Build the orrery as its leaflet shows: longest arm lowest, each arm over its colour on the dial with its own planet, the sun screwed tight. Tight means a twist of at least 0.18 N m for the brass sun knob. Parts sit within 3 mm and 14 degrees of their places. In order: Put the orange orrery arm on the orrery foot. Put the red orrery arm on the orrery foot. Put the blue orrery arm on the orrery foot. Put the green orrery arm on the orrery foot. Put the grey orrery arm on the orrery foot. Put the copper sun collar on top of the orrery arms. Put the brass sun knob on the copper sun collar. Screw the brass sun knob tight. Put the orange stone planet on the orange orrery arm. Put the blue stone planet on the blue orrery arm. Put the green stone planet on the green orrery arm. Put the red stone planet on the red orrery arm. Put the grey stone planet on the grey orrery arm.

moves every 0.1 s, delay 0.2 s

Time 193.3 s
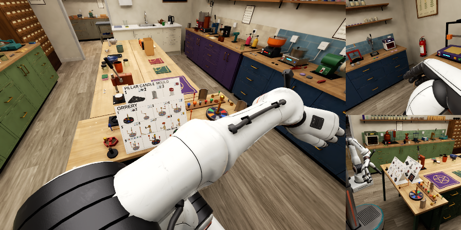C542 R618587345540568562587492452136t521485675i530648677m506649678r482650673l460647646e479539258 E461542

hold
R500497500
R500490500e500491500
R499482501e500482500
R499479501e500479500
R499482500e500480500
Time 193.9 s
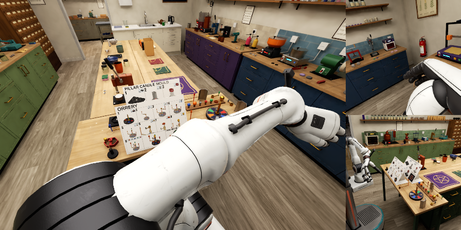C542 R618587345540568562587492452136t521485675i530648677m506649678r482650673l460647646e479539258 E461542

R500487500e500485500
hold
hold
hold
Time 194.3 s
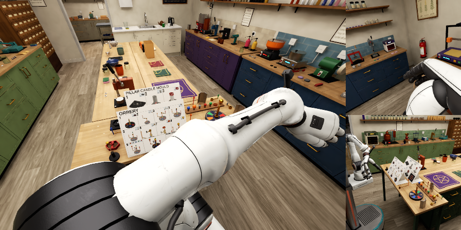C541 R618587345540568561587492452136t521485675i530648677m506649678r482650673l460647646e479539258 E461542

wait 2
E505501
E526504
E558508
E590512
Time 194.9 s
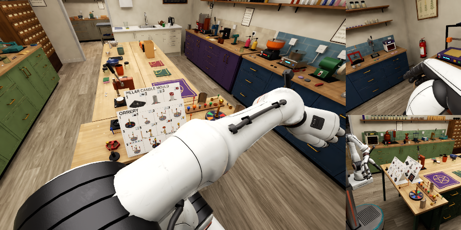C542 R619587343541568561587492451136t521485675i530648677m506649678r482650673l460647646e479539258 E462542

E611514
E613515
E596513
E563508
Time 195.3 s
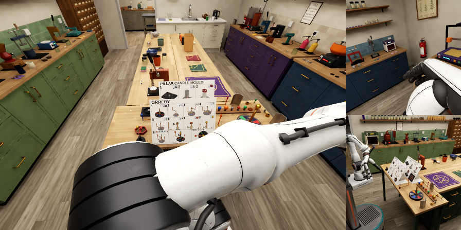C544 R652586291561568542562492422136t521485675i530648677m506649678r482650673l460647646e490538264 E484545

R500500501
hold
hold
hold
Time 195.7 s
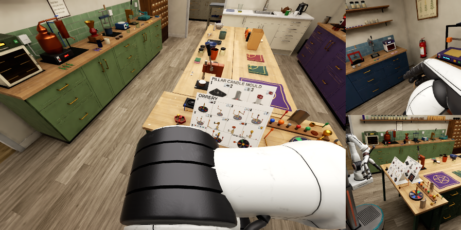C547 R662586247570568523539492408136t521485675i530648677m506649678r482650673l460647646e499537265 E500547

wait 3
Ri499500500m500495500
Ri496500500m500466495r500478502l501493503
Ri494500500m501428470r500439488l503462509
Ri493500499m502426443r503412448l509419487
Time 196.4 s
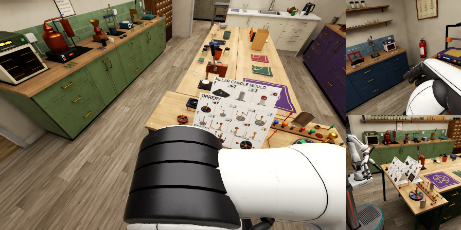C547 R662586246570568523538492408136t521485675i529648677m506639678r482645673l460645647e499537265 E500547

Rm503453439r504433425l509417448
Rm502483463r503470441l506450435
Rm501496487r501496475l502489457
Rm500498492l501502482
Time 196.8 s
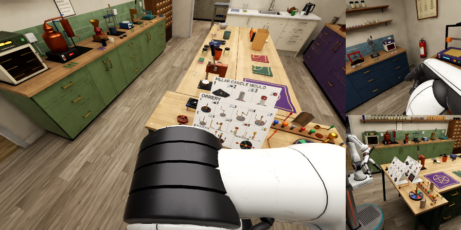C547 R662586246570568523538492408098t521484675i522643678m508564613r486556604l469553604e499537265 E500547

Rt500501500i499500500m500499494r500501494l501502493
R500500500503500501500t500507501i500495500
R500500500507500503500t500512501i500490500
R500499500506500502500t500516501i500489500
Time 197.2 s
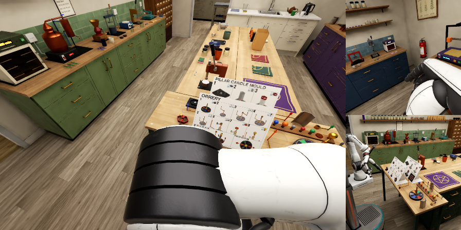C547 R662586246569568524538494408094t522487676i521642678m508562606r486557595l470556585e500537265 E500547

Rt500513500i500490499
Rt500513500i500489500
Rt500513500i500488500
Rt500513500i500487500
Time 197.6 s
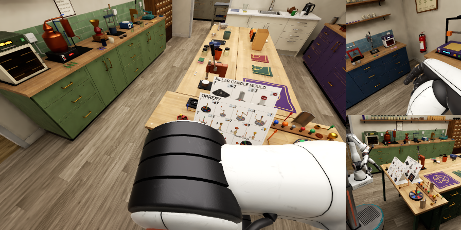C547 R662586246568568528538500407068t522504676i522627678m509562606r486557594l470556585e500537266 E500547

Rt500511500i500488496
Rt500509496i500488488
Rt500509491i502488480 B500498500
Rt500510483i502489483 B500494498
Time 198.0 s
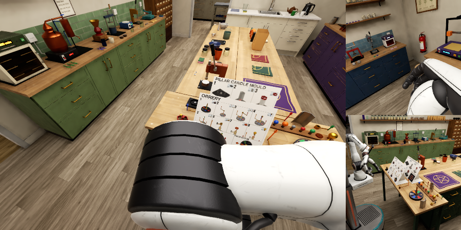C547 R662586246568568528538500407045t522519676i522609673m509562606r486557594l470556585e500537266 E500547

Rt501507486i501497491 B499488496
Ri500497498 B499481495
Rt501506493i500498499 B499474493
R502501501500500501500t501505495 B499468491
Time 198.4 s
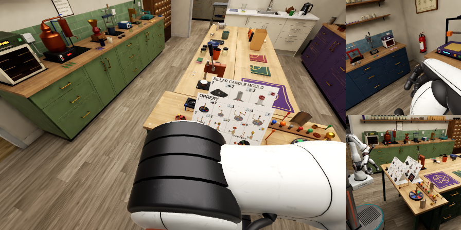C547 R662585246568568528538499407030t523530659i523600657m509562606r486557594l470556585e501537266 E500547

Ri500498500 B498463490
Rt500502499 B497458489
Rt500498501i500500501 B497453487
R502500500t500501500i500499500 B497449486
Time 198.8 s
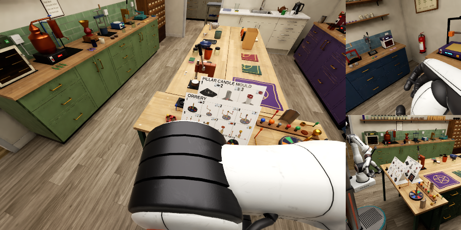C547 R662586246568568528538500407024t524535654i524597657m509562606r486557594l470556585e501537266 E500547

B497444484
B497441484
B497437483
B496434482
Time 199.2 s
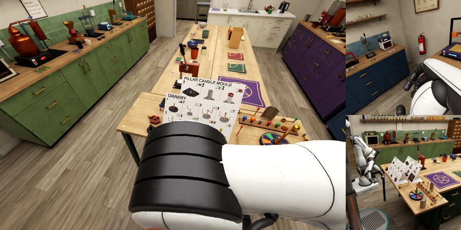C547 R662586246568568528538500407023t524535655i524597657m509562606r486557594l470556585e501537266 E500547

B496433482
B495430481
B495428480
B496429480
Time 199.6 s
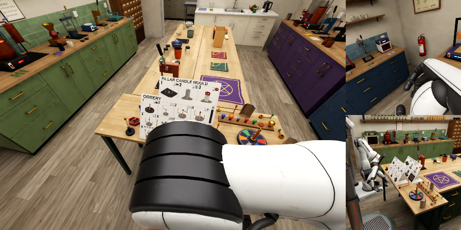C547 R662585246568568528538500407023t524535655i524597657m509562606r486557594l470556585e501537266 E500547

B496428480
B496429480
B496431481
B496431481
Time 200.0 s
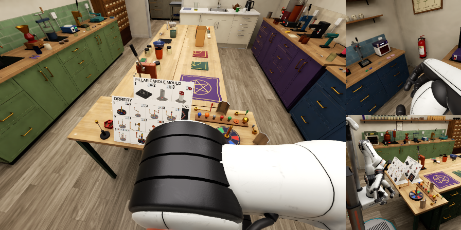C547 R662586246568568528538500407023t524535655i524597657m509562606r486557594l470556585e500537266 E500547

B496434482
B496437483
B496439483
B497442484
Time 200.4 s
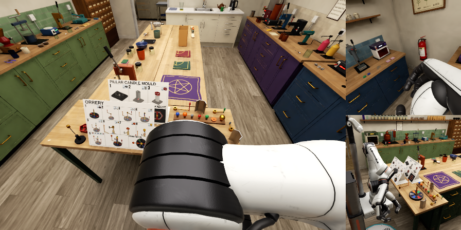C547 R662586246568568528538500407023t524535655i524597657m509562606r486557594l470556585e501537266 E500547

B497448486
B497451486
B497456488
B498462490
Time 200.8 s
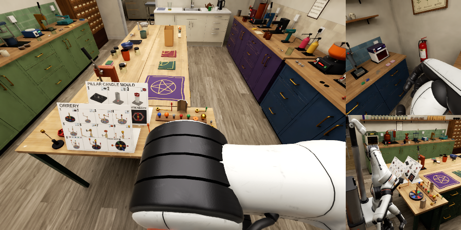C547 R662586246568568528538500407023t524535655i524597657m509562606r486557594l470556585e500537266 E500547

B499467491
B499474492
R498499501 B499479494
B499485496
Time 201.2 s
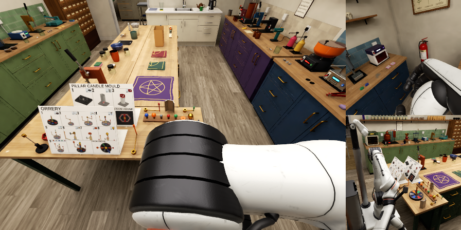C547 R662586246568568528538500407023t524535655i524597657m509562606r486557594l470556585e500537266 E500547

B500492498
hold
hold
hold
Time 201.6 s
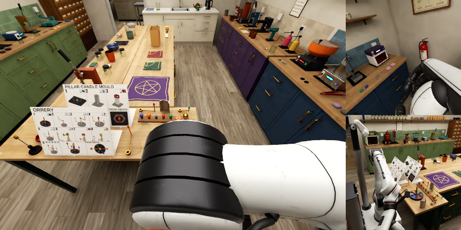C547 R662586246568568528538500407023t524535655i524597657m509562606r486557594l470556585e500537266 E500547

hold
hold
R497496508499494501500
R493491515497488501500
R491487519496485501500
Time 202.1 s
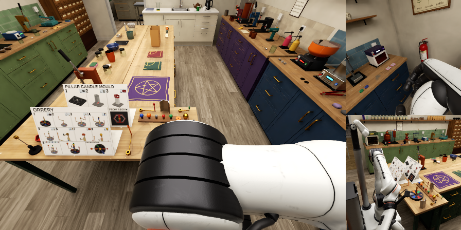C547 R662586246567568528539500408023t524535655i524597657m509562606r486557594l470556585e500537267 E500547

R491487521496483502500
R491486522495481502500
R491485523495480502500
R491485523496481501500
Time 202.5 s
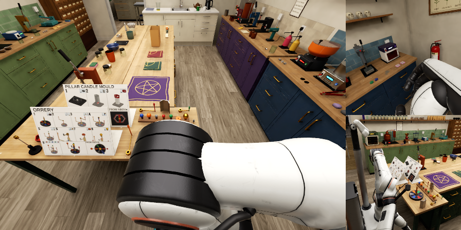C547 R658581255558572538559495420023t524535655i524597657m509562606r486557594l470556585e496539269 E500547

R491484524496481501500
R490485525496481502500
R491485524496480502500
R491486524497480502500
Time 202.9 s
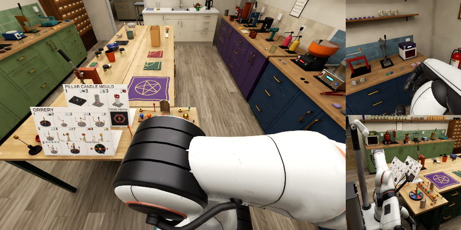C547 R653575265544577546579491440023t524535655i524597657m509562606r486557594l470556585e495539271 E500547

R491485525497480502500
R491485525496481502500
R491486524496481502500
R491487524497481502500
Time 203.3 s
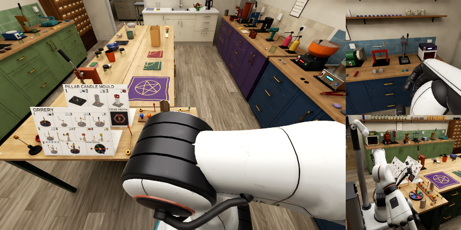C547 R648569276527582551593490465023t524535655i524597657m509562606r486557594l470556585e499538271 E500547

R491486525497481502500
R491486525496481502500
R491486525496481502500
R491486525496481502500
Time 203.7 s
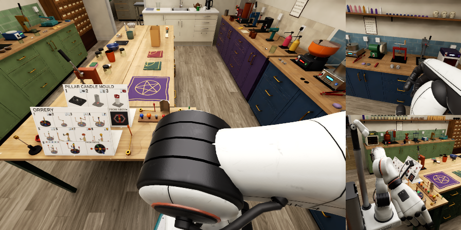C547 R643563286511586550599491493023t524535655i524597657m509562606r486557594l470556585e504535269 E500547

R490485527496481502500
R488485530496480502500
R487485532496481502500
R484484536495482502500
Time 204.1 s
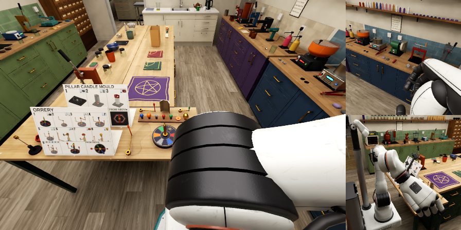C547 R638557297496590544598494521023t524535655i524597657m509562606r486557594l470556585e512533265 E500547

R479483541495483501500
R475483545496485499500
R473483547496488498500
R472484545496492498500
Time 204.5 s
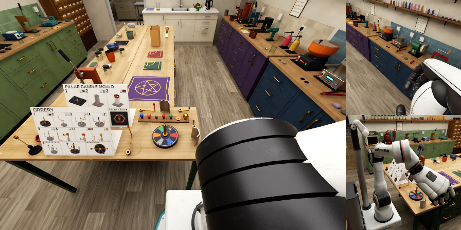C547 R629550313484593533589498547023t524535655i524597657m509562606r486557594l470556585e517531261 E500547

R470485546497493498500
R471486546497494497500
R471486546497494497500
R471486546497494497500
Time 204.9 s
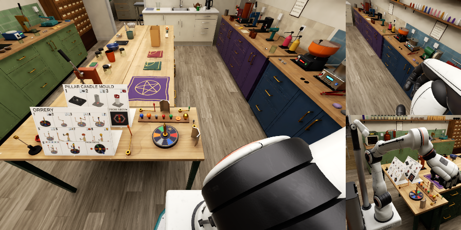C547 R617544332484596524582499557023t524535655i524597657m509562606r486557594l470556585e520531255 E500547

R471486545497494497500
R471486545497494498500
R471487545498494498500
R467492543498494497500
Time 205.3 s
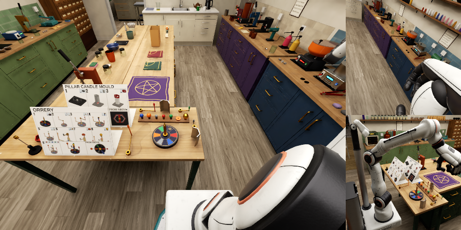C547 R605538352487598516576499564023t524535655i524597657m509562606r486557594l470556585e529530256 E500547

R465497538497494497500
R476499523
R491500508
hold
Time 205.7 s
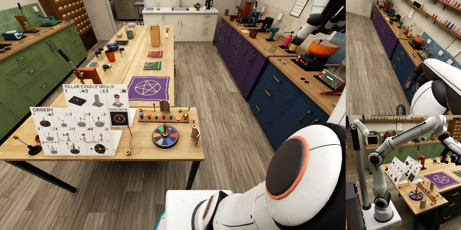C547 R591535369491599510571500571023t524535655i524597657m509562606r486557594l470556585e535529261 E500547

R501499498
R498501500
R483510504500498500500
R465520508499496499500
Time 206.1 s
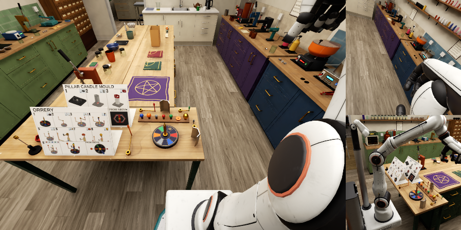C547 R590535370490599511571499571023t524535655i524597657m509562606r486557594l470556585e535529260 E500547

R456528504498497498500
R457532497499498498500
R459533493500497499500
R460534492500497500500
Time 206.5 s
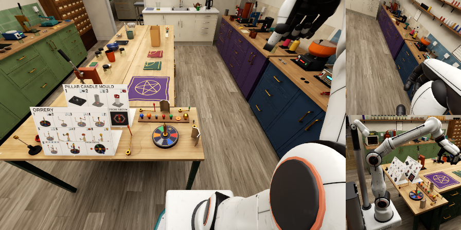C547 R575545371492599508568500573023t524535655i524597657m509562606r486557594l470556585e532530250 E500547

R460535493499498500500
R461535494499498500500
R461534494499497500500
R461534493499497500500
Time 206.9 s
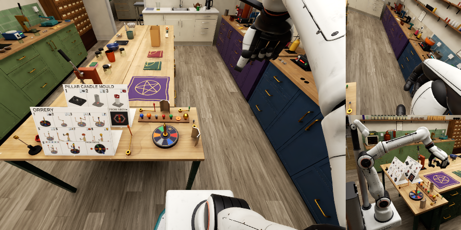C547 R557561369493599508565498576023t524535655i524597657m509562606r486557594l470556585e535533238 E500547

R461534493
R460535494499498501500
R461535494499497500500
R461535493499497500500
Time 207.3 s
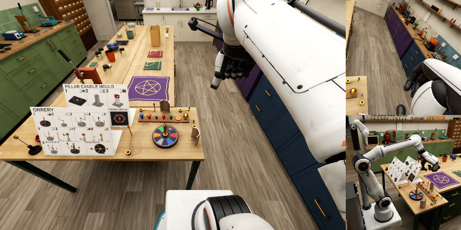C547 R540576366494600507563498578023t524535655i524597657m509562606r486557594l470556585e542535233 E500547

R461534493499497500500
R460535494
R461535494499498501500
R460536494498497501500
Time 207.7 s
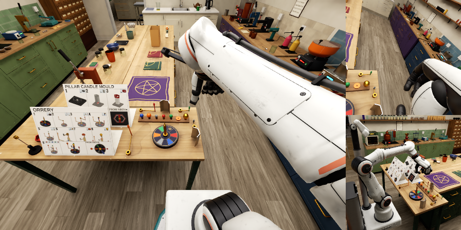C547 R522592363496600506560498580023t524535655i524597657m509562606r486557594l470556585e549534236 E500547

R460536493498497500500
R460536494499497500500
R461535494
R461535494499498501500
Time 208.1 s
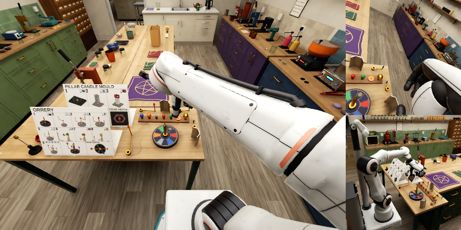C547 R504608360497600504557498582023t524535655i524597657m509562606r486557594l470556585e550532245 E500547

R461535494499497501500
R461535494499497501500
R462534494499498500500
R461535494499498500500
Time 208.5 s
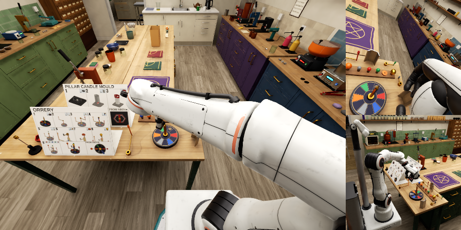C547 R486624357498600504554498584023t524535655i524597657m509562606r486557594l470556585e543530257 E500547

R460536494499497501500
R462534495499497501500
R462534494499498501500
R461535494499498501500
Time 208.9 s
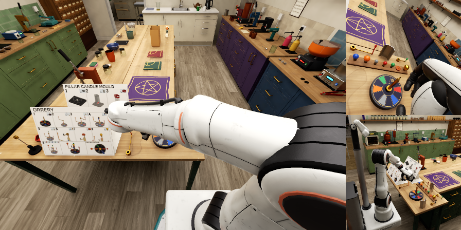C547 R468640355499600503551498586023t524535655i524597657m509562606r486557594l470556585e529530269 E500547

R461534494499497501500
R462534495499497501500
R462534495499498501500
R461534495499498501500
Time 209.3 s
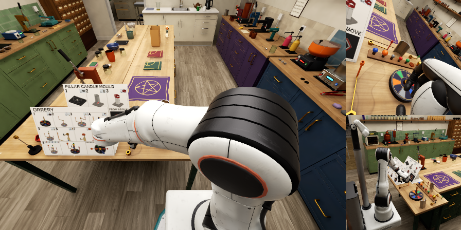C547 R451655352500600502548498588023t524535655i524597657m509562606r486557594l470556585e511534277 E500547

R466530495499498501500
R474523496499498501500
R486512498
R496503500
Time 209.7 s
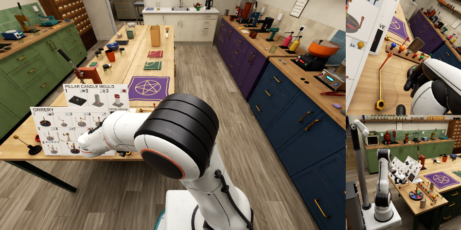C547 R435669349501600501546499589023t524535655i524597657m509562606r486557594l470556585e496542282 E500547

R501499501500500501500
hold
R501500501
R499509502
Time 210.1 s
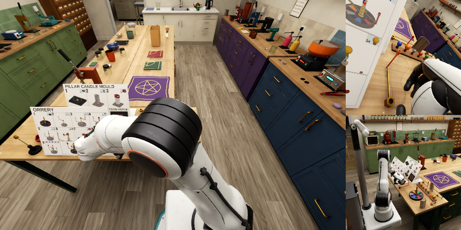C547 R432672349501600500545499589023t524535655i524597657m509562606r486557594l470556585e494542283 E500547

R497520504500499501500
R498522504500498501500
R499518502
R500513500
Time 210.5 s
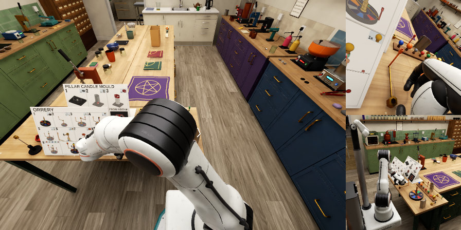C547 R431677350500600500544500590023t524535655i524597657m509562606r486557594l470556585e491545285 E500547

R501512500
R501512500
R501511500
R501507499
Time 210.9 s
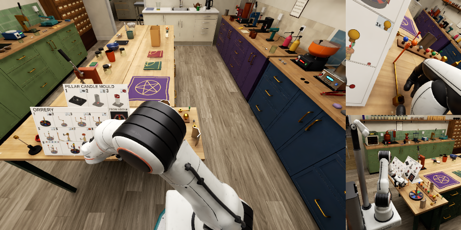C547 R431684351500600500544500590023t524535655i524597657m509562606r486557594l470556585e488548286 E500547

hold
hold
R501499500t500502500i500497500
Rt501505500i501495500
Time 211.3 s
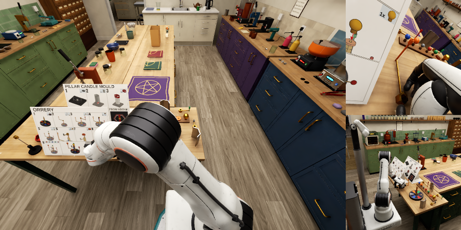C547 R431687350500600500544500590023t524535655i524597657m509562606r486557594l470556585e487549287 E500547

Ri501495500
Rt501504500i501494500
Ri500494500
Rt500502500i500494500
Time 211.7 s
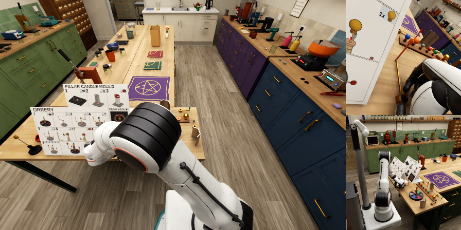C547 R431687351499600500544500590015t524540655i525592657m509562606r486557594l470556585e487549287 E500547

Rt500502500i501494500
Rt500503500i501494500
Rt500499500i500499499
Rt500505497i501494496m500500498r500501498l500500498
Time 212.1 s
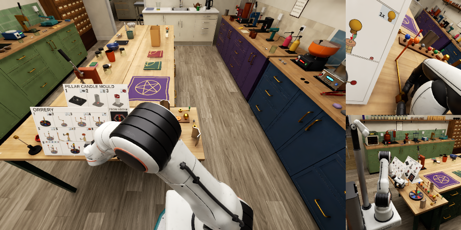C547 R431687351499600500544500590010t525542655i525586658m509561605r486557594l470556585e487549287 E500547

Rt501513495i502488493m500500495r500500496l500500496
Rt502519492i503483491r500500496l501500496
Rm500500495r500500496l501501496
R501493500t502518493i503482492m500500495r500500496l501501496
R501486500r500500496
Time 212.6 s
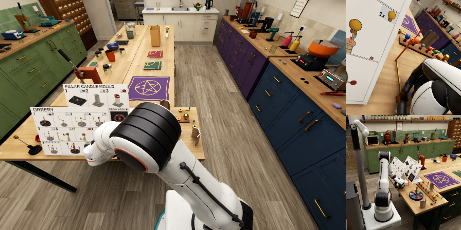C547 R431687350499600500544500590008t525543654i525585656m509562600r486557590l470556581e487549287 E500547

R501479500t502518493m500500496r500501496l500501497
R501477499m500500496r500501496l500501497
R500483499
Rm500500496r500501496l500501497
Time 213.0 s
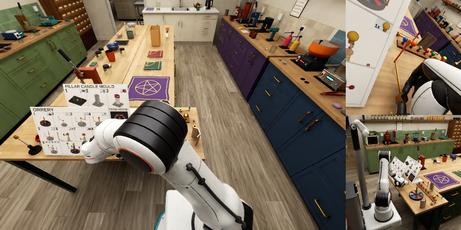C547 R431679350499600500543500590008t524543654i525584657m509562595r486557585l470558576e491545285 E500547

hold
Rt502519492m500501497r499501497l500501497
hold
Ri504482490m500502498r499502499l500501499
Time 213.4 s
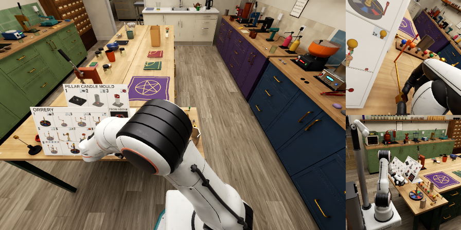C547 R431678350500600500544500590008t524543654i525584657m509562591r486558581l469559573e491545285 E500547

R502498500
hold
Rt503518492r500502499
hold
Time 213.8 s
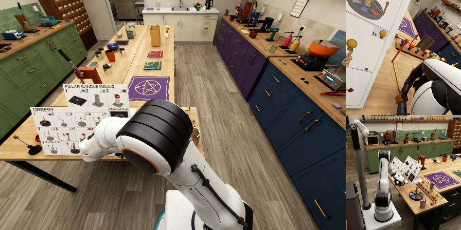C547 R431678350499600500544500590009t524544654i527584657m509564589r485560580l469560572e491545285 E500547

hold
R503484507500494500500
R504469515500488500500
R506460519500485501500
R506457521500484501500
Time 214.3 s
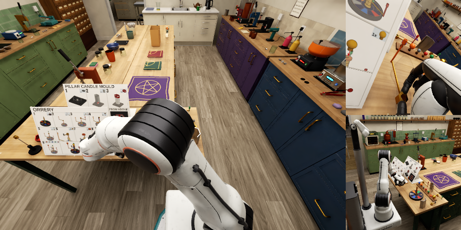C547 R432673353500600500538500593009t524544654i527584657m509564589r486561580l469560572e496542284 E500547

R506456522501483501500
R506456522501483501500
R509459522500484501500
R512462523501483501500t504518493
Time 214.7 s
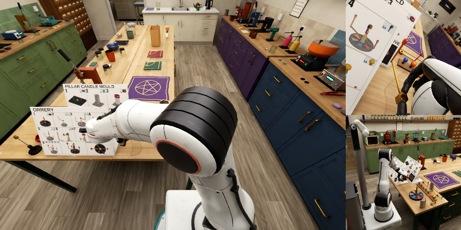C547 R434655362499600500513500599009t524544654i527584657m509564589r486561580l469560572e510535281 E500547

R516468523501483501500
R520473522500483501500
R525478522500484502500
R528483521500485502500
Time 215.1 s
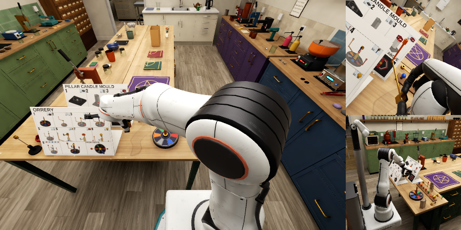C547 R439640372499600499486500599009t524544654i527584657m509564589r486561579l469560572e521532278 E500547

R528489519500486501500
R528493518500487501500
R529495517500488501500t505518492
R529497514501488501500
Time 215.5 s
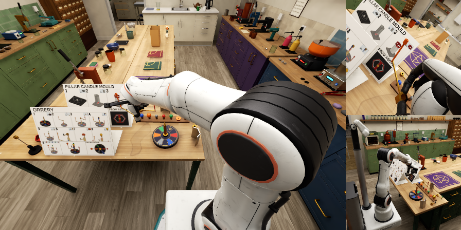C547 R451634382498600498464501593009t524544654i527584657m509564589r486561579l469560572e527531277 E500547

R529498511501488501500
R530499509500489501500
R531499506500488502500
R532499503501486502500
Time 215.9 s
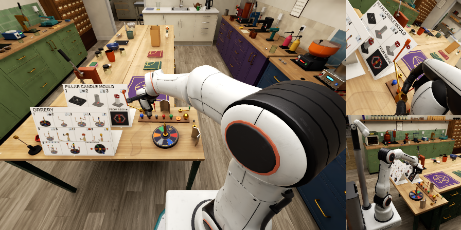C547 R463633388497600498447500585009t526544654i527584657m509564589r486561579l469560572e530531278 E500547

R533499497501485502500
R534499489501484502500
R531498484502485503500
R525498481502488503500
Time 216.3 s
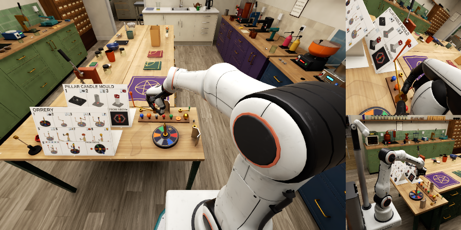C547 R477633388495600499430498572009t526544654i527584657m509564589r486561579l469560572e533530276 E500547

R516499485500492502500
R506500492
hold
hold
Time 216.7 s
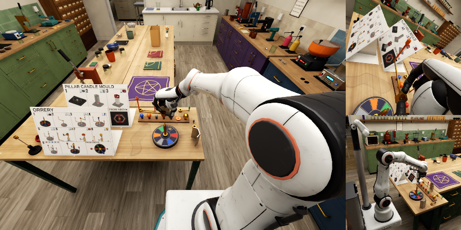C547 R486633382492600501420493560009t526544654i527584657m509564589r486561579l469560572e535530273 E500547

hold
hold
hold
hold
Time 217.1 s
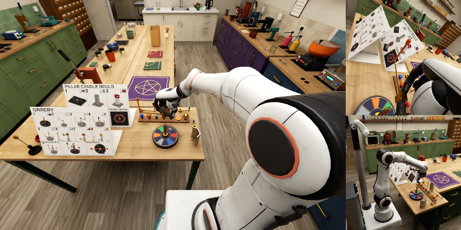C547 R486633382492600500420494560009t526544654i527584657m509564589r486561579l469560572e535530273 E500547

hold
R500513499501497499500
R500527499501494498500
R500531500501494498500
R500526501501495498500
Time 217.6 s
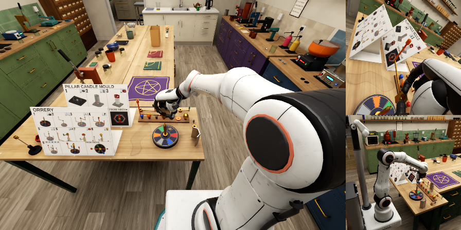C547 R486641382495600500417495555009t526544654i527584657m509564589r486561579l469560572e534530277 E500547

R500521499501497499500
R501517499
R501514499
R501513499
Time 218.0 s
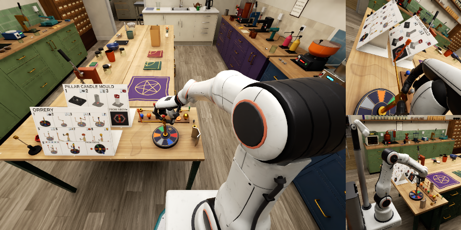C547 R485649382496600501414497552009t526544654i527584657m509564589r486561579l469560572e533532283 E500547

R501510499
R501507499
R501508499
R501511499
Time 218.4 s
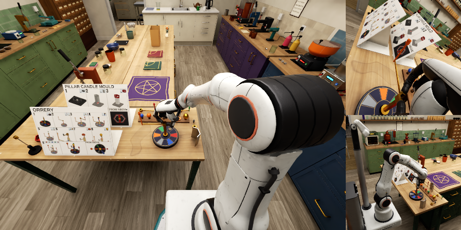C547 R485655382496600501415496552009t526544654i527584657m509564589r486561579l469560572e533532286 E500547

R501518499
R501524499
R501527499
R500527498
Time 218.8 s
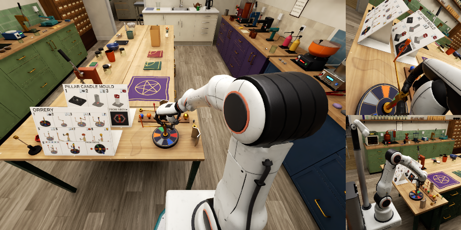C547 R486663382496600501415497552009t526544654i527584657m509564589r486561579l469560572e532534291 E500547

R501527498
R501525498
R501518499
R500511498
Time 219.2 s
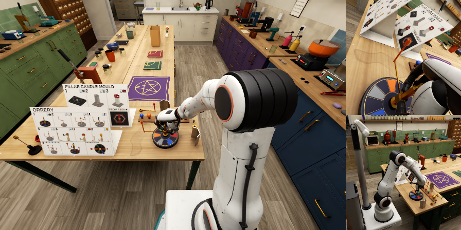C547 R486675382496600500415497552009t526544654i527584657m509564589r486561579l469560572e530537299 E500547

hold
hold
R501500499t503514495i501486493
Rt501505499i500495498
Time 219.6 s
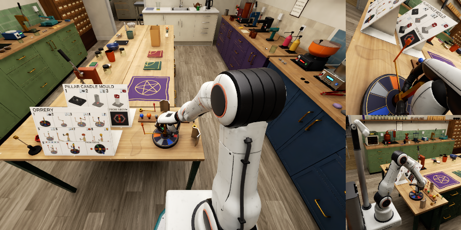C547 R485678382496600501415496552009t526544654i527584657m509564589r486561579l469560572e530538301 E500547

Rt500499500i500501500
Rt500499500
Rt500498500i501501500
Rt500498500i500502500
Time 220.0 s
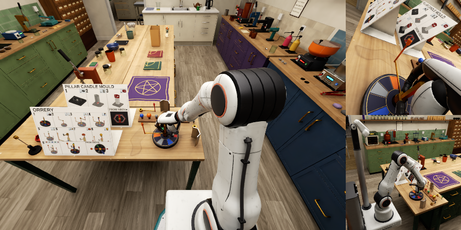C547 R486678382496600501415496552012t526542655i527586657m509564589r486561579l469560572e530538302 E500547

Rt499494501i499507499m500499503r500499502l500499502
Rt498493500i498511499m500499508r500500505l500500504
Rt498496500i497508499m500499508r500498505l500498505
Rt499501500i498503500m500500509r500497509l501497508
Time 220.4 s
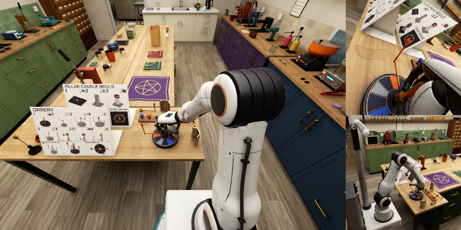C547 R486678382496600501415496552020t526537655i526593657m509563592r486560582l468559574e530538302 E500547

Rt499502500m500500508l501498505
Rm500499507r500501505l501500504
Rm500499505r500500503l501500502
Rr500500503
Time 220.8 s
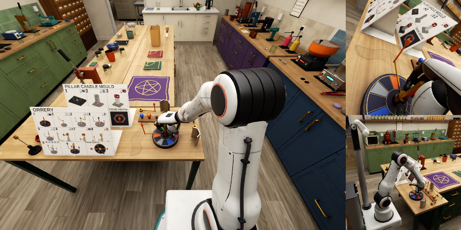C547 R486678382496600501415496552021t524537655i524596657m509562603r486558590l469557581e530538302 E500547

Rr500499502l500499502
R501497499r500499502l500499502
R500487499
R500476499
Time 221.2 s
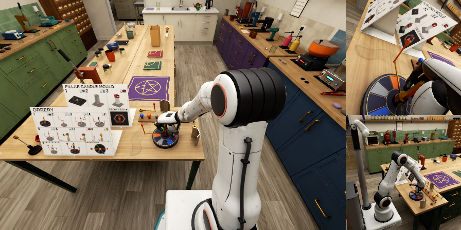C547 R486678382496600501415496552020t524537655i524596657m509562605r486557593l469556584e530538301 E500547

R501471499l501500500
R501470499
R501470499
R500470499
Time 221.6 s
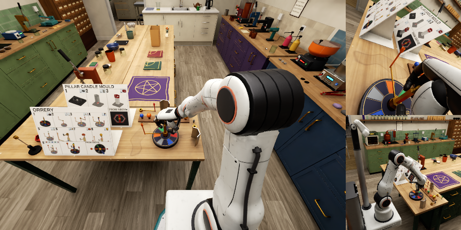C547 R486667382496600501415496552020t524537655i524596657m509562605r486557594l470556584e531535293 E500547

R501471500
R501471501
R500473505
R499478511
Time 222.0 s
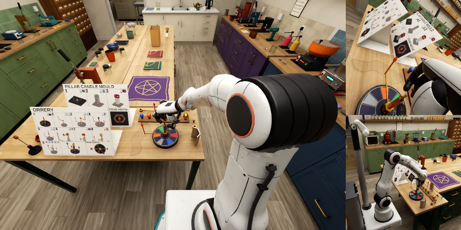C547 R486654382496600501415496552020t524537655i524596657m509562605r486557594l470556584e533532285 E500547

R497491527499500499500
R495505542499500498500i499500500
R493513549
R491513551500500499500
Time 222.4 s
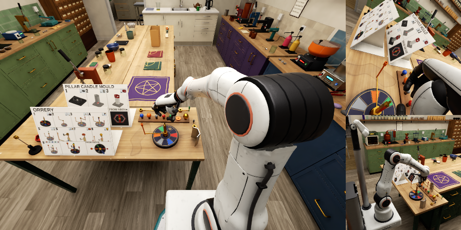C547 R484649394498600500415498552020t524537655i524596657m509562605r486557594l470556584e531534293 E500547

R488513549500500499500
R482513547t500499500
R476514544502501500500
R471514539
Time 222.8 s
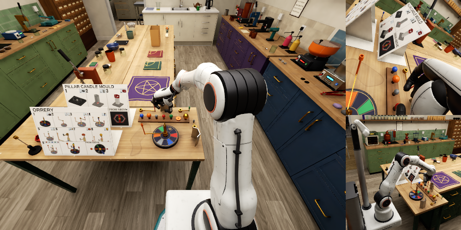C547 R477656418500600497414501552020t524537655i524596657m509562605r486557594l470556584e527546313 E500547

R465514535
R460514531i500501500
R456514526
R453513522503500500500
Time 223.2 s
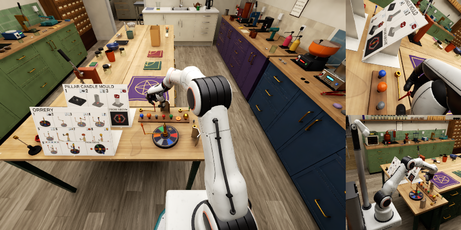C547 R464662431500600497415502552021t524537655i524596657m509562605r486557594l470556584e519560327 E500547

R452513518
R452512515
R459510512
R468507509
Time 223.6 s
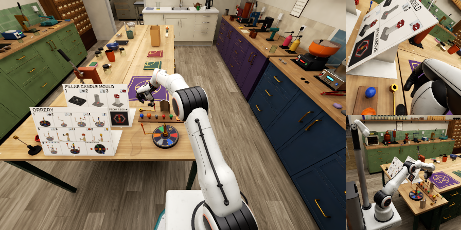C547 R443668440501600498415502552021t524536655i524597657m509562605r486557594l470556584e509575335 E500547

R483503504
hold
R500498499
R500499499501501501500
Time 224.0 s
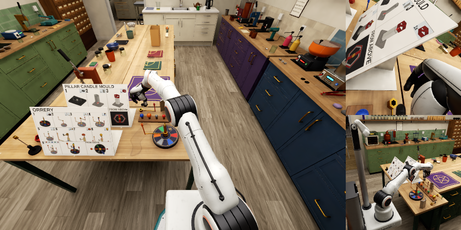C547 R435671443501600499415501552021t524536655i524597657m509562605r486557594l470556584e505583338 E500547

R500499499
hold
hold
hold
hold
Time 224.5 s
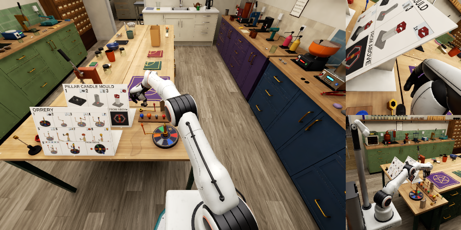C547 R434670443500600500415500553021t524536655i524597657m509562605r486557594l470556584e505582337 E500547

R501498499
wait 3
R502511500
R502522501
R502525501500501500500
R502519500
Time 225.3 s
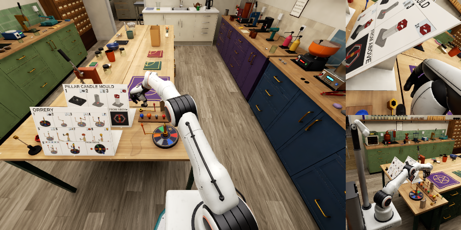C547 R434675444500600500415501553021t524536655i524597657m509562605r486557594l470556584e504585338 E500547

R501515499
R501514499
R501513499
R501512498
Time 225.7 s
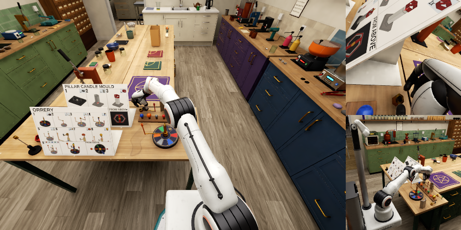C547 R435683444500600500416500554021t524536655i524597657m509562605r486557594l470556584e504588340 E500547

R501506499
hold
hold
Rt500503500i500497500
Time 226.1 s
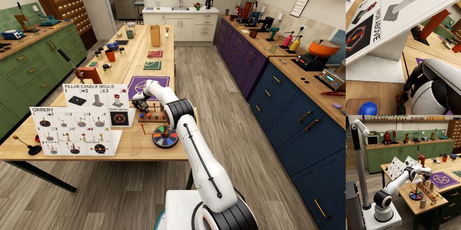C547 R435687444500600500416500554021t524536655i524597657m509562605r486557594l470556584e504590340 E500547

R501499499t501506500i501495500
Ri501495500
Rt500503500i500495500
Ri500495500
Rt500501500i501495500
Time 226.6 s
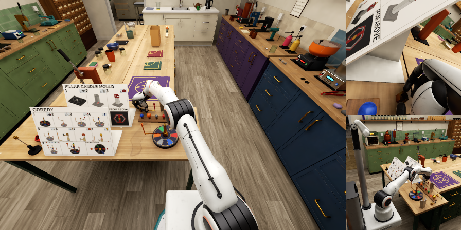C547 R435687444500600500416500554014t525542655i525592657m509562605r486557594l470556584e504590340 E500547

Rt500502500i501495500
Rt500503500i501495500
Rt500504500i500500499
Rt500502499i500496498
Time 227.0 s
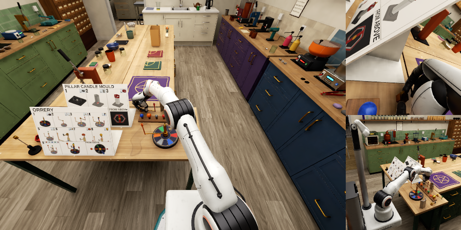C547 R435687444500600500416500554011t525543655i525588657m509561605r486557594l470556584e504590340 E500547

Rt500509496i501490495m500500496r500501497l500500497
Rt501515493i503483492r500500496l501500496
R501497499m500500495r500500496l501501496
R501492499t501510496i502489495m500500495r500500496l501501496
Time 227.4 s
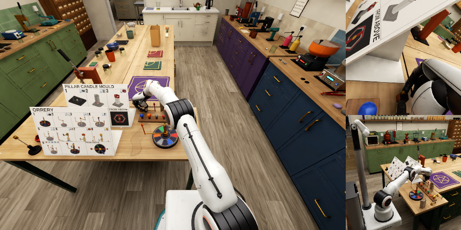C547 R435687444500600500416500554008t525544655i525586656m509562603r486557592l470556583e504590340 E500547

R501485499t500507497i501493497r500500496l501501496
R501478499m500500496r500500496
R501476499m500500496r500501496l500501497
R501483499t501509496i502491496m500500496r500501496l500501497
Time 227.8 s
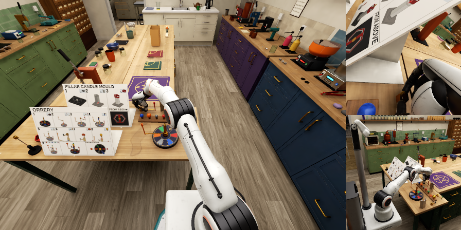C547 R435683444500600500416500554008t525544654i525586656m509562597r486557587l470557578e504587339 E500547

Rt501511496i502490495m500500496r500501496l500501497
Rt501512495i502488494m500501496r499501496l500501497
Rt501514494i502486493
R501495499t502517493i503484492m500502498r499502498l500501499
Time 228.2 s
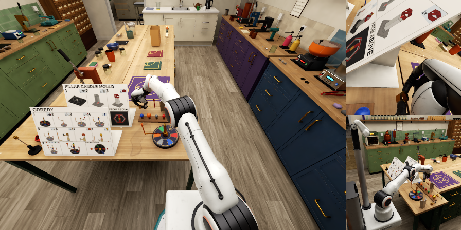C547 R435678444500600500416500554008t525544654i526586656m509562592r486558582l470558574e504586339 E500547

R503481501m500502498
R506464503t502518492i503482491r500502499
R508453504r500502499
R509448505
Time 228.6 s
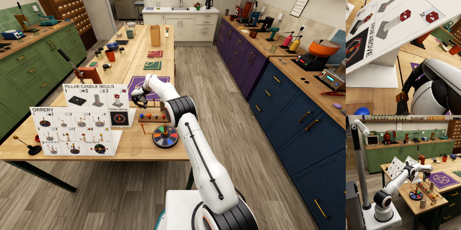C547 R435673445500600500416500554009t525545654i527586657m509564589r486560580l469559572e505583338 E500547

R511447504
R514447501500500500500
R520451492
R525456482
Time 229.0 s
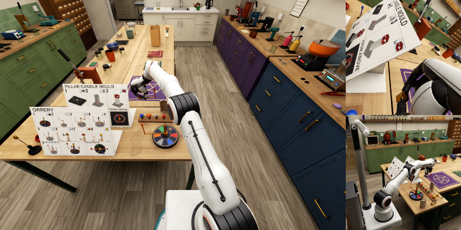C547 R439651447500600501416499554009t525545654i526585657m509564589r486561580l469559572e508577336 E500547

R530469473
R533481467
R535490461
R535495459
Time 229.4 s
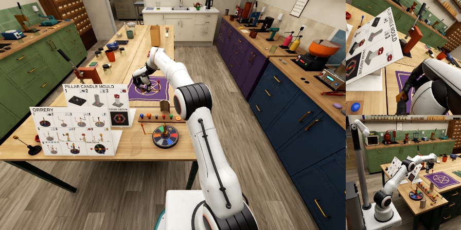C547 R450635438499600502416499554009t525545654i526585657m509564589r486561580l469559572e516558325 E500547

R534498458
R535499458
R536500458
R536500458
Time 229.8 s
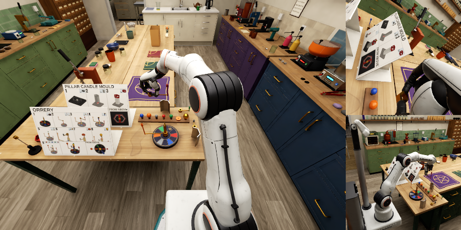C547 R465633421499600502416498554009t525545654i526585657m509564589r486561580l469559572e524542308 E500547

R535499457
R533499458
R530499455
R525499453498499499500
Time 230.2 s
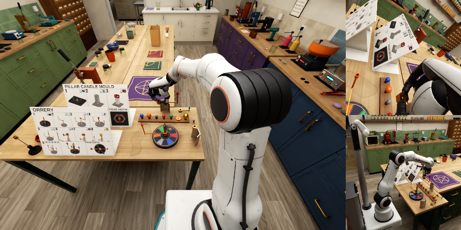C547 R480633403499600502416498554009t525545654i526585657m509564589r486561580l469559572e531534291 E500547

R512500458
R499500467498499498500
R495500481
hold
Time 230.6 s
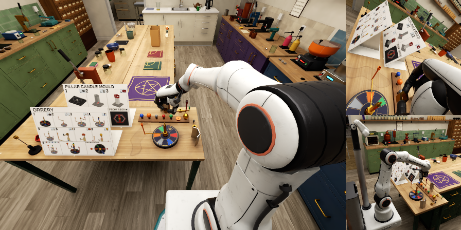C547 R488633385499600502416498554009t525545654i526585657m509564589r486561580l469559572e534530275 E500547

hold
hold
hold
hold
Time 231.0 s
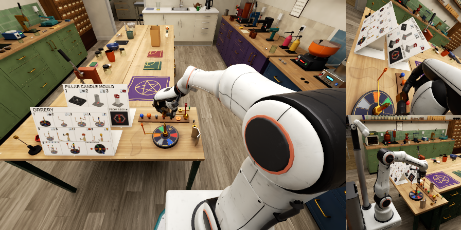C547 R487634382501600501415500553009t525545654i526585657m509564589r486561580l469559572e534530275 E500547

R499512498500500501500
R498525498500499502500
R499530499
R500526499500499502500
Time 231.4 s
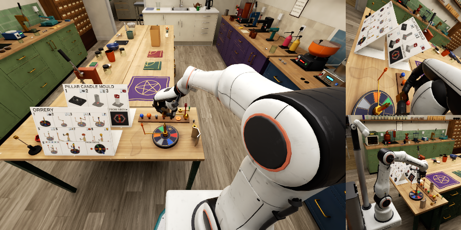C547 R486637382500600500415500553009t525545654i526585657m509564589r486561580l469559572e534530278 E500547

R500521498
R500517499
R500514499
R501514498
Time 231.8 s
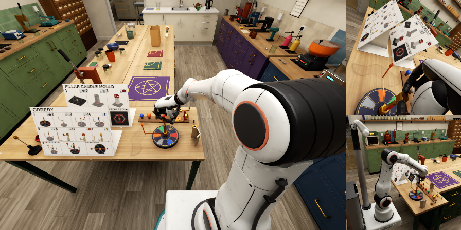C547 R486648382498600500414498552009t525545654i526585657m509564589r486561580l469559572e533532283 E500547

R501511499
R501507499
R501505499
R501507499
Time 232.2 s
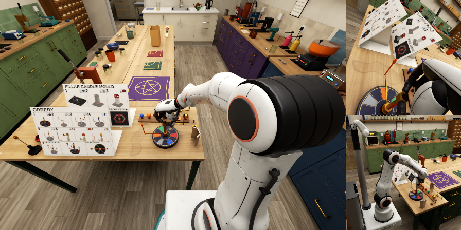C547 R485654382498600500414498552009t525545654i526585657m509564589r486561580l469559572e532532286 E500547

R501513499
R501520499
R501524499
R501525498501500500500
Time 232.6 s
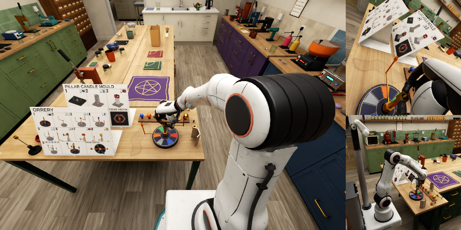C547 R486659382498600500414498552009t525545654i526585657m509564589r486561580l469559572e532533290 E500547

R501523498
R500520499
R500514499
R500508498
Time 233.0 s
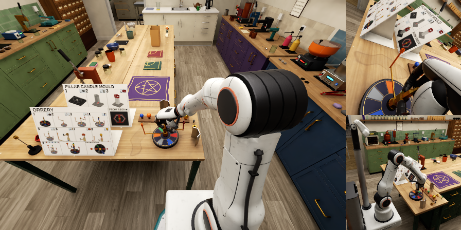C547 R486671382498600500414498552009t525545654i526585657m509565589r486561580l469559572e531536297 E500547

R501502498
hold
hold
Rt501513495i502486494
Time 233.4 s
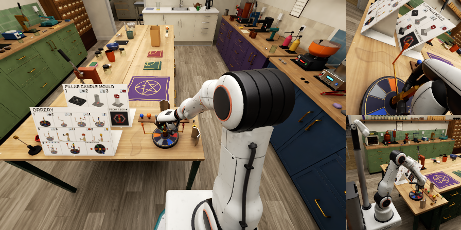C547 R486674382498600501414498552009t525545654i526585657m509565589r486561580l469559572e530537298 E500547

Rt500505498i500495498
Rt500499500i500501500
Rt500498500
Rt500498500i500502500
Rt500498500i500502500
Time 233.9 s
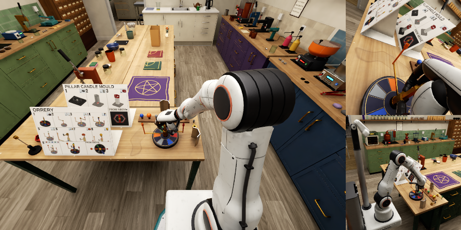C547 R486674382498600500414498552012t525543654i525587657m509565589r486561580l469559572e530537298 E500547

Rt499494501i499507499m500499503r500499502l500499502
Rt499494500i499509499m500495507r500500505l500499504
Rt499497500i499506500m500495511r500498505l500498504
Rm500499514r500497509l501498508
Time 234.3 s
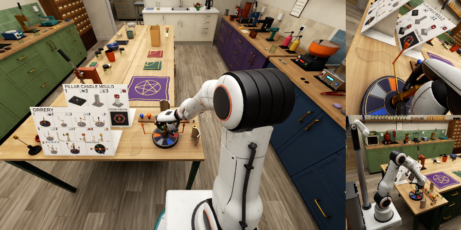C547 R486674382498600500414498552019t524538655i525594656m509563591r486560582l469558574e530537298 E500547

Rm500501512l501498506
Rm500502510r500499507l500500504
Rm499503508r500500503l500500502
Rm499503506r500500503l501500502
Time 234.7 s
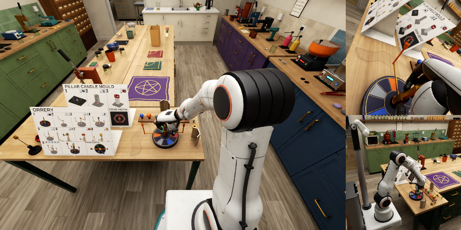C547 R486674382498600500414498552020t524537654i524596657m509561607r486557591l469556582e530537298 E500547

Rm499502504
R500498499m500501503
R501487499m500499500l500499501
R501476499
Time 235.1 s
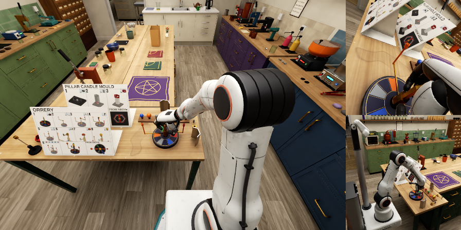C547 R485674382498600501414498552021t524537654i524596657m508563613r486557594l470556584e530536298 E500547

R501470499m500498498
R500470499m500500498
R500471500m500500497
R501471500m500499497
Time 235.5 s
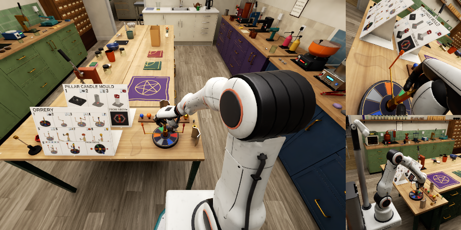C547 R485662381498600501414498552020t524537654i524596657m508562612r486557594l469555584e532533290 E500547

R501470500m500499497
R502471500499502500500m500499497
R504469501499507500500
R506467503499512500500m500501498
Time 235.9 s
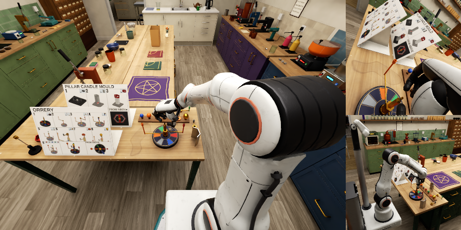C547 R486650382498600501415498553020t524537654i524596657m508561608r486557594l469555584e533531282 E500547

R507467503499515500500
R507466504500517500500
R507466504500518500500
R508467504500518499500
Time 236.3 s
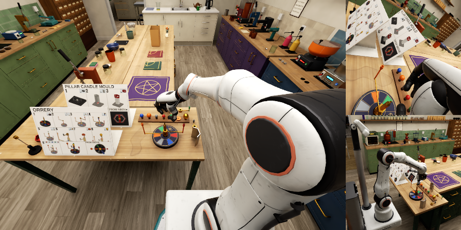C547 R488635383497600501429497571020t524537654i524596657m508562606r486557594l469555584e535530271 E500547

R508467504499518499500
R508466505499519499500
R508466505500519499500
R508466504500518499500
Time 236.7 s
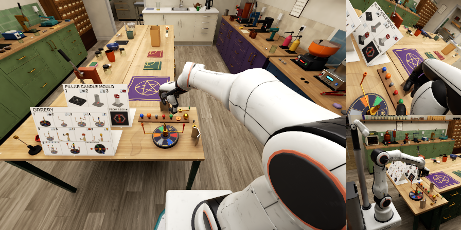C547 R492620386497600500452498588020t524537654i524596657m508562606r486557594l469555584e537529262 E500547

R508465504500518499500
R508466504500518499500
R508467505499518499500
R507467505499518499500
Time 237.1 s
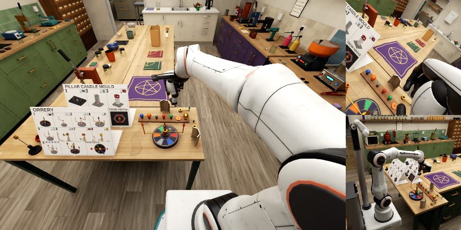C547 R495605388497600501479498598020t524537654i524596657m508562606r486557594l469555584e538529257 E500547

R506468506499519499500
R505470506499518499500
R504472509499518499500
R502474510499518499500
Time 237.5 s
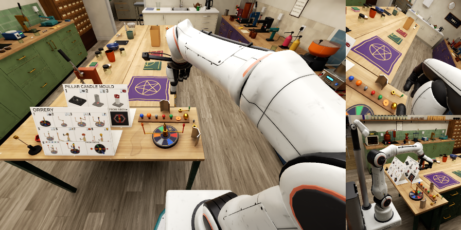C547 R498591390496600501508499600020t524537654i524596657m508562606r486557594l469555584e538529259 E500547

R499480514499518499500
R494486517499518499500t500499500i500501499
R489500517499518499500
R486511515500518499500
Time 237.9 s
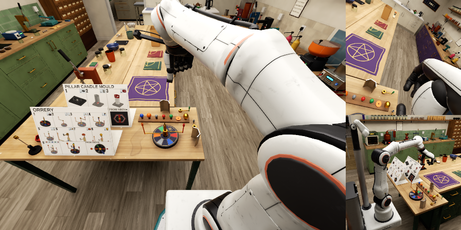C547 R497581396496600502536500593020t524537654i524596657m508562606r486557594l469555584e534529268 E500547

R485521509500518499500
R485525504500518500500
R486527501500518500500
R487528499500518500500
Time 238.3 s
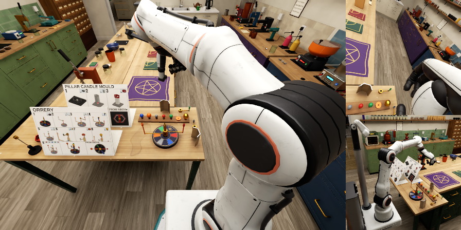C547 R491589401497600503561499579021t524537654i524597656m508562606r486557594l469555584e527531280 E500547

R487529497500518500500
R487530496500518500500
R487530496500518500500
R487531496499517500500
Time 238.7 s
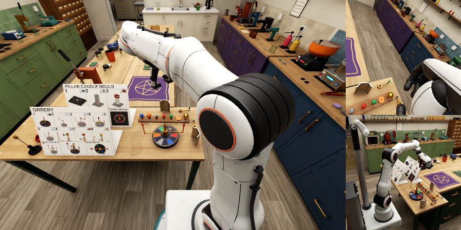C547 R485602401498600505581499558022t524537654i524597656m508562606r486557594l469555584e520534288 E500547

R487531495499517500500
R488531495500518500500
R490524496500515500500
R493518497499511500500
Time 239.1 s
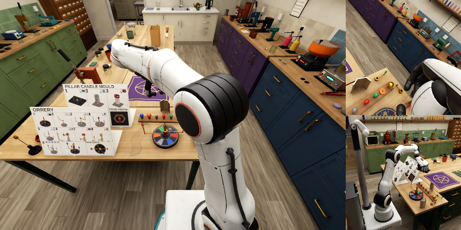C547 R479616399499600506594499534022t524537654i524597656m508562606r486557594l469555584e511540297 E500547

R497509498499506500500
hold
hold
hold
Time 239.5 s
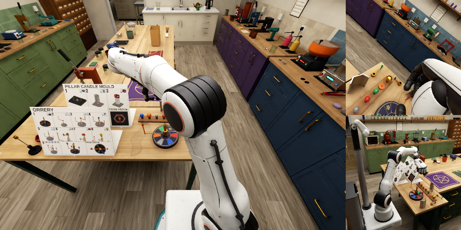C547 R476621398500600505597499523022t524537654i524597656m508562606r486557594l469555584e507543301 E500547

hold
B500503500
B500509500
B500517500
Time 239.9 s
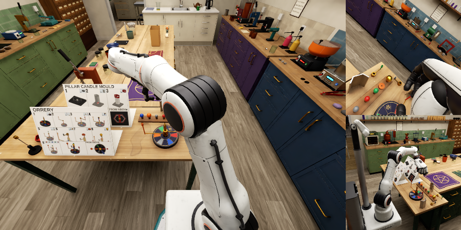C547 R476621399499600505597499524021t524537654i524597656m508562606r486557594l469555584e507543301 E500547

B500523500
B500529501
B501535501
B501541500
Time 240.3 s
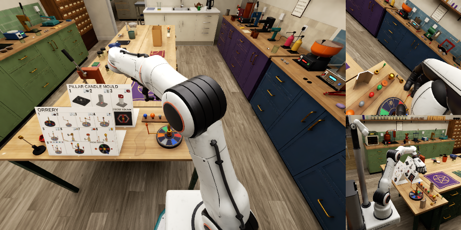C547 R476621399499600505597500524021t524537654i524597656m508562606r486557594l469555584e507543301 E500547

R501500499 B500547500
B500551501
R500499498 B501555501
B501561501
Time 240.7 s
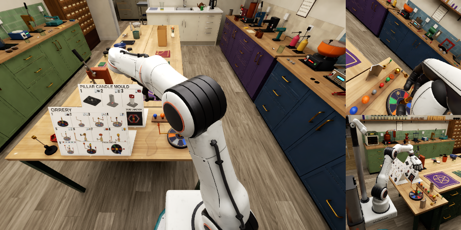C547 R476621398499600505597499524022t524537654i524597656m508562606r486557594l469555584e507543301 E500547

B500563501
B500566501
B501568501
B501570501
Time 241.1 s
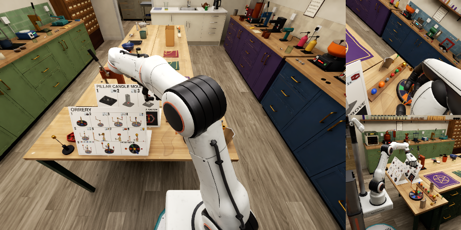C547 R476621398499600505597499524022t524537654i524597656m508562606r486557594l469555584e511543301 E500547

B501571501
B500571501
B500571501
B501570501
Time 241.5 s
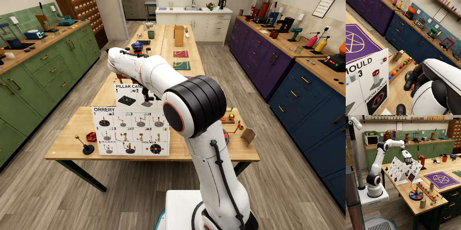C547 R476621398500600505597499524022t524537654i524597656m508562606r486557594l469555584e507543301 E500547

B501570501
B500566501
B500564501
B501561501
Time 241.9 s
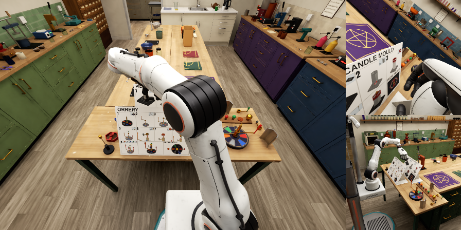C547 R477621398500600505597499524022t524537654i524597656m508562606r486557594l469555584e508543301 E500547

B501557501
B500553501
B500547501
B501542501
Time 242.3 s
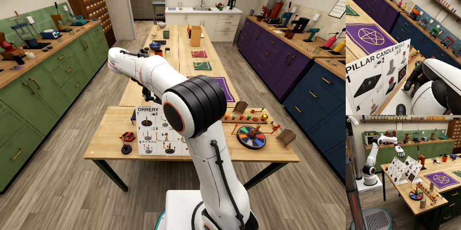C547 R477621398500600505597499524022t524537654i524597656m508562606r486557594l469555584e508543301 E500547

B501537501
B500530500
B500524500
B500518500
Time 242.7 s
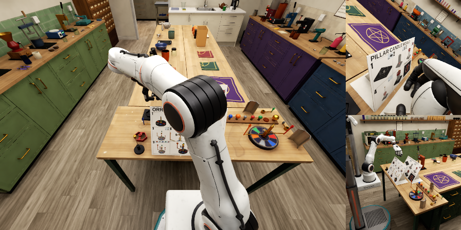C547 R477621398500600505597499524022t524537654i524597656m508562606r486557594l469555584e508543301 E500547

B500511500
hold
hold
hold
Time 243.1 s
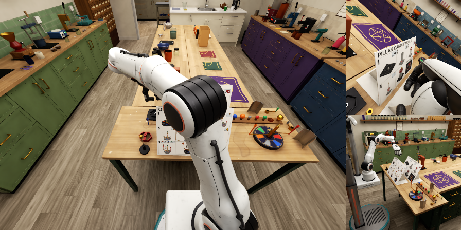C547 R477621398500600505597499524022t524537654i524597656m508562606r486557594l469555584e508543301 E500547

hold
hold
R503513510498505500500
R506528521495511499500
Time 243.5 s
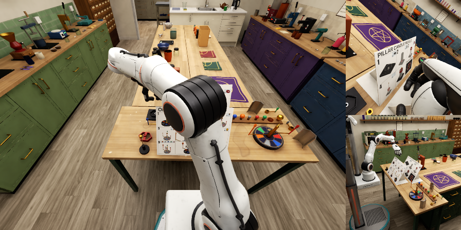C547 R476621398500600505597499524022t524537654i524597656m508562606r486557594l469555584e507543301 E500547

R508542525494514499500
R507546521495514500500
R507550513498513500500
R505550505500511500500
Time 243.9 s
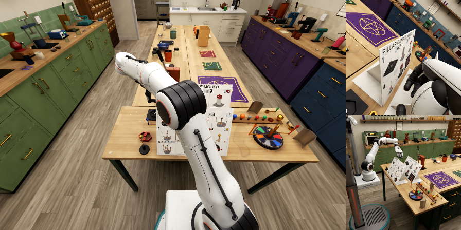C547 R479638407501600496600499504022t524537654i524597656m508562606r486557594l469555584e501558317 E500547

R503546498502513500500
R500541495503516500500
R497532493504518499500
R495523492504518499500
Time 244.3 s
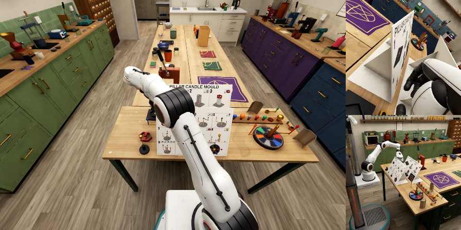C547 R479661408501600498598498479022t524537654i524597656m508562606r486557594l469555584e498568325 E500547

R494516491504517500500
R495515491504517500500
R496512493503514499500
R497509495502511499500
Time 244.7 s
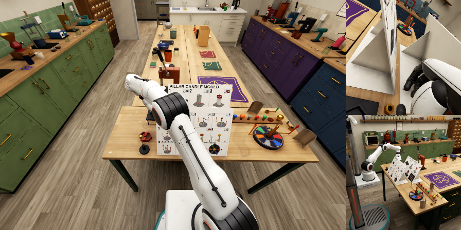C547 R477668405503600504590499457022t524537654i524597656m508562606r486557594l469555584e495575329 E500547

R498504497
R500500498500501501500
R501498499500500501500
hold
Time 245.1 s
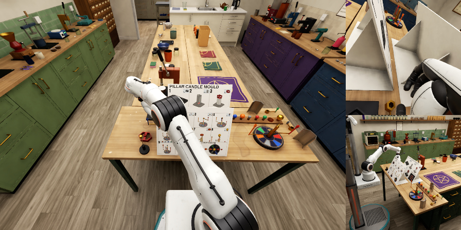C547 R476671404504600505585499448022t524537654i524597656m508562606r486557594l469555584e494578330 E500547

R501501499
R501511500
R501522501501499501500
R501524502
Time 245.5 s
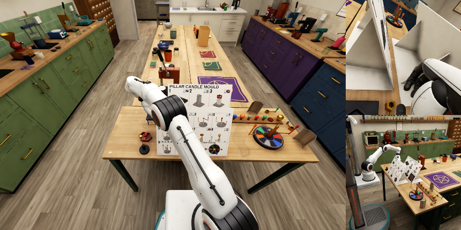C547 R476672405504600505585499448022t524537654i524597656m508562606r486557594l469555584e494579330 E500547

R501519501501499500500
R501516501
R501513500
R502512500
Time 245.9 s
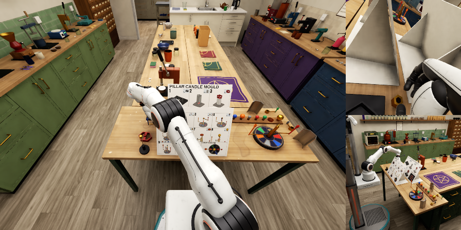C547 R476682406504600506586500449022t524537654i524597656m508562606r486557594l469555584e493583332 E500547

R502511500
R501506500
hold
hold
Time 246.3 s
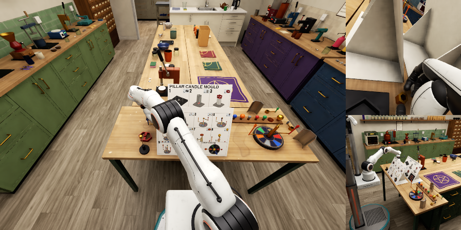C547 R476687406504600506586500449022t524537654i524597656m508562606r486557594l469555584e493586333 E500547

Rt501503500i500498500
Rt501506500i500496500
hold
Rt500503500i500496500
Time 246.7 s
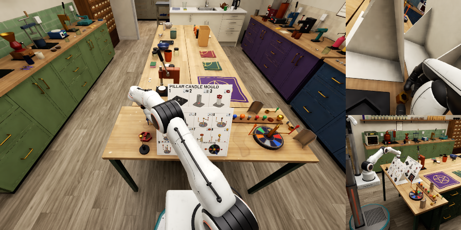C547 R476687406504600506586500449018t524539654i524595656m508562606r486557594l469555584e493585333 E500547

Ri500496500
Ri501496500
Rt500502500i501495500
Rt500503500i501495500
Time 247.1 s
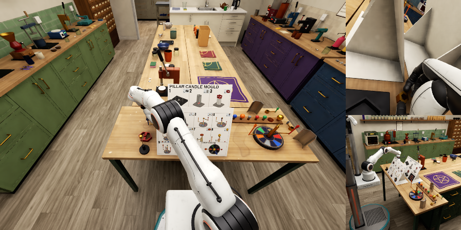C547 R476687406504600506586500449013t525542655i525591656m509562606r486557594l469555584e493585333 E500547

Rt500503500i500495500
Rt500499500i499500500
Rt500504498i500495498m500500498r500500498l501501499
Rt501511495i502489494m500499495r500500496l501501496
R501498499t502516493i503485492r500500496
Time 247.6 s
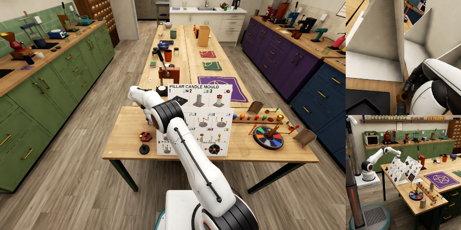C547 R476687406504600506586500449011t525543655i525588657m509562606r486557594l469555584e493585333 E500547

R501492499m500500495r500500496l501501496
R501485499t502516494i503485493m500500495r500500496l501501496
R501479499r500500496
R501477499t501515494m500500496r500501496l500501497
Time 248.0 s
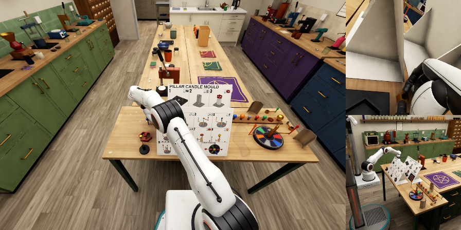C547 R476685406504600506586500449008t525545654i525586656m509561599r486557589l470557580e493584332 E500547

R501484498m500500496r500501496l500501497
hold
Rm500500496r499501496l500501497
hold
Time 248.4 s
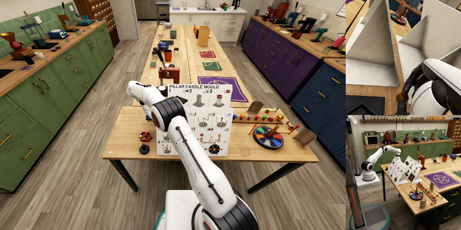C547 R476678406503600506586500449007t525545654i526586656m509561594r486558584l470558576e494581331 E500547

R499498499500499501500m500501497r499501497l500501498
R488492496500494501500m500502498r500502498
R476485493500489500500
R467480490500485500500
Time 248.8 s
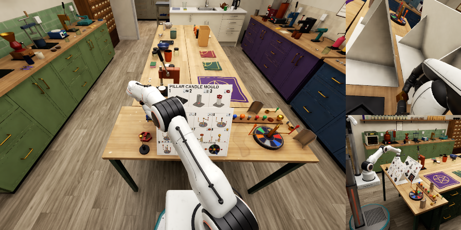C547 R473677405503600506588501453008t525545654i526586656m509562590r486559580l469559573e493580330 E500547

R463479489500483500500
R463478489500483500500
R464478489500483500500
R465477488500482501500
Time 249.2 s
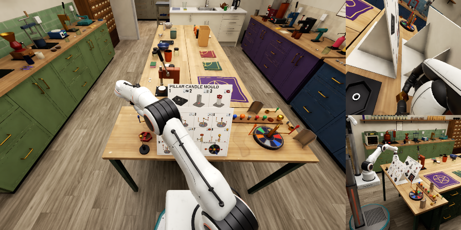C547 R460670402502600506596500472008t525545654i526586656m509563589r486560580l469559573e486577323 E500547

R468476487500482501500
R471473486501482500500
R476471484501483500500
R483469481500483501500
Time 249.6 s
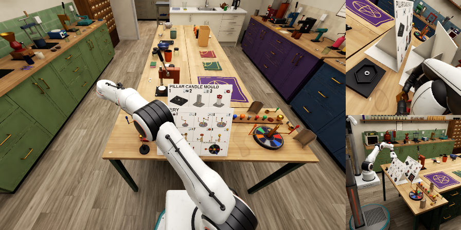C547 R444660397500600506600500500008t525545654i526586656m509563589r486560580l469559573e482572315 E500547

R490466479500483501500
R499465477500483501500
R508466477500483500500
R517469478499483500500
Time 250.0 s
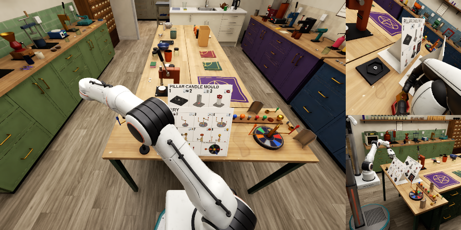C547 R437646389498600506596500527008t525545654i526586656m509563589r486560580l469559573e487557304 E500547

R523471479499483500500
R528473480500483500500
R532475480500483500500
R536476481500483499500
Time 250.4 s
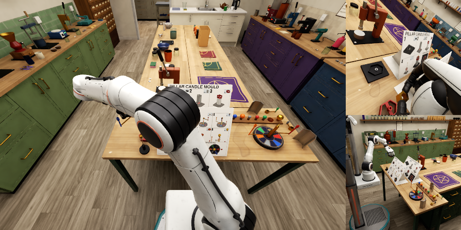C547 R446632378496600505584501554008t525545654i526586656m509563589r486560580l469559573e502541290 E500547

R537477482500483499500
R537478482499483499500
R537478483499484499500
R531481486500486500500
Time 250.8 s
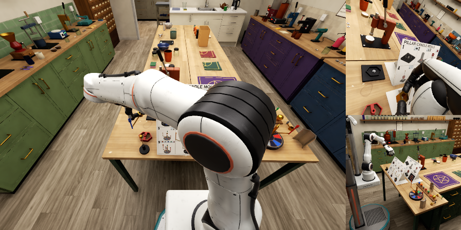C547 R460624371495600504568500573008t525545654i526586656m509563589r486560580l469559573e523531275 E500547

R523486489500490500500
R512492494500495499500
R505497498
hold
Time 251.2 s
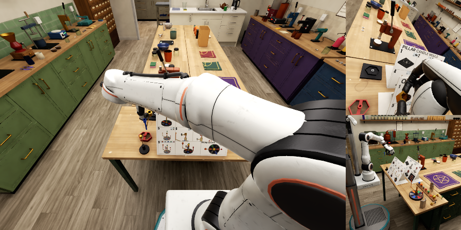C547 R471617366494600504553500585008t525545654i526586656m509563589r486560580l469559573e535529264 E500547

hold
hold
B500497500
B500492500
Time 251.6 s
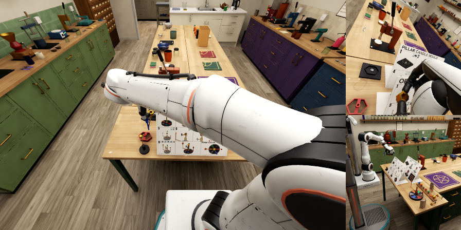C547 R472617366495600503553500585008t525545654i526586656m509563589r486560580l469559573e535529264 E500547

B500486500
B500480500
B500475500
B500470500
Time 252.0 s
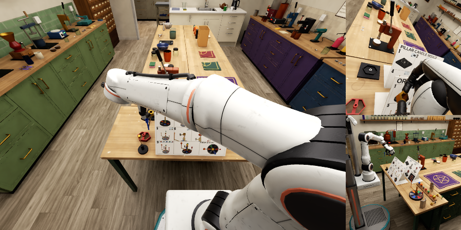C547 R472617366495600503553500585008t525545654i526586656m509563589r486560580l469559573e537529264 E500547

B500464500
B500459500
B500455501
B500451501
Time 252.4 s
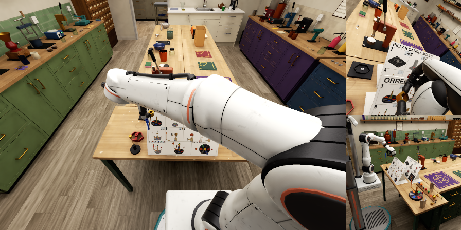C547 R472617366495600503553500585008t525545654i526586656m509563589r486560580l469559573e538529264 E500547

B500446500
B500442500
B500439500
B500437500
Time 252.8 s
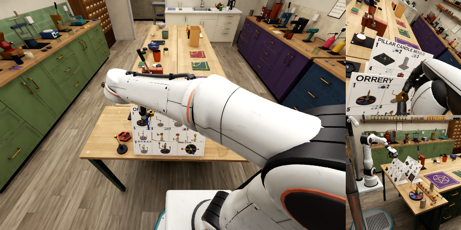C547 R472616366495600503553500585008t525545654i526586656m509563589r486560580l469559573e539529264 E500547

B500433500
B500431501
B501429501
B501430500
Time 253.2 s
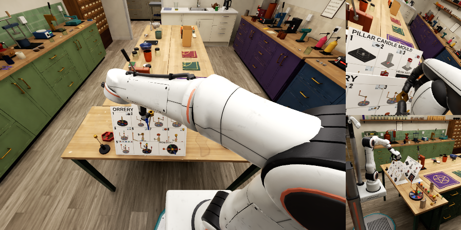C547 R472617366495600503553500585008t525545654i526586656m509563589r486560580l469559573e540529264 E500547

B500428500
B500428500
B500426500
B500427501
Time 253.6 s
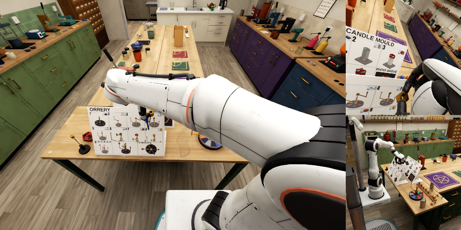C547 R472617366495600503553500585008t525545654i526586656m509563589r486560580l469559573e540529264 E500547

B500429501
B500431500
B500432500
B500434500
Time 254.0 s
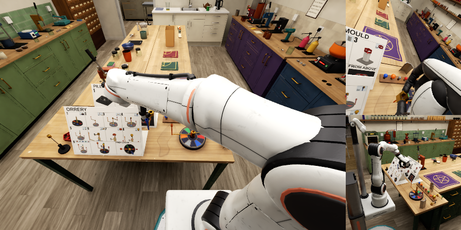C547 R472617366495600503553500585008t525545654i526586656m509563589r486560580l469559573e539529264 E500547

B500437500
B500441500
B500445501
B500448501
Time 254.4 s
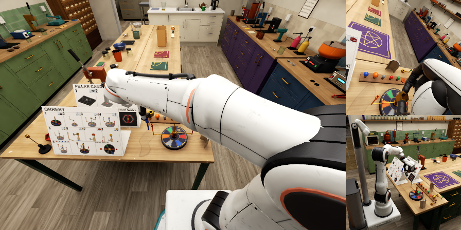C547 R472616366495600503553500585008t525545654i526586656m509563589r486560580l469559573e538529264 E500547

B500451500
B500457500
B500461500
B500467500
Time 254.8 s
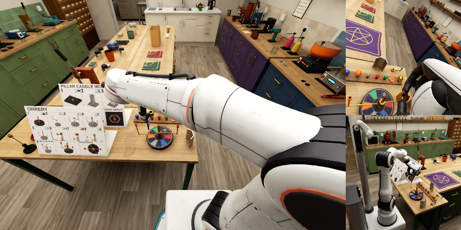C547 R472616366495600503553500585008t525545654i526586656m509563589r486560580l469559573e537529264 E500547

B500472500
B500478500
B500483500
B500489500
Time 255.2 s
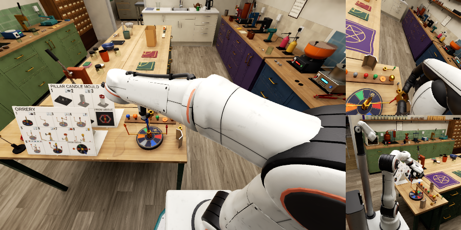C547 R472616366495600503553500585008t525545654i526586656m509563589r486560580l469559573e536529264 E500547

B500494500
hold
hold
hold
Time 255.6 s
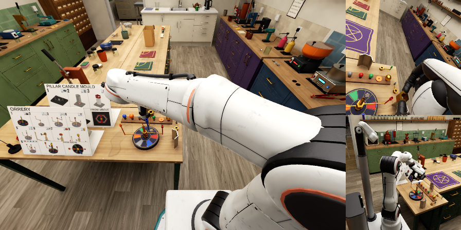C547 R472616366495600503553500585008t525545654i526586656m509563589r486560580l469559573e535529264 E500547

hold
R501500500500499500500
R496505504500495500500
R491510508500491500500
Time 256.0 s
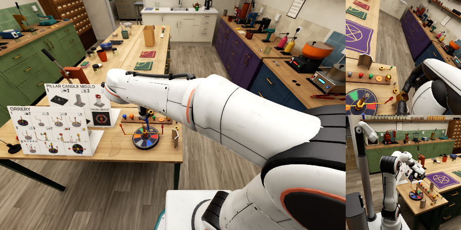C547 R472617366495600503553500585008t525545654i526586656m509563589r486560580l469559573e535529264 E500547

R488515510500488500500
R486517512500485501500t502515494m500501500r499501499
R485517513500484501500
R486517513501484501500
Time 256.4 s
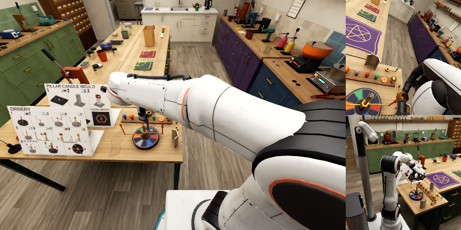C547 R467622369495600502539500592008t525545654i526586656m509563589r486560580l469559573e533529267 E500547

R485518512501484501500
R486517511501485501500
R489513510502488501500
R493509507501491501500
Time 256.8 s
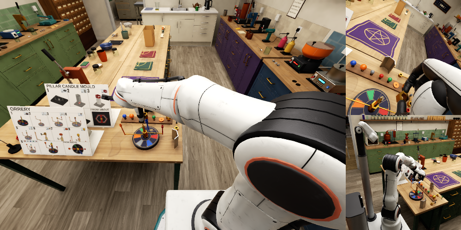C547 R460630375495600500516500599009t525545654i526586656m509564589r485560579l469559572e529530272 E500547

R497504503
R500500500501499501500
R501499499
hold
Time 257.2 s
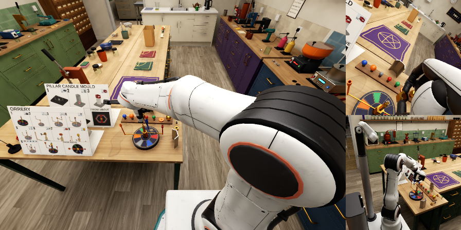C547 R457634378495600501505500600009t525545654i526586656m509564589r485560579l469559572e527530273 E500547

R501501500
R498512500500500501500
R496524500500499501500
R495528501
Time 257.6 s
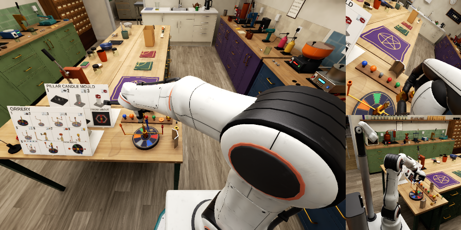C547 R456635378494600502505499600009t525545654i526586656m509564589r485560579l469559572e526530274 E500547

R496525501501499501500
R499520499
R501516499
R501513499
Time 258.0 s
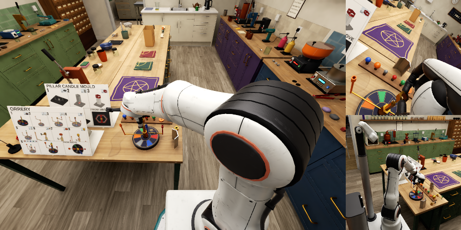C547 R454647378494600501503499600009t525545654i526586656m509564589r485560579l469559572e522532279 E500547

R501514499
R501510499
R501507500
R501506499
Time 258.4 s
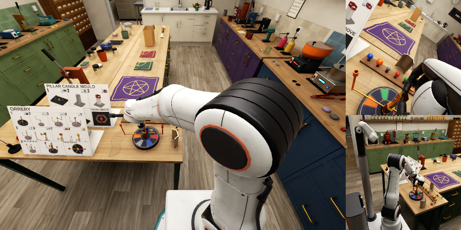C547 R454654378493600502503499600009t525545654i526586656m509564589r485560579l469559572e520533281 E500547

R502508499
R501514499
R501521500
R501523500
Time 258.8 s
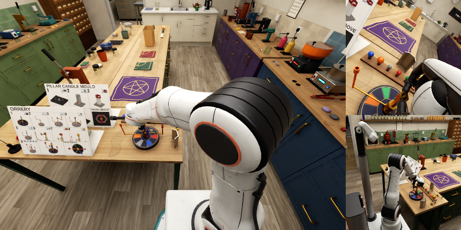C547 R454657378493600502503498600009t525545654i526586656m509564589r485560579l469559572e518533283 E500547

R502520499
R501514499
R501508500
hold
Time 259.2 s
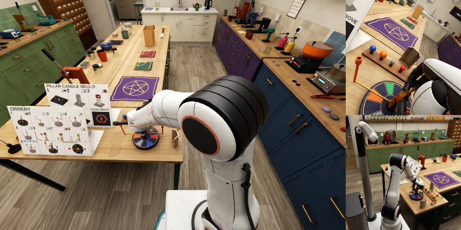C547 R454667378493600501503499600009t525545654i526586656m509564589r485560579l469559572e514536287 E500547

R502500499
hold
hold
hold
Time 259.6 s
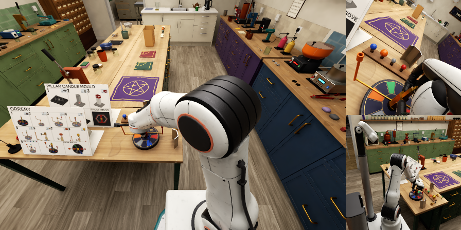C547 R454668378493600502503498600009t525545654i526586656m509564589r485560579l469559572e514536288 E500547

R501501499t501508497i501492496
Rt499500500i500499500
Rt500499500i500501500
Rt500498500i500502500
Rt500498500i500502500
Rt500497500i500502500
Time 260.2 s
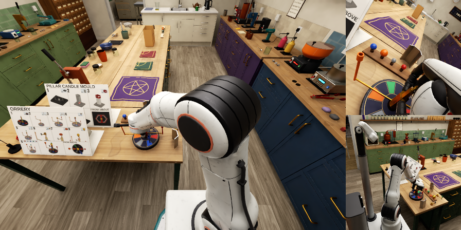C547 R454669378493600502504499600012t525543654i526588656m509564589r485560579l469559572e514536288 E500547

Rt499493500i499507500m500498506r500500504l501498503
Rm500499508r500498505l501496505
Rt499497500i499505500m500500508r500497510l501497508
Ri499501500m500500509l500499505
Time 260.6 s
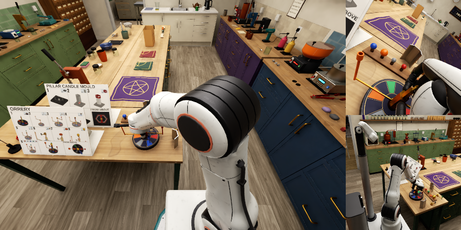C547 R454669378493600502503499600020t525537654i525594656m509563594r486560583l469557575e514536288 E500547

Rm500499507r500500505l501500503
R501499500t500501500m500499506r500500503l501500502
Rr500500503l501500502
Rm500500502r500500503l500500503
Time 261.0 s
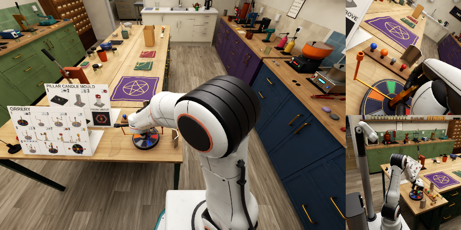C547 R454669378493600502503499600020t524537654i524595656m509562604r486558590l470556581e514536288 E500547

Rr500500503
R501492499l500500502
R501481499
R501472499
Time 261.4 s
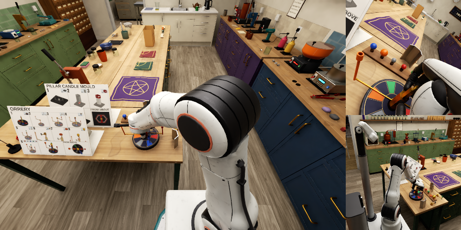C547 R454668378493600502504499600020t524538654i524595656m509562605r486557594l469556584e514536287 E500547

R501471499
R501470500l501500500
R501471500
R504472506499502499500
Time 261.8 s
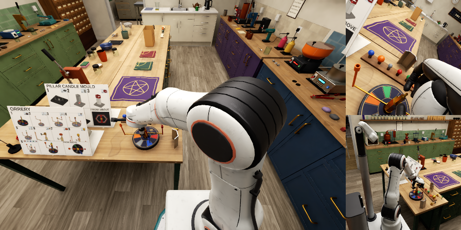C547 R454656378493600502504498600020t524538654i524595656m509562605r486558594l469556584e519533282 E500547

R508473515499506499500
R513476527499510500500
R519479537499514499500
R522484543499517499500
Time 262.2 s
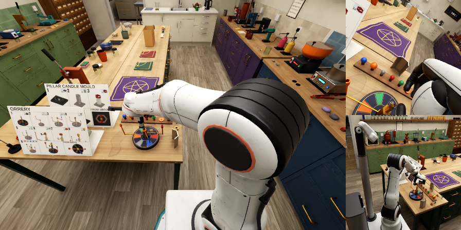C547 R457644385494600502512499599020t524538654i524595656m509562605r486558594l470556584e521532281 E500547

R523489546500518499500
R525495547500517498500t500499500i500501500
R525500547500517498500
R524507546501518498500
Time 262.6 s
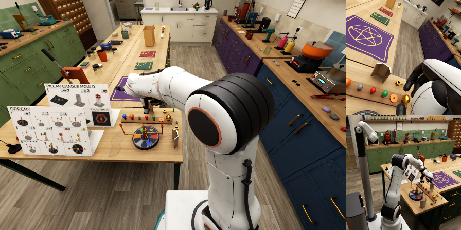C547 R468639408496600501540501591020t524537654i524596656m509562605r486558594l470556584e516537292 E500547

R521516542501518498500
R519526538501519498500
R518534534501519498500
R516539529501517498500
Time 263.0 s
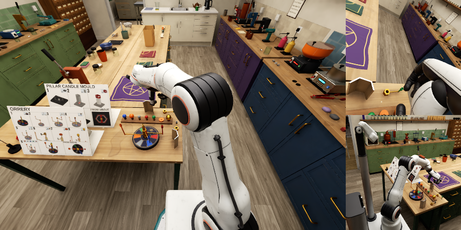C547 R476646424497600500562501578021t524537654i524596656m509562605r486558594l470556584e510547310 E500547

R514543525501517498500
R511541520501515499500t500499500i500501500
R509535515501512499500
R507523510501508499500
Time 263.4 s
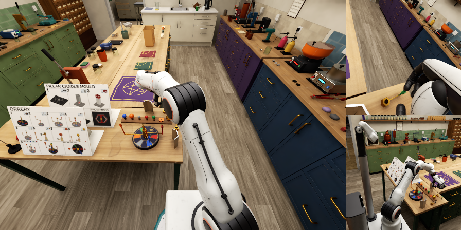C547 R482664435499600500580501560021t524537654i524596656m509562605r486558594l470556584e504564325 E500547

hold
R501500500501501500500
hold
R501500499
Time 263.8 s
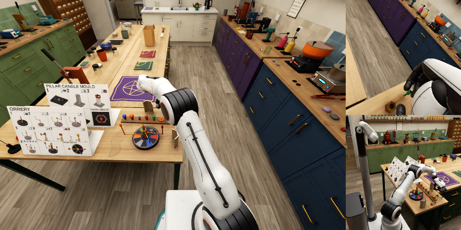C547 R483670439500600501584500554022t524536654i524597656m509562605r486558594l470556584e502570329 E500547

hold
R501500498
R500510497
R498521496500499500500
R498524497
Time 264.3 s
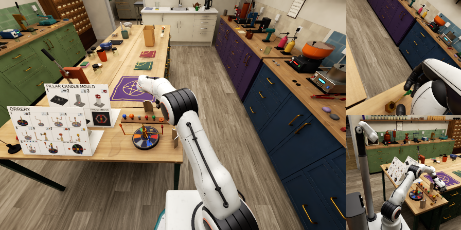C547 R483671438500600501584500554022t524536654i524597656m509562605r486558594l470556584e502571330 E500547

R500519498
R501515498
R501513498
R501512499
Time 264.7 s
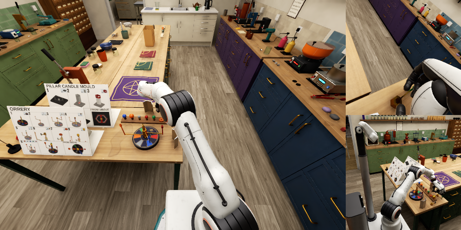C547 R483681437500600500584500554022t524536654i524597656m509562605r486558594l470556584e501574331 E500547

R501512499
R501507499
R501501499
hold
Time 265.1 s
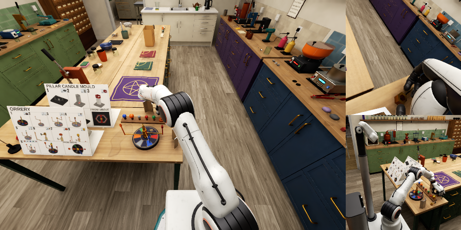C547 R483687437500600500584500554022t524536654i524597656m509562605r486558594l470556584e500577332 E500547

Rt500504500i500497500
Rt500506500i500495500
hold
Ri500495500
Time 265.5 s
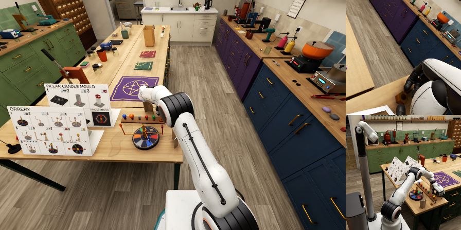C547 R483687437500600501584500554020t524538654i524596656m509562605r486558594l470556584e500577332 E500547

Ri501495500
Ri501495500
Rt500502500i501495500
Rt500503500i500495500
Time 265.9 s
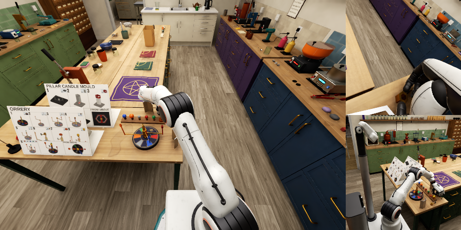C547 R483687437500600501584500554013t524542654i525590657m509562605r486558594l470556584e500577332 E500547

Rt500499500i500499500
Rt501504498i501496497m500500498r500500498l500500499
Rt501509496i501491495m500499495r500500496l500500496
Ri501491496r500500496l501500496
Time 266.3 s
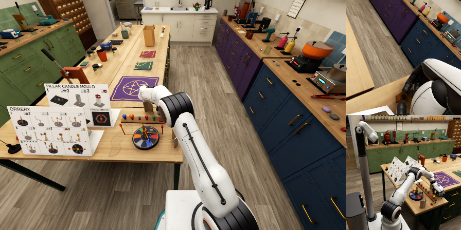C547 R483687437500600501584500554011t524542655i525587657m509562605r486558594l470556584e500577332 E500547

R501498499t501507498i501493498m500500495r500500496l501501496
R501492499m500500495r500500496l501501496
R501485499r500500496
R501478499m500500496r500501496l500501497
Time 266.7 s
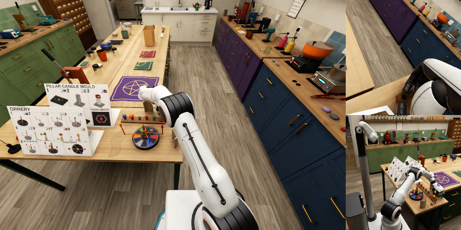C547 R483686437500600501584500554009t524544654i525586656m509561599r486557589l470556580e500576332 E500547

R501477499m500500496r500501496l500501497
R500484499t501508497i501492496m500500496r500501496l500501497
Rt501510496i502490495m500501496r500501496l500501497
R501500499t501512496i502489495m500501497r500501497
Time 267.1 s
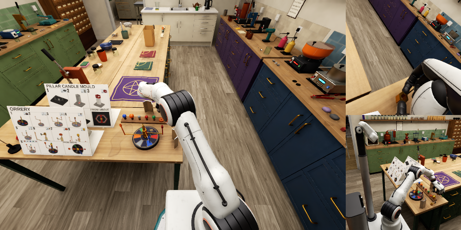C547 R483678437500600501584500554008t524544654i525586656m509561594r486558584l470558576e501572330 E500547

Rt501513495i502487494m500502498l500501498
R501496499500499500500t502516494i503485493m500502498r499502498
R501486498500494500500
R501475498500488500500t502517493i503484492
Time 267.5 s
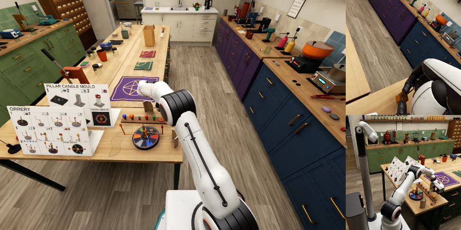C547 R482678437500600501584500555009t524544654i525585656m509563590r486559581l469559573e501572330 E500547

R501465498500484501500r500501499
R500463497500482501500
R500461497500482500500
R500461497500482500500
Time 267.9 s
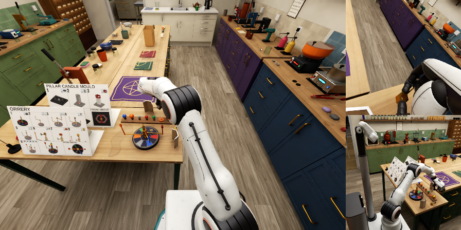C547 R482666437500600500572500570009t523544654i526585656m509564589r486561580l469559572e506561323 E500547

R500461498500481501500
R500462497500482501500
R500464496500483501500
R499465495500482501500
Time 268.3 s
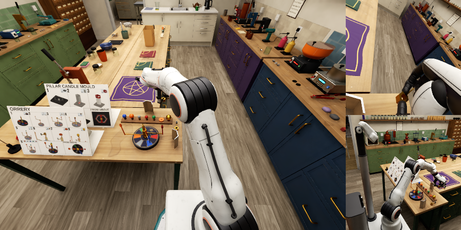C547 R482650436500600500549500587009t523544654i525585656m509564589r486561579l469559572e512550315 E500547

R498468492500481501500
R497471489500482501500
R495475486500482502500
R493478483500482502500
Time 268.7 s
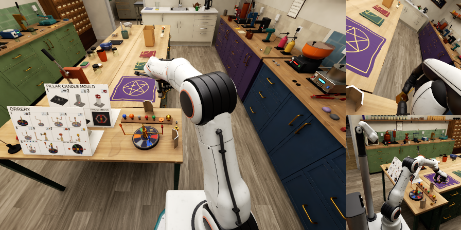C547 R481636433500600500522500598009t523544654i525585656m509564589r486561579l469559572e518543307 E500547

R492482480500482501500
R490485477499482501500
R489489474499482502500
R488492471499482502500
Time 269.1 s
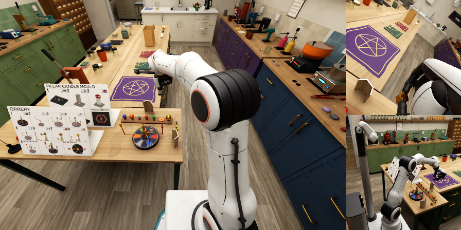C547 R477627426500600501494499600009t523544654i525585656m509564589r486561579l469559572e522538299 E500547

R487496469499482502500
R485498467499482501500
R485500466499482501500
R485501465498482502500
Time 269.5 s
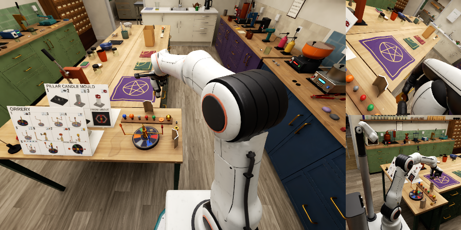C547 R471625414499600501466499594009t523544654i525585656m509564589r486561579l469559572e525534290 E500547

R485503466498482502500
R485505467499481502500t504517493
R485507467499481503500
R485508466499482503500
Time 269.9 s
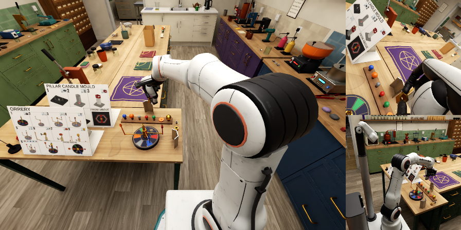C547 R463626397498600500438499579009t524544654i525585656m509564589r486561579l469559572e528532284 E500547

R485510467499482503500
R486511468499482503500
R489511474499485502500
R492509480499489502500
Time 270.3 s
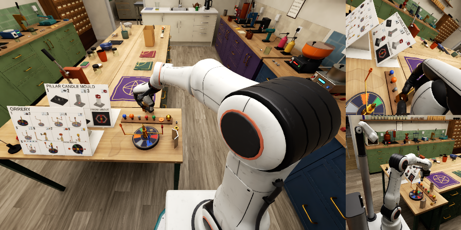C547 R457630385496600501421497561009t525544654i525585656m509564589r486561579l469559572e529531280 E500547

R496505488499494502500
hold
hold
hold
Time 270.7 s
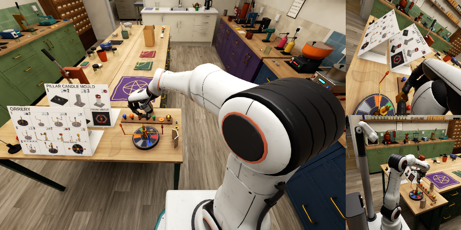C547 R454633379495600501413495550009t525544654i525585656m509564589r486561579l469559572e529531280 E500547

hold
hold
R501500499
hold
hold
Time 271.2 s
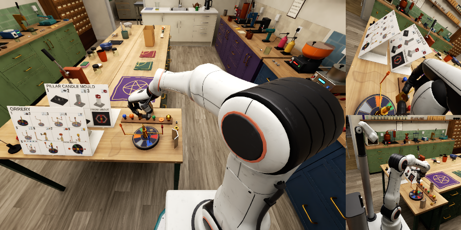C547 R453633378494600500413495550009t525544654i525585656m509564589r486561579l469559572e529531280 E500547

hold
R501512500499500500500
R501526501499500499500
R500530501499500499500
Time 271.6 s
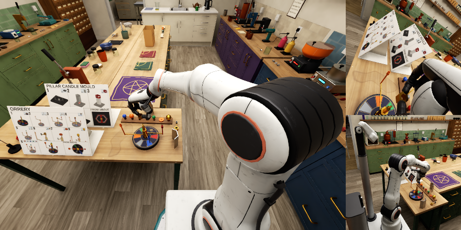C547 R453635379494600499413496550009t525544654i525585656m509564589r486561579l469559572e528532282 E500547

R500525501
R501519500500500500500
R502516499
R501513499
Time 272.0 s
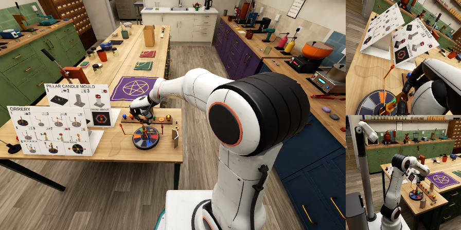C547 R453648379496600497413498550009t525544654i525585656m509564589r486561579l469559572e525533288 E500547

R501513499
R501509499
R501507499
R501507499
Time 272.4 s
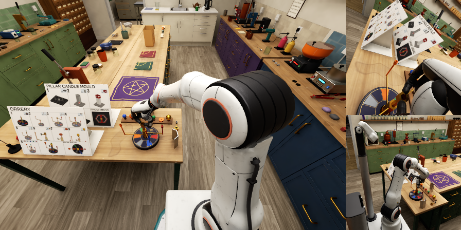C547 R453653379496600497413498550009t525544654i525585656m509564589r486561579l469559572e524534290 E500547

R501509499
R501514499
R502517499
R502515499
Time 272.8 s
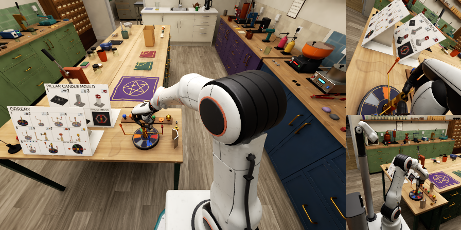C547 R453658379496600497413498550009t525544654i525585656m509564589r486561579l469559572e523535293 E500547

R501508499
hold
hold
R501500499
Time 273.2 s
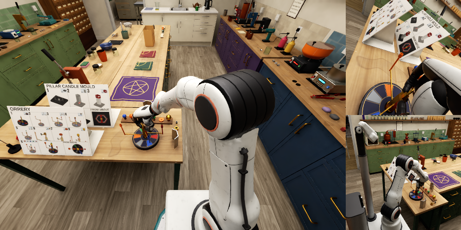C547 R453663379496600497413497550009t525544654i525585656m509564589r486561579l469559572e522537295 E500547

Rt501513495i502488495
Rt501504498i501496498
Rt500499500i500501500
Rt500498500
Rt500498500i500502500
Rt500498500i500502500
Rt500495500i499507500m500499503r500499502l500499502
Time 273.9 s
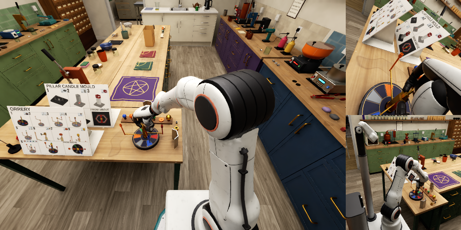C547 R453663379496600498413497550012t525542654i525587657m509564589r486561579l469559572e522537295 E500547

Rt499494500i498508499m500499508r500496505
Rt500497501i499506500m500499508r500497509l501497507
R501499499m500500509r500499506l501498505
Rt500501500m500499508r500500504l502497505
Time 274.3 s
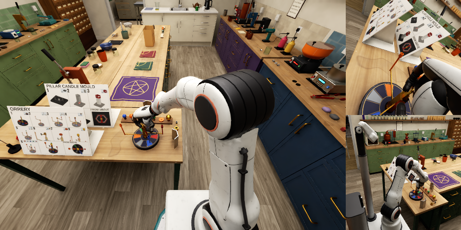C547 R453663379496600498413497550020t524537654i524594656m509563594r486558583l468558574e522537295 E500547

Rm500499507r500500503l501499506
hold
Rm500500502r500500503
Rr500500503
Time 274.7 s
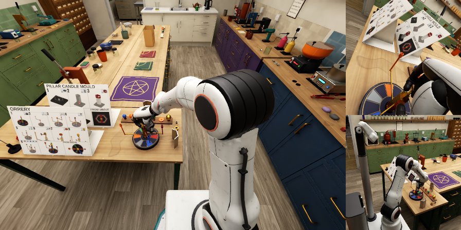C547 R453663379496600498413497550020t524538654i524596657m509562604r486557590l470555582e522537295 E500547

R501497499r500500503l500500501
R502487499
R502476499
R501471499
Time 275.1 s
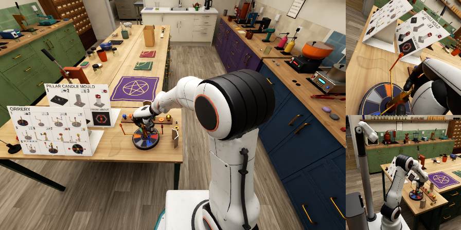C547 R453661379496600498413497550020t524538654i524596657m509562605r486557593l470555585e522536294 E500547

R501471499
R502471500499501500500
R503469501499504499500
R505461501500510499500
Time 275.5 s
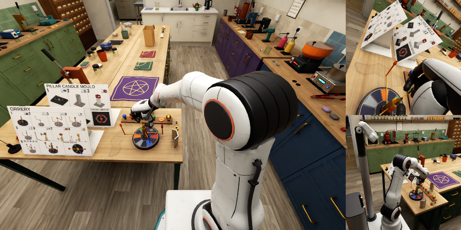C547 R454649379495600498414497551020t524538654i524596657m509562605r486557593l469555585e525533288 E500547

R508454501500515499500
R510451501500518499500
R510451502500518499500
R509450503500518499500
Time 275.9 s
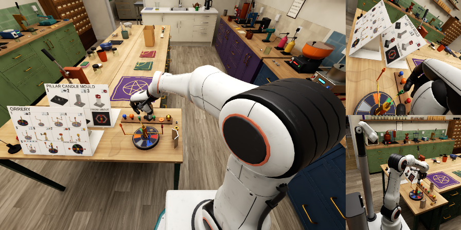C547 R456630380495600498426498568020t524538654i524596657m509562605r486557593l469555585e530530276 E500547

R509450503499518499500
R510450502499518498500
R510450502500518498500
R510452503500517498500
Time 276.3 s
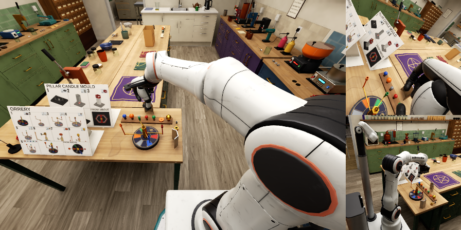C547 R460608381495600499448499585020t524538654i524596657m509562605r486557593l469555585e534529267 E500547

R511451503500518498500
R514456504499518498500
R518461505499518498500
R522469507500517498500
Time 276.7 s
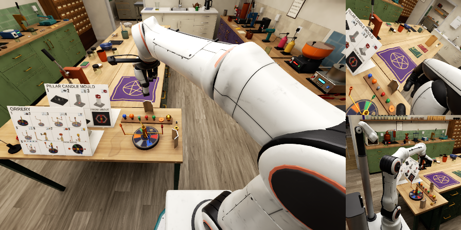C547 R465587383496600500474499596020t524538654i524596657m509562605r486557593l469555585e536529265 E500547

R527474508500518498500t500499500
R533481509499518498500
R539487512499518498500
R541497513499518499500
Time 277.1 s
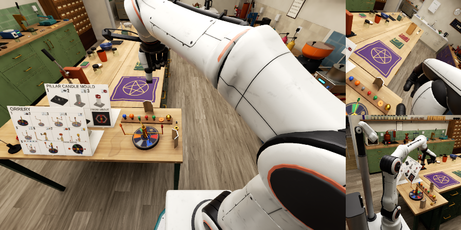C547 R477575386496600501501499600020t524537654i524596657m509562605r486557593l469555585e535529265 E500547

R542504513499518499500
R537512511500517498500
R532519509500518498500
R526527507499518498500
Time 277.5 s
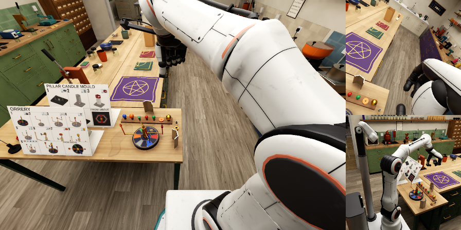C547 R494576392496600501528500596021t524537654i524596657m509562605r486557593l469555585e535529266 E500547

R519532505499518498500i500501500
R513540503499519498500
R508545501500518498500
R504549500500518498500
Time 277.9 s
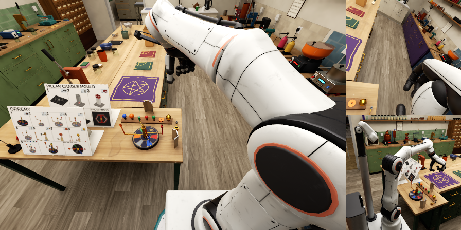C547 R502590395497600501554501584021t524537654i524596657m509562605r486557593l469555585e533529270 E500547

R502549499499518499500
R502550499499518499500
R502551499499518499500
R502549500499518499500
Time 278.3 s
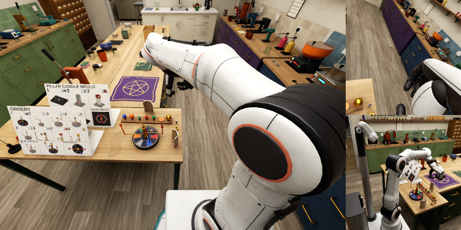C547 R504612395499600501576500566021t524537654i524597657m509562605r486557593l469555585e529531278 E500547

R503549499500518499500
R502550499500518499500
R502550499500518500500
R502549500500518500500
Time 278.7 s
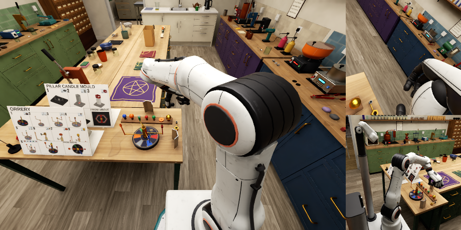C547 R504634395500600501591500542021t524537654i524597657m509562605r486557593l469555585e522535290 E500547

R503547499499517500500
R502547499499517500500
R502546499500517500500
R502540499500515500500
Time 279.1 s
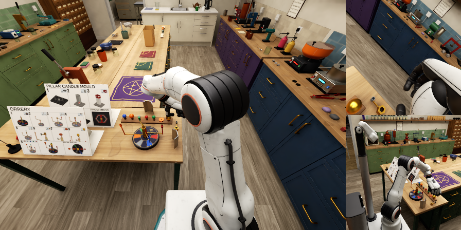C547 R504656395500600500599500515021t524537654i524597657m509562605r486557593l469555585e514543305 E500547

R502530499500511500500
R502515499500506500500
hold
R501498499
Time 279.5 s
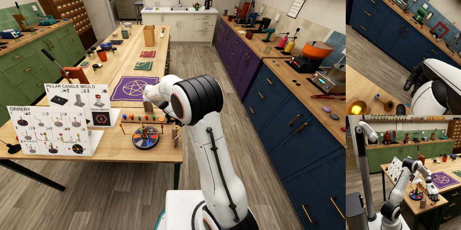C547 R505670395501600499600499498021t524537654i524597657m509562605r486557594l469555585e510550313 E500547

hold
R500502499
R499512499
R499522499501500501500
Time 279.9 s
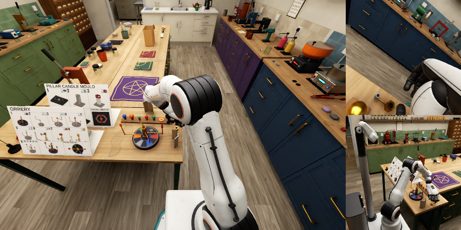C547 R505670395501600499600499498021t524537654i524597657m509562605r486557593l469555585e510550314 E500547

R499524499
R500522499
R500517499
R501514498
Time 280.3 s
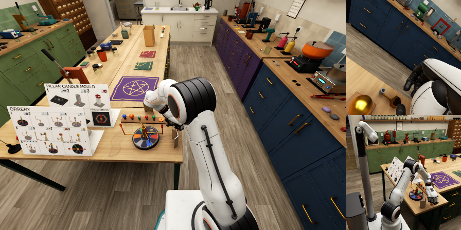C547 R504680395500600500600500498021t524537654i524597657m509562605r486557593l469555585e508554318 E500547

R501512499
R501512499
R501507499
hold
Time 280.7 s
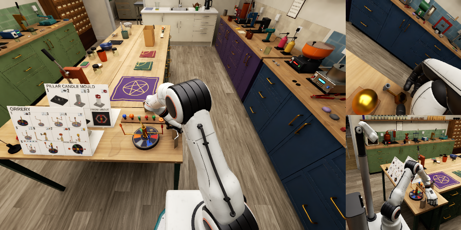C547 R504687395500600500600500498021t524537654i524597657m509562605r486557593l469555585e507557320 E500547

hold
Rt500503500i500497500
Rt500506500i500495500
Rt500505500i500495500
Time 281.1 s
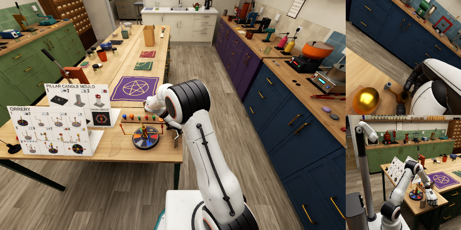C547 R504687395500600500600500498021t524537654i524596657m509562605r486557593l469555585e507557320 E500547

Ri500495500
Ri501495500
Rt500501500i501495500
Rt500502500i501495500
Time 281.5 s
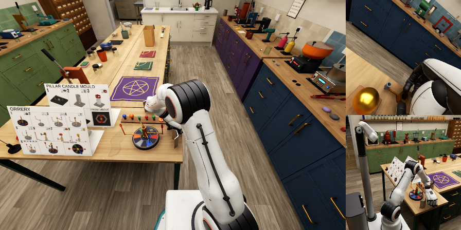C547 R504687395500600500600500498012t524542654i525589657m509562605r486557593l469555585e507557320 E500547

Rt500503500i500495500
Rt500501499i500497498
Rt501507497i501492496m500500497r500500497l501501497
Rt502513494i503487492m500499495r500500496l501501496
Rt502516494i503486493r500500496
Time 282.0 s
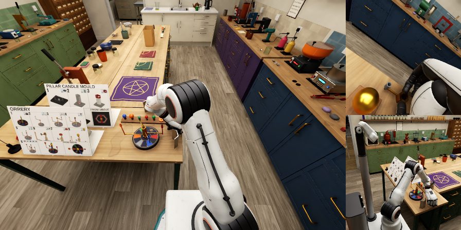C547 R504687395500600500600500498010t524543654i525586656m509562604r486557593l470555584e507557320 E500547

R501498499t502517494i503485493m500500495r500500496l501501496
R501492499m500500495r500500496
R501485499r500501496l501501497
R501479499i502484492m500500496r500501496l500501497
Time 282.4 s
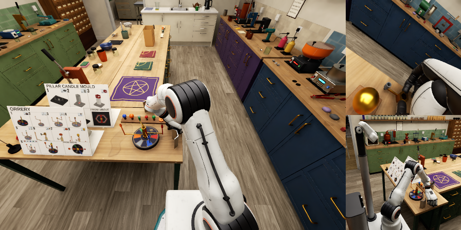C547 R504686395500600500600500498008t525545654i526586657m509562598r486557587l470557579e507556320 E500547

R501477499m500500496r500501496l500501497
R501485499
R501494500m500501496r499501496l500501497
hold
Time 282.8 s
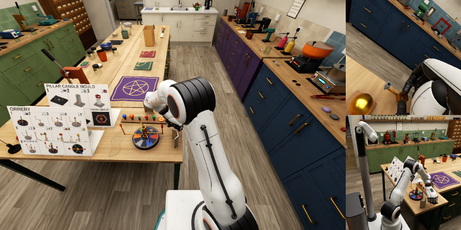C547 R504678395499600500600501498008t525545654i525586657m509561593r486558583l470558575e509553317 E500547

hold
R500489499500494500500m500502498r500502499l500501499
R500479499500488500500
R500472498501484500500
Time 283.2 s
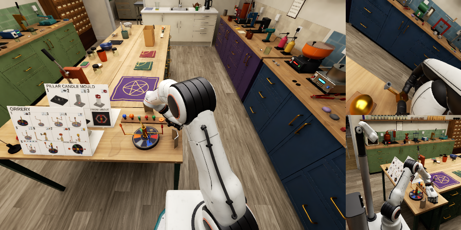C547 R504677395500600500600500501008t525545654i525586657m509563590r486559580l469559573e509552315 E500547

R500471498501483500500
R500469499500482500500
R500469499500481500500
R500469499500482500500
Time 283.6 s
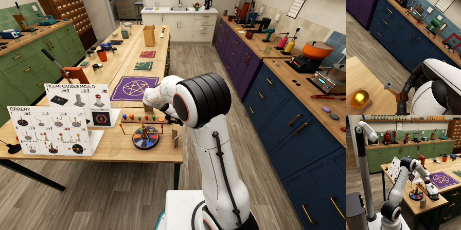C547 R504664395500600500596500527009t525545654i525586657m509564589r486561580l469560573e514543305 E500547

R500468499500482501500
R500469499500482501500
R500470498500482500500
R500470499501482500500
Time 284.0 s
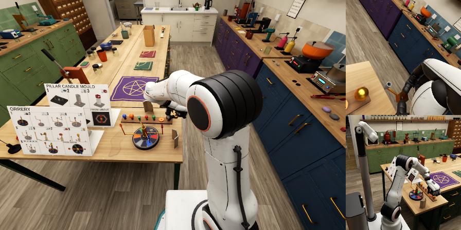C547 R503651395499600500584501553009t525545654i525586657m509564589r486561580l469560573e520536294 E500547

R500469499501482501500
R500470498500482501500
R499470499500482500500
R498472498500482500500
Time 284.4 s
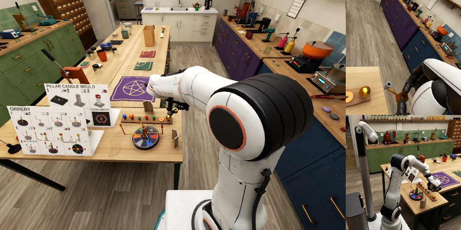C547 R502638395499600500566501575009t525545654i525586657m509564589r486561580l469560573e527532282 E500547

R496473498501481501500
R494476497501482501500
R492478496500482501500
R490480496500482501500
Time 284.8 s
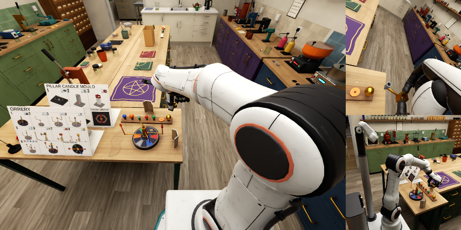C547 R500627394500600500542500591009t525545654i525586657m509564589r486561580l469560573e532530273 E500547

R488482496500482501500
R485485494500481501500
R483488494500482501500
R481490493500482502500
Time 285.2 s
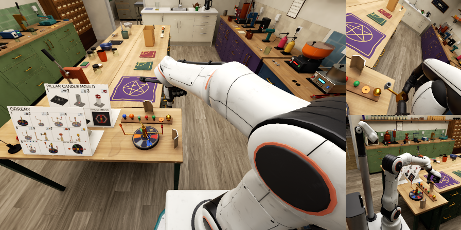C547 R494619393500600500515500599009t525545654i525586657m509564589r486561580l469560573e535529267 E500547

R478493492500481502500
R476496491500481501500
R474499491499482501500
R474502491499482502500
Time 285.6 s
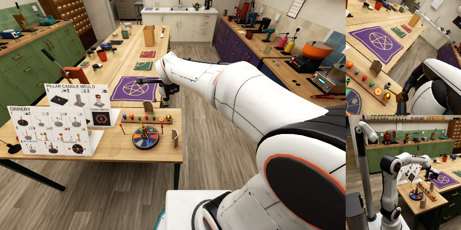C547 R485616389500600500485500599009t525545654i525586657m509564589r486561580l469560573e535529265 E500547

R474504491499481502500
R476506491499482502500
R477508491500482502500
R477511491500481502500
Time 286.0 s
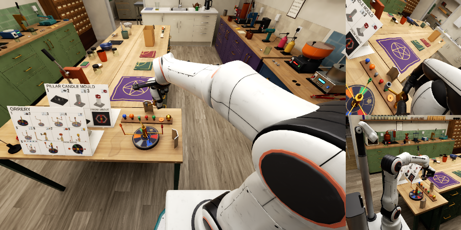C547 R473618386500600499458501591009t525545654i525586657m509564589r486561580l469560573e534529268 E500547

R478513491499482502500
R479515493499482502500
R480517493499482502500
R482519493499482502500
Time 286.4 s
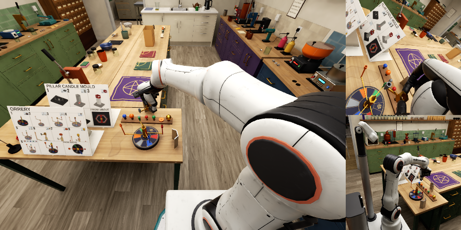C547 R463624383501600500434501575009t525545654i525586657m509564589r486561580l469560573e532530273 E500547

R483519492499482502500
R486517494499485502500
R490513495499489502500
R495507497499494502500
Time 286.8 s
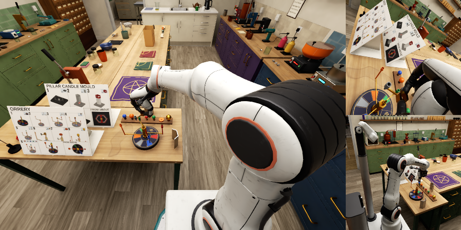C547 R456632380500600500417501555009t525545654i525586657m509564589r486561580l469560573e528531280 E500547

hold
Rt501516493r499501499
R502499498
R501502498
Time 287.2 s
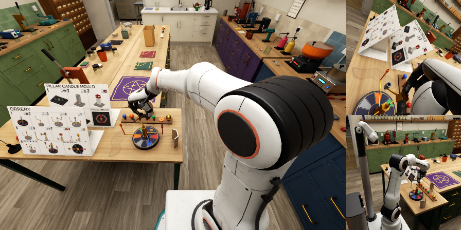C547 R454634380499600499414500551009t525545654i525586657m509564589r486561580l469560573e527532282 E500547

R501513498
R500526498500501501500
R500529498
R500526498
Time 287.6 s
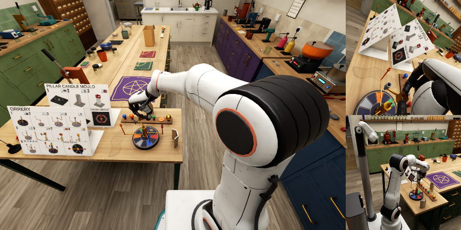C547 R454640379499600499414499551009t524545654i525586657m509564589r485561579l469560572e527532284 E500547

R500519499501500501500
R501517499
R502514499
R502513499
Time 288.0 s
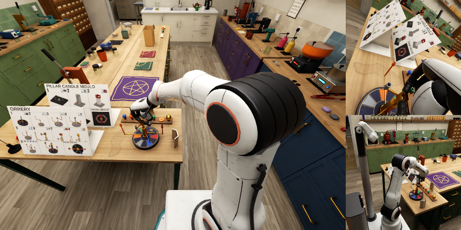C547 R453650379498600499414499551009t524545654i525586657m509564589r485561579l469560572e525533288 E500547

R501510499
R501507499
R501506499
R501506499
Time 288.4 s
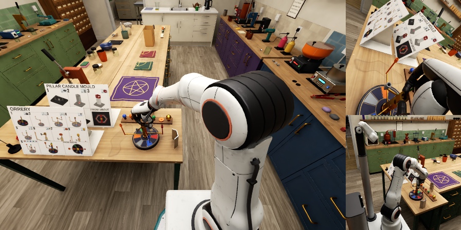C547 R454655379498600499414499551009t524545654i525586657m509564589r485561579l469560572e523534290 E500547

R502507498500499500500
R501506498500498500500
R501503499
hold
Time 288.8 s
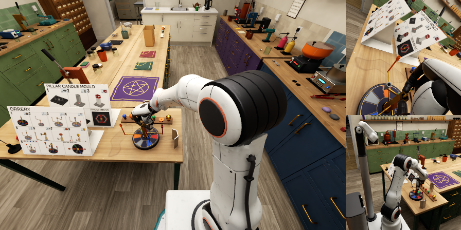C547 R453658379498600499414499550009t524545654i525586657m509564589r485561579l469560572e523535292 E500547

R502501498
hold
Rt501512495i502488494
Rt500504498i501496498
Rt500499500i500501500
Rt500498500
Rt500498500i500501500
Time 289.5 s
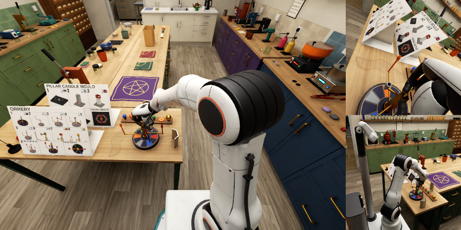C547 R453659379498600499413499550010t524544654i525587657m509564589r485561579l469560572e523535292 E500547

Rt500497500i500501500
Rt500494500i499506499m500499503r500499502l500499502
Ri499508499m500499508l500500504
Rt500497501m500499508r500497508l500498505
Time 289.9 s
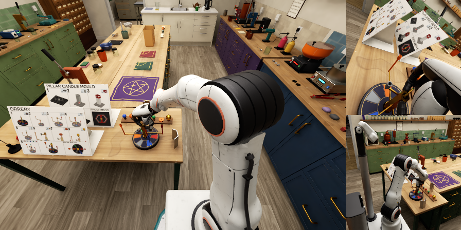C547 R454659379498600499413499550015t524541654i525590657m509564589r485561580l469560573e523535292 E500547

Ri500503500m500500509r500498505l502497508
Ri500500501m500499508r501496506
Rm500499507r501497505l501499503
Ri500499500m500499505r500498504l500500503
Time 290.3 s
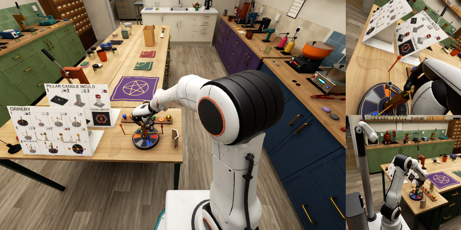C547 R454659379498600499413499550021t524538655i524596656m509563600r486557587l469556581e523535292 E500547

Rr500500503
Rr500501502
R501497500r500501502l501499501
R501487500l501499501
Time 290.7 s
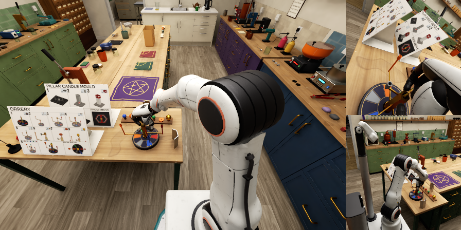C547 R454659379498600499413499550020t524538655i524596656m509562605r486556592l469556584e523535292 E500547

R501476500r500501502
R499472502501501500500
R497473508501504499500
R491476521501509498500
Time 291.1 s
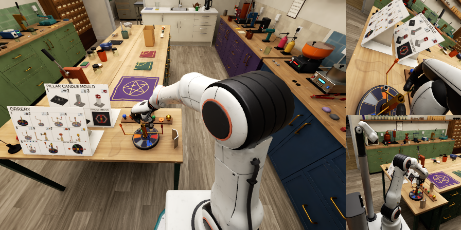C547 R453651380498600500414498551019t524538655i524596656m509562605r486557594l470555585e524534288 E500547

R486478534502514497500t500499500i500501500
R489483540503516496500
R497486542504517496500
R507490542505518496500
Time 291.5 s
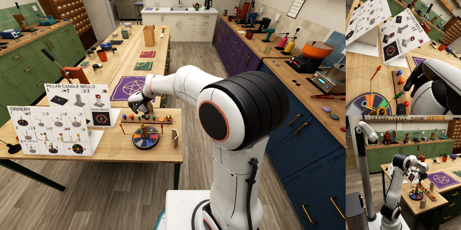C547 R449642393502600502425501566020t524537655i524596656m509562605r486557594l470555585e521535291 E500547

R515494541505518496500t500499500
R521500539505517495500
R526505535504517495500i500501500
R527513526504518495500
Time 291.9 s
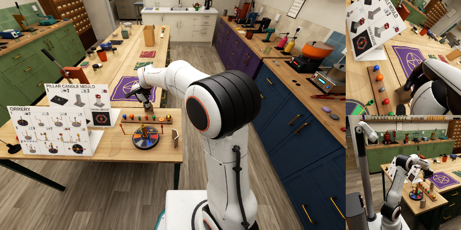C547 R455639412509599505446501584021t524536655i524596656m509562605r486557594l470555585e517539299 E500547

R526520517504518494500t500499500
R525527508504518494500
R525532501503517494500
R525538495503517493500
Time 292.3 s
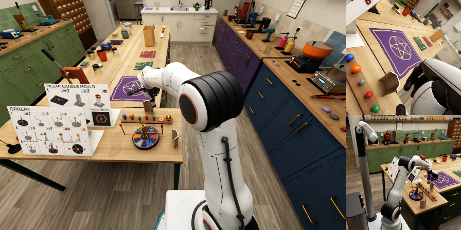C547 R466648421517598504471501596022t524536655i524597656m509562605r486557594l470555585e515542304 E500547

R524542491502517493500
R519537489502514495500
R515528491501511496500
R510515494501506497500
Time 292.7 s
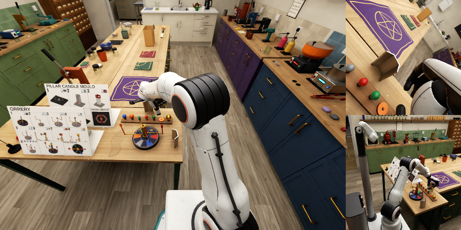C547 R476664418524597501495500600023t524536655i524597656m509562605r486557594l470555585e511546308 E500547

R504505497
R501500497500500499500
hold
R501501499
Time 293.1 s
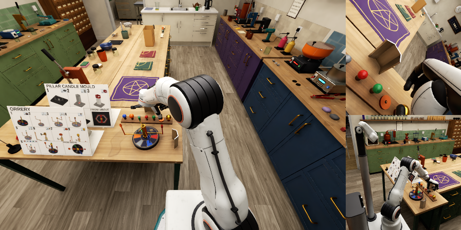C547 R478668417527596501501499600023t524536655i524597656m509562605r486557594l470555585e509547309 E500547

R501511499
R500521498499500499500
R500523497i500501500
R500518498
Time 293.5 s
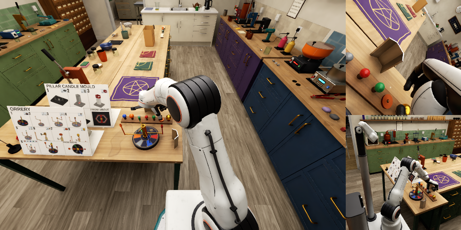C547 R478673416528596499501500600023t524536655i524597656m509562605r486557594l470555585e507550312 E500547

R501515498
R501513498
R501513499
R501511499
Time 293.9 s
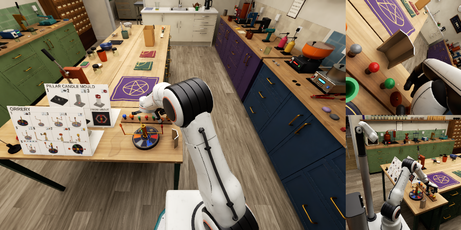C547 R478681416528596499501501600024t524535655i524598656m509562605r486557594l470555585e506553314 E500547

R501506499
R501501499
hold
Rt500504500i500497500
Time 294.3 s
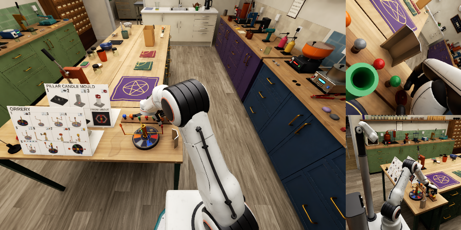C547 R478685416528596499500500600024t524535655i524598656m509562605r486557594l470555585e505554316 E500547

Rt500506500i500495500
Ri500495500
Ri500495500
Rt500497500i501495500
Rt500500498i500496498m500500499r499500498l500500499
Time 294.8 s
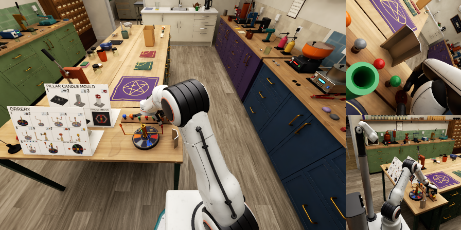C547 R478685416528596499500500600016t524540655i524594657m509562605r486557594l470555585e505554316 E500547

R501498499m500500497r499501497l500501497
R501493499t501505499i501496499m500500496r500500496
R501486499m500500496r500501496l500501497
R501479499i501496499m500500496r500501497l501500497
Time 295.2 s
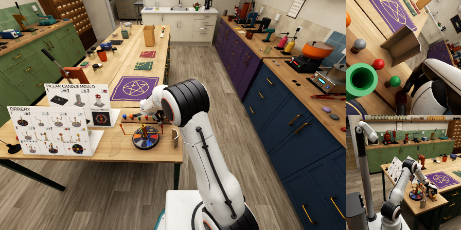C547 R478684416528596499501500600016t524539654i525591655m509562603r486557592l470556583e505554315 E500547

R501477499t500504499i500496499m500500497r500501497
R501485499t500500501i500499501m499500505r500499505l501499504
R501494499t500503501i500497502l500499505
Rt500503501i500497501
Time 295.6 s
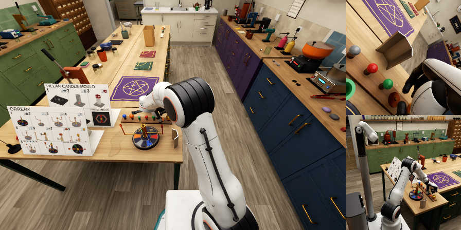C547 R478676416528596500500500600008t524544653i525586655m509562599r486558588l470556580e507550312 E500547

Rt500504500i500495500
Rt500504500i500495500
Rt500504500i501495500
Ri501495500
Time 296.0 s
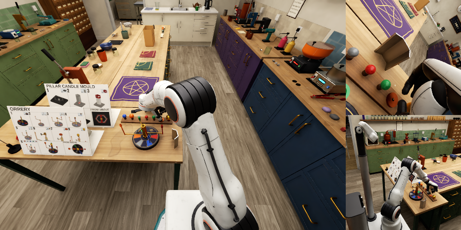C547 R478676416528596499501500600003t524548654i525583657m508561605r486557594l470555585e507550312 E500547

Rt500504500i501494500
Rt500504500i500495500
Rt500504500i500495500m500500501
Rt500495500i499509499
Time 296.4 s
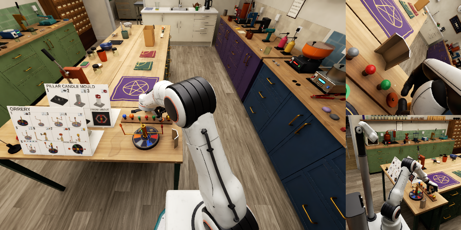C547 R478676416528596499501500600000t525552655i527577657m508562605r486557594l470555585e507550312 E500547

Rt500488500i499516499
Rt499483500i498516499
Rt499485501i498515500
hold
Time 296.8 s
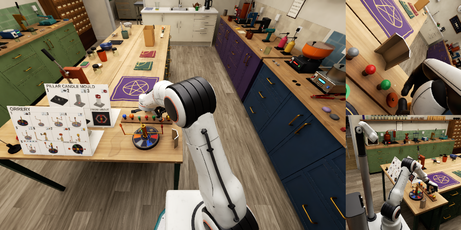C547 R478676416528596499501500600007t525546655i526587656m509562606r486557594l470555585e507550312 E500547

Rt500497500
hold
hold
hold
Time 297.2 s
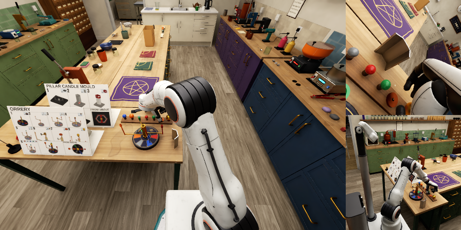C547 R478676416528596499501500600024t524535655i524598656m508562606r486557594l470555585e507550312 E500547

hold
R501503499
R502511500
R502515500
R501514500501500501500
R501511499
R501510499
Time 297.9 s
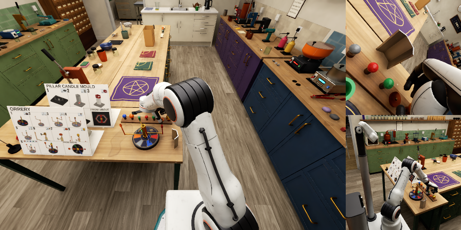C547 R478681416528596499501500600024t524535655i524599656m508562606r486557594l470555585e506553315 E500547

R501507499
R501503499
hold
hold
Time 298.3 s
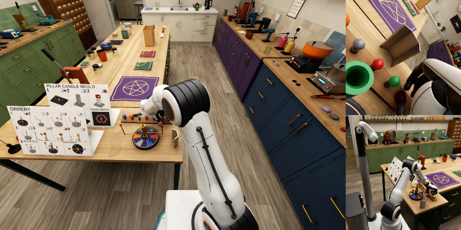C547 R478685416527596500501500600024t524535655i524599656m508562606r486557594l470555585e505554316 E500547

Rt500508500i500495500
hold
Ri500495500
Rt500498500i500495500
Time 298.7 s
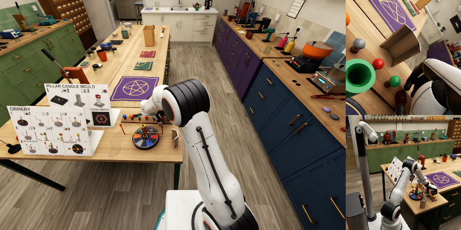C547 R478685416527596500500500600017t524540655i524595657m508561606r486557594l470555585e505554316 E500547

Ri500498500
Rt501501498i501496498m500500499r500500499l501500499
Rm500500497r500501497l501501497
Rt501504499i501496499m500500496r500500496
Rm500500496r500500496l500501497
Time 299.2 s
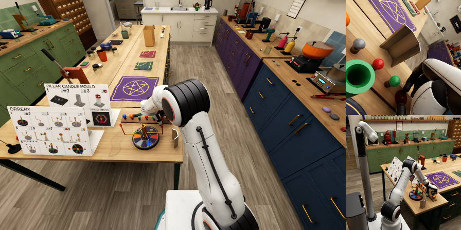C547 R478685416527596500500500600016t524539654i525592656m509561605r486557593l470555584e505554316 E500547

Rm500500496r500501497l500500497
Ri500497499m500501497
R501498499t500504499i500496499
R501495499
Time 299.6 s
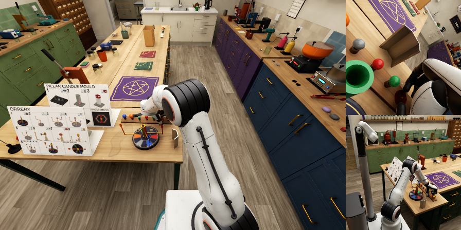C547 R478684417527596500500500600015t524540654i525591656m509562599r486558588l470556580e505554316 E500547

R501491499
R501487499t501505499i501495499m500500499r500500498l500501499
R501484499t501505498i501495498m500500497r499501496l500501497
R501481499t501506498i501494498m501500496l501501497
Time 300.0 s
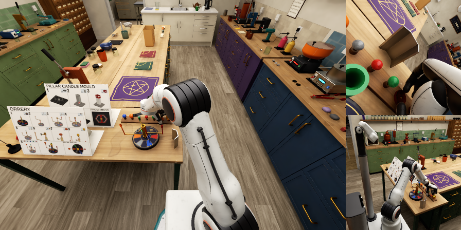C547 R478682416527596500500500600015t524540655i524591657m509562598r486558588l470556579e506552314 E500547

R501484499t500507498i501493497m501500496r500501496l501501497
R501492499t500508498i501492497m500501497r500501497
Rt500508497
Rt501509496i502491496
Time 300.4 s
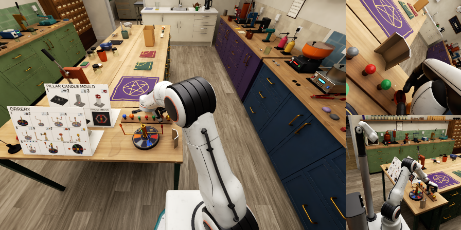C547 R478676416527596500500500600014t524541655i524591657m509562594r486559584l470558576e507550312 E500547

Rt501510496i502490496
R499490497i502489495
R496473493t501511496
R494458490t500512496i502488495
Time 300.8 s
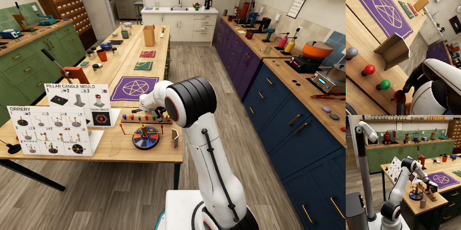C547 R478675416527596500500500600015t525541655i525591657m509563593r486559583l470558575e507550311 E500547

R493451489
R492449487t500513495i502487494m500500499r500501499l500501499
R490448486
R488452482t501514494i503486493m500500498r500501498l500501498
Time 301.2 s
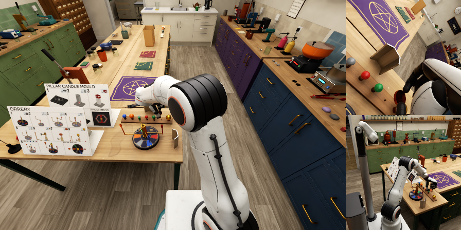C547 R475657412527596501500499600015t524541655i524591657m509563593r486559583l470558575e511542301 E500547

R485455477
R480464470499500499500
R474477463t501515494i502485493m500501498r499501498l500500499
R470490458
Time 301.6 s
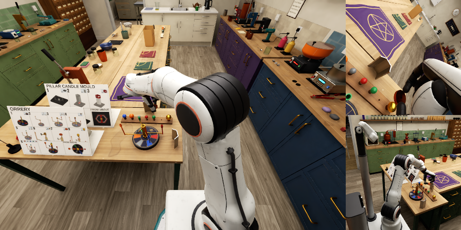C547 R469637404527596501500499600015t524541655i525591657m509563591r486560581l469559573e514537291 E500547

R469497456
R473499460
R478499467500500499500
R486500478
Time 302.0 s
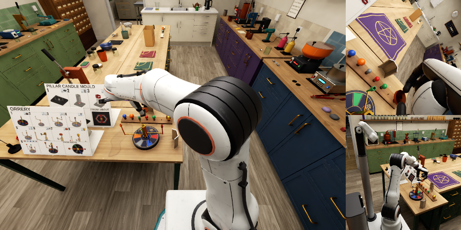C547 R455633386528596501500499600015t524541655i524591657m509564589r485561579l468559572e513535285 E500547

R494500489
hold
hold
hold
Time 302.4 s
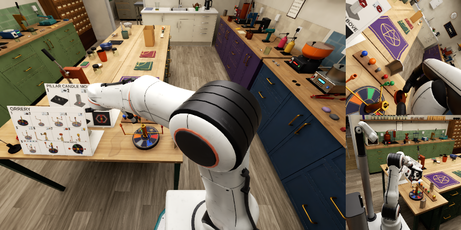C547 R450633378529596502500498600015t524541655i524591657m509564589r485561579l468559572e512535283 E500547

hold
R506511500500500501500
R511523500
R512527499
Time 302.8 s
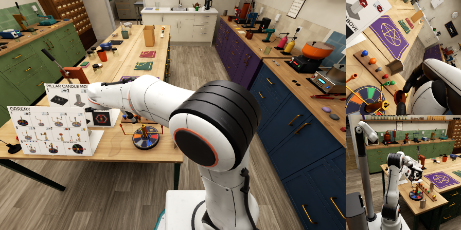C547 R450634379528596501500498600015t524541655i524591657m509564589r485561579l468559572e512535283 E500547

R510525499500500501500
R507519499
R504514499
R502509499
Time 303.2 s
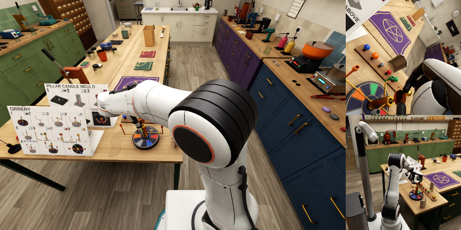C547 R454646379527596501500499600015t524541655i524591657m509564589r485561579l468559572e511536285 E500547

R501507499
R501505499
R501506499
R501506499
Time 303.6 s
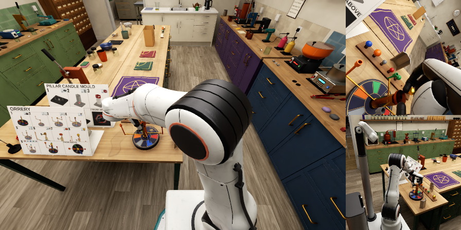C547 R455650379527596501500499600015t524541655i524591657m509564589r485561579l468559572e510536286 E500547

R501505499
R501503499
R501500500
hold
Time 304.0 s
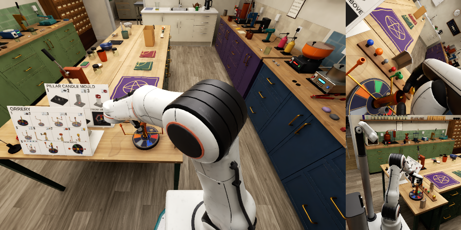C547 R455653378527596501500499600015t524541655i524591657m509564589r485561579l468559572e509537287 E500547

hold
Rt500511496i502489495
Rt500504499i501496499
Rt500499500i500501500
Rt500498500
Rt500497500i500503500
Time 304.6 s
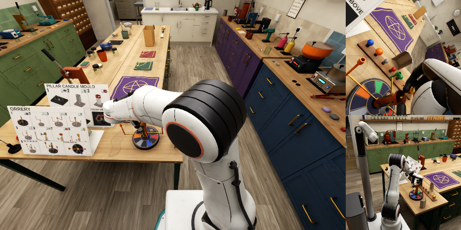C547 R455653379527596501500499600015t524541655i524591657m509564589r485561579l468559572e509537287 E500547

Rt500497500
Rt499494500i499507500m500499502r500499502l500499502
Rt500496499m500499508l500500504
R501499499t500498499i499504499m500499508r500497509l501499505
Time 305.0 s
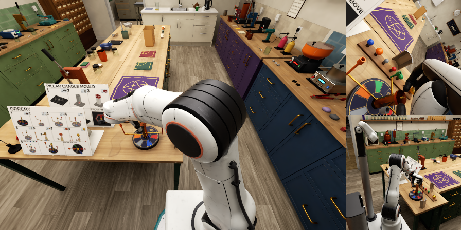C547 R455653379527596501500499600021t524537655i524594657m509564589r485561580l468559573e509537287 E500547

Rm500500509r500498506l502497508
Rm500500508r500499504
Rm500499507r500498505l500500504
Rm500499505l500500503
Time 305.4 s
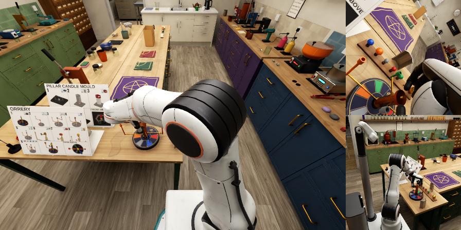C547 R455653378527596501500499600024t524535654i524598657m509563600r486558587l469556581e509537287 E500547

Rr500499504
Rr500501502
R501497499r500501502l501499501
R501489499
R501480500
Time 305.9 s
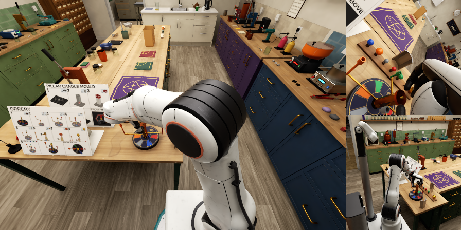C547 R455653378527596501500499600024t524535654i524598656m509562605r486557592l469556584e509537287 E500547

R501476500
R501477499
R501486499
hold
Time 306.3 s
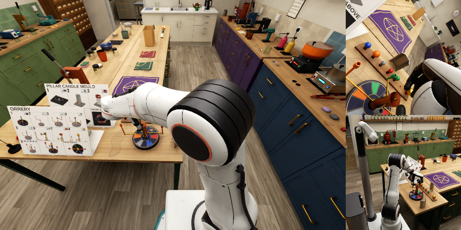C547 R455644379527596501500499600024t524535654i524598656m509562605r486557593l470555584e512535284 E500547

hold
R502499499
hold
Rt500499502i500501503m500500501
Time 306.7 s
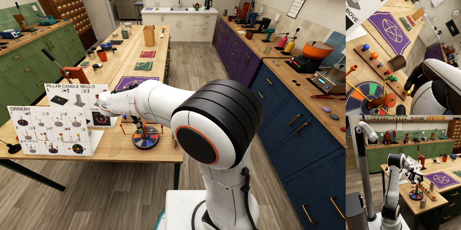C547 R455643379527596501500499600024t524535654i524598656m509562605r486557593l470555584e513535284 E500547

Rt500492511i500512513m499501516
Rt500474521i503530521m498516546
Rt501463520i508543516m499558566
Rt499463510i506536506m501576554
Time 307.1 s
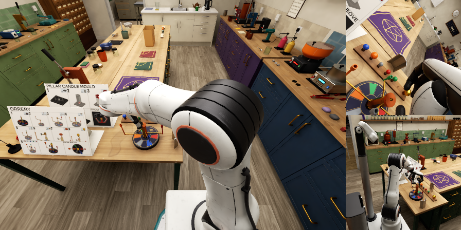C547 R455643378527596501500499600032t524530661i523606666m508561615r486557593l470555584e513535284 E500547

Rt498475501i507518500m502562525
Ri504505499m502532503
Rt498494498m501516499
Rm500510500
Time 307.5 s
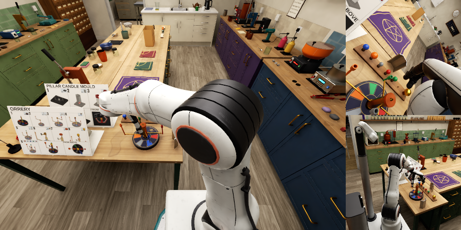C547 R455643378527596501500499600133t522488676i531648677m509637678r486557593l470555584e513535284 E500547

hold
Rt500499500
R502500501500501500500t500502501i500498501m500497500
R506501504500502501500m500497500
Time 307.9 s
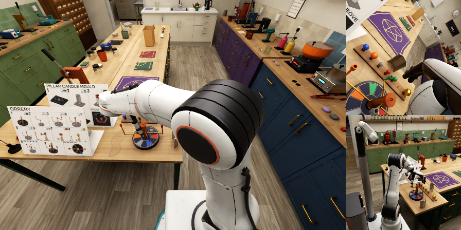C547 R455643378527596501500499600136t521485675i533648677m509649678r486557593l470555584e513535284 E500547

R509503508500502502500t500505501i500495501m500497500
R511503509500502502500t501500500i500498501m500499500
R511503509500503502500t500506502i500496501m500496500r500501499l500500499
R511503509500503503500t500504501i500498500m500498500r500500501l501500500
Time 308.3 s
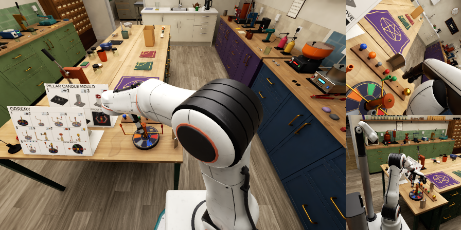C547 R457644381526597500503499600136t521488676i533644678m509646678r486557593l470555584e513535285 E500547

R510503509500502502500t500507501i500496500m500495500
R510502508501502502500t500503500i500498499m500495500r500500501
R509502508501503502500t500502499i500497499
R509502508500503502500t500502499i500496500m500495500
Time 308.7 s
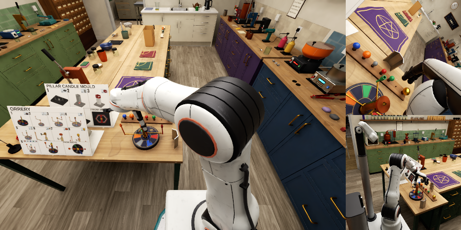C547 R462646386522598499507500600125t522494677i533640678m509641678r486557594l470555584e514535286 E500547

R509503508500502502500t500503500i500495500m500495500
R511503509501502502500t500505500i501494500m500495500
R514503511501503503500t500506500m500495500
R514504512500504503500i500495500m500495500
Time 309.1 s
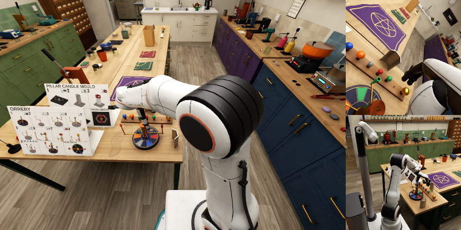C547 R465647389519598498511500599117t522497677i533635678m509636678r486557594l470555584e515536288 E500547

R514504512500504503500t500504500i500495500m500495500
R513504511501503503500t500505500i500495500m500495500
R513503511501503502500t500505500i500498500m500498500r500500499
R512503510501504502500t500513501i500494501m500494500r500500496l500501497
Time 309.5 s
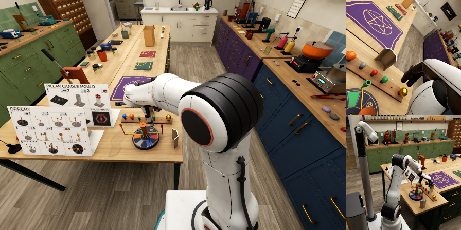C547 R470649395515599497516501599105t522503677i534628678m509630678r486557594l470555584e516536291 E500547

R512504511501503502500t500503500i500494500r500501500l500500501
R513504511501503503500t500503500i500495500m500495500r500500501l500500501
R514504512502504503500t499501499i500497499m500495500
R513503511502504503500i500497500m500495500
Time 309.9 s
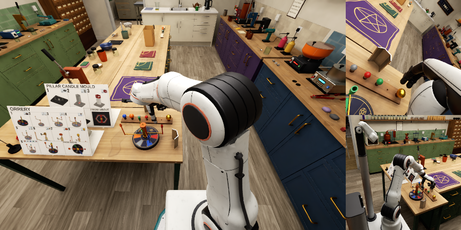C547 R475651400511599497521501598090t522512677i534622678m509624678r486557592l470556584e517537294 E500547

R513504510501503502500t500504500i500495500m500495500
R512503509501502502500t500501500i500499500m501500500
R510503508501503502500t500506500i500497500m500498500r500500499l500500499
R509502507501503502500t500502500i500497500m500497500r499500500l501500500
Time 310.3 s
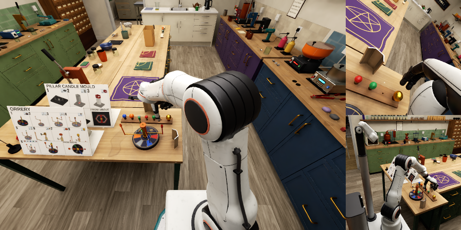C547 R480654405507600498526500597082t521514677i534617678m509618678r486557594l470556585e517538296 E500547

R510502507501502502500t500505500i500495500m500495500r500500501
R510502508501502502500t500504500i500495500m500495500r500500501
R510502508501503501500i500495500m500495500
R511503508501503501500t500504500i500495500m500495500
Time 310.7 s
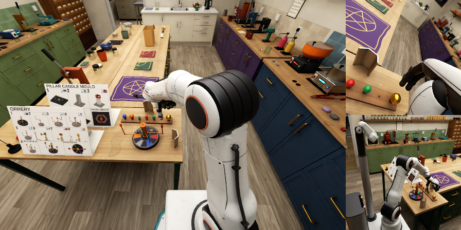C547 R484655409504600498529501596075t521518677i534614678m509615678r486557594l470556585e518539298 E500547

R511503508501503502500t500504500i500495500m500495500
R511503509501503503500t500504500i500495500m500495500
R510502508502502502500t500504500i500496500m500495500
R506501504501501501500t500504500
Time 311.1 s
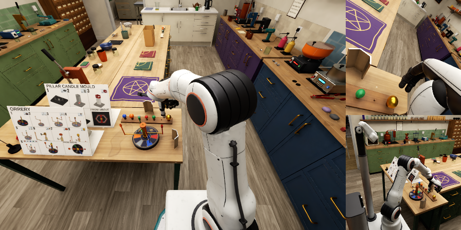C547 R488657413501600499534501594063t521523677i534608678m509608678r486557594l470556585e519540301 E500547

Rt500504500
Rt500504500i500497500m500497500r500500499l500500499
Rt500501500i500499500m500499500l499500500
R501501498t500503500i500498500m500498500l500500499
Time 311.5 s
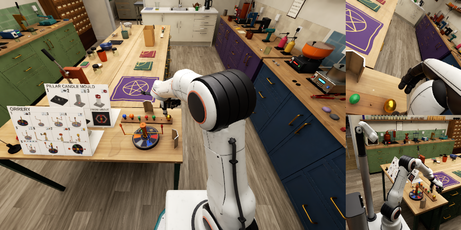C547 R490658415499600500535501594055t521528677i534604678m509604678r486557594l470556585e519540302 E500547

R501513498t499500500i500501500m500501500l500500501
R501523498501500499500t500499500r500500501l501500500
R501525499t500499500
R501520499m500501500
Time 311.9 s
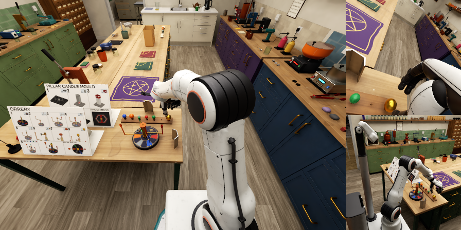C547 R490662415500600500535500594052t521530677i534603678m509603678r486557593l470555584e518541304 E500547

R501517499
R501514499
R501513498
R502511498
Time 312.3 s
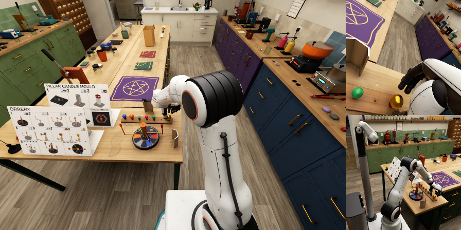C547 R490671415500600500535500594054t521529677i534604678m509604678r486557594l470556584e516544308 E500547

R501506499
hold
R501498499
Rt500503500i500497500m500496500
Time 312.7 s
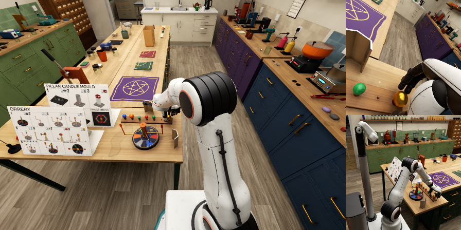C547 R490675415500600500535500594054t521529677i534604678m509604678r486557594l470556584e515545309 E500547

Rt500505500i500495500m500495500
Rt500505500m500495500
Rt500504500i500495500m500495500
Rt500504500i500495500m500495500
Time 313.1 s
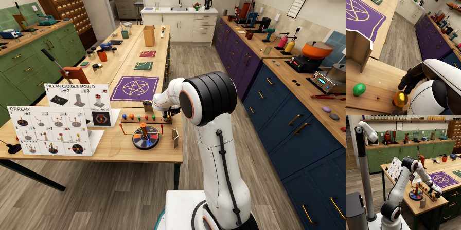C547 R490675415500600500535499594047t521532677i534600678m509600678r486557594l470556584e515545309 E500547

Rt500504500i500495500m500495500
Rt500504500i500495500m500495500
Rt500504500i500495500m500495500
Rt500499500i500500499m500495500
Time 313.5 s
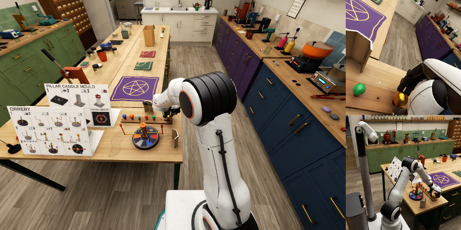C547 R490675415500600500535499594036t522537677i534595678m509594678r486557594l470556584e515545309 E500547

Rt500503499i500498499m500499499r500500499
Rt500508498i499496499m500498498r500501497l500500498
Rt501512497i499494499m500497498r500500496l501500496
R501498499t501509498i499496499r500500496
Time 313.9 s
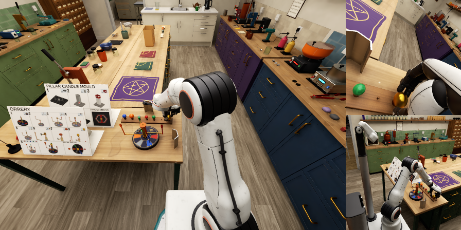C547 R490675415500600500535499594034t521537677i534593678m509592678r486557594l470556584e515545309 E500547

R501494499i499495499r500500496l501501496
R501489499m500496499r500500496l501501496
R501487499r500500496
R501487499t500509499r500501496l500501497
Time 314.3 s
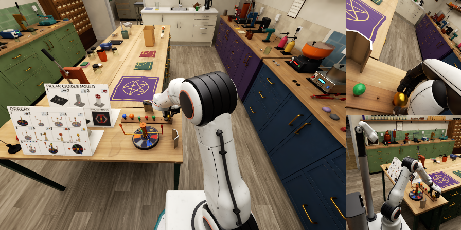C547 R490673415500600501535499594033t522539676i534593678m509592678r486557588l470556579e516544308 E500547

R501484499t501510498i499494498m500495498r500501496l500501497
R501483499t501512497r499501496l500501497
R501489499t501512497r499501496l500501497
hold
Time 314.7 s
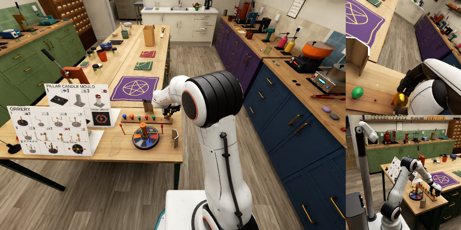C547 R490668415500600501535499594032t521538677i533593678m509592678r487558584l470558575e517542305 E500547

Rr500502498l500501498
hold
R500495498500499500500
R496482494500496500500r499502499
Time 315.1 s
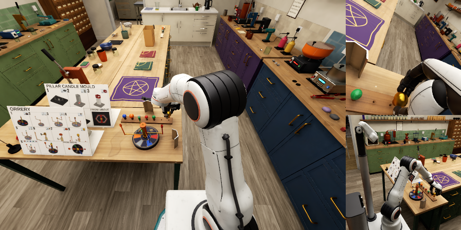C547 R490666415500600501535499594032t521539676i533593678m509592678r486559580l469559573e517542305 E500547

R492467490500493500500
R490458487500491500500
R487455485500490501500
R484455483499489501500
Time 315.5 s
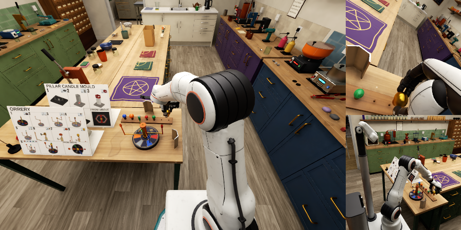C547 R487657412501600501528499596032t521539676i533593678m509592678r485561579l469559572e520538297 E500547

R482458480499489500500
R477465474499488500500
R472474469499488501500
R469485466499489501500
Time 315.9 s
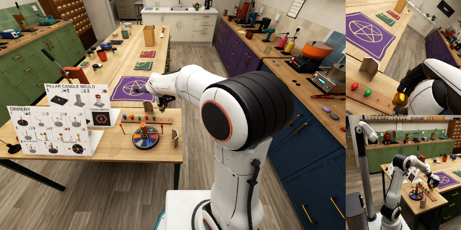C547 R480638404500600501512498599032t521539676i533593678m509592678r485561579l469559572e525533285 E500547

R468495465499489500500
R466499463498489500500
R468499465497490501500
R473499471497492501500
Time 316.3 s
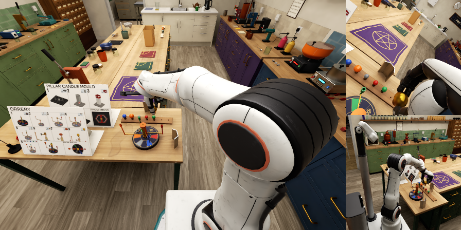C547 R465633390501600501495499600032t521539676i533593678m509592678r485561579l469559572e527531277 E500547

R480500478497494501500
R490500488
hold
hold
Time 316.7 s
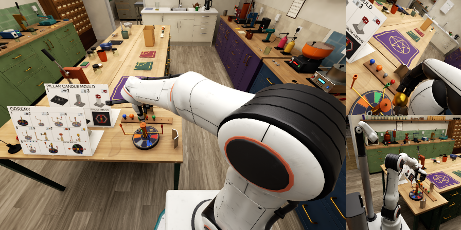C547 R455633378501600499484502599032t521539676i533593678m509592678r485561579l469559572e527530274 E500547

hold
R499507500
R497515499
R498516499
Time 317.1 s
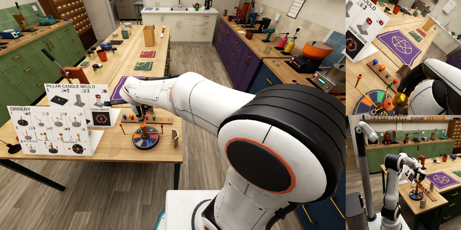C547 R454633378500600498484502599032t521539676i533593678m509592678r485561579l469559572e526531275 E500547

R500511499
R501508499
R501506499
hold
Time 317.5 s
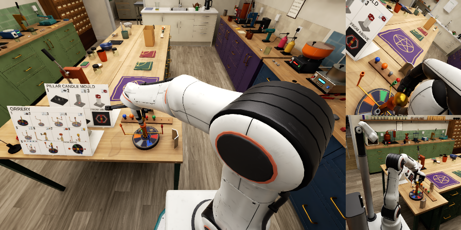C547 R453640378500600497484503599032t521539676i533593678m509592678r485561579l469559572e524531277 E500547

hold
hold
R501500499499514500500
R501500499500530500500
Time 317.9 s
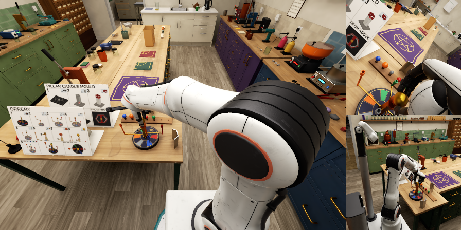C547 R453641378500600498484502599032t521539676i533593678m509592678r485561579l469559572e524531277 E500547

R501499499500537500500
R501499500500542499500
R501499500500547499500
R501499500500548499500
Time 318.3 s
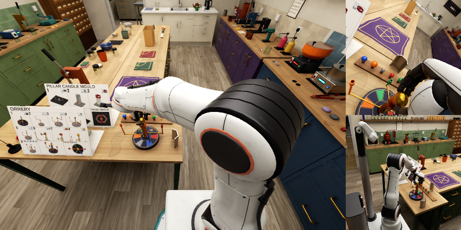C547 R453641378497600497529503596032t521539676i533593678m509592677r485561579l469559572e516534283 E500547

R501499500499549498500
R501499500499549498500
R502499500499549499500
R502500500499550500500
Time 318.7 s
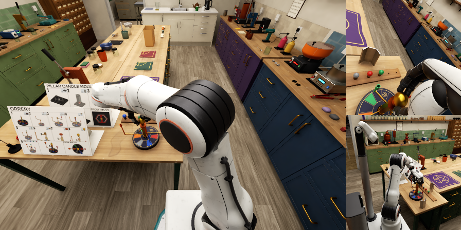C547 R453641378497600500586503551032t521539676i533593677m509592677r485561579l469559572e501543294 E500547

R502500500499549500500
R502499500499550499500
R502499500499549500500
R502500500499550500500
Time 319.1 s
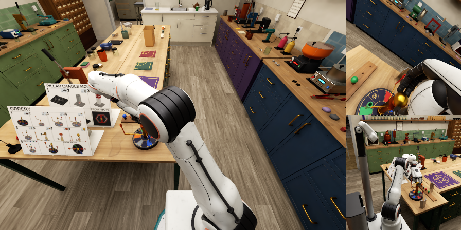C547 R453641378497600502598503478032t520538676i533592677m509592677r485561579l469559572e492557309 E500547

R502500500499549500500t504512497i500495499
R502500500499547501500
R503499499500543501500
R503499499500541501500
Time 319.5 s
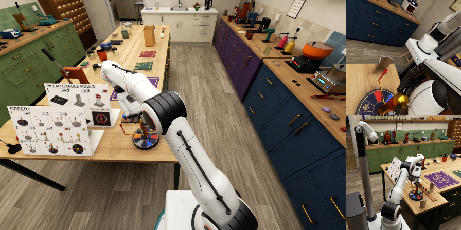C547 R453642378500600503556502417032t520539676i534593678m509592677r485561579l469559572e494565320 E500547

R503499499500540501500
R503499499500531502500t502507499i499497500m500497499
R503499499500516502500t500501500i500499500m500499500
Rt500499500i500501500m500501500
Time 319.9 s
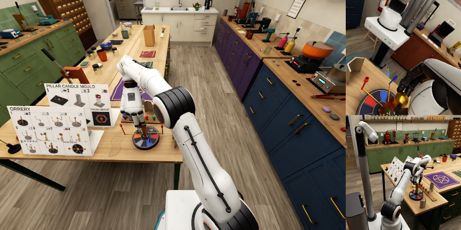C547 R453642378502600503499503400032t520538676i534592678m509592677r485561579l469559572e501562322 E500547

Rt501499500i500502500m500502500
R503499499500500501500t501498500i500503500m500503500
Rt501498500i500504500m500503500
Rt501496500i500506500m500507500r500499502l500499502
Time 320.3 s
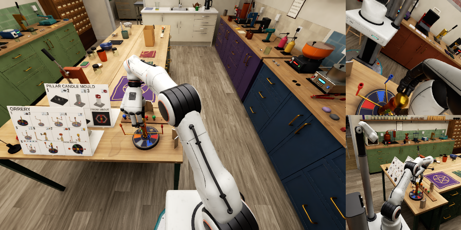C547 R454642378501600503490503401036t520536676i534593678m509594678r485561579l469559572e502561322 E500547

Rt501497500r500497509l501497508
Rm500504500r500499507l500499506
Rr500499504l501499504
Ri500501500r500500503l501498504
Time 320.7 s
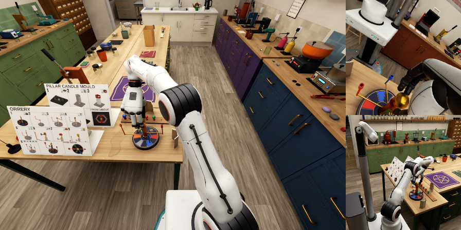C547 R454642378501600502490503401046t521533676i534599678m509600678r486558585l469557577e502561322 E500547

Rl501498504
Rr500500503l501499505
Rr500500503
Rr500500503
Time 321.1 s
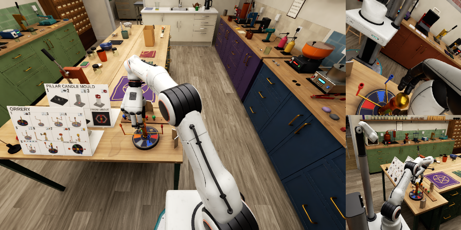C547 R454642378501600503490503401047t521532676i534600678m509601678r486558589l469555582e502561322 E500547

R501499499500493500500
R501499499499480500500r500499502
R500499500498470500500
R499500500498467500500
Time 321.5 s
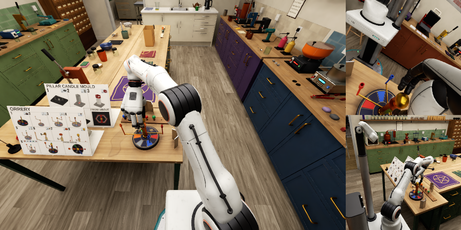C547 R454642378501600502499502400047t521532676i534601678m509601678r486558592l470555584e500563322 E500547

R499500499499464499500
R500500498500462499500
R501500498500459499500
R502500498500454498500
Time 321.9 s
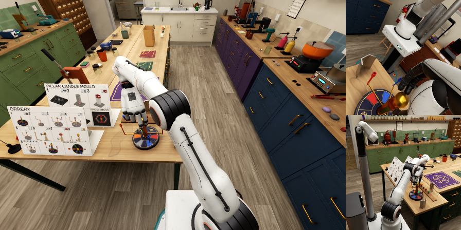C547 R453641378499600500549501413047t521532676i534601678m509601678r486557593l470555584e493567321 E500547

R501499498501451498500
R501498498501449499500
R501497499501450500500
R501497499501449500500
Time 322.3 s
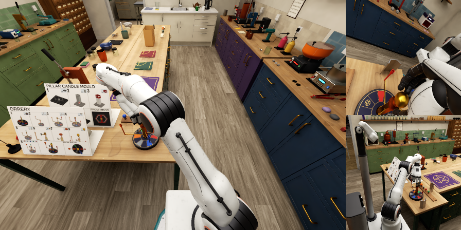C547 R453642378499600500597501475047t521532676i534601678m509601678r486557593l470555584e491557309 E500547

R501497498501450499500
R501498498501450499500
R501498498501451500500
R502498498501451501500
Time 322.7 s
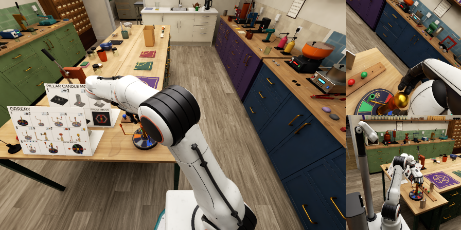C547 R453642378500600499591500541047t521532676i534601678m509601678r486557593l470555584e500543294 E500547

R502498498501453501500
R502498499501452501500
R502498499501456502500
R502498498500463502500
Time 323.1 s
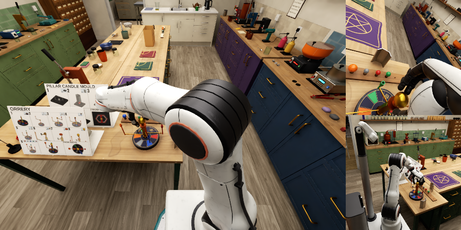C547 R453642378501600499539500592047t521532676i534601678m509601678r486557593l470555584e516534282 E500547

R502498499500467502500
R501498499500471502500
R502498500501478502500
R502498500501483502500
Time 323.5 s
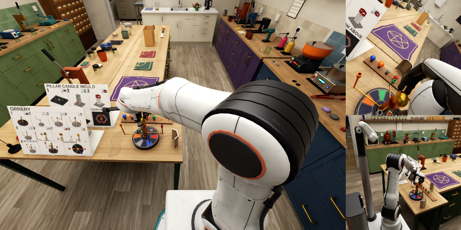C547 R453642378501600499483501599047t521532676i534601678m509601678r486557593l470555584e525531277 E500547

R502499499500484502500
R502499500500484501500
R502499500500485501500
R501498500500485501500
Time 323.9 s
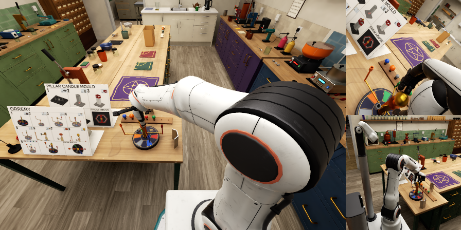C547 R453642378501600500456501590047t521532676i534601678m509601678r486557593l470555584e527531277 E500547

R501499500500484501500
R502499500500484501500
R502499500499485501500
R501498500499485502500
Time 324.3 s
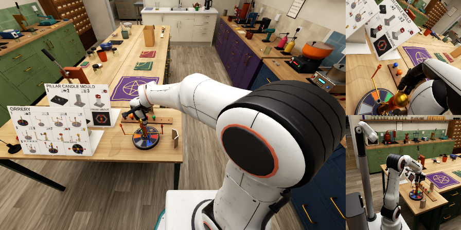C547 R453642378501600500436501577047t521532676i534601678m509601678r486557593l470555584e527531278 E500547

R501499500500484502500
R501499500500484501500
R502499500499480501500
R501498500499474501500
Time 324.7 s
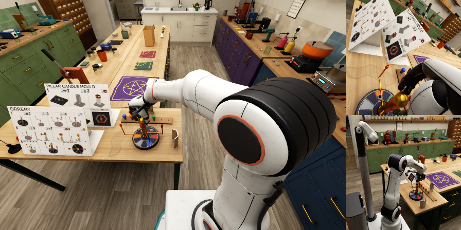C547 R453642378501600500419500559047t521532676i534601678m509601678r486557593l470555584e527532282 E500547

R501499500499471501500
R501499500499469501500
R502500500499463501500
R502500501499462501500t500503500i500497500m500497500
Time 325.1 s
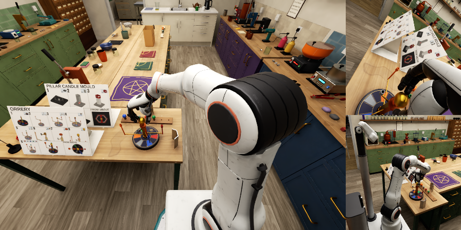C547 R453641378501600500402501522047t521532676i534601678m509601678r486557593l470555584e524535292 E500547

R501500501498476501500t500504500i500495500m500496500
R502499500498493500500m500496500
Rt500503500i500495500m500496500
Rt500503500i500495500m500496500
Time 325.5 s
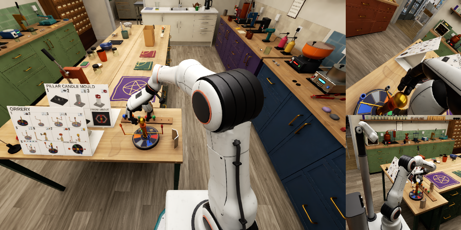C547 R453641378500600500402500479041t521535676i534597678m509598678r486557593l470555584e521540301 E500547

R501500499t500503500m500496500
Rt500503500i500501500m500495500
Rt500499500i499499500m501500500
Rt501505499i499496499m500499499r500500499l500501499
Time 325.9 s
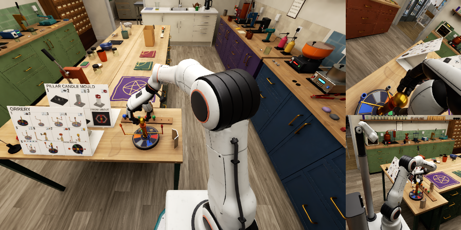C547 R453641378500600500402500479035t521538676i534594678m509593678r486557593l470555584e521540302 E500547

Rt501508498i499494498m500497498r500500496l501500496
R501499499500504500500i499495499l501501496
R501499499500521500500i499495499m500496499r500500496l501501496
R501499498500537500500r500500496l501501496
R502499498501538500500t500509499i499494499r500501496
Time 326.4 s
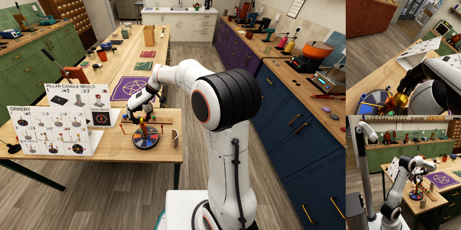C547 R453642378500600499400500494033t522539676i534593678m509593677r486557589l470556580e522538298 E500547

R501500498502534500500t501510498m500496499r500501496l500501497
R501500498502530499500t501511498i499493499m499495499r500501496l500501497
R501500498501526499500r500501496l500501497
R501501498501520500500i499493498r500501496l500501497
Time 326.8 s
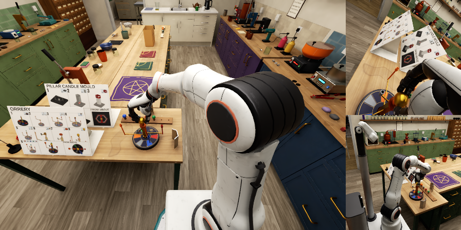C547 R453641378500600499411501546033t521539676i534593678m509593677r486558584l470557576e526533285 E500547

R501501498501517499500
R502501498501516499500r499502498l500501498
R501501498501516499500
R502501498501516499500
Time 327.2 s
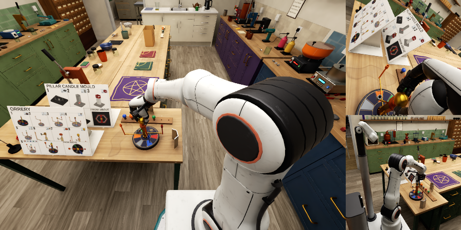C547 R453641378500600499427500569032t520539676i534593678m508592678r486559581l469559573e527531280 E500547

R501501498500516499500
R501501499500515499500
R502501499500515499500
R501501498501515499500
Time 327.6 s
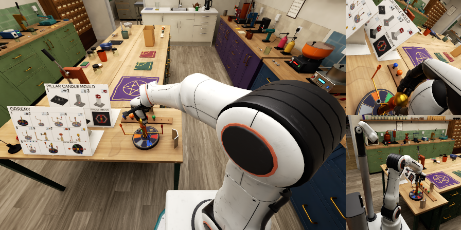C547 R453641378499600499446500584032t520539676i534593678m508592678r486560580l469559572e527531277 E500547

R501501499501516499500
R501501499500516499500
R502501499500516499500
R502501499500521499500
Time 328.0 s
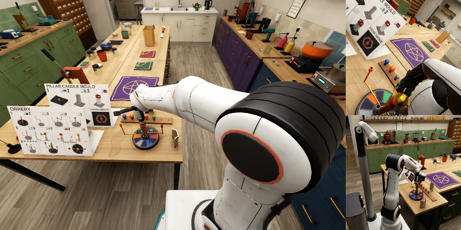C547 R453641378499600499468500595032t520539676i534593678m508592678r486560580l469559572e526531276 E500547

R501501499500527499500
R501501499501531499500
R501501499501536498500
R501501500500543498500
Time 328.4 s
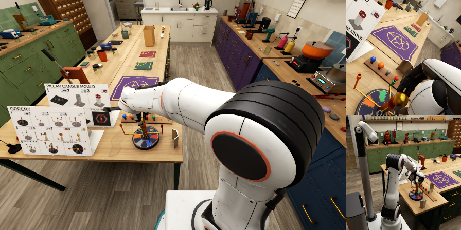C547 R453642378498600500506500600032t520539676i534593678m508592678r486560580l469559572e522532278 E500547

R500501500500547499500
R500501500500548499500
R500501500499549498500
R500501500499550498500
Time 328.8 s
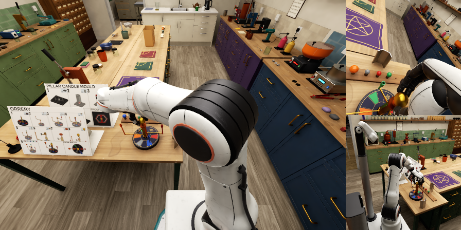C547 R453642378498600501568500574032t520539676i534592678m508592678r486560580l469559572e508538288 E500547

R501501500499550499500
R501501500499550499500t504511498r500501499
R500501500499550499500
R500501500499551500500
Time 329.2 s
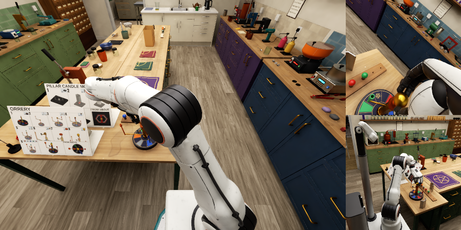C547 R453642378500600501600500506032t520539676i534592678m508592678r486560580l469559572e494551302 E500547

R501501500499550501500
R501501501499551501500
R501501501499548500500
R501501500499543500500
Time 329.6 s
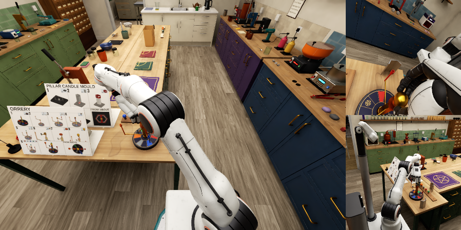C547 R453642378501600501575501434032t521540676i534593678m508593678r486561579l469559572e490565317 E500547

R501501500499539501500
R502500500499538502500
R502500500500536501500
R502500500500534501500t501507498i499494498m500496498
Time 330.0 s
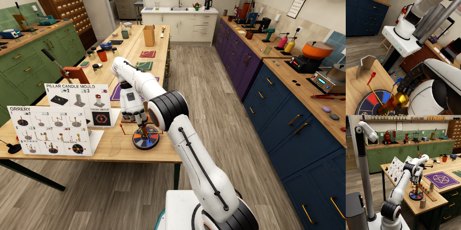C547 R453642378501600500523500403032t521540676i534593678m508593678r486561579l469559572e496568324 E500547

R501500500500520502500t500502500i500498500m500499500
R501500499500507502500t500499500i500501500m500501500
R501499499i500501500m500501500
Rt501498500i500502500m500502500
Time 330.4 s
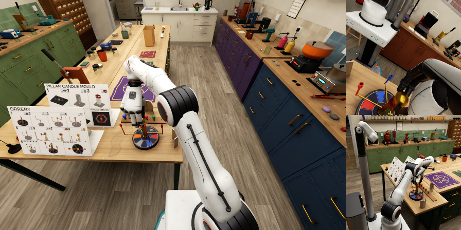C547 R453642378501600500490500400034t521539676i534594678m508593678r486561579l469559572e501564324 E500547

Rt500498500i500502500m500503500
Rt500494500i500506500m500506500r500499502l500499502
Rt500495500r500496505
Rr500497509l501497507
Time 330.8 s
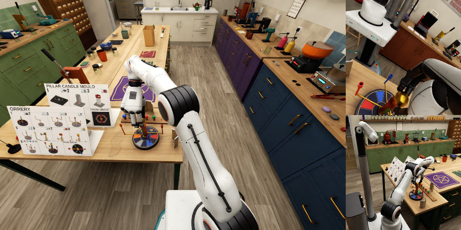C547 R453642379501600500490500400040t521536676i534597678m508597678r486561580l469559572e501564324 E500547

Ri500501500m501501500r500499506l501498505
Rr500500504l502497505
Rr500500503l501498504
hold
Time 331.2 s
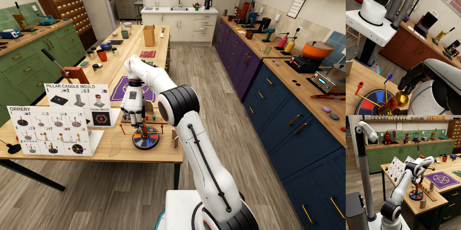C547 R453642379500600500490500400047t521532676i534601678m509600678r486558588l469556579e502564324 E500547

Rr500500503
Rr500500503l500501502
R501499499500498500500r500500503
R501499499500485500500
R501500499500471501500l501501502
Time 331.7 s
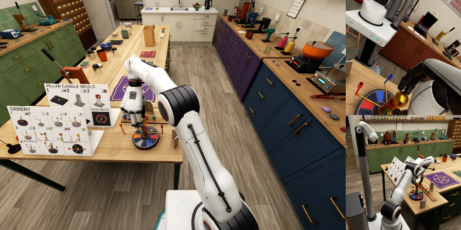C547 R453642379501600500491500400047t521532676i534601678m509600678r486557592l470555583e501564324 E500547

R500500498500464500500
R500500498501462499500
R500499498501462499500
R501499498500459499500
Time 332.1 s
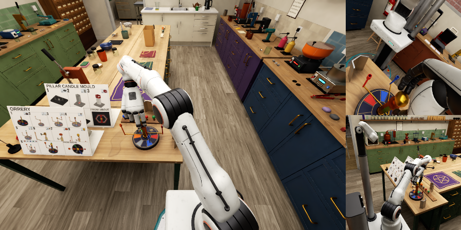C547 R453642379499600500534500406047t521532676i534601678m509600678r486557594l470556585e494568322 E500547

R501499498500454499500
R501499497501451499500
R502498497501450499500
R502497498501449499500
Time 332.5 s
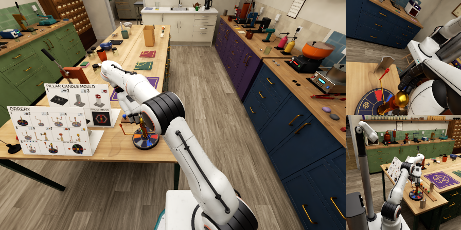C547 R453642378499600500585501447047t521532676i534601678m509600678r486557594l470556585e491561313 E500547

R502497498501451499500
R501498498501449499500
R501498498501450500500
R501498498501451500500
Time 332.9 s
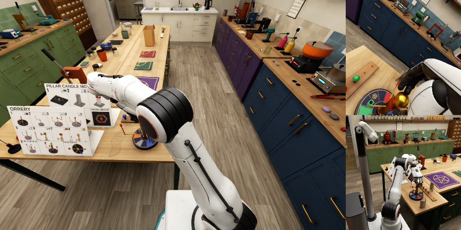C547 R453642378500600499598501522047t521532676i534601678m509600678r486557594l470556585e497547298 E500547

R502497498501451501500
R502497498501453501500
R502498498501453501500
R501498499501455502500
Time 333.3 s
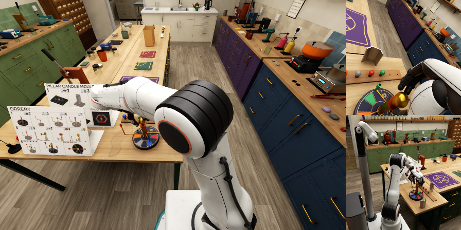C547 R453642378500600499556501583047t521532676i534601678m509600678r486557594l470556585e512536285 E500547

R501498499501462502500
R502498499500468502500
R502498499500471502500
R502498500501477502500
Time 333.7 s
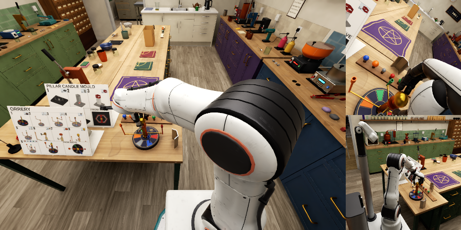C547 R453642378501600499496501600047t521532676i534601678m509600678r486557594l470556585e523531278 E500547

R501498500501482502500
R501498499500485502500
R502498500500485501500
R502498500500484501500
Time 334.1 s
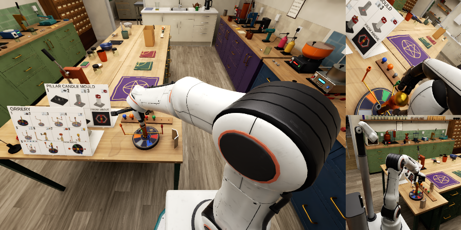C547 R453642378501600500463501593047t521532676i534601678m509600678r486557594l470556585e526531276 E500547

R501498500500484501500
R501499500500485501500
R501499500499485502500
R502499500499484502500
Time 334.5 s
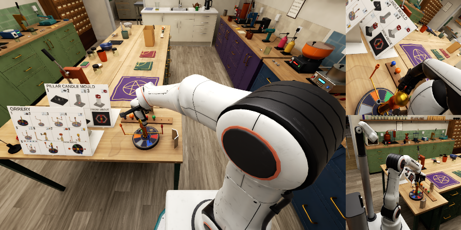C547 R453642378501600500442501581047t521532676i534601678m509600678r486557594l470556585e527531278 E500547

R501498500500484501500
R501498500500484501500
R501498500499485501500
R502499500499481501500
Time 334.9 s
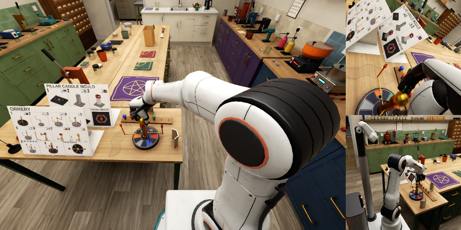C547 R453642378501600500424501565047t521532676i534601678m509600678r486557594l470556585e527531281 E500547

R501499500500475501500
R501499500500472501500
R501499500499470501500
R501499500498463501500
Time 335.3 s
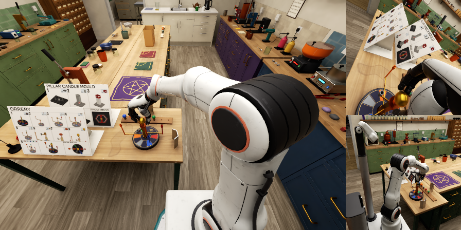C547 R453642378501600501407501536047t521532676i534601678m509600678r486557594l470556585e525533288 E500547

R502500501498459501500t500502500i500497500m500498500
R502500501498474501500t500505500i500494500m500495500
R502500500498490500500
Rt500504500i500494500m500495500
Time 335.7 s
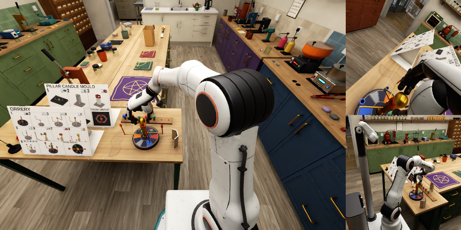C547 R453642378500600501402500483045t521533676i534600678m509600678r486557594l470556585e521539301 E500547

Rt500504500i500494500m500495500
R501499499500501500500i500494500m500495500
Rt500499500i499498500m500499500
Rt500504499i499497499m500498499r500500499l500500499
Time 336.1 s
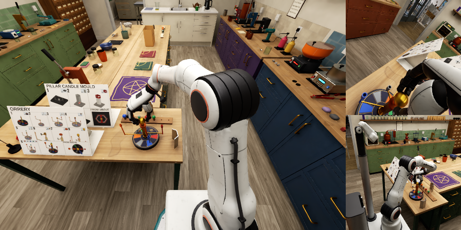C547 R453642378500600499402500479034t521538677i534593679m509594678r486557594l470556585e521540302 E500547

Rt501509498i499495498m500496498r500500496l500500496
Rt501513497i499493498m499494498l501500496
R502499499500502500500r500500496l501501496
R502499499500517500500i499492498m500494498r500500496l501501496
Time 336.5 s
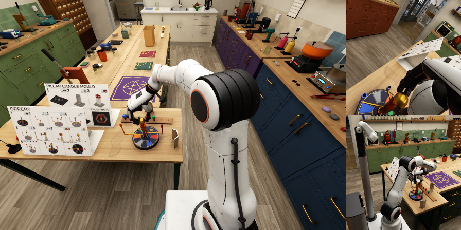C547 R453642378500600500402500479033t521539676i534593678m509593678r486557591l470556583e521540302 E500547

R501499499500535500500r500500496
R501499498501539500500m500494498r500501496l500501497
R502499498501534500500r500501496l500501497
R501500498501531500500
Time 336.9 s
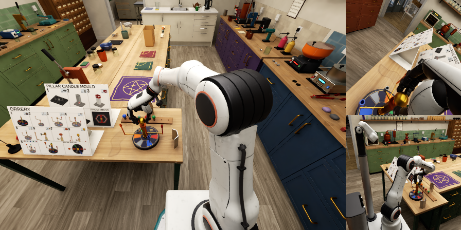C547 R453642378500600498401500514032t521539676i534592678m509593678r486557586l470557578e524535292 E500547

R501500498502528499500r499501496l500501497
R502500498502522499500
R502500498501518499500
R502500498501516499500r500502498l500501498
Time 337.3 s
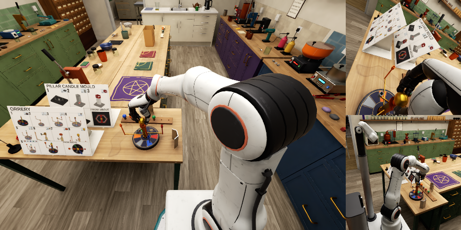C547 R453642378500600499417500556032t521539676i534592678m509593678r486558582l469558574e527532282 E500547

R502501498501515499500
R502501498500515499500
R502501498500516499500
R502501499501516499500
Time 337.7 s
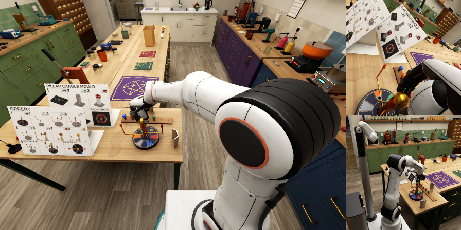C547 R453642378500600499433500574032t521540676i535592678m509593678r486560580l469560572e527531278 E500547

R501501498501515499500
R501501498500515499500
R502501499500515499500
R502501499500515499500
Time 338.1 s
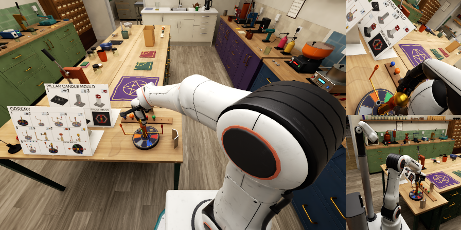C547 R453642378499600500453500588032t521540676i535592678m509593678r486560580l469560572e527531277 E500547

R502501499500516499500
R501501499500519499500
R501501499500526499500
R501501499501531499500
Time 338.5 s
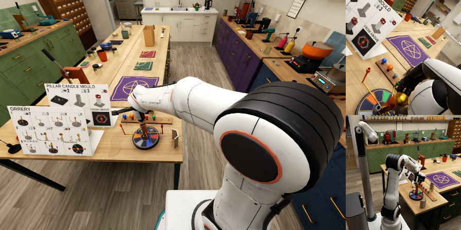C547 R453642378499600499475500597032t521539676i535592678m509592678r486560580l469560572e525531277 E500547

R501501499501534498500
R501500499500541498500
R501501499499546499500
R501501500500548499500
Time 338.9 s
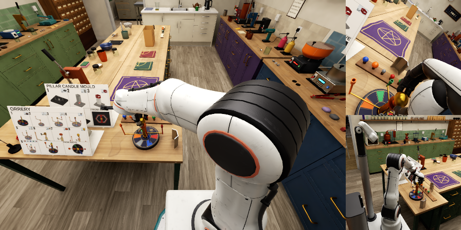C547 R453642378499600500524500597032t521539676i535592678m509592678r486560580l469560572e517533282 E500547

R501500500500547498500
R500500500499548498500
R500501500499550499500
R501501500499550499500
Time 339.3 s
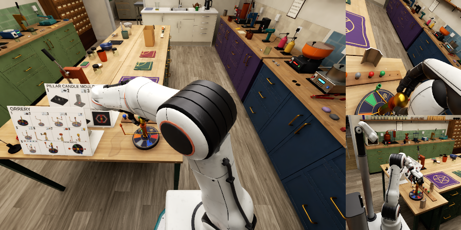C547 R453642378499600501583500556032t521538676i534591678m509592678r486560580l469560572e501543294 E500547

R501501500499551499500
R500501500499549500500
R500501500499550500500t503513497r499501499
R501501500499550500500
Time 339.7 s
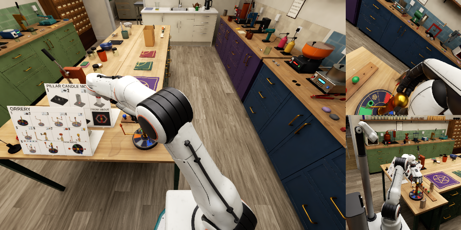C547 R453642378500600501598500482032t520539676i534591678m509592678r486560580l469560572e491558309 E500547

R501501500499549501500
R501500500499545501500
R501500500499541501500
R501500500500538501500
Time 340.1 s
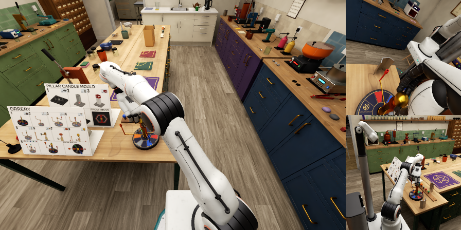C547 R453642378501600501560500420032t520539676i534592678m509593678r485561579l469560572e492568321 E500547

R502500500500536501500
R502500500500535501500t503510498i498493498
R502500500500525502500t501505499i499497499m500498499
R501500500500511502500t500499500i500501500m500501500
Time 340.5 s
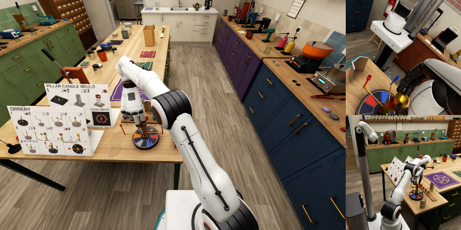C547 R453642378502600500507500400032t520539676i534592678m509593678r485561579l469560572e499565324 E500547

hold
R501500499t500498500i500501500m500501500
Rt500497500i500502500m500502500
Rt500496500i500504500m500504500
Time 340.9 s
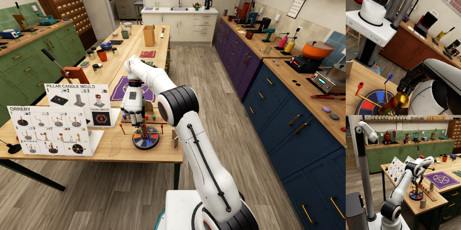C547 R453643379501600500490500400035t520538676i535594678m509595678r485561579l469560572e501564324 E500547

Rt501495501i500507500m500507500r500498506l501498505
Ri499505500m500505500r500498505l500498504
Rm500502500r500497510l501497508
Rl500499505
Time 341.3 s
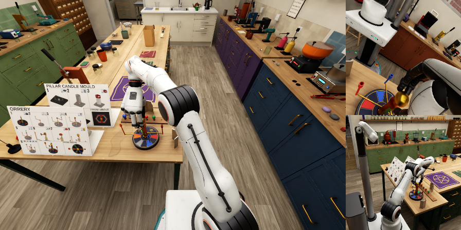C547 R453643379501600500490500400045t521534676i535600678m509600678r485559582l469558575e502564324 E500547

Rr500500505l500501504
Rr500500503l501500502
Rr500500503l501500502
hold
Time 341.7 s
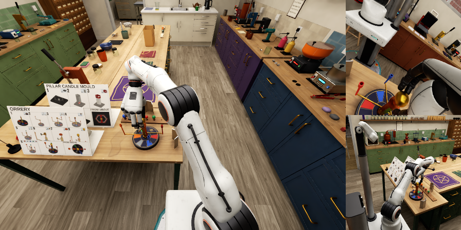C547 R453643378501600500490500400047t521532677i534601678m509601678r485558590l469557581e502564324 E500547

Rr500500502l500499502
R501499499500489500500
R501498499500474501500l501499501
R500499498500466500500l501500501
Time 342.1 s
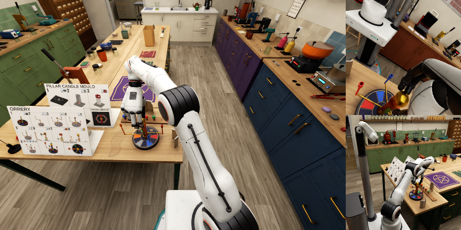C547 R453642379501600500493500400047t521532677i534601678m509601678r486557593l469556583e500565324 E500547

R500499498501463499500l501500501
R500500498501462499500
R500499498500460499500
R501499498500455499500
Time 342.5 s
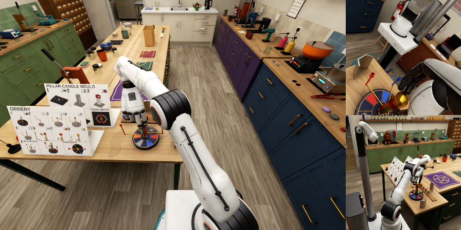C547 R453642379499600501543501410047t521532677i534601678m509601678r486557594l470556584e493567321 E500547

R501499497500451499500
R501498497500449499500
R501497498501450499500
R502497498501449499500
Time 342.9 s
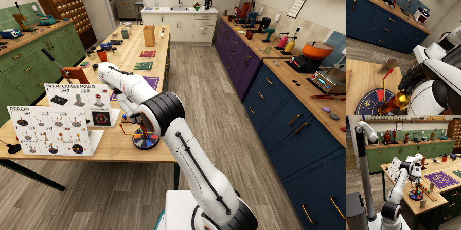C547 R453642378499600499591501459047t521532677i534601678m509601678r486557594l470556585e491559311 E500547

R501497498501449500500
R501498498501450500500
R501498498501450500500
R501498498501451501500
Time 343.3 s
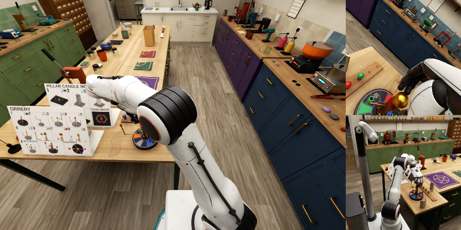C547 R453642378500600499594501534047t521532677i534601678m509601678r486557594l470556585e499544296 E500547

R502497498501452501500
R502498498501452501500
R501498499501453501500
R501498498501460502500
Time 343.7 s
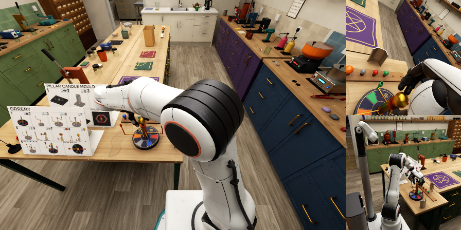C547 R453642378501600499545501589047t521532677i534601678m509601678r486557594l470556585e515534283 E500547

R502498498501466502500
R502498499500470502500
R502498500500475502500
R501498500500481502500
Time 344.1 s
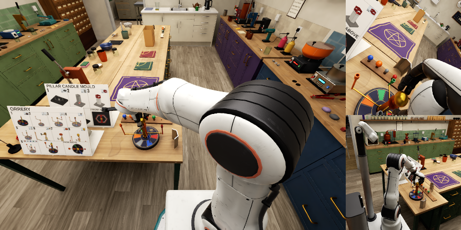C547 R453642378501600499487501599047t521532677i534601678m509601678r486557594l470556585e524531277 E500547

R501498500500484502500
R502498500500485502500
R502498500500485501500
R502498500500485501500
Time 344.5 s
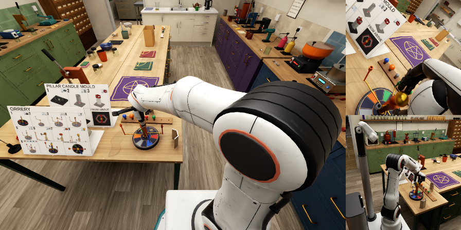C547 R453642378501600499459501591047t521532677i534601678m509601678r486557594l470556585e527531277 E500547

R501499500500484501500
R501499500500484501500
R501499500500484502500
R501499499500485502500
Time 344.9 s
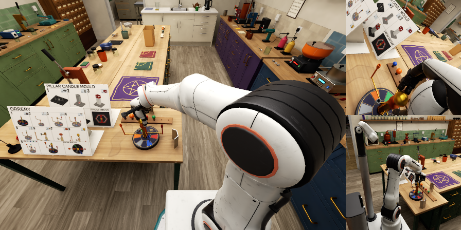C547 R453642378501600500438501578047t521532677i534601678m509601678r486557594l470556585e527531278 E500547

R502498500499485501500
R501498500499484501500
R501499500500483501500
R501499500500478501500
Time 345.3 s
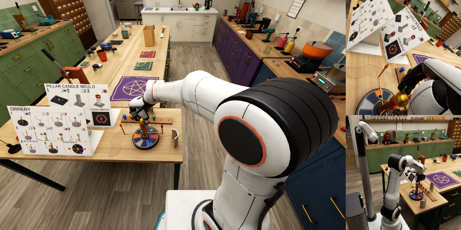C547 R453642378501600500421501561047t521532677i534601678m509601678r486557594l470556585e527532282 E500547

R502499500499473501500
R501499500499470501500
R501499500499465501500
R502499500499459500500t500501500i500498500m500499500
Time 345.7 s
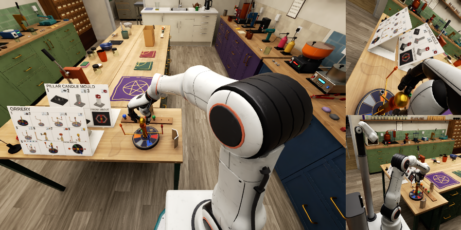C547 R453642378501600501404500529047t521532677i534601678m509601678r486557594l470556585e525534290 E500547

R502500500498469500500t500506500i500494500m500495500
R502500500498487500500
R502500499498497500500t500505500i500494500m500495500
Rt500505500i500494500m500495500
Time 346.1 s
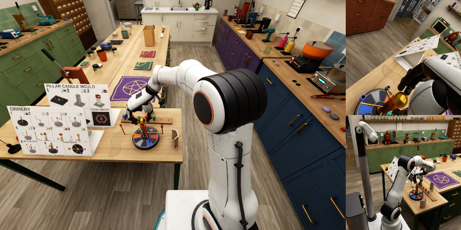C547 R453642378500600501402500480041t521535677i534597678m509598678r486557594l470556585e521539301 E500547

Ri500494500m500495500
Rt500501500i500498500m500499500
Rt500506498i499496498m500498498r500500499l500500499
Rt501511497i499494498m500496498r500500496l501500496
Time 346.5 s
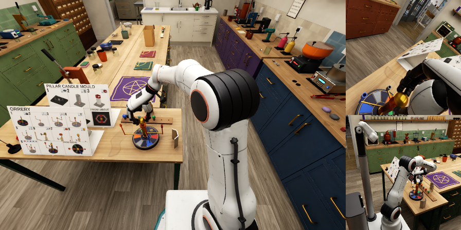C547 R453642378500600499402500479034t521538677i534593679m509593679r486557594l470556585e521540302 E500547

Rt501514497i499493498m500495498
Rt501512497r500500496l501501496
R501499499500512500500t501512497i499492498m500494498r500500496l501501496
R501499499500531500500r500501496
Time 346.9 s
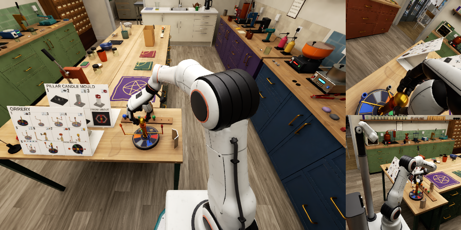C547 R453642378500600499402500479032t521540677i534593678m509594678r486557590l470556581e521540302 E500547

R501499498501540500500r500501496l500501497
R501499498502536500500r500501496l500501497
R501499498502531500500
R501500498501528500500t502512497r500501496l500501497
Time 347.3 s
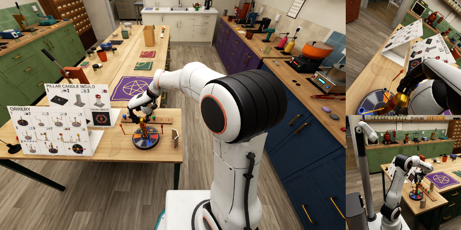C547 R453642378500600499405500530032t521540676i534593678m509593677r486558585l470558576e525534289 E500547

R501500498501523499500
R501500499501518499500
R501500499501516499500r499502498l500501498
R502500498501516499500
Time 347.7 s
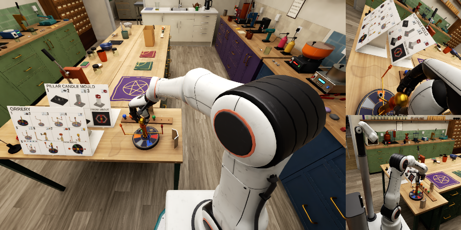C547 R453642378500600499421500562032t521540676i534593678m509593677r486559581l469559573e527532282 E500547

R502500498501516499500
R502501499501515499500
R502501499500515499500
R501500499500515499500
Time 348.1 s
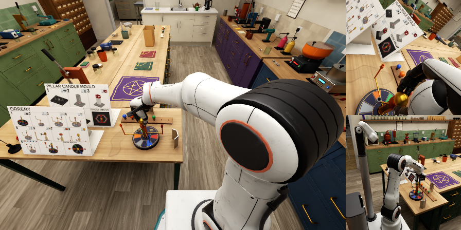C547 R453642378499600500439500579032t521540676i534593678m509593677r485560580l469560572e527531278 E500547

R501501499500515499500
R501501499501515499500
R502500499500515499500
R502500499500515499500
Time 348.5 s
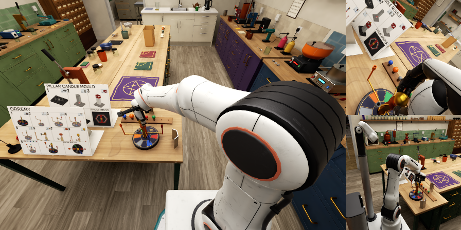C547 R453642378499600500459500591032t521540676i534593678m509593677r485560580l469560572e527531277 E500547

R502501499500518499500
R502501499500524499500
R501500499500529499500
R501500499500532498500
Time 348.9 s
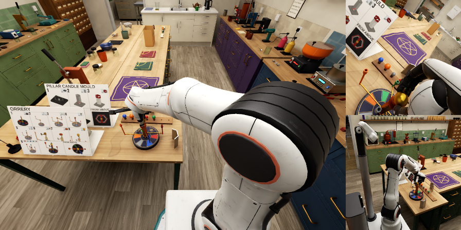C547 R453642378499600500487500599032t522540676i534593678m509593677r485560580l469560572e524531277 E500547

R501500499500539498500
R501500500500545499500
R501500500500547499500
R501500500499547498500
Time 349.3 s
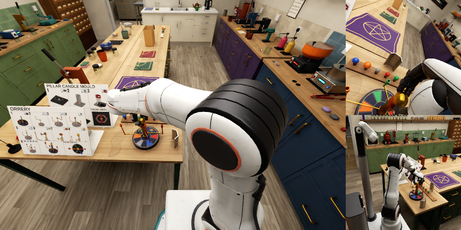C547 R453642378498600501544500590032t522539676i534592678m509592677r485560580l469560572e514534283 E500547

R500500500499549498500
R500500500499550499500m500497499r500501499
R501500500499550499500
R501500500498550500500
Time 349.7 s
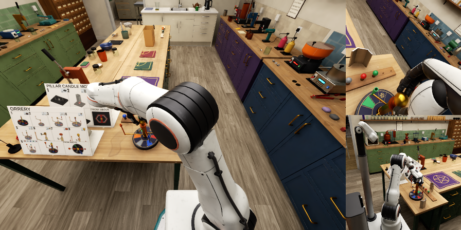C547 R453642378499600502594500535032t520539676i534592678m509592677r485560580l469560572e498545296 E500547

R501500500498550500500
R501501500499550500500t504514497
R501501500499550501500
R501500500499550502500
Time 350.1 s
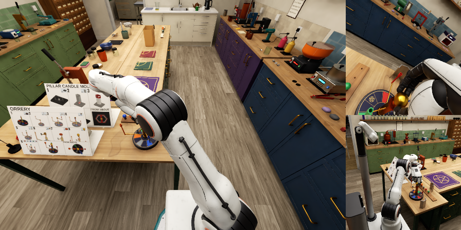C547 R453642378501600502592500461032t520539676i534592678m509593678r486561579l469560572e490560312 E500547

R501500500499546501500
R501500500499542501500
R502500500499539502500
R502500500499538502500
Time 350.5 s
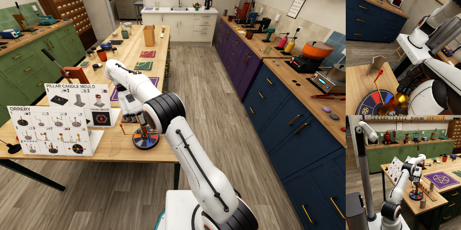C547 R453642378502600501544500410032t521540676i534593678m509593678r486561579l469560572e493568322 E500547

R502500500500537502500
R502500500500528502500t502506499i499496499m500497499
R502499499500514503500t500499500i500499500m500499500
Ri500501500m500501500
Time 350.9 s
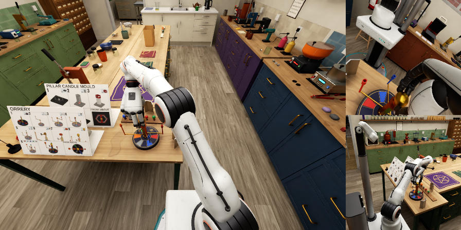C547 R453642378503600500493500400032t521540676i534593678m509593677r486561579l469560572e500565324 E500547

Rt500499500i500502500m500502500
Rt501498500i500503500m500503500
R500499500t501497500i500503500m500503500
Rt501494500i500506500m500505500r500498505l501498505
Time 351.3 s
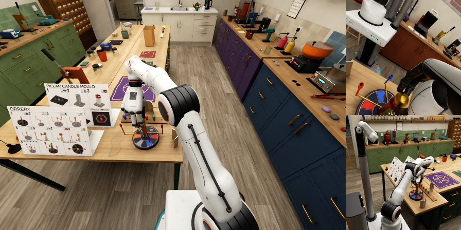C547 R453642378501600500490500401036t520537676i534595678m509596678r486561579l469560572e502563323 E500547

Rt500496500
Rr500498510l501497508
Rr500498507l500499505
Rr500500505l500500504
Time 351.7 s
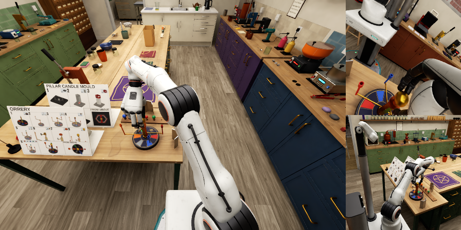C547 R453642379500600500490500400047t521533676i534601678m509600678r486559585l469557577e502563324 E500547

Rr500500503l500500502
Rr500500503l501500502
Rl501500502
Rr500499502l501500502
R502499498500491500500l500499502
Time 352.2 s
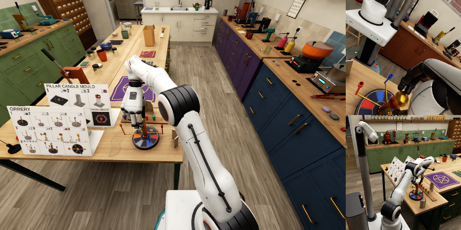C547 R453642379500600500490500400047t521532676i534601678m509601678r486558592l469556582e502563323 E500547

R502499498500476500500
R500499498500466500500l500499501
R499499499500463500500
R499500498500462499500
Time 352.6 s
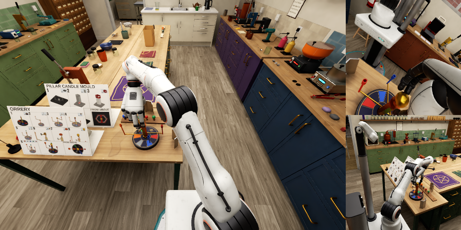C547 R453642378499600500514500401047t521532676i534601678m509601678r486557593l469556584e497566323 E500547

R500500498500460499500l501500500
R501500497501456499500
R502499497501452498500
R501498497501450498500
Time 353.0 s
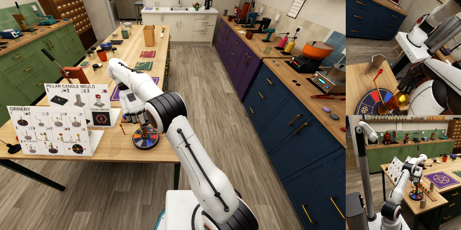C547 R453642379499600500569501427047t521532676i534601678m509601678r486557593l470555584e491565317 E500547

R501498497500449499500
R502497498500449499500
R502497498501450500500
R501497498501449500500
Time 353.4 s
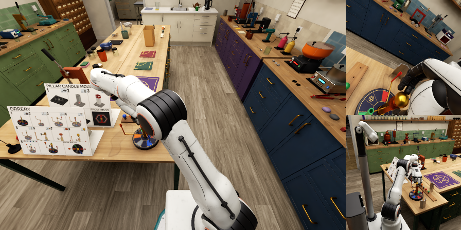C547 R453642378499600499600501495047t521532676i534601678m509601678r486557593l470555584e493552304 E500547

R501497498501451500500
R501498498501452500500
R502498498501453501500
R502498498501453501500
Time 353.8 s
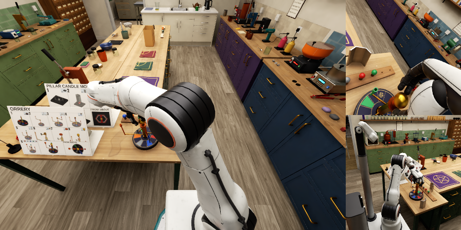C547 R453642378501600499569500573047t521532676i534601678m509601678r486557593l470555584e506539289 E500547

R502498498501454502500
R501498498500459502500
R501498498501465502500
R501499499501468502500
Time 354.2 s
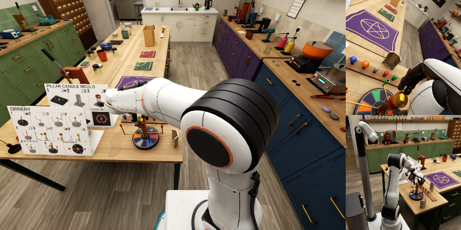C547 R453642378501600499514501599047t521532676i534601678m509601678r486557593l470555584e520532279 E500547

R502498499500475501500
R502498500500481501500
R502498500500484502500
R502498500500485502500
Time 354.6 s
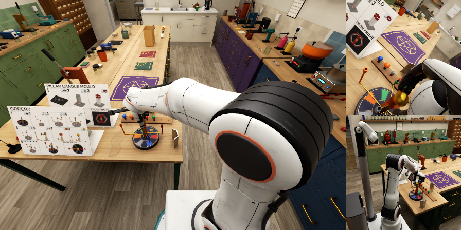C547 R453642378501600499471501596047t521532676i534601678m509601678r486557593l470555584e526531277 E500547

R502498500500485502500
R502499500500484501500
R501499499500484501500
R501499500500485501500
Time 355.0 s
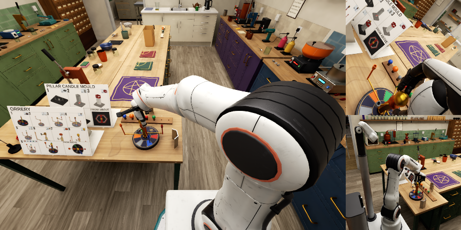C547 R453642378501600500449501586047t521532676i534601678m509601678r486557593l470555584e527531277 E500547

R501499500500485501500
R501499500499484501500
R501498500499484501500
R501498500499484502500
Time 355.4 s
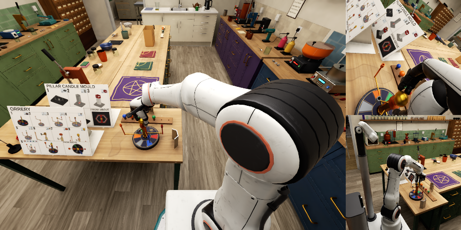C547 R453642378501600500430501571047t521532676i534601678m509601678r486557593l470555584e527531280 E500547

R502499499499483501500
R501499499500478501500
R501499500500474501500
R501499500499471501500
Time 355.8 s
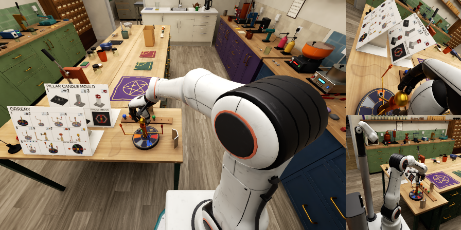C547 R454642378501600500413501550047t521532676i534601678m509601678r486557593l470555584e526532284 E500547

R501499500498465501500
R501499500498459501500
R502500501499467501500t500504500i499494500m500495500
R502500500498485500500
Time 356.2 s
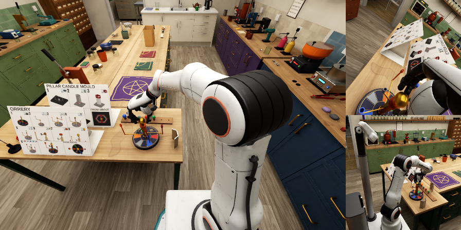C547 R453642378501600501400501501047t521532676i534601678m509601678r486557593l470555584e522537298 E500547

Rt500504500i500494500
R501499499499500500500t500504500i500494499m500495500
Ri500494499
Rt500503500i500499500m500495500
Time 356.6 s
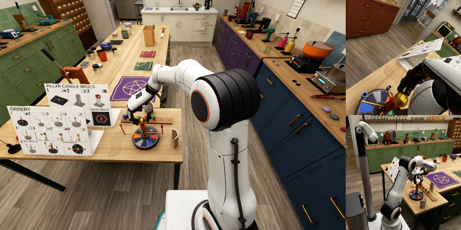C547 R453642378500600500402500479038t521536676i534595678m509596678r486557593l470555584e521540302 E500547

R502499499t500501500i500499500m500499500
Rt501505499i499496499m500498499r500501498l500500498
Rt501510498i499493498m500495498r500500496l501500496
Rt501511497m500494497r500500496
R502499499500511500500t501511497i499492498m500493497r500500496l501501496
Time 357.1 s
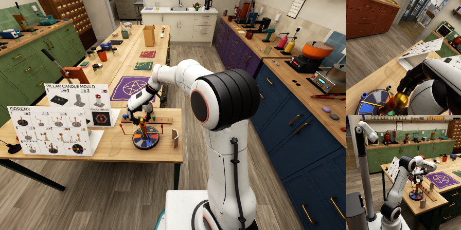C547 R453642378500600500402500479033t521539676i534593678m509594678r486557592l470555583e521540302 E500547

R501500498500529500500m500493498r500500496l501501496
R502499498501539500500r500501496
R502499498501537500500t501511498r500501496l500501497
R502500498501532500500r500501496l500501497
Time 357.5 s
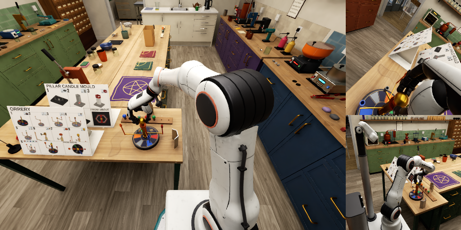C547 R453642378500600499401500515032t521539676i534593678m509593678r486557586l470556578e524535293 E500547

R502500498501529499500
R502500498501524499500r499501496l500501497
R502501498501519499500
R502501498501516499500
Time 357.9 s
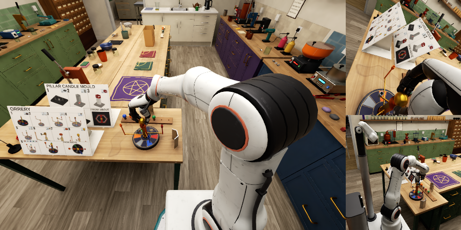C547 R454642378500600499417500556032t521540676i534593678m509593678r486558582l470558574e527532283 E500547

R502501498501516499500r500502499l500501499
R502501498501516499500
R502501498501516499500
R502501498500515499500r499502499
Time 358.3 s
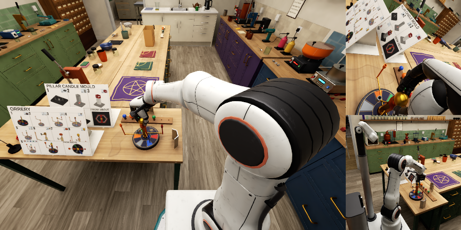C547 R454642378500600499434500575032t522540676i534593678m509593678r486560580l469559573e527531279 E500547

R502501498500515499500
R502501498500515499500
R502501498500515499500
R502501499500516499500
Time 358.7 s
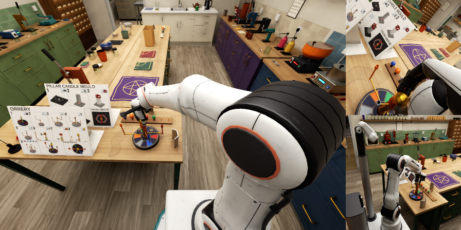C547 R453642378499600499452500588032t522540676i534593678m509593678r485561580l469559572e527531277 E500547

R502501499500516499500
R502501498500517499500
R502501498500522499500
R502501499501529499500
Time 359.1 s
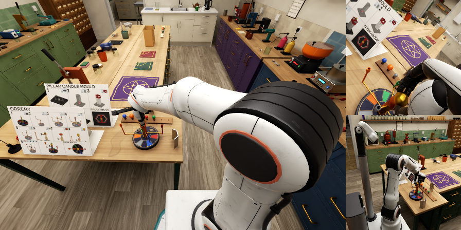C547 R453642378499600499475500597032t522540676i534593678m509593678r485561580l469559572e526531277 E500547

R502501499501532499500
R501501499500537498500
R501501499499544498500
R501501499500548498500
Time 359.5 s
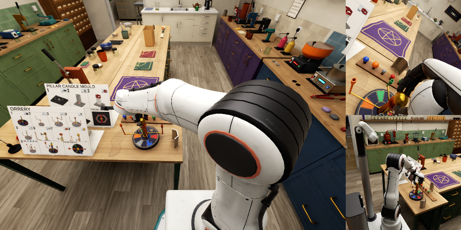C547 R453642378499600500523500597032t522539676i534593678m509592678r485561580l469559572e519533280 E500547

R501501499500548499500
R501501500499549499500
R501501500499549498500
R501501500499550498500
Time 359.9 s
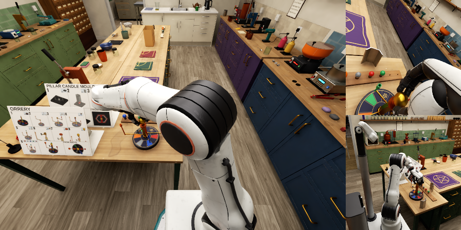C547 R453642378498600501583501556032t522538676i534592678m509592678r485561580l469559572e503541292 E500547

R501501499499550499500
R501501500499551500500
R501501500499551500500
R501501500499550500500
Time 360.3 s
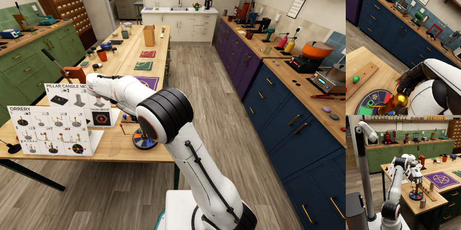C547 R453642378500600501599500483032t520539676i534592678m509592678r485561580l469559572e492556307 E500547

R501501500499551500500
R501501500499547501500
R501501500499543501500
R501501500499539501500
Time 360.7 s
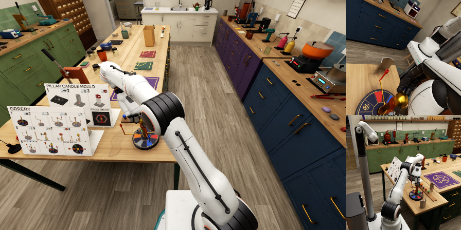C547 R453642378501600501560500420032t520539676i534592678m509593678r485561580l469559572e492567320 E500547

R502501499500538501500
R502500499500537501500
R501500500500531501500t502507499i499496499m500496499
R501500500500517501500t500501500i500499500m500499500
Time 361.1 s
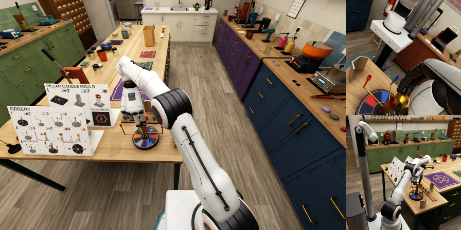C547 R453642378502600500505500400032t520539676i534592678m509593678r485561580l469559572e499565324 E500547

Rt500499500i500501500m500501500
Rt500499500i500502500m500502500
Rt500498500i500502500m500502500
R501499499500500501500t500497500i500502500m500502500
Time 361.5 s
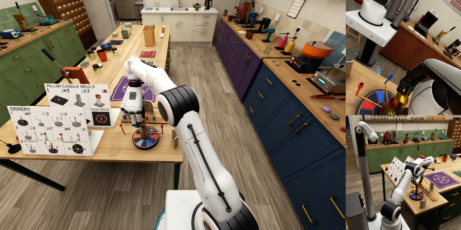C547 R453643379501600500490500400035t520538676i534594678m509595678r485561580l469559572e501564324 E500547

Rt500495500i500506500m500506500r500498503l501498503
Rt501496500r501496505l500499505
Rm500503500r500497509l501497508
Ri499501500r500499506
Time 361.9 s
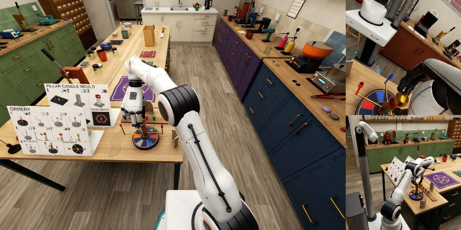C547 R453643378501600500490500400046t520533676i534600678m509601678r486558584l469558576e502563324 E500547

Rr500500504l500500504
Rr500500503l501500502
Rr500500503l501500502
Rr500500503l501500502
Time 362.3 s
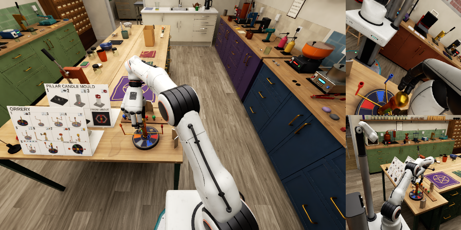C547 R453643378501600500490500400046t521533676i533601678m509600678r486558589l469557581e502563323 E500547

Rr500500503l500500502
R501499499500494500500l500499502
R501499499500479500500
R501500498500468500500r500500501
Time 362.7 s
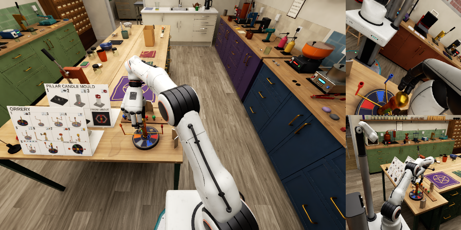C547 R453642379500600500494500400046t521533676i533601678m509600678r486557593l469556584e501564324 E500547

R500500498500463500500
R500500498500462499500
R500499498500460499500
R500500497500457499500
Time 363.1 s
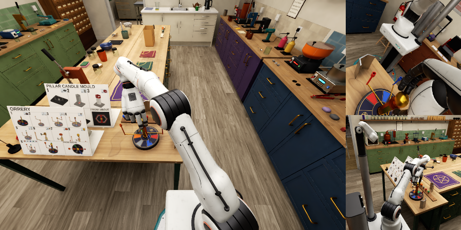C547 R453642379499600500546501411046t521533676i533601678m509600678r486557594l469555585e494568322 E500547

R501499497500453499500
R502498497501450499500
R502498498501449499500
R501498498501450499500
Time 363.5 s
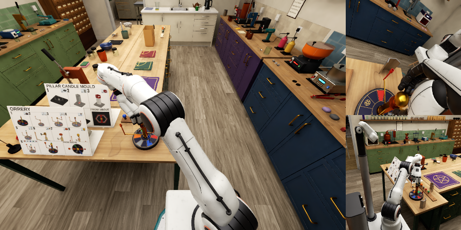C547 R453643378499600500593501463046t521533676i533601678m509600678r486557594l469555585e491560312 E500547

R501498498501449499500
R501497498501450500500
R501497497501450500500
R501498497501451500500
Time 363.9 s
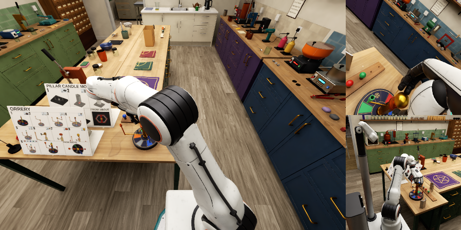C547 R453643378500600499592501539046t521533676i533601678m509600678r486557594l469555585e498545297 E500547

R502498498501453501500
R502498499501452501500
R502498498501453501500
R502498498500458502500
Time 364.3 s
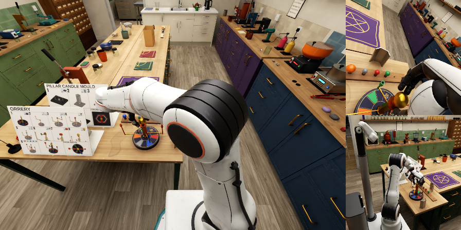C547 R453643378501600499533500594046t521533676i533601678m509600678r486557594l469555585e513535284 E500547

R502498499500465502500
R501499499500468502500
R501499499501473502500
R502498500501480502500
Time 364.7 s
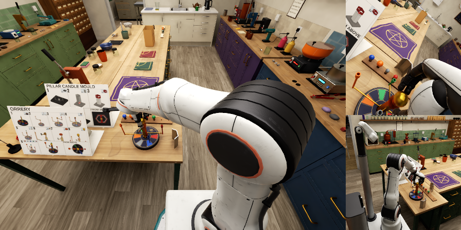C547 R453643378501600499485502599046t521533676i533601678m509600678r486557594l469555585e524531278 E500547

R502498499500484502500
R502498499500485501500
R502498500500485501500
R502498500500485501500
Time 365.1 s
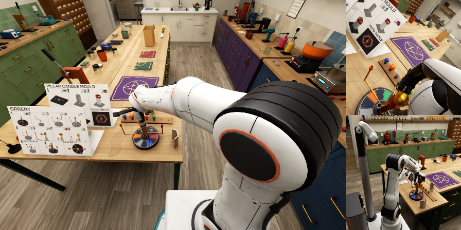C547 R453643378501600500458501591046t521533676i533601678m509600678r486557594l469555585e526531277 E500547

R502499500500485501500
R501499500499485502500
R501499500499484502500
R501498500500484501500
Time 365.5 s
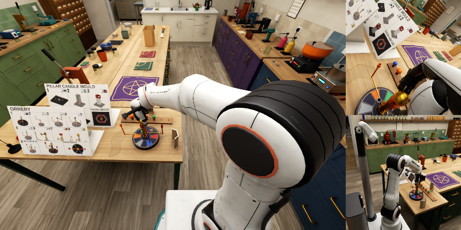C547 R454643378501600500438501578046t521533676i533601678m509600678r486557594l469555585e527531278 E500547

R501498500500484501500
R501499499499484501500
R501499500499484501500
R501499500500480501500
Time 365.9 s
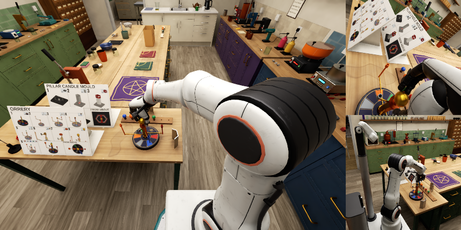C547 R454642378501600500420501561046t521533676i533601678m509600678r486557594l469555585e527532281 E500547

R501499500500475502500
R501499500499472501500
R501499500499467501500
R501499500498461501500
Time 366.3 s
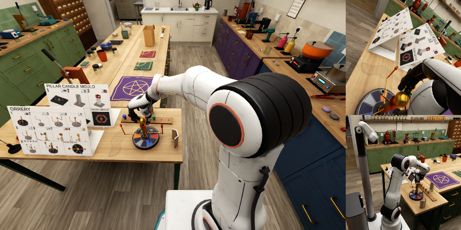C547 R453642378501600501404500528046t521533676i533601678m509600678r486557594l469555585e525534289 E500547

R502500500498463500500t500503500i500496500m500495500
R502500500498478500500t500504500i500495500m500494500
R502500499498494500500t500504500i500495500m500494500
Rt500504501i500494500m500494500
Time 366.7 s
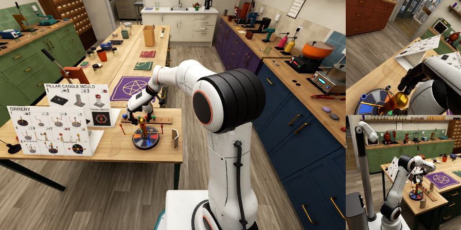C547 R453642378500600501402500480041t521535676i533598678m509597678r486557594l469555585e521539301 E500547

Ri500495500m500499500
R501499499t500504500i500499500
Rt500502499i500498499m500497499
Rt501507498i500496499m500494498r500500498l501500498
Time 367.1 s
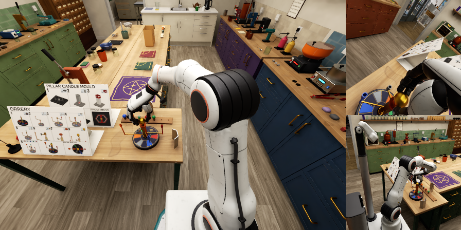C547 R453642378500600499402500479034t521538677i534594678m509594679r486557594l469555585e521540302 E500547

Rt501511497i499493498m500492497r500500496l501501496
Rt501513497i499492498m499492497r500500496
R502499499500506500500r500500496l501501496
R502499499500523500500r500500496l501501496
R502499498501537500500r500500496
R502499498501538500500m500493498r500501496l500501497
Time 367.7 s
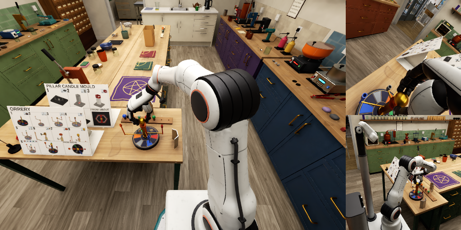C547 R454643378500600499401500488032t521540676i534593678m508593678r486557589l470556580e522538298 E500547

R502499498501534500500r500501496l500501497
R501500498502531499500
R501500498502526499500r499501496l500501497
R502500498501520500500
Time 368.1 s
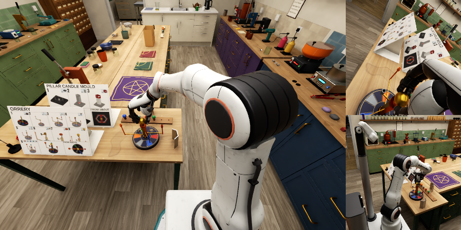C547 R454643378500600498409501541032t521540676i534593678m509593678r486558584l470558576e526533285 E500547

R502500498501516500500
R502500499501515499500r500502498l500501499
R502501498501516499500
R502501498501516499500
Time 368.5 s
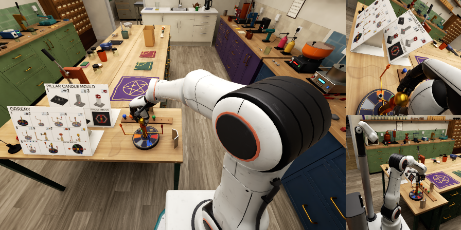C547 R454642378499600499426500567032t521540676i534593678m509593678r486559581l469559573e527531280 E500547

R502501498500515499500
R502501499500515499500
R502501499500516499500
R502501498500516499500
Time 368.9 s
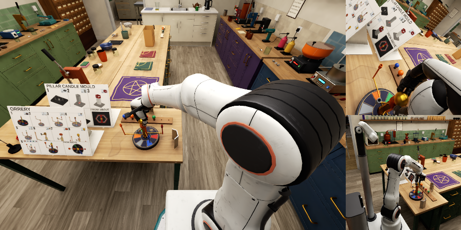C547 R453642378499600499443500582032t521540676i534593678m509593678r486560580l469560573e527531277 E500547

R502501499500515499500
R502501499501515499500
R502501499501516499500
R502501499500521498500
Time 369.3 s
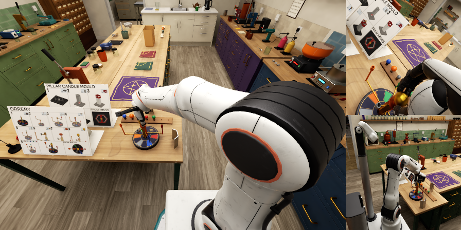C547 R453642378499600499464500593032t522540676i534593678m509593678r486560580l469560573e526531276 E500547

R502501499500527498500
R502500499500530499500
R501500499500536499500
R501501499500542499500
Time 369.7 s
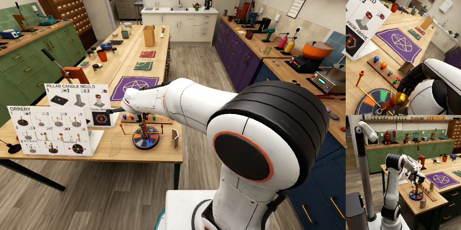C547 R453642378499600500499500600032t522540676i534593678m509593678r486560580l469560573e522532278 E500547

R501500500500546498500
R501500500500548498500
R501500500499548498500
R501500500499548499500
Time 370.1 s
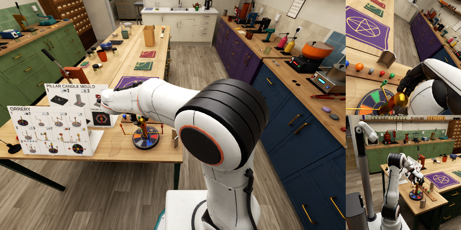C547 R453642378499600501560500580032t522539677i534592678m509592678r486560580l469560573e508538288 E500547

R501501500499549499500
R501500500499550499500
R501501499499540499500
R501501499499520500500
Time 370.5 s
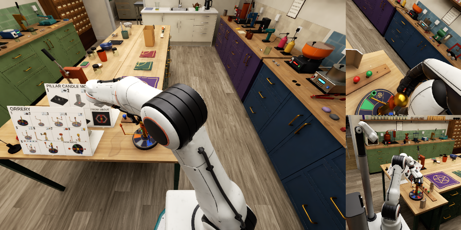C547 R453643378500600501598500517032t520539676i534592678m509592678r486560580l469560573e494551302 E500547

hold
hold
R501500498499515500500
R501500499499529500500t506520495i498491498m500490497r500501500
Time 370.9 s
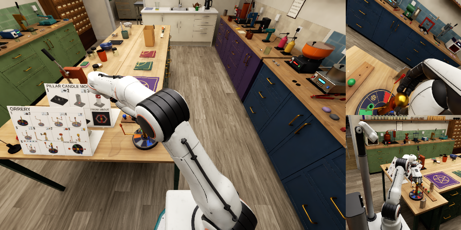C547 R453643378500600501600500490032t519539676i534592678m509592678r486560580l469560573e492555306 E500547

R501500500500534500500t506527492i497487496m500488495
R501500500500535500500t507527492m500487495
R501500500499535501500t508528492i497486496
R502500500499535501500m499486495
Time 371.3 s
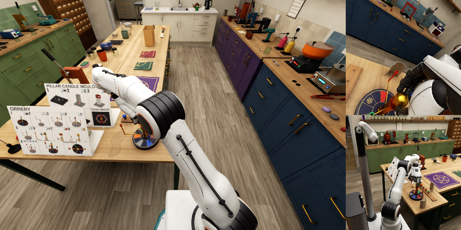C547 R453643378501600501587500451031t518540676i534592678m509592678r486561580l469560573e490563315 E500547

R502500500500534501500
R501500500500535501500
R501500499500535501500t510528492
R501499499500535501500
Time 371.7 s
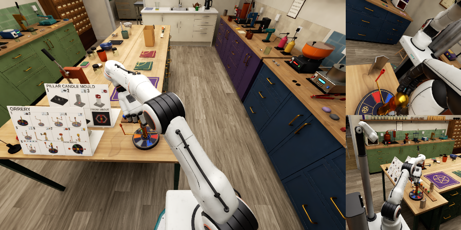C547 R453643378501600501552500414030t517540676i534592678m508592678r486561580l469560573e493568322 E500547

R501499499500535501500
R501499500500532501500t513528492
R502499500500520502500
R503499500500508502500t516527492i497485495
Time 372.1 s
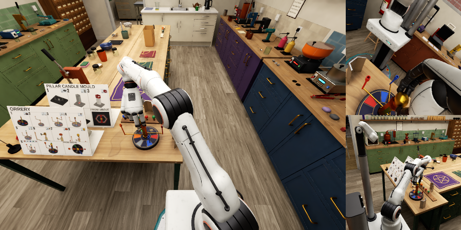C547 R453643378502600500502500400029t514541676i534592678m508592678r486561580l469560573e500565324 E500547

hold
hold
Rt513521495i498488497m500491497
Rt505507499i499496499m500497499
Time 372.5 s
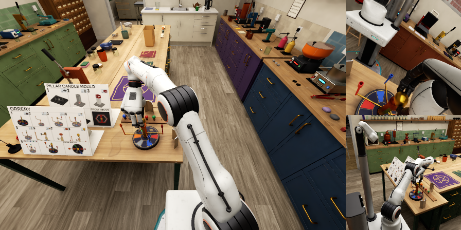C547 R453643378501600500491500400029t514541676i534592678m508591678r486561580l469560573e501564324 E500547

Rt500499500i500501500m500501500
Rt500499500i500501500
R502499499t501498500i500502500m500501500
Rt501498500i500502500m500502500
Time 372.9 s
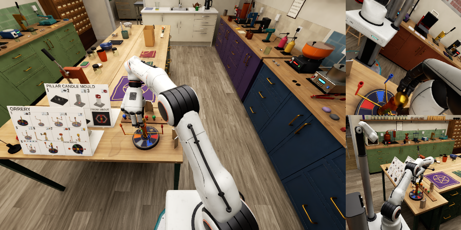C547 R453643378501600500490500400032t513540676i534593678m508593678r486561580l469560573e502564324 E500547

Rt502495500i500506500m500507500r500499502l500499502
Rt505490500i500508500m500512499r500498506l500500504
Rt505493501m500509500r500498505l500498505
Rt505496501m500504500r500498509l501497508
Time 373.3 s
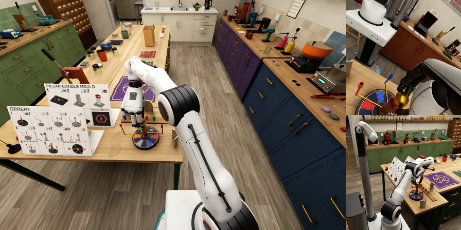C547 R453643378501600500490500401041t515536676i534598678m508597678r486560581l469559574e502563323 E500547

hold
Rr500499507l501500504
Rt501500500l501500502
Rl501500502
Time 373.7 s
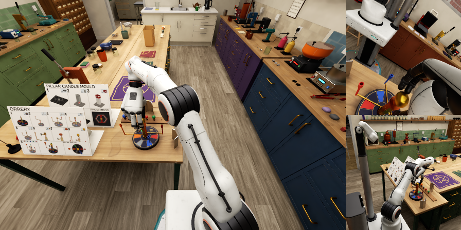C547 R453643378501600500490500401052t520530677i534603678m508604678r486558590l469556582e502563323 E500547

hold
R501499499500497500500l500499501
R501499499500484501500r500500501
R501499499500470501500
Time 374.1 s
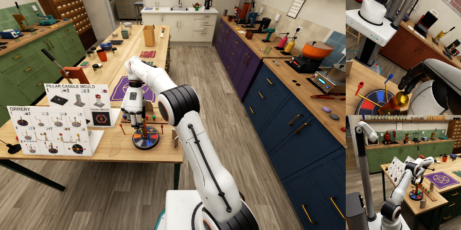C547 R453643378501600500492500400052t521530677i534603678m508604678r486557593l470556584e501564324 E500547

R500499498500463500500
R500499498500462499500
R500499498501462498500
R501496498501458499500
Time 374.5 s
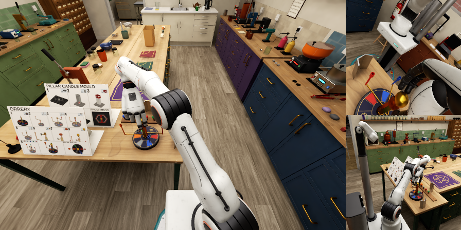C547 R453642378499600500542500409052t521530677i534603678m508604678r486557594l469555584e494568322 E500547

R501491497500453499500
R501487497500449498500
R501486497501447498500
R502486498501447499500
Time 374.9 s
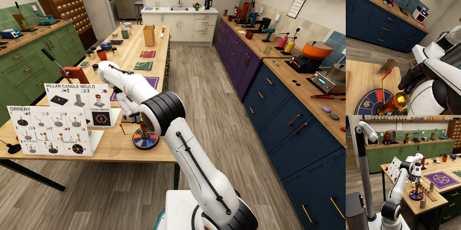C547 R453640378499600500591501458052t521530677i534603678m508604678r486557594l469555584e491561312 E500547

R502486498501447500500
R502486498501448500500
R501486498501448500500
R501488497501459500500
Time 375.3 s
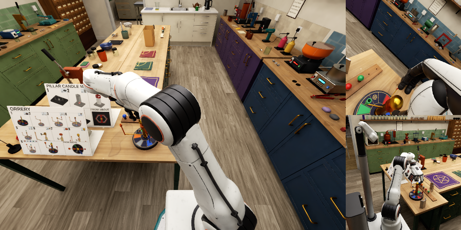C547 R453635378499600499593501536052t521530677i534603678m508604678r486557594l469555584e500544296 E500547

R501493497501481500500
R500498499
hold
hold
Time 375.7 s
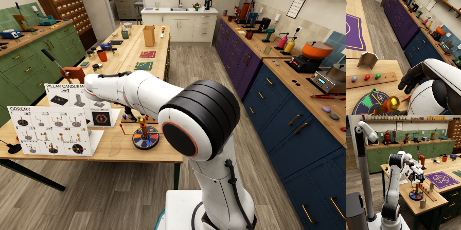C547 R453632378500600499573500568052t521530677i534603678m508604678r486557594l469555584e508538288 E500547

hold
hold
R502499500
hold
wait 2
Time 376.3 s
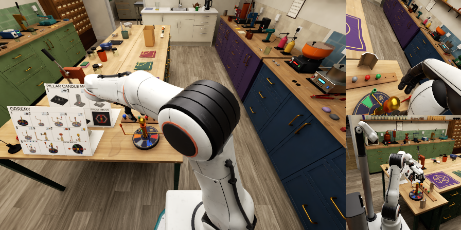C547 R453632378500600500573500568052t521530677i534603678m508604678r486557594l469555584e508538288 E500547

R493499512503498503500
R485499525506496506500t500501500m501499500
R480499533507494507500
R478501537508493508500i500499500
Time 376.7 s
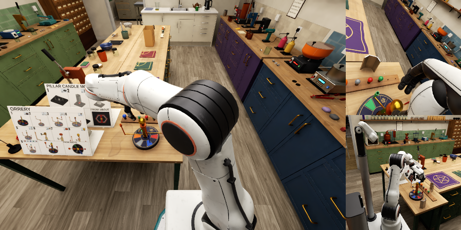C547 R449632384496600504571500570052t521530677i534603678m509604678r486557594l470555584e507539289 E500547

R478508537508493509500m500499500
R480516534509493511500t500501500
R483526530510492512500
R486534525510492512500i500499500m500499500
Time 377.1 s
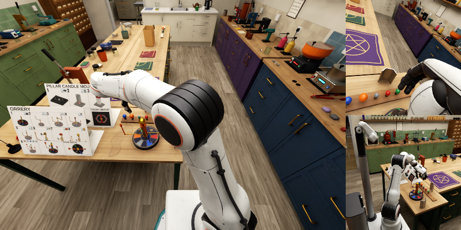C547 R438637402481597514562501578050t521531677i534602678m509602678r486557594l470555584e504542295 E500547

R490539521509492511500
R492541516508493510500
R495535511507495509500
R497527506505496507500
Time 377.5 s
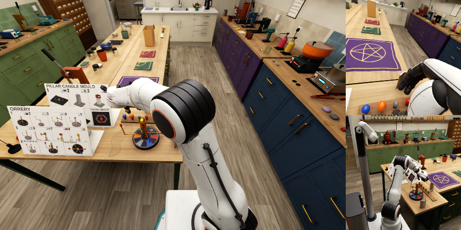C547 R432652411466592521554500584049t521531677i534601678m509601678r486557594l470555584e502546300 E500547

R499515502503498504500
hold
R501498499501500501500
hold
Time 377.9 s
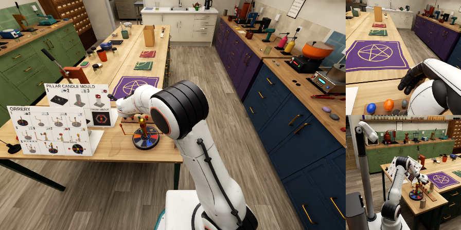C547 R431660413460588524551500586049t521531677i534601678m509601678r486557594l470555584e501547303 E500547

hold
R495509503
R490519506
R489521506
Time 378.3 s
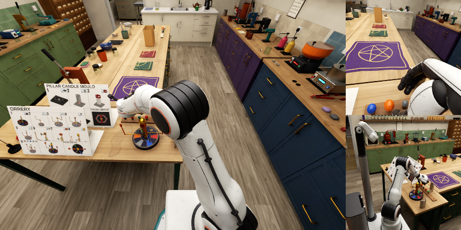C547 R430661414459588524550500586049t521531677i534601678m509601678r486557594l470555584e499549304 E500547

R492516505
R494513503
R495512503
R495510502
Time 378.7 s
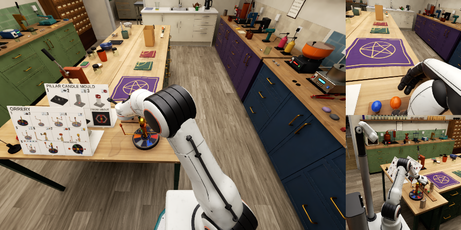C547 R425670416459588524550500586048t521531677i534601678m509601678r486557594l470555584e495555309 E500547

R496510502500500500500
R498505501
R500502499
hold
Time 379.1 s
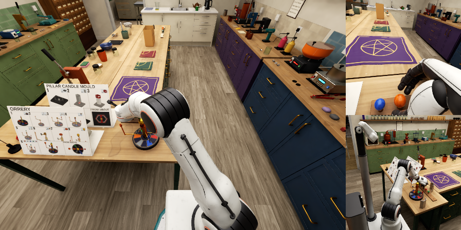C547 R423674418460589523550500587048t521531677i534601678m509601678r486557594l469555584e493558311 E500547

hold
R500501499
R500502499
hold
hold
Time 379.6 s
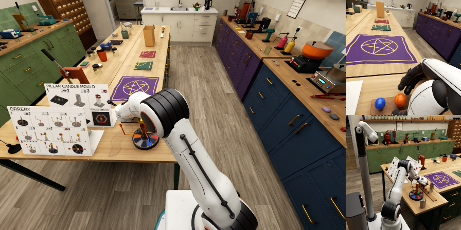C547 R423674418460589522550501587048t521531677i534601678m509601678r486557594l469555584e492558311 E500547

hold
Rt500505500i500495500m500495500
hold
Rt500505500i500494500m500494500
Rt500505500i500494500m500494500
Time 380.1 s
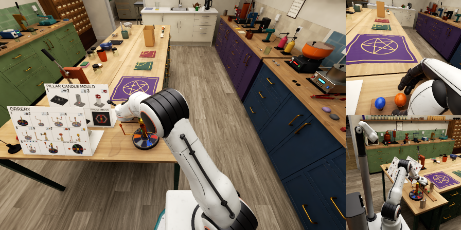C547 R423674417460589522550501587044t521534677i534599678m509599678r486557594l469555584e492558311 E500547

Rt500504500i500495500m500494500
Rt500504500i500494500m500494500
Rt500505500i500494500m500494500
Rt500505500i500494500m500494500
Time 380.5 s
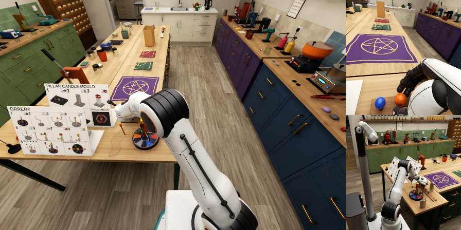C547 R423674417460589522550501587031t522539677i534592678m509591678r486557594l469555584e492558311 E500547

Rt500503499i499499499m500499499r500500499
Rt500507498i499498499m500498498r500500497l501500498
Rt501509497i499497498r500500496l501501496
Rr500500496
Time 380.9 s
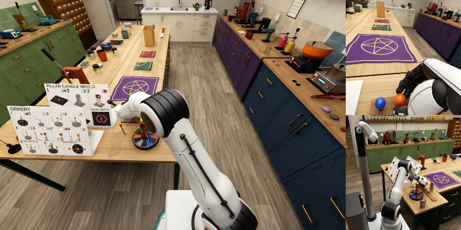C547 R423674418460589522550501587028t521540677i534589678m509589678r486557594l469555584e492558311 E500547

R500498499i499495499m499495499r500500496l501501496
R500493499r500500496l501501497
R501489499r499500496l501501497
R501486499r499501496l500501497
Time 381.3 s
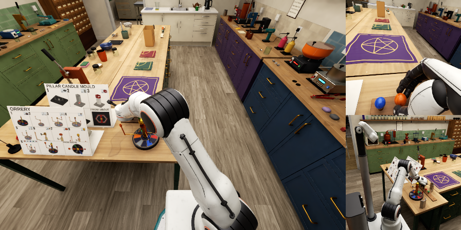C547 R423674417460589522550501587027t522541676i534589678m509589678r486557588l470556579e493558311 E500547

R501484499
R501481499t500508499r500501496l500501497
R501483499
Rr500501497l500501497
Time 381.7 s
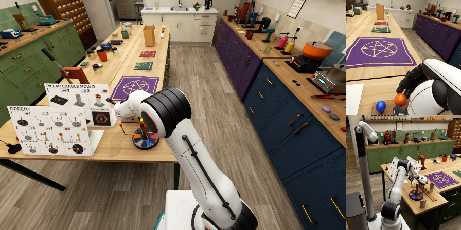C547 R423668417459588524550500586026t522541676i534589678m508588678r486558584l470558576e494555308 E500547

R501497500
Rr500502498l500501498
hold
hold
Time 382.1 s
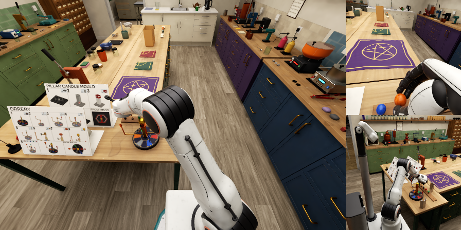C547 R423665418460588524550500586027t521540677i534589678m508588678r486558581l469559573e495554308 E500547

R502483493500499500500r499502499
R503468487500497500500
R503457482500496500500
R504457479499496499500
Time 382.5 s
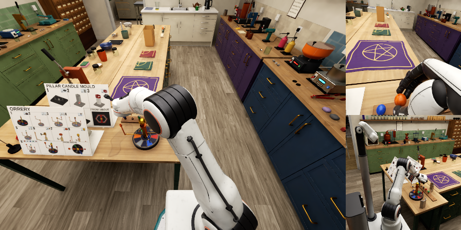C547 R424658415459588523549500587027t521540677i534589678m508588678r486561579l469560572e498550304 E500547

R504456474499496499500
R505461469499495499500
R506473462499495500500
R507485455499495500500
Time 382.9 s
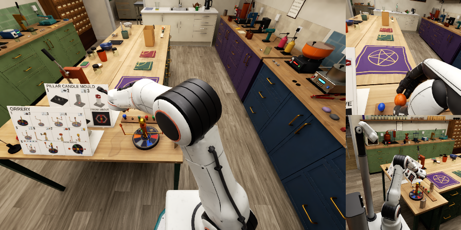C547 R425640404458589521543499590027t521540677i534589678m508588678r485561579l469560572e506540293 E500547

R508494450498495500500
R508498452496496500500
R507500460495497501500
R505500469495497501500
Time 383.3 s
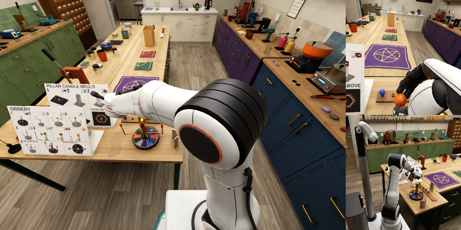C547 R428637384457589516538501593027t521540677i534589678m508588678r485561579l469560572e516533281 E500547

R504500483
hold
hold
hold
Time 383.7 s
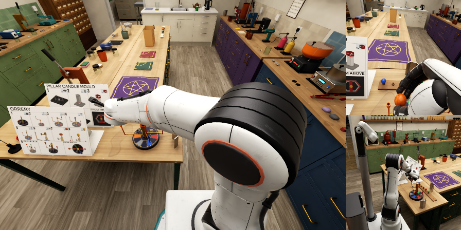C547 R429637376456589512535505593027t521540677i534589678m508588678r485561579l469560572e520532277 E500547

hold
hold
R489502502
R478505505
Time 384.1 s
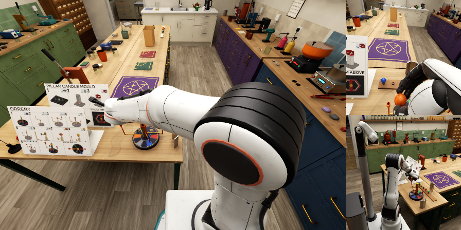C547 R429637376456589511535506593027t521540677i534589678m508588678r485561579l469560572e520532277 E500547

R479508506499500500500
R488508505
R495504502
hold
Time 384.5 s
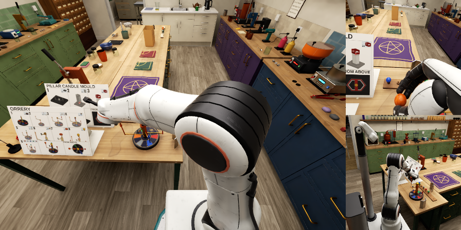C547 R421640378456589510535507593027t521540677i534589678m508588678r485561579l469560572e513535282 E500547

hold
hold
R502500501
R502501501
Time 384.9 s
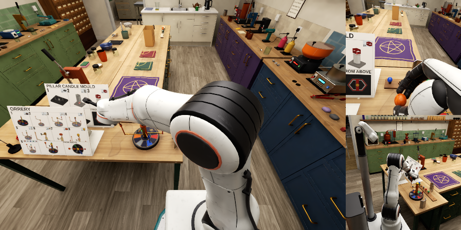C547 R420641378456589510535507593027t521540677i534589678m508588678r485561579l469560572e512535282 E500547

R502502501
R502502501
hold
hold
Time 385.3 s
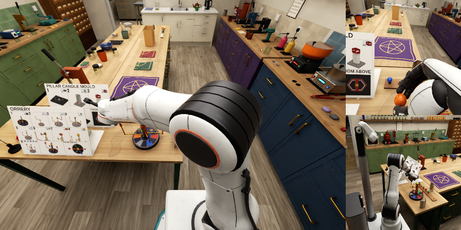C547 R420642379456589510535507593027t521540677i534589678m508588678r485561579l469560572e512535283 E500547

hold
R502500499
R502501500
R501501500
hold
R501499499
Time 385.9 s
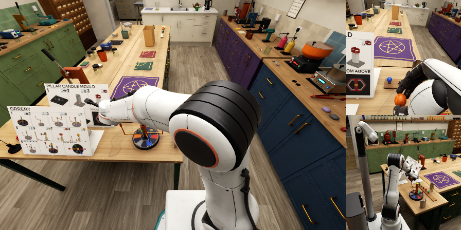C547 R421642379456589510535507593027t521540677i534589678m508588678r485561579l469560572e512535283 E500547

hold
hold
R501500499
R501501499
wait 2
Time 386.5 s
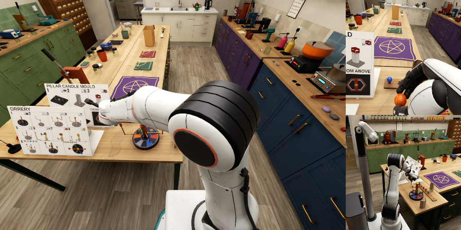C547 R421643379456589510535507593027t521540677i534589678m508588678r485561579l469560572e512535283 E500547

hold
R501501499
R501503499
R501504499
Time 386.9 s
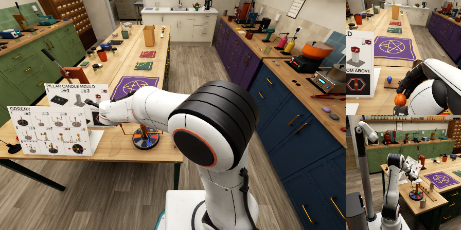C547 R420643379456589510535507593027t521540677i534589678m508588678r485561579l469560572e511535283 E500547

R501504499t500507498i500497499m500498499
Rt500502500i500499500m500499500
Rt500499500i500501500m500501500
Rt500498500i500501500m500501500
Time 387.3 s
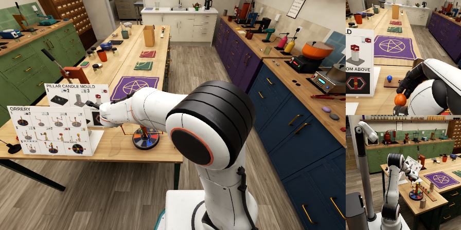C547 R420645379456589510535506593027t521540677i534589678m508588678r485561579l469560572e511536284 E500547

Rt500498500i500502500m500502500
Rt500498500i500503500m500503500
Rt500495500i500507500m500507500r500499502l500499502
R501499500t500492500i500510500m500510500
Rt501495500r500497508l501497507
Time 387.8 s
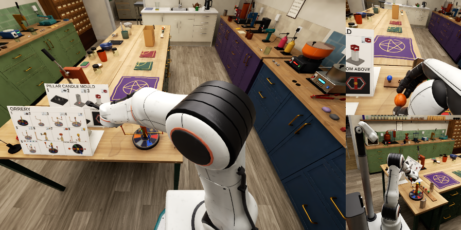C547 R420645379456589510535507593033t521538677i534592678m508591678r485561579l469560572e511536284 E500547

Rr500498505l502496506
Rr501496506l501498507
Rr500499507l501499505
Rl500501504
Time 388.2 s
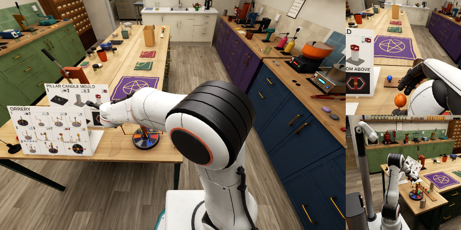C547 R420645379456589510535507593048t521532677i534601678m509600679r486558586l469556579e511536284 E500547

Rr500501505l501500503
hold
Rr500500501
hold
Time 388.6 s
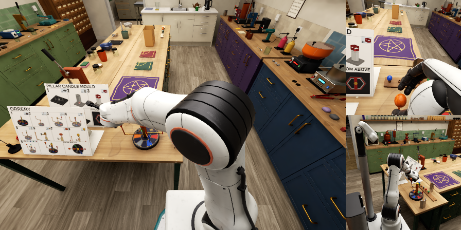C547 R420645379456589510535507593048t522532677i534601678m509601679r486557594l470555584e511536284 E500547

R502497499
R507489497
R510480496501499500500
R507473498501498500500
R500472502501496501500
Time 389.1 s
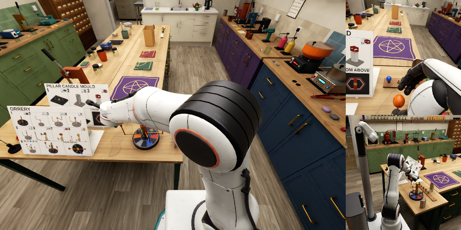C547 R423641378455589511535506594048t522532677i534601678m509601679r486557594l470555584e514534281 E500547

R485471509502491501500
R473469516503487502500t500501500i500499500
R469470523503486502500
R471474529503485503500
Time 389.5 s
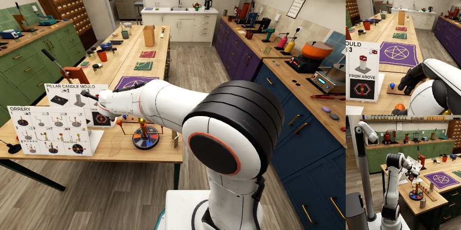C547 R416628382453588508523503597048t522532677i534601678m508601679r486557594l470555584e516534281 E500547

R478481533502486503500
R485487537502487503500
R490493537502488504500t500501500i500499500m500499500
R495497537501489504500
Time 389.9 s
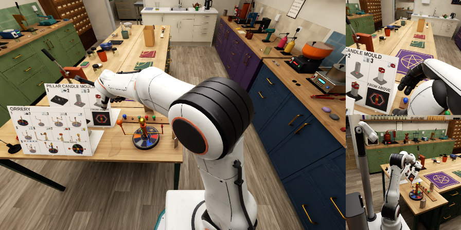C547 R406620396450587500501501600046t522533677i534600678m508601679r486557594l470555584e510538291 E500547

R497500537501489504500
R500506535500489504500
R503513532500489504500
R505518529500488504500
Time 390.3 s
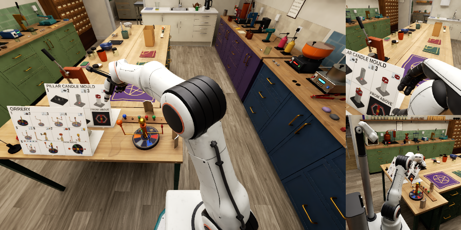C547 R403620411448585491483501599045t522533677i534599678m508600678r486557594l470555584e506545304 E500547

R509526524500487505500
R513535521499485505500
R517542516499485505500
R519545510499486505500t500501500i500499500m500499500
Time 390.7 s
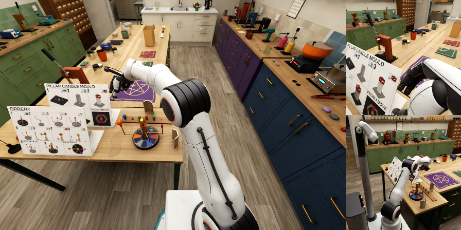C547 R406632422448583478463501593045t522533677i534599678m508600678r486557594l470555584e505557319 E500547

R519546506499487504500
R519547506498487504500
R517541505498489503500
R515533503499491503500
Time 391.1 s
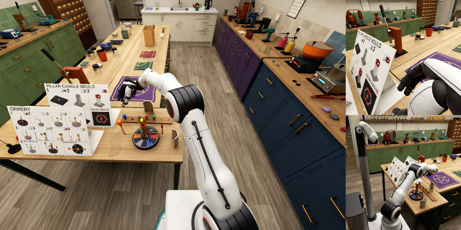C547 R415654426451580465442500581043t522534677i534598678m508599678r486557594l470555584e507571332 E500547

R509519501500494502500
R504507499
R501500498
hold
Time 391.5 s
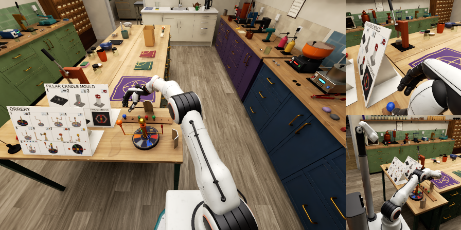C547 R418662426452579461436499577043t522534677i534598678m508599678r486557594l470555584e508580337 E500547

hold
hold
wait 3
R495508494
R489518489
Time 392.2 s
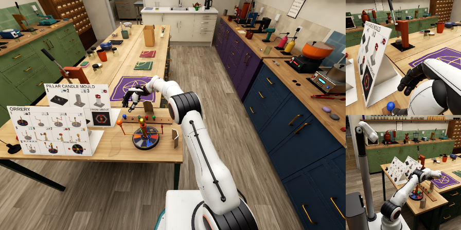C547 R418662426452579461436499577043t522534677i534598678m508599678r486557594l470555584e508580337 E500547

R488521488499501499500
R492515491
R494512492
R495511493
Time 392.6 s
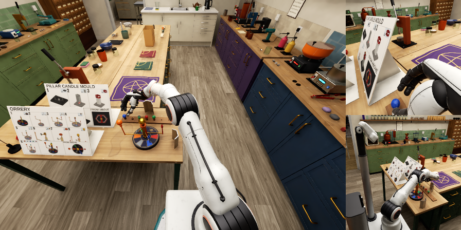C547 R413670422453579460437501577043t522534677i534598678m508599678r486557594l470555584e505581337 E500547

R495510494
R496510495
R498506497
R500501498
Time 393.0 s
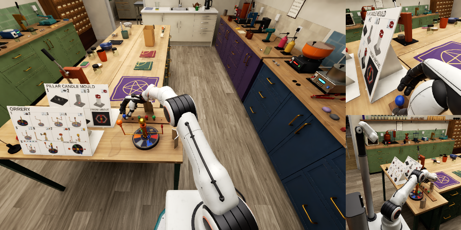C547 R411675420453579460436501577043t522534677i534598678m508599678r486557594l470555584e503583337 E500547

hold
hold
Rt499504500i500496500m500496500
Rt499506500i500494500m500494500
Rt500506500i500494500m500494500
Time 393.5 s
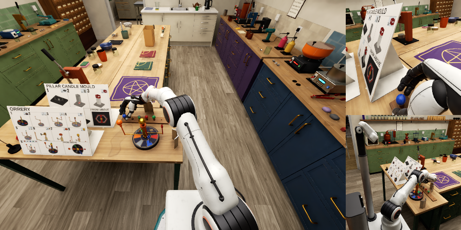C547 R410676420453579461437501577043t522534677i534598678m508599678r486557594l470555584e503583337 E500547

Rt500506500i500494500m500494500
Rt500505500i500494500m501494500
Rt500505500i500494500m501494500
Rt500505499i500493499m500494499
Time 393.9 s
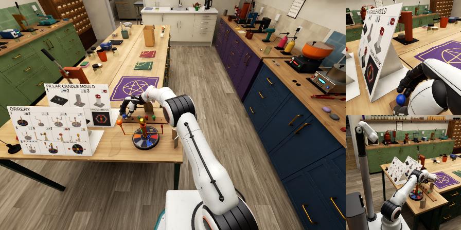C547 R410676420453579461437501577028t521542677i534590678m508591679r486557594l470555584e503583337 E500547

Rt500501499i500496499m500493499
Rt500505499i499498499m500498499r500500499
Rt501509498i499497499m500498499r500500496l500501497
R501498499t501511497l501500496
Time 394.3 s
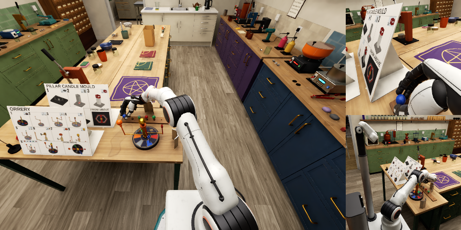C547 R410676420453579461437501577021t521543677i534585678m509585679r486557594l470555584e503583337 E500547

R501494499i499496499m499496498r500500496l501501496
R501489499t501509498r500500496l501501496
R501487499i499495499r500500496
R501486499r500501496l500501497
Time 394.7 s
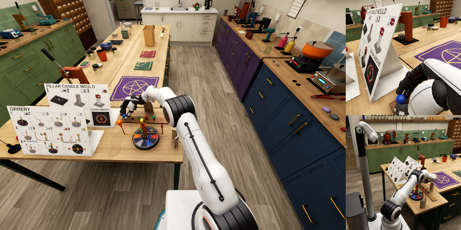C547 R410675420453579461437501577020t521545676i534586678m509586678r486557589l470556580e503582336 E500547

R501484499r500501496l500501497
R501482499
R501488499r499501496l500501497
hold
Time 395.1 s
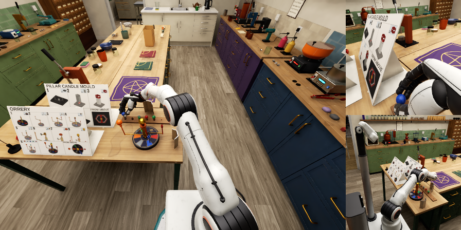C547 R410669419452579461437500577020t521545677i534586679m508586678r486558584l470558576e504578335 E500547

Rt500508498i499495498r499501497l500501497
hold
R503496499r500502498
R513486499
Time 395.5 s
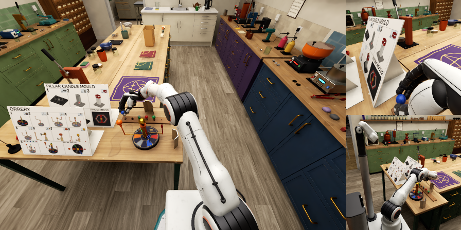C547 R410667420453579461437501577020t521545677i534586678m508586678r486558581l469559573e504578335 E500547

R524475499500501501500
R533467498500502501500
R536465497500502500500
R538464495500502499500
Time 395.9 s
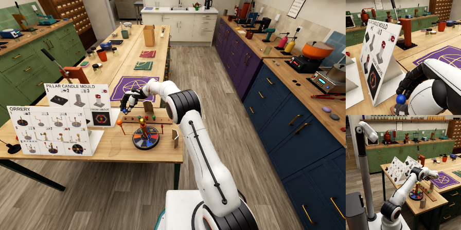C547 R417660419451578461438500578020t521545677i534586678m508586678r486560579l469559572e509570332 E500547

R540467491499502499500
R541472486499501500500
R542477482499501500500
R543482477499501500500
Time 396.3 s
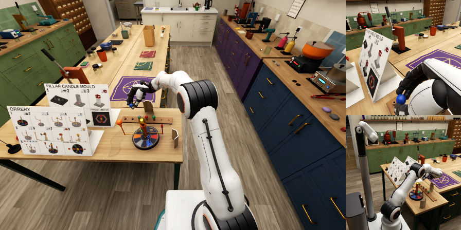C547 R434646417450579464442500581020t521545677i534586678m508586678r486560579l469559572e518556324 E500547

R542487472499501499500
R540493468499501499500
R537497465499501500500
R535499462499501500500
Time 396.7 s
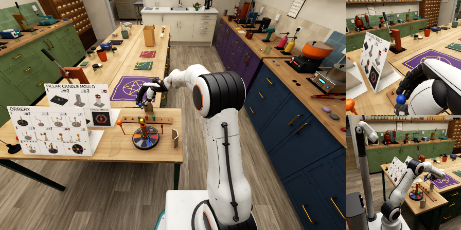C547 R452639407448579466445499583020t521545677i534586678m508586678r486560579l469559572e527544311 E500547

R532499459499501499500
R527499456499501499500
R524499453499501500500
R519499451498501500500
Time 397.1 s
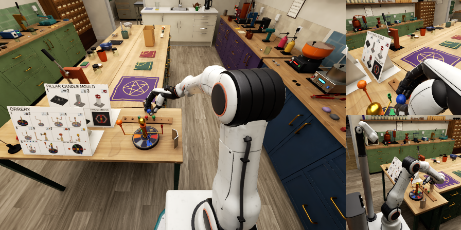C547 R466639390447579469448499585020t521545677i534586678m508586678r486560579l469559572e532536296 E500547

R515499451498501500500
R510500459
R507500467499499500500
R504500482
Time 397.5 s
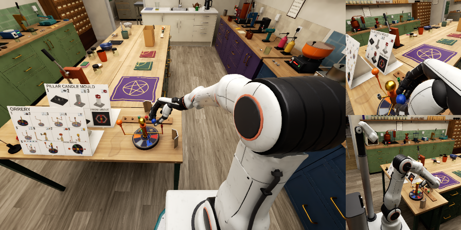C547 R474639370445578471451499587020t521545677i534586678m508586678r486560579l469559572e535531279 E500547

R501500494499499499500
hold
hold
R490501492
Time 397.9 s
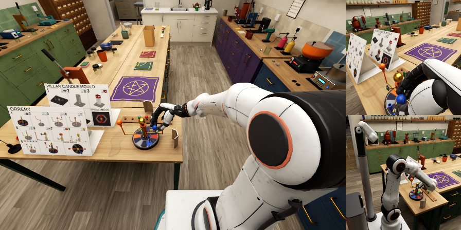C547 R475639364445578470451499587020t521545677i534586678m508586678r486560579l469559572e536530275 E500547

R480504484
R479507484
R485507490
R492504495
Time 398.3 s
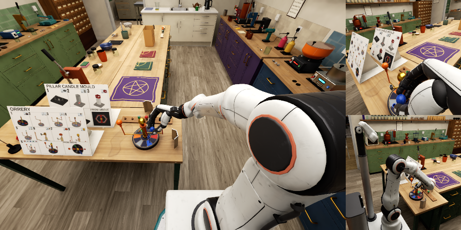C547 R469640360446578469450500587020t521545677i534586678m508586678r486560579l469559572e535530273 E500547

hold
hold
hold
hold
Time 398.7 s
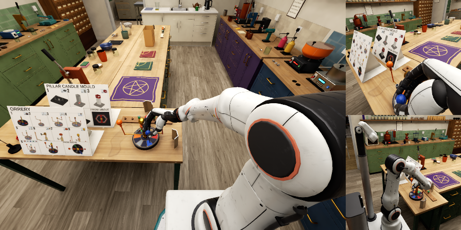C547 R466642358446578470451500587020t521545677i534586678m508586678r486560579l469559572e535530273 E500547

hold
R500500500
hold
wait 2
R501500500
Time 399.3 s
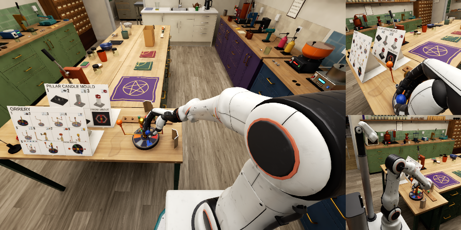C547 R465642358446578470451500587020t521545677i534586678m508586678r486560579l469559572e535530273 E500547

R500502500501500499500
R500502500
R499502500
R500501500
hold
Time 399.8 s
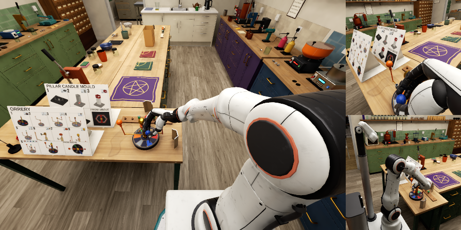C547 R465643359447579470450499587020t521545677i534586678m508586678r486560579l469559572e534530274 E500547

hold
R501500499
R501501499
hold
R501500500
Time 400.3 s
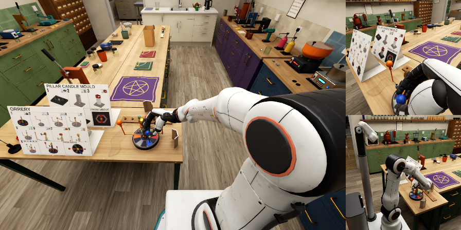C547 R465644359446579470451499587020t521545677i534586678m508586678r486560579l469559572e534530274 E500547

hold
hold
R501501499
R501502499
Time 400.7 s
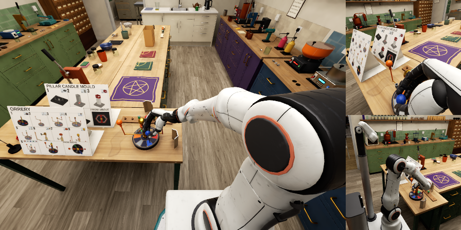C547 R465644359446579470451499587020t521545677i534586678m508586678r486560579l469559572e534530274 E500547

hold
hold
hold
R501501499
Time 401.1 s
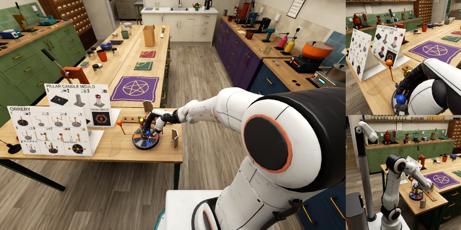C547 R465645359446579470451499587020t521545677i534586678m508586678r486560579l469559572e534530275 E500547

R501503499
R501504499
R501504500t501506498i499496499m500498499r500501500
Rt500502500i500499500m500499500
Rt500499500i500501500m500501500r500499500
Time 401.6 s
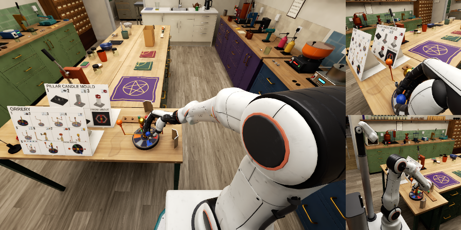C547 R465646359446579470451499587020t521545677i534586678m508586678r486560579l469559572e534530276 E500547

Rt500499500i500501500m500501500r500499500
R500500499t500498500i500502500m500502500
Rt500498500i500503500m500503500
Rt500495500i500506500m500506500r500500502l500499502
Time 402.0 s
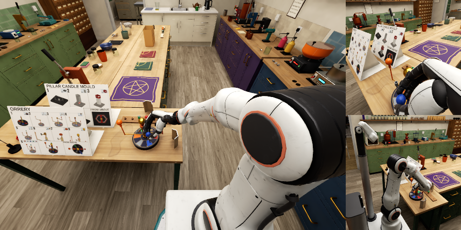C547 R465647359446579470451499587023t520543677i534587678m508587678r486559580l469559572e534530277 E500547

Rt501493500i500509500m500509500r500497504
Rr500498508l501497507
Rl501498505
Rr500500504l501497505
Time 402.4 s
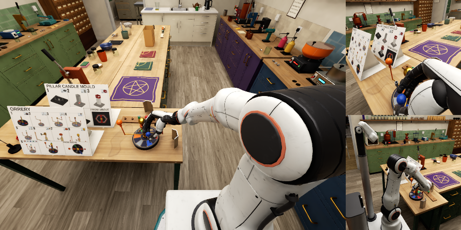C547 R465647359446579470451499587036t521537677i534595678m508595678r486558582l469558574e534530277 E500547

Rr500500503l501498504
Rr500500503
Rr500500503
Rr500500503l500501502
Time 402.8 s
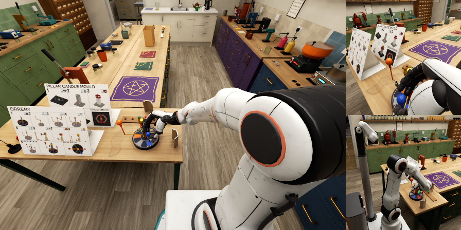C547 R465647359446579470451499587041t521535677i534597678m508597678r486557589l470554581e534530277 E500547

Rr500500503
Rl500501502
R502497500
R508489503
R514482508500501501500
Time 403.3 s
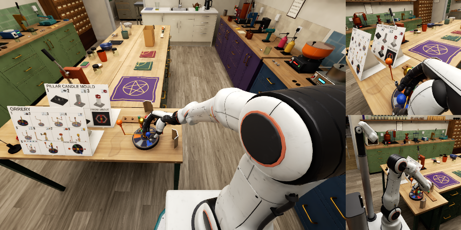C547 R465647359446579470451499587041t521535677i534597678m508597678r486557593l470555584e534530276 E500547

R515481514499502501500
R514484522499503502500
R512491535498506503500
R511498547497509505500
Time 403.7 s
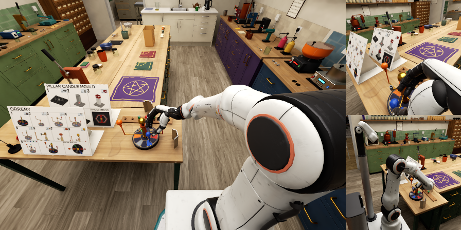C547 R471639365444578471453499588041t521535677i534597678m508597678r486557593l470555584e535530275 E500547

R510501551498511505500
R510502551498512506500
R509506548499512506500
R510514547499513506500
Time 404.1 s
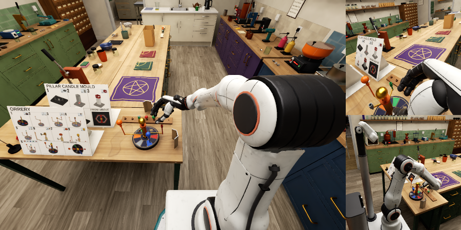C547 R475639387434572477467500594041t521535677i534597678m508598678r486557593l470555584e535533290 E500547

R509524542500514506500
R508534536500514507500t500501500
R507542530500514507500
R506544525500513506500
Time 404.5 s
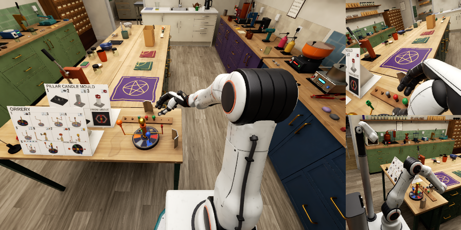C547 R478649407424564488484500599041t521535677i534597678m508598678r486557593l470555584e536541307 E500547

R505540519501511504500
R503530513501509503500
R502516505501506502500
hold
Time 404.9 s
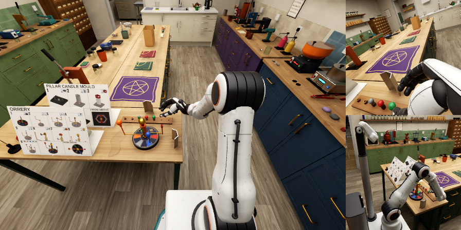C547 R479665416419558499498500600040t521536677i534597678m508598678r486557593l470555584e536551321 E500547

hold
R500500499500501499500
hold
R500499499
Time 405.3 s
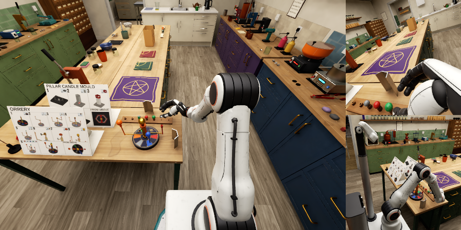C547 R480667417419558501501500600040t521536677i534597678m508598678r486557593l470555584e535551322 E500547

hold
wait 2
R500498498
hold
hold
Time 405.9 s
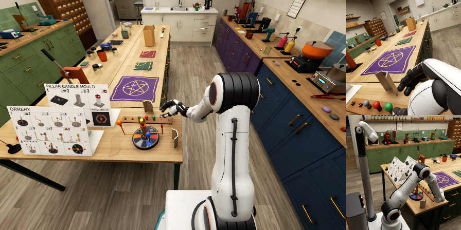C547 R479667417419558501501500600040t521536677i534597678m508598678r486557593l470555584e535551321 E500547

hold
R490507499
R480514498500499501500
R478516498
R482513498
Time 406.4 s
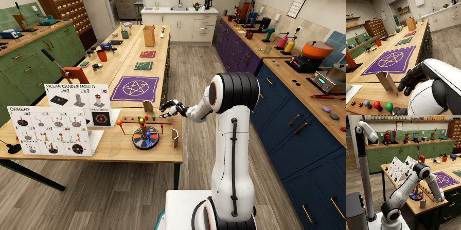C547 R476669417419558501501500600040t521536677i534597678m508598678r486557593l470555584e533553324 E500547

R486510498
R488508499
R489507499
R490506499
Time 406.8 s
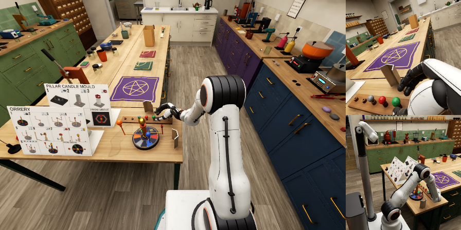C547 R468675416418558500500500600040t521536677i534597678m508598678r486557593l470555584e529557327 E500547

R494504499
hold
hold
hold
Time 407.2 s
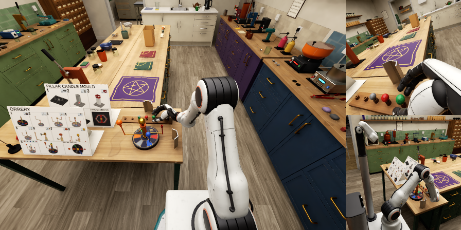C547 R465677416418558500500500600040t521536677i534597678m508598678r486557593l470555584e527558328 E500547

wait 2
Rt500506500i500494500m500494500
hold
Ri500494500m500494500
Rt500505500i500494500m500494500
Rt500504500i500494500m500494500
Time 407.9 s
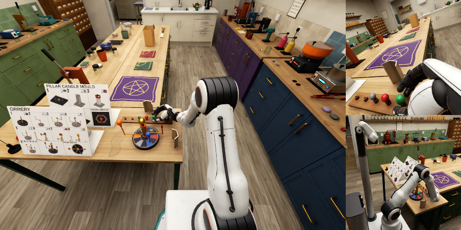C547 R465677416418558500500500600030t522541677i534592678m508592678r486557593l470555584e527558328 E500547

Rt500505500i500494500m500494500
Rt500505500i500493500m500494500
Rt500500499i500499499m501494499
Rt500500499m501494499
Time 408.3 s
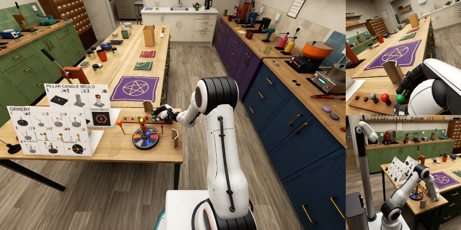C547 R465677416418558500500500600020t522545677i534587679m508585678r486557593l470555584e527558328 E500547

Rt500505499i499495499m500499499
Rt501510498i499493499m499499499r499500498l501500499
Rr500500496l501501496
R501496499m500498499r500500496
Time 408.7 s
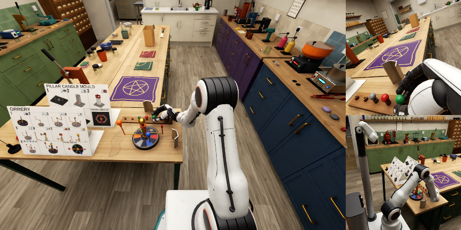C547 R465677416418558500500500600018t521544677i534585679m509582678r486557593l470555584e527558328 E500547

R501492499r500500496l501501496
R501488499r500500496l500501497
R501488499
R500486499r500501496l500501497
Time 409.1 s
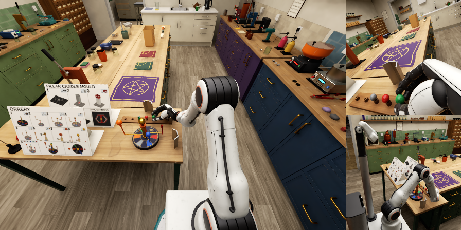C547 R465675416418558501500500600017t521545677i534585679m509582678r486557589l470556580e528556326 E500547

R500482500t502509498l500501497
R501484499r499501497
Rt502510498i499493498m500497499r499501497l500501498
Rl500501498
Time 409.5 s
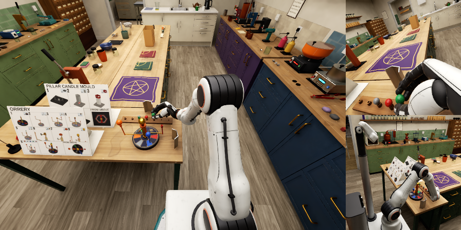C547 R465669417418557501501500600017t521545677i534585679m509582678r486558584l469558576e528553322 E500547

R500499500500500501500r500502498l500501498
Ri498493498r500502498
R501499499r500502498l500500499
R500495498500497500500
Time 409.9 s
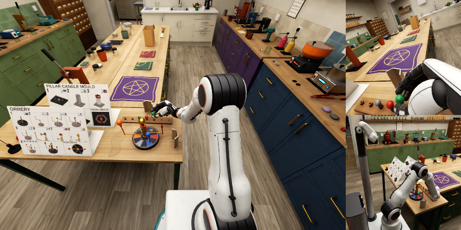C547 R465668416418557501501500600017t521545677i535585679m509582678r486559581l469559574e528553323 E500547

R498488495500492501500
R496481494500487501500
R495477492500484501500
R495476491500482501500
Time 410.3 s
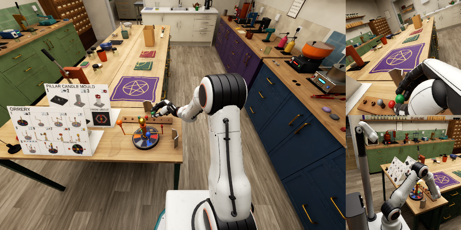C547 R464665415418557494493500600017t521545677i534585679m509582678r486561580l468559573e530552322 E500547

R495476491500482501500
R494475491500482501500
R494475491499482501500
R494476491499482502500
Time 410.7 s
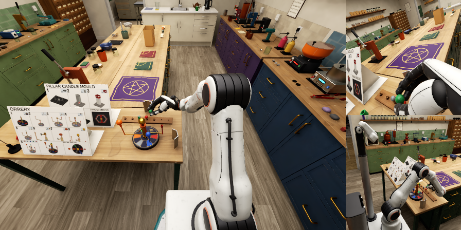C547 R461654410423556471464499593017t521545677i534585679m509582678r486561580l468559573e531553323 E500547

R494477491499482502500
R494479492500484501500
R496483493500488501500
R497488495499491501500
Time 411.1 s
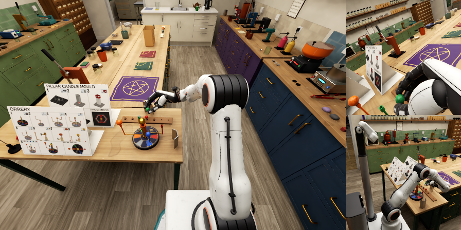C547 R459645406431555454444500583017t521545677i534585679m509582678r486561580l468559573e531555325 E500547

hold
hold
R501499498500500501500
Rt503511498r500501499
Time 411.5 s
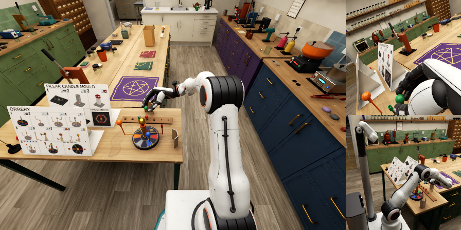C547 R458641404436555447436500577017t521545677i534585679m509582678r486561580l468559573e530557327 E500547

hold
R497499495
R489499487
R483499481
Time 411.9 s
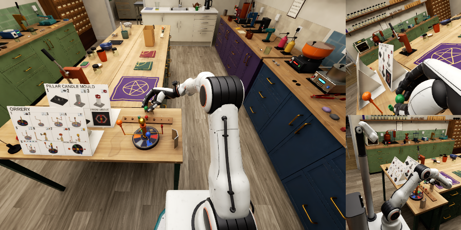C547 R458641404435554447436499577017t522546677i534585679m509582678r486561580l468559573e530557327 E500547

R483499479501500500500
R485502483
R488504489
R493504494
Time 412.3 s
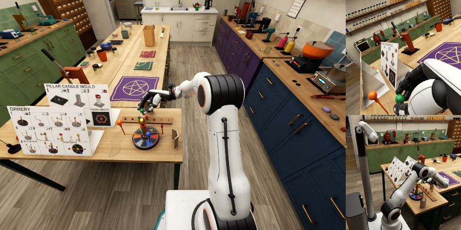C547 R450642396435555447436499577017t522546678i534585679m509582678r486561580l468559573e527553322 E500547

R498501497500500501500
hold
hold
hold
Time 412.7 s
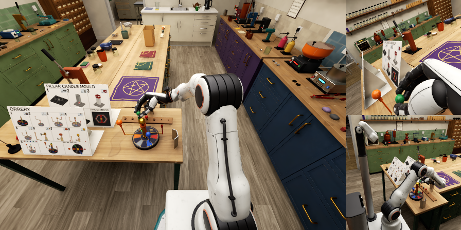C547 R447643394435554447436498577017t522546678i534585679m509582678r486561580l468559573e526553322 E500547

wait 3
R502499499
hold
R501499499
hold
hold
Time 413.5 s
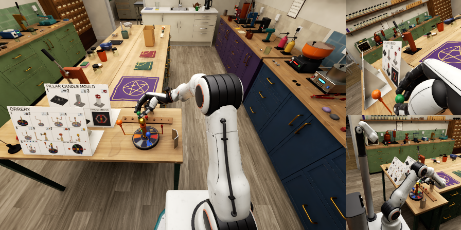C547 R448644394435554447436498577017t522546678i534585679m509582678r486561580l468559573e526553322 E500547

R500499499
R499500499
R499501499
R499501499
R499501499
R499501499
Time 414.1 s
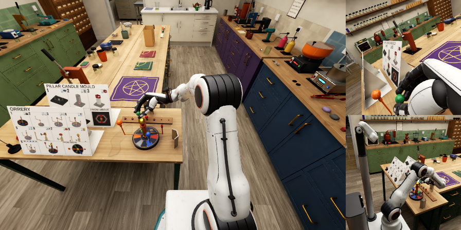C547 R447644394435554447436498577017t522546678i534585679m509582678r486561580l468559573e526553323 E500547

hold
R500499499
hold
hold
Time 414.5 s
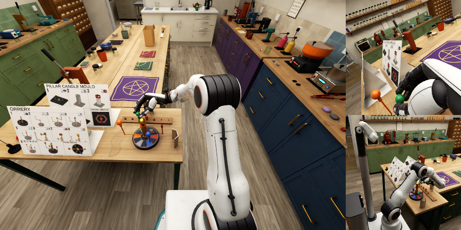C547 R446645394435554447436498577017t522546678i534585679m509582678r486561580l468559573e526554323 E500547

R501500499
R501501499
hold
hold
hold
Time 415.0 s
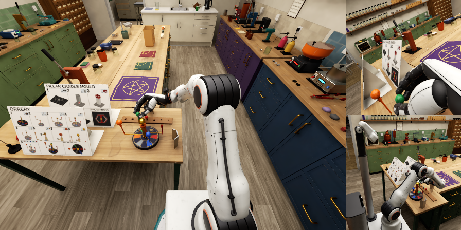C547 R446645394435554447436498577017t522546678i534585679m509582678r486561580l468559573e526554323 E500547

R501500499
R502501499
hold
hold
Rt501511497l501501499
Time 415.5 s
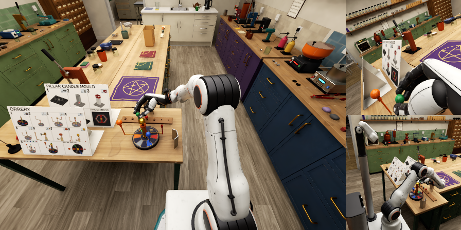C547 R446646394435554447436498577017t522546678i534585679m509582678r486561580l468559573e526554324 E500547

hold
R501499499
R501501499
R501503499
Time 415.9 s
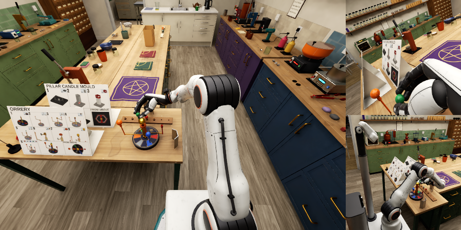C547 R446646394435554447436498577017t522546677i534585679m509582678r486561579l469560572e526554324 E500547

R501504499
R501504499t501508498i499494499m500499500
Rt500503500i500498500
Rt500499500i500501500m500501500
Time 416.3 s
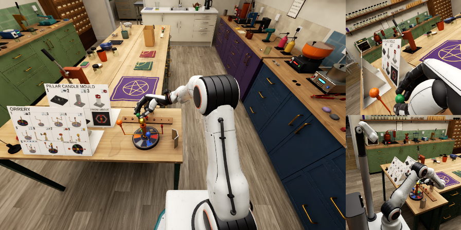C547 R446648394435554447436498577017t522546677i534585679m509582678r486561579l469560572e526555324 E500547

Rt500499500
Rt500498499i499502499m500502499
Rt500498500i500502500m500503500
Rt500495500i500506500m500507500r500499502l500499502
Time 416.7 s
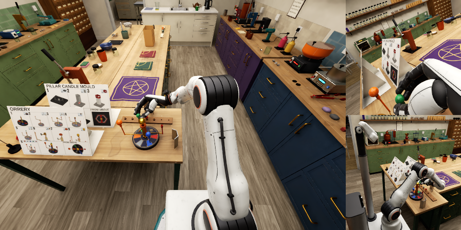C547 R446648394435554447436498577020t521544678i535587679m509583678r486561579l469560572e526555325 E500547

Rt500492499i500510499m500512500l501496504
Rr500497508l500498506
Rt500497499i499505499r500498505l502497505
Rr500498509l501499507
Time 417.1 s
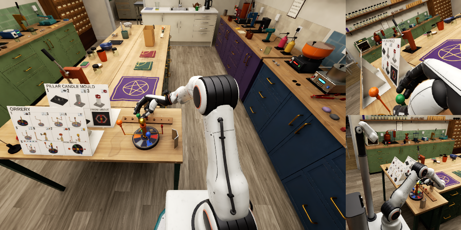C547 R446648394435554447436498577034t521538677i534594678m509593678r486560581l469557575e526555325 E500547

Rr500499507l501499506
Ri500499500r500499506l500500505
hold
hold
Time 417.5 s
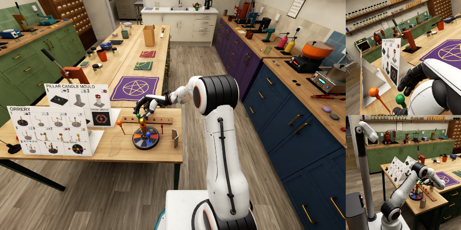C547 R446648394435554447436498577039t521536676i533597678m509596678r486557592l470556583e526555325 E500547

R508493504r500500501
R515487510
R519484512500501500500
R520485511500502499500
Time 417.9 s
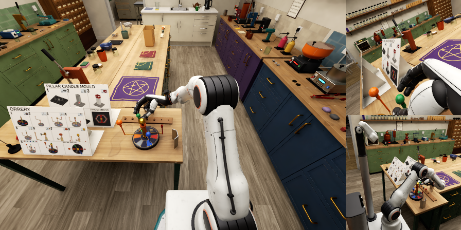C547 R448646396435554447436498577039t521536676i534596678m509596678r486557593l469556584e527555325 E500547

R527485510501506498500
R536483510501509497500
R541482510502512496500
R541483510502512496500
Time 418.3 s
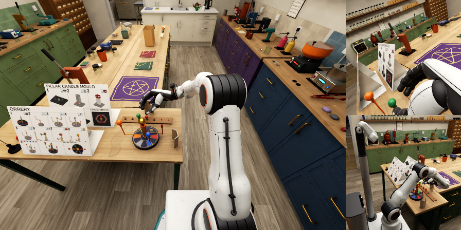C547 R459640402433556452442499581039t521536676i534596678m509596678r486557594l470556584e532551321 E500547

R534486507502510497500
R526490505501507497500
R513494502500504498500
R504498500
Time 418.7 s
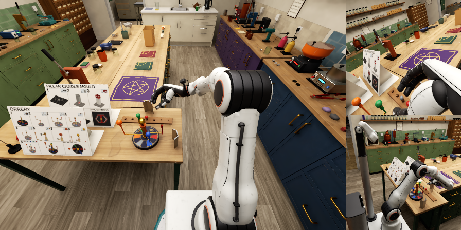C547 R475634407428560466456499590039t521536676i534596678m509596678r486557594l470556584e537544313 E500547

hold
hold
hold
B499505500
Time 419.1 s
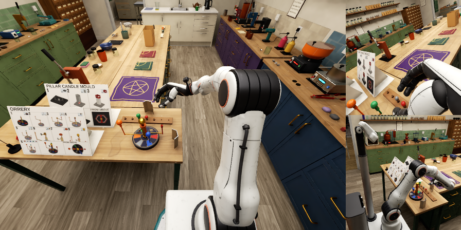C547 R477633407428561467458500591039t521536676i534596678m509596678r486557594l470556584e537544312 E500547

B497515500
B495525500
B494535499
B492543499
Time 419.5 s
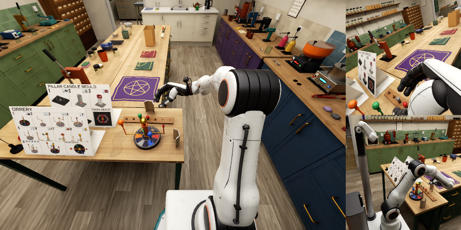C547 R477633407428561467458500591039t521536676i534596678m509596678r486557594l470556584e537544312 E500547

B490551499
B489557500
B489560500
B488564499
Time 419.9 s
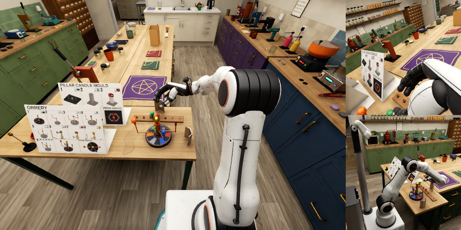C547 R477633407428561467458500591039t521536676i534596678m509596678r486557594l470556584e537544312 E500547

B488565499
B488565499
B489563499
B489559499
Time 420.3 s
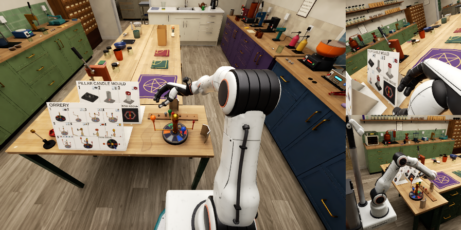C547 R477633407428561467458500591039t521536676i534596678m509596678r486557594l470556584e538544312 E500547

B490553500
B492544500
B494536499
B495527499
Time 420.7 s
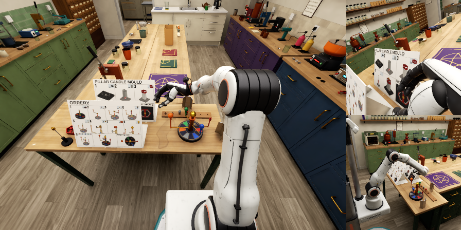C547 R477633407428561467458500591039t521536676i534596678m509596678r486557594l470556584e538544312 E500547

B496518500
hold
hold
hold
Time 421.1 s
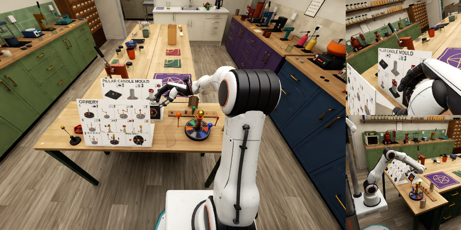C547 R477633407428562467458500591039t521536676i534596678m509596678r486557594l470556584e538544312 E500547

hold
hold
hold
hold
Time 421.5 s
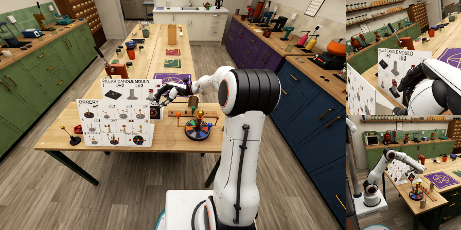C547 R477633407428561467458500591039t521536676i534596678m509596678r486557594l470556584e537544312 E500547

R516492503501504499500
R532485507501508498500
R542482509501510497500
R546485511501511496500
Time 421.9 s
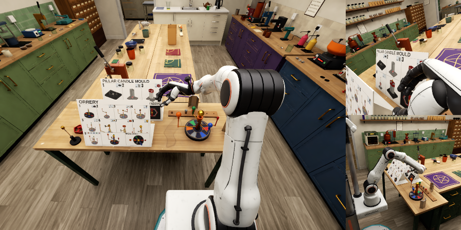C547 R483630409427563472464500593039t521536676i534596678m509596678r486557594l470556584e539542309 E500547

R548487512501511496500
R548490513501511496500
R548494513501512496500
R549499512500512496500
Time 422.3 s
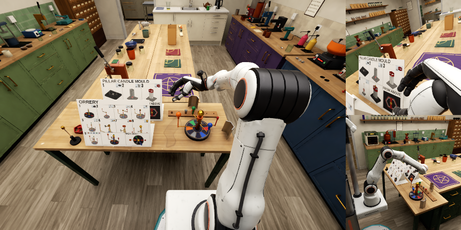C547 R504625416427567485480500598039t521536676i534596678m509596678r486557594l470556584e544539303 E500547

R547507511500512495500
R545515511500513495500
R541524510500513495500
R536532509500513495500
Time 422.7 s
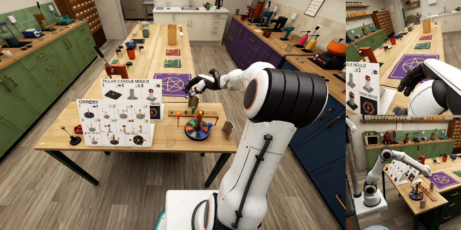C547 R525628422430571499500501600039t521536676i534596678m509596678r486557594l470556584e548539302 E500547

R529539507500513495500
R524543505500513495500
R522546504500513495500
R520545504500512495500
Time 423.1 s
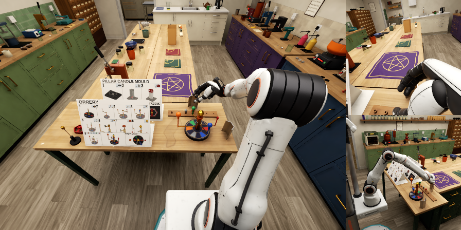C547 R539645427435575511518501598039t521536676i534596678m509596678r486557594l470556584e551541305 E500547

R516538502500510496500
R512529501500508497500
R507516500500505497500
hold
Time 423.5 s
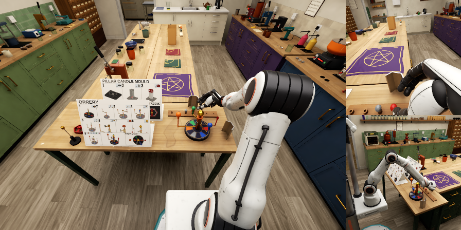C547 R547662429441578520533500595039t521536676i534596678m509596678r486557594l470556584e553545311 E500547

R499500499500501499500
hold
hold
hold
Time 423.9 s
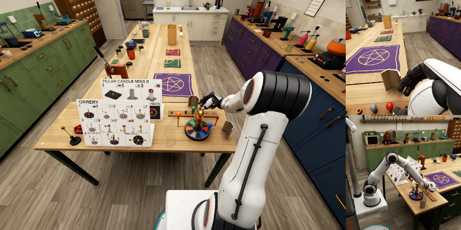C547 R548663429442579521535500594039t521536676i534596678m509596678r486557594l470556584e553545311 E500547

hold
R499499499
hold
R499499499
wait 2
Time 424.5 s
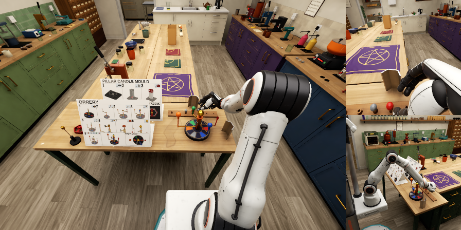C547 R547663429443579521535500594039t521536676i534596678m509596678r486557594l470556584e552545311 E500547

hold
R493509502
R487518505
R485521505
R489516503501500500500
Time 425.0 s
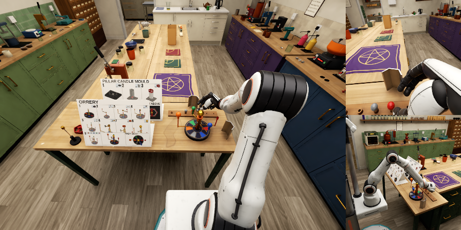C547 R544667430442579521534500594039t521536676i534596678m509596678r486557594l470556584e552547314 E500547

R490513502
R492510502
R493509502
R493509502
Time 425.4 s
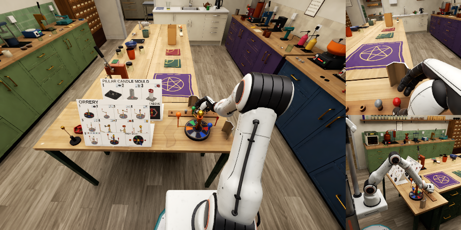C547 R540674432442579521534500594039t521536676i534596678m509596678r486557594l470556584e551551319 E500547

R495505501
R498501499
hold
hold
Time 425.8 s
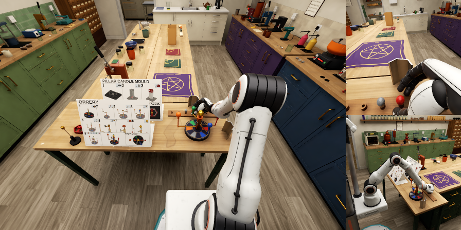C547 R538677433442579521534500594039t521536676i534596678m509596678r486557594l470556584e550552320 E500547

Rt500502500i500498500m500497500
Rt500504500i500495500m500495500
Rt500504500
Rt500504500i500495500m500495500
Rt500503500i500495500m500495500
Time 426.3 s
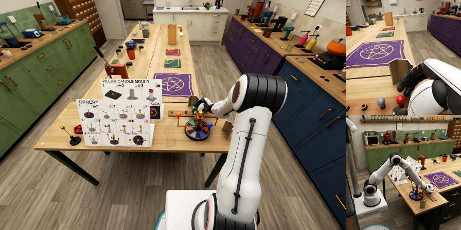C547 R538677433442579521534500594033t521539676i534593678m509593678r486557594l470556584e550552320 E500547

Rt500503500i500495500m500495500
Rt500503500i500495500m500495500
Rt500504500i500495500m500495500
Rt500504500i500495500m500495500
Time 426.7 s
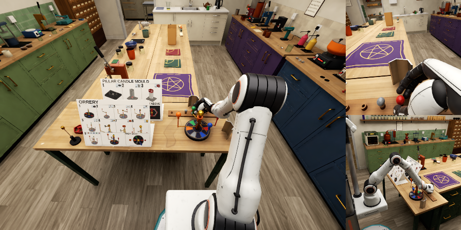C547 R538677433442579521534500594023t521543676i534587678m509587678r486557594l470556584e550552320 E500547

Rt500504500i500495500m500495500
Rt500499500i500500499m500495500
Rt500504499i499498499m500499499r500500499
Rt501508498i499497499m500499499r500500496l501500497
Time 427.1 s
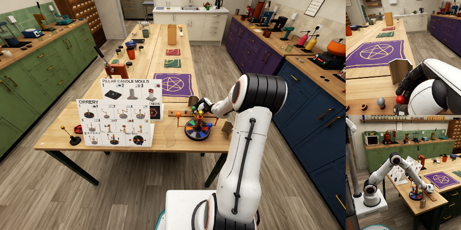C547 R538676433442579521534500594017t521544677i534583679m509582678r486557594l470556584e550552320 E500547

Rt500508498m500500499l501501496
Rm500498499r500500496
R500495499t500505499r500500496l501501496
R500490499r500500496
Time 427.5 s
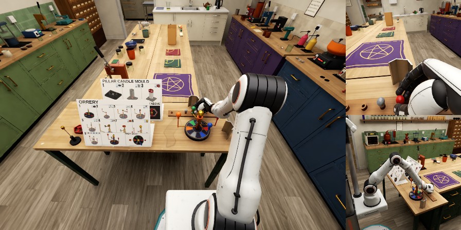C547 R538677433442579521534500594016t521545676i534584678m509582678r486557590l470556581e550552320 E500547

R500487499t501505499r500501496l500501497
R500487499500499500500
R500485500r499501497l500501498
R501483500
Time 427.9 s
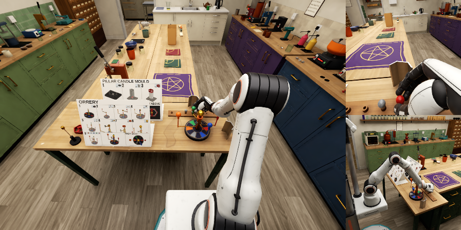C547 R538673433442579521534500594016t521545677i534583678m509582678r486558586l470557577e550550318 E500547

R500488499t501506499r499502498l500500498
Ri499496499m499497499r500502498l500500499
Rl500500499
Rt501507498
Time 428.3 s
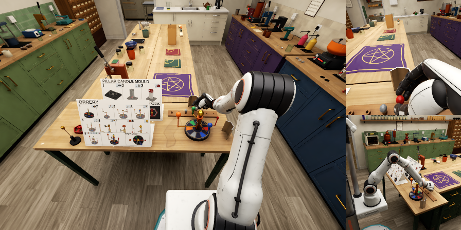C547 R538667433442579521534500594016t521545677i534583678m509582678r486559583l469558575e549548316 E500547

R501496498r500501499l501501499
R506484493r499501498
R512469486i499495498
R517459481t501507498l500500499
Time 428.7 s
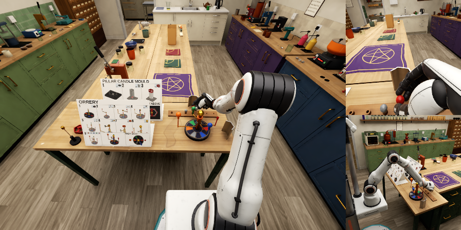C547 R538666432442579521534500594016t521546677i534583679m508582678r486560582l469559574e549546313 E500547

R520457477500501501500l500500499
R523460474499502501500t501508498r500501499
R527465470499503500500
R530475466500504500500
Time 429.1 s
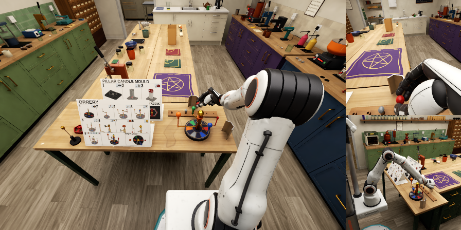C547 R546649424442578523536499593016t521545676i533583678m508582678r485560580l469559573e549537298 E500547

R533484462500505501500
R535492460499506502500
R535498460499506501500
R537501459499504501500
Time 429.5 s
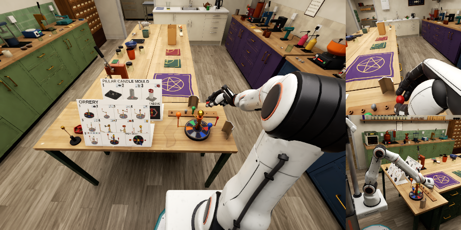C547 R560639409444578528543499590015t521546676i533583678m508582678r486561580l469559573e547532284 E500547

R535500460499503501500
R530500467
R523500474499500500500
R513501485
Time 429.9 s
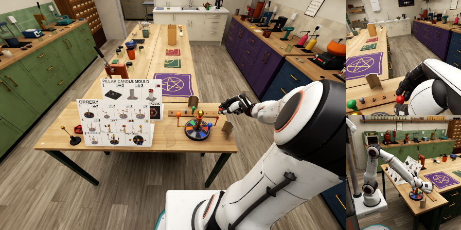C547 R575639393445577532550499587015t521546676i533583678m508582678r486561580l469559573e547531276 E500547

hold
hold
hold
hold
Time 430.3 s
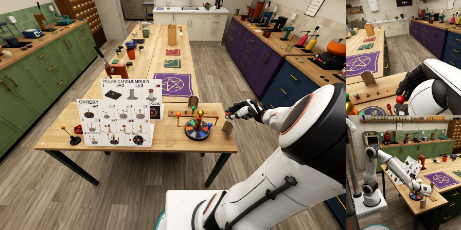C547 R580639387445577532550500587015t521546676i533583678m508582678r486561580l469559573e547531276 E500547

hold
R486502504499500499500
R474504509
R474506510
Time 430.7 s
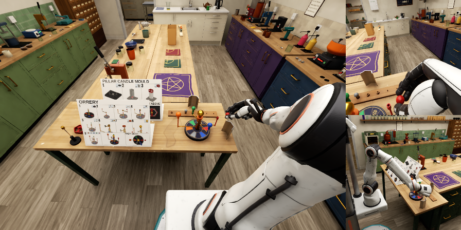C547 R579640388445578531550500587015t521546676i533583678m508582678r486561580l469559573e546531275 E500547

R483507508
R492505504
hold
R500499499
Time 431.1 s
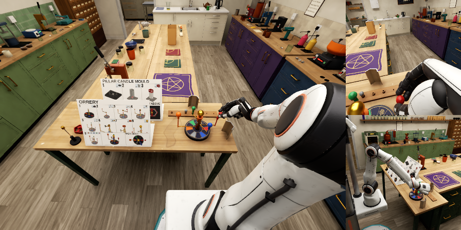C547 R570643392446578530549501587015t521546676i533583678m508582678r486561580l469559573e546531276 E500547

hold
hold
R500500501
R500502501
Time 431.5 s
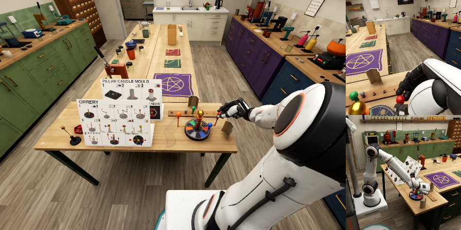C547 R569643392446578530549501587015t521546676i533583678m508582678r486561580l469559573e545531276 E500547

R500503501
R500502501
hold
hold
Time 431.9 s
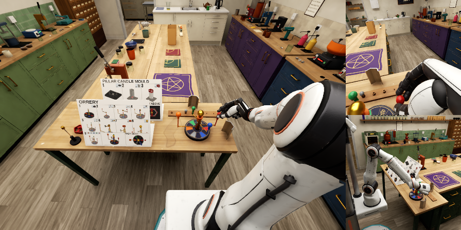C547 R570644393445578530549501587015t521546676i533583678m508582678r486561580l469559573e546531278 E500547

hold
R500501500
R500502500
hold
hold
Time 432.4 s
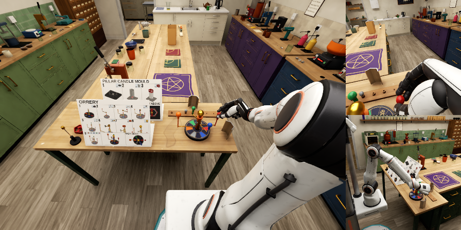C547 R570645393445578530549501587015t521546676i533583678m508582678r486561580l469559573e547531278 E500547

hold
R500500499
R500501499
R500501499
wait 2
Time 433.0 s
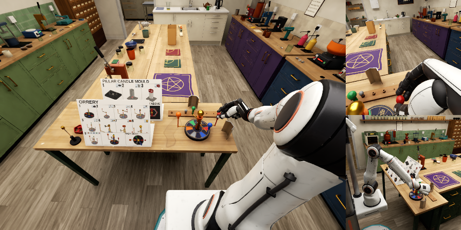C547 R570645393446578530549501587015t521546676i533583678m508582678r486561580l469559573e547531278 E500547

R500502499
R500504499t500507498m500497498r500500499l500500499
R500505499
R499504499t500505499i500496499m500498499
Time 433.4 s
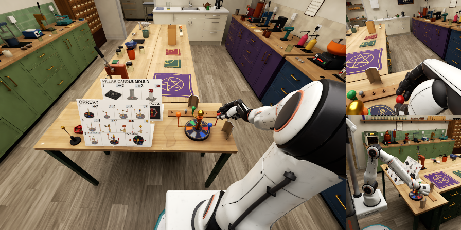C547 R570646393445578530549501587015t521546676i533583678m508582678r486561580l469559573e547531279 E500547

Rt500502500i500499500m500499500l501500501
R500500499t501500500i500501500m500501501r500500501
Rt501499500i499502500m500502500l500500501
Rt500498500i500502500m500502500
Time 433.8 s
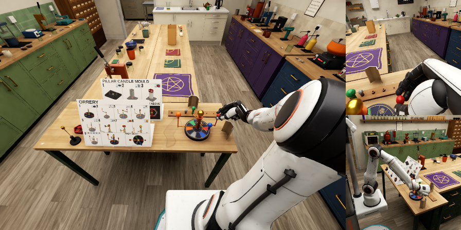C547 R570647393445578530549501587017t521545677i534584678m508582678r486561580l469559573e548531280 E500547

Rt500497500i500502500m500503500
Rt500495500i500507500m500507500r500499502l501499502
Rt500492500i500510500m500511500
Rt500495500m500510500r500497509l502497505
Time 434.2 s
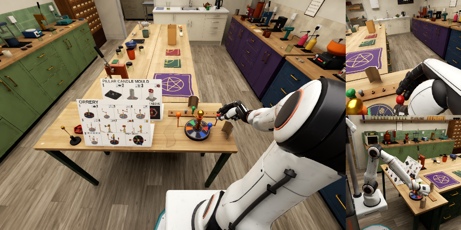C547 R570647393445578530549501587024t521542677i534587678m508586678r486560581l468559573e548532280 E500547

Rt500498500r500499506l502496506
Rr500499505l501498508
Rr500500503
Rr500500503l500501504
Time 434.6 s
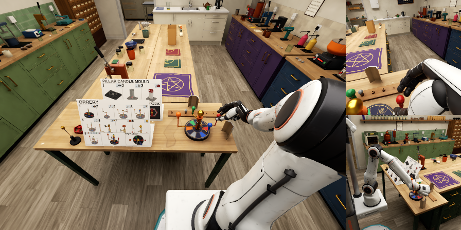C547 R570647393445578530549501587038t521537677i534596678m508596678r486558588l470555580e548532280 E500547

Rr500500503
Rr500500503
Rr500499502
Rr500499502
R501498499
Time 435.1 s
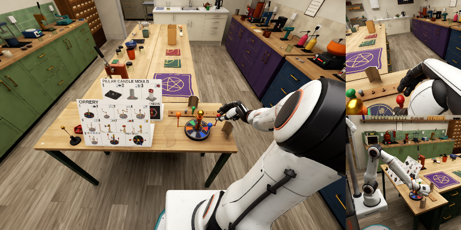C547 R570647393445578530549501587037t521537677i534596678m508596678r486558593l469556584e548532280 E500547

R506490496
R512480493500501500500
R514474494499502499500
R512471498499504499500
R509466506498508498500
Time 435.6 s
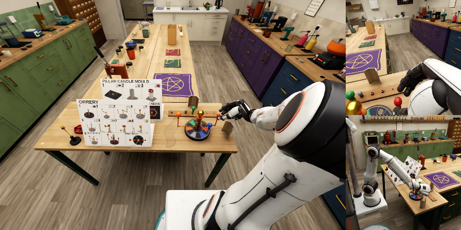C547 R573642391446578531551501586037t521537677i534596678m508596678r486557594l469556584e545530275 E500547

R507460512498512497500
R505461514498512497500
R504465513498511497500
R503468513498511498500
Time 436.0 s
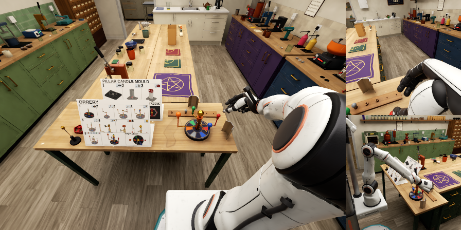C547 R578624395454581537564501577037t521537677i534596678m508596678r486557594l469556584e539529267 E500547

R500470513498510498500
R497475512498509498500
R496479512499510498500
R495480512499510498500
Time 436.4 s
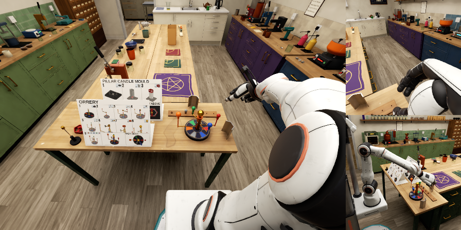C547 R579613400462583541574501567037t521537677i534596678m508596678r486557594l469556584e536529262 E500547

R492481513498509498500
R489485514498509499500
R486488514498510499500
R485489514498510499500
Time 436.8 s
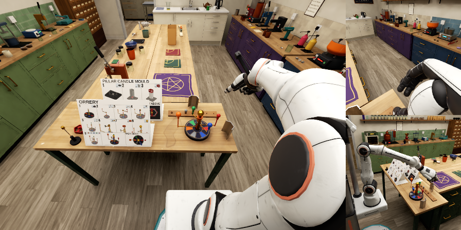C547 R576604406470585544583501556037t521537677i534596678m508596678r486557594l469556584e536529262 E500547

R478490518498511498500
R470493522497513498500
R463496525497514498500
R457500527497516498500
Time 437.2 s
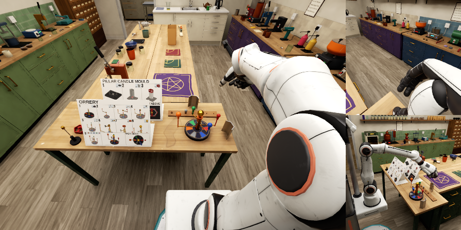C547 R566600415480587546592501538037t521537677i534596678m508596678r486557594l469556584e537529268 E500547

R455507525496517499500
R456516521496517500500
R457525517496518500500m501499500
R462532511495517500500
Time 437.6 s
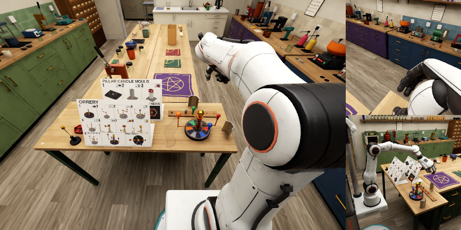C547 R551601425493589545599500516037t521537677i534596678m508596678r486557594l469556584e533533287 E500547

R466539505495517501500
R472545499496517501500
R476548496496516501500
R477550495496516502500
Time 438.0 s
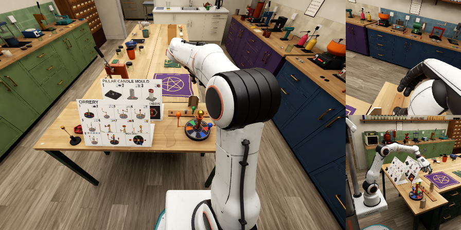C547 R535615429505592540599500489037t521537677i534596678m509595678r486557594l469556584e524542306 E500547

R478549495496515502500
R478549494495515502500
R480545494496515502500
R485536495497512501500
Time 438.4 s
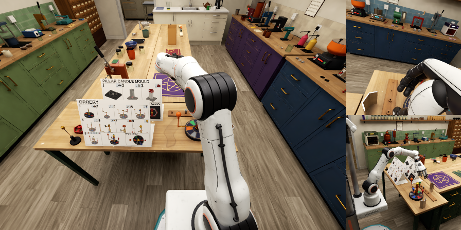C547 R525637427512594533593500464037t521537677i534596678m509595678r486557594l469556584e516554321 E500547

R490524496498507501500
R496510498499503501500
hold
R502499499
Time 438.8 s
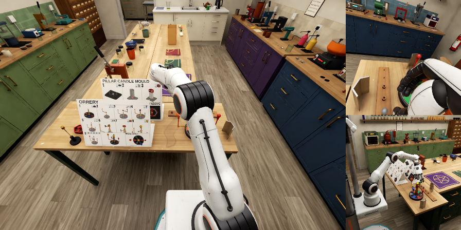C547 R519651425517595527586499450037t521537677i534596678m509595678r486557594l469556584e512563328 E500547

hold
hold
hold
R502499499
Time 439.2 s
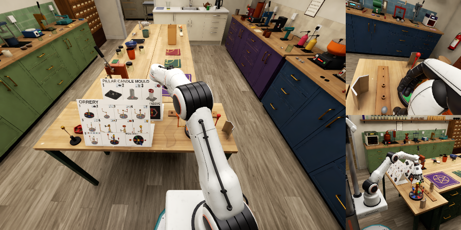C547 R519651425516595526586499450037t521537677i534596678m509595678r486557594l469556584e512563328 E500547

hold
hold
hold
R503512503m499501500
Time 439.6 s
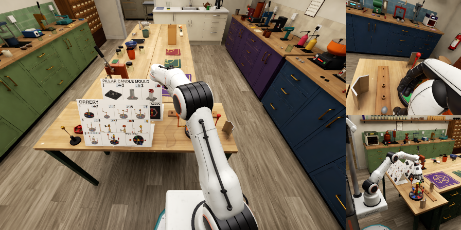C547 R519651425516595526586499450037t521537677i534596678m509595678r486557594l469556584e512563328 E500547

R504525507500500501500
R505532507500500501500
R505536505
R504529506
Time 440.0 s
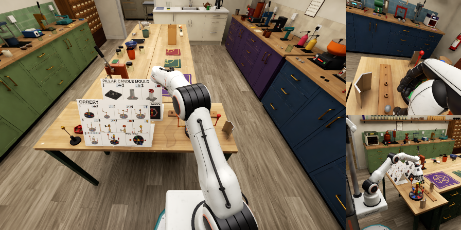C547 R520660428516595525587498450036t521537677i534596678m509594678r486557594l469556584e511569332 E500547

R504521506
R503517504
R503515503501499501500
R503513503
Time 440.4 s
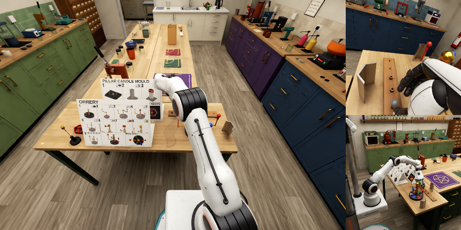C547 R521671431516595526586499450037t521537677i534596678m508596678r486557594l469556584e511574336 E500547

R503512503
R502507501
hold
R501498499
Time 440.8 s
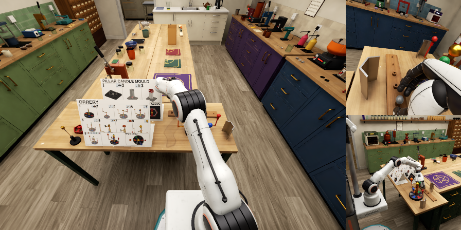C547 R522677433515595527587500450037t521537677i534596678m508596678r486557594l469556584e511577337 E500547

hold
hold
R501498500
R502497500
hold
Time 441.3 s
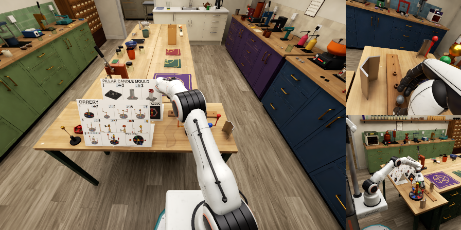C547 R522676433515595527587500451037t521537677i534596678m508596678r486557594l469556584e511577337 E500547

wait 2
Rt500505500i500494500m501495500
hold
Rt500505500i500494500m500495500
Rt500505500i500493500m500495500
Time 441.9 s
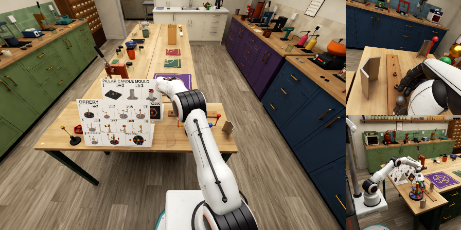C547 R522676433515595527587500451033t521539677i534593679m509593678r486557594l469556584e511577337 E500547

Rt500504500i500494500m500495500
Rt500504500i500493500m500495500
Rt500504500i500493500m500494500
Rt500505500i500493500m500495500
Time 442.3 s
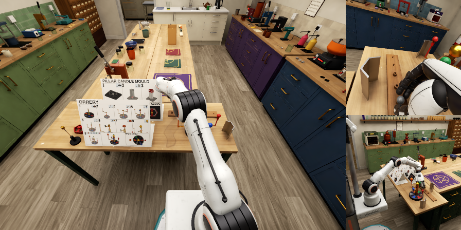C547 R522676433515595527587500451019t521545677i534585679m509587678r486557594l469556584e511577337 E500547

Rt500500499i500498499m500494500
Rt500503499i499496498m500499499
Rt501507498i499495498m500498498r500500498l501500499
Rt501510498r500500496l501501496
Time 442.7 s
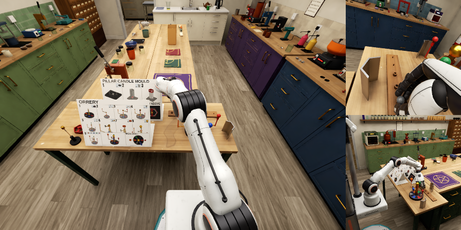C547 R522676433515595527587500451015t521545677i534581679m509582679r486557594l469556584e511577337 E500547

R501497499t501508498r500500496
R501492499r500500496l501501496
R501489499r500500496l500501497
R500488499m499497499r500500496l500501497
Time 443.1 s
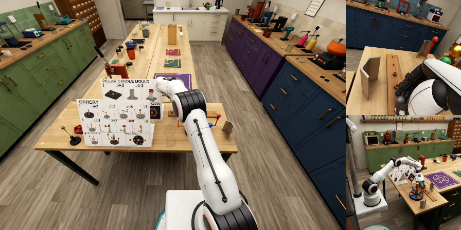C547 R522675433515595527587500451013t521547677i534580679m509583678r486557590l470556581e511576337 E500547

R500487499r500501496l500501497
R501484498r500501497l500501497
R501486498t501507498m500497499r499501497l500501497
Rr499501498
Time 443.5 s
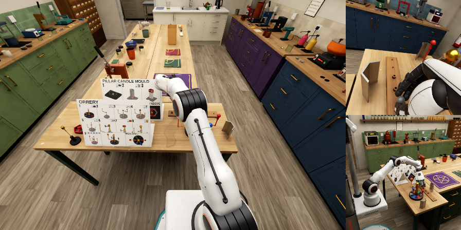C547 R522670433515595527587500451013t521547676i534580679m508582678r486558585l470558577e512574336 E500547

Rt501508498i499495498r499502498
R501500499r500502498
Rr500502498l501500499
R501490499
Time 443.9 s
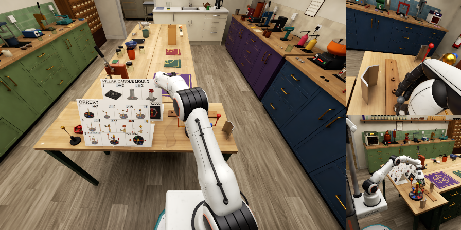C547 R522667433515595527587500451013t521547676i535580678m509582678r486559582l469559574e512573335 E500547

R501475499
R501461499t502509498i498495499r500501499l500500499
R501453499
R501450496r500501498l500501499
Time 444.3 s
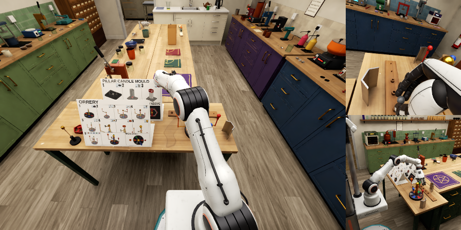C547 R522660433515595527587500451013t521547676i535580678m509582678r486560581l469559574e512570333 E500547

R502451491i499494498m500496499
R504456482500501500500
R506461472
R507471463
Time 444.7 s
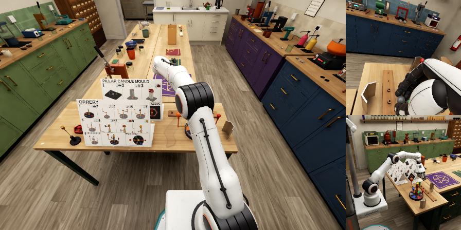C547 R522639430515595527587501451013t521547676i534580679m509582678r486561580l469560572e515560327 E500547

R507481455
R508490451
R508496450
R509500450
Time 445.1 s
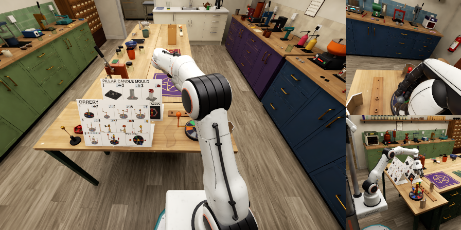C547 R525628413514595528587501451013t521547677i534580679m509582678r486561579l469560572e519545310 E500547

R509501449
R508504449
R508509450498501499500
R507515459
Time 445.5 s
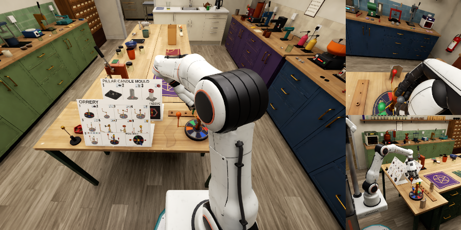C547 R528628392514595528587502451013t521547677i534580679m509582678r486561579l469560572e524535293 E500547

R505520474497500499500
R502518486
R501509495498501499500
hold
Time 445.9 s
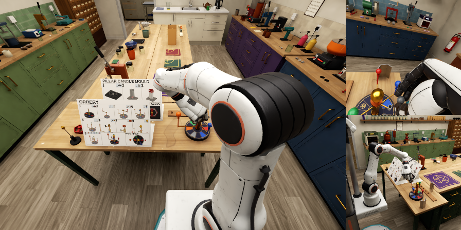C547 R531636377515595527587500451013t521547677i534580679m509582678r486561579l469560572e526533287 E500547

R501499499
hold
R502503504
R504509514500500501500
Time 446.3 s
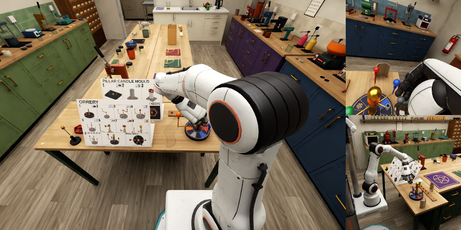C547 R531637377517595526587498450013t521547677i534580679m509582678r486561579l469560572e526533287 E500547

R506512517
R506511513
R504508506
R502503501
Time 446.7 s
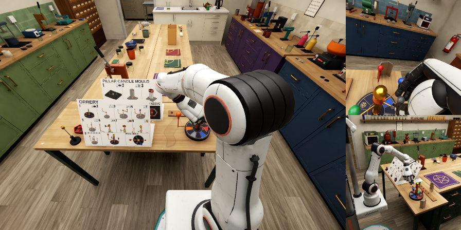C547 R532641382516596525587499450013t521547677i534580679m509582678r486561579l469560572e524535293 E500547

R501500499
hold
hold
R501500499
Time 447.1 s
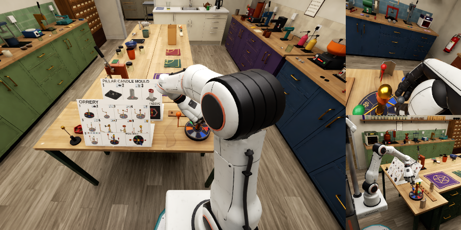C547 R533643383516595525587499450013t521547677i534580679m509582678r486561579l469560572e524536294 E500547

R502501498
R502502498
R502502498
hold
hold
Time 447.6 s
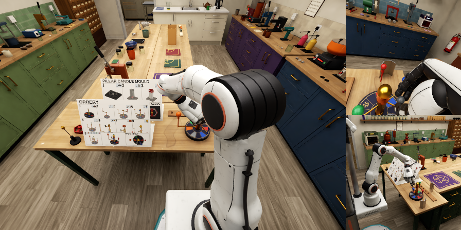C547 R533644383516595525587499450013t521547677i534580679m509582678r486561579l469560572e524536294 E500547

hold
R501500499
R501502499
hold
hold
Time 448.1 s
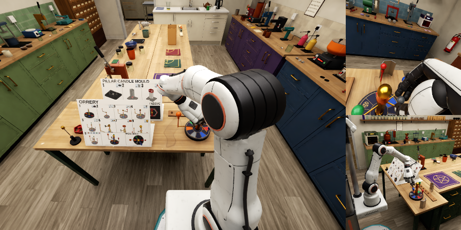C547 R533644383516595526587499450013t521547677i534580679m509582678r486561579l469560572e524536294 E500547

hold
R500500499t501508498m500496498
R500501499
hold
R501500499
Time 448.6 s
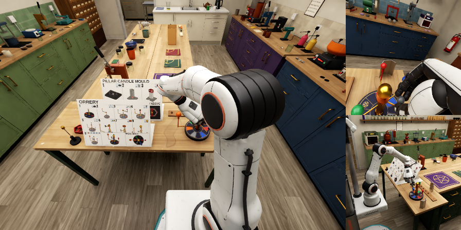C547 R533645383516595526587499450013t521547677i534580679m509582678r486561579l469560572e524536295 E500547

hold
hold
hold
R501501499
R501503499
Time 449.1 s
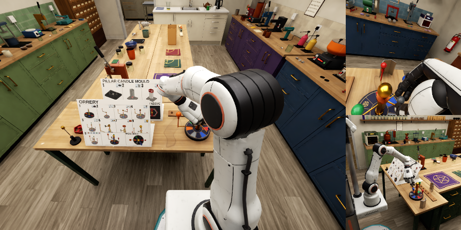C547 R533645383516595525587499450013t521547677i534580679m509582678r486561579l469560572e524536295 E500547

R501504499
R500504499t500506499i499496499m500498499
Rt500502500i500499500m500499500
Rt500499500i500501500m500501500
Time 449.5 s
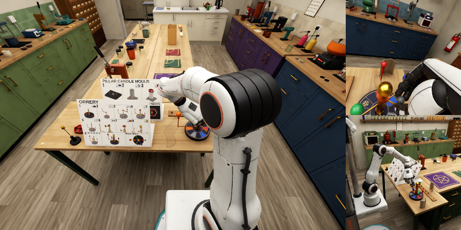C547 R533647383516595525587499450013t521547677i534580679m509582678r486561579l469560572e524536296 E500547

R501500499i500501500m500501500
Rt500498500i500502500m500502500
Rt500498500i500503500m500503500
Rt500494500i500508500m500507500r500499502l500499502
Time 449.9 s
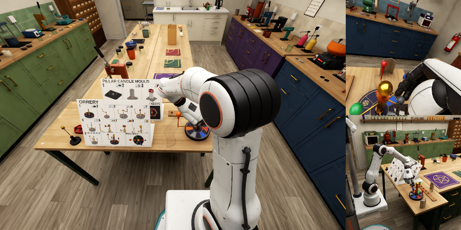C547 R533647383516595525587499450016t521545677i535582679m509583678r486561579l469560572e524536296 E500547

Rt500491500i499514500m500510500r500500505l500500504
Rt500494500i499511499r500498505l500498505
Rt501498500i499506499m500505500r500497509l501497508
hold
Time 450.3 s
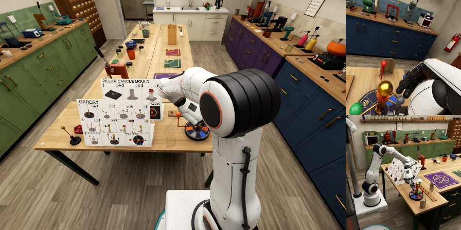C547 R533647383516595525587499450035t521537677i534594679m509593678r486560584l469559576e524536296 E500547

Rr499501505l501500504
Rt500501500r500500503l501500502
Rr500500503l501500502
Rr500499502
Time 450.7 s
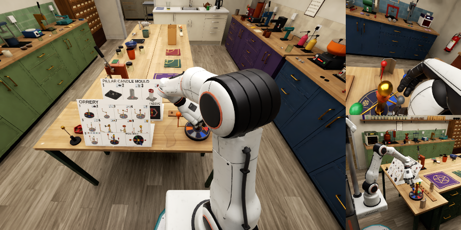C547 R533647383516595525587499450036t522538677i533595678m509595678r486559591l469557582e524536296 E500547

Rr500499502l500499502
hold
R500498499
R499489497
R497479493t500499500m500501500
R495475489502500499500
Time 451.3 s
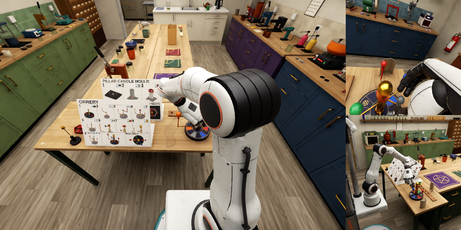C547 R533645383516595526587499450035t521538677i533595678m509595678r486557594l469555585e524536295 E500547

R492477486504500498500t500498500i500502500m500502500
R488482482508500496500t500497500i500503500m500503500
R483486477513500494500t500498500i500502500m500502500
R481489476514500493500t500496500i500504500m500504500
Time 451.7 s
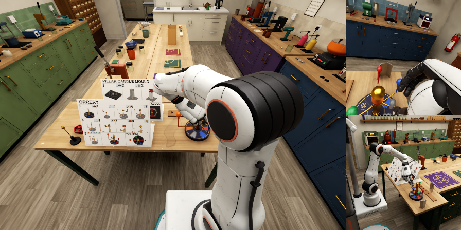C547 R528635376520592535587500450040t521536677i533597678m509597678r486557594l469555585e526533285 E500547

R482490477513500492500t500498500i500502500m500501500
R486492481510500493500t500496500i500504500m500504500
R489494485508501495500
R495497492504501498500
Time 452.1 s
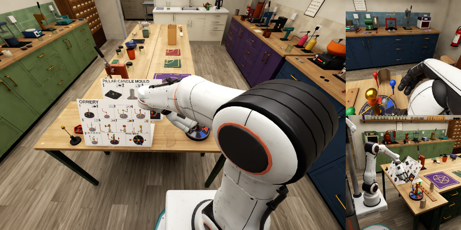C547 R522631369528582550587500451045t521533677i534600678m509600678r486557594l469555585e526531277 E500547

hold
hold
R501500500
hold
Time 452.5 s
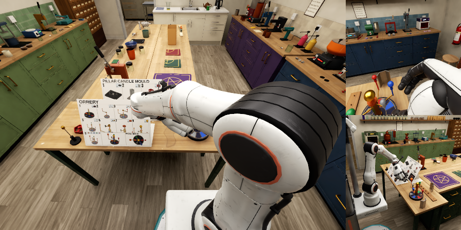C547 R520630367530579553587500450049t521531677i534602678m509602678r486557594l469555585e526531277 E500547

hold
hold
hold
hold
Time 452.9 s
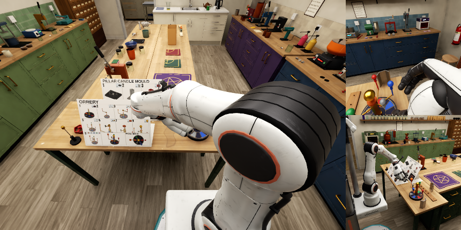C547 R520630367530580553587500450049t521531677i534602678m509602678r486557594l469555585e526531277 E500547

hold
hold
hold
hold
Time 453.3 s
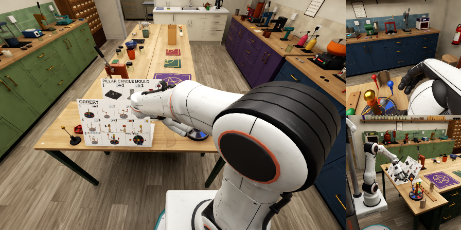C547 R520630367530580553587500450049t521531677i534602678m509602678r486557594l469555585e526531277 E500547

done
